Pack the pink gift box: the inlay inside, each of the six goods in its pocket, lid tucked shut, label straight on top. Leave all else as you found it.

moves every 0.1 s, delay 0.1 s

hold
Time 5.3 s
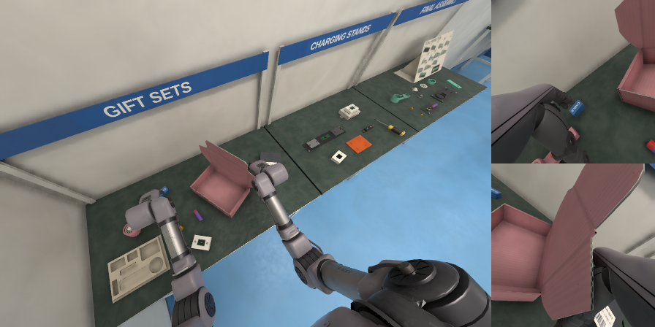C560 R512686337500600500450500587096t515488623i526605624m505606625r484606622l460602603e552654243 L407683302500600500550500413096t515512623i526395624m505394625r484394622l460398603e465645217 E470559

E506508
E519525
E530540
E530539
hold
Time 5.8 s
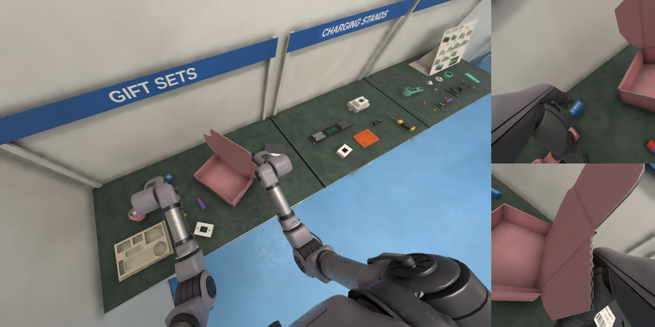C564 R518685337500600500455500589096t515488623i526605624m505606625r484606622l460602603e553653241 L411682309500600500545500411096t515512623i526395624m505394625r484394622l460398603e465644220 E473564

hold
hold
hold
hold
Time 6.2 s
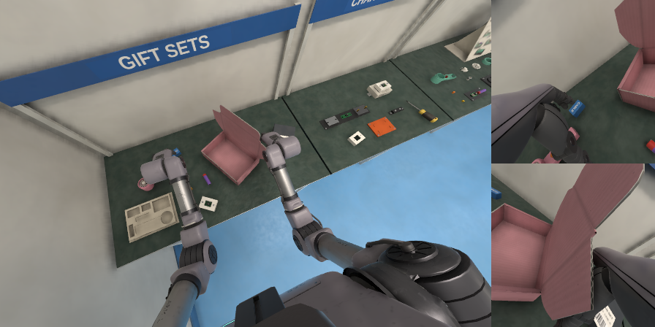C569 R525683337500600500462500592096t515488623i526605624m505606625r484606622l460602603e553651239 L417680317500600500538500408096t515512623i526395624m505394625r484394622l460398603e464642224 E477569

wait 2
R507499503 L493495491503500502500
R515498506 L486490482507501504500
R521498508 L479485471511502505500
R522498509 L476480463514502507500
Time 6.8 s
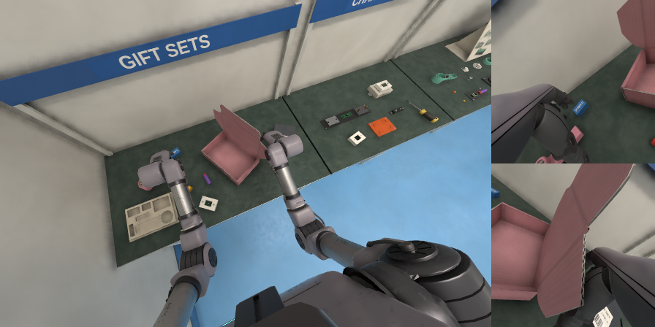C569 R528683339500600500462500592096t515488623i526605624m505606625r484606622l460602603e557651240 L414678313497600505538505408096t515512623i526395624m505394625r484394622l460398603e464644220 E477569

R518498507 L481474458517502509500
R514499505 L490469456518502509500
R509499503 L498466455519502510500
L503464456520503510500
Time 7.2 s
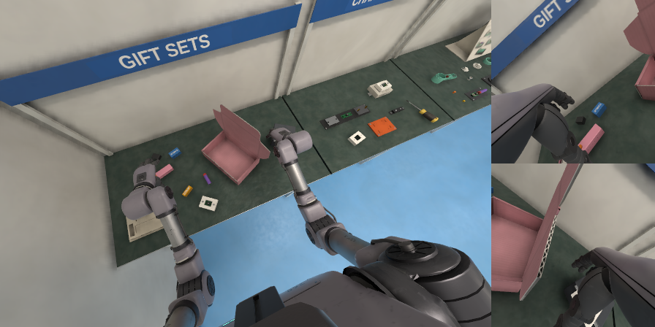C569 R536682342500600500462500592096t515488623i526605624m505606625r484606622l460602603e566651243 L406667297486595528533531411096t515512623i526395624m505394625r484394622l460398603e462651198 E477569

R500500500 L506464456520503510500
L507465457520502510500
L507466458520502510500
L506469462518502509500
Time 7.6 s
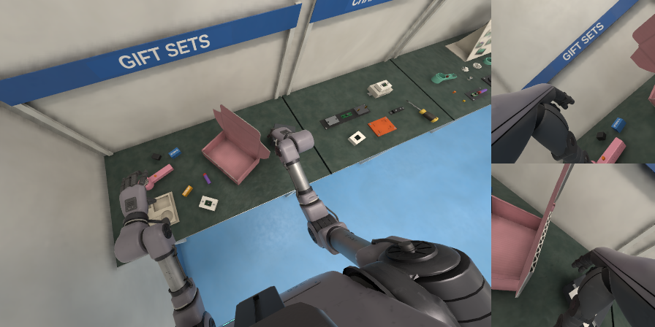C569 R537682342500600500462500592096t515488623i526605624m505606625r484606622l460602603e567651244 L407651280474580554523559423096t515512623i526395624m505394625r484394622l460398603e466651170 E477569

L503477471514502507500
L502484481510502505500
L501492491
L501497497502500501500
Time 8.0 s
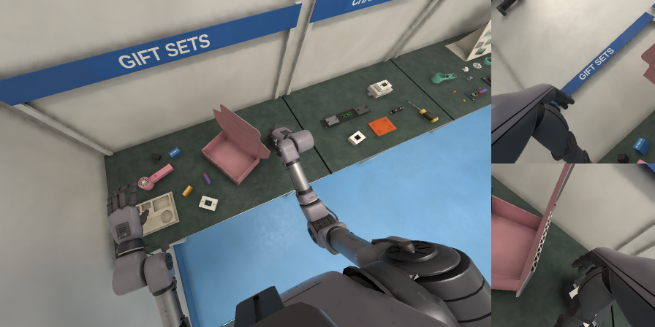C569 R537682342500600500462500592096t515488623i526605624m505606625r484606622l460602603e567651244 L409640268468564570514576437096t515512623i526395624m505394625r484394622l460398603e463645149 E477569

L500500500
hold
hold
R502501488502501501500
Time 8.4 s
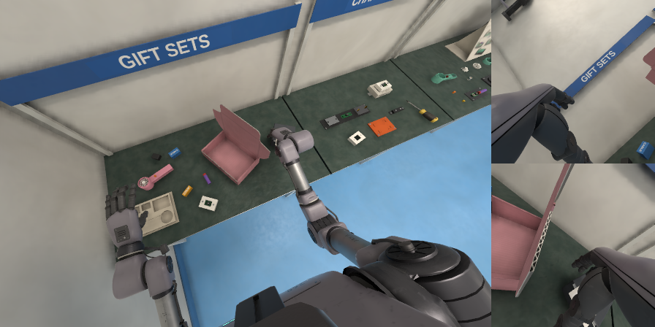C569 R537682342500600500462500592096t515488623i526605624m505606625r484606622l460602603e567651244 L409639267468562571513578438096t515512623i526395624m505394625r484394622l460398603e463645147 E477569

R504502474504501502500
R507504458507501502500
R509504450508502503500
R509504444509503504500
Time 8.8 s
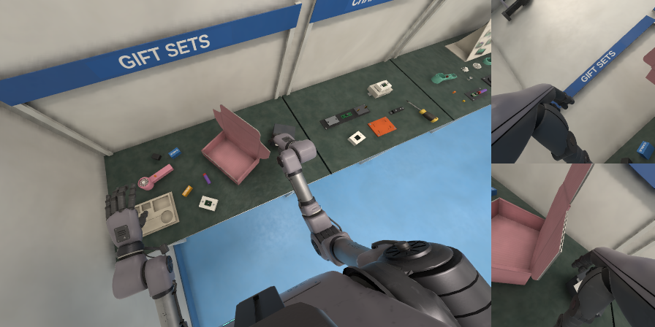C569 R538683333498600506463494593096t515488623i526605624m505606625r484606622l460602603e569652231 L409639267468562571513577438096t515512623i526395624m505394625r484394622l460398603e463645147 E477569

R509504443509502504500
R509504445509502504500
R509503449509502503500
R507503460507502502500
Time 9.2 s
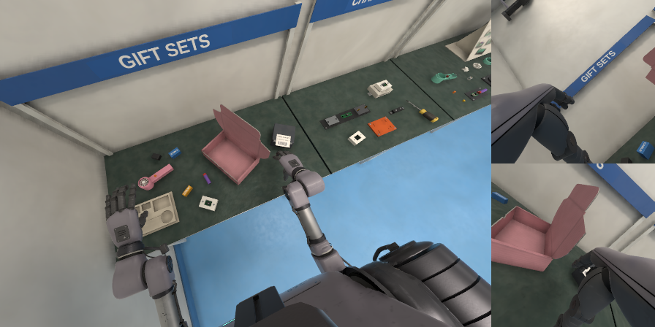C569 R542684310493598519467480592096t515488623i526605624m505606625r484606622l460602603e573648200 L409639267468562571513577438096t515512623i526395624m505394625r484394622l460398603e463645147 E477569

R505503472504501502500
R502501487
R501500496501500501500
hold
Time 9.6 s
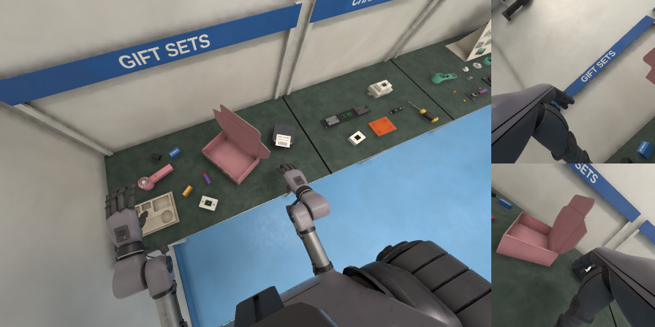C569 R544685297491596527469472591096t515488623i526605624m505606625r484606622l460602603e572641184 L409639267468562571513577438096t515512623i526395624m505394625r484394622l460398603e463645148 E477569

hold
hold
Rr500499500
Rr502480500l502492504
Rr504448487l508464505
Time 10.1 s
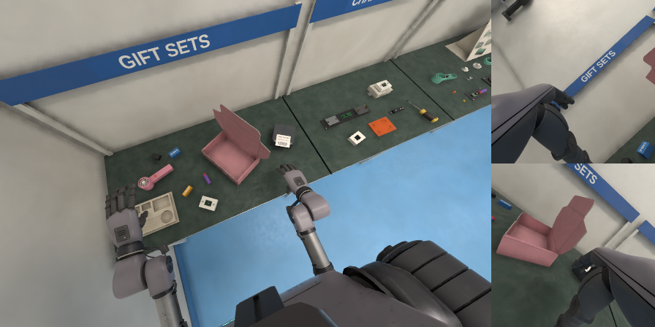C569 R544685297491596527469471591096t515488623i526605624m505606625r484606622l460602603e572641184 L409639267468562571513577438096t515512623i526395624m505394625r484394622l460398603e463645147 E477569

Rr505437457l512440485
Rr503457447l510446458
Rr501484461l505472454
Rr500499483l501494473
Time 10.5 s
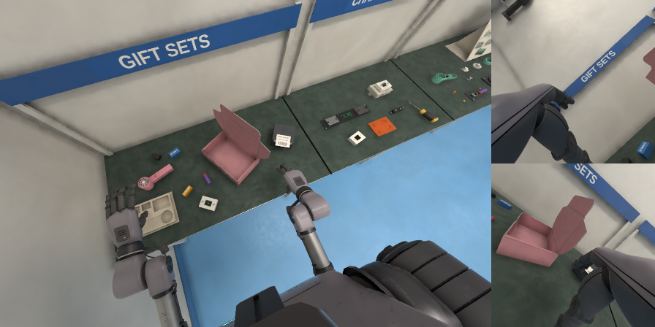C569 R544685297491596527469471591096t515488623i526605624m505606625r489540584l473542590e572641184 L409639267468562571513577438096t515512623i526395624m505394625r484394622l460398603e463645147 E477569

Rr500500495l500501490
Rr500501497l500501496 B500500501
B498498508
B494494520
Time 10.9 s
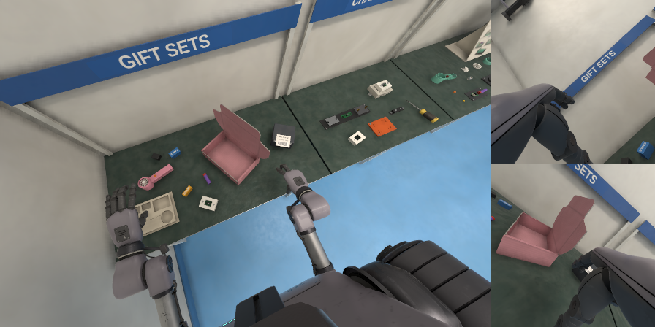C569 R544685297491596527469471591096t515488623i526605624m505606625r489540567l473537561e572641184 L409639267468562571513577438096t515512623i526395624m505394625r484394622l460398603e463645147 E477569

B490489535
B487485548
B484482560
B482480568
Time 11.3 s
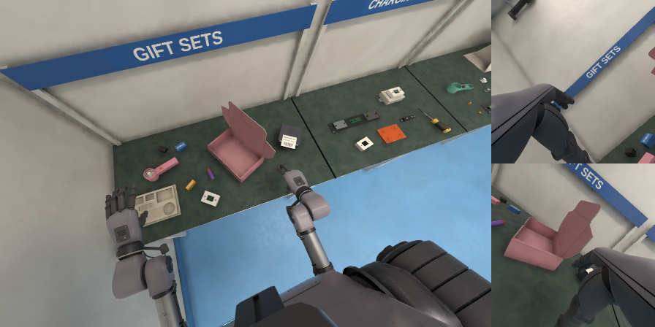C569 R544685297491596527469471591096t515488623i526605624m505606625r489540566l473538560e572641184 L409639267468562571513577438096t515512623i526395624m505394625r484394622l460398603e463645147 E477569

B481478573
B480477577
B481478574
R500500501500500500500 B482479569
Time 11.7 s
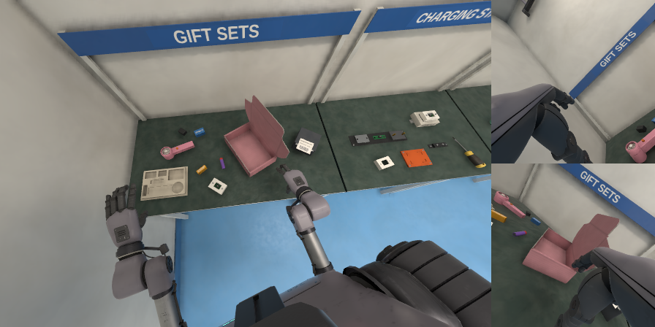C569 R544685297491596527469472591096t515488623i526605624m505606625r489540566l473538560e572641184 L409639267468562571513577438096t515512623i526395624m505394625r484394622l460398603e462645147 E477569

B484482561
B486485551
B490489539
B493492526
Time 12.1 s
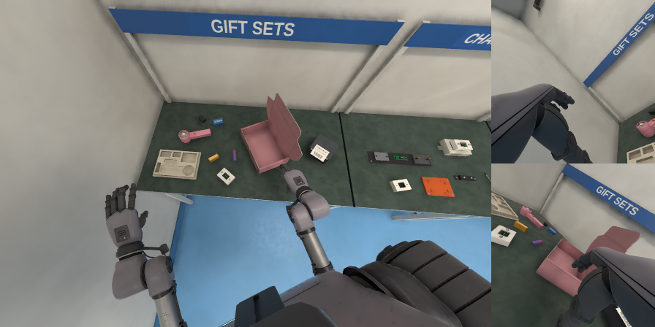C569 R544685297491596527469472591096t515488623i526605624m505606625r489540566l473538560e572641184 L409639267468562571513577438096t515512623i526395624m505394625r484394622l460398603e463645147 E477569

L500500501
hold
R499500500
hold
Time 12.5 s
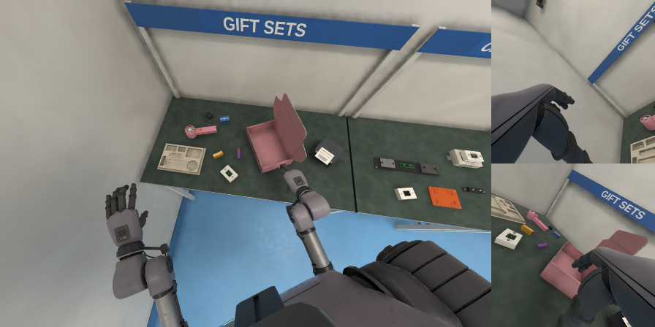C569 R544685297491596527469472591096t515488623i526605624m505606625r489540566l473538560e572641184 L409639267468562571513578438096t515512623i526395624m505394625r484394622l460398603e463645148 E477569

hold
hold
hold
R500500509t500502501i500499501m500498500
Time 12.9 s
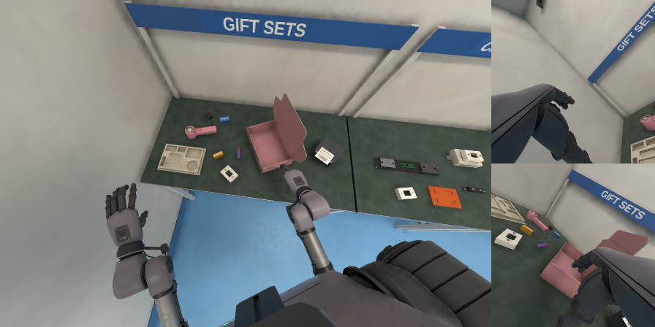C569 R544685297491596527469472591096t515488623i526605624m505606625r489540566l473538560e572641184 L409639267468562571513577438096t515512623i526395624m505394625r484394622l460398603e463645148 E477569

R501500520t500505501i500495501m500495500
R502500533t500508501i499492501m500492500
R502501540501501500500t500510501i499491500m500490500
R502501542t500510500i500494499m500489500
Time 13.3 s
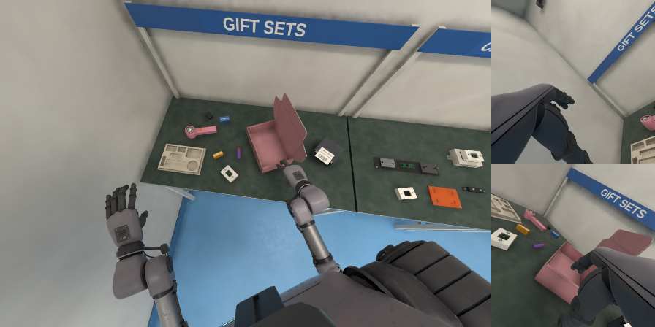C569 R545685305491596527469472591092t515493624i525598627m505602625r489540566l473538560e576644192 L409639267468562571513577438096t515512623i526395624m505394625r484394622l460398603e463645148 E477569

R502501539t500511500m500489500
R501500531t500511500i500496499m500489500
R501500521t500511500i499493499m500489500
R500500510500501500500t500511500i499491500m500489500
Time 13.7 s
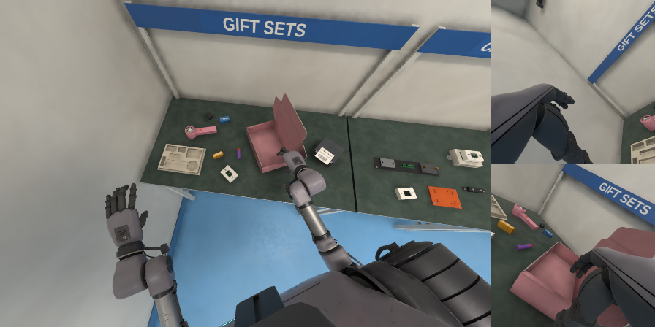C569 R545685321491596528470471591069t515506624i525591626m505588625r489540566l473538560e579649208 L409639267468562571513578438096t515512623i526395624m505394625r484394622l460398603e463645148 E477569

Rt500511500i499490500m500489500
Ri499490500m500495500
Rt500502500i500495500m500496500
Rt500502500i500495500m500498500
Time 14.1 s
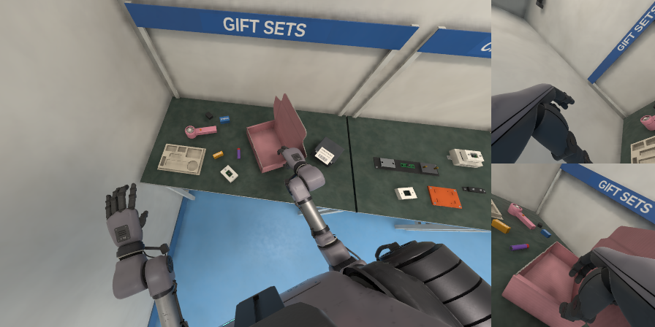C569 R545685324491596528471471591044t515518624i523579626m505575625r489540566l473538560e579650211 L409639267468562571513577438096t515512623i526395624m505394625r484394622l460398603e463645148 E477569

Ri500498500l500500499
R500502500t499500500
R500509501t500502500i500498500m500498500
R499518502501499500500t501510498i500494499m500495499r500500497l500500498
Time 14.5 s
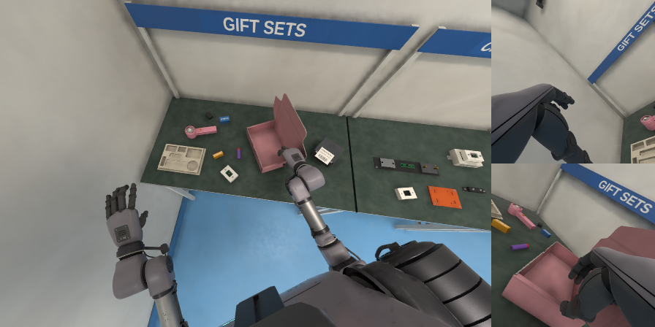C569 R545686324491596528471471591039t515520625i523575625m505573625r489540566l473538559e579650211 L409639267468562571513577438096t515512623i526395624m505394625r484394622l460398603e463645148 E477569

R499523502t500501500i500499500m500499500r500499500l500500501
R499523501t500502500i500498500m500499500r500500501l500500501
R500520500t499497501m500502501
R500518500m500500501
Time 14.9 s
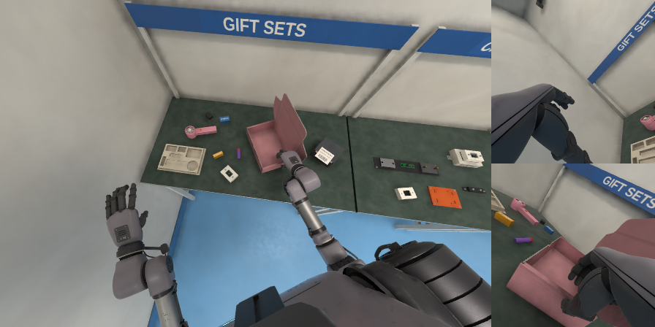C569 R545695324491595528470470591033t515523624i523572625m505571625r489540566l473537560e578650211 L409639267468562571513577438096t515512623i526395624m505394625r484394622l460398603e463645148 E477569

R500516500m500499500
R500513500m500499500
R500508499
hold
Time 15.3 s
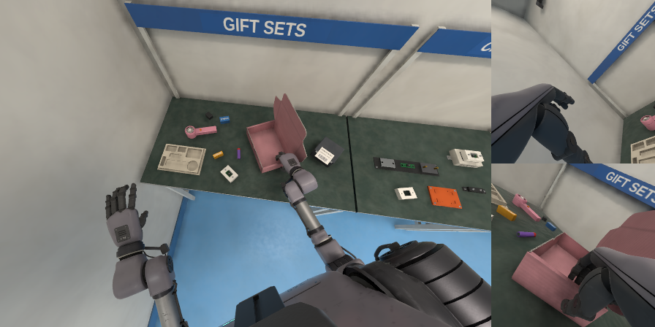C569 R545701324491595528470470591033t515522625i523571625m505571626r489540566l473538560e577650212 L409639267468562571513577438096t515512623i526395624m505394625r484394622l460398603e463645148 E477569

hold
R500500500t500503500i500499500m500497500
Rt500506500i500495500m500494500
hold
Rt500505500i500495500m500494500
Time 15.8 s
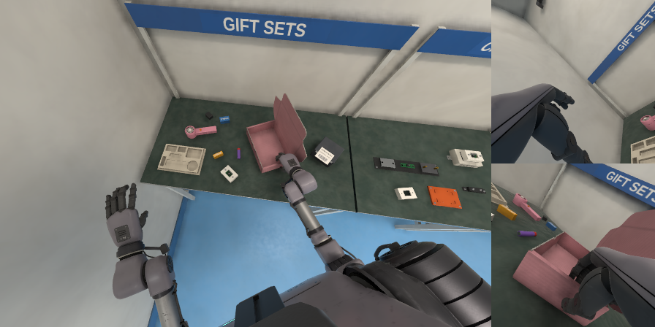C569 R545702324491595528470470591026t515526625i522568625m505567626r489540566l473538560e577650211 L409639267468562571513577438096t515512623i526395624m505394625r484394622l460398603e463645148 E477569

Rt500505500i500495500m500494500
Rt500505500i500495500m500494500
Rt500505500i500495500m500494500
Rt500505500i500495500m500494500
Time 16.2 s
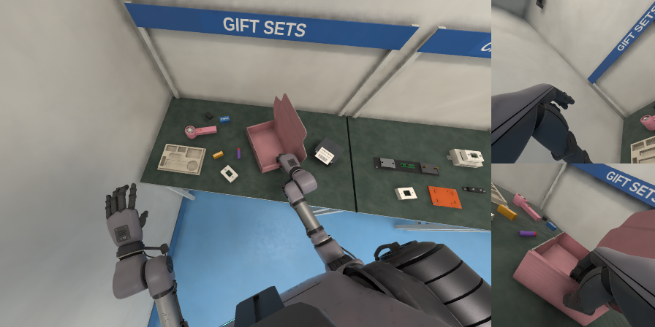C569 R545702324491595528470470591014t515532625i522562625m505560626r489540566l473538560e577650211 L409639267468562571513577438096t515512623i526395624m505394625r484394622l460398603e463645148 E477569

Rt500500499i500495500m500494500
Ri500495500m500498499
Ri499495500m500499499
Ri499495500
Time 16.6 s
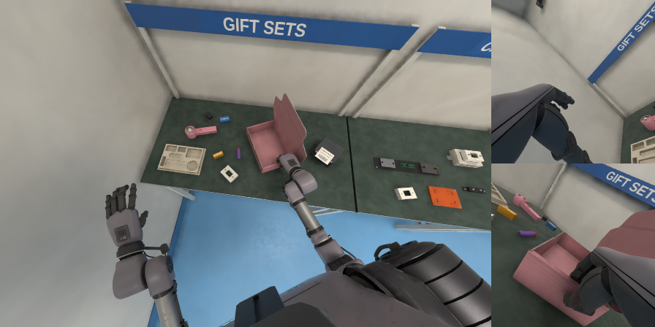C569 R545702324491595529470470591009t515532624i521557626m505556626r489540566l473538560e577650211 L409639267468562571513577438096t515512623i526395624m505394625r484394622l460398603e463645148 E477569

Rm500499499
Rt501508498i500497498m500495498r500500498l500500499
Rt502516495i500494496m500492496r500500497l500500497
Rt502521493i499492496m500491496
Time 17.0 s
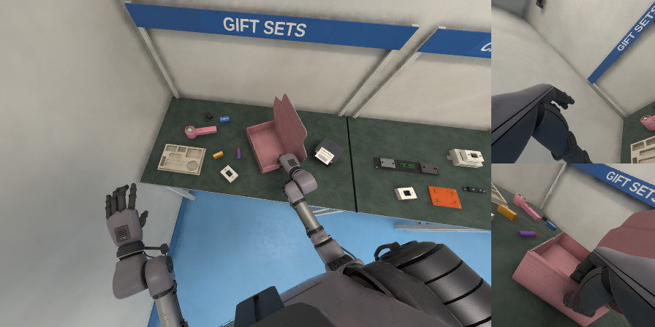C569 R545702324491595528470470591007t515532624i521554625m505554625r489540565l473538559e577650212 L409639267468562571513577438096t515512623i526395624m505394625r484394622l460398603e463645148 E477569

Rr500500497
Rt502518494m500491496r500500497l500500498
Rt502517494i499491496l500500498
Rr500500497l500500498
Rl500500498
R500498500
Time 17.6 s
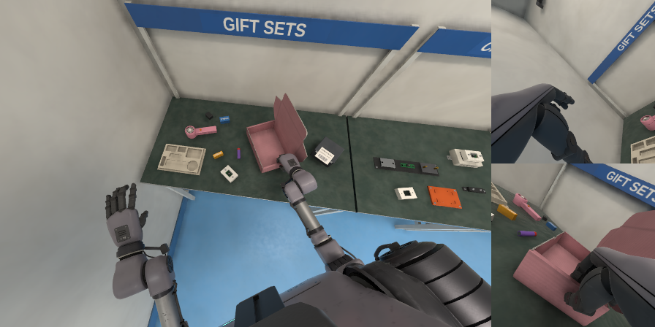C569 R545702324491595528470470591005t515534623i521554625m505554625r489540560l473538555e577650212 L409639267468562571513577438096t515512623i526395624m505394625r484394622l460398603e463645148 E477569

R500491500m500491495r500501497l500501498
R500481500
R500468501
R500459501m500490495r500501499l500501498
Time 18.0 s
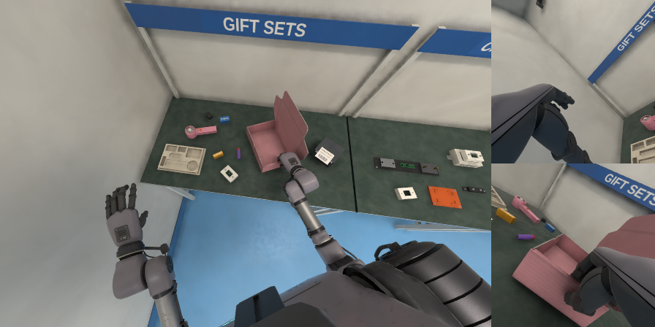C569 R545696324491595528470470591005t515534623i521555625m505554625r488541557l473538553e577650211 L409639267468562571513577438096t515512623i526395624m505394625r484394622l460398603e463645148 E477569

R501455502500499501500
R503456506500497501500
R508468516500490500500
R514481526501482500500
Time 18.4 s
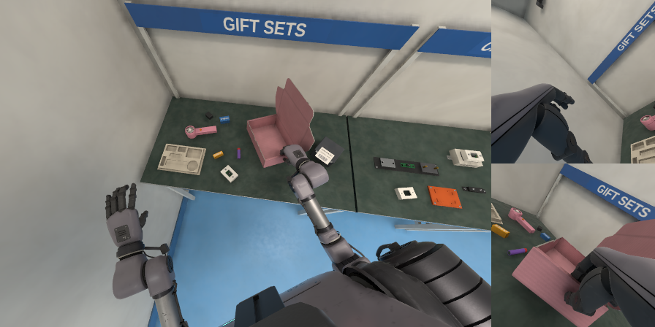C569 R546679326489596528467470590005t515535623i521556625m505555626r488542556l472539551e582649213 L409639267468562571513577438096t515512623i526395624m505394625r484394622l460398603e463645148 E477569

R521492535501475500500
R524498541500472500500
R525500543500472500500
R523499542500473501500
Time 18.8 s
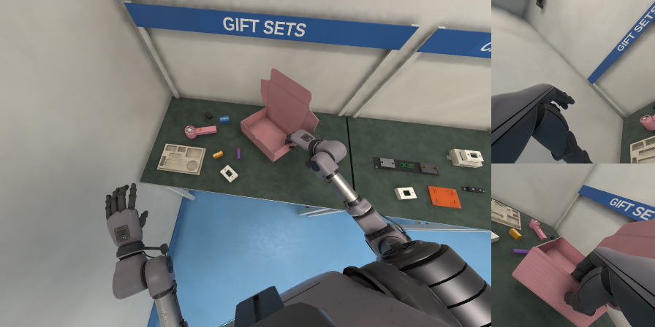C569 R555676342480596521434471569005t515535623i521556625m505555626r488542556l472539551e612635241 L409639267468562571513578438096t515512623i526395624m505394625r484394622l460398603e463645147 E477569

R523500540500474501500
R521500537501477501500t502515495m500488493r500501499l500501500
R516510530501481501500
R509523520501487501500
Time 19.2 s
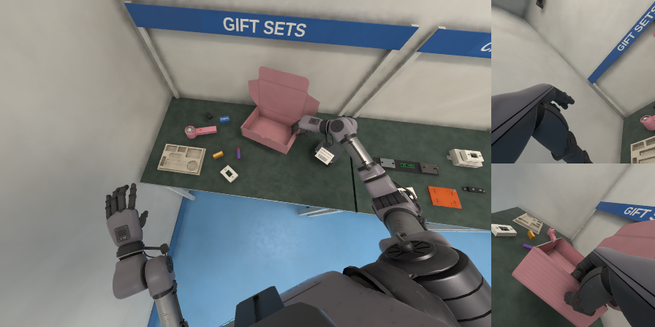C569 R563677356474596514416471545005t515535623i521555625m505555625r488543556l472540551e612628259 L409639267468562571513578438096t515512623i526395624m505394625r484394622l460398603e463645148 E477569

R503534509500492501500
R501537502500497500500
R500531500
R501524500
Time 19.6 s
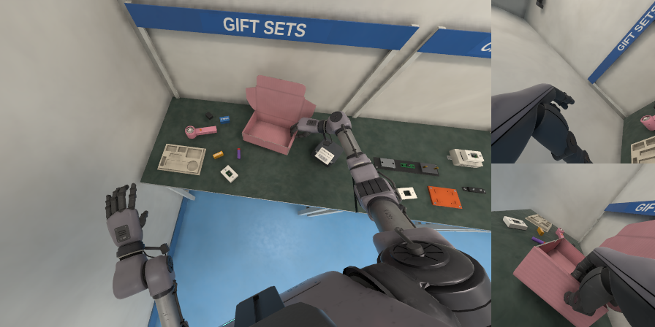C569 R564690360472595511412470537005t515535623i521555625m505554625r488543555l472540551e601630270 L409639267468562571513578438096t515512623i526395624m505394625r484394622l460398603e463645148 E477569

R500518500
R500516500
R500516500
R500515500
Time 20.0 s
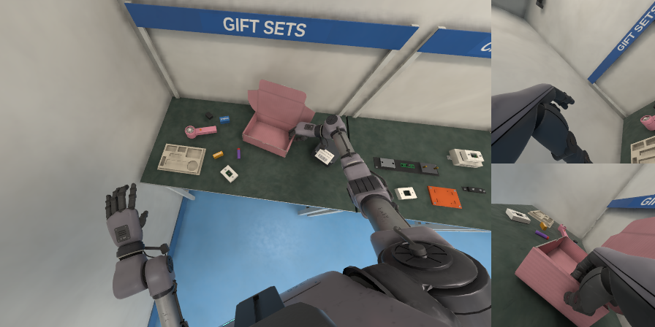C569 R564698360472595512412470537005t515535623i521555625m505554625r488543555l472540551e596631272 L409639267468562571513577438096t515512623i526395624m505394625r484394622l460398603e463645148 E477569

R500509501
hold
R501500500
Rt500516495i499491497m500490495
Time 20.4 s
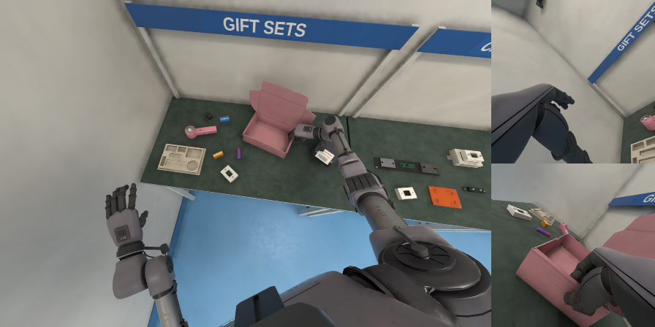C569 R564701360472595512412470537005t515534623i521555625m505554624r488543555l472540551e594631274 L409639267468562571513577438096t515512623i526395624m505394625r484394622l460398603e463645148 E477569

R500500500t500514496i499492498m500492496
Rt500506498i500497499m500496498
Rt501500500i500500499m500501500
Rt501500500i500501500
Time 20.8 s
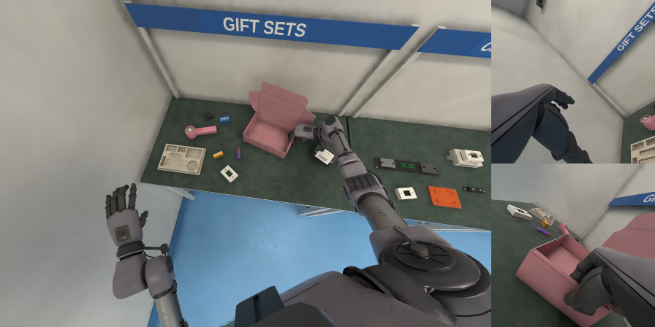C569 R564702360473595512412470537006t515533624i521555625m505554625r488543555l472540551e594631274 L409639267468562571513577438096t515512623i526395624m505394625r484394622l460398603e463645148 E477569

Rt500499500i500501500m500501500
Ri500501500
Rt500498499i500502499m500502499
Rt500495500i501507500m500507500r500499502l500499502
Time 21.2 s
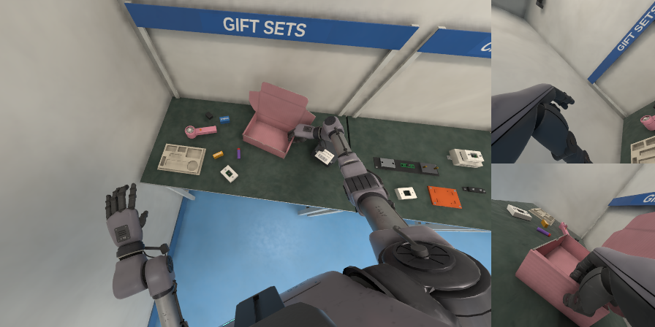C569 R564702360473595512412470537010t515531624i521557625m505555625r488543555l472540551e594631274 L409639267468562571513577438096t515512623i526395624m505394625r484394622l460398603e463645148 E477569

Rt500490500i501511500m500513500r500498506l500499504
Ri501512501m500513501r500497507l500499504
Rr500498506l500499505
Rt500499500r500499505l500499504
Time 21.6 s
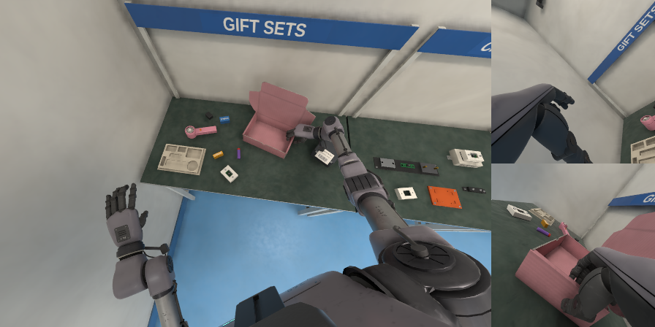C569 R564701360473595512412470537031t515522624i522568625m505568625r489540562l473539555e594631274 L409639267468562571513577438096t515512623i526395624m505394625r484394622l460398603e463645148 E477569

Rl500499504
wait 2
Rr500500501
E513500
E540500
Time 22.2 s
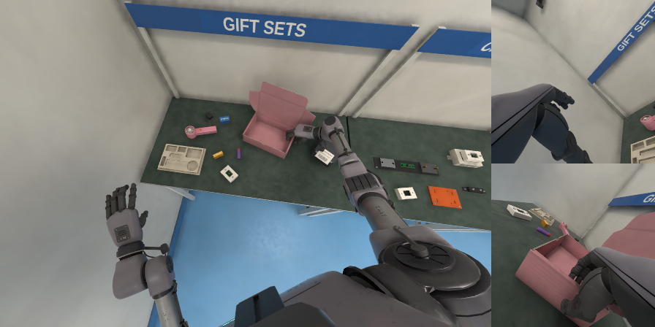C569 R564702360473595512412470537033t515522624i523570626m505570625r489540566l473538559e594631274 L409639267468562571513577438096t515512623i526395624m505394625r484394622l460398603e463645148 E477569

E576500
E607500
E625500
E626500
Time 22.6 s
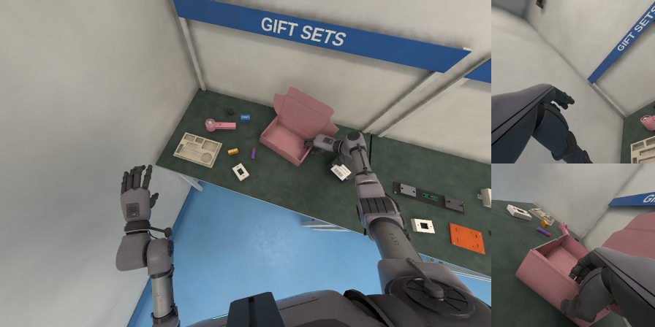C569 R594701340476595518424470558033t515522624i523570626m505570625r489540566l473538559e601631250 L421639288487562577497577437096t515512623i526395624m505394625r484394622l460398603e443645159 E491569

E609500
E578500
hold
hold
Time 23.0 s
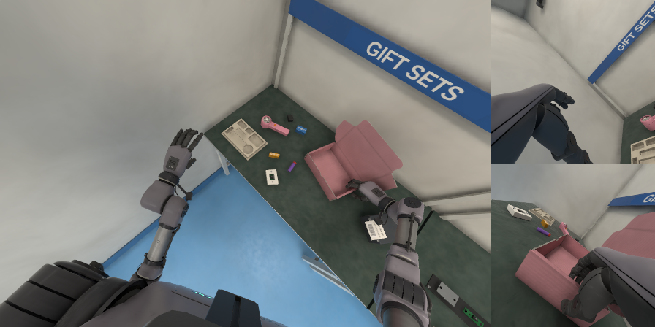C569 R633702283487595527460470587033t515522624i523570626m505570625r489540566l473538559e597631200 L456639318524562574468577445096t515512623i526395624m505394625r484394622l460398603e416645194 E519569

hold
hold
hold
hold
hold
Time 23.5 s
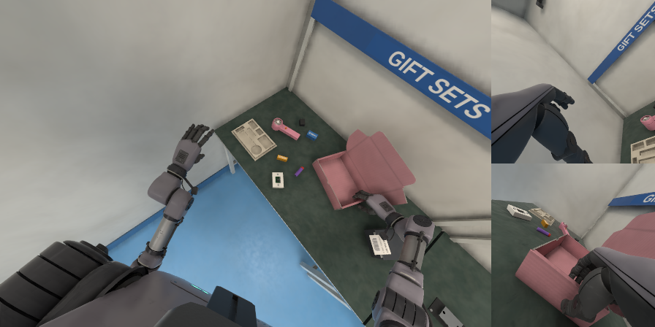C569 R636702274489595528466470589033t515522624i523570626m505570625r489540566l473538559e595631194 L461639321529562573465577448096t515512623i526395624m505394625r484394622l460398603e413645199 E523569

R499488499 L496508505496493498500
R497475499 L491517509492486496500
R492464498502503499500 L489524512488480494500
R482458499506506499500 L487526515487478494500
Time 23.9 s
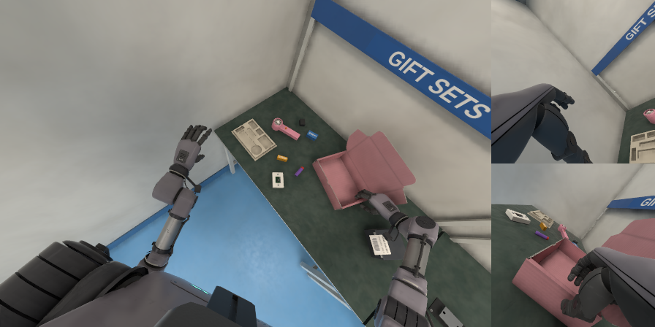C569 R635695274490595528466470589033t515522624i523570626m505570625r489540566l473538559e595631189 L459644323522567571475574438096t515512623i526395624m505394625r484394622l460398603e418646199 E523569

R469456499510510499500 L486526516487476494500
R463459499512513499500 L486526515487476494500
R459461500514515499500 L486526516487476493500
R458460501515515499500 L485527517487476493500
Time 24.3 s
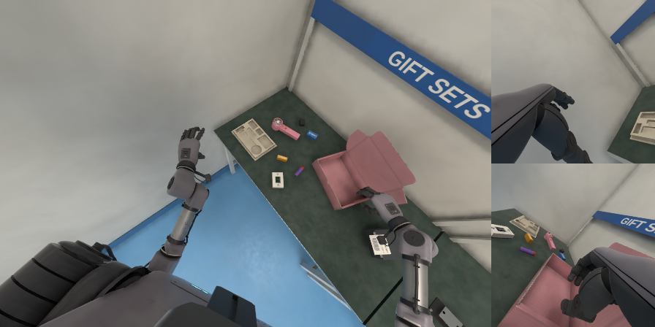C569 R623676274498591542479459589033t515522624i523570626m505570625r489540566l473538559e594631166 L452656330507579561506561421096t515512623i526395624m505394625r484394622l460398603e427649204 E523569

R459460500515515498500 L485526517487477494500
R459458497516516498500 L485527517486476494500
R460459493516516498500 L485527517486476494500
R462460488516516498500 L485527517486477494500
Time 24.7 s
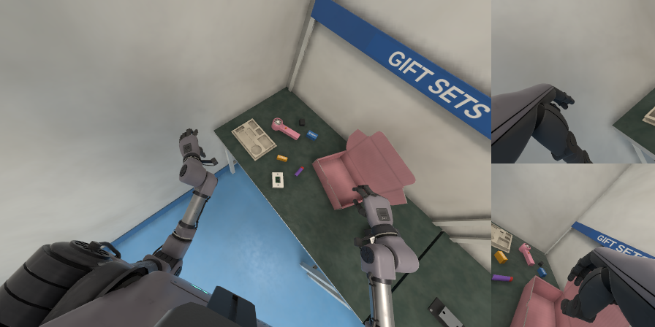C569 R606659274511580559497441581033t515522624i523570626m505570625r489540566l473538559e580635150 L446667336497589546539543419096t515512623i526395624m505394625r484394622l460398603e434652216 E523569

R464461484515516497500 L484528517485476494500
R467465482514515498500 L484527517486477494500
R476475485511512498500 L487521514489481495500
R485483489507508499500 L490516510491485496500
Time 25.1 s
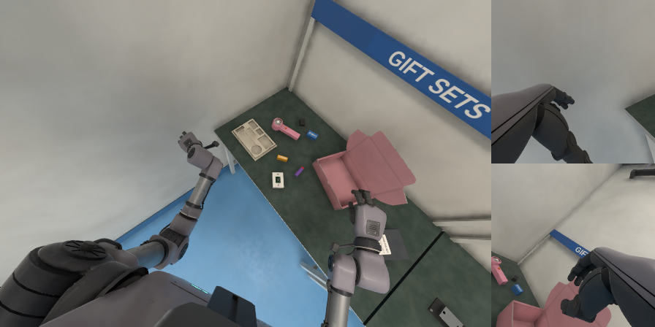C569 R592643268528566570511426566033t515522624i523570626m505570625r489540566l473538559e549644146 L439679342494596526567523430096t515512623i526395624m505394625r484394622l460398603e437652232 E523569

R493492495504504499500 L495509505494492498500
hold
R500500500
hold
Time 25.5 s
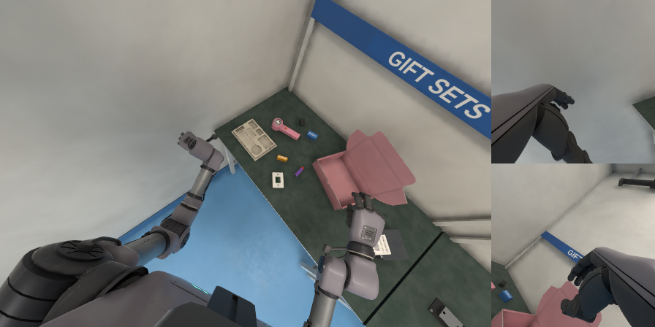C569 R590639266533562571513422562033t515522624i523570626m505570625r489540566l473538559e535645147 L437682344494598519575517436096t515512623i526395624m505394625r484394622l460398603e438652241 E523569

R500500500
Lr500502500
Lr502520501l502508504
Lr504552487l508536505
Lr505562457l512560485
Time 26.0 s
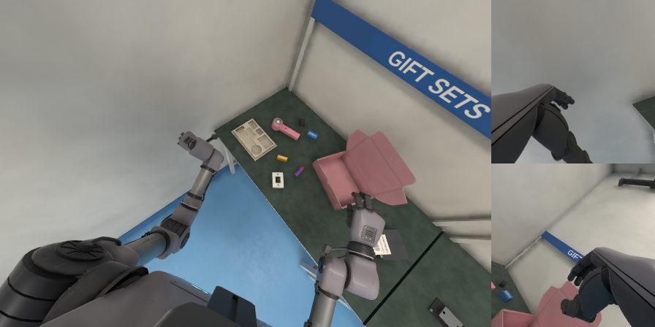C569 R590639266533562571513422562033t515522624i523570626m505570625r489540566l473538559e535645147 L437682344494598519575517436096t515512623i526395624m505394625r484399622l461399604e438652240 E523569

Lr503543447l510554458
Lr501515459l505528454
Ll501506473
Lr500500495l500499490
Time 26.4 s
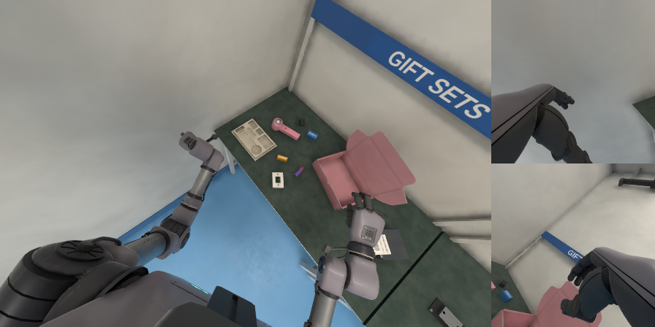C569 R590639266533562571513422562033t515522624i523570626m505570625r489540566l473538559e535645147 L437682344494598519575517436096t515512623i526395624m505394625r489460572l473464571e438652240 E523569

Lr500500498l500499496 B500500499
B502502492
B506504479
B511506464
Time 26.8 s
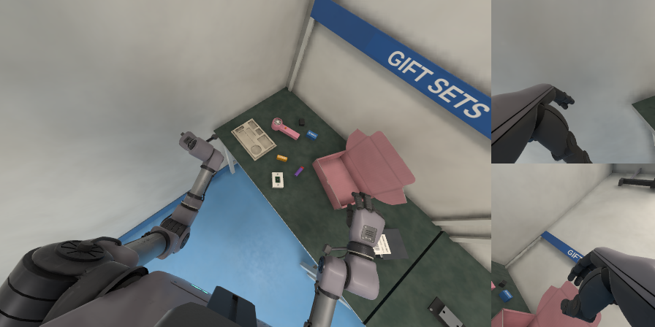C569 R590639266533562571513423562033t515522624i523570626m505570625r489540566l473538559e535645147 L437682344494598519575517436096t515512623i526395624m505394625r489460566l473463560e438651241 E523569

B515508451
B519510439
B522511430
B523512427
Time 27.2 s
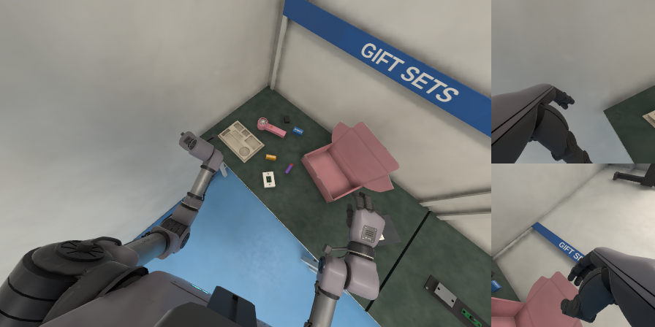C569 R590639266532562571513423562033t515522624i523570626m505570625r489540566l473538559e535645147 L437682344494598519575517436096t515512623i526395624m505394625r489460566l473462560e438651241 E523569

B522512426
B522511427
B521510431
B518509441
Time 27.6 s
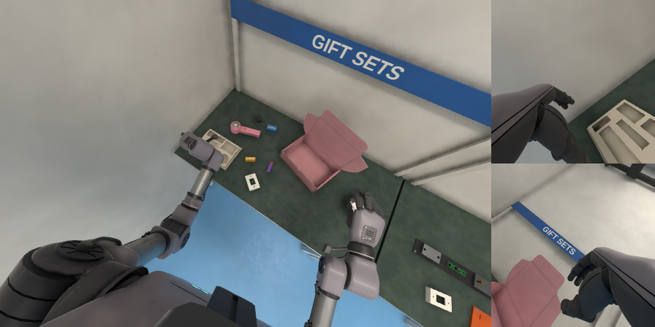C569 R590639266532562571513422562033t515522624i523570626m505570625r489540566l473538559e536645147 L437682344494598519575517436096t515512623i526395624m505394625r489460566l473462560e438651241 E523569

B514508452
B510506465
B506504479
hold
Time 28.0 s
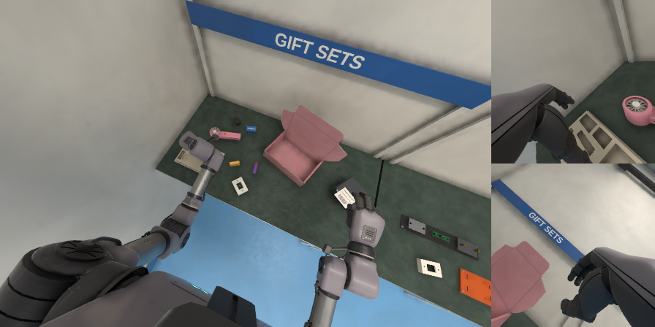C569 R590639266532562571513422562033t515522624i523570626m505570625r489540566l473538559e535645147 L437682344494598519575517436096t515512623i526395624m505394625r489460566l473462560e438652241 E523569

hold
hold
hold
hold
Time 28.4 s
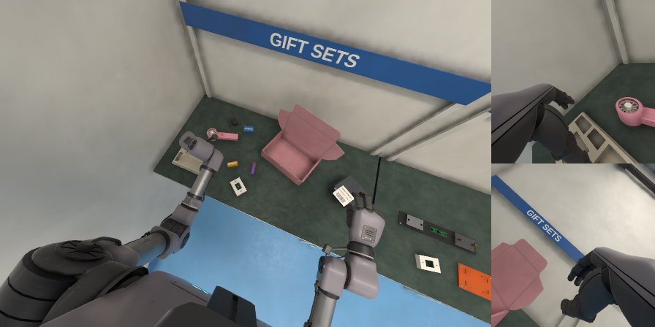C569 R590639266533562571513423562033t515522624i523570626m505570625r489540566l473538559e535645147 L437682344494598519575517436096t515512623i526395624m505394625r489460566l473462560e438652241 E523569

L497506504497495499500t500497501i500502501m500503500
L495514508493489497500t500494501i499506501m500506500
L493518513491485495500t500491501i499509501m500509500
L492520514490483495500i499510500m500510500
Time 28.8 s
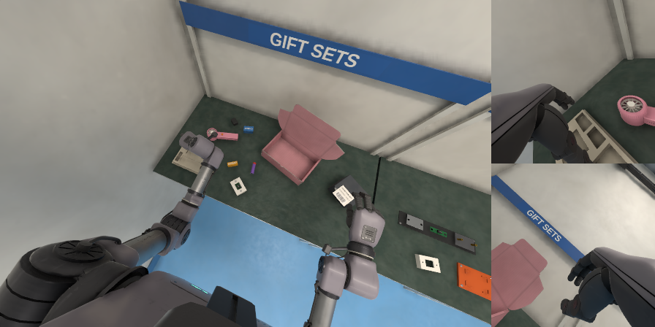C569 R590639266533562571513423562033t515522624i523570626m505570625r489540566l473538559e535645147 L436685345495599514580512441096t515510624i526397625m505397625r489460566l473462560e438651245 E523569

L492517511492485496500t500495500i500504500m500505500
L494513508494489497500t500495500i500504500m500505500
L497507503496495499500t500489501i500504500m500505500r500500499l500500499
L499502501498498500500t500498500i500501500m500501500r500499500
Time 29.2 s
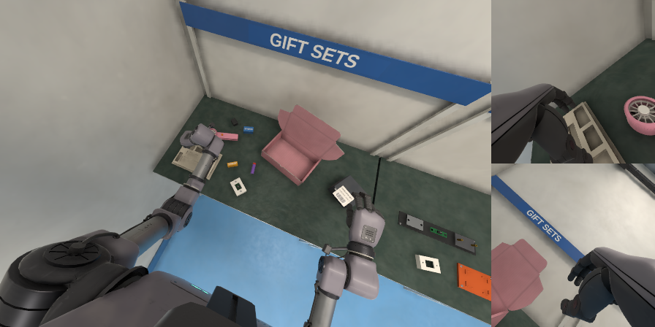C569 R590639266533562571513422562033t515522624i523570626m505570625r489540566l473538559e535645147 L433692350500600502591501458081t515501624i525406626m505405625r489460566l473462560e440647258 E523569

Li500500499m500501500
Li500499500m500499500r500500501
Lt500501500
hold
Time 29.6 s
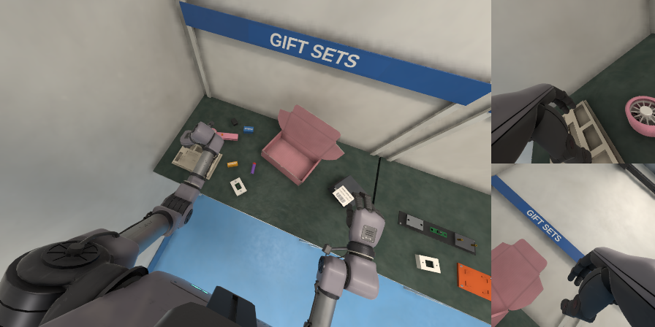C569 R590639266533562571513422562033t515522624i523570626m505570625r489540566l473538559e535645147 L433693350500600500591500459076t515499624i525408625m505408625r489460567l473462559e440646259 E523569

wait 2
L501509500
L501518499
L501525499
L501528499501500499500
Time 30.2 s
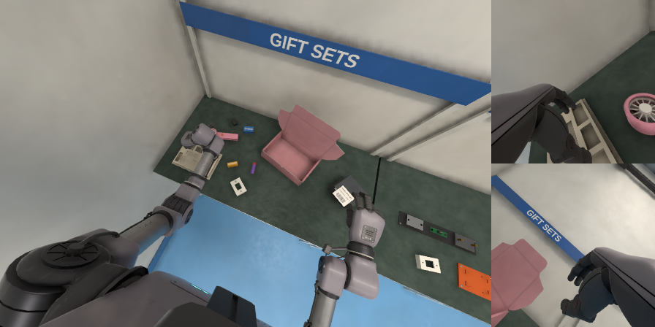C569 R590639266533562571513422562033t515522624i523570626m505570625r489540566l473538559e535645147 L433697350500600500591500459076t515499625i525408626m505408625r489460567l473462559e440646259 E523569

L501525500
L501521500
L500516500
L500513500
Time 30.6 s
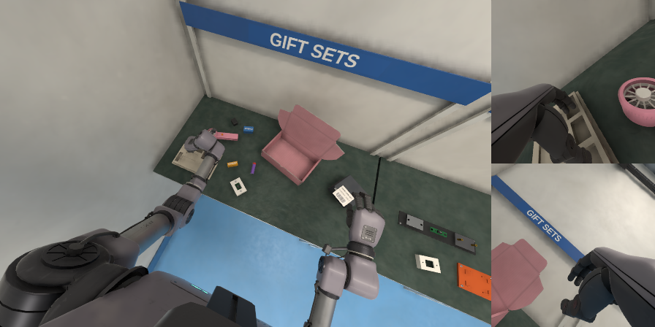C569 R590639266533562571513422562033t515522624i523570626m505570625r489540566l473538559e535645147 L434707350500600500591500459076t515499625i525408626m505408625r489460567l473462559e441646259 E523569

L500508500
hold
hold
Lt500499500i500501500m500502500
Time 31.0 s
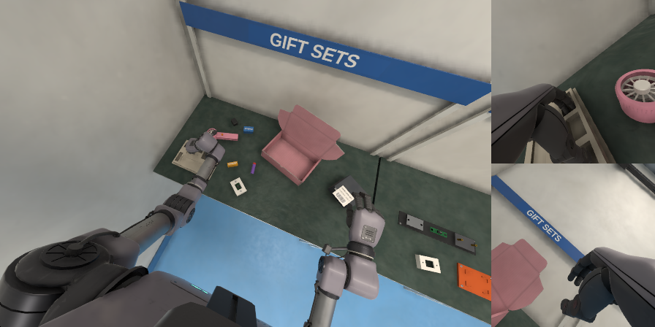C569 R590639266533562571513422562033t515522624i523570626m505570625r489540566l473538559e535645147 L434711350500600501591500459076t515499625i525408626m505408625r489460567l473462559e442646260 E523569

Lt500495500i500505500m500505500
Lt500492500i499508500m500509500
Lt500490500i499510500m500511500
Lt500499500i500501500m500501500
Lt500494500i500501500m500501500r500500498l500500499
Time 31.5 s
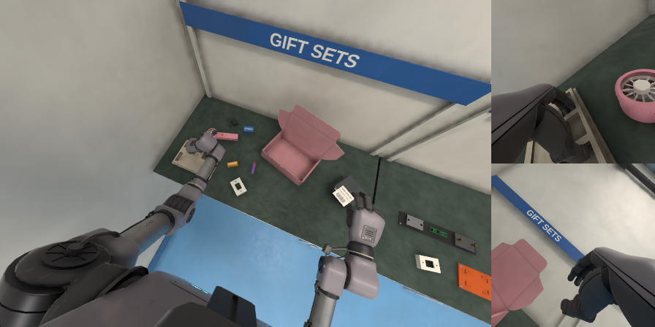C569 R590639266533562571513422562033t515522624i523570626m505570625r489540566l473538559e535645147 L434711350500600501591500459061t515492625i524416626m505416625r489460567l473462559e442646260 E523569

Lt500487499i500504500m500504499r500500497l500500497
Lt501483499i500507500m500507499
Lt501485499r500500497
Lt501483498i499511499m500511499r500500497l500500498
Ll500500498
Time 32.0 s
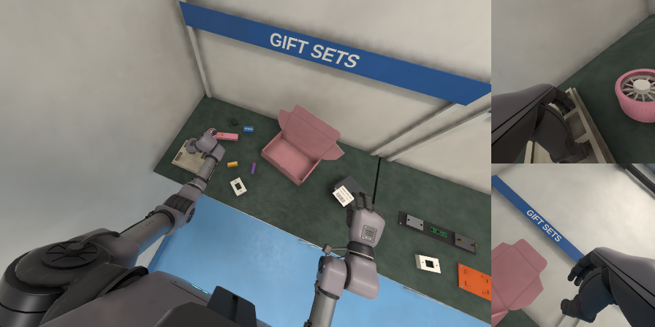C569 R590639266533562571513422562033t515522624i523570626m505570625r489540566l473538559e535645147 L434711350500600501591500459059t515489625i524415626m505415625r489460563l473463556e442646260 E523569

Lr500500497l500500498
Lt501482498l500499498
L500498500i499509500m500509499r500499497l500499498
L500489500
L500478500500501500500
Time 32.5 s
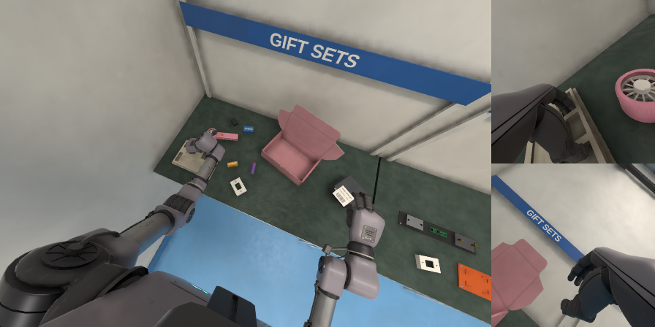C569 R590639266533562571513422562033t515522624i523570626m505570625r489540566l473538559e535645147 L434710350500600501591500459059t515490624i524417625m505416625r489460559l473462553e442646260 E523569

L501467499500503500500r500499498l500499498
L501464497500505500500
L503470495500511500500
L505481492499516500500
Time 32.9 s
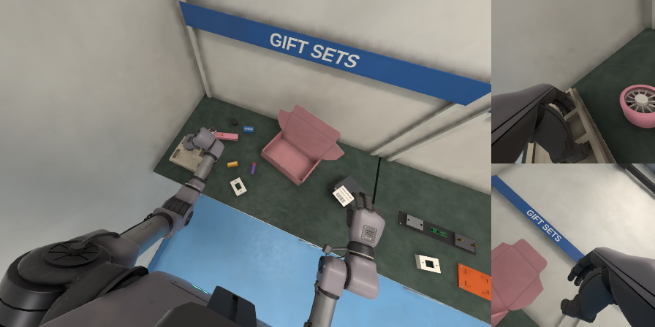C569 R590639266532562571513422562033t515522624i523570626m505570625r489540566l473538559e535645147 L434698349501600501590500456059t515490624i524417626m505416625r488458557l472461551e440647257 E523569

L506490489499521500500
L508494488500525500500
L508496487500527500500
L508495487500527500500
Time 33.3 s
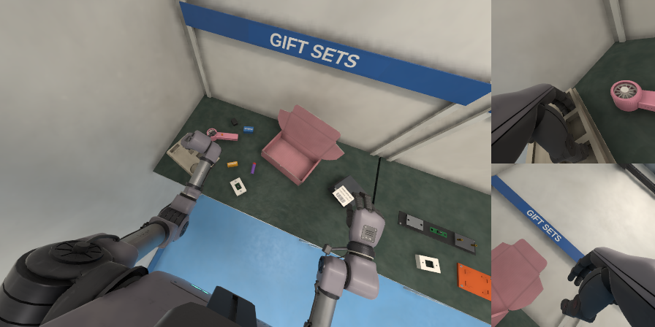C569 R590639266532562571513422562033t515522624i523570626m505570625r489540566l473538559e535645147 L437692345500600500573500432059t515490624i524417626m505416625r488458556l472461551e436650248 E523569

L507495487500527500500
L508495487500528500500
L508495487500528500500
L508495487500528499500
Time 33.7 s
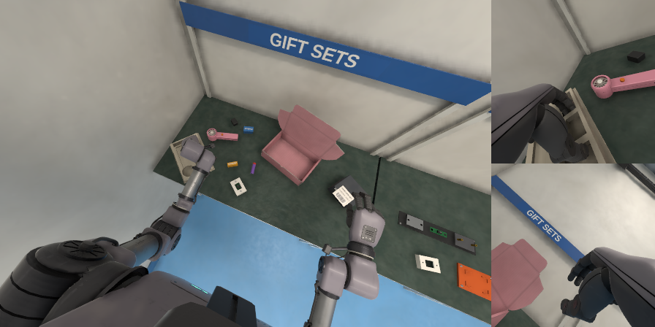C569 R590639266532562571513422562033t515522624i523570626m505570625r489540566l473538559e535645147 L440690339500600500540500408059t515490624i524417626m505416625r488458556l472461551e429652238 E523569

L508495487500528499500
L508495487500528500500
L508495487500528500500
L508495486500528500500
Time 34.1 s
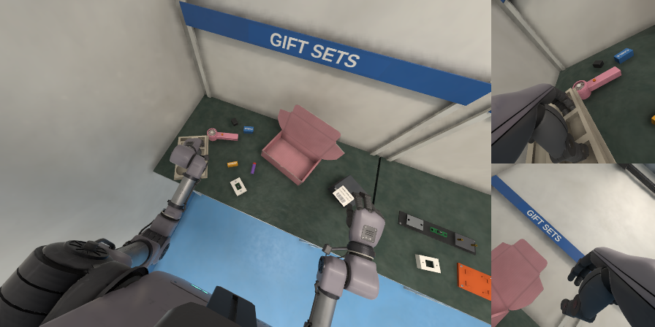C569 R590639266532562571513422562033t515522624i523570626m505570625r489540566l473538559e535645147 L444688334500600500500500400059t515490624i524417626m505416625r488458556l472461551e421651232 E523569

L508494487499527499500
L508494487499528499500
L508495487500528500500
L508495487500528500500
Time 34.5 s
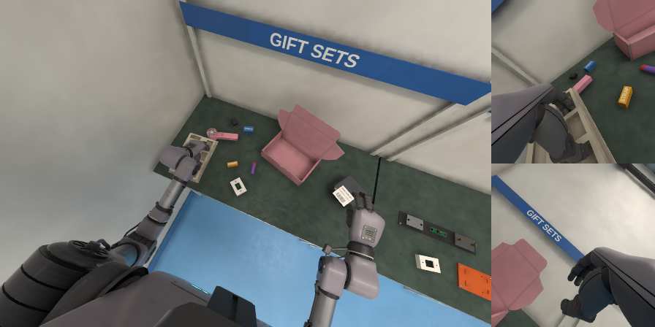C569 R590639266532562571513422562033t515522624i523570626m505570625r489540566l473538559e535645147 L447686328500600500461500408059t515490624i524417626m505416625r488458556l472461551e410649230 E523569

L508496487499527500500
L508495488499527500500
L506496489499523499500
L505496492499517499500
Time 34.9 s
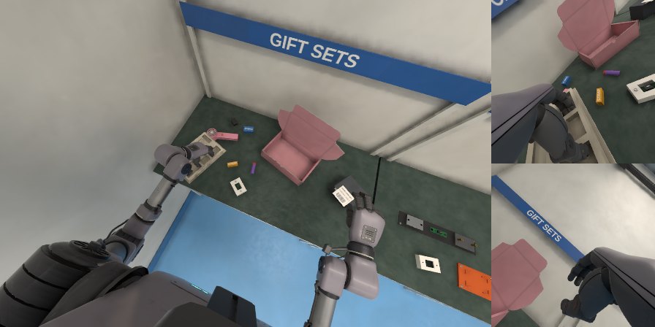C569 R590639266532562571513422562033t515522624i523570626m505570625r489540566l473538559e535645147 L451684322499600500427500431059t515490624i524417626m505416625r488458556l472461551e402645233 E523569

L502498496499510500500t502482498r500499499l500499500
hold
hold
L500500500
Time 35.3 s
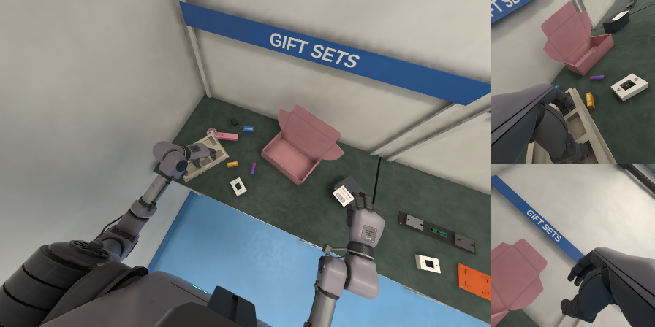C569 R590639266533562571513422562033t515522624i523570626m505570625r489540566l473538559e535645147 L452683320500600499417500444059t515490624i524416626m505416625r488457556l472460551e398643235 E523569

hold
B500498493
B501495479
B502492464
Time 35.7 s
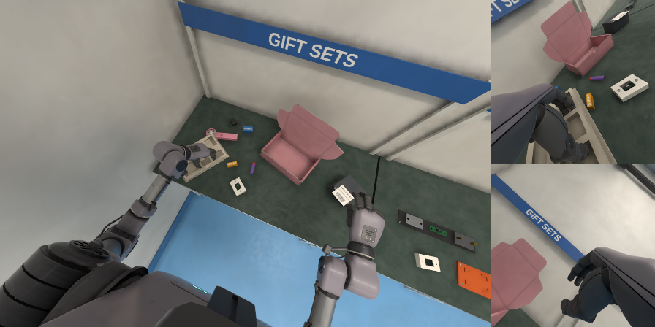C569 R590639266532562571513422562033t515522624i523570626m505570625r489540566l473538559e535645147 L452683320500600499417499444059t515490624i524416626m505416625r488457555l472460551e399643235 E523569

B503489451
B503486440
B503484433
B503483427
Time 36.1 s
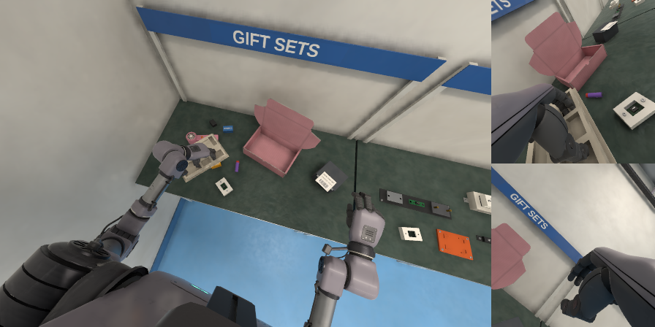C569 R590639266532562571513422562033t515522624i523570626m505570625r489540566l473538559e536645148 L452683320500600499417499444059t515490624i524416626m505416625r488457555l472460551e397644233 E523569

B503483425
B503483425
B503485432
B502487440
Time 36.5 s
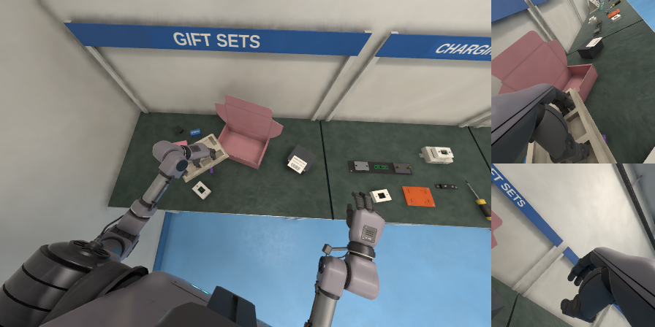C569 R590639266532562571513422562033t515522624i523570626m505570625r489540566l473538559e536645148 L452683320500600499417499444059t515490624i524416626m505416625r488457555l472460551e397644233 E523569

B502489449
B502491463
B501495478
hold
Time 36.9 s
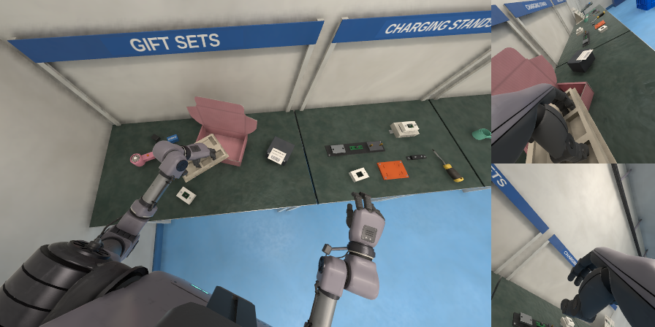C569 R590639266532562571513422562033t515522624i523570626m505570625r489540566l473538559e535645147 L452683320500600499417499444059t515490624i524416626m505416625r488457555l472460551e398644235 E523569

hold
hold
hold
hold
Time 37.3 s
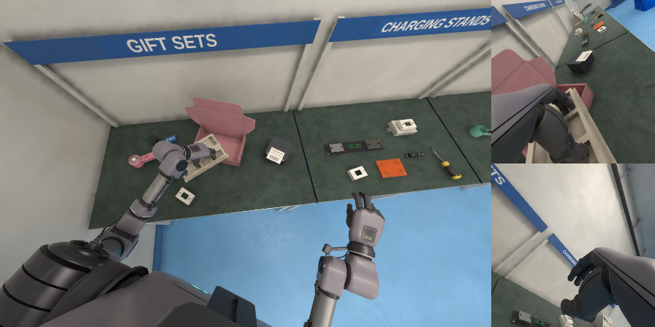C569 R590639266533562571513422562033t515522624i523570626m505570625r489540566l473538559e535645147 L452683320500600499417499444059t515490624i524416626m505416625r488457555l472460551e399643235 E523569

hold
L503502506500508500500
L506504512500516500500
L508505518500522500500
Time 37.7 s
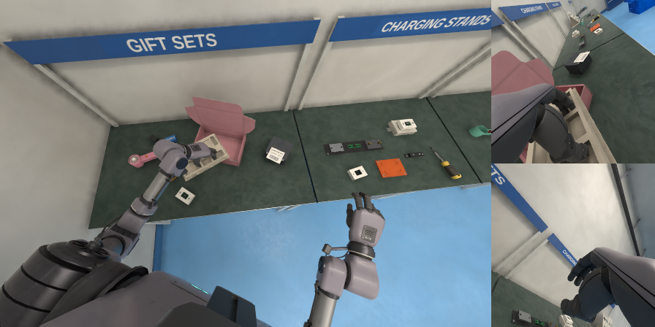C569 R590639266533562571513423562033t515522624i523570626m505570625r489540566l473538559e535645147 L453684322500600499413499451059t515490624i524416626m505416625r488457555l472460551e399643237 E523569

L509506519500524500500
L510506519500525500500
L511506519500525500500
L511506520500526500500
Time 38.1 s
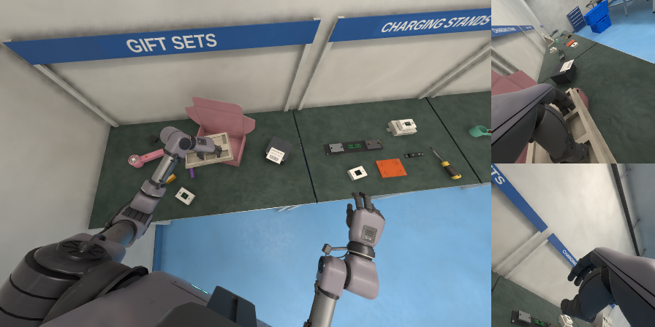C569 R590639266533562571513422562033t515522624i523570626m505570625r489540566l473538559e535645147 L457687329499600499401499484059t515490624i524416626m505416625r488457555l472460551e407644250 E523569

L510505519500525500500
L508504515501521500500
L506504512501516500500
L503502506500509500500
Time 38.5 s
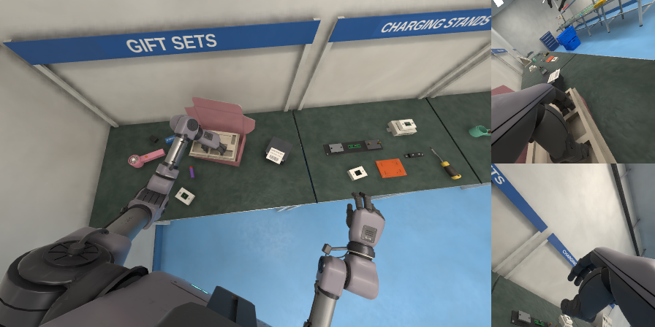C569 R590639266533562571513422562033t515522624i523570626m505570625r489540566l473538559e535645147 L461689337500600500401500517059t515490624i524416626m505416625r488457555l472460551e419642265 E523569

hold
hold
hold
hold
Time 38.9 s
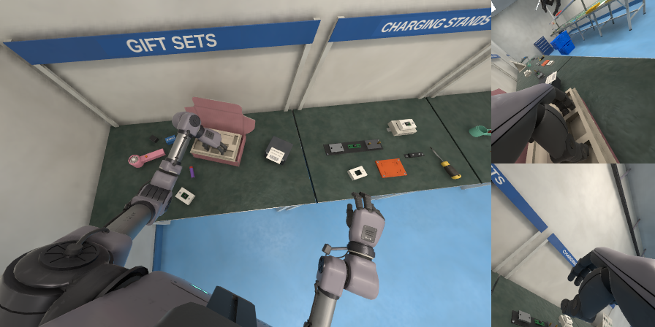C569 R590639266533562571513422562033t515522624i523570626m505570625r489540566l473538559e535645147 L461689338500600499402500522059t515490624i524416626m505416625r488457555l472460551e422641268 E523569

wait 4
L502502505501500499500
L504505509502500499500
L504506509502500499500
L503507506502500499500
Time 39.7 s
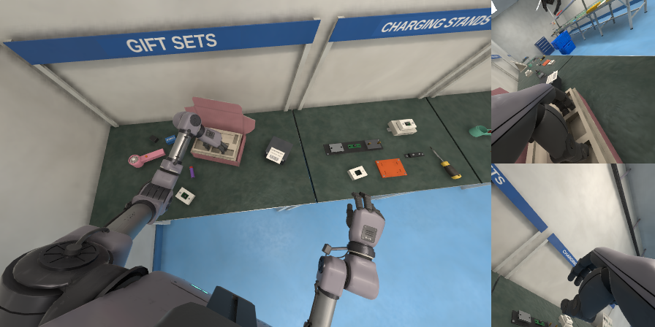C569 R590639266533562571513422562033t515522624i523570626m505570625r489540566l473538559e535645147 L462690339501600501402500522059t515490624i524416626m505416625r488457555l472460551e424640269 E523569

L501508503
L500509501
L500511501
L500513500
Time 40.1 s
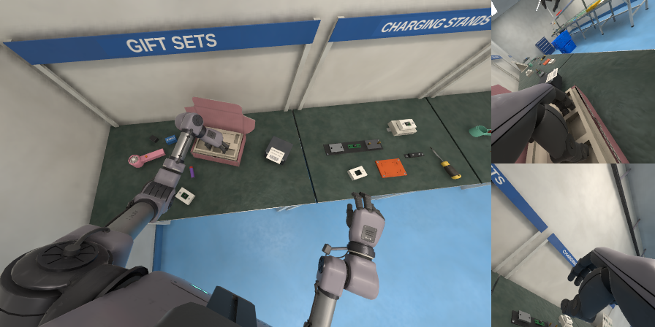C569 R590639266533562571513422562033t515522624i523570626m505570625r489540566l473538559e535645147 L463693341501600502402501522059t515490624i524416626m505416625r488457555l472460551e425640270 E523569

L500517500
L500519500
L500520500
L500519500
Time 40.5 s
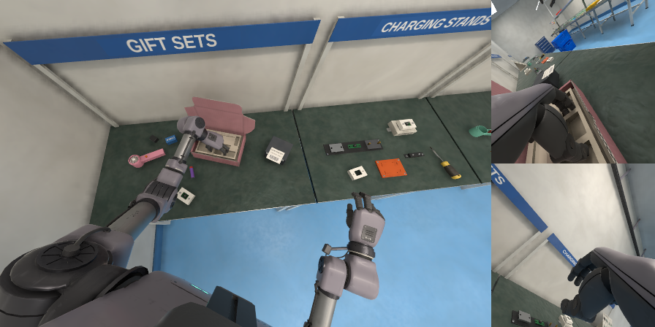C569 R590639266533562571513422562033t515522624i523570626m505570625r489540566l473538559e535645147 L463700341502600502402501522059t515490624i524416626m505416625r488457555l472460551e427640271 E523569

L500517500
L500514500
L500510500
L500508500
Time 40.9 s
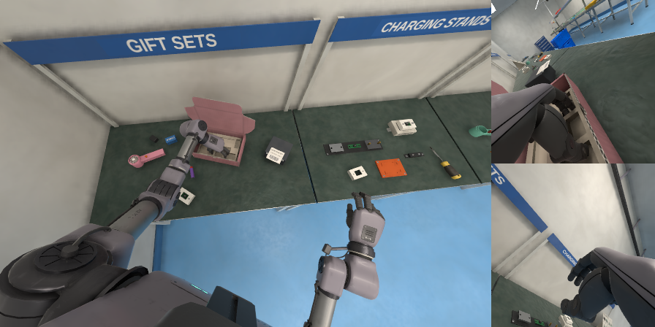C569 R590639266533562571513422562033t515522624i523570626m505570625r489540566l473538559e535645147 L463708341502600502402501522059t515490624i524416626m505416625r488457555l472460551e430639272 E523569

hold
L500501500
hold
hold
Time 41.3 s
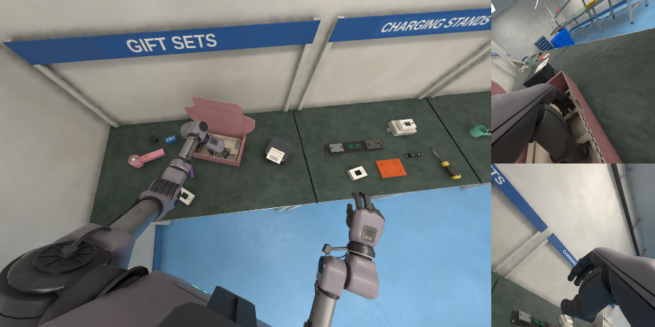C569 R590639266533562571513422562033t515522624i523570626m505570625r489540566l473538559e535645147 L463710341501600502402501522059t515490624i524416626m505416625r488457555l472460551e430639273 E523569

Lt500491500i500505500m500505499
Lt501500500i500501500m500501500
Lt500501500i500499500m500499500
hold
Lt499500500i500499500m500499500
Lt500501500i500498500m500498500
Lt500505500i501495500m500495500r500500501
Lt500506500i501494500m500495500r500502505l500501504
Lt500504500i500496500r500503506l501503505
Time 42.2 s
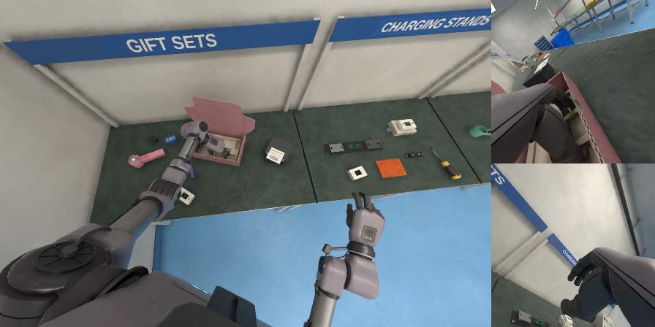C569 R590639266533562571513422562033t515522624i523570626m505570625r489540566l473538559e535645147 L463710341501600502402501522065t515493624i524413626m505413626r488457555l472460551e430639273 E523569

Lr500503507l501502506
Lr500501506l500501504
Ll500500503
Ll500500502
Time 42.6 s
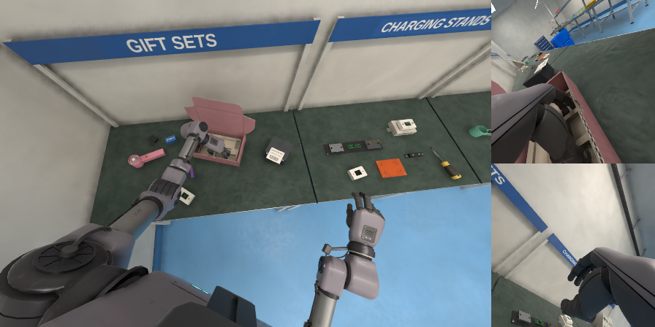C569 R590639266533562571513422562033t515522624i523570626m505570625r489540566l473538559e535645147 L463710341501600502402501522073t515497624i524409626m505410626r489461563l473462557e430639273 E523569

hold
Lr500500501l500500501
L500494500
L500484500
L500470500
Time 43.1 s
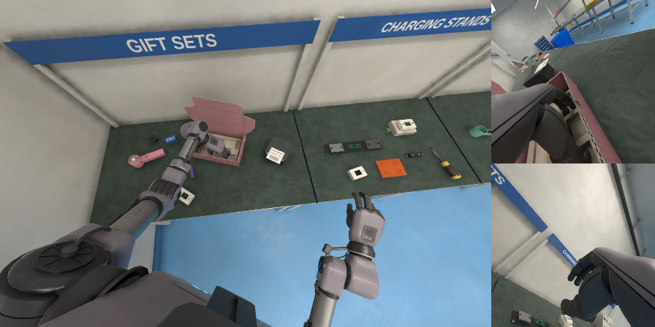C569 R590639266533562571513422562033t515522624i523570626m505570625r489540566l473538559e535645147 L463709341502600502402501522073t515498624i524409626m505410626r489460566l473462559e430639272 E523569

L500458500
L493454495500497500500t500496500i500502500m500503500
L481459485499491500500t500495500i500505500m500505500
L470472473498485500500t500492500i499508500m500508500
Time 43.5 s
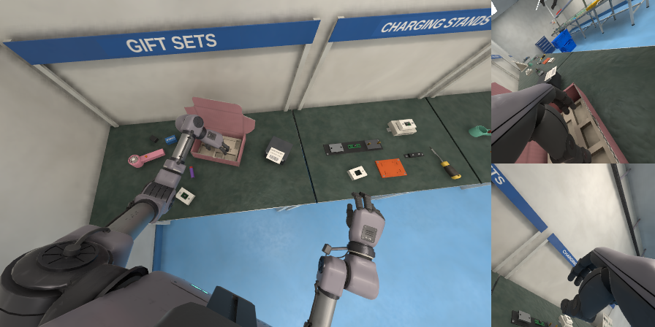C569 R590639266532562571513422562033t515522624i523570626m505570625r489540566l473538559e535645147 L462693341501600503402501520072t515497624i524409626m505410626r489460566l473462559e424641269 E523569

L462483467498482500500t500491500i499510500m500509500
L458496468498482500500t500489500i499510500m500511500
L456509471499483500500t500489500i499510500m500511500
L456517473499484500500t500491500i500505500m500505500
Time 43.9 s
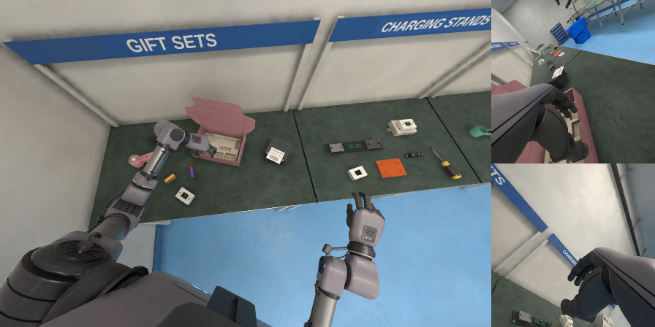C569 R590639266532562571513423562033t515522624i523570626m505570625r489540566l473538559e536645147 L447685329500600501400500497051t515487624i523420626m505421626r489460566l473462559e397638254 E523569

L459520476499486499500t500497500i499505500m500505500
L466518482499489499500t500497500i500504500
L474513487500492500500i500504499m500503499
L485507492500495500500t500492499i500506499m500505499r500500498l500500498
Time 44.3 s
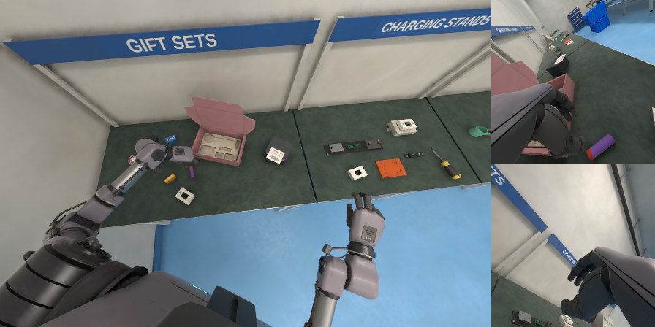C569 R590639266532562571513423562033t515522624i523570626m505570625r489540566l473538559e536645147 L430692319500600500403500477036t515479624i523428626m505428626r489460566l473462559e376626243 E523569

L494503496t500500499i500501500m500501500r500499500l500500501
Lt500501500i500499500m500499500r500500501l500500501
Lr500500501l500500501
hold
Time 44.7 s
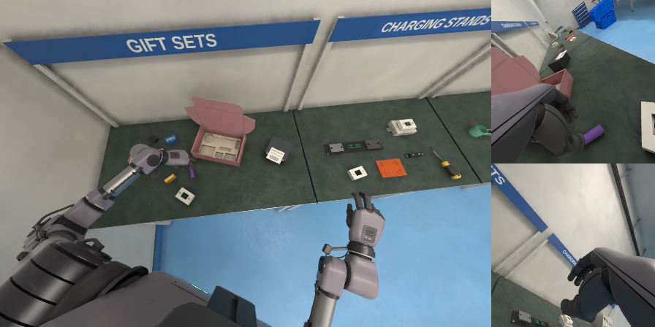C569 R590639266532562571513422562033t515522624i523570626m505570625r489540566l473538559e535645147 L426694316500600500404500472031t515476624i522431625m505431625r489460566l473462560e372622241 E523569

hold
L500508500
L500517500
L500526500500500501500
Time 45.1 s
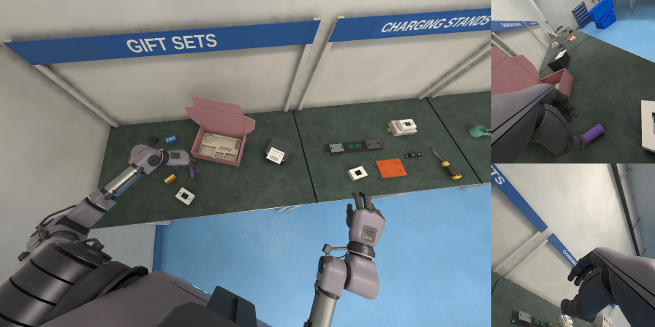C569 R590639266533562571513422562033t515522624i523570626m505570625r489540566l473538559e535645147 L426696317500600500404500472033t515478624i523430625m505429625r489460566l473462560e373623241 E523569

L500528500t500499500i500499500
L500525500i500500501
L500520500i500501500m500501500
L499516500t500496500
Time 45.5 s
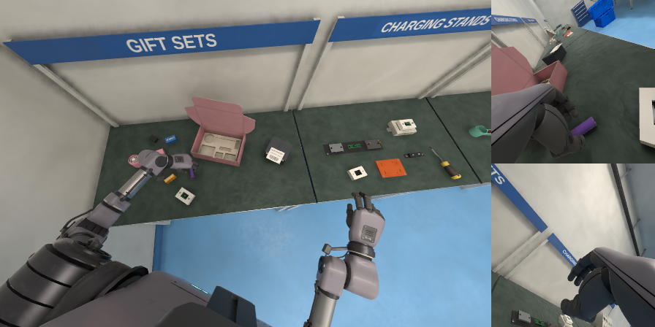C569 R590639266533562571513422562033t515522624i523570626m505570625r489540566l473538559e535645147 L426707317500600500404500472033t515477624i523429626m505429625r489460566l473462560e381631239 E523569

L500513500t500499500
L500508500
hold
hold
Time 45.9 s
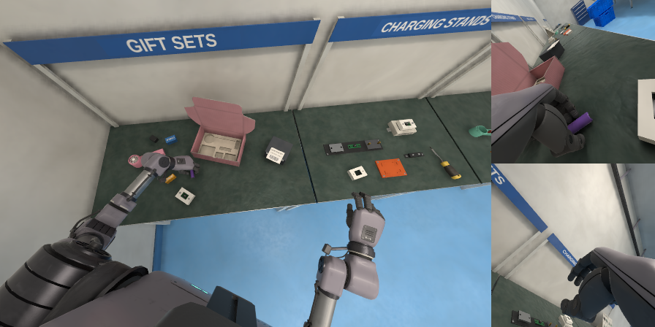C569 R590639266533562571513422562033t515522624i523570626m505570625r489540566l473538559e535645147 L426712317499600500404499472030t515475624i523430625m505430625r489460566l473462560e385634239 E523569

Lt500499500i500501500m500501500
Lt500496500i500504500m500504500
hold
Lt500496500i500504500m500504500
Lt500496500i500505500m500504500
Lt500496500m500504500
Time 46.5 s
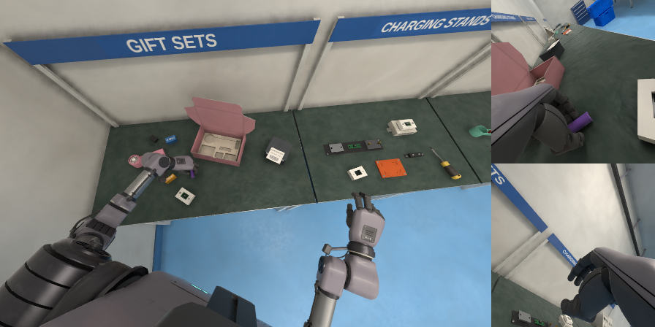C569 R590639266533562571513422562033t515522624i523570626m505570625r489540566l473538559e535645147 L426712317499600500404499472023t515472624i522434625m505435625r489460566l473462560e385634239 E523569

Lt500495500i500505500m500504500
Lt500495500i499506500m500504500
Lt500495500m500504500
Lt500499499m500500501
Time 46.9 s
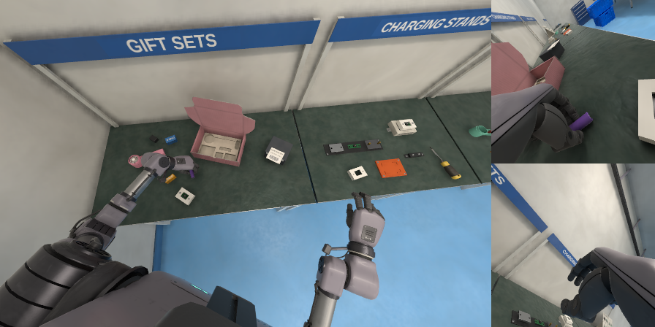C569 R590639266533562571513422562033t515522624i523570626m505570625r489540566l473538559e535645147 L426711317500600500404500472016t515469625i522438626m505439625r489460566l473462560e385634239 E523569

Lt500493498i500504499m500502499r500500499l500500499
Lt501488496i500506497m500504497r500500497l500500497
Lt501484495i499508497m500507496
Lt501486496r500500497
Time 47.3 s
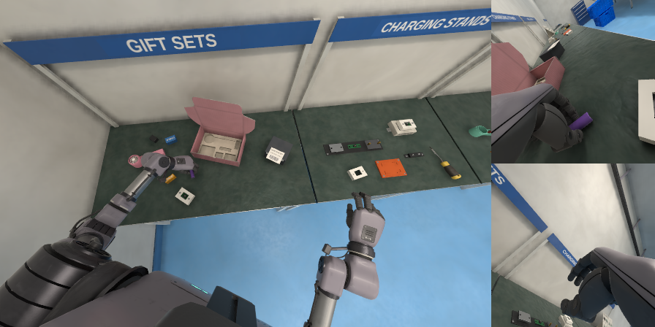C569 R590639266533562571513422562033t515522624i523570626m505570625r489540566l473538559e535645147 L426712317500600500404500472014t515467624i522439626m505439625r489460564l473462558e385634239 E523569

Lr500500497l500500498
Ll500500498
Lr500500497l500500498
L499499500r500500497l500500498
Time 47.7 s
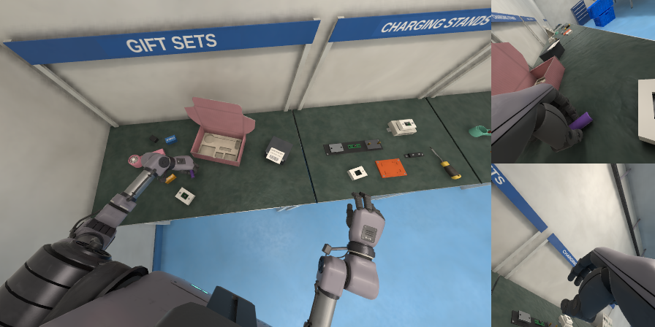C569 R590639266533562571513422562033t515522624i523570626m505570625r489540566l473538559e535645147 L426712317500600500404500472013t515467624i522439626m505439625r489460561l473462555e385634239 E523569

L499489500
L501476500500499500500t502486496r500499497l500499498
L504463503500497500500
L508457507500493500500
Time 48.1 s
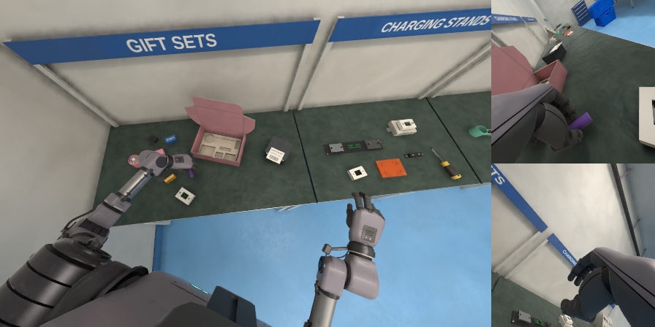C569 R590639266532562571513422562033t515522624i523570626m505570625r489540566l473538559e535645147 L426705317499600500404499471013t515467624i522439626m505439625r488459557l473462553e381632239 E523569

L514461514500487500500r500499499l500499498
L521472520500481499500
L529478524500476499500
L532480527500473500500
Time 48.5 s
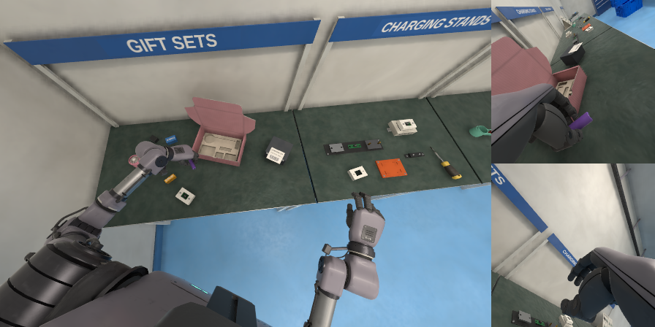C569 R590639266533562571513422562033t515522624i523570626m505570625r489540566l473538559e535645147 L433690323500600500412500452013t515467624i522439626m505439625r488458556l472461551e378628240 E523569

L536484531500472500500
L539490532501472500500
L543499532500472501500
L545507530500473501500
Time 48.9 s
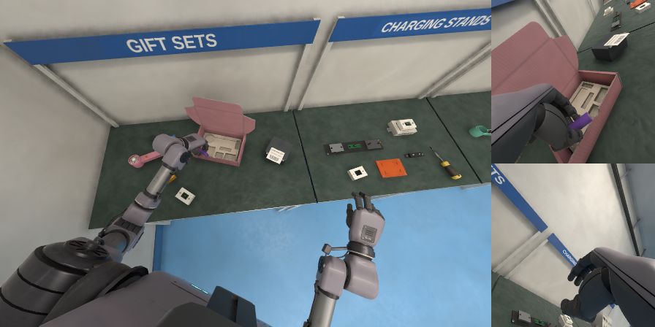C569 R590639266533562571513422562033t515522624i523570626m505570625r489540566l473538559e535645147 L448684336500600500439500421013t515467624i522439626m505439625r488458556l472461551e401644241 E523569

L548511530500473500500
L547515528501476501500
L536521521501482501500
L523526513500489501500
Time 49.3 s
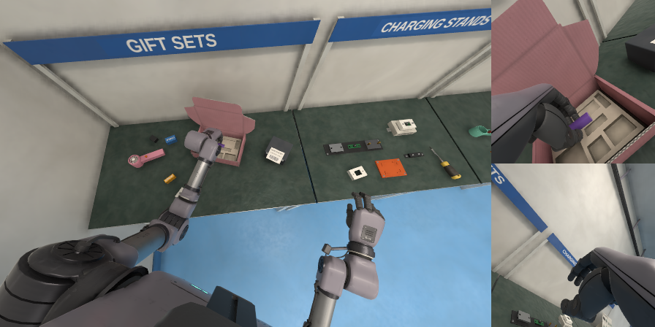C569 R590639266533562571513422562033t515522624i523570626m505570625r489540566l473538559e535645147 L467689348500600500471500404013t515467624i522439626m505439625r488458556l472461551e436650247 E523569

L510527506500495501500
L504522501
L501513499
L500506499
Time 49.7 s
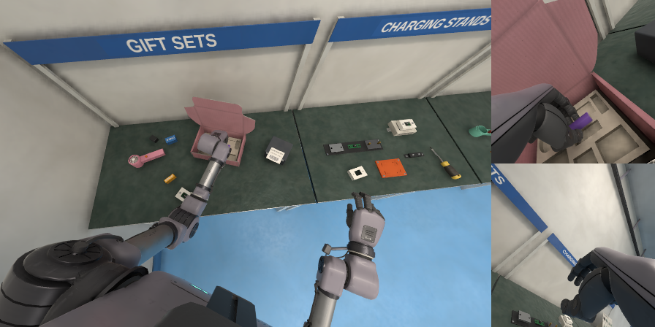C569 R590639266533562571513422562033t515522624i523570626m505570625r489540566l473538559e535645147 L471699350499600499478499403013t515467624i522439626m505439625r488458556l472461551e445649249 E523569

hold
hold
hold
L500501500
L501503500
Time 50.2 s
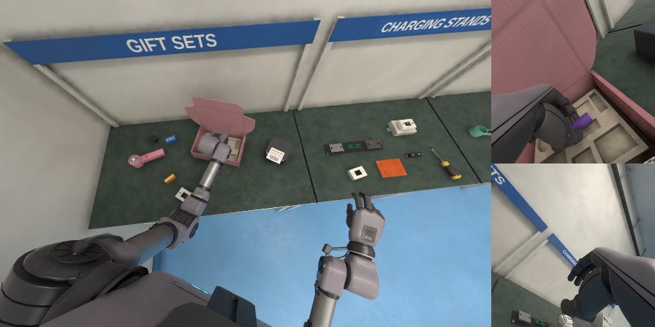C569 R590639266533562571513422562033t515522624i523570626m505570625r489540566l473538559e535645147 L471700350499600500478499403013t515467624i522439626m505439625r488458556l472461551e445649248 E523569

L501505500500500501500
L501505500
L500505500
L500505500
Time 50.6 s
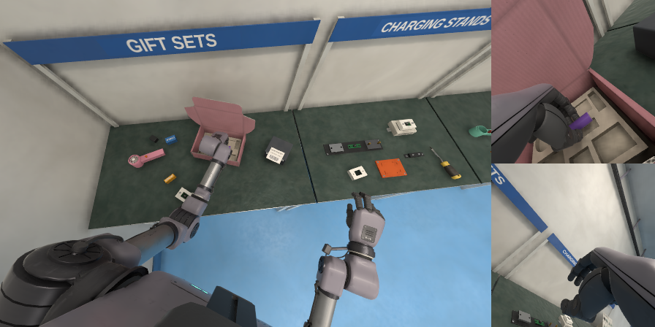C569 R590639266533562571513422562033t515522624i523570626m505570625r489540566l473538559e535645147 L471702350499600500478499403013t515467624i522439626m505439625r488458556l472461551e446649248 E523569

L500505499
L500505500
L500506500
L500505500
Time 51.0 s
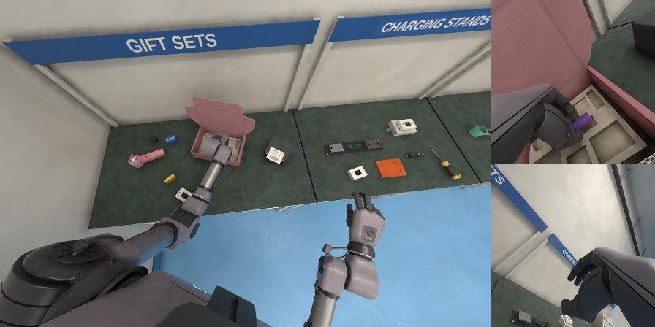C569 R590639266533562571513422562033t515522624i523570626m505570625r489540566l473538559e535645147 L471704350499600500478499403013t515467624i522439626m505439625r488458556l472461551e446649248 E523569

L500505500
L500505500500501500500
L500504500
hold
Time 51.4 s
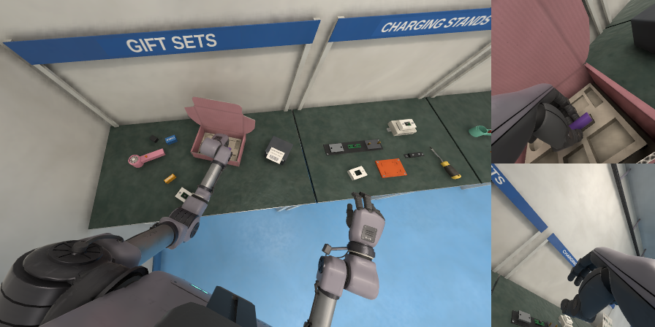C569 R590639266533562571513422562033t515522624i523570626m505570625r489540566l473538559e535645147 L471706350499600500477499403013t515467624i522439626m505439625r488458556l472461551e446649249 E523569

L500501500
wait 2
Lt501493498i500504499m500503499r500499500
Lt500499500i500501500m500501500r500501500
Lt500501500i500499500m500499500r500501500
Lr500501500
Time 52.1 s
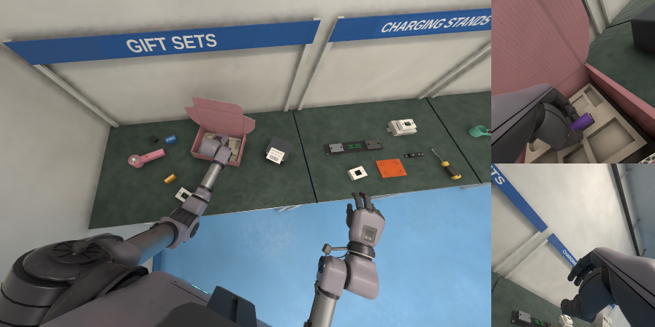C569 R590639266533562571513422562033t515522624i523570626m505570625r489540566l473538559e535645147 L471706350499600500477499403014t515468625i522439626m505439625r488458556l472461551e446649249 E523569

Lt500501500i500498500m500499500r500499500
Li500498500m500499500
Lt500504500i500495500m500496500
Li501495500
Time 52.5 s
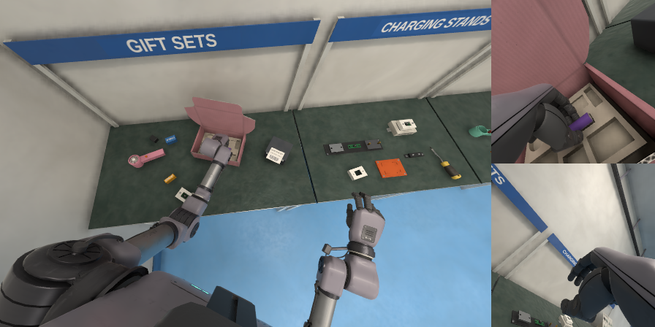C569 R590639266533562571513422562033t515522624i523570626m505570625r489540566l473538559e535645147 L471706350499600500477499403016t515469625i522438625m505438625r488458556l472461551e446649249 E523569

Lt500504499i500495500
Lt500504500m500501500
Li500497501m500501500
Lt500500501
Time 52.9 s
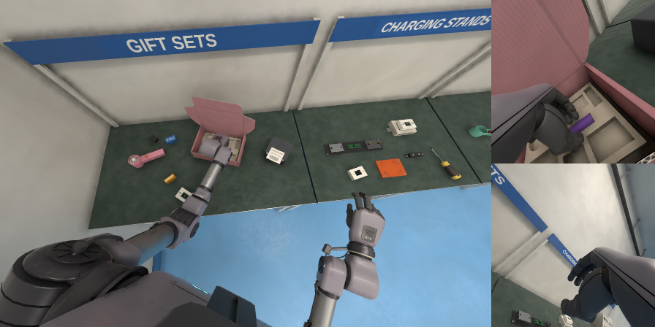C569 R590639266533562571513422562033t515522624i523570626m505570625r489540566l473538559e535645147 L471706350499600500477499403024t515473624i522434625m505434625r488458556l472461551e446649249 E523569

Lt500499500i500498500r500502510l501502508
Lt500498500i500499500m500499500
Li500501500
L500496500i500501500l500500503
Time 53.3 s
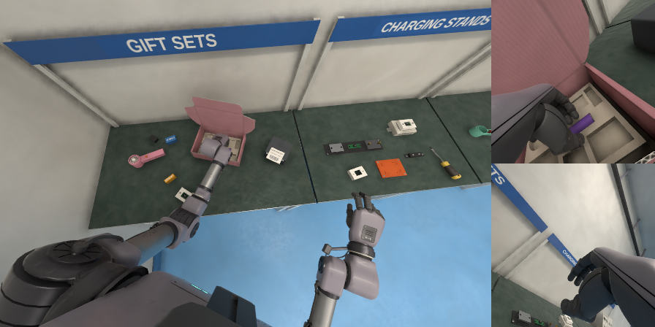C569 R590639266533562571513422562033t515522624i523570626m505570625r489540566l473538559e535645147 L471706350499600500477499403025t515474625i522433625m505435625r489460563l473463557e446649249 E523569

L500486500t500498500
L500475500t500499500
L500467500
L500466500
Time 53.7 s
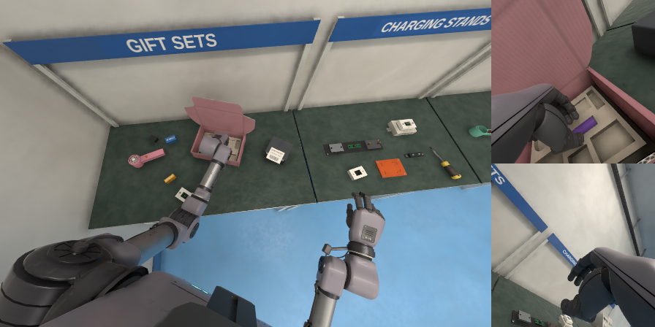C569 R590639266533562571513422562033t515522624i523570626m505570625r489540566l473538559e535645147 L471701350499600500477499403023t515472624i522434625m505434625r489460566l473463560e446649248 E523569

L500473501
L500484501
L500493500
hold
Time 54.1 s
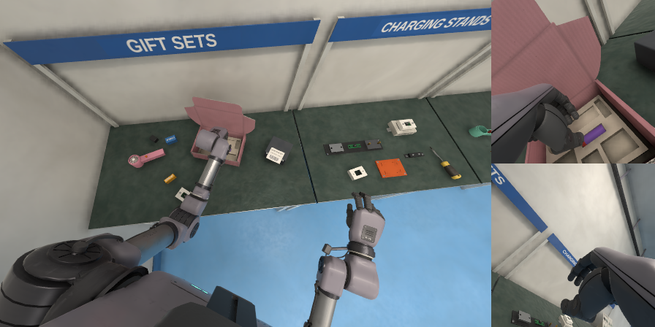C569 R590639266533562571513422562033t515522624i523570626m505570625r489540566l473538559e535645147 L471690350499600500477500403023t515472624i522434625m505434625r489460566l473463560e446649249 E523569

hold
hold
Lt500502500i500498501
Lt500510502i501489503m500507496
Lt500520502i502479503m500518478
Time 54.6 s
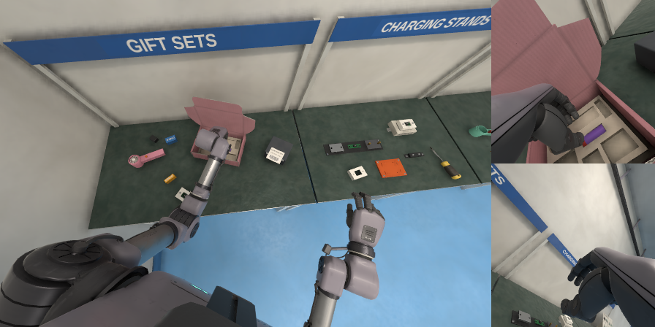C569 R590639266533562571513422562033t515522624i523570626m505570625r489540566l473538559e535645147 L471689350499600500477499403024t515473625i522432626m505434625r489460566l473463560e446649249 E523569

Lt500532500i503469499m500521462
Lt500531497i503472497m500514460
Li502483496m500504472
hold
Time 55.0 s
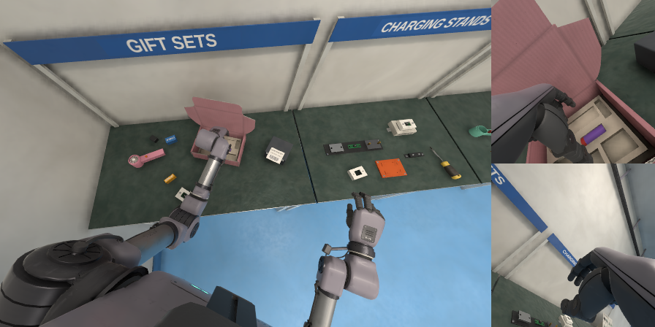C569 R590639266533562571513422562033t515522624i523570626m505570625r489540566l473538559e535645147 L471689350499600500477499403064t515506625i526398626m505457583r489460566l473463560e446649249 E523569

Lm500500495
Lm500500498
L494499499500499500500t500497501i500501500
L484497498501497501500t500494501i499504499
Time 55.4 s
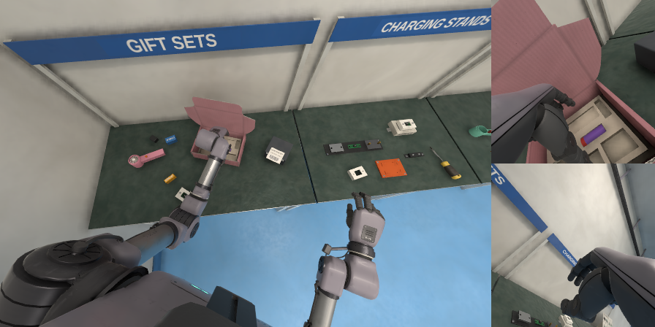C569 R590639266533562571513422562033t515522624i523570626m505570625r489540566l473538559e535645147 L471689350499600500477499403069t515512623i525400626m505456575r489460566l473463560e446649249 E523569

L470495495501494502500t500490501i499506499
L458494493501492502500t500489501i499506499
L451493491501491502500t500489500i499507499
L448492491502491503500t500489500i499509500
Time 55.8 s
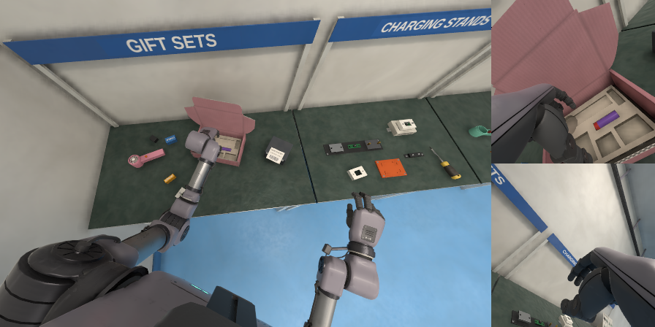C569 R590639266532562571513422562033t515522624i523570626m505570625r489540566l473538559e535645147 L457687348496600501486500401053t515500625i525408626m505456574r489460566l473463560e437650246 E523569

L447492491502490503500t500490500i499510500
L447493491501490503500t500490500i499506500
L447493491501490503500t500497500i500505500
L447493492502490503500t500498500i500505500
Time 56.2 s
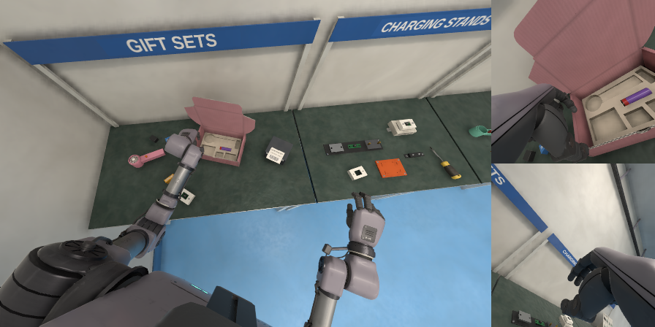C569 R590639266532562571513422562033t515522624i523570626m505570625r489540566l473538559e535645147 L434684344492600502500502400036t515488625i524418626m505456574r489460566l473463560e417649242 E523569

L446494492502490503500t500499500
L447496492502490503500i500502500
L447499492501489503500t500498500
L447503493501489503500t500498500i500504500m500500499
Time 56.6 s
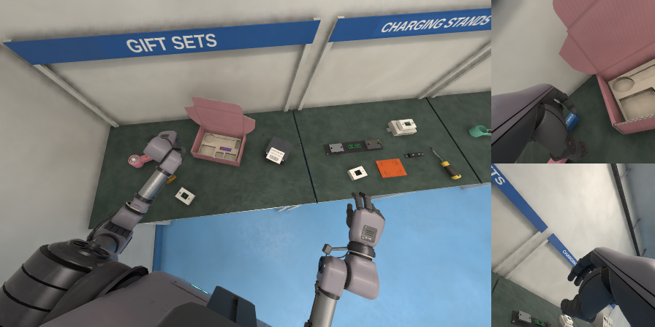C569 R590639266532562571513422562033t515522624i523570626m505570625r489540566l473538559e535645147 L411682341488599504515506401033t515487625i523422626m505456574r489460566l473463560e394641238 E523569

L447506494502489503500t500500499i500501500m500501500
L448509495502489504500t500499500i500499500m500501500
L447511495502488504500i500498500
L447511496502488504500
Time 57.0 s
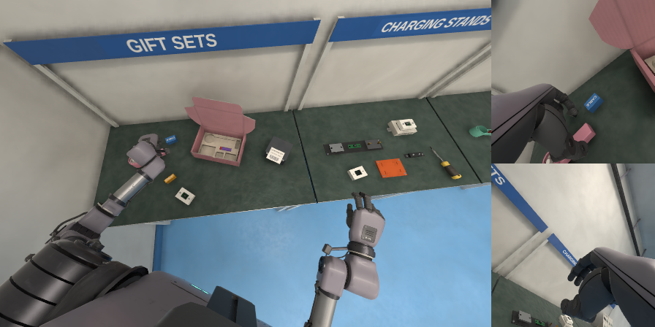C569 R590639266532562571513422562033t515522624i523570626m505570625r489540566l473538559e535645147 L389685338482598504531509405031t515486624i523423626m505457574r489460566l473463560e377629237 E523569

L448511496502488504500m500499500
L451511496502488503500
L459509496502490503500
L470506497501493502500
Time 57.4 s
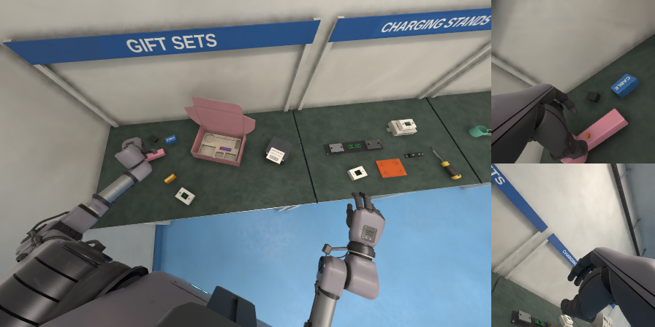C569 R590639266532562571513422562033t515522624i523570626m505570625r489540566l473538559e535645147 L367689337478597503546513412031t515485625i523422626m505456574r489460566l473463560e370621237 E523569

L482504498501496502500
L493502499
hold
hold
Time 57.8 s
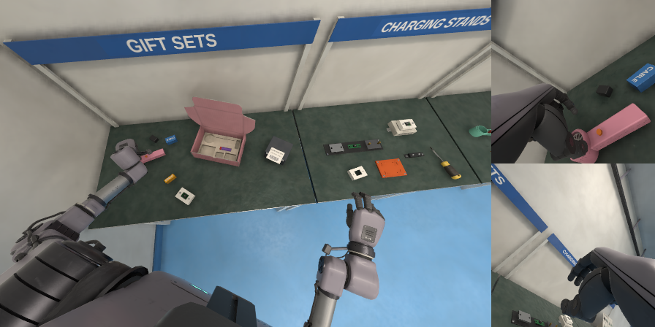C569 R590639266533562571513422562033t515522624i523570626m505570625r489540566l473538559e535645147 L361691336475597503550515415031t515485625i523422626m505456574r489460566l473463560e369620237 E523569

hold
L499508500
L498517500
L498525499499501499500
L498528500
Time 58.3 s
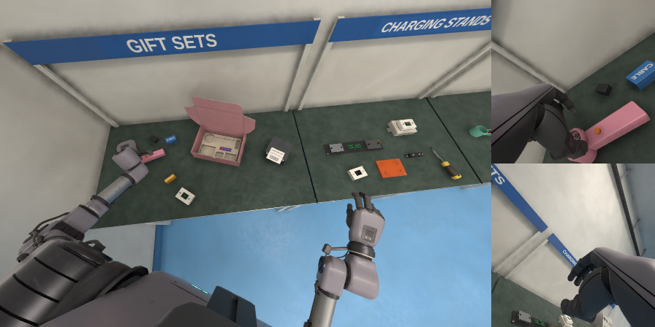C569 R590639266533562571513422562033t515522624i523570626m505570625r489540566l473538559e535645147 L360694336475597503550515415031t515485625i523422626m505456574r489460566l473463560e372623237 E523569

L497525500
L498522500t500499500i500501500
L498516500
L499513500
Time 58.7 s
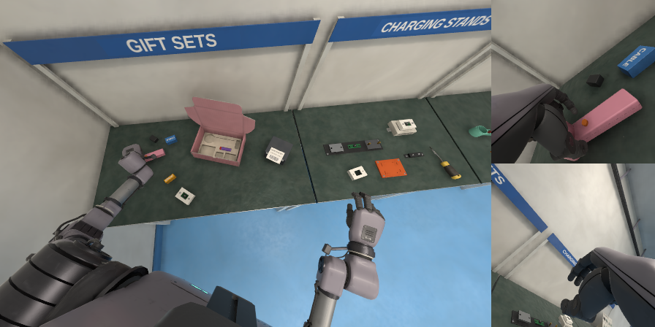C569 R590639266533562571513422562033t515522624i523570626m505570625r489540566l473538559e535645147 L359705336476597502549514414031t515485625i523422626m505456574r489460566l473463560e379630238 E523569

L500507500
hold
hold
Lt500498500i500502500
Lt500494500i500505500
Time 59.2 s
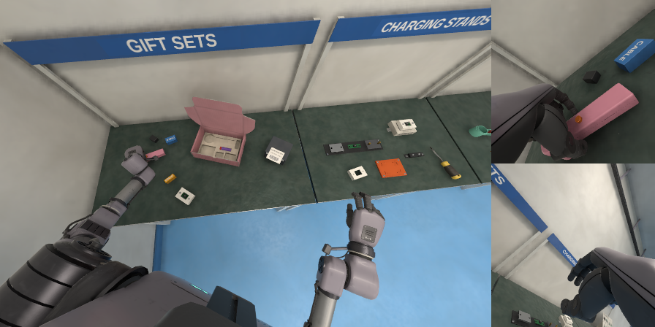C569 R590639266533562571513422562033t515522624i523570626m505570625r489540566l473538559e535645147 L359708336476597502549514414030t515484625i523423626m505456574r489460566l473463560e382632238 E523569

Lt499491500i499508500
Lt500489500i499510500
Lt500497499i500503499
Lt501492498i500508498m500500498r500500498l500500499
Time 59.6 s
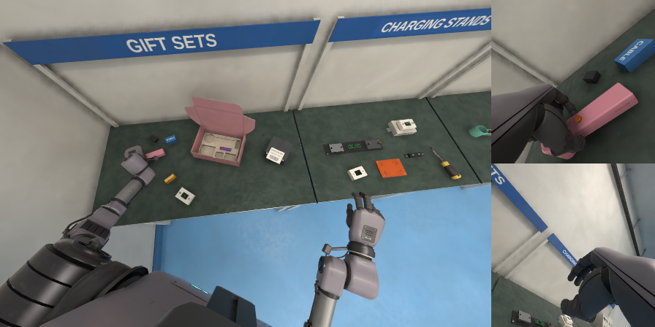C569 R590639266533562571513422562033t515522624i523570626m505570625r489540566l473538559e535645147 L359708336476597502549514414018t515476625i522431626m505456574r489460566l473463560e382632238 E523569

Lt501485495i499515495m500500497r500500497l500500497
Lt502481495i499518495m500500497
Lm500500497r500500497
Lt503482495i498519494m500500497r500500497l500500498
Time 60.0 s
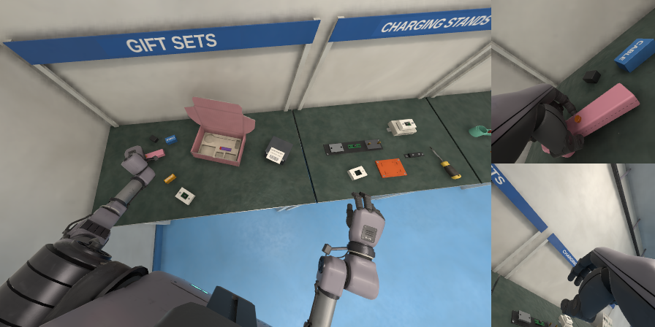C569 R590639266533562571513422562033t515522624i523570626m505570625r489540566l473538559e535645147 L359708336476597502549514414016t514475624i522432625m505456571r489460563l473463557e382632238 E523569

Lt503481495m500500497l500500498
Lm500500497r500500497l500500498
Lt504481495m500500497l500500498
L500498500
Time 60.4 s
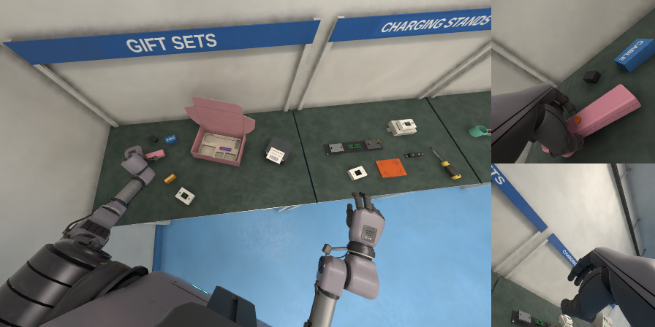C569 R590639266533562571513422562033t515522624i523570626m505570625r489540566l473538559e535645147 L359708336476597502549514414016t513475624i522433625m505456568r489460560l473463555e382632238 E523569

L500488500m500500497r500499498l500499498
L502476500
L508463502500501500500
L517456504500503500500m500499498r500499498l500499499
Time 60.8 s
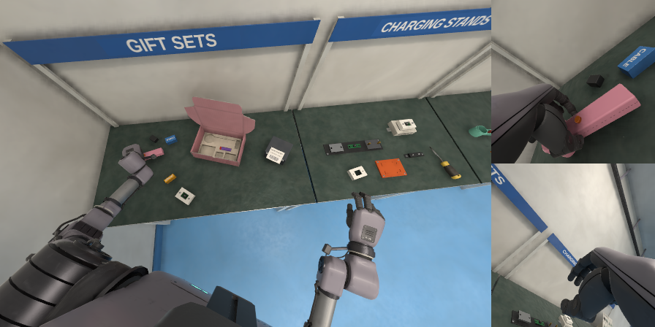C569 R590639266532562571513422562033t515522624i523570626m505570625r489540566l473538559e535645147 L360702336476597502549514414016t514475624i522433625m505456564r488459557l473462553e378629237 E523569

L532463509500505500500
L545474513499507500500
L552482515499508500500r500499500l500499499
L553483516500509500500
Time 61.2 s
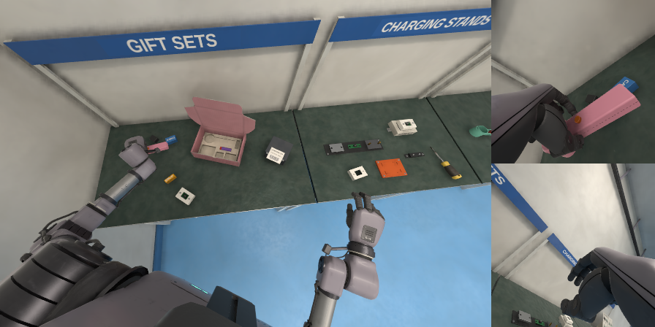C569 R590639266533562571513422562033t515522624i523570626m505570625r489540566l473538559e535645147 L374688340476597504542514410016t514475624i522433625m505455563r488458556l473461552e374625238 E523569

L552485516500509500500
L552486516500509500500
L553488515500510500500
L554491514500510500500
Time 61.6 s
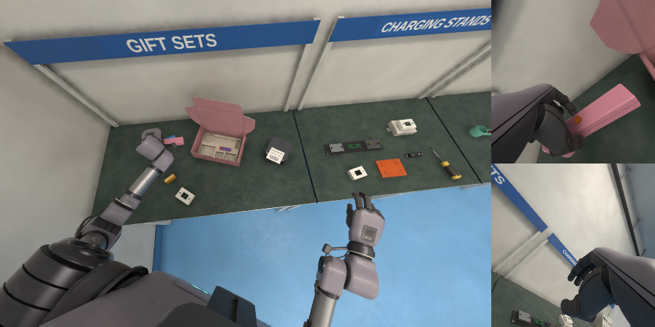C569 R590639266533562571513422562033t515522624i523570626m505570625r489540566l473538559e535645147 L397681346477597507530514406016t514475624i522433625m505455563r488457556l472460551e388636241 E523569

L554496513500510499500
L556500513500511499500
L554504511500511500500
L553507510500511500500t505481495
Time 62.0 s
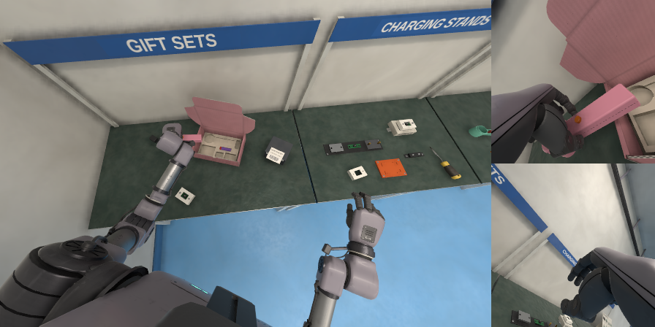C569 R590639266533562571513422562033t515522624i523570626m505570625r489540566l473538559e535645147 L420680352478597510515514402016t514475624i522433625m505455563r488457556l472460551e408646245 E523569

L553509509500511500500
L554509510501511499500
L554509510501511499500
L552510511500510500500
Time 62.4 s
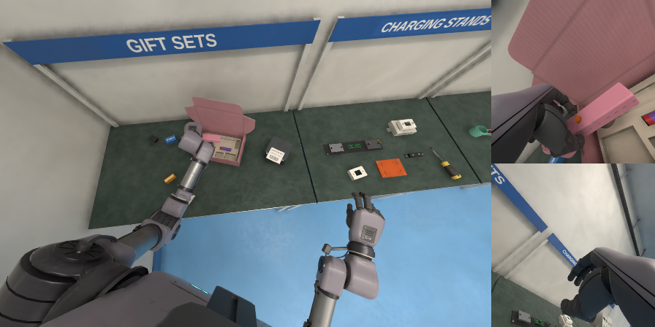C569 R590639266533562571513422562033t515522624i523570626m505570625r489540566l473538559e535645147 L443684356480597514499514401017t515475624i522433625m505455563r488457556l472460551e429650247 E523569

L540516515500507500500
L523522517500504499500
L509523512
L502521506
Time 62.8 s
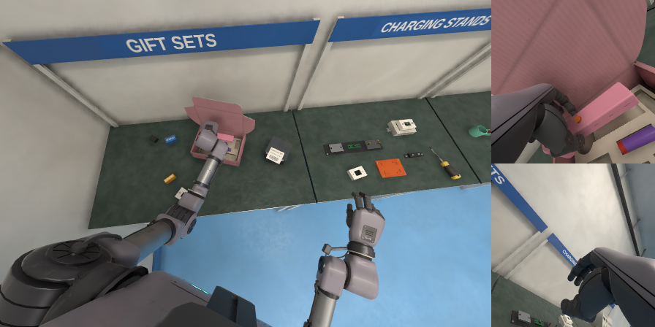C569 R590639266533562571513422562033t515522624i523570626m505570625r489540566l473538559e535645147 L458692362482597515490514401017t515475624i522433625m505455563r488457556l472460551e443649252 E523569

L499513501
hold
hold
hold
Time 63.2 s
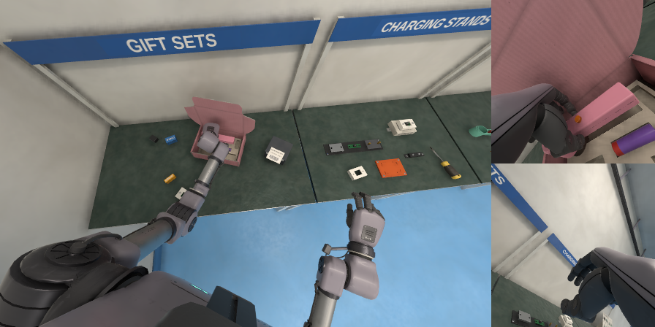C569 R590639266533562571513422562033t515522624i523570626m505570625r489540566l473538559e535645147 L458696363482597515490514401017t515475624i522433625m505455563r488457556l472460551e444648253 E523569

hold
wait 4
L499500501
L499502502500501499500
L499503503500501498500
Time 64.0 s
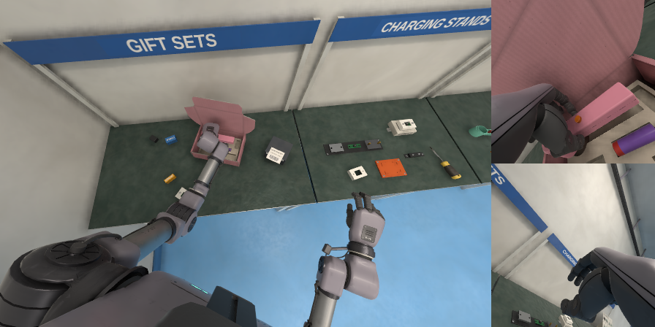C569 R590639266533562571513422562033t515522624i523570626m505570625r489540566l473538559e535645147 L457696363482597516490514401017t515475624i522433625m505455563r488457556l472460551e443648253 E523569

L499504503499500498500
L499504503499500498500
L499504503499500498500
L499504502500500498500
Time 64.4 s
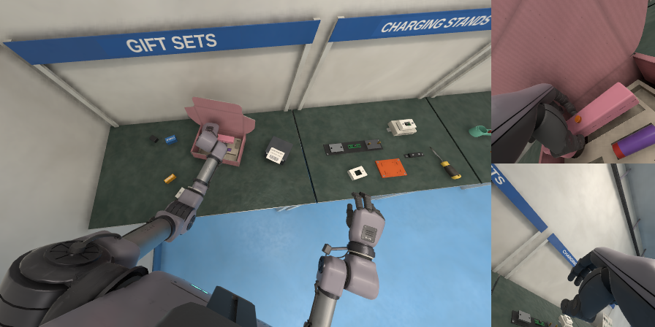C569 R590639266533562571513422562033t515522624i523570626m505570625r489540566l473538559e535645147 L457698364485598515490513401017t515475624i522433625m505455563r488457556l472460551e442648255 E523569

L499504502500500497500
L499505502499501497500
L499504503499501498500
L500503503
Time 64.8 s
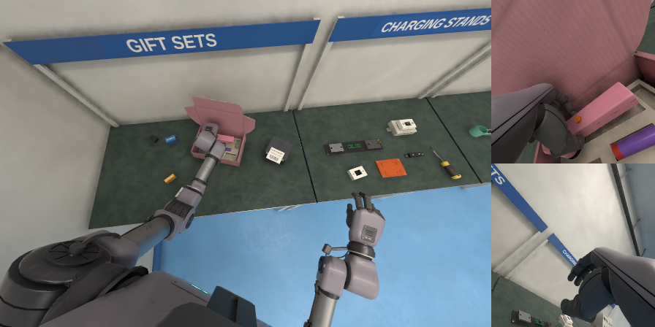C569 R590639266533562571513422562033t515522624i523570626m505570625r489540566l473538559e535645147 L457700365489598514490513401017t515475624i522433625m505455563r488457556l472460551e441647256 E523569

L500504501
L499505500
L497504500
L498504500500500501500
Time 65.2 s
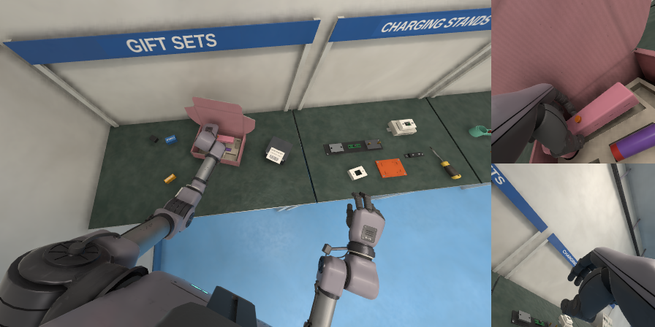C569 R590639266533562571513422562033t515522624i523570626m505570625r489540566l473538559e535645147 L457702365490599514490513401017t515475624i522433625m505455563r488457556l472460551e441647257 E523569

L500504500501500503500
L501505500501500504500
L501505500501500504500
L501504500
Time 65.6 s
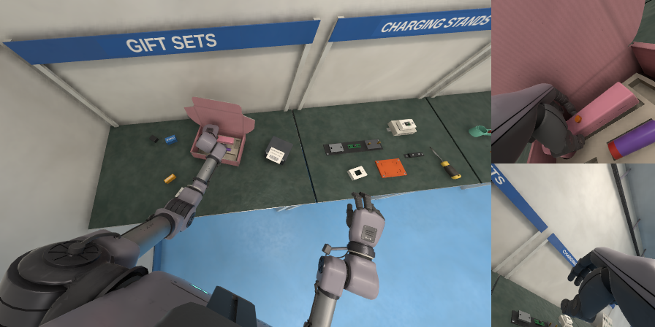C569 R590639266533562571513422562033t515522624i523570626m505570625r489540566l473538559e535645147 L456704365486598515489513401017t515475624i522433625m505455563r488457556l472460551e442647257 E523569

hold
hold
hold
Lt502485497i499514496
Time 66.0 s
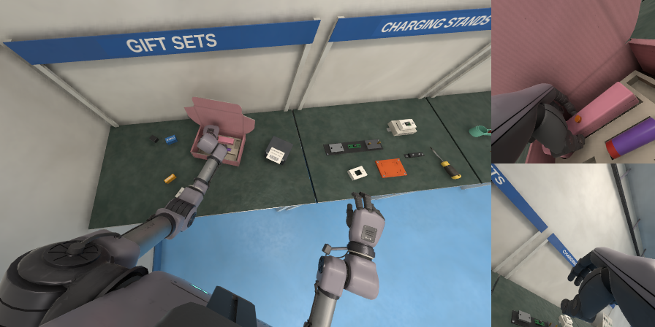C569 R590639266533562571513422562033t515522624i523570626m505570625r489540566l473538559e535645147 L456705365484598515489513402017t515475624i522433625m505455563r488457556l472460551e443647257 E523569

Lt501495499i500505499
Lt500501500i500499500
hold
Li500499500
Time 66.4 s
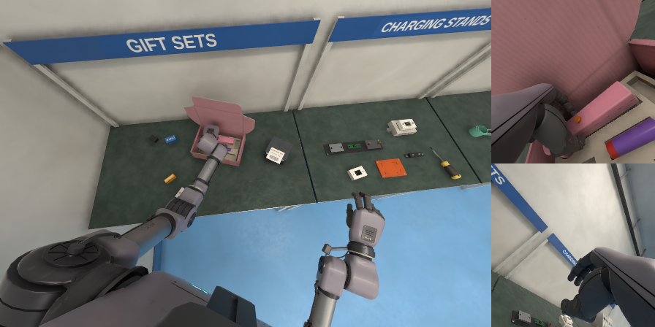C569 R590639266533562571513422562033t515522624i523570626m505570625r489540566l473538559e535645147 L456705365484598515489513402019t515477624i522431625m505455563r488457556l472460551e443647257 E523569

Lt500501500
Li500499500
Lt500501500
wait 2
L500490499m500501504r500501503l500501503
L499478497t500501500i500499500m500502507r500502506l501502505
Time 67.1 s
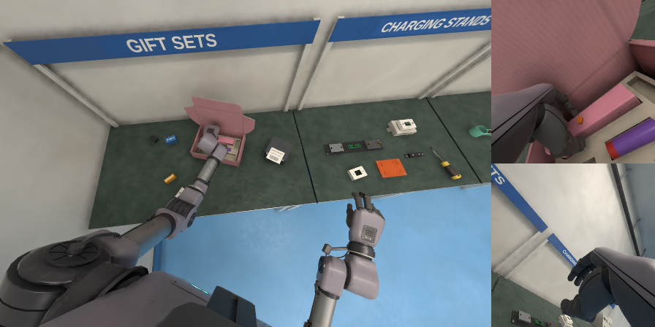C569 R590639266533562571513422562033t515522624i523570626m505570625r489540566l473538559e535645147 L456705365484598515489513402021t515478624i523430625m505455563r488457556l472460551e443647257 E523569

L496467490500499500500m500502507r500502506l501502505
L490463482500497500500t500502500i500498500m500500506r500501505l500501505
L477470483499491499500t500502500i500497500m500500504r500501504
L464481489499484497500i500498500m500499503
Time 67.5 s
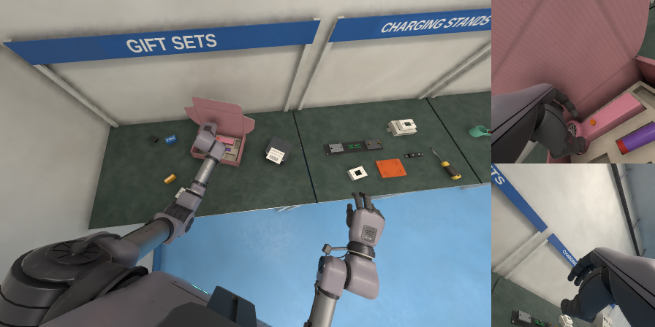C569 R590639266532562571513422562033t515522624i523570626m505570625r489540566l473538559e535645147 L455692361484598515491514401022t515479624i523428625m505457570r489459562l473462557e440649251 E523569

L453487495499478496500t500504500i500496500m500500502r500500502l500500501
L449490496499475496500t500502500i500499500r500500501l500500501
L446490496499474496500t500505500i500496500m500500501r500500501
L446490496499474496500t500501500i500499500
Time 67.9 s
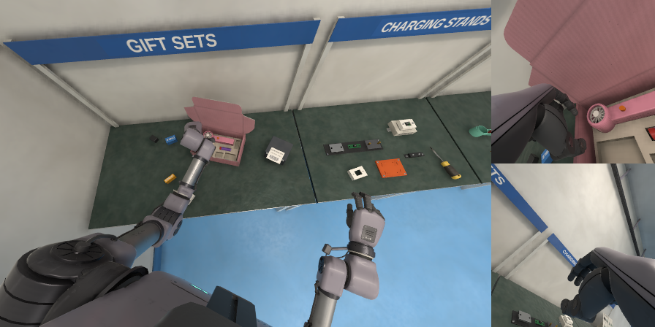C569 R590639266532562571513422562033t515522624i523570626m505570625r489540566l473538559e535645147 L437686358486599510520512403027t515482624i523425625m505457574r489460565l473462559e429649250 E523569

L448491497499475496500t500504500i500495500
L454491497499478496500t500501500i500499500
L465493497499483498500t500504500i500496500
L475495498500488499500t500504500i500497500
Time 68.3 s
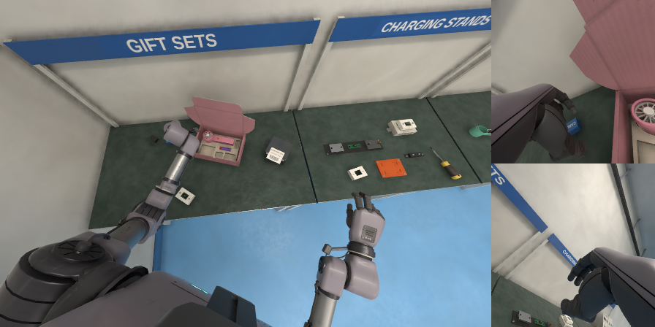C569 R590639266532562571513422562033t515522624i523570626m505570625r489540566l473538559e535645147 L416682356491599504553509416032t514486624i523421625m505456574r489460566l473462559e415646253 E523569

L488499499500494499500
L496500500
hold
Lt501500500
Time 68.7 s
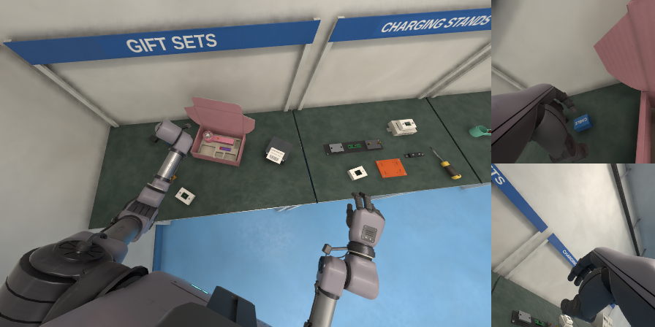C569 R590639266532562571513422562033t515522624i523570626m505570625r489540566l473538559e535645147 L409681356492600503562507422037t514489624i524419625m505456574r489460566l473462559e411644255 E523569

hold
hold
hold
L501500500
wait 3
B501504500
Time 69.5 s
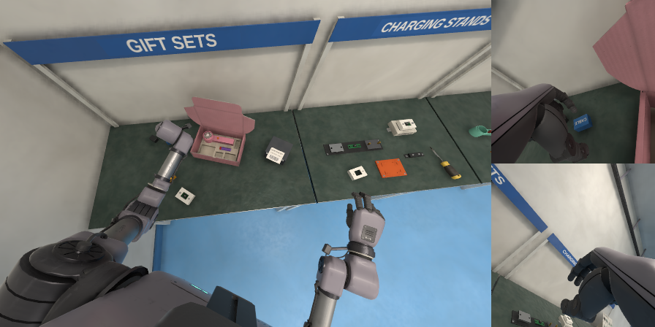C569 R590639266533562571513422562033t515522624i523570626m505570625r489540566l473538559e535645147 L409681356492600503562508422037t515489624i524419625m505456574r489460566l473462559e411644255 E523569

B505516499
B509531499
B512543498
B513547498
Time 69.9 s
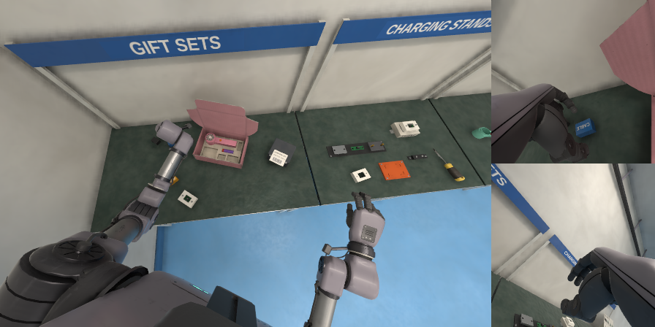C569 R590639266532562571513422562033t515522624i523570626m505570625r489540566l473538559e537645145 L410681355492600503562508422037t515489624i524419625m505456574r489460566l473462559e413644253 E523569

L499500500 B512541498
B508527499
hold
hold
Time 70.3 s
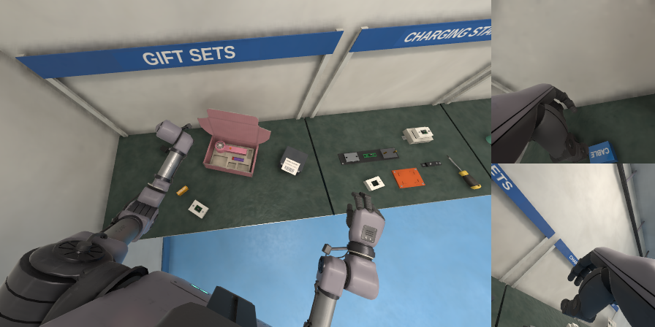C569 R590640266533562571513422562033t515522624i523570626m505570625r489540566l473538559e536645146 L409681356492600503562508422037t515489624i524419625m505456574r489460566l473462559e412644254 E523569

hold
hold
hold
hold
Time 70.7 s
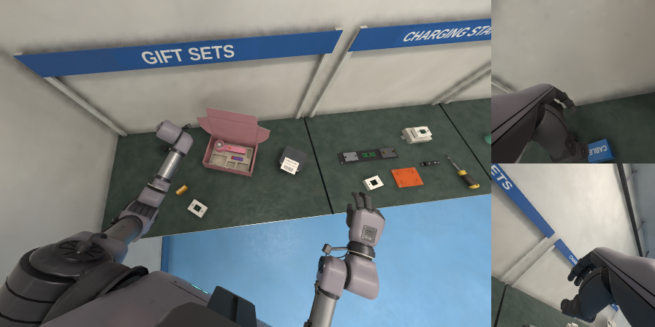C569 R590639266533562571513422562033t515522624i523570626m505570625r489540566l473538559e535645147 L409681356492600503562508422037t515489624i524419625m505456574r489460566l473462559e411644255 E523569

hold
hold
L490504499500495499500
L478508498500489498500
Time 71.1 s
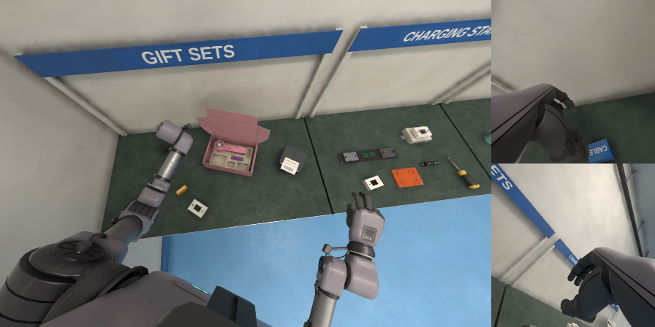C569 R590639266533562571513422562033t515522624i523570626m505570625r489540566l473538559e535645147 L409681355492600503562508422037t515489624i524419625m505456574r489460566l473462559e411644255 E523569

L465513497500484497500
L456516496499479496500
L454517495499478496500
L458515496500479497500
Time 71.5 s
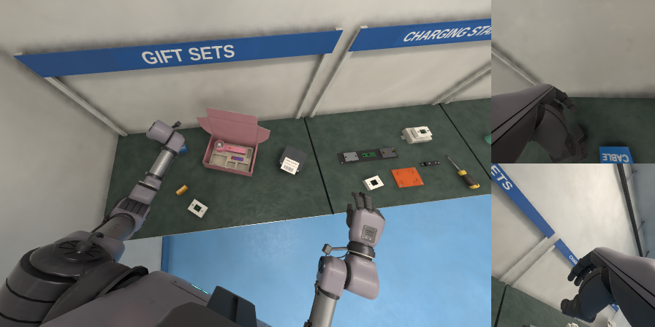C569 R590639266532562571513422562033t515522624i523570626m505570625r489540566l473538559e535645147 L394687354497600501580503441037t515489624i524419625m505456574r489460566l473462559e405641256 E523569

L467512496500483498500
L477508497500488498500
L488504499
hold
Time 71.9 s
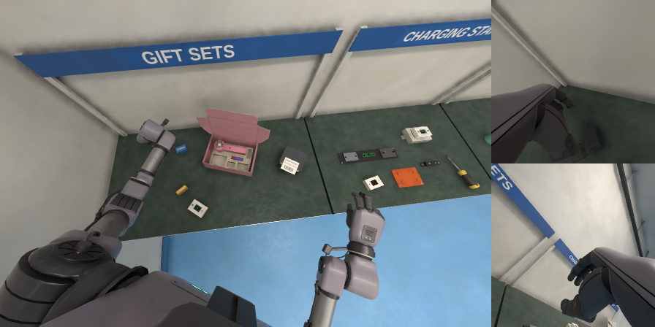C569 R590639266532562571513422562033t515522624i523570626m505570625r489540566l473538559e535645147 L381692353500600500591500460037t515489624i524419625m505456574r489460566l473462559e400638259 E523569

hold
hold
hold
L501508500
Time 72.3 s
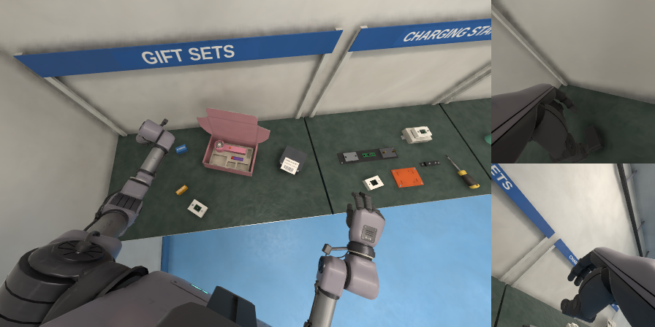C569 R590639266533562571513422562033t515522624i523570626m505570625r489540566l473538559e535645147 L381692353500600500591500459037t515489624i524419625m505456574r489460566l473462559e400637260 E523569

L501517499
L501526498499500500500
L501528498
L501526499500501500500
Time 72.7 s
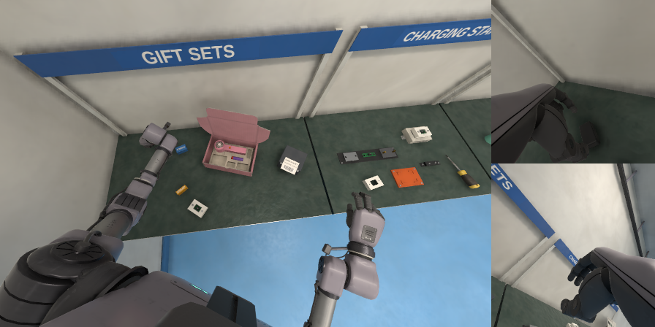C569 R590639266533562571513422562033t515522624i523570626m505570625r489540566l473538559e535645147 L381700352500600499591500459037t515489624i524419625m505456574r489460566l473462559e403639260 E523569

L500521499t500499500i500501500
L500517499
L500512500
L500507500
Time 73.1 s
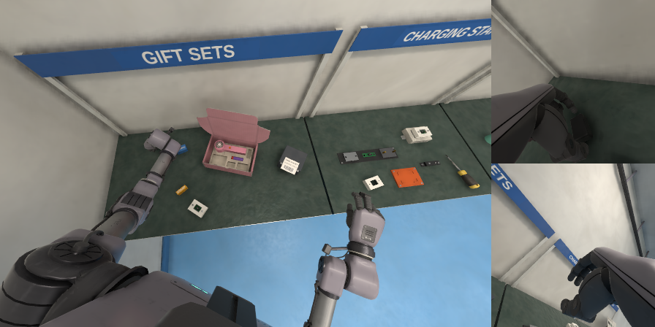C569 R590639266533562571513422562033t515522624i523570626m505570625r489540566l473538559e535645147 L382708352500600500591500458036t515489624i524419625m505456574r489460566l473462559e407640261 E523569

hold
hold
Lt500499500i500502500
Lt500496500i500505500
Lt500492500i499508500
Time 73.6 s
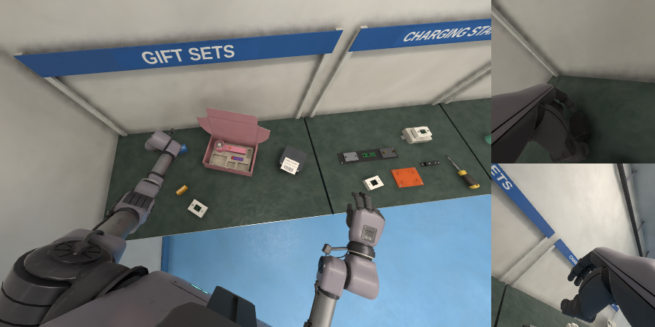C569 R590639266533562571513422562033t515522624i523570626m505570625r489540566l473538559e535645147 L382709352500600500591500459035t515488624i523420625m505456574r489460566l473462559e408640262 E523569

Lt500490500i499510500
Lt500490500i500505500
Lt500502500i500499500
Lt500498499i499505499
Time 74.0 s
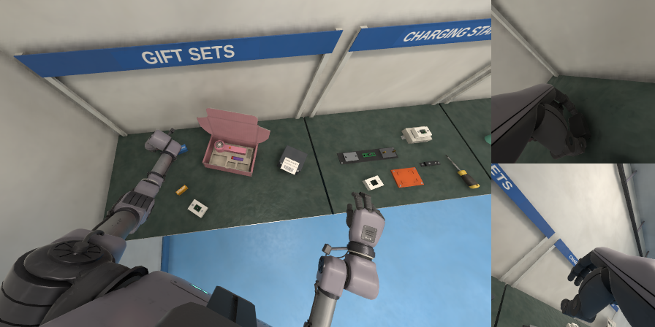C569 R590639266533562571513422562033t515522624i523570626m505570625r489540566l473538559e535645147 L382709352500600500591500459024t515480625i523427626m505456574r489460566l473462559e408640262 E523569

Lt501493498i499512497m500500497r500500497l500500498
Lt501487498i499515497
Lt501486498m500500497r500500497l500500497
Lt502485497i499513497m500500497r500500497
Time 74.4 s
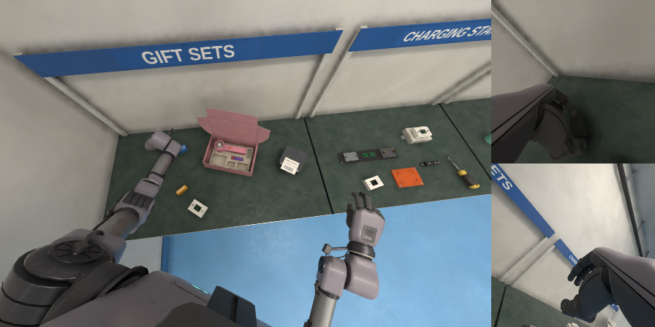C569 R590639266533562571513422562033t515522624i523570626m505570625r489540566l473538559e535645147 L382709352500600500591500459023t514481624i523430625m505456571r489460563l473462558e408640262 E523569

Lm500500497r500500497l500500498
Lm500500497l500500498
L500498501t502486498i499514497m500500497r500499497l500500498
L500488501
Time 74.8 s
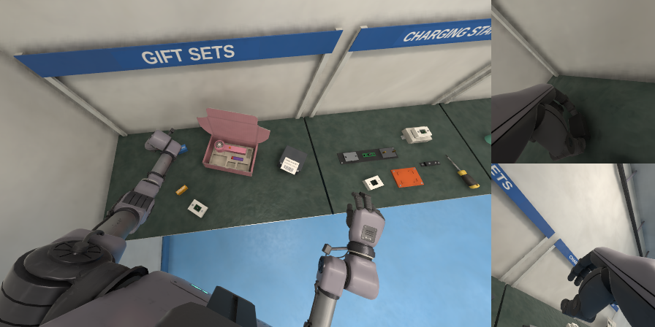C569 R590639266533562571513422562033t515522624i523570626m505570625r489540566l473538559e535645147 L382709352500600500591500459022t514480624i523429625m505456568r489460560l473462555e408640262 E523569

L500476500m500500497r500499497l500499498
L503465499500503500500
L509461498500507500500t503486497m500500497r500499498l500499498
L517468498499513500500
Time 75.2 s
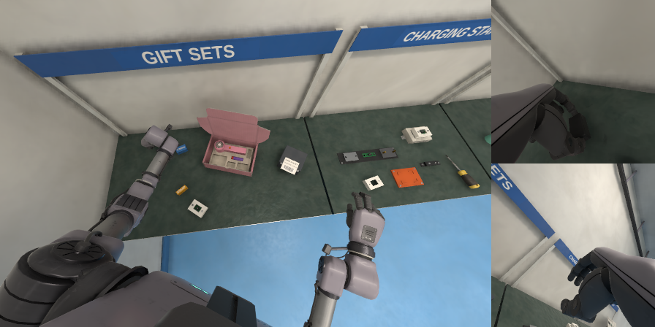C569 R590639266532562571513422562033t515522624i523570626m505570625r489540566l473538559e535645147 L383698352500600500590500456023t514480624i523429626m505456565r488459557l473461553e404639259 E523569

L524479497499518500500
L531487496500523500500m500499499r500499499l500499499
L536489495500527500500
L538489494500529500500
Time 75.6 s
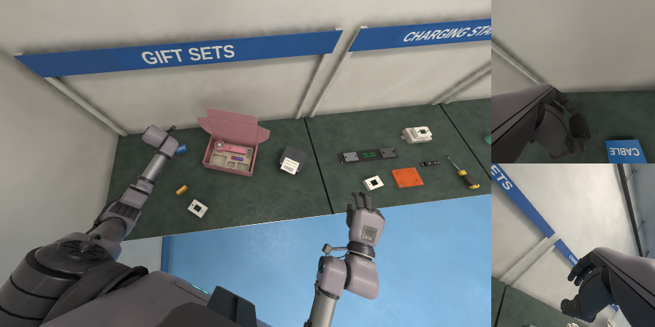C569 R590639266533562571513422562033t515522624i523570626m505570625r489540566l473538559e535645147 L394690350499600500574500433023t514480624i523429626m505456563r488457556l472461552e399639253 E523569

L539489495500530499500
L538490495500529499500
L538489495500529499500
L537490494500528499500
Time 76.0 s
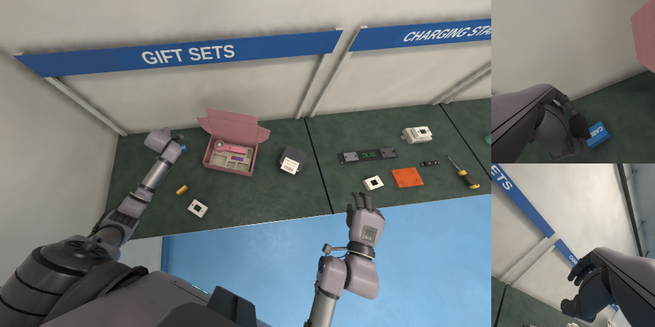C569 R590639266533562571513422562033t515522624i523570626m505570625r489540566l473538559e535645147 L410685348499600500539501408023t514480624i523429626m505455563r488457555l472460551e397641246 E523569

L537491494500528500500
L537494494500529500500
L537496493499529499500
L535497492499529499500
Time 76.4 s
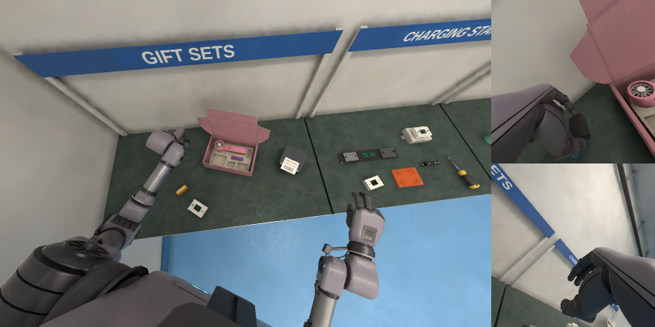C569 R590639266533562571513422562033t515522624i523570626m505570625r489540566l473538559e535645147 L426682345499600500498500400023t514480624i523429626m505455563r488457555l472460551e399642244 E523569

L534498492500529499500
L535501491500529499500
L534503490500529499500
L533504490499529500500
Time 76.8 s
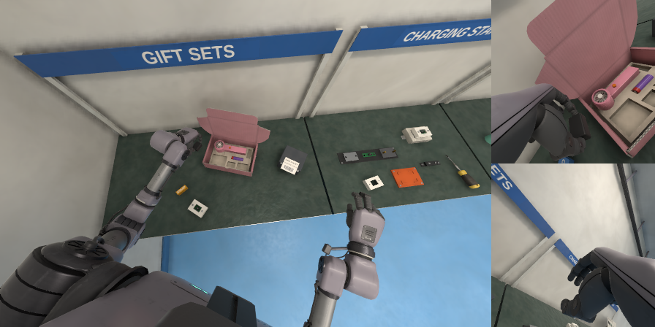C569 R590639266533562571513422562033t515522624i523570626m505570625r489540566l473538559e535645147 L440681341499600500457500410023t514480624i523429626m505455563r488457555l472460551e402644244 E523569

L532505490499529500500
L533506490500528499500
L533506490500529499500
L532506490499529500500
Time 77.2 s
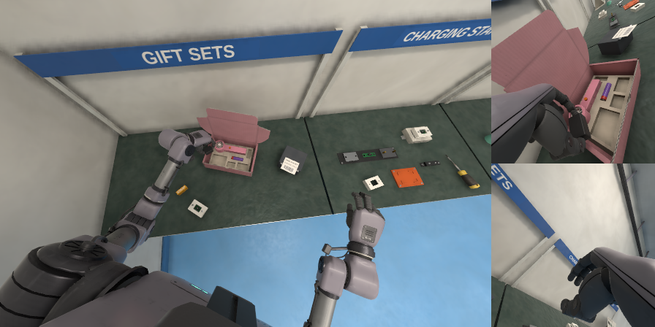C569 R590639266533562571513422562033t515522624i523570626m505570625r489540566l473538559e535645147 L454684337500600501424500435023t514480624i523429626m505455563r488457555l472460551e409646246 E523569

L533505490499530500500
L533505489500529500500
L533505489500529500500
L533505489500528499500
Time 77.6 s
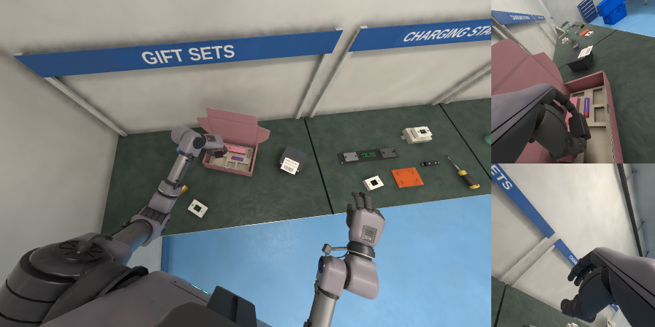C569 R590639266533562571513422562033t515522624i523570626m505570625r489540566l473538559e535645147 L468686332499600501404500473023t514480624i523429626m505455563r488457555l472460551e420648251 E523569

L530506491500526499500
L522513493500520500500
L514521496500512501500
L506524498499506500500t504486498
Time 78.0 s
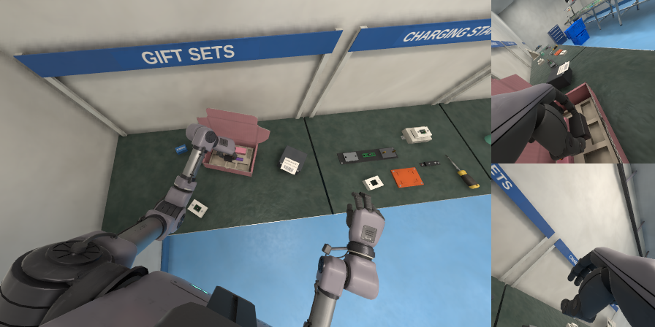C569 R590639266533562571513422562033t515522624i523570626m505570625r489540566l473538559e535645147 L479690329500600501400500506023t514480624i523429626m505455563r488457555l472460551e433648256 E523569

L501520499
L499512500
hold
hold
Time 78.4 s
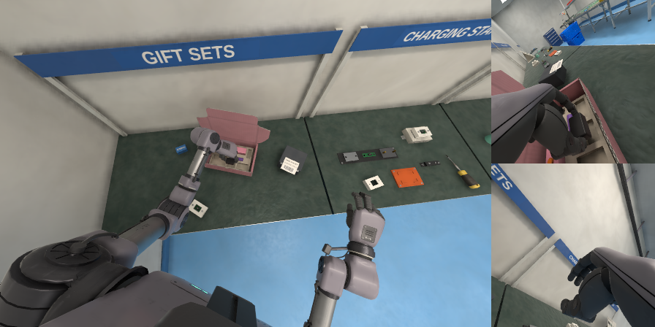C569 R590639266533562571513422562033t515522624i523570626m505570625r489540566l473538559e535645147 L480697328500600500400500509023t516480624i523429626m505455563r488457555l472460551e436647256 E523569

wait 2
L500501500500499501500
L500503500498499503500t501486497i499514496
L501505500496500504500
L502505501495500504500
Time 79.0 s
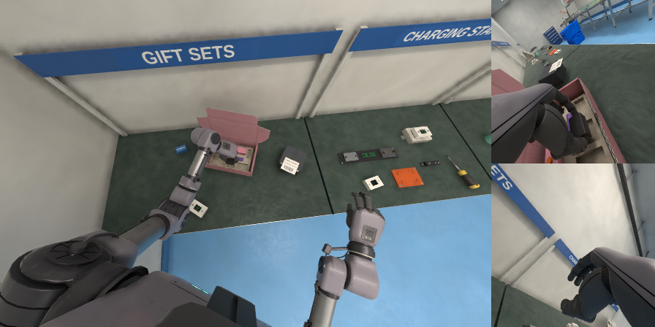C569 R590639266533562571513422562033t515522624i523570626m505570625r489540566l473538559e535645147 L480698328498600499400499508023t516480624i523429626m505455563r488457555l472460551e437647256 E523569

L501505501495500504500
L501505500496500504500
L501505500496500504500
L501506500496500504500
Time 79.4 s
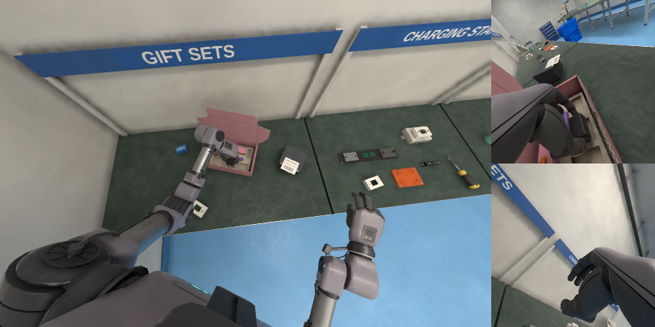C569 R590639266533562571513422562033t515522624i523570626m505570625r489540566l473538559e535645147 L480700328493599492401493508023t515481624i523430625m505455563r488457555l472460551e441646260 E523569

L501505500496500503500
L501505500497500503500
L501505501
L503504501
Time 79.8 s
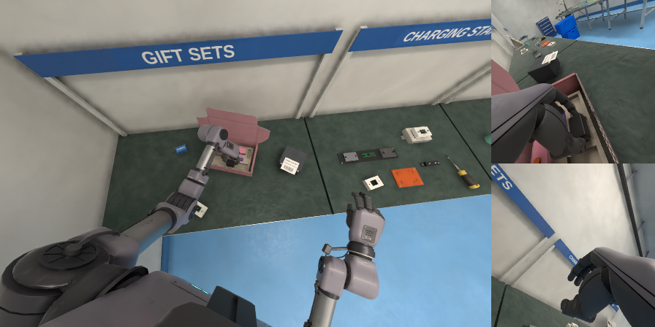C569 R590639266533562571513422562033t515522624i523570626m505570625r489540566l473538559e535645147 L480703328488598487401489509023t515481624i523430625m505455563r488457555l472460551e444645262 E523569

L502504501500500498500
L500503502500500496500
L498503502502500494500
L497503501504500494500
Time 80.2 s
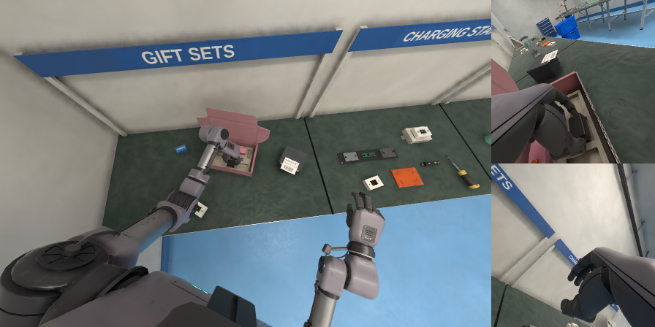C569 R590639266533562571513422562033t515522624i523570626m505570625r489540566l473538559e535645147 L481704328490599486401491509023t515481624i523430625m505455563r488457555l472460551e444644264 E523569

L498503499505500495500
L499502499507500496500
L499502498507500497500
L498503497507500498500
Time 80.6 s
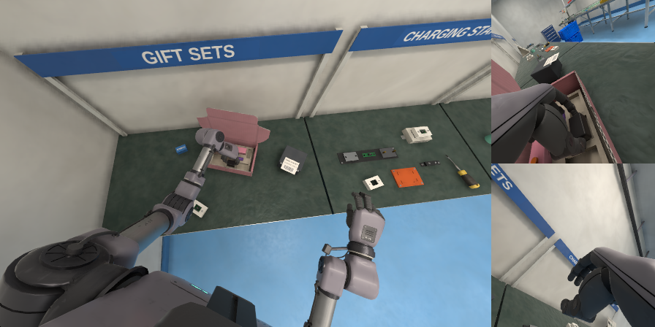C569 R590639266532562571513422562033t515522624i523570626m505570625r489540566l473538559e535645147 L481705328497600493400498509023t515481624i523430625m505455563r488457555l472460551e440646260 E523569

L499502498505500499500
L499501499503500499500
hold
hold
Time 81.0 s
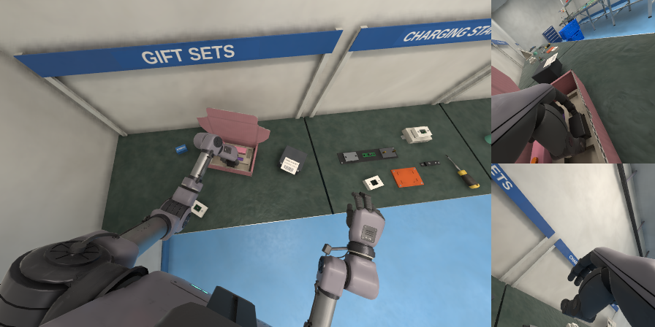C569 R590639266533562571513423562033t515522624i523570626m505570625r489540566l473538559e535645147 L480706328500600501400499509023t515481624i523430625m505455563r488457555l472460551e438648256 E523569

hold
Lt501493499i499507499
Lt501500500i500500501
Lt500501500i500499500
hold
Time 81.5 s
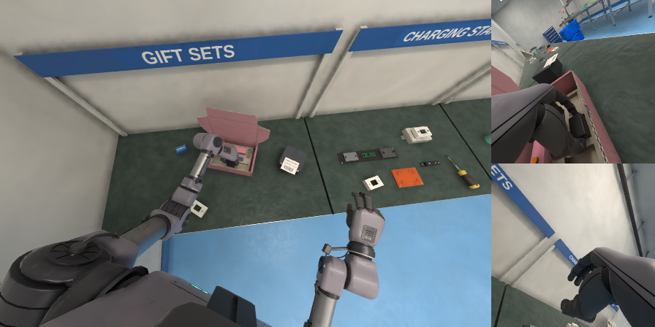C569 R590639266533562571513422562033t515522624i523570626m505570625r489540566l473538559e535645147 L480706328500600501400500509025t515482624i523428626m505455563r488457555l472460551e438648256 E523569

Lt500501500i500499499
Lt500501500
Lt500501500i500499500
Lt500501500
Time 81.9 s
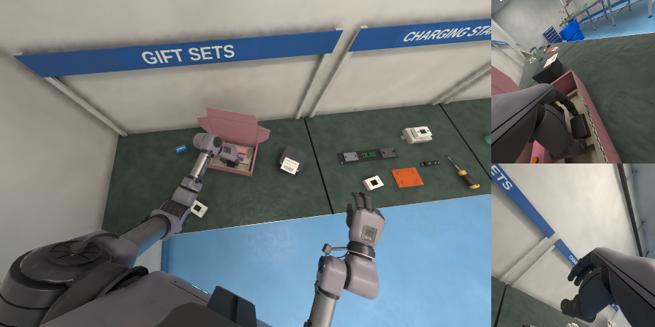C569 R590639266533562571513422562033t515522624i523570626m505570625r489540566l473538559e535645147 L480706328500600501400500509027t515483624i523427625m505455563r488457555l472460551e438648256 E523569

hold
Lt500499500i500499500m500501505r500502504l500501503
Lm500502507r500501505l501502505
Li500498500m500502508r500501505l501502506
Li500499500m500500506r500501506l500501505
L500494500m500499504
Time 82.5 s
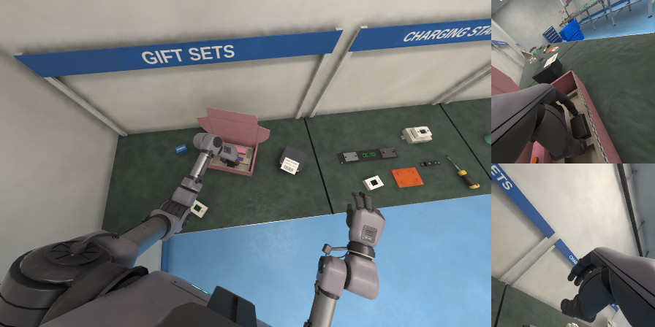C569 R590639266533562571513422562033t515522624i523570626m505570625r489540566l473538559e535645147 L480706328500600501400500509026t515483624i523425626m505457569r488458560l473462556e438648256 E523569

L500482500m500499503r500501504
L498469501t500501500i500499500l500500501
L494459502500498500500
L481462505500494500500t500503500i500496500r500500501
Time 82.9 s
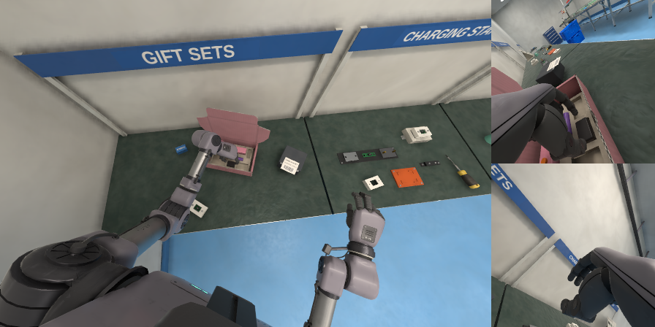C569 R590639266533562571513422562033t515522624i523570626m505570625r489540566l473538559e535645147 L480699328500600501400500509027t515483624i523425626m505457574r489460565l473462559e436648255 E523569

L463477509499490500500t500505500i500495500
L449489513499486499500t500503500i500497500
L444494515500484499500t500505500i500496500
L445496515500485499500t500502500i500498500
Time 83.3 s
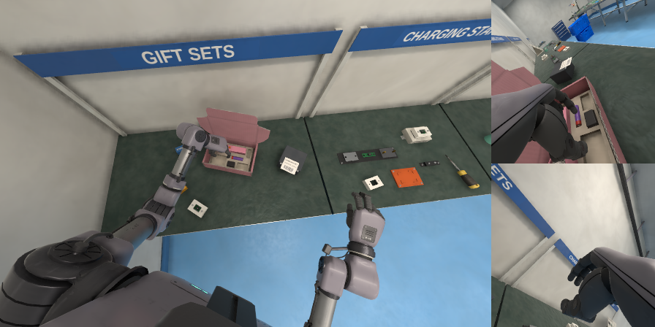C569 R590639266532562571513422562033t515522624i523570626m505570625r489540566l473538559e535645147 L466688332500600501400500495033t515487624i523420626m505456574r489460566l473462559e420646256 E523569

L446498516500486499500t500505500i500495500
L444500517500486499500t500502500i500498500
L445502517500486499500t500505500i500496500
L445504518500487499500t500502500i500498500
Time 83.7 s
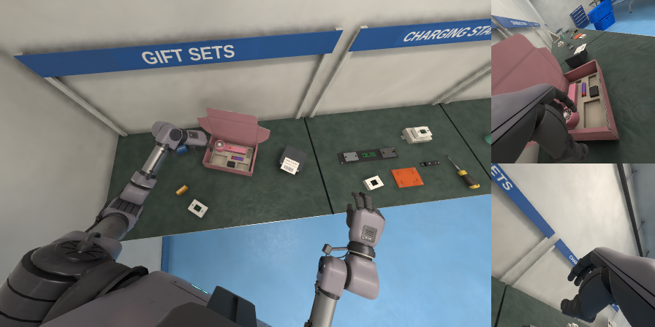C569 R590639266532562571513422562033t515522624i523570626m505570625r489540566l473538559e535645147 L444687338501600501403501474039t515491624i524416626m505456574r489460566l473462559e398637257 E523569

L447506519500488499500t500505500i500495500
L449508520500489500500t500505500i500495500
L452508519501490500500
L459507516501492500500
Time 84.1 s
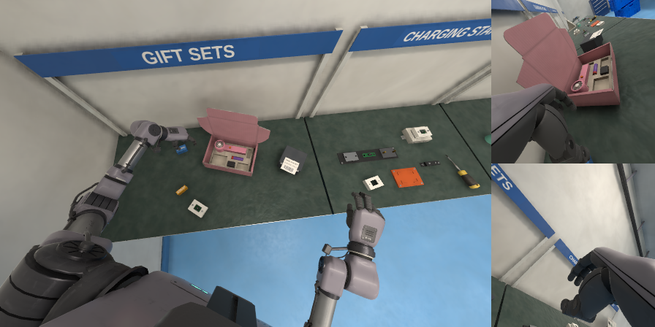C569 R590639266532562571513422562033t515522624i523570626m505570625r489540566l473538559e535645147 L421689346502600500410502457046t515495624i524412626m505456574r489460566l473462559e385628259 E523569

L469505511500494500500
L482503507
hold
L499500500
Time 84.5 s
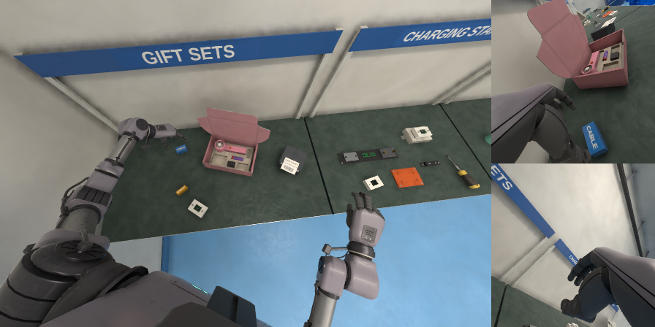C569 R590639266533562571513422562033t515522624i523570626m505570625r489540566l473538559e535645147 L407691352503600501414503449049t515497624i524410626m505456574r489460566l473462559e383624263 E523569

hold
L500500500500499500500
hold
hold
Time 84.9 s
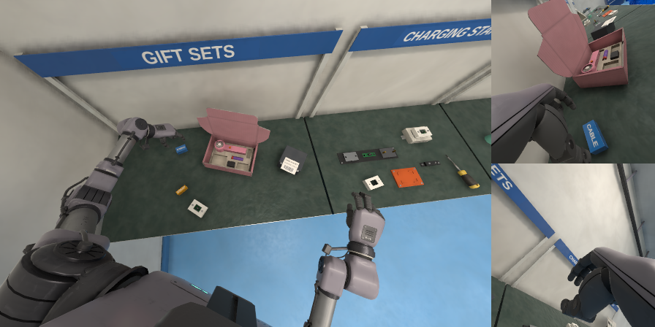C569 R590639266533562571513422562033t515522624i523570626m505570625r489540566l473538559e535645147 L407691352503600501414503449049t515497624i524410626m505456574r489460566l473462559e383624263 E523569

L500508500
L501517500501500500500
L501525500
L501528499t501499500i500501500
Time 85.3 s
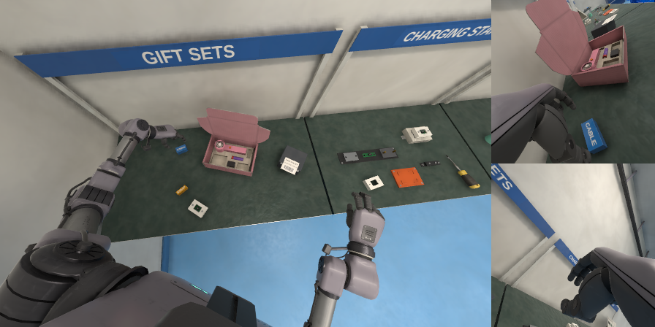C569 R590639266533562571513422562033t515522624i523570626m505570625r489540566l473538559e535645147 L407695352503600501414503449049t515497624i524410626m505456574r489460566l473462559e385625263 E523569

L501526500
L501521500t500499500
L499517501
L499514500
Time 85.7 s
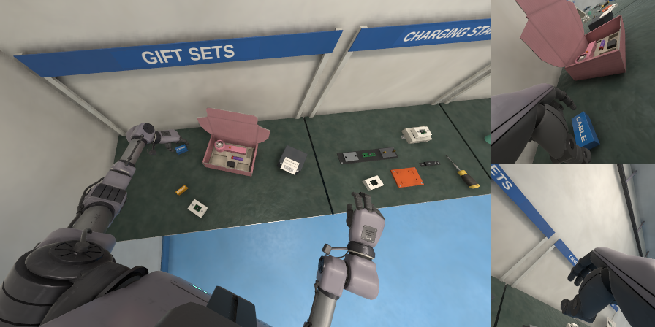C569 R590639266533562571513422562033t515522624i523570626m505570625r489540566l473538559e535645147 L408705352503600502414503449048t515496624i524411626m505456574r489460566l473462559e392629266 E523569

L500507500
hold
L500500500
Lt500499500i500502500
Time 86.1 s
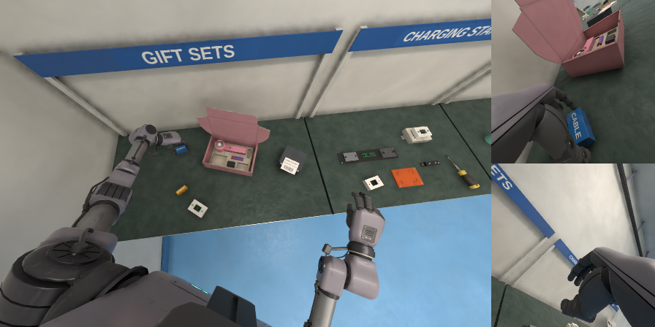C569 R590639266533562571513422562033t515522624i523570626m505570625r489540566l473538559e535645147 L407709352503600502414503449047t515496624i524411626m505456574r489460566l473462559e394630267 E523569

Lt500495500i499505500
Lt500492500i499509500
Lt500489500i499510500
Lt500501500i500501500
Lt501497500i500505500m500500499r500500499l500500499
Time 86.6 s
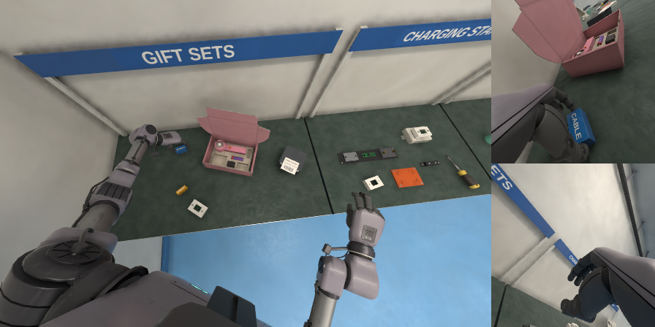C569 R590639266533562571513422562033t515522624i523570626m505570625r489540566l473538559e535645147 L407709352503600502414503449036t515489624i524419626m505456574r489460566l473462559e394630267 E523569

Lt501492499i499509499m500500497r500500497l500500497
Lt501489499i499511499
Lm500500497r500500497
Lt501488499i499512498m500500497r500500497l500500498
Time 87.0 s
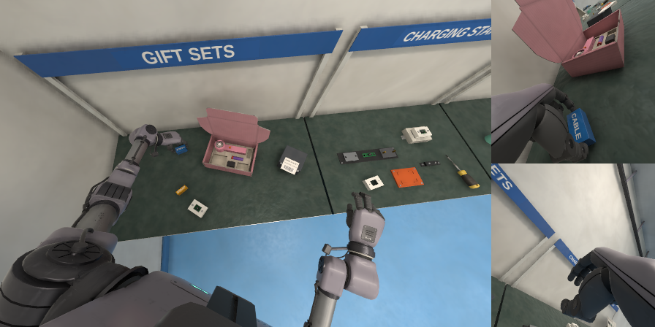C569 R590639266533562571513422562033t515522624i523570626m505570625r489540566l473538559e535645147 L407709352503600502414503449035t515488624i523421626m505456571r489460563l473462557e394630267 E523569

Lm500500497l500500498
Lm500500497r500500497l500500498
Lm500500497r500499497l500499498
L500498500
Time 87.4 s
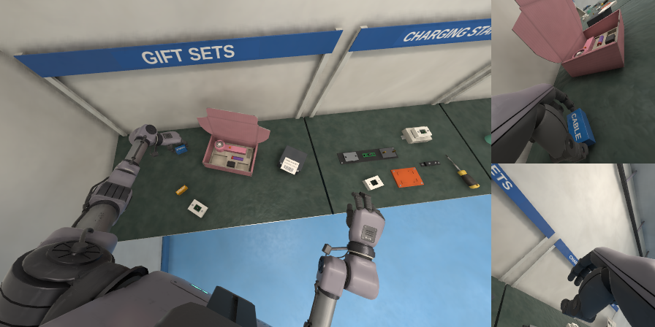C569 R590639266533562571513422562033t515522624i523570626m505570625r489540566l473538559e535645147 L407709352503600502414503449034t514488624i523421625m505456568r489460560l473462554e394630267 E523569

L500488500m500500497r500499497l500499498
L500475500
L505462499500502500500
L513456496500504500500t502488499m500499498r500499499l500499499
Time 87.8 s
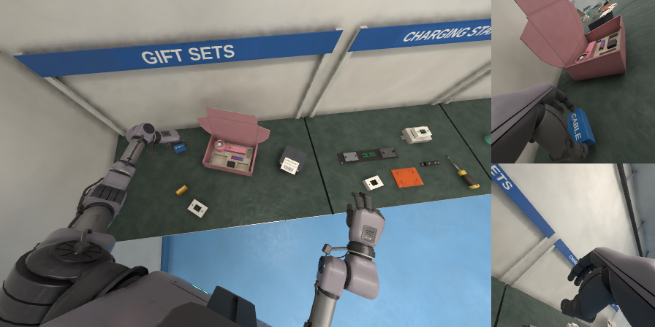C569 R590639266532562571513422562033t515522624i523570626m505570625r489540566l473538559e535645147 L408702352502600502414503449034t514488624i523421625m505456564r488458557l473461552e391629265 E523569

L530462492500509500500
L543473488500512500500
L552479487500514499500
L552482487500514499500
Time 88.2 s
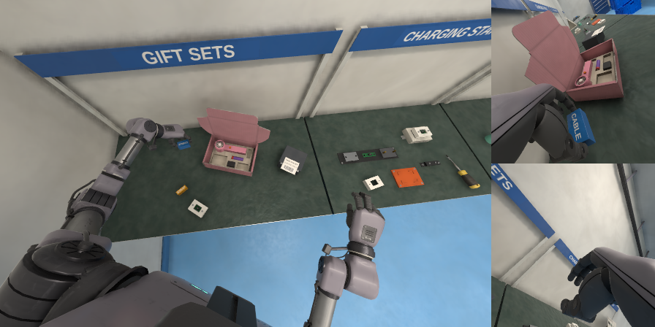C569 R590639266533562571513422562033t515522624i523570626m505570625r489540566l473538559e535645147 L421687348502600502408503461035t514488624i523421625m505455563r488458556l472460551e385627261 E523569

L553484487500514500500
L553489486499513500500
L555493485499513500500
L555498484500512499500
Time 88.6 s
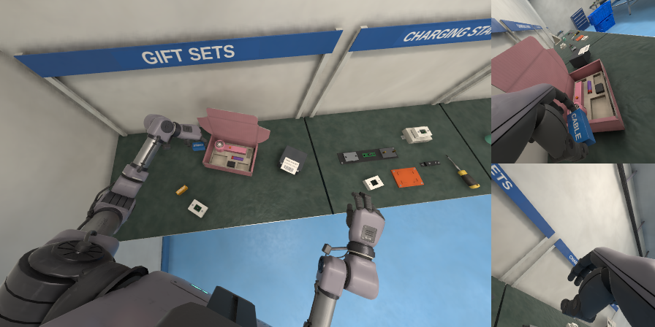C569 R590639266533562571513422562033t515522624i523570626m505570625r489540566l473538559e535645147 L444681342503600501402503480035t514488624i523421625m505455563r488458556l472460551e396634261 E523569

L555503483500511499500
L554507483500510500500
L554508483499509500500
L553508483499509500500
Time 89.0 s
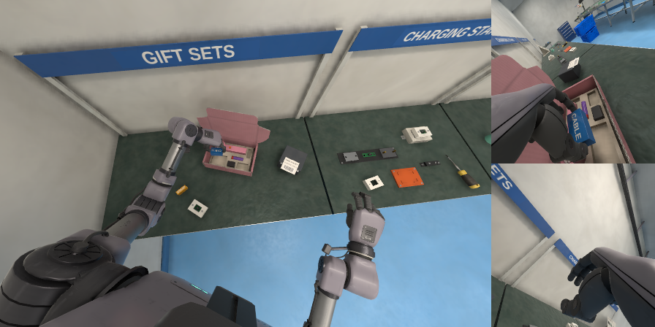C569 R590639266533562571513422562033t515522624i523570626m505570625r489540566l473538559e535645147 L467683335503600501400503495035t514488624i523421625m505455563r488458556l472460551e416644260 E523569

L554509482500510500500
L551510483500509500500
L540516486500507500500
L527523491500505500500
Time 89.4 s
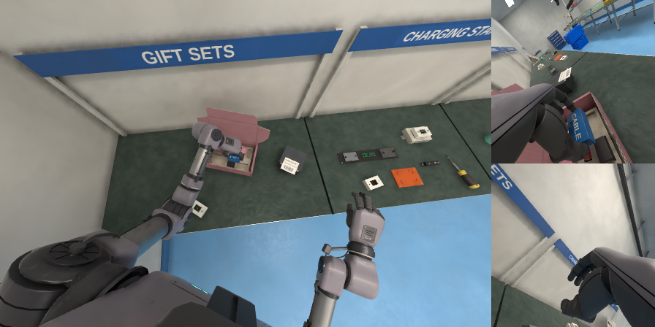C569 R590639266533562571513422562033t515522624i523570626m505570625r489540566l473538559e535645147 L489687327503600500400503509035t514488624i523421625m505455563r488457556l472460551e439647256 E523569

L512525496
L504521499
L500511500
hold
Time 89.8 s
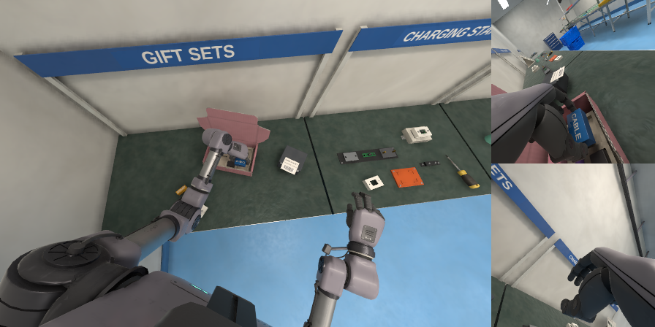C569 R590639266533562571513422562033t515522624i523570626m505570625r489540566l473538559e535645147 L494696326503600500401503512035t514488624i523421625m505455563r488457556l472460551e447647255 E523569

hold
L500500500
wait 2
L500501500499500500500
L501503500497500500500
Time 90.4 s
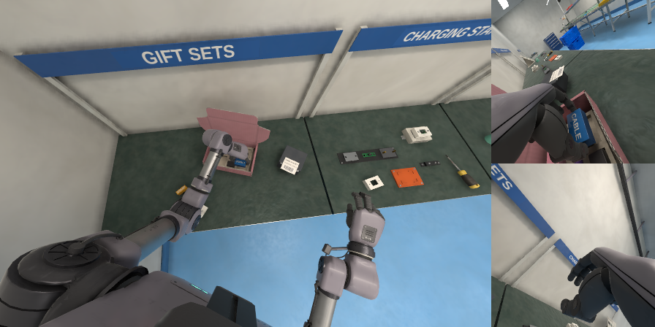C569 R590639266533562571513422562033t515522624i523570626m505570625r489540566l473538559e535645147 L494697326503600500401503512035t514488624i523421625m505455563r488457556l472460551e447647255 E523569

L501504501496500499500
L502504501496500499500
L501505501495500499500
L502505500495499499500
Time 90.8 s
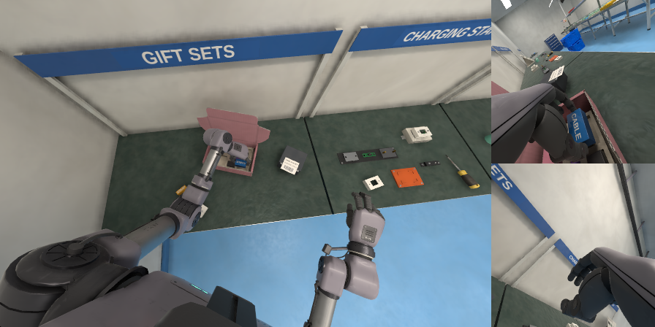C569 R590639266533562571513422562033t515522624i523570626m505570625r489540566l473538559e535645147 L494699325504600494401505511035t514488624i523421625m505455563r488457556l472460551e447646257 E523569

L501505501496499499500
L502505500496500499500
L502505500495500499500
L502504500496500499500
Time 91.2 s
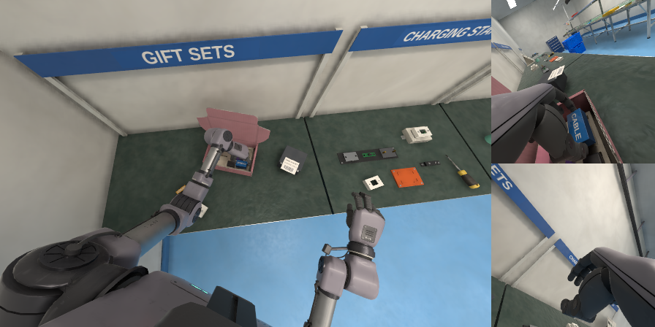C569 R590639266533562571513422562033t515522624i523570626m505570625r489540566l473538559e535645147 L495701325506599487401507510035t514488624i523421625m505455563r488457556l472460551e447645260 E523569

L501505501497500500500
L499505501
L499504501
L499503502501500502500
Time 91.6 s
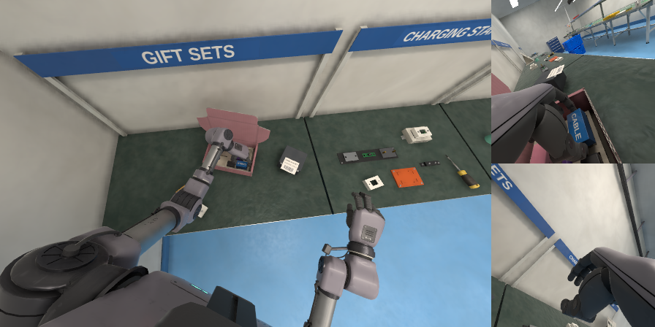C569 R590639266533562571513422562033t515522624i523570626m505570625r489540566l473538559e535645147 L495703325506598484401508510035t514488624i523421625m505455563r488457556l472460551e448644263 E523569

L500503502502500503500
L502504501504500503500
L501504499506500502500
L501503498507500501500
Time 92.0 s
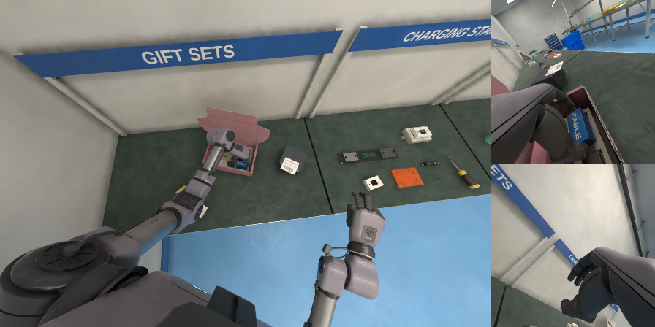C569 R590639266533562571513422562033t515522624i523570626m505570625r489540566l473538559e535645147 L495704326502599488401504510035t515488624i523421625m505455563r488457556l472460551e449644262 E523569

L500502497508500500500
L500502497508500499500
L500502497505500499500
hold
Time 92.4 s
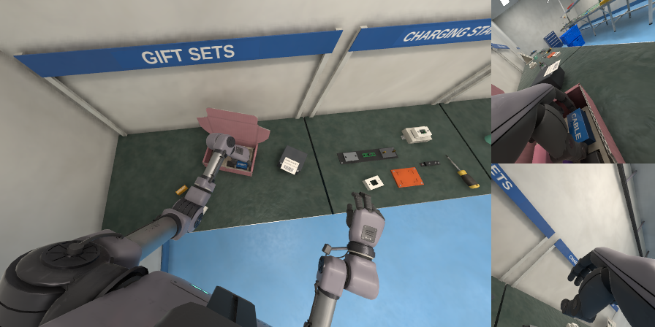C569 R590639266533562571513423562033t515522624i523570626m505570625r489540566l473538559e535645147 L495705325503600498401503510035t515488624i523421625m505455563r488457556l472460551e449646256 E523569

hold
hold
Lt501494500i499506500
Lt501500500i500501500
Lt500501500i500499500
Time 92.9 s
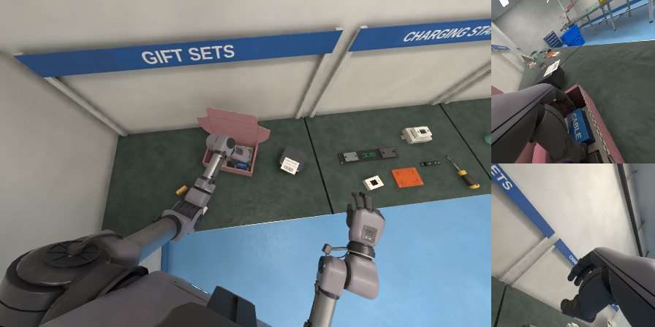C569 R590639266533562571513422562033t515522624i523570626m505570625r489540566l473538559e535645147 L495705325503600499401503511035t515488624i523421625m505455563r488457556l472460551e449647255 E523569

Lt500501500
Lt500501500i500500499
Lt500502500i500499500
Lt500503500
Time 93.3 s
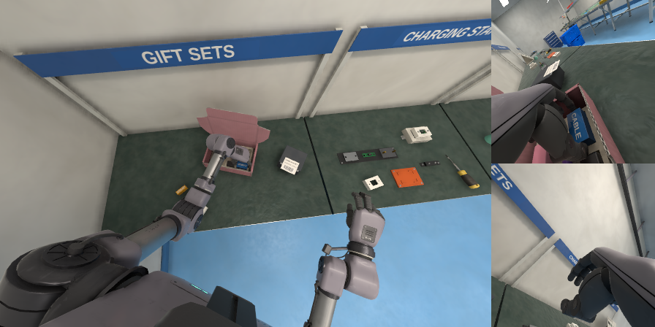C569 R590639266533562571513422562033t515522624i523570626m505570625r489540566l473538559e535645147 L495705325503600499401503511037t515489624i524419625m505455563r488457556l472460551e449647255 E523569

Lt500504500
hold
Lt500505500
hold
L499495500t499505500
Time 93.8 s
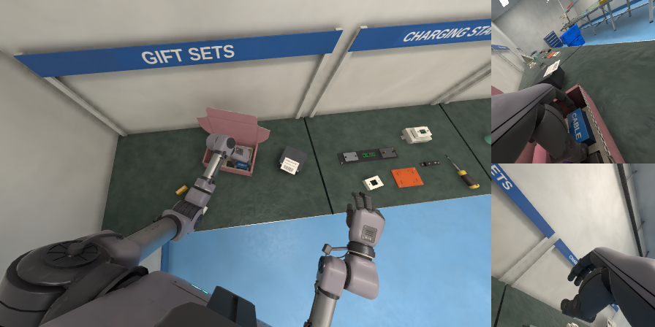C569 R590639266533562571513422562033t515522624i523570626m505570625r489540566l473538559e535645147 L496705325503600499401503511038t515489624i524418625m505455563r488457556l472460551e449647255 E523569

L499485500t499505500
L497471500500499500500t499505500
L494459500500498500500t500502500
L482461497500494500500i500497500m500501505r500502504l500501503
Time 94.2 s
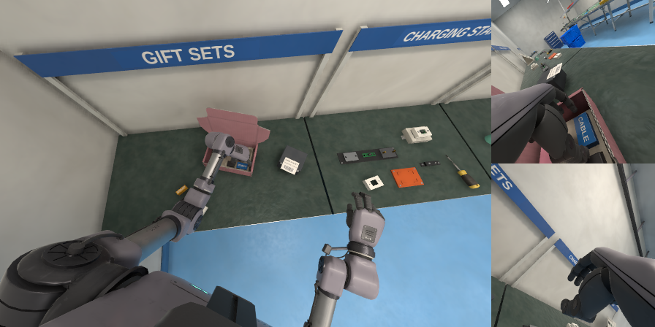C569 R590639266533562571513422562033t515522624i523570626m505570625r489540566l473538559e535645147 L495699325503600499401503510042t514494624i524418626m505455563r488457556l472460551e448647254 E523569

L464475493500489499500t501499500m500502507r500503506l500501504
L452487490500486499500t501501500i501495500m500502508r500502508l500501505
L450491490500485499500m500500506l500501505
L459493493500487499500t500502500i500496500m500499504r500500504
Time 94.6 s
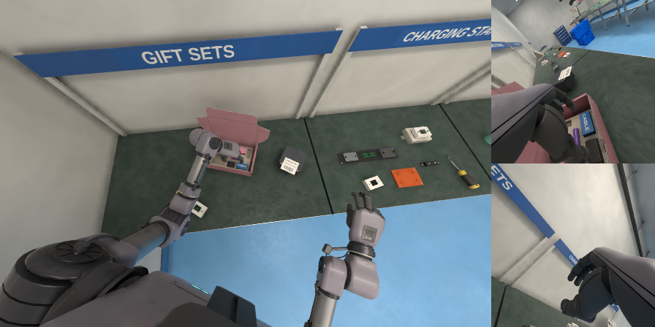C569 R590639266532562571513423562033t515522624i523570626m505570625r489540566l473538559e535645147 L482687323503600501400504496043t515494624i524415626m505457569r489460562l473461555e434650249 E523569

L471495495499491499500i500498500m500499503
L482497496499494500500l500500501
hold
L499500500
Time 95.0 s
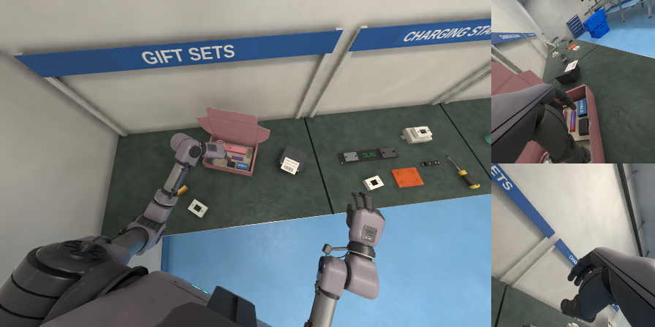C569 R590639266532562571513422562033t515522624i523570626m505570625r489540566l473538559e535645147 L469684320504600501402504482047t515496624i524411626m505457574r489460566l473462559e416649243 E523569

hold
hold
hold
B499500501
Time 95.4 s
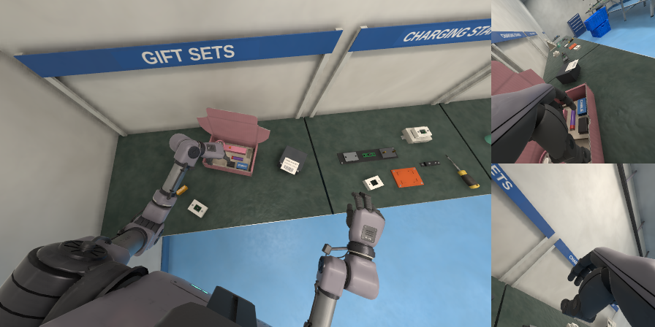C569 R590639266533562571513422562033t515522624i523570626m505570625r489540566l473538559e535645147 L468684320504600501402504481047t515496624i524411626m505456574r489460566l473462559e416648243 E523569

B491503510
B476508526
B462513541
L495502496500500500500 B455515548
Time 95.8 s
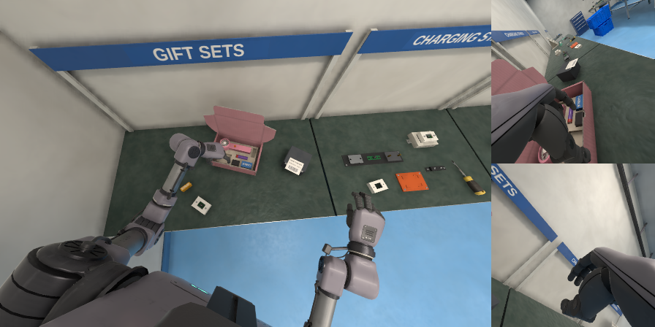C569 R590639266533562571513422562033t515522624i523570626m505570625r489540566l473538559e536645147 L469684321504600501402504481047t515496624i524411626m505456574r489460566l473462559e418649246 E523569

B456515547
B465512537
B481506520
hold
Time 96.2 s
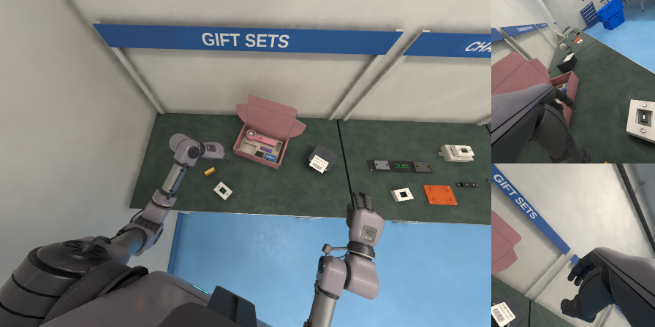C569 R589640266533563571513423562033t515522624i523570626m505570625r489540566l473538559e536645148 L468685320504600501402504481047t515496624i524411626m505456574r489460566l473462559e417648245 E523569

hold
hold
hold
hold
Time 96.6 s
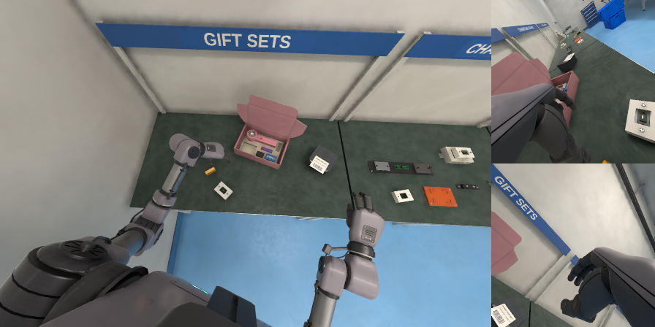C569 R590639266533562571513422562033t515522624i523570626m505570625r489540566l473538559e535645147 L468685321504600501402504481047t515496624i524411626m505456574r489460566l473462559e415648243 E523569

hold
L490504499500492500500
L478509497500483499500
L468514494500477499500
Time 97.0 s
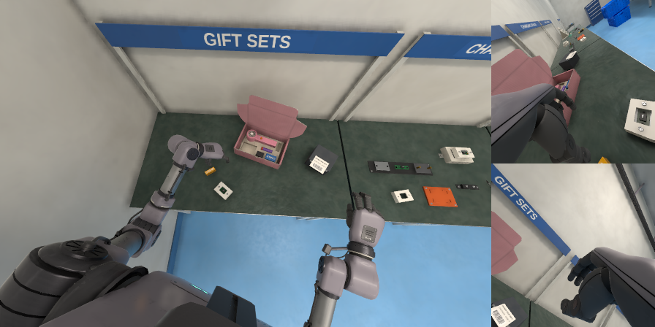C569 R590639266533562571513422562033t515522624i523570626m505570625r489540566l473538559e535645147 L466686320504600501404504474047t515496624i524411626m505456574r489460566l473462559e414648242 E523569

L466514494500475499500
L471512495501477499500
L478509496501483500500
L489505498501491500500
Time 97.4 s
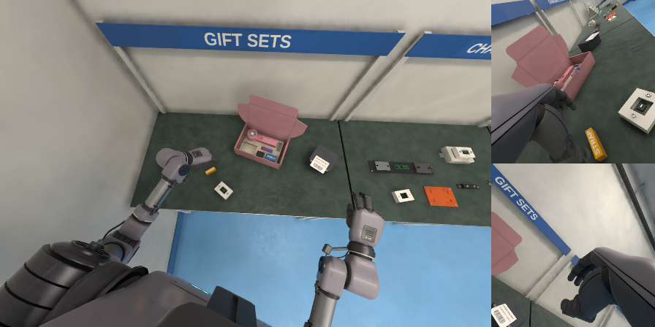C569 R590639266532562571513423562033t515522624i523570626m505570625r489540566l473538559e535645147 L453691318505600503418506444047t515496624i524411626m505456574r489460566l473462559e400644231 E523569

hold
hold
L500500500
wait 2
L500508500
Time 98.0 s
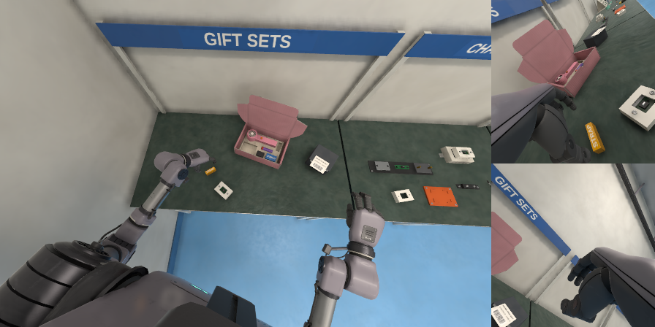C569 R590639266533562571513422562033t515522624i523570626m505570625r489540566l473538559e535645147 L451692318505600504421506440047t515496624i524411626m505456574r489460566l473462559e398644228 E523569

L500517500499500500500
L501525500
L501529501i500501500
L501526501
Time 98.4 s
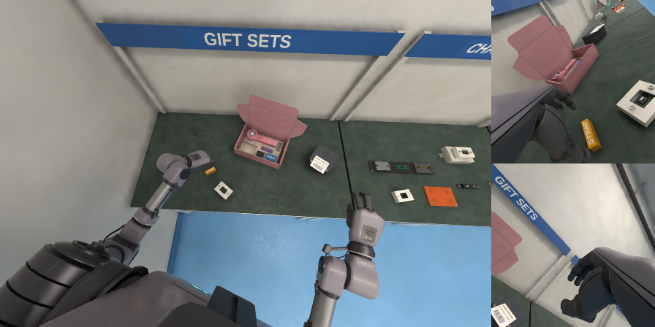C569 R590639266533562571513422562033t515522624i523570626m505570625r489540566l473538559e535645147 L451698318505600503421506440047t515496624i524411626m505456574r489460566l473462559e401645228 E523569

L500520500t500499500
L500516500
L500513500
L501508500
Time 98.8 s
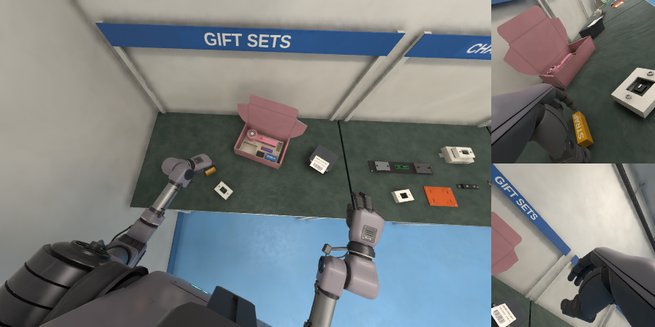C569 R590639266533562571513422562033t515522624i523570626m505570625r489540566l473538559e535645147 L451707318505600503421506440046t515495624i524412626m505456574r489460566l473462559e405647228 E523569

hold
hold
Lt500499500i500502500
Lt500496500i499506500
Lt500492500i499509500
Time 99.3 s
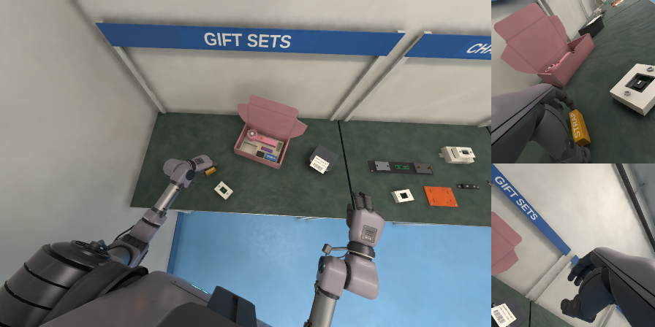C569 R590639266533562571513422562033t515522624i523570626m505570625r489540566l473538559e535645147 L451709318505600503421506440045t515495624i524413626m505456574r489460566l473462559e406647228 E523569

Lt500490500i499510500
Lt500490500i500505500
Lt500502500i500501500
Lt501499500i500505500m500500499
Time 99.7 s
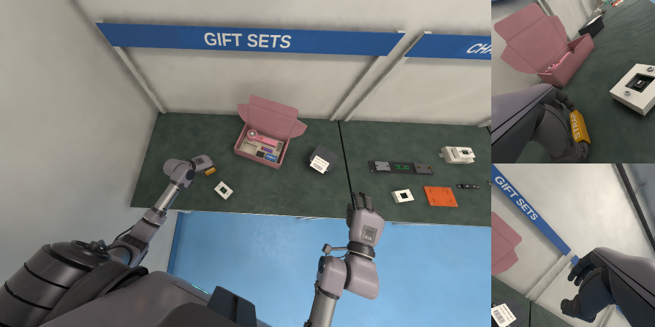C569 R590639266533562571513422562033t515522624i523570626m505570625r489540566l473538559e535645147 L451709318505600503421506440034t515487625i523420626m505456574r489460566l473462559e406647228 E523569

Lt501495500i499510499m500500497r500500497l500500498
Lt501489499i499511498
Lm500500497r500500497l500500497
Lt501487499i499511499m500500497r500500497
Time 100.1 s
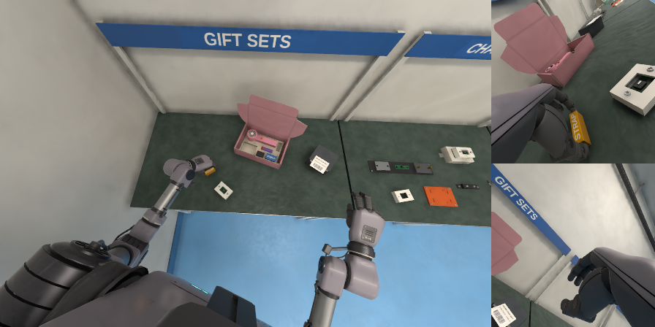C569 R590639266533562571513422562033t515522624i523570626m505570625r489540566l473538559e535645147 L451709318505600503421506440034t515489625i523423625m505456571r489460563l473462557e406647228 E523569

Li499511499m500500497l500500498
Lm500500497r500500497l500500498
Li499512498m500500497r500499497l500500498
hold
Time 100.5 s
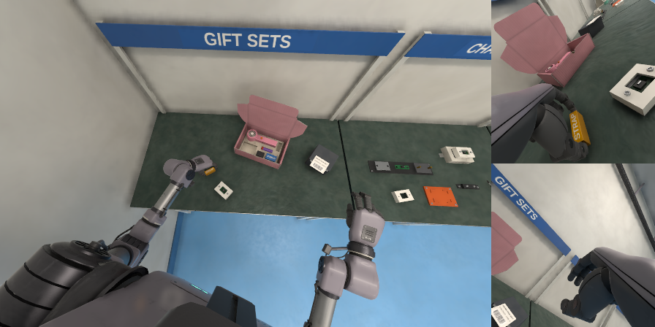C569 R590639266533562571513422562033t515522624i523570626m505570625r489540566l473538559e535645147 L451709318505600503421506440033t514488624i523423626m505456568r489460560l473462555e406647228 E523569

L500494500m500500497r500499498l500499498
L499483500
L500469502500499500500m500499497r500499498l500499498
L504458506500496500500
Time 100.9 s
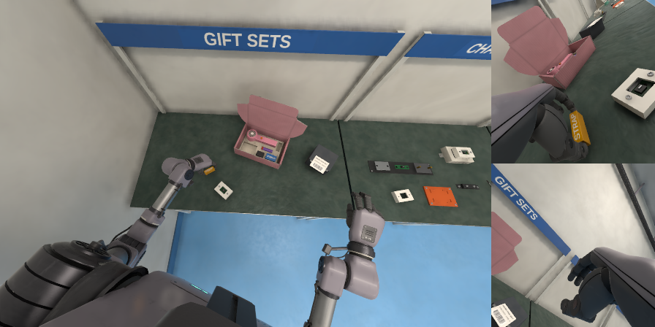C569 R590639266533562571513422562033t515522624i523570626m505570625r489540566l473538559e535645147 L451705318505600503421506439033t514488624i523423626m505456564r488459557l473461553e405647228 E523569

L511459514500491500500
L520466525500484500500r500499499l500499499
L526475533500479500500
L529479536500477500500
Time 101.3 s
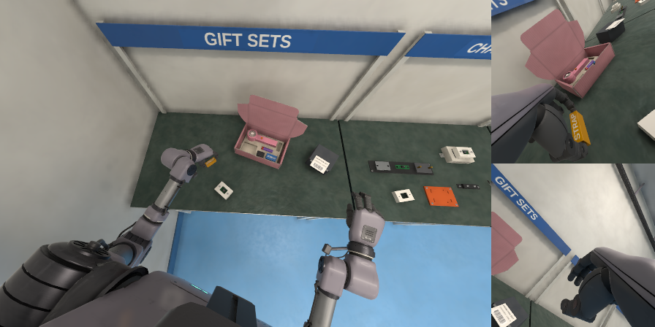C569 R590639266533562571513422562033t515522624i523570626m505570625r489540566l473538559e535645147 L457689326504600504432506427034t514488624i523423626m505455563r488458556l472460551e408648230 E523569

L525483532500480500500
L518488524500485501500
L511493514500491501500
L505497505
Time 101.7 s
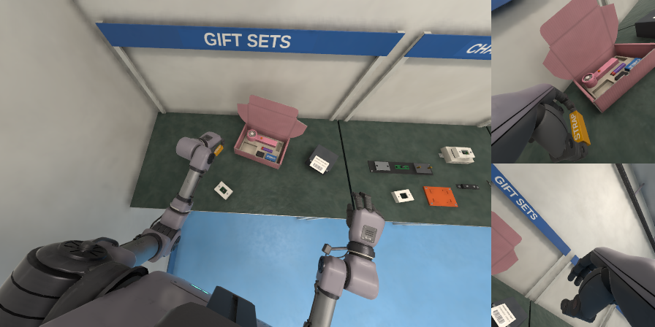C569 R590639266533562571513422562033t515522624i523570626m505570625r489540566l473538559e535645147 L466682338503600505453505412034t514488624i523423626m505455563r488457555l472460551e430652238 E523569

L501499501
hold
hold
hold
B500500499
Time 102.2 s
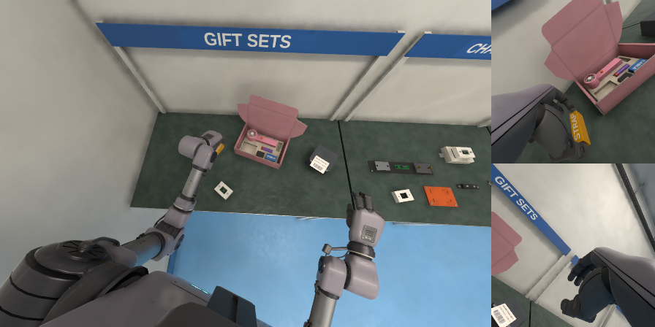C569 R590639266533562571513422562033t515522624i523570626m505570625r489540566l473538559e535645147 L466682338503600505454505411034t514488624i523423626m505455563r488457555l472460551e433652239 E523569

B500500491
B500500475
B500500458
L501500500 B500500444
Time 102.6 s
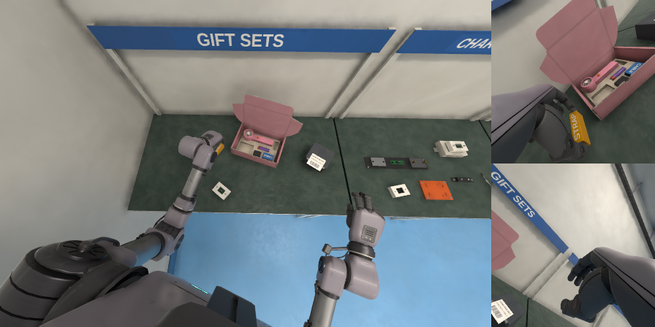C569 R590639266532562571513422562033t515522624i523570626m505570625r489540566l473538559e536645148 L466682338503600505454505411034t514488624i523423626m505455563r488457555l472460551e432652238 E523569

B499500435
Lt503488499 B499500433
B499500434
B500500443
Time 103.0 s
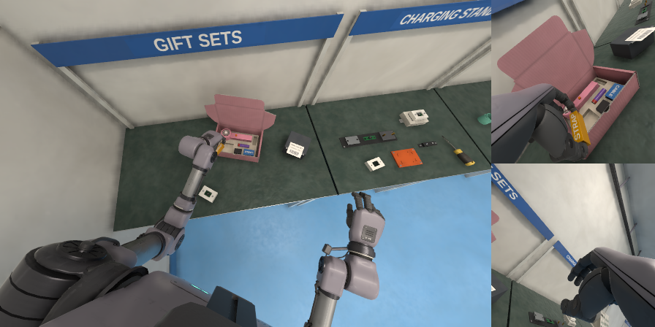C569 R590639266532562571513423562033t515522624i523570626m505570625r489540566l473538559e537645148 L467682338503600505454505411034t515488625i523423626m505455563r488457555l472460551e432652238 E523569

B500500456
B500500472
hold
hold
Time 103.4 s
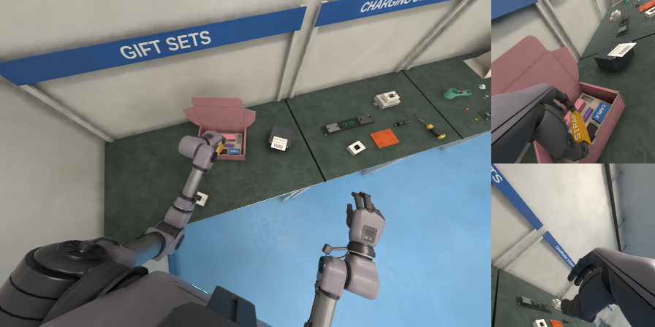C569 R590639266532562571513422562033t515522624i523570626m505570625r489540566l473538559e536645147 L467682338502600505454505411034t515488625i523423626m505455563r488457555l472460551e433652239 E523569

hold
hold
hold
L508502508500494500500
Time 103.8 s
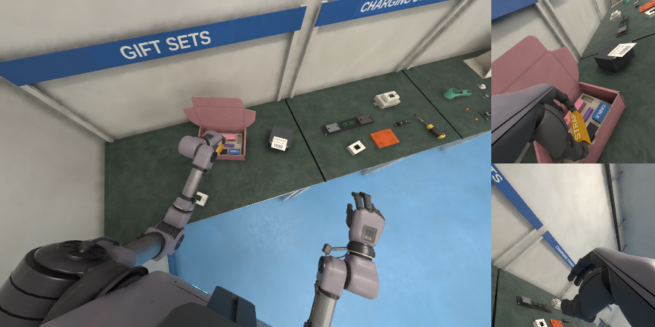C569 R590639266533562571513422562033t515522624i523570626m505570625r489540566l473538559e535645147 L467682338503600505454505411034t515488625i523423626m505455563r488457555l472460551e433652239 E523569

L518505518500487500500
L529508528500480500500
L535509534500475500500
L538509536500474500500
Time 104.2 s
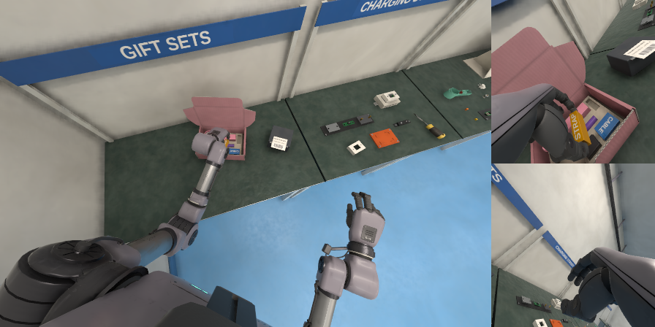C569 R590639266533562571513422562033t515522624i523570626m505570625r489540566l473538559e535645147 L475685347502600505474505403034t515488625i523423626m505455563r488457555l472460551e445651243 E523569

L536510535501476500500
L527516533501482501500t501488499i499511498
L515521528501490501500
L505523517501496500500
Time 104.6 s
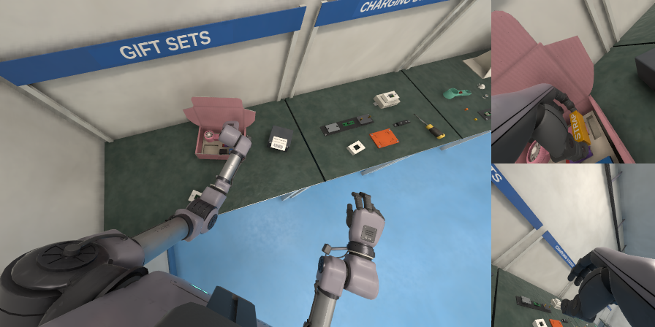C569 R590639266533562571513422562033t515522624i523570626m505570625r489540566l473538559e535645147 L488690361500600505504505400034t515488625i523423626m505455563r488457555l472460551e462643256 E523569

L500521506
L500514500
L500505500
L500500501
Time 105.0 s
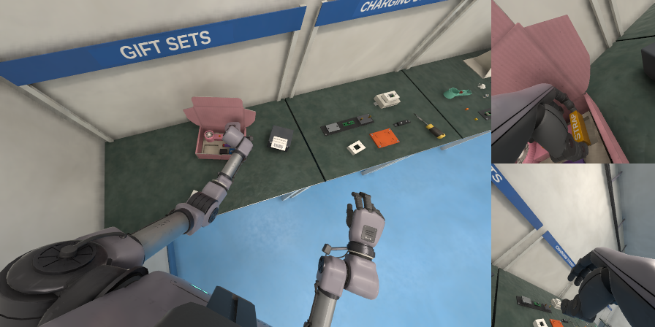C569 R590639266533562571513422562033t515522624i523570626m505570625r489540566l473538559e535645147 L488697364500600505506505400034t515488625i523423626m505455563r488457555l472460551e463641261 E523569

hold
hold
hold
L500502501501500498500
L500504502501500496500
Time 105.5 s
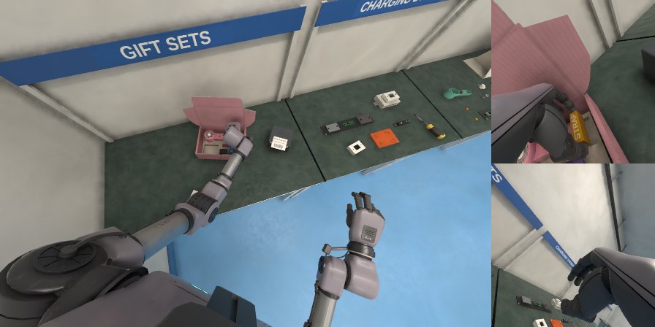C569 R590639266533562571513422562033t515522624i523570626m505570625r489540566l473538559e535645147 L488698364502600506506506400034t515488625i523423626m505455563r488457555l472460551e463641261 E523569

L499505501501500495500
L499505501502500495500
L499505501502500495500
L500505502502500495500
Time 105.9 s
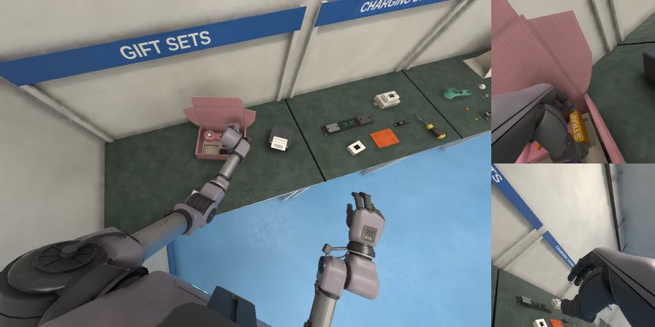C569 R590639266533562571513422562033t515522624i523570626m505570625r489540566l473538559e535645147 L488700365508599508506508400034t515488625i523423626m505455563r488457555l472460551e461642260 E523569

L500504503502500495500
L500505502501500495500
L500505501501500494500
L500505501501500495500
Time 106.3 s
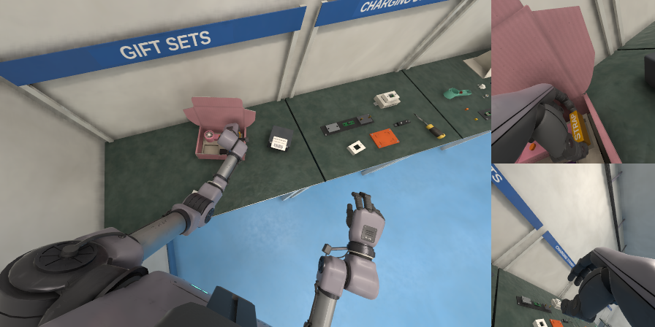C569 R590639266533562571513422562033t515522624i523570626m505570625r489540566l473538559e535645147 L489701366515598510507509401034t515488625i523423626m505455563r488457555l472460551e459643260 E523569

L499505501501500497500
L500505501
L499504499
L498503498499500500500
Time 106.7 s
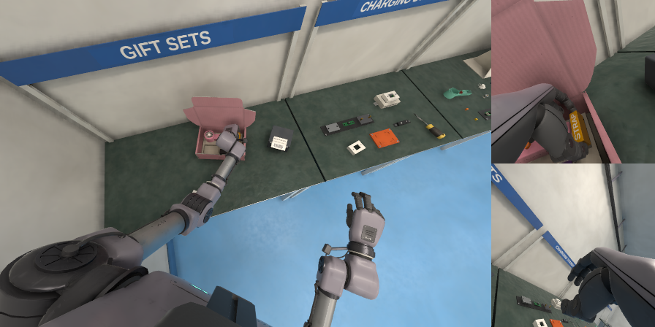C569 R590639266533562571513422562033t515522624i523570626m505570625r489540566l473538559e535645147 L489704366519598511507510401034t515488625i523423626m505455563r488457555l472460551e458643260 E523569

L497503499497500501500
L498503501496500503500
L500503502496499506500
L502502502498499507500
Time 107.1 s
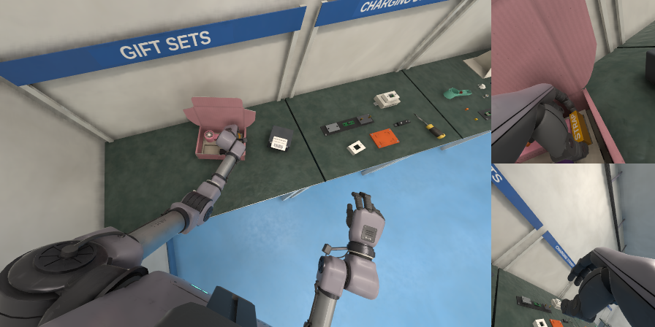C569 R590639266533562571513422562033t515522624i523570626m505570625r489540566l473538559e535645147 L488705366516598507507506400034t515488625i523423626m505455563r488457555l472460551e458642261 E523569

L502502501499500507500
L503502501499501507500
L503502501499500507500
L503502501500500507500
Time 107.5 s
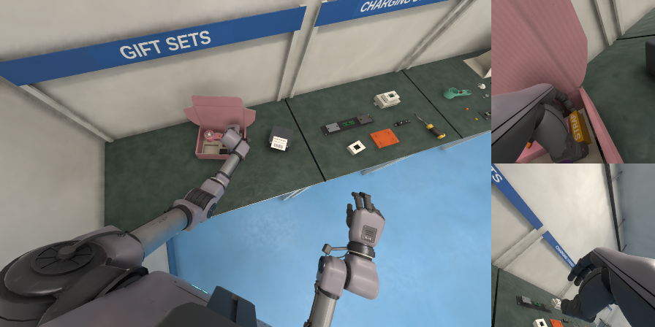C569 R590639266533562571513422562033t515522624i523570626m505570625r489540566l473538559e535645147 L489706366506600506507505400034t515488625i523423625m505455563r488457555l472460551e461640264 E523569

Lt500487499
hold
hold
L500501500t500494500i499505500
L500501499t501500500i500501500
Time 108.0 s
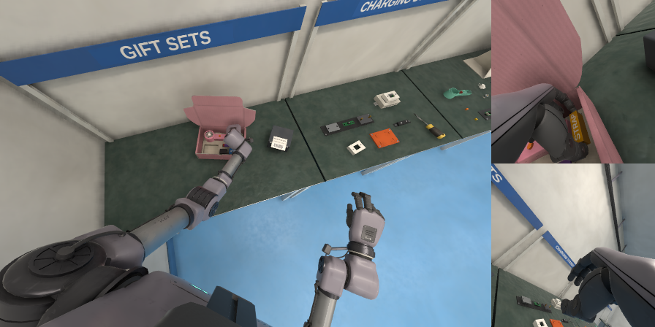C569 R590639266533562571513422562033t515522624i523570626m505570625r489540566l473538559e535645147 L489706366501600506507506400034t515488625i523423626m505455563r488457555l472460551e463639265 E523569

L500501498t500501500i500499500
L500501497
Lt500501500i500499500
Lt500502500
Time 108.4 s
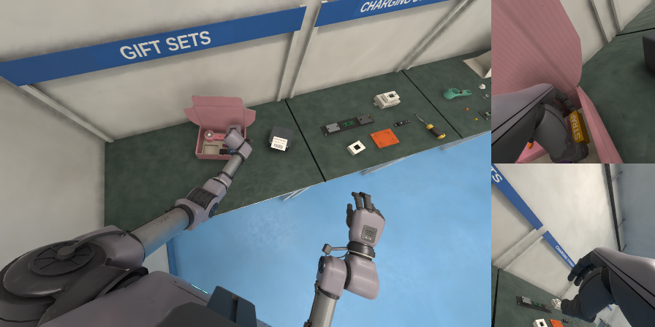C569 R590639266533562571513422562033t515522624i523570626m505570625r489540566l473538559e535645147 L489706365501600506507506400036t515489624i523420626m505455563r488457555l472460551e463639264 E523569

Lt500506500i500496500m500500501r500500501
Lt500508500i500493500m500501505r500502505l500501504
Lt500508500m500500506r500503506
Lt500507499i500495499m500500506r500502507l500501504
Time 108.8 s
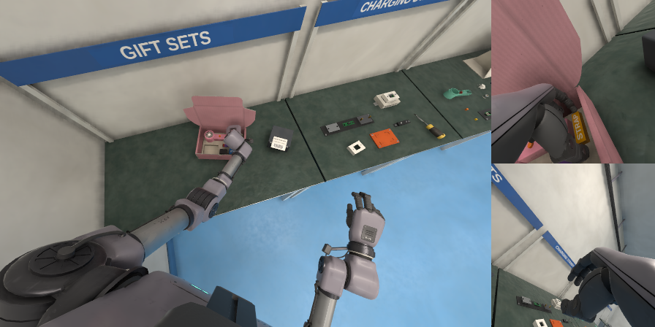C569 R590639266533562571513422562033t515522624i523570626m505570625r489540566l473538559e535645147 L489706365501600506507506400042t515493625i524416626m505456567r489459559l473461554e463639264 E523569

L500499500i500496499m500500506r500501506l500501504
L500489499m500501505r500500504l500501504
L500477497t500502500
L499466489500501500500t500497501m500500502r500500501l500501502
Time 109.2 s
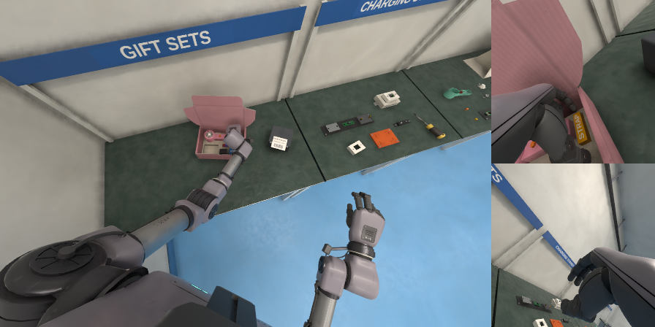C569 R590639266533562571513423562033t515522624i523570626m505570625r489540566l473538559e535645147 L489703365501600506507506400048t515498624i524413625m505457573r489460565l473462558e463640263 E523569

L497462479500503501500
L491473472500509501500i500501500
L485487468499517501500t501500500i500500501
L478497466499523501500t500501500
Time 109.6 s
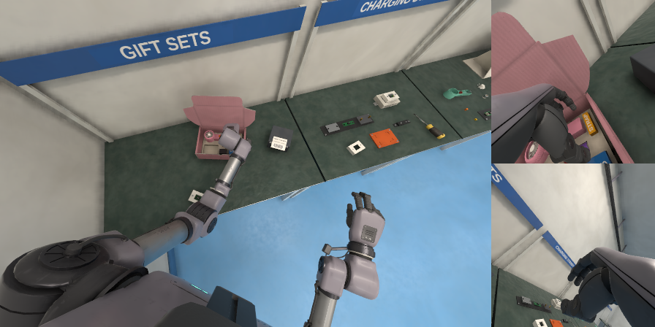C569 R590639266532562571513422562033t515522624i523570626m505570625r489540566l473538559e535645147 L486690356501600506497506400046t515495625i524412625m505456574r489460566l473463559e462644253 E523569

L476500464499527502500t500502500i500498501
L475502461499529502500i500498500
L475502461499529501500t500503500i500497500
L475502462498529501500
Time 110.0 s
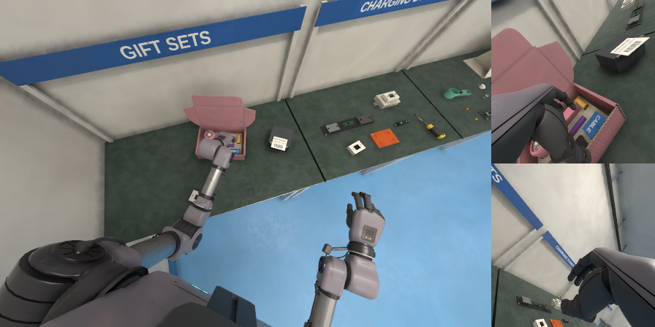C569 R590639266532562571513423562033t515522624i523570626m505570625r489540566l473538559e535645147 L477690340501600505459505409049t515497625i524410626m505456574r489460566l473463559e449651240 E523569

L475501462498529501500t500504500i500497500
L475502461499529501500
L475502462499528501500t500503500i500497500
L474502461498529501500t500502500
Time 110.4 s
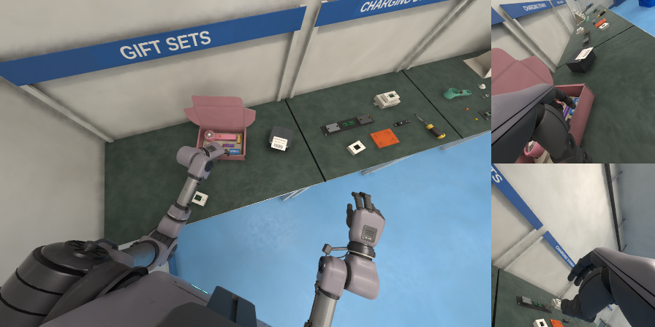C569 R590639266532562571513422562033t515522624i523570626m505570625r489540566l473538559e535645147 L466691324500600504426503433054t515501625i525407626m505456574r489460566l473463559e428652231 E523569

L474502462498529501500t500503500i500497500
L475502462498529501500
L475502461498529501500t500503500i500497500
L474502461498529501500
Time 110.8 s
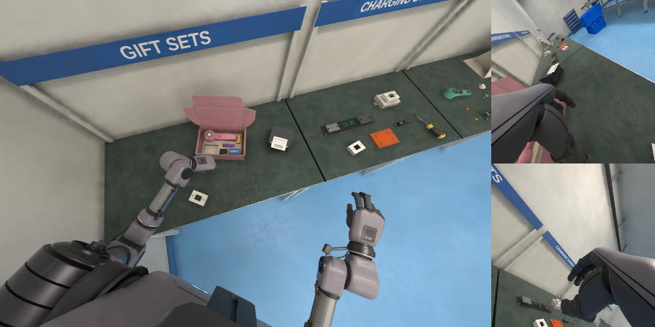C569 R590639266532562571513422562033t515522624i523570626m505570625r489540566l473538559e535645147 L456691308499600503405500469059t515504625i525404626m505456574r489460566l473463559e404646227 E523569

L474503462498528501500t500502500i500497500
L474503462498529501500t500502500
L476502465499527501500t500502500i500498500
L480501471499522501500
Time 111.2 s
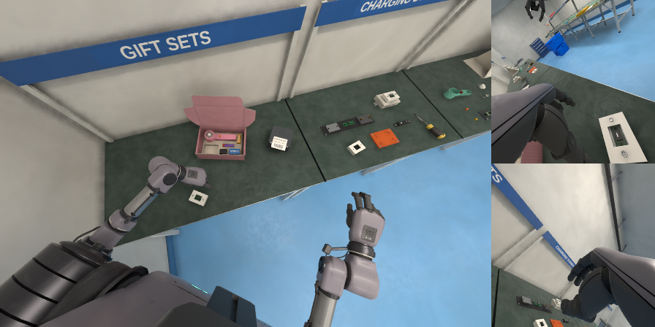C569 R590639266532562571513422562033t515522624i523570626m505570625r489540566l473538559e535645147 L446692291498600502401498511064t515507624i525400626m505456574r489460566l473463559e385635227 E523569

L486501479499515501500
L492501489499508501500
L496501496499503500500
hold
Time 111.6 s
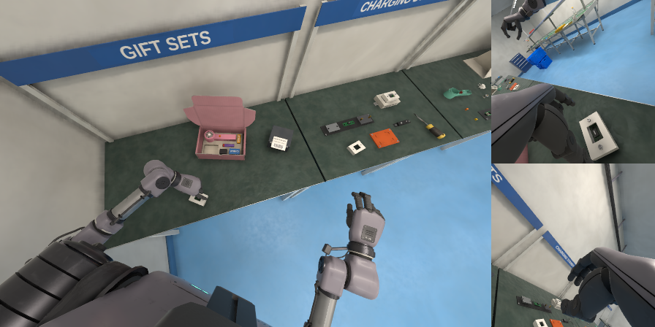C569 R590639266532562571513422562033t515522624i523570626m505570625r489540566l473538559e535645147 L440692284497600502404497529065t515508624i525399626m505456574r489460566l473463559e377629226 E523569

L500500501
hold
hold
L500513501
L500526501499500501500i500499500
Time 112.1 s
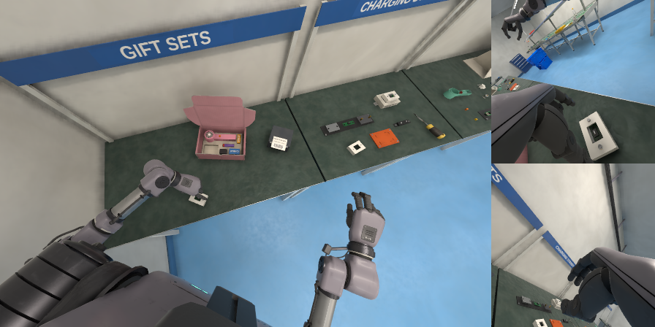C569 R590639266533562571513422562033t515522624i523570626m505570625r489540566l473538559e535645147 L440692284498600501404497529065t515508624i525399626m505456574r489460566l473463559e376628227 E523569

L501532500t500498500i500501500
L501530501t501493502i500505502m500500498r500499499l500499499
L499527501t501500500i500500499m500501500r500500501l500499500
L500520500t500497501i500499500m500501500r500499500
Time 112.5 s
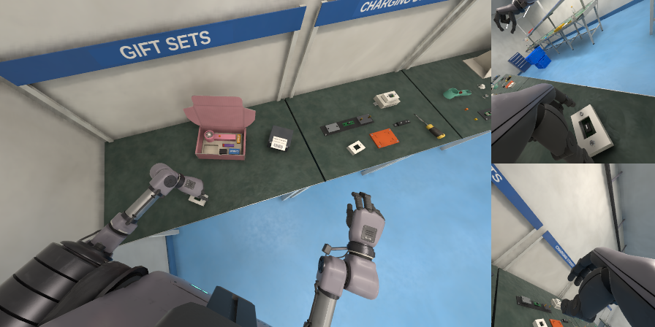C569 R590639266533562571513422562033t515522624i523570626m505570625r489540566l473538559e535645147 L440704284497600500404497529061t515505625i525402627m505456574r489460566l473463559e386637224 E523569

L500510500t500492501i500505501m500500498r500500498l500500498
L500503500t500502499i500499499m500499500r500500501l500501500
Lr500500501
Lt500504499i501494498m500500502
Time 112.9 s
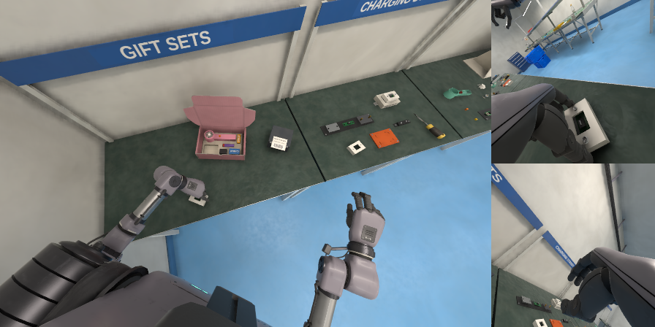C569 R590639266533562571513422562033t515522624i523570626m505570625r489540566l473538559e535645147 L441709284497600500404497529055t515501626i525405627m505457572r489460565l473462558e390639223 E523569

Lt500495501i500501500m500500499r500500498l500500499
Li500501500m500500497r500500497l500499498
Lt500494501r500500497
Lm500500497r500500497l500499498
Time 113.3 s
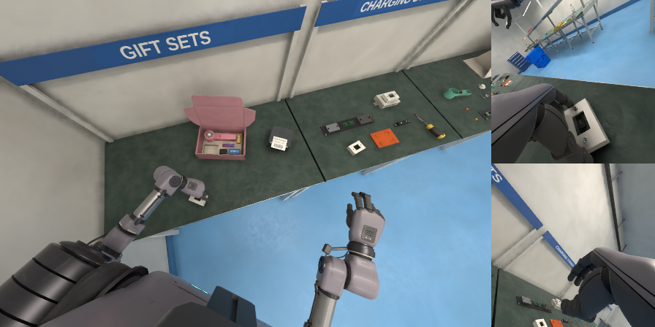C569 R590639266533562571513422562033t515522624i523570626m505570625r489540566l473538559e535645147 L441709284497600500404497529056t515502625i525406628m505456572r489460564l473463558e390639223 E523569

Lt500495501i500501500m500500497l500500498
Lt500494501i500502500m500500497r500499498l500500498
Lt500492501i500503500r500499498l500499498
Lt501490501i500503500m500500498r500499498l500499498
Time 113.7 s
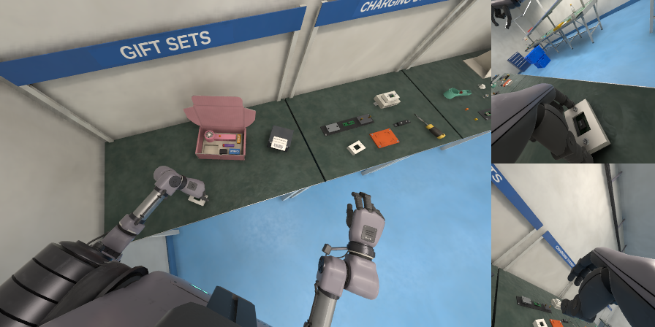C569 R590639266533562571513422562033t515522624i523570626m505570625r489540566l473538559e535645147 L440709284497600500404497529055t515502625i525408628m505456568r488459561l473462555e390639223 E523569

Lt501489501i500504500m500500498r500499498
Lt501488502i500505501m500499498r500499498l500500498
Lt501491501
Lt500497500i500501500m500500501r500501500l500500501
Lt500501500i500499500r500501501l500500501
Li500501500
Li500499500r500500501
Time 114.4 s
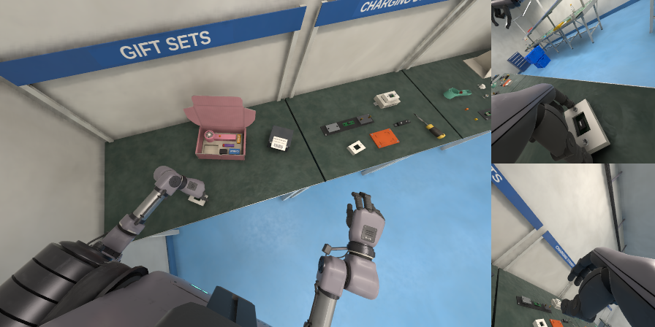C569 R590639266533562571513422562033t515522624i523570626m505570625r489540566l473538559e535645147 L440709284497600500404497529056t514503625i525408628m505456567r488459559l473461554e390639223 E523569

Li500501500
hold
L500498500t500498500i500501500
L500489500
L500479500
L500471500
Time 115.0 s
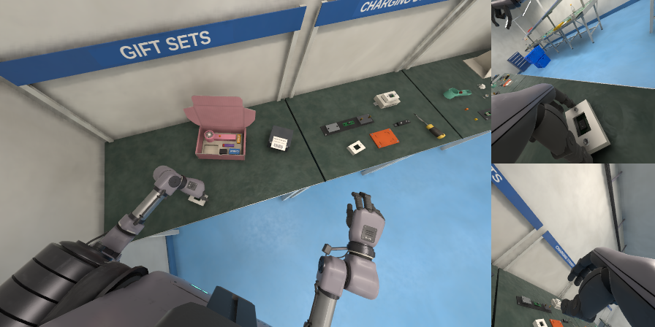C569 R590639266533562571513422562033t515522624i523570626m505570625r489540566l473538559e535645147 L440707284497600501404497529055t514502625i525408628m505456567r488459560l473461554e389639223 E523569

L500467500t500504500i500497500m500500502r500501502l500501502
L500470500t500506499i500494499m500501504r500501504l500501504
L500478500t501506499i501494499m500501505r500501505l500501504
L501487500m500500505l500501503
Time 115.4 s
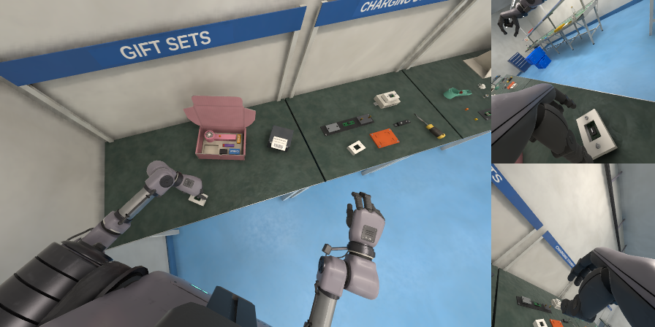C569 R590639266532562571513422562033t515522624i523570626m505570625r489540566l473538559e535645147 L440695284496600501404496529059t514504625i525405627m505456569r489459562l473462556e380632226 E523569

Li500497499r500500502l500500502
Lt500501500i500497499r500500501
Lr500500501l500500501
hold
hold
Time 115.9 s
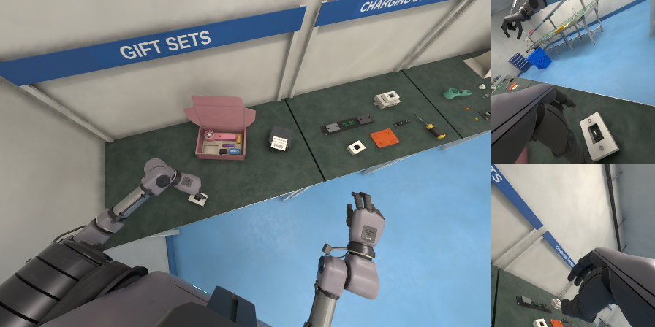C569 R590639266533562571513422562033t515522624i523570626m505570625r489540566l473538559e535645147 L441692284497600501404497529063t515508624i525403627m505456574r489460566l473462559e377629227 E523569

L499509500
L499517500
L499525500501501500500
L498527501i501495499
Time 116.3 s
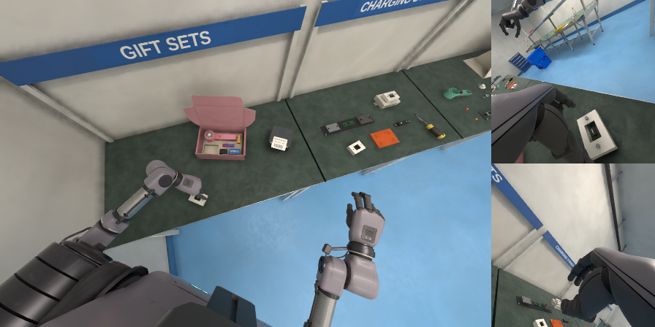C569 R590639266533562571513422562033t515522624i523570626m505570625r489540566l473538559e535645147 L440696284497600500404497529063t515508624i525403627m505456574r489460566l473462559e380632226 E523569

L499526500t500498501i501496499
L499521500t500493502i500502501m500500499r500500499l500500499
L500516500t500499500i500500499m500500501r500500501l500500501
L500513500t500498500i500502500m500501500r500500499l500499500
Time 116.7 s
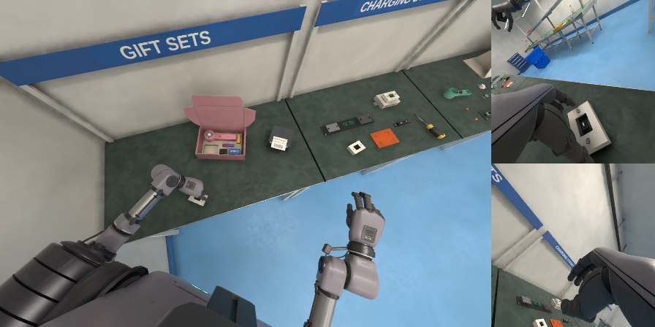C569 R590639266533562571513422562033t515522624i523570626m505570625r489540566l473538559e535645147 L440707285497600501405497530061t515504625i525402627m505456573r489460566l473462559e387637223 E523569

L500507500t500492501i500507501m500500498r500500498l500500498
L500502500t500503500i500499500m500500501r500501500l500500499
Lm500500501r500500501l500501501
Lt500502499
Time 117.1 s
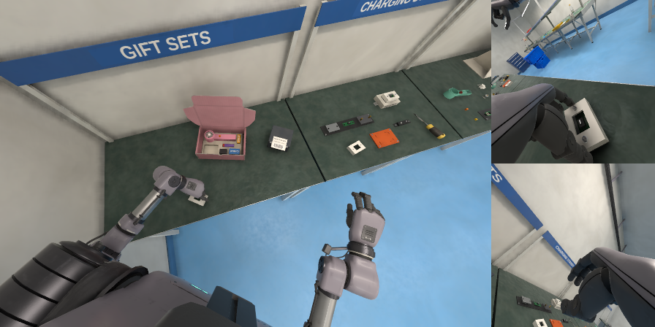C569 R590639266533562571513422562033t515522624i523570626m505570625r489540566l473538559e535645147 L440709285497600501405497530057t515502625i525404627m505457574r489460565l473462558e390639223 E523569

Lt500495499i500498499l500500501
Lt500490500
Lt500498500i500501500
Lt500496501i499508501m500500499r500500499l500500499
Lt500490501i499515502m500500497r500500497l500500497
Lt500483500i498520501
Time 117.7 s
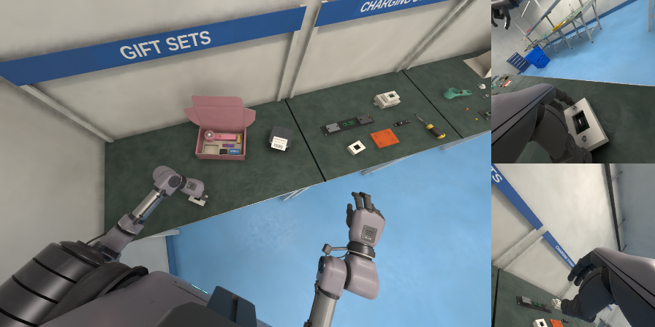C569 R590639266533562571513422562033t515522624i523570626m505570625r489540566l473538559e535645147 L440709285497600501405497530054t515499625i525403626m505457574r489460566l473463559e390639223 E523569

Lm500500497r500500497
Lt501484500m500500497r500500497l500500498
Lm500500497l500500498
Lt503484500m500500497r500500497l500500498
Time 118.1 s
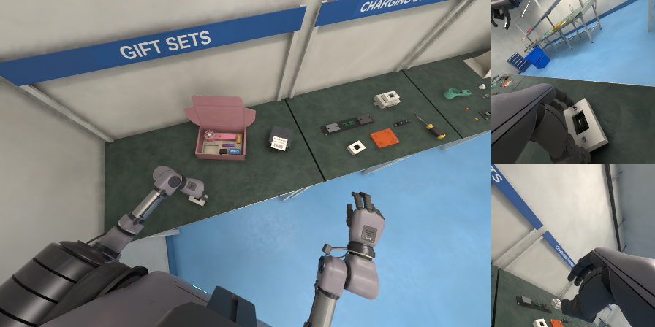C569 R590639266533562571513422562033t515522624i523570626m505570625r489540566l473538559e535645147 L440709284497600501405497530050t514497625i525408627m505457570r489460562l473463556e390639223 E523569

L500500500m500500497r500499497l500500498
hold
L500494500m500500497r500499497l500499498
L500484500
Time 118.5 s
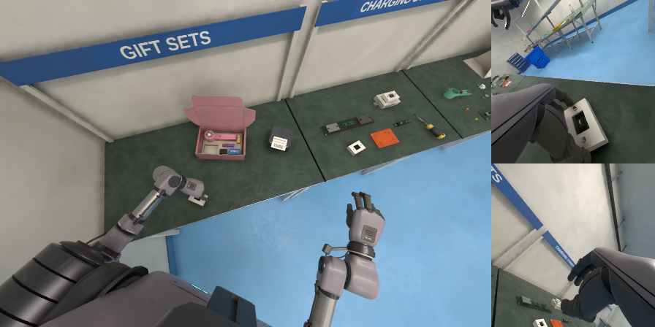C569 R590639266533562571513422562033t515522624i523570626m505570625r489540566l473538559e535645147 L440709285497600501405497530050t514497625i525408627m505457567r488459558l473463554e390639223 E523569

L500471503
L500459507500499500500m500499498r500499499l500499499
L502459519500497499500
L503469534499494499500
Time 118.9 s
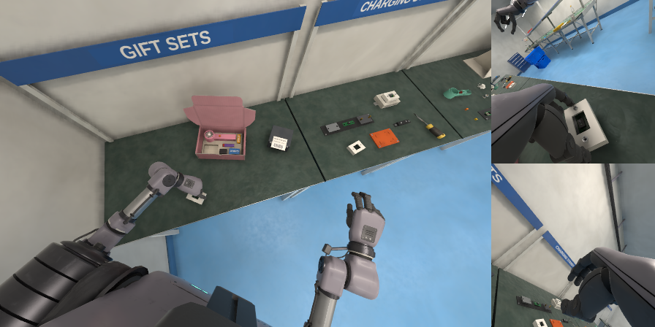C569 R590639266532562571513422562033t515522624i523570626m505570625r489540566l473538559e535645147 L440698286497600502405496530050t515497625i525408627m505456564r488458556l473461552e382633226 E523569

L504478546499492500500m500499499r500499500l500499499
L504483550500491500500
L504485551500491500500
L504486552500491500500
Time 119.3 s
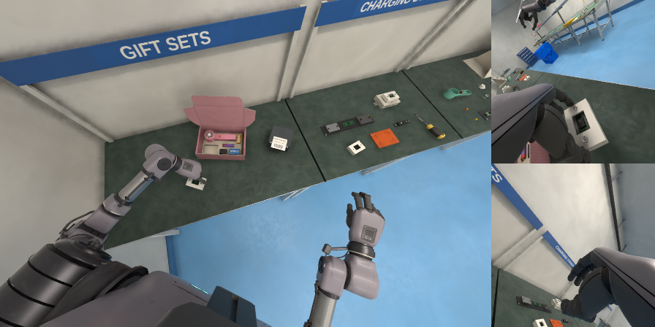C569 R590639266533562571513422562033t515522624i523570626m505570625r489540566l473538559e535645147 L441688303497600501402497520051t515497625i525408627m505455563r488457556l472460551e381632240 E523569

L506488553501491500500
L507491553501492500500
L509497552500493500500
L511502552500494501500
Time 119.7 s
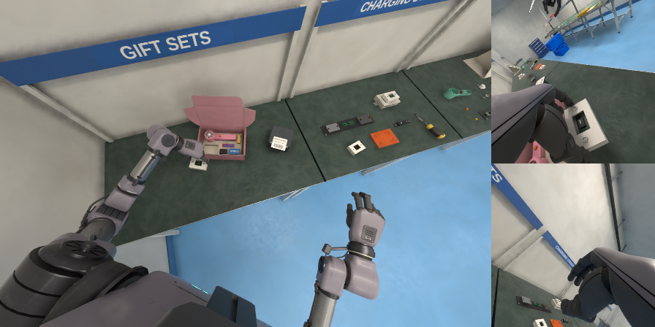C569 R590639266533562571513422562033t515522624i523570626m505570625r489540566l473538559e535645147 L444683325498600500400498507051t515497625i525408627m505455563r488457556l472460551e393636254 E523569

L514507551501495501500
L515510550501496501500
L513516541501497500500
L509522527501498500500
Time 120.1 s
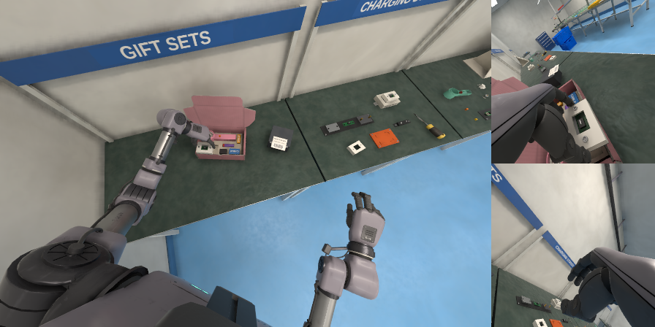C569 R590639266533562571513422562033t515522624i523570626m505570625r489540566l473538559e535645147 L449686346497600499400497499051t515497625i525408627m505455563r488457556l472460551e413637271 E523569

L504526513
L501524504501499501500
L499516501
L499507500
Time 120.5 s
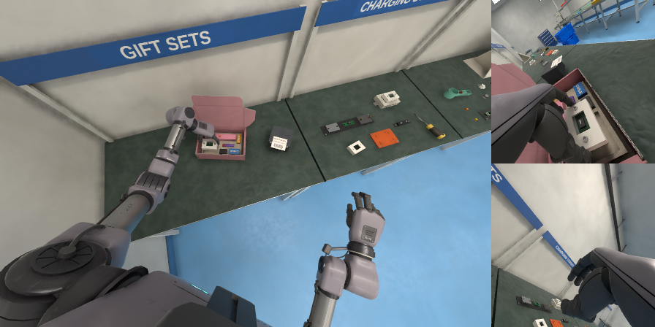C569 R590639266533562571513422562033t515522624i523570626m505570625r489540566l473538559e535645147 L452695354498600500400498497051t515497625i525408627m505455563r488457556l472460551e422635277 E523569

hold
hold
hold
hold
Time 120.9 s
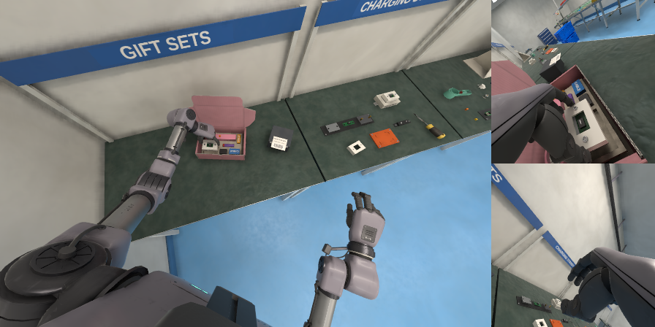C569 R590639266533562571513422562033t515522624i523570626m505570625r489540566l473538559e535645147 L451697354497600500400497497051t515497625i525408627m505455563r488457556l472460551e423635277 E523569

L500500500
L499502500500500501500
L498504499500500502500
L499505499
L499505499500499502500
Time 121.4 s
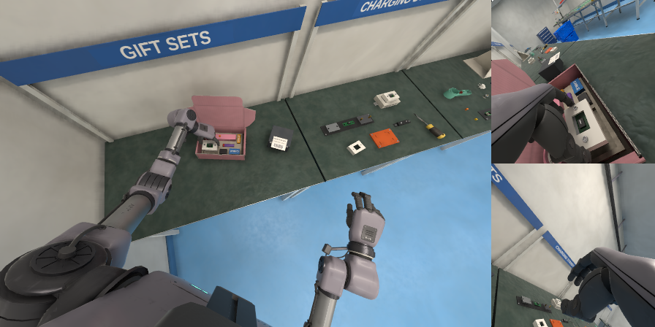C569 R590639266533562571513422562033t515522624i523570626m505570625r489540566l473538559e535645147 L451698354496600501400496497051t515497625i525408627m505455563r488457556l472460551e423635277 E523569

L499504500t503484500
L499504500501500502500
L498504500501500502500
L499504499
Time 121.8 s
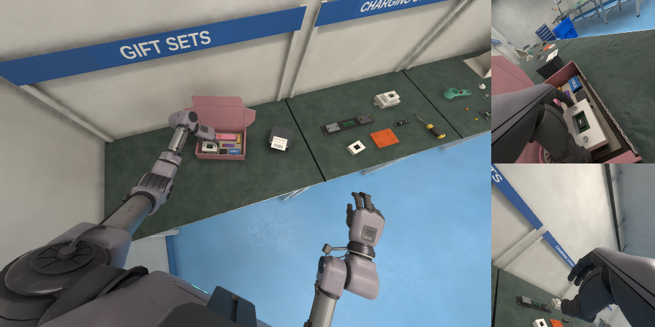C569 R590639266533562571513422562033t515522624i523570626m505570625r489540566l473538559e535645147 L451701353493600501400493496051t515497625i525408627m505455563r488457556l472460551e424636277 E523569

L499504500500499501500
L500503500
L501502500
L501503498
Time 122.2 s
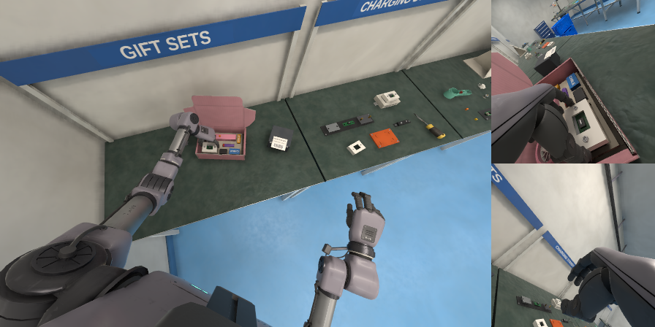C569 R590639266533562571513422562033t515522624i523570626m505570625r489540566l473538559e535645147 L450703353492600501400492495051t515497625i525408627m505455563r488457556l472460551e425636276 E523569

L501503498500500498500
L500503498498500497500
L498503500496500497500
L498504502495500498500
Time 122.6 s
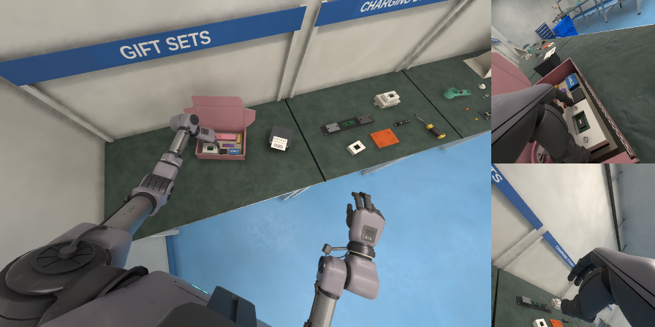C569 R590639266533562571513422562033t515522624i523570626m505570625r489540566l473538559e535645147 L451704352494600500400494495051t515497625i525408627m505455563r488457556l472460551e425636276 E523569

L498504502494500499500
L500501502495500500500
hold
hold
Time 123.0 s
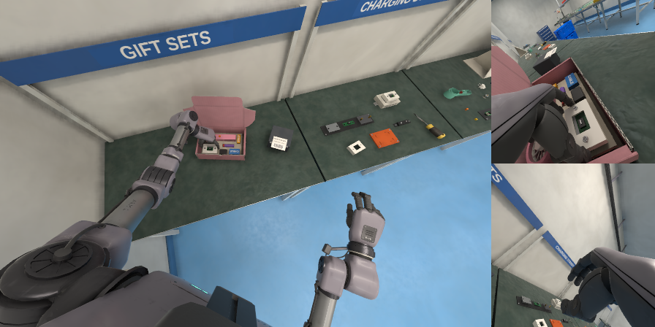C569 R590639266533562571513422562033t515522624i523570626m505570625r489540566l473538559e535645147 L450706352496600493400495496051t515497625i525408627m505455563r488457556l472460551e427632282 E523569

hold
hold
L500500501t501492500i499508500
Lt499500500i500501500
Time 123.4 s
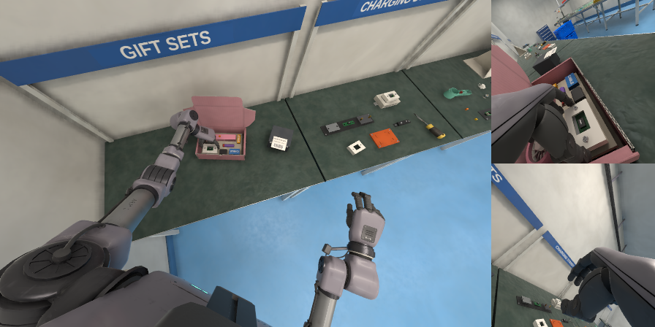C569 R590639266533562571513422562033t515522624i523570626m505570625r489540566l473538559e535645147 L450706353496600492400495496051t515497625i525408627m505455563r488457556l472460551e427632282 E523569

Lt500501500i500499500
hold
Lt500501500i500499500
hold
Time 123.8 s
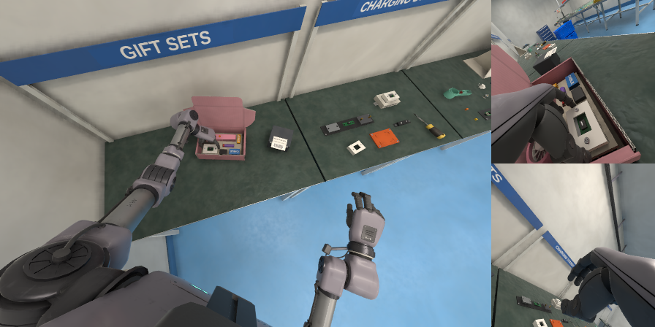C569 R590639266533562571513422562033t515522624i523570626m505570625r489540566l473538559e535645147 L450706353496600492400495496053t515499625i525406626m505455563r488457556l472460551e428631283 E523569

Lt500501500i500499500
hold
Lt501501500i500500501
Li500502500
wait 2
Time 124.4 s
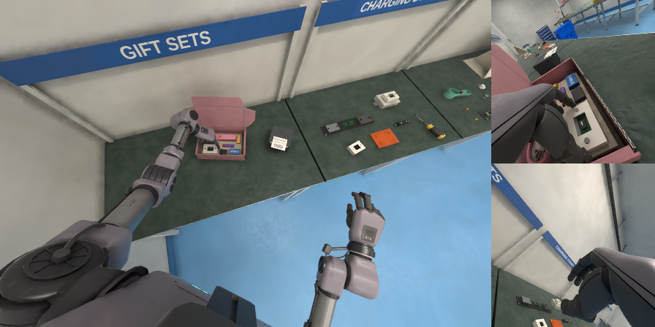C569 R590639266533562571513422562033t515522624i523570626m505570625r489540566l473538559e535645147 L450706353496600492400495496054t516499625i525406627m505455563r488457556l472460551e428631283 E523569

L500491499t500501500i500501500
L500480499
L499471500t500502500i500499500m500501502r500501501l500501501
L499467501t499503500i500498500m500501505r500501505l500501504
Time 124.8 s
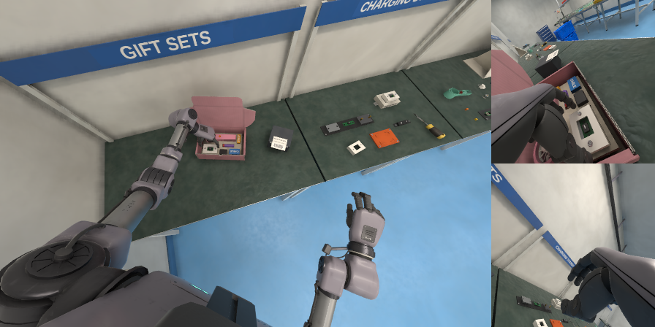C569 R590639266532562571513422562033t515522624i523570626m505570625r489540566l473538559e535645147 L450700352495600493400495496055t516500625i525407626m505455563r488457556l472460551e426633281 E523569

L500471501t499503500i500497500m500500506r500503507l501502505
L500480500m500500506r500502507l500502505
L500489499t500501500i500498500m500500506r500501505l500501504
Li500499499m500501505r500500503l500500503
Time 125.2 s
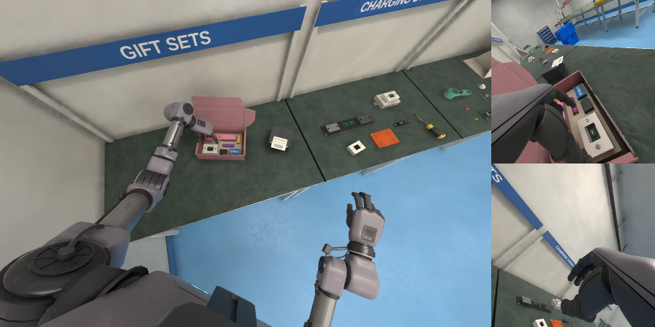C569 R590639266532562571513422562033t515522624i523570626m505570625r489540566l473538559e535645147 L450690353495600493400495496059t515504625i525404626m505456570r489460563l473463557e421633279 E523569

hold
Lt500501500
Lm500500501l500500501
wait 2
Li500498500m500500504r500501501
Lt500503500i500496500m500498521r500502514l500502505
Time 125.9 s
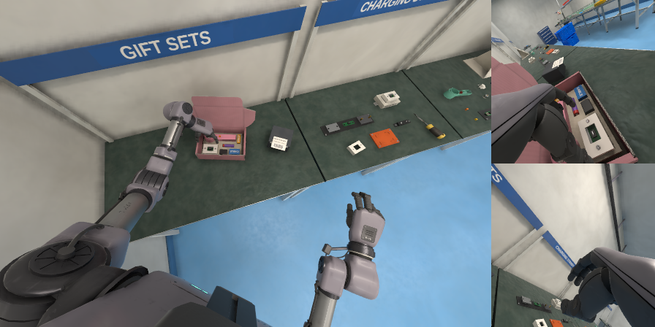C569 R590639266533562571513422562033t515522624i523570626m505570625r489540566l473538559e535645147 L450689353496600492400495496060t515505625i525403625m505456574r489460566l473462560e421633279 E523569

Lt500505499i501493500m500478542r500493538l500499526
Lt500506498i501494499m500445545r497456553l496475546
Lm500446529r495439542l489445541
Lm500459509r496448518l488441519
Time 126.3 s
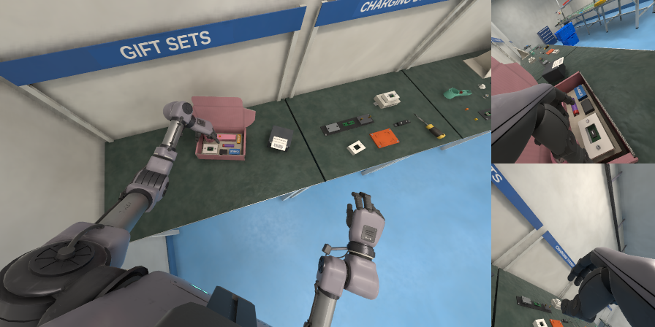C569 R590639266533562571513422562033t515522624i523570626m505570625r489540566l473538559e535645147 L450689353496600492400495496078t515509624i526396625m505436617r489452605l473461587e421633279 E523569

Lm500482500r497469501
Lr499486498l496483493
Ll498492496
Ri500501500
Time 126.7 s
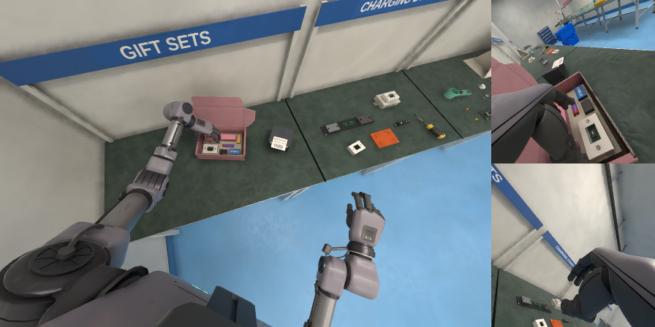C569 R590639266533562571513422562033t515522624i523570626m505570625r489540566l473538559e535645147 L450689353496600492400495496096t515512623i526397625m505395626r484396623l462404606e421633279 E523569

Rt500496501i501507501m500503500r500500501
Rt499485502i502518502m500513502r500498515l501498507
Rt500474501i502525501m500525502r500511540l500502529
Rt500471499i502523499m500527501r497550553l495528547
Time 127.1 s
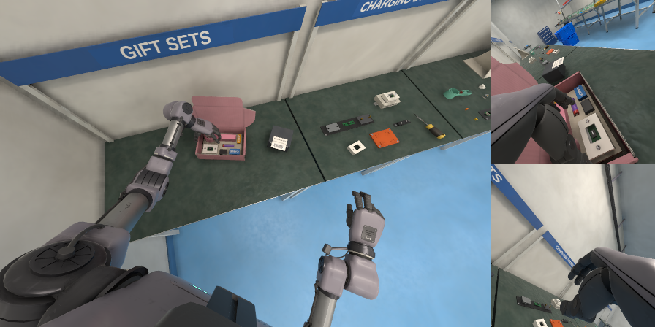C569 R590639266533562571513422562044t515518625i523578627m505574626r489539570l473537561e535645147 L450689353496600492400495496096t515512623i526397625m505394625r484393622l460398603e421633279 E523569

Rt500479497i502518497m500523498r495566539l488560537
Rr495554515l487561514
Rt500496499r498522500
Rr499508498
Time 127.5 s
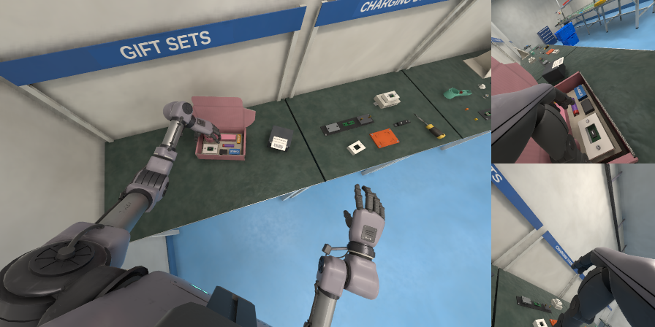C569 R590639266533562571513422562096t515489623i526603625m505604626r485598623l463588608e535645147 L450689353496600492400495496096t515512623i526397625m505394625r484393622l460398603e421633279 E523569

Rm500501500l499504498
hold
hold
R503500502498504508500i500501500r500498500l500499501 L501492495503495496500t500496502i500502501m500503500r500503500l500502501
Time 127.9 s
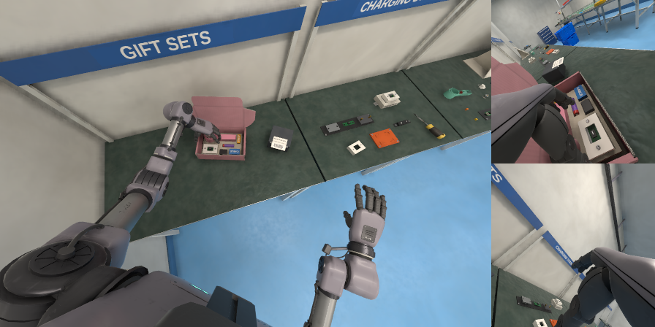C569 R590639266533562571513422562096t515488623i526604625m505606625r484606622l460602603e535645147 L450689353496600492400495496096t515512623i526397625m505394625r484393622l460398603e421633279 E523569

R507501504495508516500t500505502i500498501m500499500r500496500l501497502 L503482489507490492500i500501500m500504500r500504500l501503502
R509501506493511522500t500501500i500499500r500498500l500499500 L502474481511485489500i500502500m500504500r500504500
R511501506493513524500t500503501i500496501m500495500r500497500l500498501 L505470478512483487500
R511501506493513525500t500503501i500498500r500497500l501498501 L507468476513482486500
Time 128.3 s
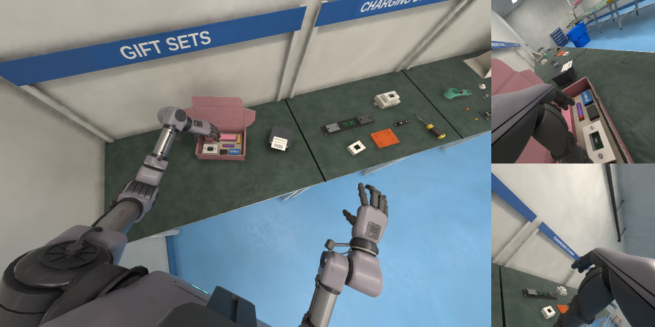C569 R592640267525572565534431564096t515491624i526601626m505606625r484603622l461600605e535647153 L451683349505600502402505483095t515508624i526399625m505398625r484397622l461401605e409637268 E523569

R511501507492513525500t500506501i500500499m500495500r500495500l501498501 L507467476513482485500
R512501507492513525500m500495500r500496500l500498501 L507467474513481484500
R512501507492513525500i500503498m500495500r500496500l500498501 L507468476513482485500
R513501506492514525500t500503500i500504498m500495500r500497500 L508467475514481485500
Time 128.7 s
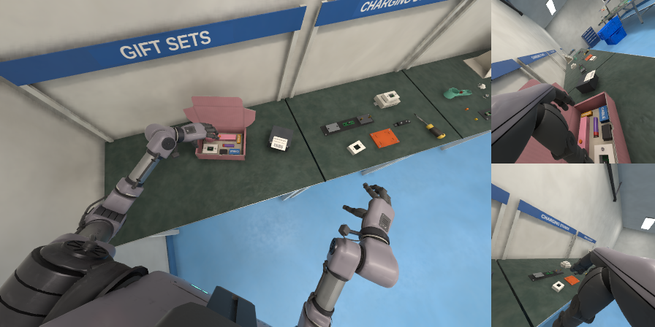C569 R596641270507584553567456560086t515496625i525595627m505600625r485598621l462595607e542651167 L454669340521595524412529461094t515508624i525399625m505398625r484398622l461402605e388634248 E523569

R513502506492513525500t500503501i501506499m500499500 L509467476514481485500
R513503506492513525500t500510501i500502499m500499500l500499500 L509468475514482485500
R513503506492513525500t500500499i501505498m500498500r500497500l501498501 L509468476514482485500
R513503506492513525500t500500499i500499499m500495500r500495500l501497501 L509469477514482485500
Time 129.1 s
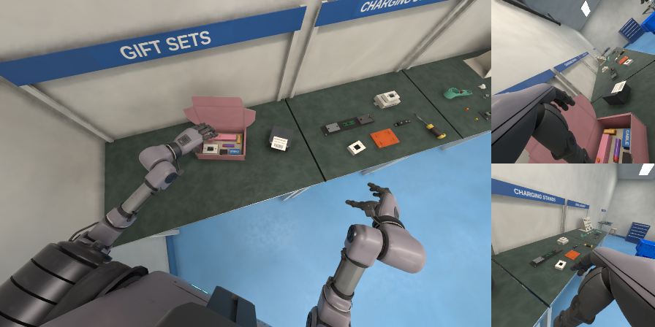C569 R600642272484588545587492548082t515500626i525598627m505596625r485596621l462594607e558650178 L458655331530582548434554448094t515508624i525399625m505398625r484398622l461402605e385636227 E523569

R513503505492513526500t500499499i500496499r501494500l501497501 L508470477513482486500
R513503505492513525500t500503500i499492500m500495500r500495500 L506475481511485489500
R512503505492512525500t500504500i499490500m500495500r500495500l501497501 L504483487508489492500
R511504506493513526500t500504500i500496500m500495500l501495501 L501490494
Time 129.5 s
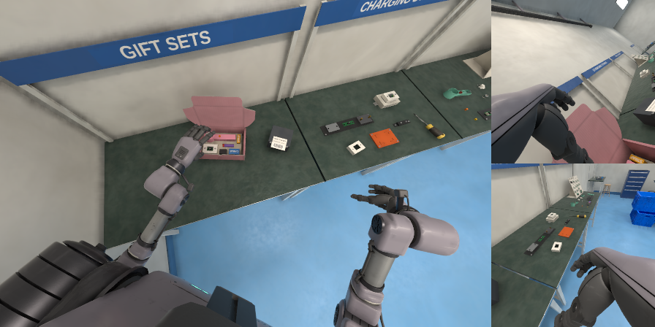C569 R605644274460582541591530530075t515502625i525594626m505591625r485589621l463590608e576644184 L461642323530566569459574447094t515508624i525399625m505398625r484398622l461402605e406644204 E523569

R513504505493513525500t500503500i500496500m500495500r500496500l501494501
R511505505492513525500t500503500i500496500m500496500r500497500
R510504506493512524500t500504500m500496500r500496500l501497500
R510503504494511521500i500496500m500497500
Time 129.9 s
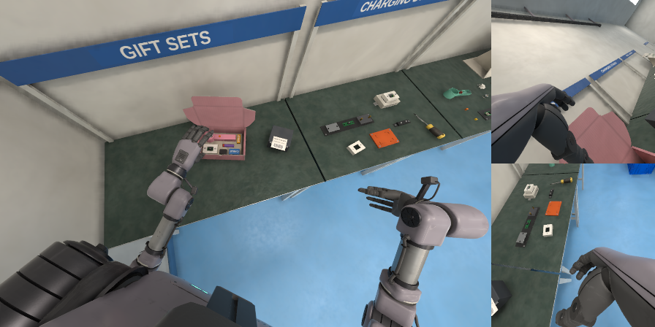C569 R609645276439568542577564509065t515506625i524587626m505585625r486585621l464584609e591635185 L461639321529563572464577448094t515508624i525399625m505398625r484398622l461402605e413645199 E523569

R508503502495508517500t500504500i500496500
R503502501497504510500t499500500i500501500 L500500500
Rt500506500i500498500m500498500
R500500500t500501500m500499500
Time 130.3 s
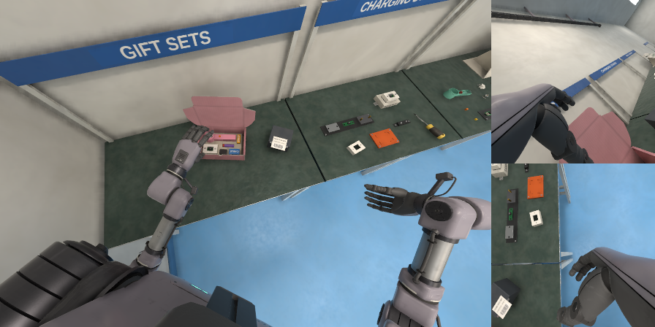C569 R611646278429554546559581495058t515510625i524583626m505582625r486582621l465582609e597630187 L461640321529563572464577448094t515508624i525399625m505398625r484398622l461402605e413645199 E523569

Rt500502500i500499500
Ri500499500m500501500 B500500501
B503500507
B509501518
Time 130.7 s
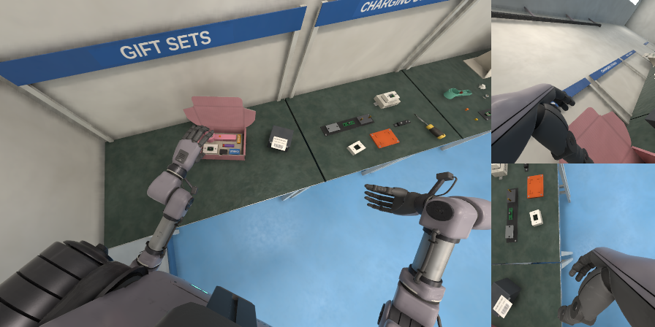C569 R611646278429554545559581495055t515512625i524582626m505582625r486582621l465582609e597630187 L461639321529563572464577448094t515508624i525399625m505398625r484398622l461402605e413645200 E523569

B515502532
B521503545
B526503557
R500500501 B530504566
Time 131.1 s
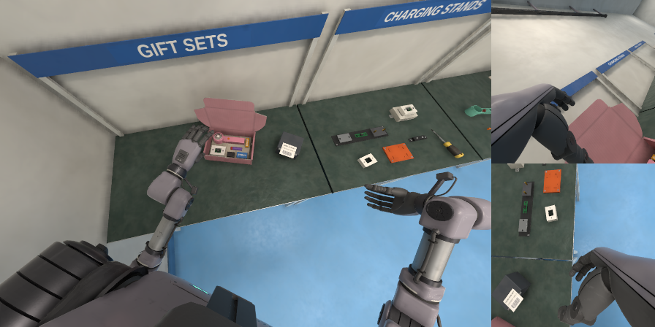C569 R611646278429554545559581495055t515512625i524582626m505582625r486582621l465582609e596630183 L461640321529563572464577447094t515508624i525399625m505398625r484398622l461402605e413645200 E523569

B533505571
B535505577
B535505577
B535505578
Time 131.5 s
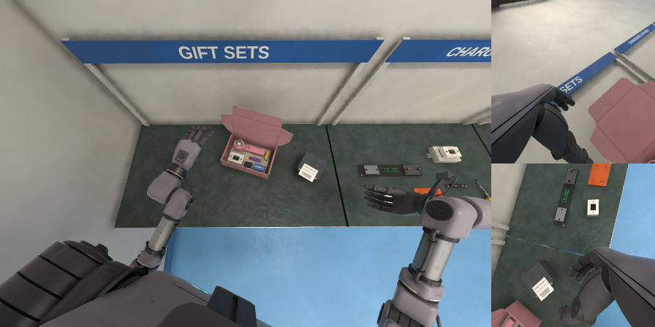C569 R611646278429554545559581495055t515512625i524582626m505582625r486582621l465582609e595630182 L461639321529562572464577448094t515508624i525399625m505398625r484398622l461402605e412645200 E523569

B533505573
B531505568
B527504559
B522503549
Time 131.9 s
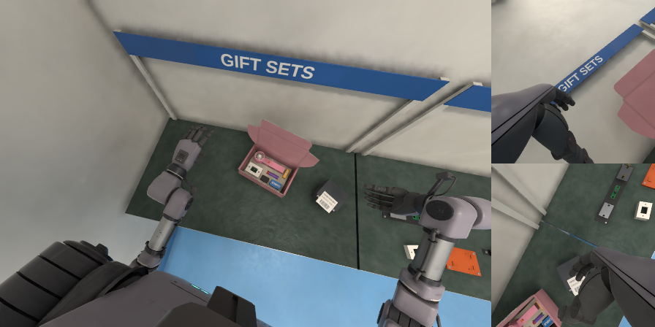C569 R611646278429554545559581495055t515512625i524581626m505582625r486582621l465582609e596630183 L461639321529562572464577448094t515508624i525399625m505398625r484398622l461402605e412645200 E523569

B517502537
B511501524
hold
hold
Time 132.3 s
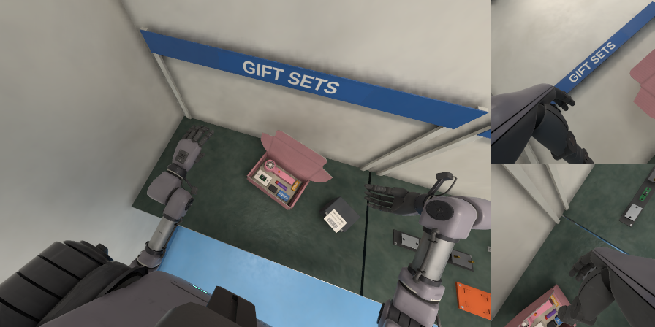C569 R611646278429554545559581495055t515512625i524581626m505582625r486582621l465582609e596630186 L461639321529562572464577448094t515508624i525399625m505398625r484398622l461402605e413645199 E523569

hold
hold
hold
hold
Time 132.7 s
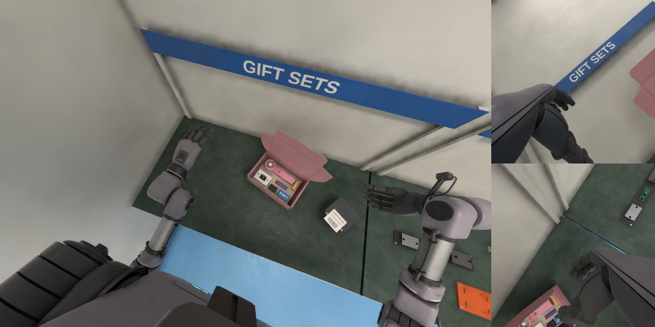C569 R611646278429554545559581495055t515512625i524581626m505582625r486582621l465582609e597630187 L461639321529563572464577448094t515508624i525399625m505398625r484398622l461402605e413645199 E523569

hold
R495501503498504508500
R489502506495508516500
R486503508494510520500
R484504509493512523500
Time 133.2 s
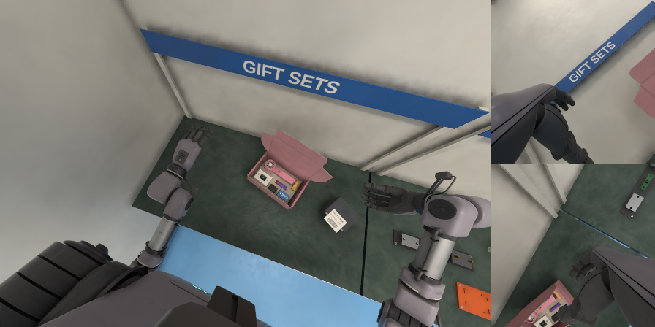C569 R609646279426548548549587489055t515512625i524581626m505582625r486582621l465582609e597630189 L461639321529563572464577448094t515508624i525399625m505398625r484398622l461402605e413645200 E523569

R483504509493512525500
R482504509493512525500
R482503509493513525500
R482503509493513525500
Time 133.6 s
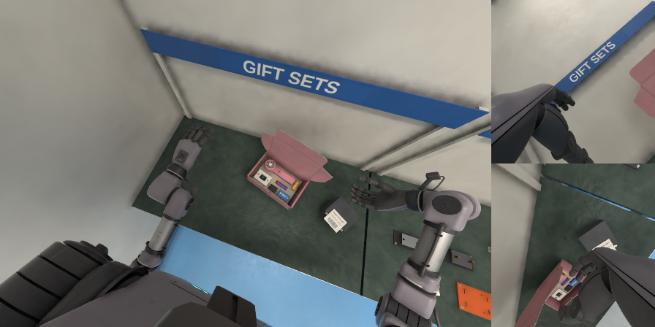C569 R602647283423526558514596475055t515512625i524581626m505582625r486582621l465582609e596630191 L461639321529563572464577448094t515508624i525399625m505398625r484398622l461402605e413645199 E523569

R482504509493512524500
R483504508493511523500
R484503507494510521500
R488502505495508516500
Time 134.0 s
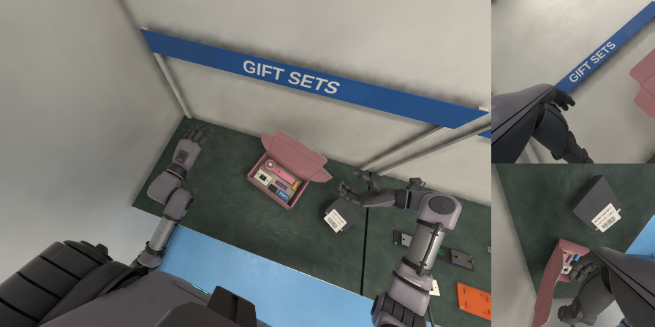C569 R594647288429506570474590466055t515512625i524581626m505582625r486582621l465582609e594632191 L461639321529563572464577448094t515508624i525399625m505398625r484398622l461402605e413645199 E523569

R494501503497505509500
hold
hold
hold
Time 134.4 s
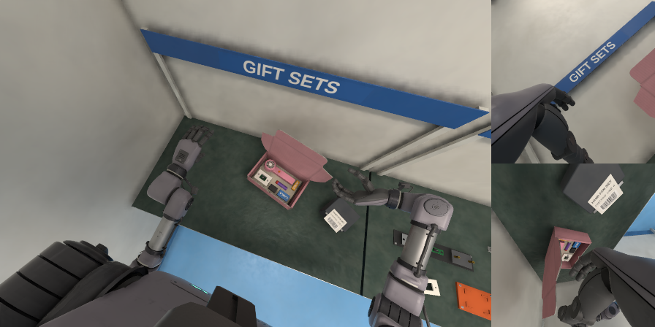C569 R591648290434498575458583465055t515512625i524581626m505582625r486582621l465582609e593633190 L461639321529563572464577448094t515508624i525399625m505398625r484398622l461402605e413645199 E523569

hold
R491503508 Lt500499500i500503500m500501500r500501500l500502501
R482505517500499500500 Lt500495500i499506500m500505500r500504500l501504502
R474507525499499501500 Lt500492500i499509500m500508500r501508500l501507503
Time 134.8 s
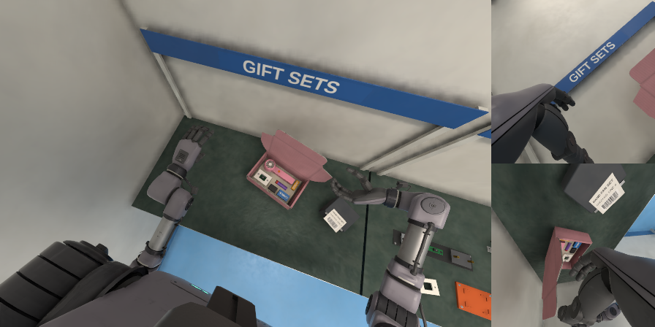C569 R589648292434499575458584464055t515512625i524581626m505582625r486582621l465582609e592634191 L462640321529563572464577448092t515507624i525401625m505399625r484399622l461403606e413645200 E523569

R472507527 Lt500490500i499510500m500510500r501510500l502508503
R473505524 Lt500490500i500505500m500511500r501511500l501504502
R477503519 Lt500496500i499505500m500505500r500504500l501503501
R483503512505501496500 Lt500496500m500504500r500504500l501503501
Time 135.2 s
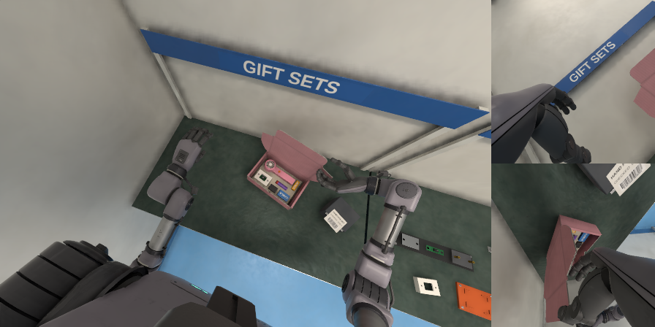C569 R578651302433499575458583464055t515512625i524581626m505582625r486582621l465582609e581639202 L461639321529563572464577448070t515495625i524411625m505411625r485411622l463410609e413645199 E523569

R489503506510502491500 Lt500496500i500504500m500501500
R493504500515503487500 Lt500500499i500501500r500501500
R495504497518505485500 Lt500499500i500501500m500501500r500501500
R495505495520507484500
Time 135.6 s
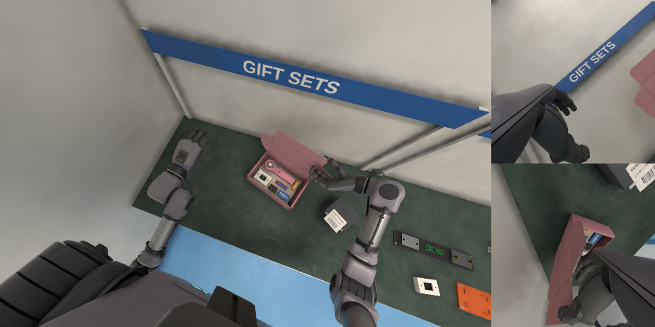C569 R574652304435496576469593479055t515512625i524581626m505582625r486582621l465582609e574643202 L461639321529563572464577448065t515493624i524414625m505413625r486412622l464414610e413645199 E523569

R494505493520508484500
R494507493520509485500i500501500
R494509494521510486500i500502500
R495512494522510485500i500499500m500499500r500497500l501497500
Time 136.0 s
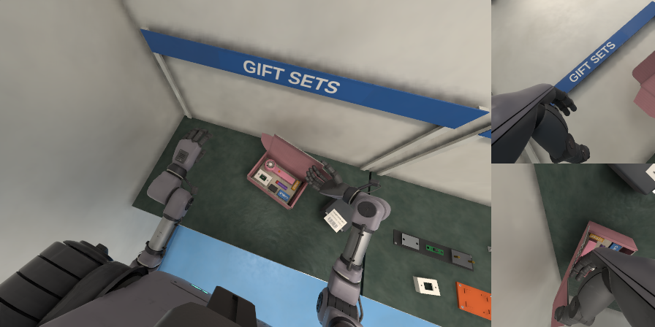C569 R571654302442487581490599509057t519509625i523579625m505582625r486582621l465582609e565648189 L461640321529563572464577448064t515492625i524414625m505413625r486413622l464414610e413645200 E523569

R495515494522509485500t496509500i500498500m500498500r501494500l501494500
R496518495519506487500t497512499i500497499m500497499r501493500l501494500
R498522496515503489500t497511499i500500499
R499523498509501493500t497508499i500503500
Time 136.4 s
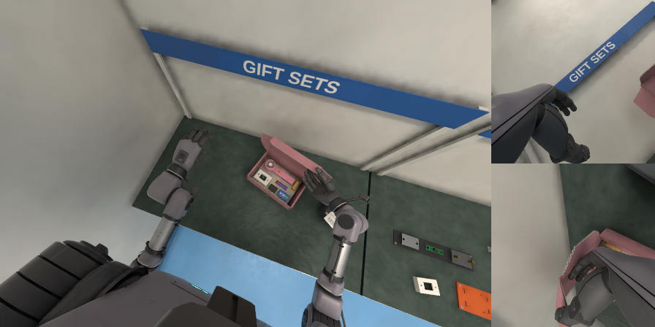C569 R569659300446474580510592537052t518509625i523573625m505580625r487576621l466577609e553651179 L461640321529563572464577448064t515492625i524414625m505413625r486413622l464414610e413645200 E523569

R500523499504499496500t498505500i500504501m500501500
R500518499500498499500t498502500i500504501
R500510500497499501500i500504501
R500495500494501505500t498503500i501506501m500501501r500502500l500501500
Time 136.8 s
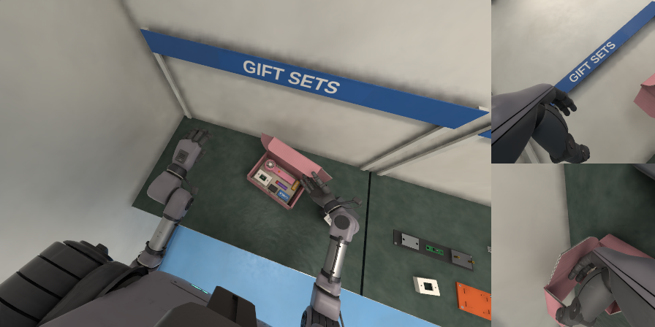C569 R569666299444473578515590542054t517508624i523574625m505580625r487575621l466576609e552651177 L461640321529563572464577448064t515492625i524414625m505413625r486413622l464414610e413645199 E523569

R500481499492503508500i501507500m500502500r500505500l499504500
R502473498488502511500t499503500i501507500m500503500r499509500l499506500
R505474495485501513500t500502500m500503500l499506500
R512477488484499512500l499505500
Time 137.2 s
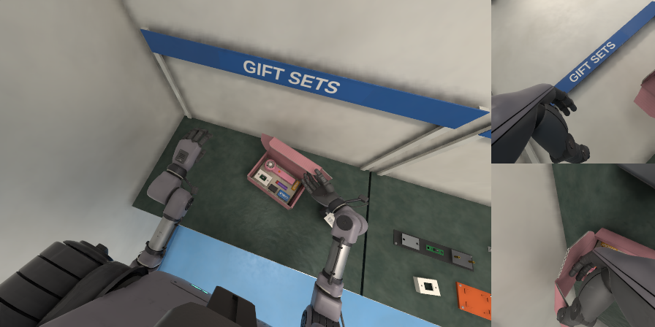C569 R570658298449478583504596528058t515510624i524582625m505582625r486581622l465581609e552651178 L461639321529563572464577448064t515492625i524414625m505413625r486413622l464414610e413645199 E523569

R518483480486497510500
R524491470492497506500l500501500
R526497463498498501500
R523501464504497494500
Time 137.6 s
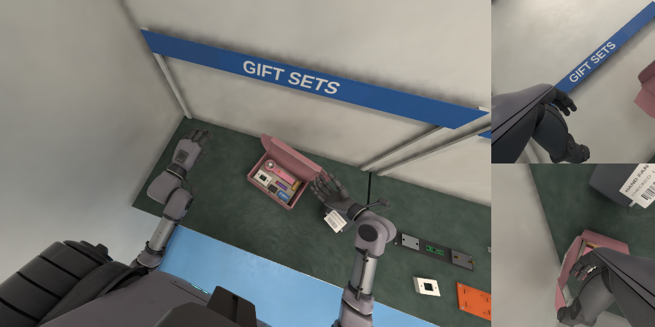C569 R578652289449486585492599512059t515510624i524583626m505584625r486584621l464584609e569646171 L461639321529563572464577448064t515492625i524414625m505413625r486413622l464414610e413645199 E523569

R518502472508494487500t500499500
R512503484511491481500
R506504492513490478500
R502505496514489477500
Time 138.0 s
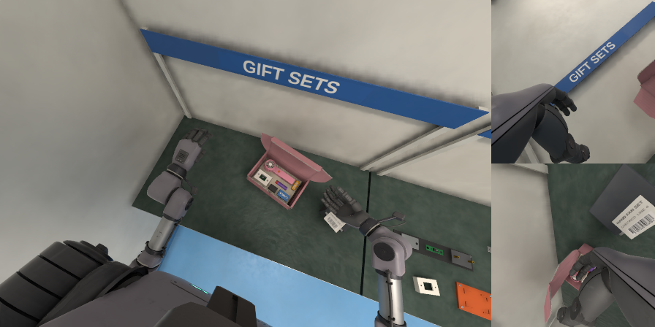C569 R584653278439488578511596524059t515509624i524583626m505584625r486584621l464584610e584634155 L461639321529563572464577448064t515492625i524414625m505413625r486413622l464414610e413645200 E523569

R501504497513489477500i500501500m500501500r500501500l500501500
R502503497513489476500
R502503497513490477500
R501503498508494486500
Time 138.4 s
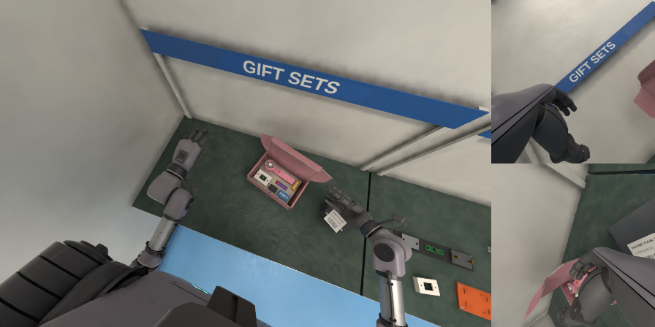C569 R584655276424497565537581546060t515509624i524584626m505584625r486585621l464585609e585633154 L461639321529563572464577448064t515492625i524414625m505413625r486413622l464414610e413645199 E523569

R500501499503498495500
R500500500
hold
R500500500501499499500
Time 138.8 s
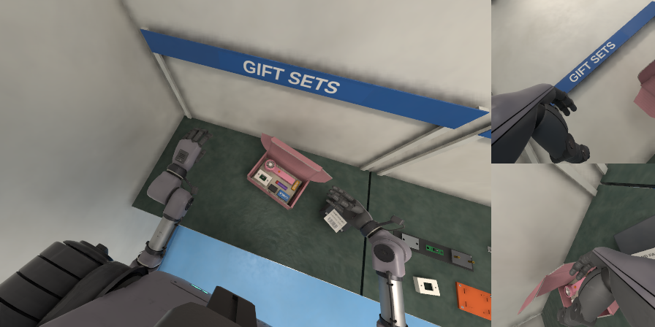C569 R584656276422501562542575551060t515509624i524584626m505585625r486585621l464585609e585633153 L461639321529563572464577448064t515492625i524414625m505413625r486413622l464414610e413645199 E523569

R501501498505496492500
R502502497510492483500t500499500i500501500
R502503497512490478500
R501503497513489477500
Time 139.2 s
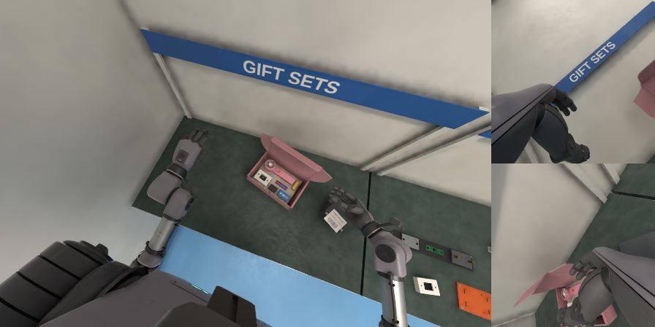C569 R585657275418508556549562561061t515509624i524585626m505585625r486585621l464585609e586632153 L461639321529563572464577448064t515492625i524414625m505413625r486413622l464414610e413645200 E523569

R500503497513489477500
R501503496514489476500m500501500r500501500l500501500
R500503496514490477500
R500503496514490477500
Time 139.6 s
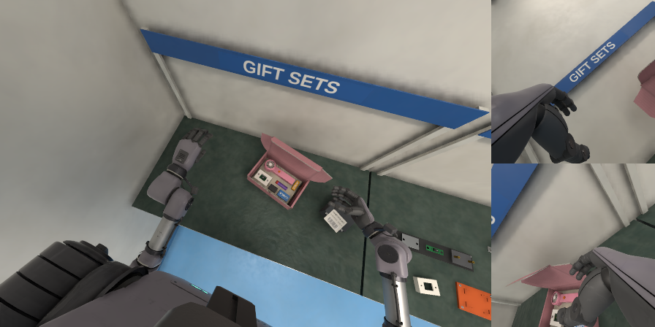C569 R585659273416527547553531579061t515509624i524585626m505585625r486585621l464586609e587631153 L461639321529563572464577448064t515492625i524414625m505413625r486413622l464414610e413645199 E523569

R500503496514489476500
R500502496513489476500t500499500i500501500m500501500
R500502496513489476500
R499503495514489477500
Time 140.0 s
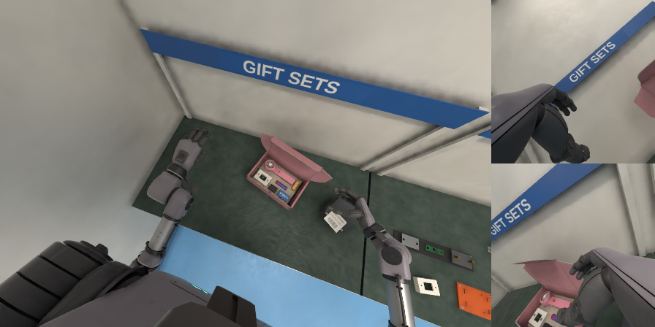C569 R585660271422547541545497589062t515508624i524585626m505586625r486586621l464586609e589629151 L461639321529563572464577448064t515492625i524414625m505413625r486413622l464414610e413645199 E523569

R499503495514489476500
R498503496514489476500r500501500 L502500500501501500500t500502500i500498500m500498500r500499500l499498499
R497503498513489477500 L511500503504507503500t500506500i501494500m500495500r500495500l499495498
R496504499513489477500 L520501506509513506500t500502500i500498500m500499500r500499500l499497499
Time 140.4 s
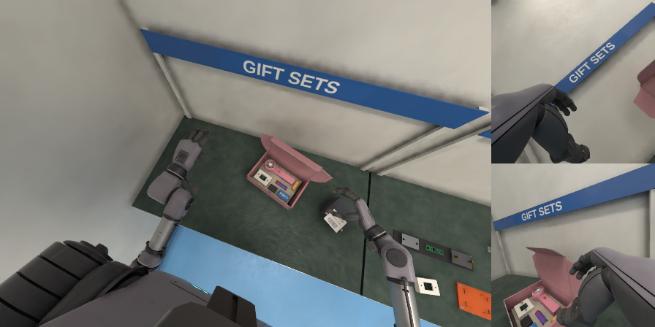C569 R585662269435564541524466591063t515508624i524586626m505586625r486586621l464586609e591627150 L462640321530562573463578449065t515493625i524413625m505413625r486413622l464414610e413645200 E523569

R495504502514489476500 L527501508512518508500t500503500i500497500m500498500r500498500l499495499
R493504503514489477500 L531503508513521510500t500499500i500502500m500502500r500501500l500499500
R492504503513489477500 L531506508514523510500t500498500m500501500r500502500
R493504504513489477500 L528510507514523510500t500493500i500504500m500502500r500503500l501502500
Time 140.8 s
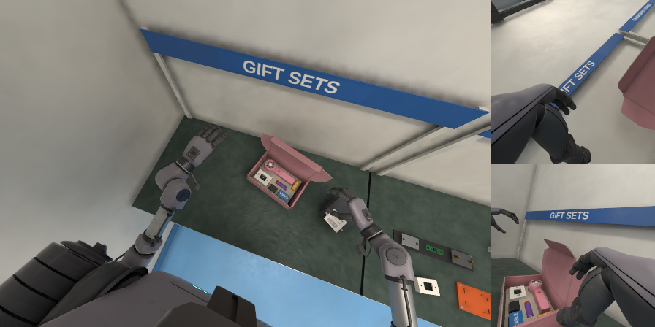C569 R583665270452575546495445584063t515508624i524586626m505586625r486586621l464586609e590628151 L475640324542554573443578475070t515496625i524411625m505411625r485410622l463411609e408646209 E523569

R492505504514489476500 L524515505514523510500t500498500i500502500m500502500
R492505504514489476500 L521519504514523510500t500498500i500502500m500501500
R492505504513489477500 L519521504514523510500t500501500m500501500
R493505504513490477500 L519522504515524510500
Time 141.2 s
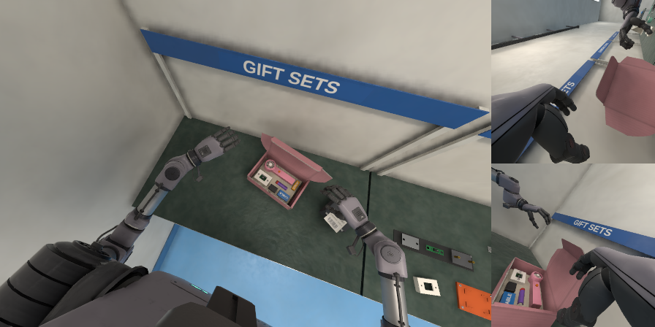C569 R581667272471578555462438569063t515508624i524586626m505586625r486586621l464586609e586632153 L485647326557546568430570511064t515492625i524414625m505413626r486413622l464413609e396643228 E523569

R493506503514489476500 L519522504515524510500
R492506503513489476500 L518522503514523510500
R493506503513489477500 L518523503514523510500
R493506504514489477500 L519523504514523510500
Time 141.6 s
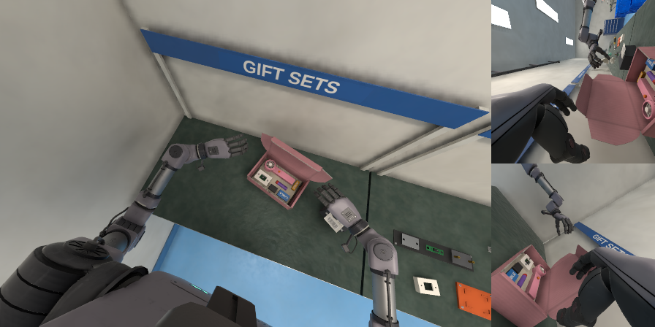C569 R578669274488574567432445549063t515508624i524586626m505586625r486586621l464586609e581636155 L494656327572541556431554549064t515493625i524414625m505413626r486413622l464413609e402644242 E523569

R494507504514489476500 L519523504514523511500
R493506504513490477500 L519523504514522511500
R493506503513489477500 L519523504514522511500
R494507503513489477500 L519521504513521511500
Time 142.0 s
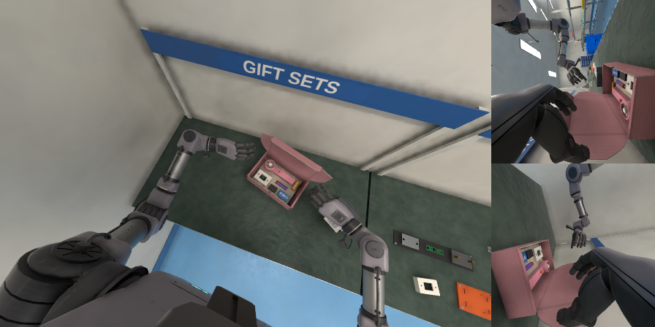C569 R576671276500561579410465527063t515508624i524586626m505586625r486586621l464586609e576640156 L502666328582542540446530579064t515493625i524414625m505413626r486413622l464413609e419646254 E523569

R495506503511491480500 L517518503511518509500
R496504503508493485500 L512513502508514507500
R497503501505496492500 L506507501504508505500
hold
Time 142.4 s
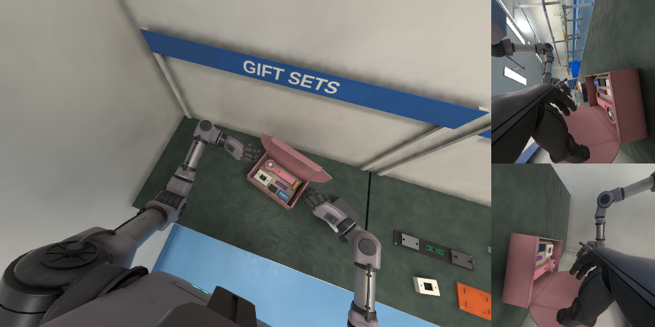C569 R574673278504548588401488512063t515508624i524586626m505586625r486586621l464586609e571643158 L508673329585546526465512593064t515493625i524414625m505413626r486413622l464413609e434644264 E523569

hold
L499501499500500500500
L500500500
L500500500
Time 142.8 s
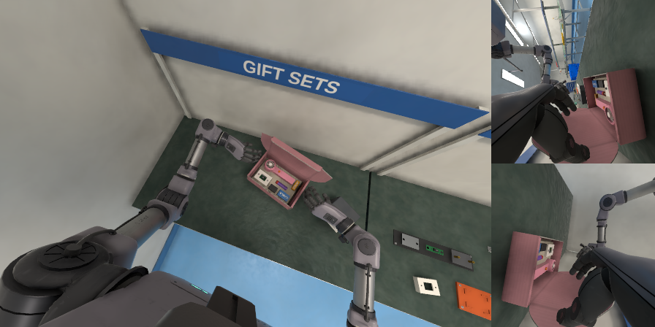C569 R574673278504547588401488511063t515508624i524586626m505586625r486586621l464586609e570643158 L508673329584547525466511593064t515493625i524414625m505413626r486413622l464413609e436644265 E523569

hold
hold
R507504508 L506505510
R515509518 L513510520501499499500
R523513528501500499500 L520513529
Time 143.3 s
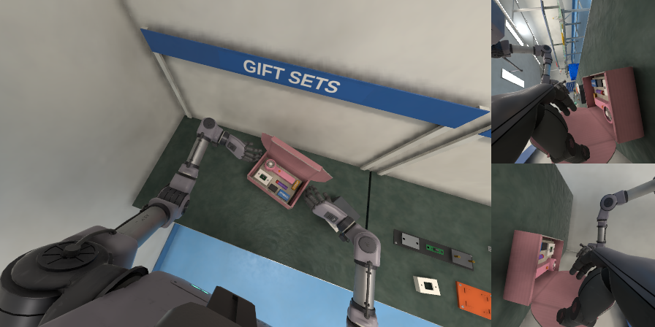C569 R575674280504547588401488511063t515508624i524586626m505586625r486586621l464586609e571643160 L510675331584547525466511593064t515493625i524414625m505413626r486413622l464413609e437643267 E523569

R524515530501500498500 L522515530501500499500
R515513529 L524513521501500500500
R503509527 L525508510501499500500m500501500r500501500l500501500
R492505520500502500500 L521506497500497501500
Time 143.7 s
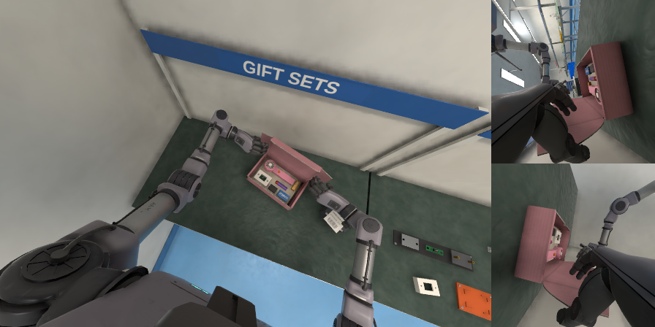C569 R583680292505546589401490511063t515508624i524586626m505586625r486586621l464586609e571646174 L520680341585545527465510593064t515493625i524414625m505413626r486413622l464413609e448634279 E523569

R486502514499506500500t500502500i500499500m500498500r500498500l500499500 L518503490499494502500t500499500i500502500m500502500l500502500
R487499506496513501500t500503500m500499500l500498500 L509501489497486504500i500501500m500501500r500502500
R490499499492519503500t500509500i500496500m500498500r501494500l501495500 L502499490495480506500t500493500i500504500m500502500r501506500l501505500
R489497494488519506500t501517499i500493500m500497500 L498497487491481510500t500485500i500506500m500503500
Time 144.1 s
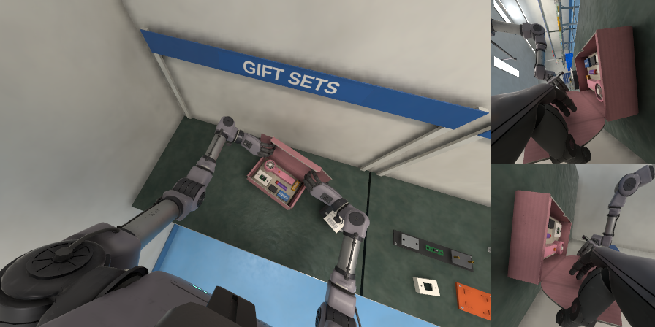C569 R579681297516549586403489524064t515506624i524585626m505585625r486585621l464585610e562649180 L525681339579549537452511587065t515495624i524415625m505415626r486414622l464415609e452638272 E523569

R488496495484517509500t501523498i499491500m500495500 L498495487488484513500t501479499i499508500m500504499
R486495498484513510500r500499500 L501495486486488513500
R483496500486510509500t501519497i500493499m500495499r500499500l500499500 L505496483487491510500t501481498i500507499m500505499r500502500l501502500
R481497501492506506500t500508499i500498499m500497499r500500501 L507498482492494506500t499505500i500496500m500500501r500498500l500499500
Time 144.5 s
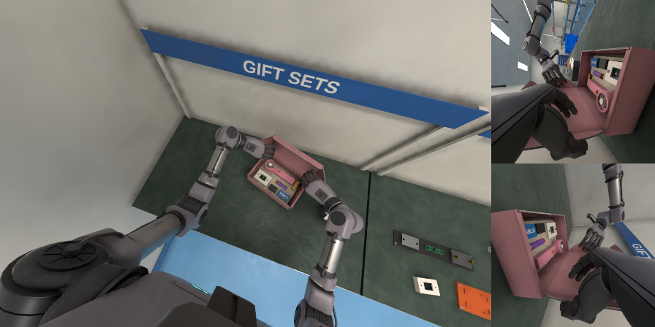C569 R574680295525568569413486546041t516522623i523576626m505580625r486580621l465581609e548652181 L524680334560568542433514573046t516482624i523423625m505419625r486420622l465419609e453645259 E523569

R480498503t500499501i500501500m500498500r500498500l500498500 L509499480t499505500i500498500m500500501r500502500l500502500
R480500506499501501500t499493501i500504501m500500501 L511500482t499500500i500500501m500499500r500502500l500502500
R484500507t499494501m500500501l500498500 L510500486t500497500i500499500m500502500r500501500l500501500
R493500501t500496500i500503500m500501500l500500499 L501500494500500500500t501495500i500499500
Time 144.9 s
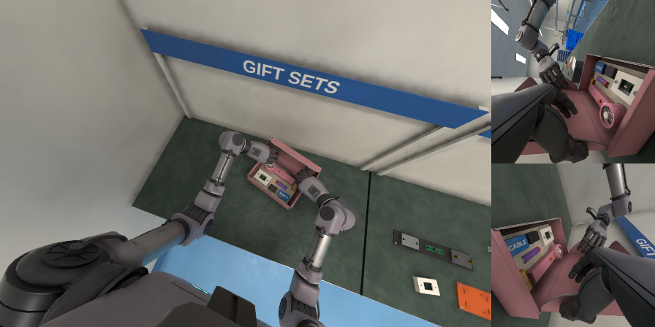C569 R567680296525573564415485551047t515515624i523577626m505578625r486579622l465579609e537653186 L528680327556572541430515569053t515489624i523423626m505420625r486421622l465421609e458646252 E523569

R504500489m500501500r500501500l500501500 L489500500i500497500m500501500l500498500
R508499474500502502500t501500500i500502500m500502500 L474498501497497500500t501495500m500499500
R508497463499506505500t501501500m500501500 L463496498494494500500t501495500m500499500r500499500
R502494456498509509500i500501500r500501500 L457495491491492500500
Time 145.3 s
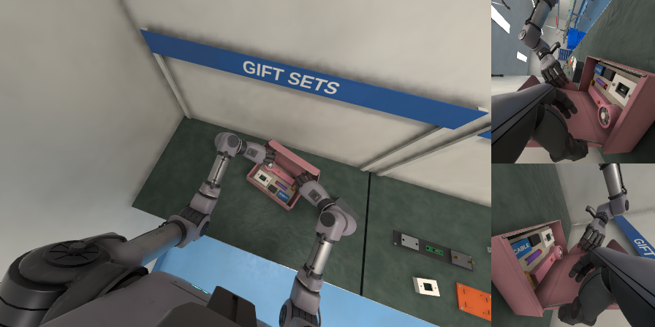C569 R568679290525573563417483553052t515512625i523579626m505579625r486579621l465580609e537653181 L521679326554573541428517567051t515487625i523420626m505420625r486421622l465420609e455647250 E523569

R500492456498511511500t500502500 L457492489489489499500
R506490466498513513500 L465491497487487498500t500501500
R516490478498515515500t500502500i500499500m500499500r500499500l500499500 L474490509484485498500t500501500i500501500m500501500r500501500l500501500
R527489494498516517500t500503500i500498500 L488489525483484498500
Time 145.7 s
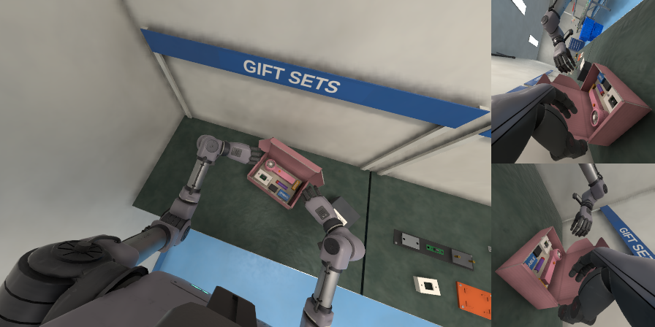C569 R570676273522579556431472567051t515513625i523580626m505580625r486580621l465580609e541650161 L504676324549579536418528550049t515484625i523420626m505420625r486420622l465420609e438650246 E523569

R534489505498517519500t500508499i500495500m500498500r500498500l500498500 L497489535482483497500t500499500i500502500m500502500r500502500l500502500
R537490511498518519500t500501500i500499500m500499500 L501490538481482497500t500497500m500501500
R535491513498517519500t500506500i500496500m500497500r500498500l500498500 L503490537481483497500t500492499i500504499m500502499r500502500l500502500
R528492519498514521500t500498500i500501500m500499500 L511491532479486497500t500499500i500502500m500501500
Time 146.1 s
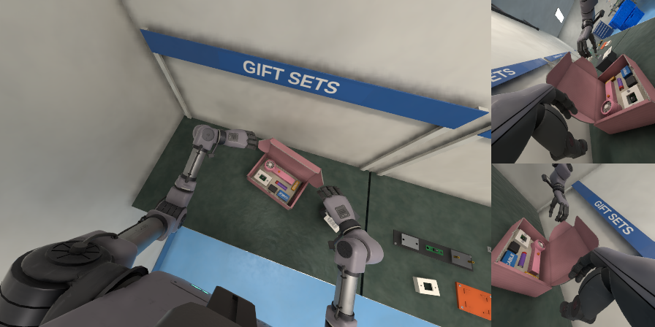C569 R584672275513586549460459582044t515518624i523577626m505578625r486578621l465578609e557647157 L503672338544586525411541518046t515483625i523422626m505422625r486422622l465421609e434648256 E523569

R520493527499511523500t500499500i500499500m500499500 L521493526478489495500t500495500i500504500m500502500r500502500l500502500
R515493533499510524500t500498500i500501500m500499500r500499500l500499500 L528494522477490494500t500503500i500500501
R509494533499509525500 L529494518476491494500
R500495530500507525500 L529494509476493494500i500499500
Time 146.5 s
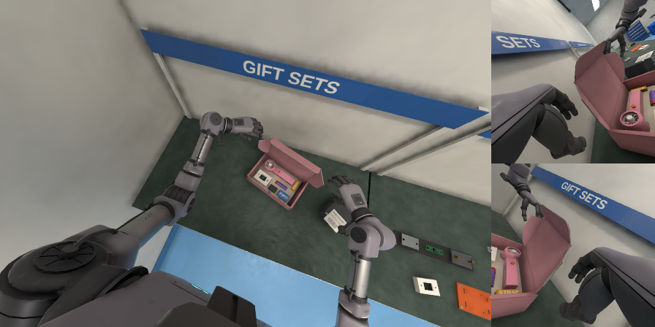C569 R591669286491588547489452587044t515517624i523576626m505576625r487577622l466577609e567646167 L512669347548588503413548489041t515480624i523425626m505424625r487424622l466423609e442642268 E523569

R493494525501506525500 L526494500477494493500
R488495519501505522500 L522495493479495494500
R488496514501504517500 L517496492484496495500
R492498509501503510500 L510498495491498497500
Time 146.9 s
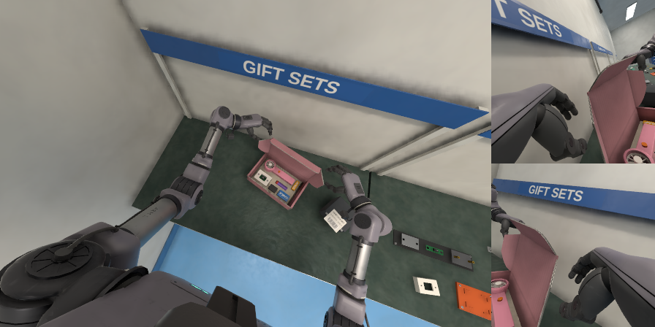C569 R587667296466580550513452587044t515517624i523576626m505576625r487577622l466577609e567648178 L522667346556580480419548466043t515483624i523424626m505424625r487424622l466423609e450637274 E523569

L503499498497499499500
hold
hold
hold
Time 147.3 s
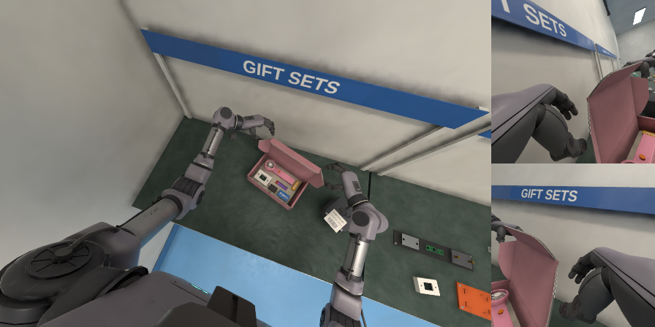C569 R586666298462577551517452586044t515517624i523576626m505576625r487577622l466577609e565648180 L524666345558578476421548463043t515483624i523424626m505424625r487424622l466423609e451637274 E523569

hold
R493500498 L501501492
R485500496 L502501484500501499500
R480501497 L503501480
R480501500500500499500 L505501481
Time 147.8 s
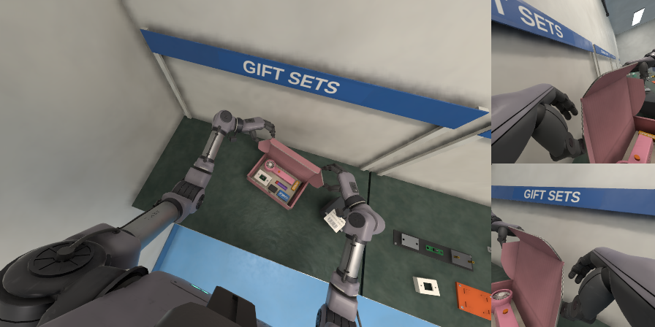C569 R582666296463578551517452586043t515517624i523576626m505576625r487577622l466577609e563649179 L525666341558578476421548463044t515483624i523424626m505424625r487424622l466423609e451639271 E523569

R480501504 L509501482
R481502503 L509502482
R481506497 L503506481t501498500
R482510490t502502500 L495511479t502498501
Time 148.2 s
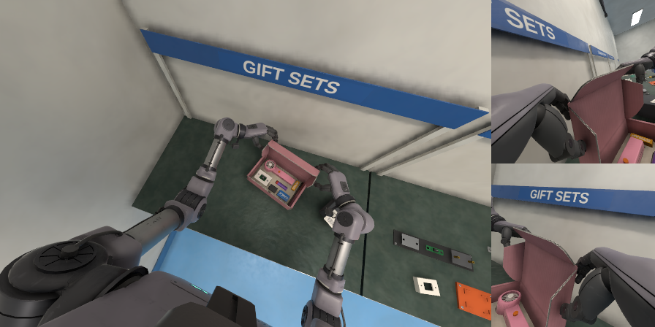C569 R574667297464578551516451586044t513516624i523576626m505576625r487577622l466577609e553651180 L527667334558578476421549464045t513484624i523424626m505424625r487424622l466423609e452643264 E523569

R484515484t503502500 L489515479
R485517483 L488517481t503498501
R486519484t503501500 L488519483
R488520486t503500500 L489521485t503499500
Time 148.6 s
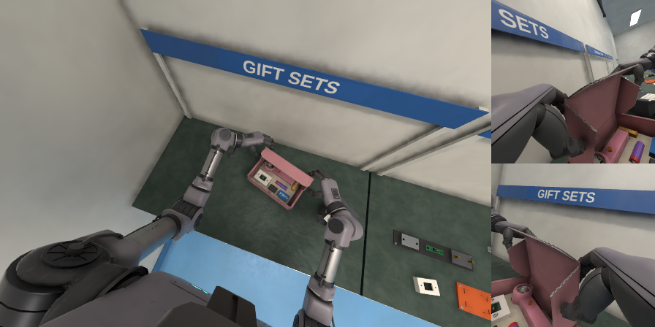C569 R567673291464578551516451586043t514518624i523576626m505576625r487577622l466577609e546652175 L523673326558578476421549464043t514482625i523424626m505424625r487424622l466423609e449647256 E523569

R490523487500500501500t503500500 L490523487
R491524488 L491524488
R493524491i500499500 L492524490
R495522493t502497501i500501500m500502500r500502500l500502500 L494522494t502501499i500500499m500499500r500499500l500499500
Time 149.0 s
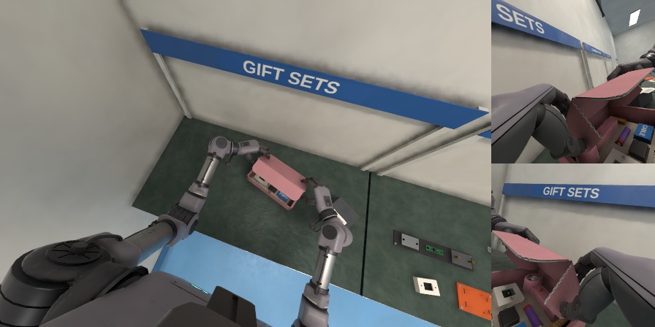C569 R564682286463578551516451586043t515518624i523577626m505576625r487577622l466577609e542652169 L519682321559577476421549464043t515482625i523423626m505424625r487424622l466423609e444649251 E523569

R501515494t502496501i500502500m500503500l499503500 L494516499t502503499i500498499m500497500r500497500l499497500
R506509494l500502500 L492508504i500500499m500499500r500499500l500498500
R506506499t502495500i500504500m500505500r500504500l499504500 L491494505t502503500i500498500m500498500r500497500l499498500
R504507504t500498499i500501499m500502500r500502500l500501500 L491482504499500501500t502504500m500498500l500498500
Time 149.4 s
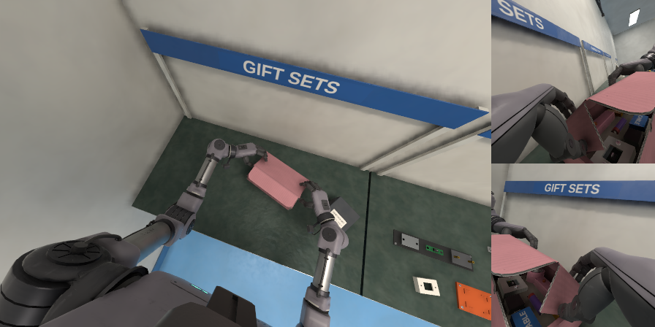C569 R565687284463578551516451586050t517514625i523580626m505579625r486578622l465579609e543651167 L516687321559577476421549463048t516484624i523421625m505421625r486422622l465421609e442649251 E523569

R503506507t498496499i500504499m500504500r500504500l499504500 L493475502493501504500t500502500
R504505507t498499500i500502500m500502500l500502500 L495474500485503507500t498501500r500498500l500498500
R504504505t499498500i500503500m500503500r500503500l499503500 L498476498481504509500
R503504504i500501500m500502500 L499480496479505511500i500499500m500499500
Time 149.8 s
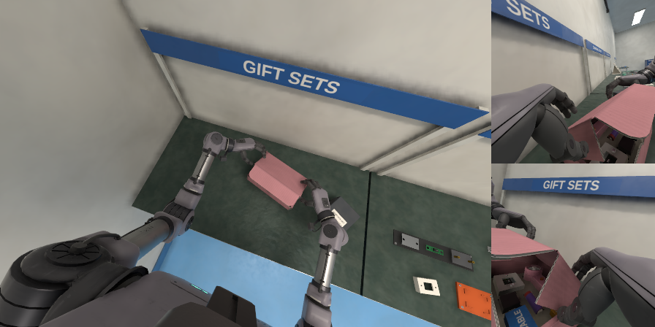C569 R566690286463578551516451586058t515511624i524584625m505584625r486582622l464583609e545651170 L513677321552577464417537459052t516487624i523420625m505419625r486419622l465419609e441648254 E523569

R502504503i500501500m500501500 L500482494478505511500
R502505503t498499500r500501500 L500481495477505511500t500501500i500499500r500499500l500499500
R502506504t497499500 L500482495478505511500
R502507504i500498500 L501482494478506511500i500499500m500499500
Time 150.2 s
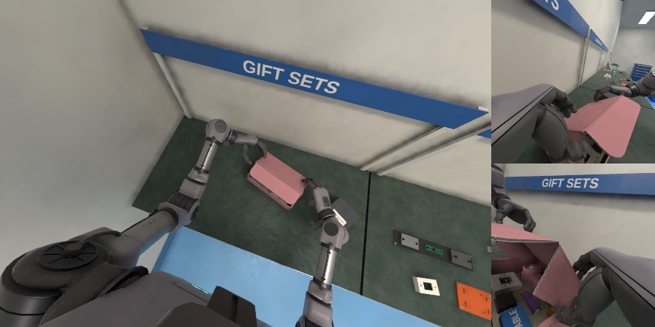C569 R567690288463578551517452586061t518510624i524587625m505585625r486584622l464584609e546652171 L513669318537568437410510458054t515487624i524419625m505419625r486418622l465418609e446645262 E523569

Rt494499500m500499500 L506485490481505510500
Rt492499500 L512488485484504508500
Rt491499500i500497500 L521495479490502505500
Rt491499500i500497501 L527501476497501501500
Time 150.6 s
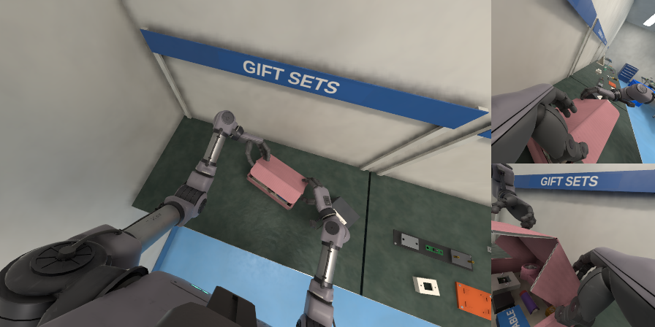C569 R568691288462578550517453587061t518510624i524586625m505585625r486584622l464584609e547652172 L517662310524552418408487464055t515488624i524418625m505418625r486418622l465418609e455641266 E523569

Rt491499500i500497501 L524506474503501498500
Ri500496501 L518509474506500495500
Rt491498500 L509511478508500494500
Rt491498500 L501511483508500494500
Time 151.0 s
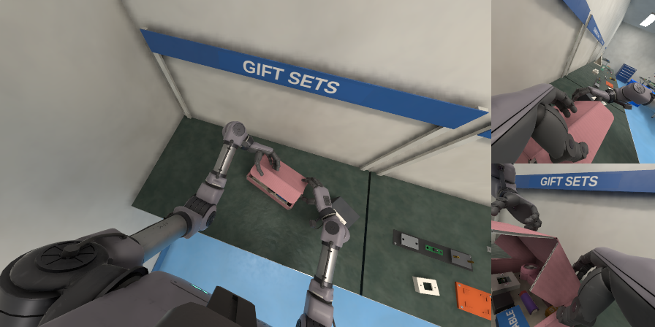C569 R568690288462578550517453586059t516510624i524585626m505584625r486584622l464584609e547652172 L525665301526556421407493464055t515488624i524418625m505418625r486418622l465418609e461643258 E523569

L498507491505500496500
Rt491497500
Ri500500499
Rt491496500
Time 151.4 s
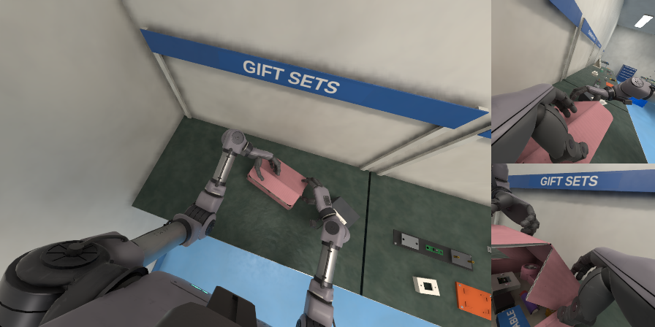C569 R568690288462578550517453587058t516511624i524583626m505584625r486584622l464584609e547652172 L525668298529559425407500464055t515488624i524418625m505418625r486417622l465418609e460646251 E523569

Rt491496500 L498502499501500500500t500501500i500499500m500499500r500500499l500499500
Rt491495500i500501500 L496507497506500496500
Rt491495499 L493513495512500491500t500502500l500499500
L492517495516500488500t500503500i500497500m500498500r500499500l500498500
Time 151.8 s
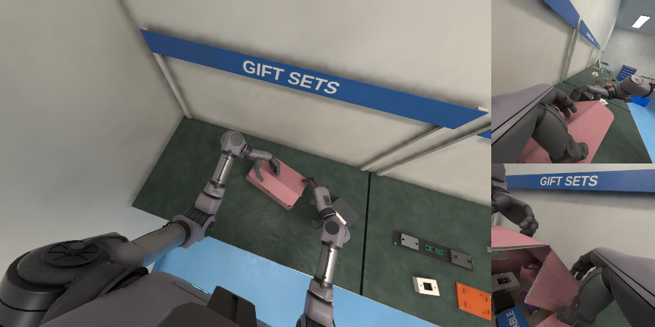C569 R568690288462578550517453587058t516511625i524583625m505584625r486584622l464584609e547652172 L525669297532562428407506464056t515489624i524418625m505417625r486416621l464417609e459646250 E523569

Rt491495499 L494518496518500486500t499500500i500500501m500501500r500501500l500500501
Rt491494499 L497516498520500485500m500501500l500501500
L498514498521500484500t498498500i500502500r500500501
L499511498521500484500t499496500r500501501l500502500
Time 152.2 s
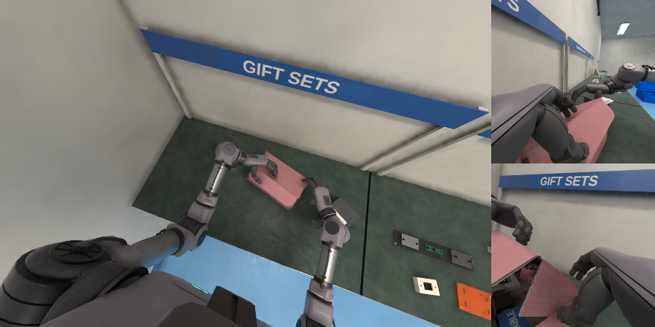C569 R568690288462578550517453587058t515511625i524584625m505584625r486584622l464584609e547652172 L523677297547572449412537471057t516489624i524418626m505417625r486417621l465418609e451650241 E523569

Rt491494499 L500508498521500484500t499490500i500504500m500502500l500502500
Rt491493499 L500507499521500483500t499485499i500506500m500504500r500502500
L500508499521500483500t499486499i500506500l500502500
L500509499519500485500t499491499l501505500
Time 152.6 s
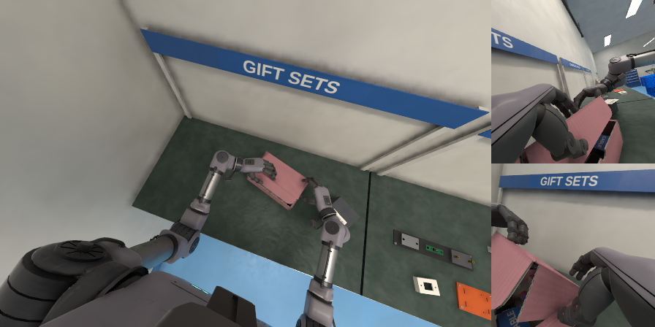C569 R568690288462578550517453587058t515511624i524584625m505584625r486584622l464584609e547652172 L524680297562572468422560484047t517482624i523420626m505420625r486418622l465419610e446651237 E523569

Rt491493499 L499511499517500487500t498495500m500503500r500501500
Rt491492499 L499512498513500489500l501506500
L498513497509499492500i500505500
L498513496t498496499r500501500
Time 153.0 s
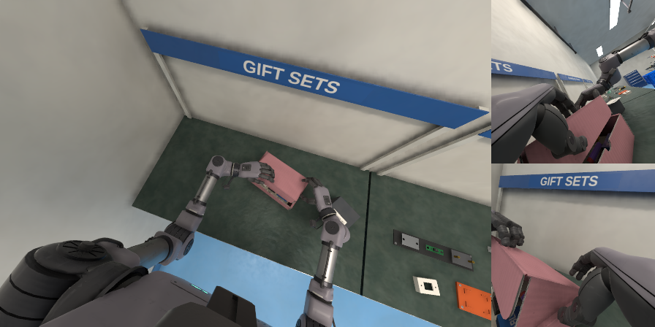C569 R568690288462578550517453587059t515510624i524584625m505584625r486584622l464584609e547652172 L524684296574565482434575498043t518480624i523421626m505423625r486419622l466425610e442652236 E523569

R499506500t491492499 L499512495499500501500t498495499i500506500m500502500l500502500
R501499498502500498500 L500511495492500507500t498494499
R504490495 L500509496486500512500r500501500
R505478490503500499500t500498500 L500505497482500514500t498494499i500505499m500502500l500502500
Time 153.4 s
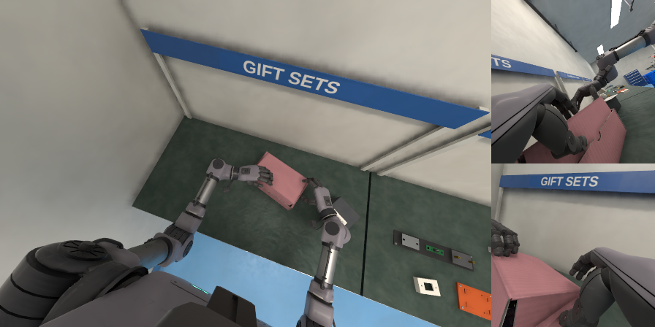C569 R568690288463578550516452586064t508504624i524584625m505584625r486584622l464584609e547651172 L523689294571567479430571494038t517478624i523424626m505425625r486419622l467428610e441652234 E523569

R504469484t507505501 L499503498480501515500
R501468479t508506501 L498505498482500514500t499500500r500502500l500501500
R499467478 L497509497485500513500t500504501i500499500m500502500r500504500l500498500
R498467477 L498512496489500510500t500507501i500498501m500502500r500505500l499496500
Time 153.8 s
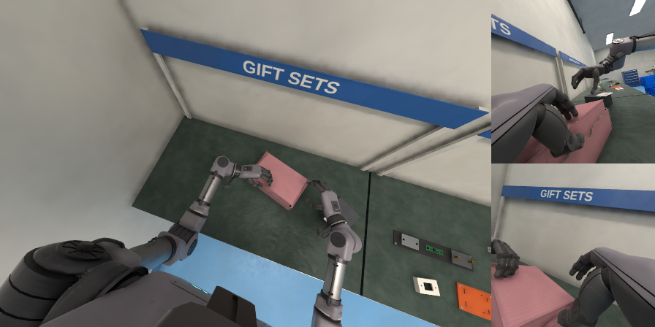C569 R570677281464577552516451585061t514508624i524584625m505584625r486584622l464584609e550650163 L521691292556572460418552477032t515474623i523428625m505425625r486421622l467428610e445652235 E523569

R498469478 L499512497492500506500t500506501r500505500
R499475482 L499510498495500503500
R499482488 L499508499r500504499
R499490494
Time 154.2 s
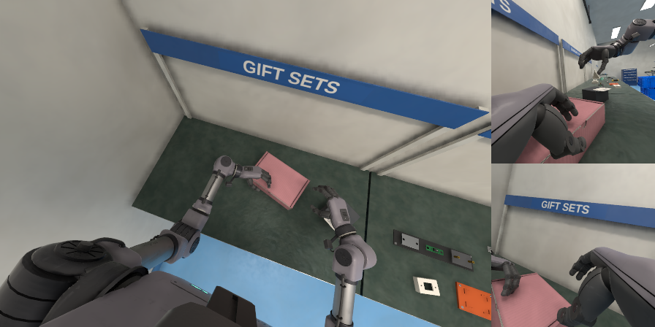C569 R569665273464577552516451585060t515509625i524584625m505584625r486584622l464584609e555645152 L521695291551572453414543472039t515480625i523426626m505426626r487425622l466423609e447651237 E523569

hold
Ll500502500
hold
R501501499500501499500t500501500i500498500m500498500r500498500l500499500 L500501500r500501500
R505505491499507497500t500505500i499495500m500495500r500495500l501495500 L498492500500500501500l501503500
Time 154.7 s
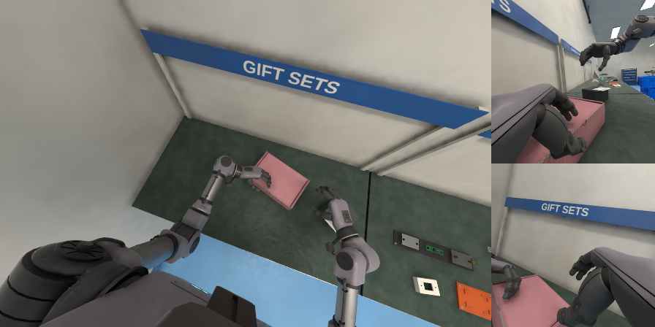C569 R569663272463577552516450585060t515509625i524584625m505584625r486584622l464584609e557644150 L521695291551572453414543473040t515480625i523426626m505426626r487426621l466424609e447651237 E523569

R510509482498514494500t500508500i499491500m500492500r501492500l502492500 L495480502501498501500
R513513474497521492500t500510500i499490500m500490500r501490500l502490500 L484472508506491501500r500499500l500501500
R516515470497525490500t500511500i499489500m500489500r501489500l502490500 L472470514511484501500l500499500
R516516468496526489500t500511500i500495500m500495500r500495500l501496500 L463469517513481501500
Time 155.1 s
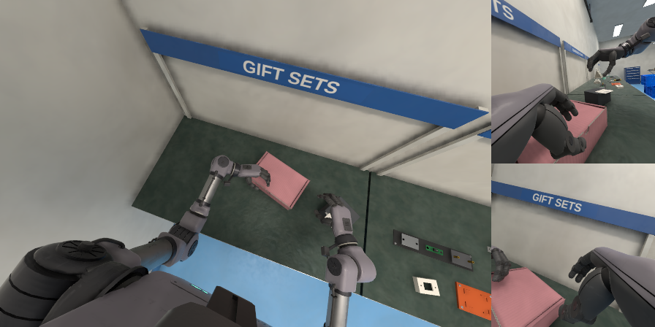C569 R574667265479581555528451583045t515516625i523575625m505576625r487576622l466576609e546643144 L518688293552574458415543470040t515480625i523426626m505426626r487427621l466426609e444652233 E523569

R516516469496525489500t500503500i500495500m500495500r500495500l501496500 L463469518514480500500
R513512477497520491500t500503500m500497500l501497500 L472475516512484500500
R509509484498515494500t500502499m500498500 L480483511508488500500
R508506489498511495500t501510498i500495499m500497499 L486488508506491500500
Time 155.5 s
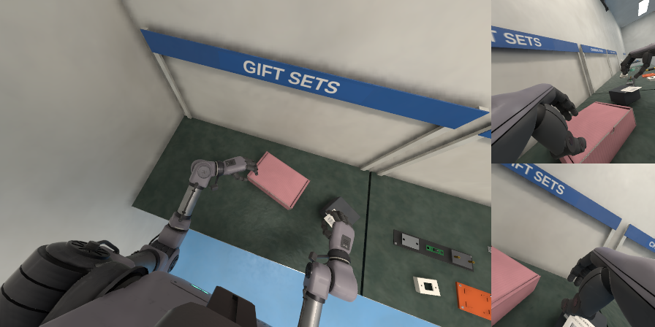C569 R581673253509584553547450572030t515524625i522568625m505569625r487569622l467570610e525640141 L504676301558580488424549457040t515480625i523426626m505426626r487426621l466425609e429652223 E523569

R509505488498511495500t500501500i500499500m500499500 L487488508506492500500
R507506488498510496500t501505499i500497499m500498499 L486488507506492500500
R506507488498510496500t500497501i500502501m500500501 L484487508507491501500
R506508488499511495500 L483486509507490501500
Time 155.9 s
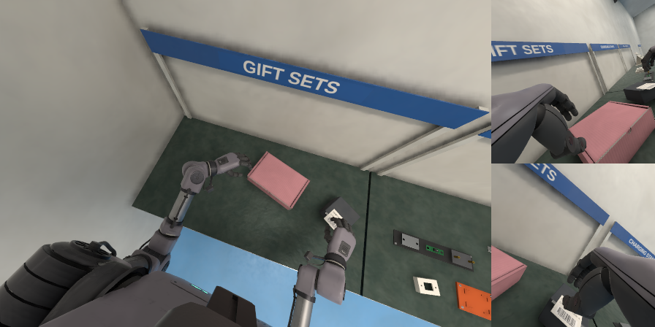C569 R585675248522585548555448566022t515529624i522565625m505567625r487568622l467568610e521639139 L498671305559581502430552452040t515480625i523426626m505426626r487426621l466425609e423651219 E523569

R507508487499512494500 L482485509507490500500
R508507487499512494500i500501500 L482485509508490500500
R509506487499513495500 L477482513510487501500
R510507486499513495500 L470475516513482501500
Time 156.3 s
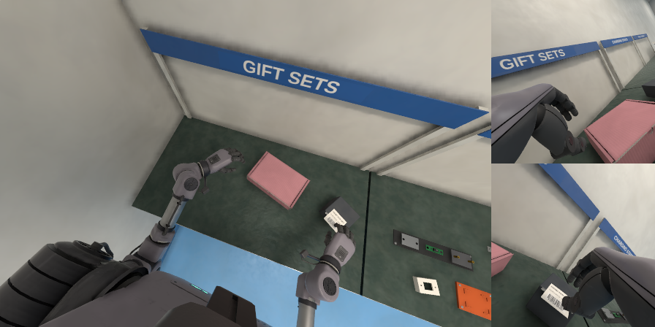C569 R588678242536584541561445557025t515527624i522567626m505567626r487568622l467568610e527637135 L490665310557580519437557448040t515480625i523426626m505426626r487426621l466425609e417650215 E523569

R507506489499510496500 L464470516515478501500
R502503495 L462468514515478501500
R501500499 L463468511515479501500
L465469508514480502500
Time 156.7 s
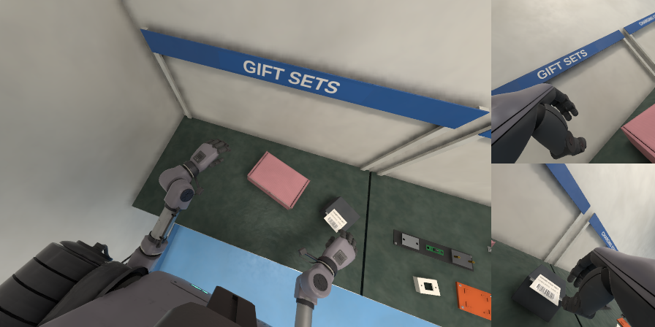C569 R592681237546582535565443549025t515527624i522567626m505567626r487568622l467568610e526637135 L475653317546574549451567444040t515480625i523426626m505426626r487426621l466425609e412647207 E523569

L472475505512483501500
L479481503509487501500
L488489502505492501500
L494496501
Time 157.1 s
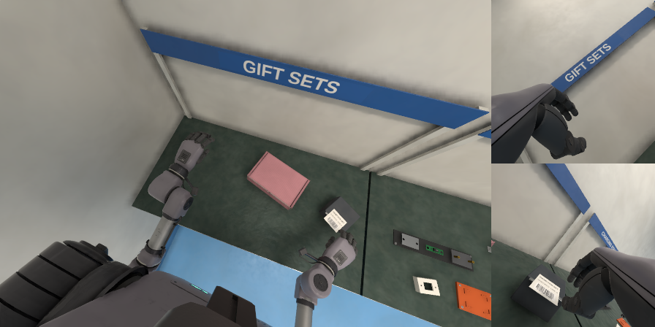C569 R592681237546582534565443549025t515527624i522567626m505567626r487568622l467568610e526637135 L463641321531565570463576446040t515480625i523426626m505426626r487426621l466425609e413645200 E523569

L499500501501499500500
hold
hold
R500502500500501499500i500499500r500499500
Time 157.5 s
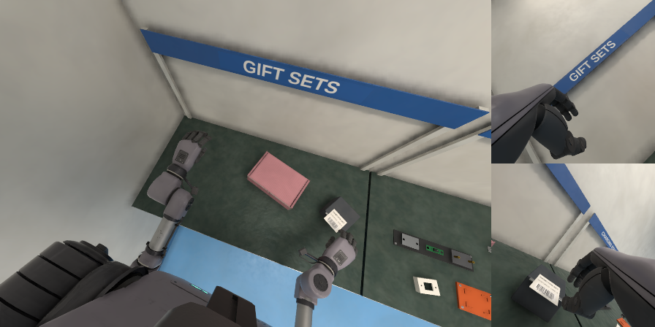C569 R592681237546582535565443549025t515527624i522567626m505567626r487568622l467568610e526637135 L461640321529563572465577447040t515480625i523426626m505426626r487426621l466425609e413645199 E523569

R500510501503501496500
R500519503506500492500t500501500m500499500r500499500l500499500
R501525504507500490500r500499500
R502528505508500489500i500499500
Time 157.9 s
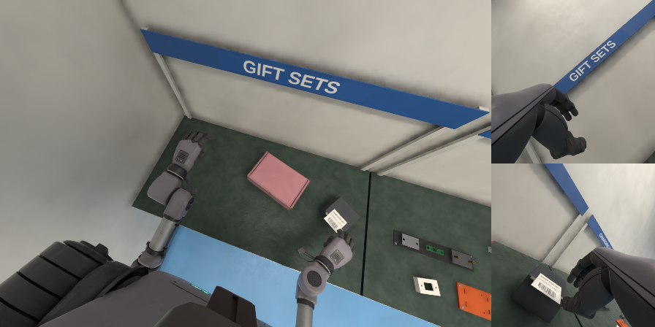C569 R592684238551578537562437546025t515527624i522567626m505567626r487567622l468568610e529638135 L461640321529563572465577447040t515480625i523426626m505426626r487426621l466425609e414645199 E523569

R504524508508500491500
R507516509505499495500
R510509509502499498500
R511504508501500499500
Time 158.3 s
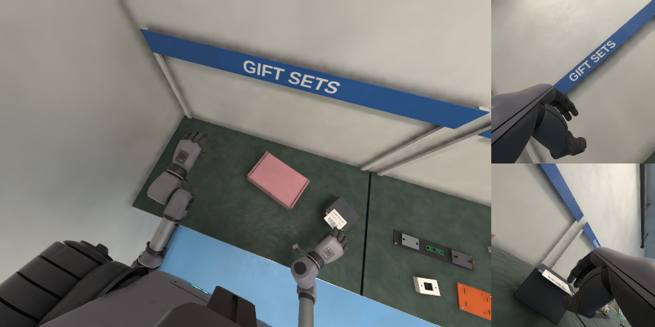C569 R594694241560566544553425539023t515528624i522566626m505566626r487566621l468567610e535642141 L461640321529563572465577447040t515480625i523426626m505426626r487426621l466425609e414645199 E523569

R510502508
R509501507
R505501504
hold
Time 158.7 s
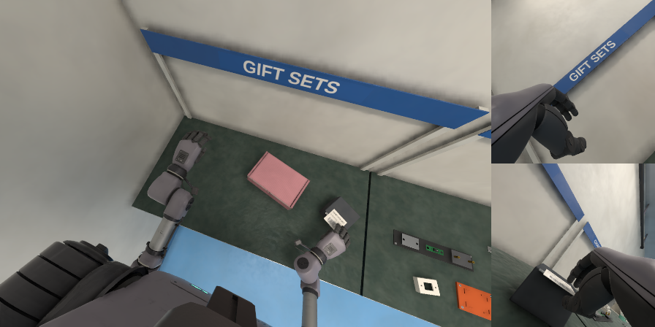C569 R598695244561565545552424539023t515528624i522566626m505566626r487566621l468567610e538644145 L461640321529563572465577447040t515480625i523426626m505426626r487426621l466425609e414645199 E523569

hold
Rt500502500i500497500m500497500r500499500l500498500
Rt500505500i499494500m500494500r500495500l501494500
hold
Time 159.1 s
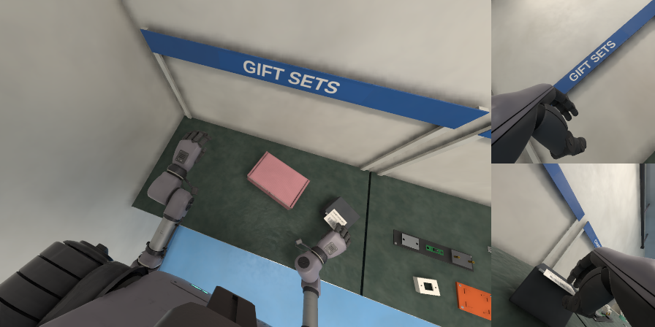C569 R599695245561565545552424539019t515530624i522563626m505563626r488565622l468565610e538644145 L461640321529563572465577447040t515480625i523426626m505426626r487426621l466425609e413645199 E523569

Rt500505500i499494500m500494500r500495500l501494500
Rt500504500i499494500m500494500r500495500l501494500
Rt500504500i499494500m500494500r500495500l501494500
Rt500505500i499493499m500494499r500495500l501494500
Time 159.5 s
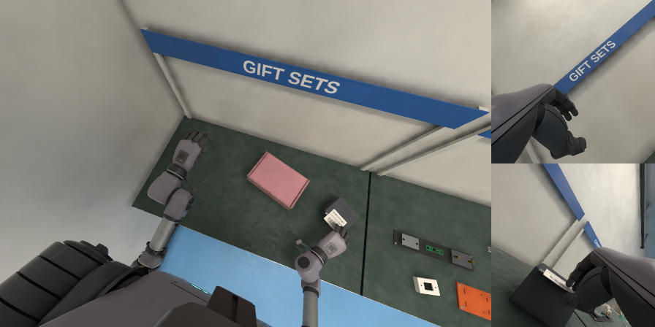C569 R599695245561565545552424539007t515535624i521557626m505557626r488559622l470559610e538644145 L461640321529563572465577447040t515480625i523426626m505426626r487426621l466425609e413645199 E523569

Rt500505500m500494499r500495500l501494500
Rt500505499i500498499m500499499r500495500
Rt500505499r500495500
Rt501510497i499493498m500496498r501493500l501496500
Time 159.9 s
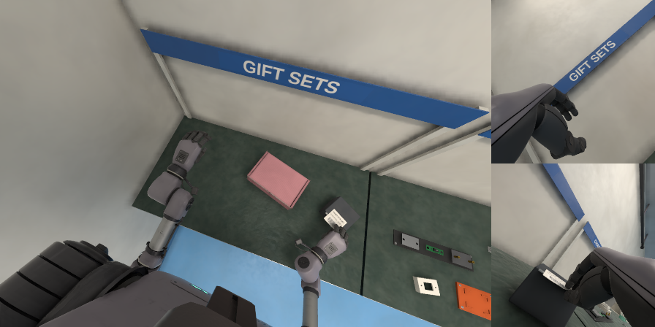C569 R599695245561565545552424539001t515538625i521554626m505554626r489553622l471552610e538644145 L461640321529563572465577447040t515480625i523426626m505426626r487426621l466425609e413645199 E523569

Rt502517493i499487495m500493497
Rt503523490i499483493m500490496
hold
Rt503519491
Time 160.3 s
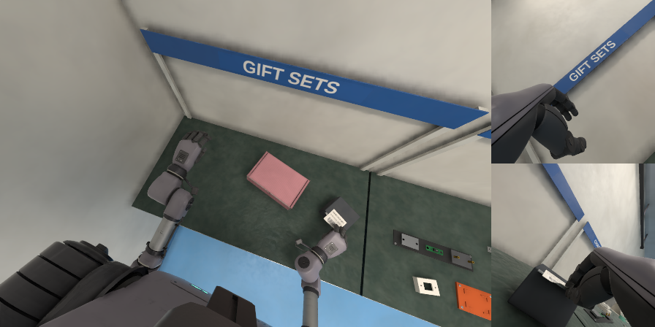C569 R599694245561565545552424538000t515542623i521553626m505553625r489547622l472549610e538644145 L461640321529563572465577447040t515480625i523426626m505426626r487426621l466425609e413645199 E523569

hold
hold
R501499500495500506500
R503495501490500512500
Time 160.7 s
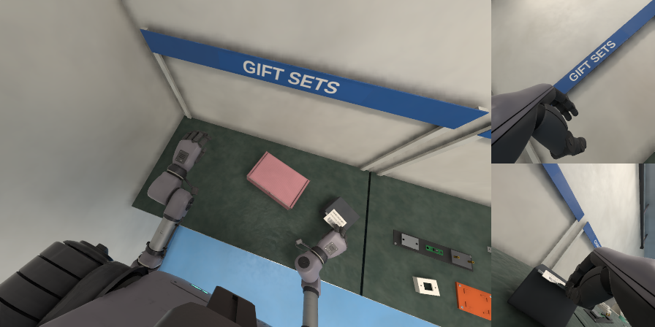C569 R599694245561565545553424539000t515543623i521553626m505553626r489547622l472549610e538644145 L461640321529563572465577447040t515480625i523426626m505426626r487426621l466425609e413645199 E523569

R504493501489499514500
R504491502490499514500
R504490502490500512500
R503488502492500510500
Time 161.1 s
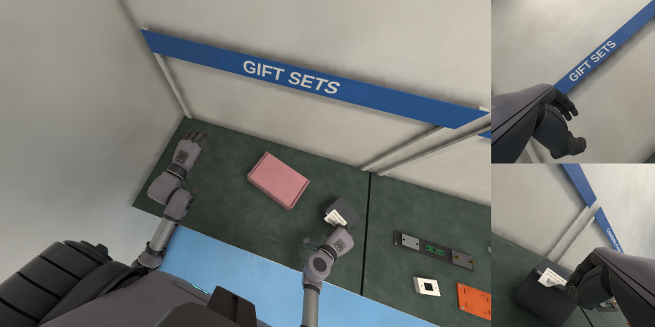C569 R600693246545582534566443549000t516542623i521552625m505552625r489547622l472549610e536643144 L461640321529563572465577447040t515480625i523426626m505426626r487426621l466425609e414645199 E523569

R503486502495500507500
R504489502497500504500
R503489503
R502488503499500501500
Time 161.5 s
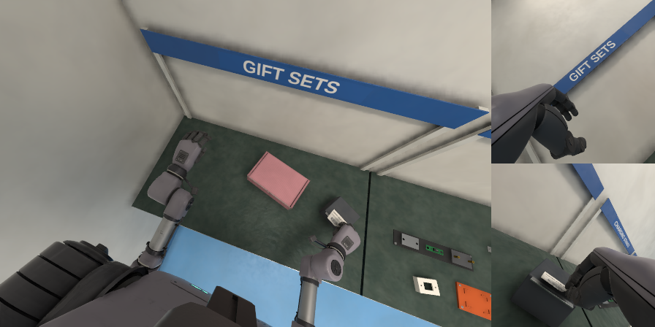C569 R601688246537588528570453553000t515542623i521552625m505552625r489547622l472549610e532645147 L461640321529563572465577447040t515480625i523426626m505426626r487426621l466425609e413645199 E523569

R500484501
R498480499
R496480496
R495481495
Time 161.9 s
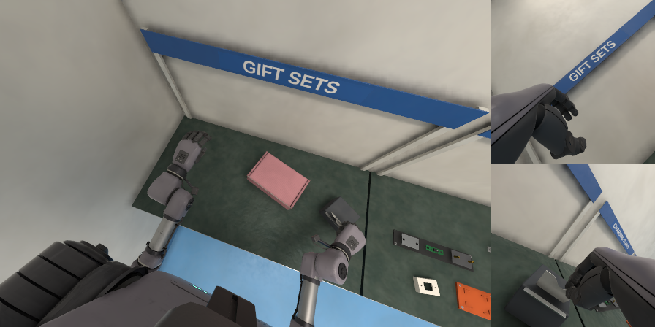C569 R601681246537589528571454554000t515542623i521552625m505552625r489547622l472549610e530645148 L461640321529563572465577447040t515480625i523426626m505426626r487426621l466425609e414645199 E523569

R496489497
R499496499
hold
Rt502518492m500492495
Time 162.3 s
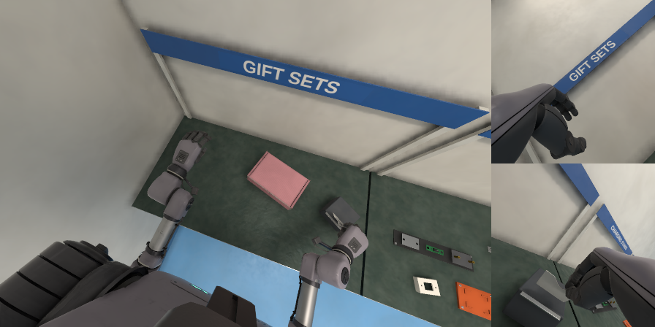C569 R600677245537589528571454554000t515542623i521552625m505552625r489547622l472549610e527644147 L461640321529563572465577447040t515480625i523426626m505426626r487426621l466425609e414645199 E523569

hold
hold
R504499508500501499500
R509497516500502499500
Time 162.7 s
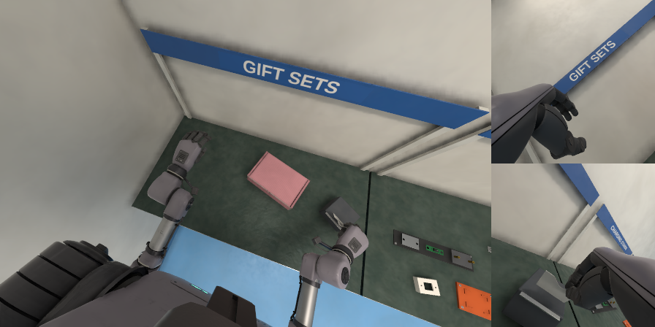C569 R600677246537589528571454554000t515542623i521552625m505552625r489547622l472549610e528644147 L461640321529563572465577447040t515480625i523426626m505426626r487426621l466425609e414645199 E523569

R514494525501503499500
R517492531501504499500
R518492533501504499500
R517493531501503500500
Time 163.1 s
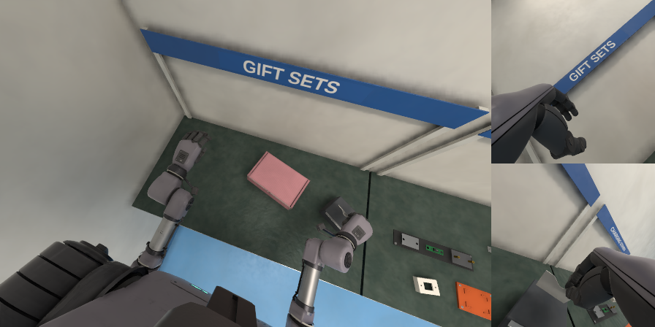C569 R606674257540588527572452550000t515542623i521552625m505552625r489547622l472549610e530649158 L461640321529563572465577447040t515480625i523426626m505426626r487426621l466425609e414645199 E523569

R513495523500502500500
R509496515500502499500
R504498507
hold
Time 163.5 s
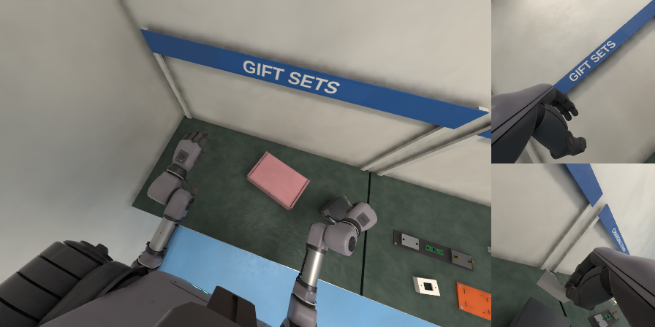C569 R611672265541587526574451547000t515542623i521552625m505552625r489547622l472549610e535652170 L461640321529563572465577447040t515480625i523426626m505426626r487426621l466425609e414645199 E523569

R500500500
hold
B499500501
B494503508
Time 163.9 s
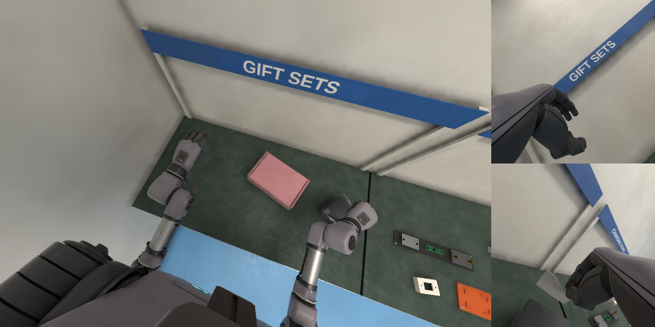C569 R612672266541587526574451547000t515542623i521552625m505552625r489547622l472549610e535652171 L461640321529563572465577447040t515480625i523426626m505426626r487426621l466425609e414645199 E523569

B485507523
B474511540
B464514554
B457517565
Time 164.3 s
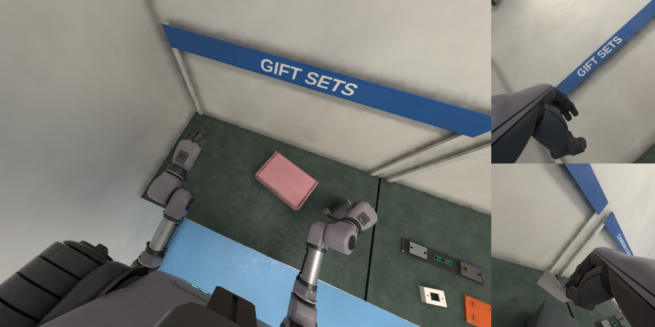C569 R612672266541587526574451547000t515542623i521552625m505552625r489547622l472549610e536652171 L461640321529563572465577447040t515480625i523426626m505426626r487426621l466425609e415645202 E523569

B454518569
B454518570
B455517569
Rt503517493i499485493m500491495 B461515560
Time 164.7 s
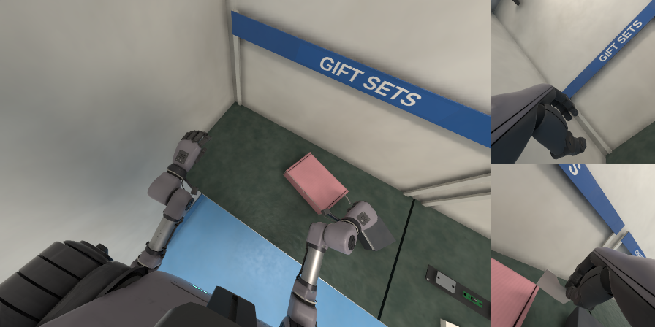C569 R611672266541587526574451547000t515542623i521552625m505552625r489547622l472549610e536652171 L461640321529563572465577447040t515480625i523426626m505426626r487426621l466425609e415645203 E523569

B468512549
B478509534
B489505517
hold
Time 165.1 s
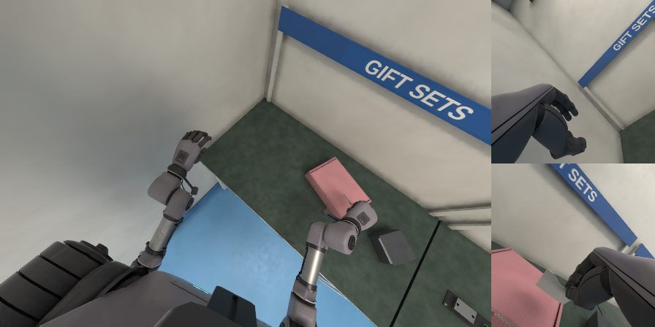C569 R611672265541587526574451547000t515542623i521551625m505552625r489547622l472549610e535652171 L461640321529563572465577447040t515480625i523426626m505426626r487426621l466425609e414645200 E523569

hold
hold
hold
hold
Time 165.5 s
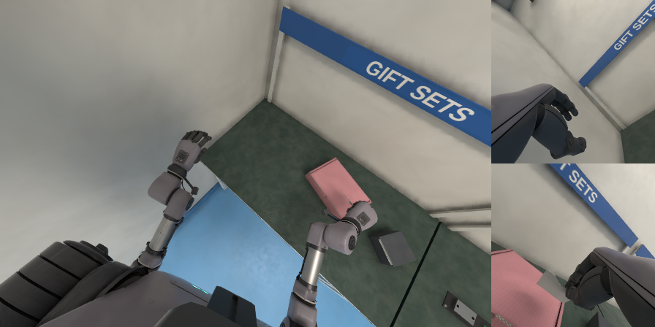C569 R612672265541587526574451547000t515542623i521551625m505552625r489547622l472549610e535652171 L461640321529563572465577447040t515480625i523426626m505426626r487426621l466425609e413645199 E523569

hold
hold
R502502508
R504504517500501500500
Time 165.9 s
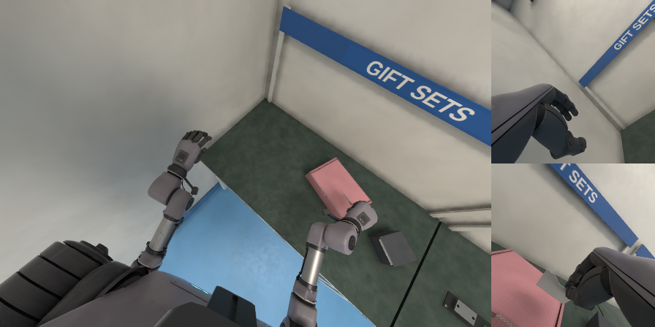C569 R612672266541587526574451547000t515542623i521551625m505552625r489547622l472549610e535652171 L461640321529563572465577447040t515480625i523426626m505426626r487426621l466425609e414645199 E523569

R507505528501502500500
R509507534501502500500
R509507535501502499500
R508506532
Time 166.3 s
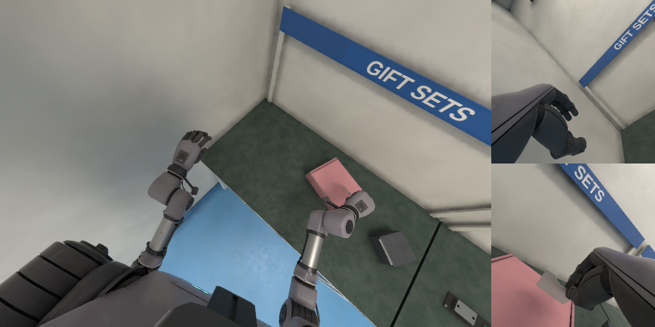C569 R615675278542587526575451545000t515542623i521551625m505552625r489547622l472549610e537653182 L461640321529563572465577447040t515480625i523426626m505426626r487426621l466425609e414645199 E523569

R506505525500501500500
R505504517500501500500
R502502508
R500501502
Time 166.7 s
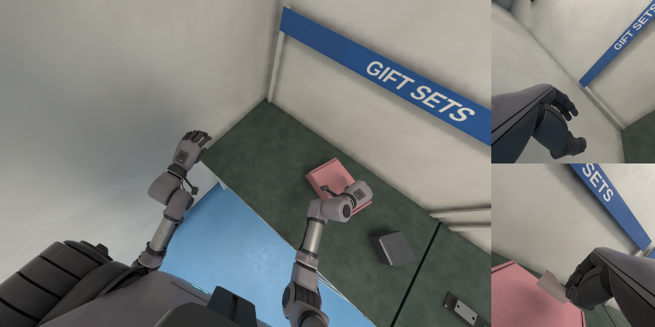C569 R618677287543587525575450543000t515542623i521551625m505552625r489547622l472549610e540652192 L461640321529563572465577447040t515480625i523426626m505426626r487426621l466425609e414645199 E523569

hold
R500500500
hold
hold
hold
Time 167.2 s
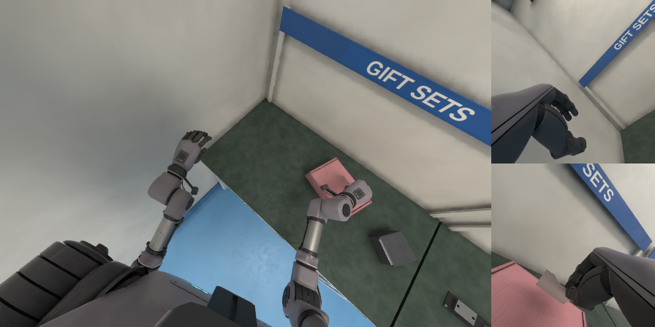C569 R617677288543587525575450543000t515542623i521551625m505552625r489547622l472549610e540652193 L461640321529563572465577447040t515480625i523426626m505426626r487426621l466425609e414645199 E523569

R502508501
R503516502501500501500
R503519502501499502500
R503518501499499503500
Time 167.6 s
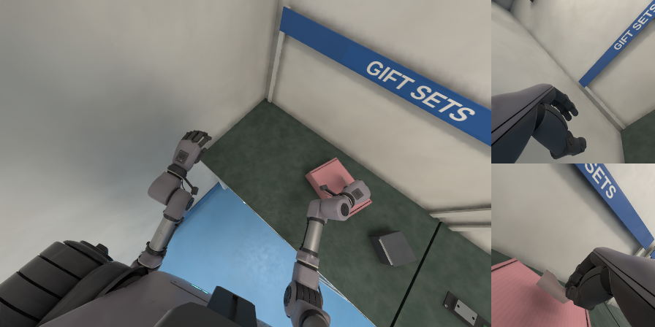C569 R618681288542587526576451543000t515542623i521551625m505552625r489547622l472549610e542652193 L461640321529563572465577447040t515480625i523426626m505426626r487426621l466425609e414645199 E523569

R500514499496500507500
R497510498493500512500t502516494i499484493
R497508499492500515500
R498508500491500515500
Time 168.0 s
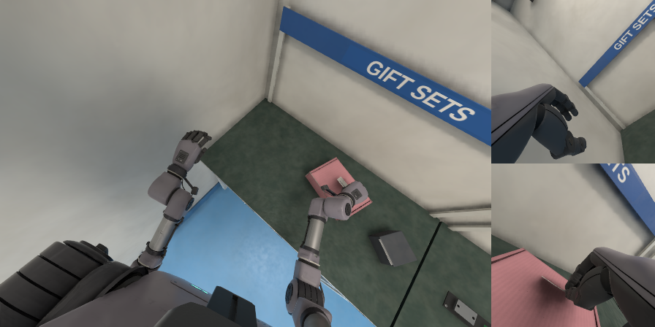C569 R617687287531593520581463546000t515541623i521551625m505552625r489547622l472549610e543652195 L461640321529563572465577447040t515480625i523426626m505426626r487426621l466425609e414645199 E523569

R500508500491500515500t503518492
R500507501491500515500
R501507501491500515500
R502507502491500515500
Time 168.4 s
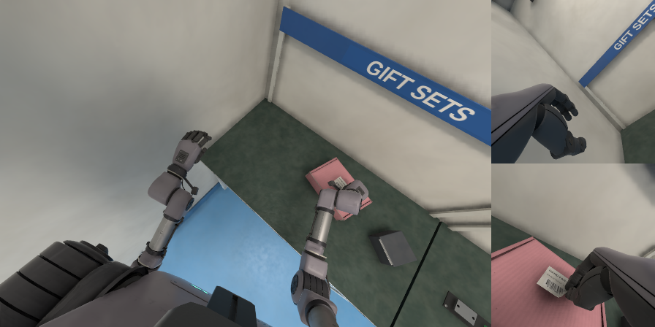C569 R616691287509599508586488549000t515541623i521550625m505551625r489547622l472549610e547650201 L461640321529563572465577447040t515480625i523426626m505426626r487426621l466425609e413645199 E523569

R503506502492500514500
R503504502493500512500
R502503500
R501501500498500502500
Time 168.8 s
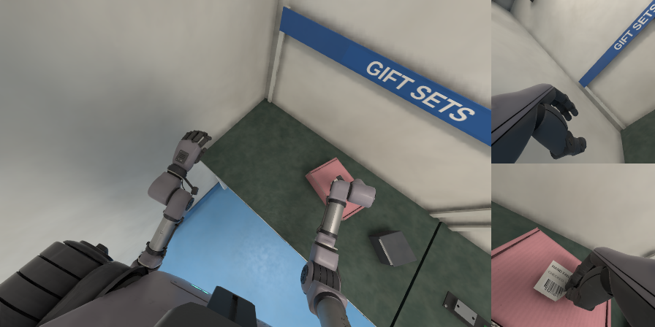C569 R617693287491600497586509550000t515541623i521550625m505551625r489547622l472549610e555647208 L461640321529563572465577447040t515480625i523426626m505426626r487426621l466425609e413645199 E523569

hold
hold
hold
hold
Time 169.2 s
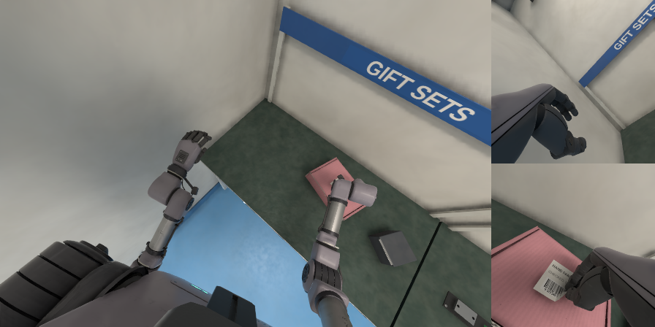C569 R617693287490599496586511549000t515541623i521550625m505551625r489547622l472549610e556647209 L461640321529563572465577447040t515480625i523426626m505426626r487426621l466425609e413645199 E523569

R500500500500501500500
R500500500500502500500
R500500501500503500500
R499500501500504500500
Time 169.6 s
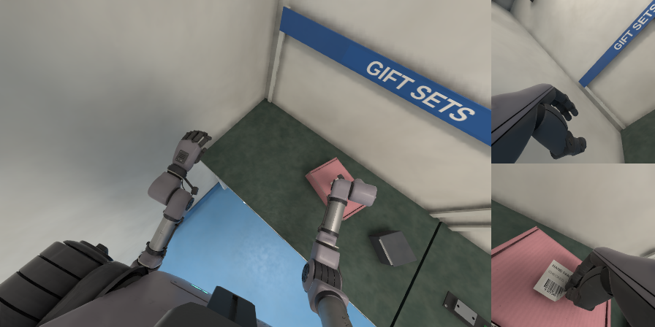C569 R617693287490599497587511548000t515541623i521550625m505551625r489547622l472549610e556647209 L461640321529563572465577447040t515480625i523426626m505426626r487426621l466425609e414645199 E523569

hold
hold
hold
hold
R501502500499500502500
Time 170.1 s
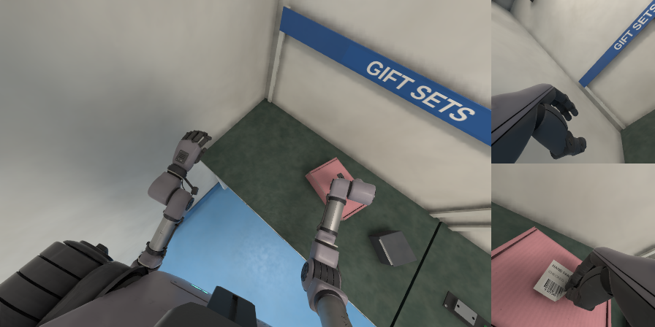C569 R617693288490599497589511545000t515541623i521550625m505551625r489547622l472549610e555647210 L461640321529563572465577447040t515480625i523426626m505426626r487426621l466425609e414645199 E523569

R502504500498500505500
R502504501497500506500
R502504501497500506500
R501505501497500505500
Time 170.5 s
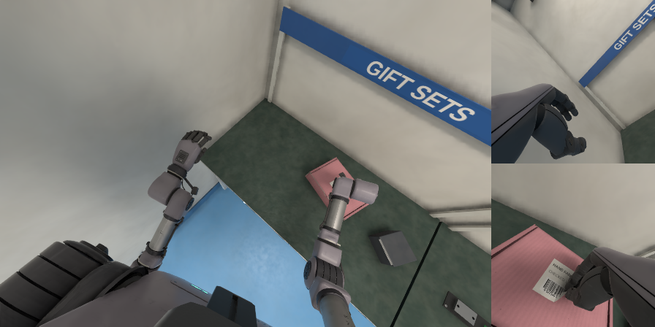C569 R617694288483598494588518545000t515540623i521550625m505551625r489547622l472549610e559645212 L461640321529563572465577447040t515480625i523426626m505426626r487426621l466425609e413645199 E523569

R499500500500500500500
hold
hold
hold
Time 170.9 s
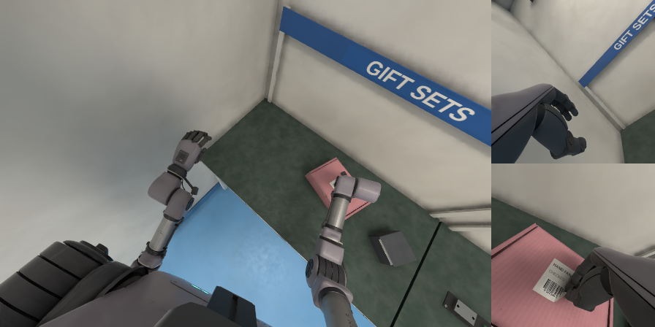C569 R617694288482598493587519545000t515540623i521549625m505550624r489547622l472549610e559645212 L461640321529563572465577447040t515480625i523426626m505426626r487426621l466425609e414645199 E523569

R500500500
hold
R500500500499500501500t503517494i499488494m500495497
Rt501507498i500495498m500498499
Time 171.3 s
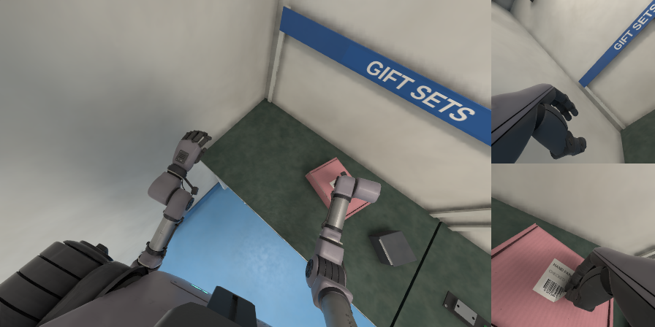C569 R617694288482598493587519545000t515540623i521549625m505550624r489547622l472549610e559645212 L461640321529563572465577447040t515480625i523426626m505426626r487426621l466425609e414645199 E523569

Rt500499500i500500499m500500499
Ri500501500m500501500r500501500l500501500
Rt500499500r500502500
Rt500499500i500501500m500501500l500502500
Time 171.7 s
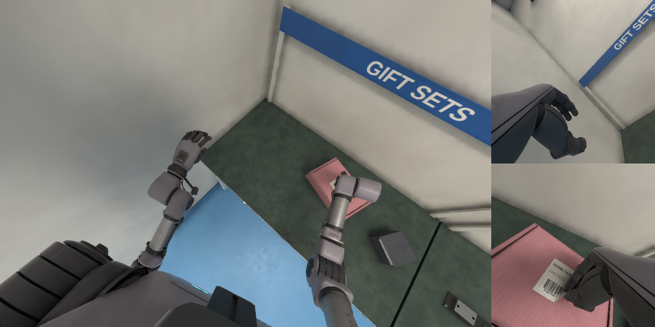C569 R617694288481598493587520544000t515539624i521551625m505552624r489547622l472549610e559645212 L461640321529563572465577447040t515480625i523426626m505426626r487426621l466425609e414645199 E523569

Rt500498500i500502500m500502500r500503500l499503500
Rt500494500i501508500m500507500r499506500l499505500
Rt500492500i501509500r499509500l498508500
Rt500492501i501509501m500506501r499509500l498509500
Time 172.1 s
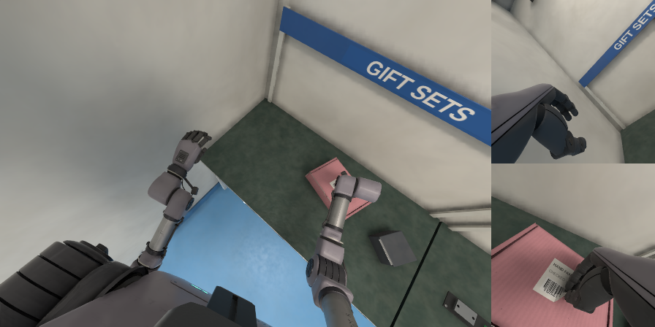C569 R617694288481598493587520544002t515536624i521553624m505554624r489551622l471552610e559645212 L461640321529563572465577447040t515480625i523426626m505426626r487426621l466425609e414645199 E523569

Ri501509501r499507500l498507500
Rt500495501i501509502m500504502
Rt500495500i501511502m500506502r500504500l499504500
R500500501496499504500t501494500i501512503m500509502r500504500l499504500
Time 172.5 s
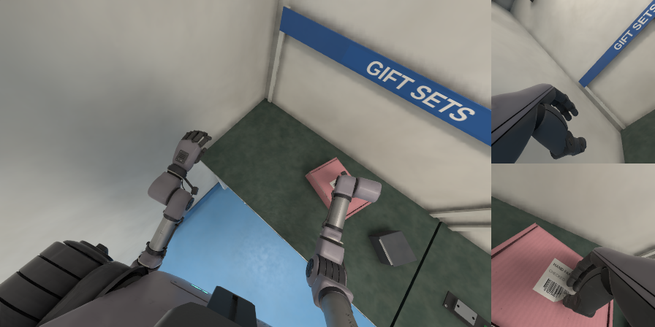C569 R617694288482598493587520544014t515529625i521558624m505558624r488560621l469561610e559645212 L461640321529563572465577447040t515480625i523426626m505426626r487426621l466425609e414645199 E523569

R501498502492497509500r500503500
R501497503490496511500t500493500i501515503m500512502r500504500l499504500
R500499503490497510500t499500500i501514502m500509501
R499500502493498507500t500503500i501512501m500504500
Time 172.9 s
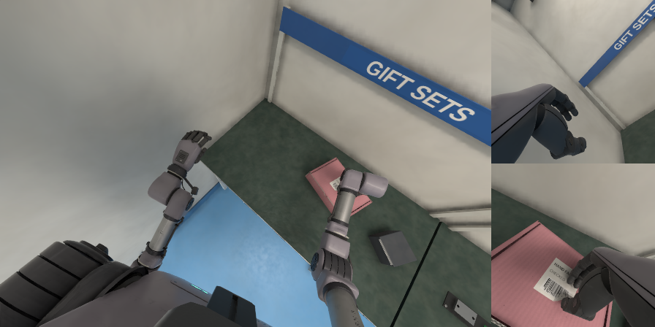C569 R617693288473595483583532545027t516524624i522564625m505566626r488564621l468565610e563641218 L461640321529563572465577447040t515480625i523426626m505426626r487426621l466425609e413645199 E523569

Rt500503500i501508501
Rt500507499i500498500m500497499
Rt501512497i499492498m500494498
Rt501515496i499490498m500494498
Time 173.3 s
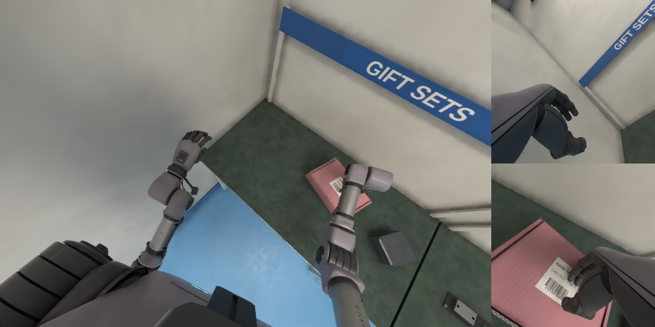C569 R617692288467592477581539544027t515527624i522568625m505570626r487566622l468567610e565639222 L461640321529563572465577447040t515480625i523426626m505426626r487426621l466425609e414645199 E523569

R502502503t501508497i500494498m500497499r500501500l500501500
R506502509t500497501i500502501m500501501
R505503513t499486503i501509502m500505501r500503500l499503500
R499504514t499486504i501509502
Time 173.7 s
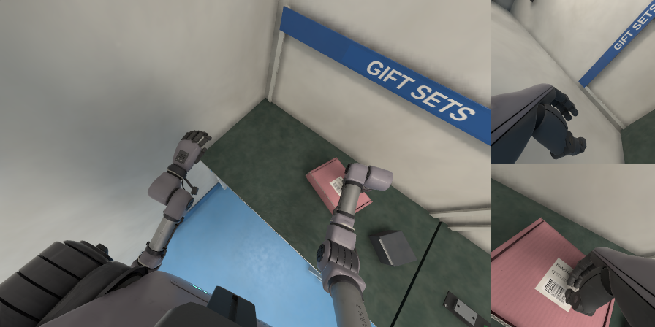C569 R618693290467592477580540544009t516538621i522560624m505564624r487567622l468568610e566637224 L461640321529563572465577447040t515480625i523426626m505426626r487426621l466425609e414645199 E523569

R492505513t499491502i501509502m500507502
R489504513i501511502m500507502
R486505508i501512502m500508503
R484505501i501513502m500508503
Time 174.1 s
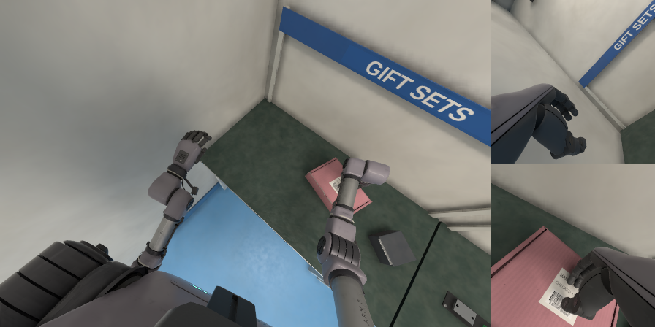C569 R617693296468592477581539544024t515525625i522563624m505566624r487569622l467570610e565634229 L461640321529563572465577447040t515480625i523426626m505426626r487426621l466425609e413645199 E523569

R482506494i501512502
R481508492i501511502m500505502
R481508490
R481509489m500502501
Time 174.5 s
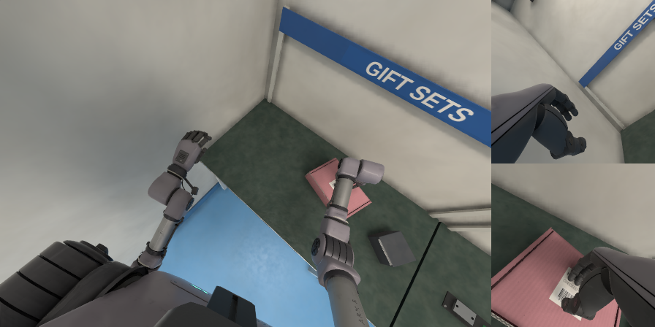C569 R612692296469593479581538545031t515525625i523570625m505572626r487569622l467570610e562637227 L461640321529563572465577447040t515480625i523426626m505426626r487426621l466425609e413645199 E523569

R481509488
R482509487i500504501m500499500
R486508487
R491508486i500502502m500498500
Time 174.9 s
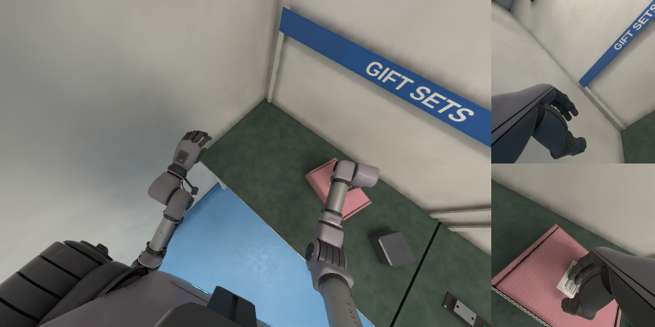C569 R607692293469593479581537545033t515525625i523573625m505573627r487569622l467570610e558640223 L461640321529563572465577447040t515480625i523426626m505426626r487426621l466425609e413645199 E523569

R497507486m500497499
R500506485i500502501
R502506486i500503501
R503506487
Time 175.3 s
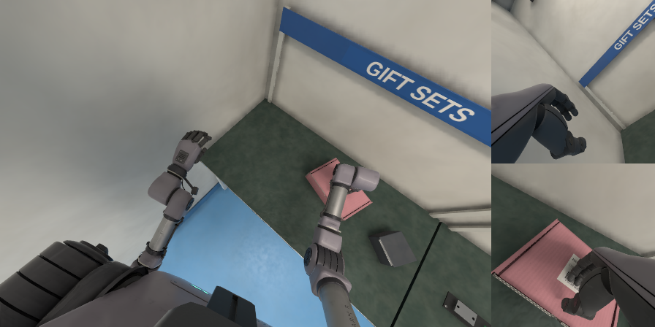C569 R607692289468592479581538545030t515525625i522569626m505570626r487569622l467570610e557642220 L461640321529563572465577447040t515480625i523426626m505426626r487426621l466425609e413645199 E523569

R503505488i500505501
R503505488
Ri501507501
R500504494i501508501
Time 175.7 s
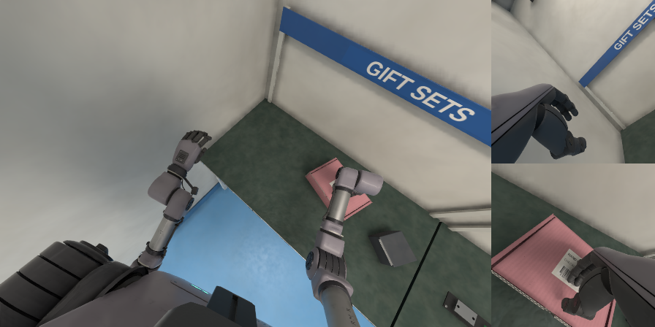C569 R608693286468592478581539545028t515524625i522567626m505569625r487569622l467570610e559643217 L461640321529563572465577447040t515480625i523426626m505426626r487426621l466425609e413645199 E523569

hold
Ri501509501
hold
R499495496
R498483496i501509501
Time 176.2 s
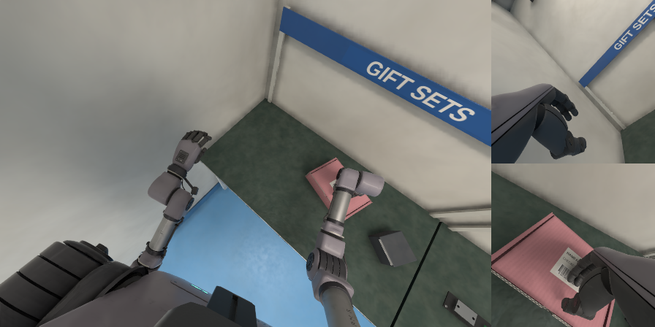C569 R608693285468592478580539545029t515525625i522568625m505569625r487569622l467570610e559643217 L461640321529563572465577447040t515480625i523426626m505426626r487426621l466425609e413645199 E523569

R495471496t500496500i501507500m500504500r500504500l499503500
R490463495t500499500i500497499m500501500r500501500l500501500
R485460492t500496500i500497499m500503500r500504500l499503500
R483460490t500499500i500496500m500501500r500501500l500501500
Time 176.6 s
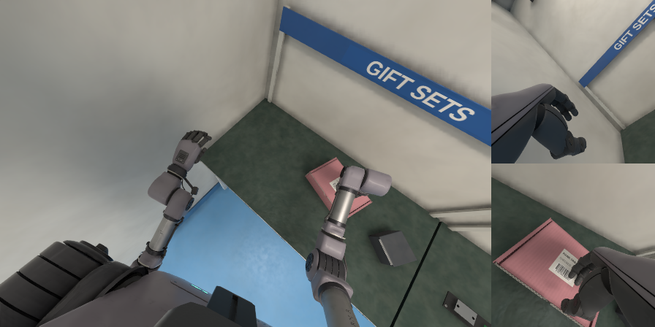C569 R606682283468592478581539544037t515522625i523577626m505572625r487572622l467572610e558644216 L461640321529563572465577447040t515480625i523426626m505426626r487426621l466425609e413645199 E523569

R485466492t500495500i500502500m500505500r500504500l499504500
R489475494t500493500i501506500m500507500r499507500l499507500
R493485497
hold
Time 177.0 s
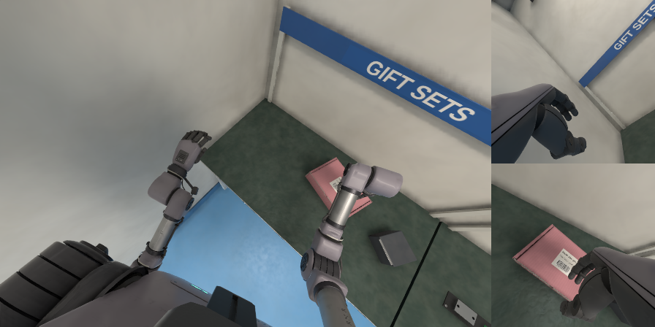C569 R600668280468592478581539544042t515518625i523576626m505576625r487576622l466576610e555644217 L461640321529563572465577447040t515480625i523426626m505426626r487426621l466425609e414645199 E523569

R500499500r500501500
hold
hold
hold
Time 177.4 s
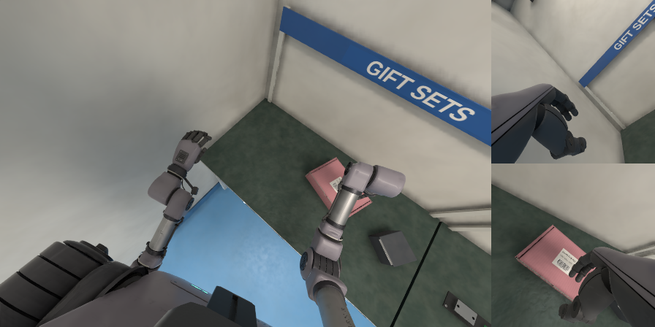C569 R599666280467592477580540544050t515515625i523579626m505579625r486580622l465580610e554644217 L461640321529563572465577447040t515480625i523426626m505426626r487426621l466425609e413645199 E523569

hold
hold
hold
hold
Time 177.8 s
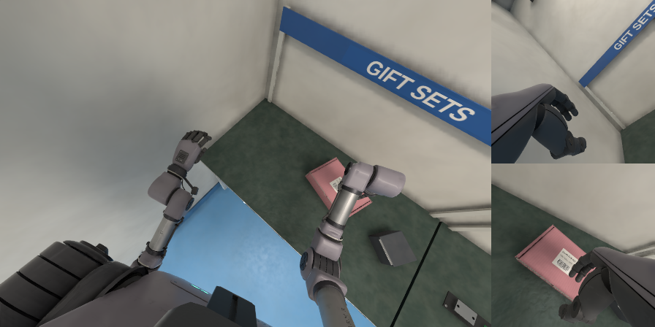C569 R599666280467592477580540544050t515514625i523579626m505579625r486580622l465580610e555644217 L461640321529563572465577447040t515480625i523426626m505426626r487426621l466425609e414645199 E523569

hold
hold
hold
hold
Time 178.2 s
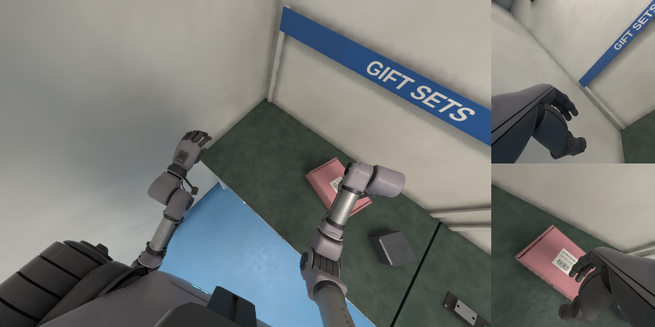C569 R599666280467592477580540544050t515514625i523579626m505579625r486580622l465580610e555644217 L461640321529563572465577447040t515480625i523426626m505426626r487426621l466425609e414645199 E523569

done
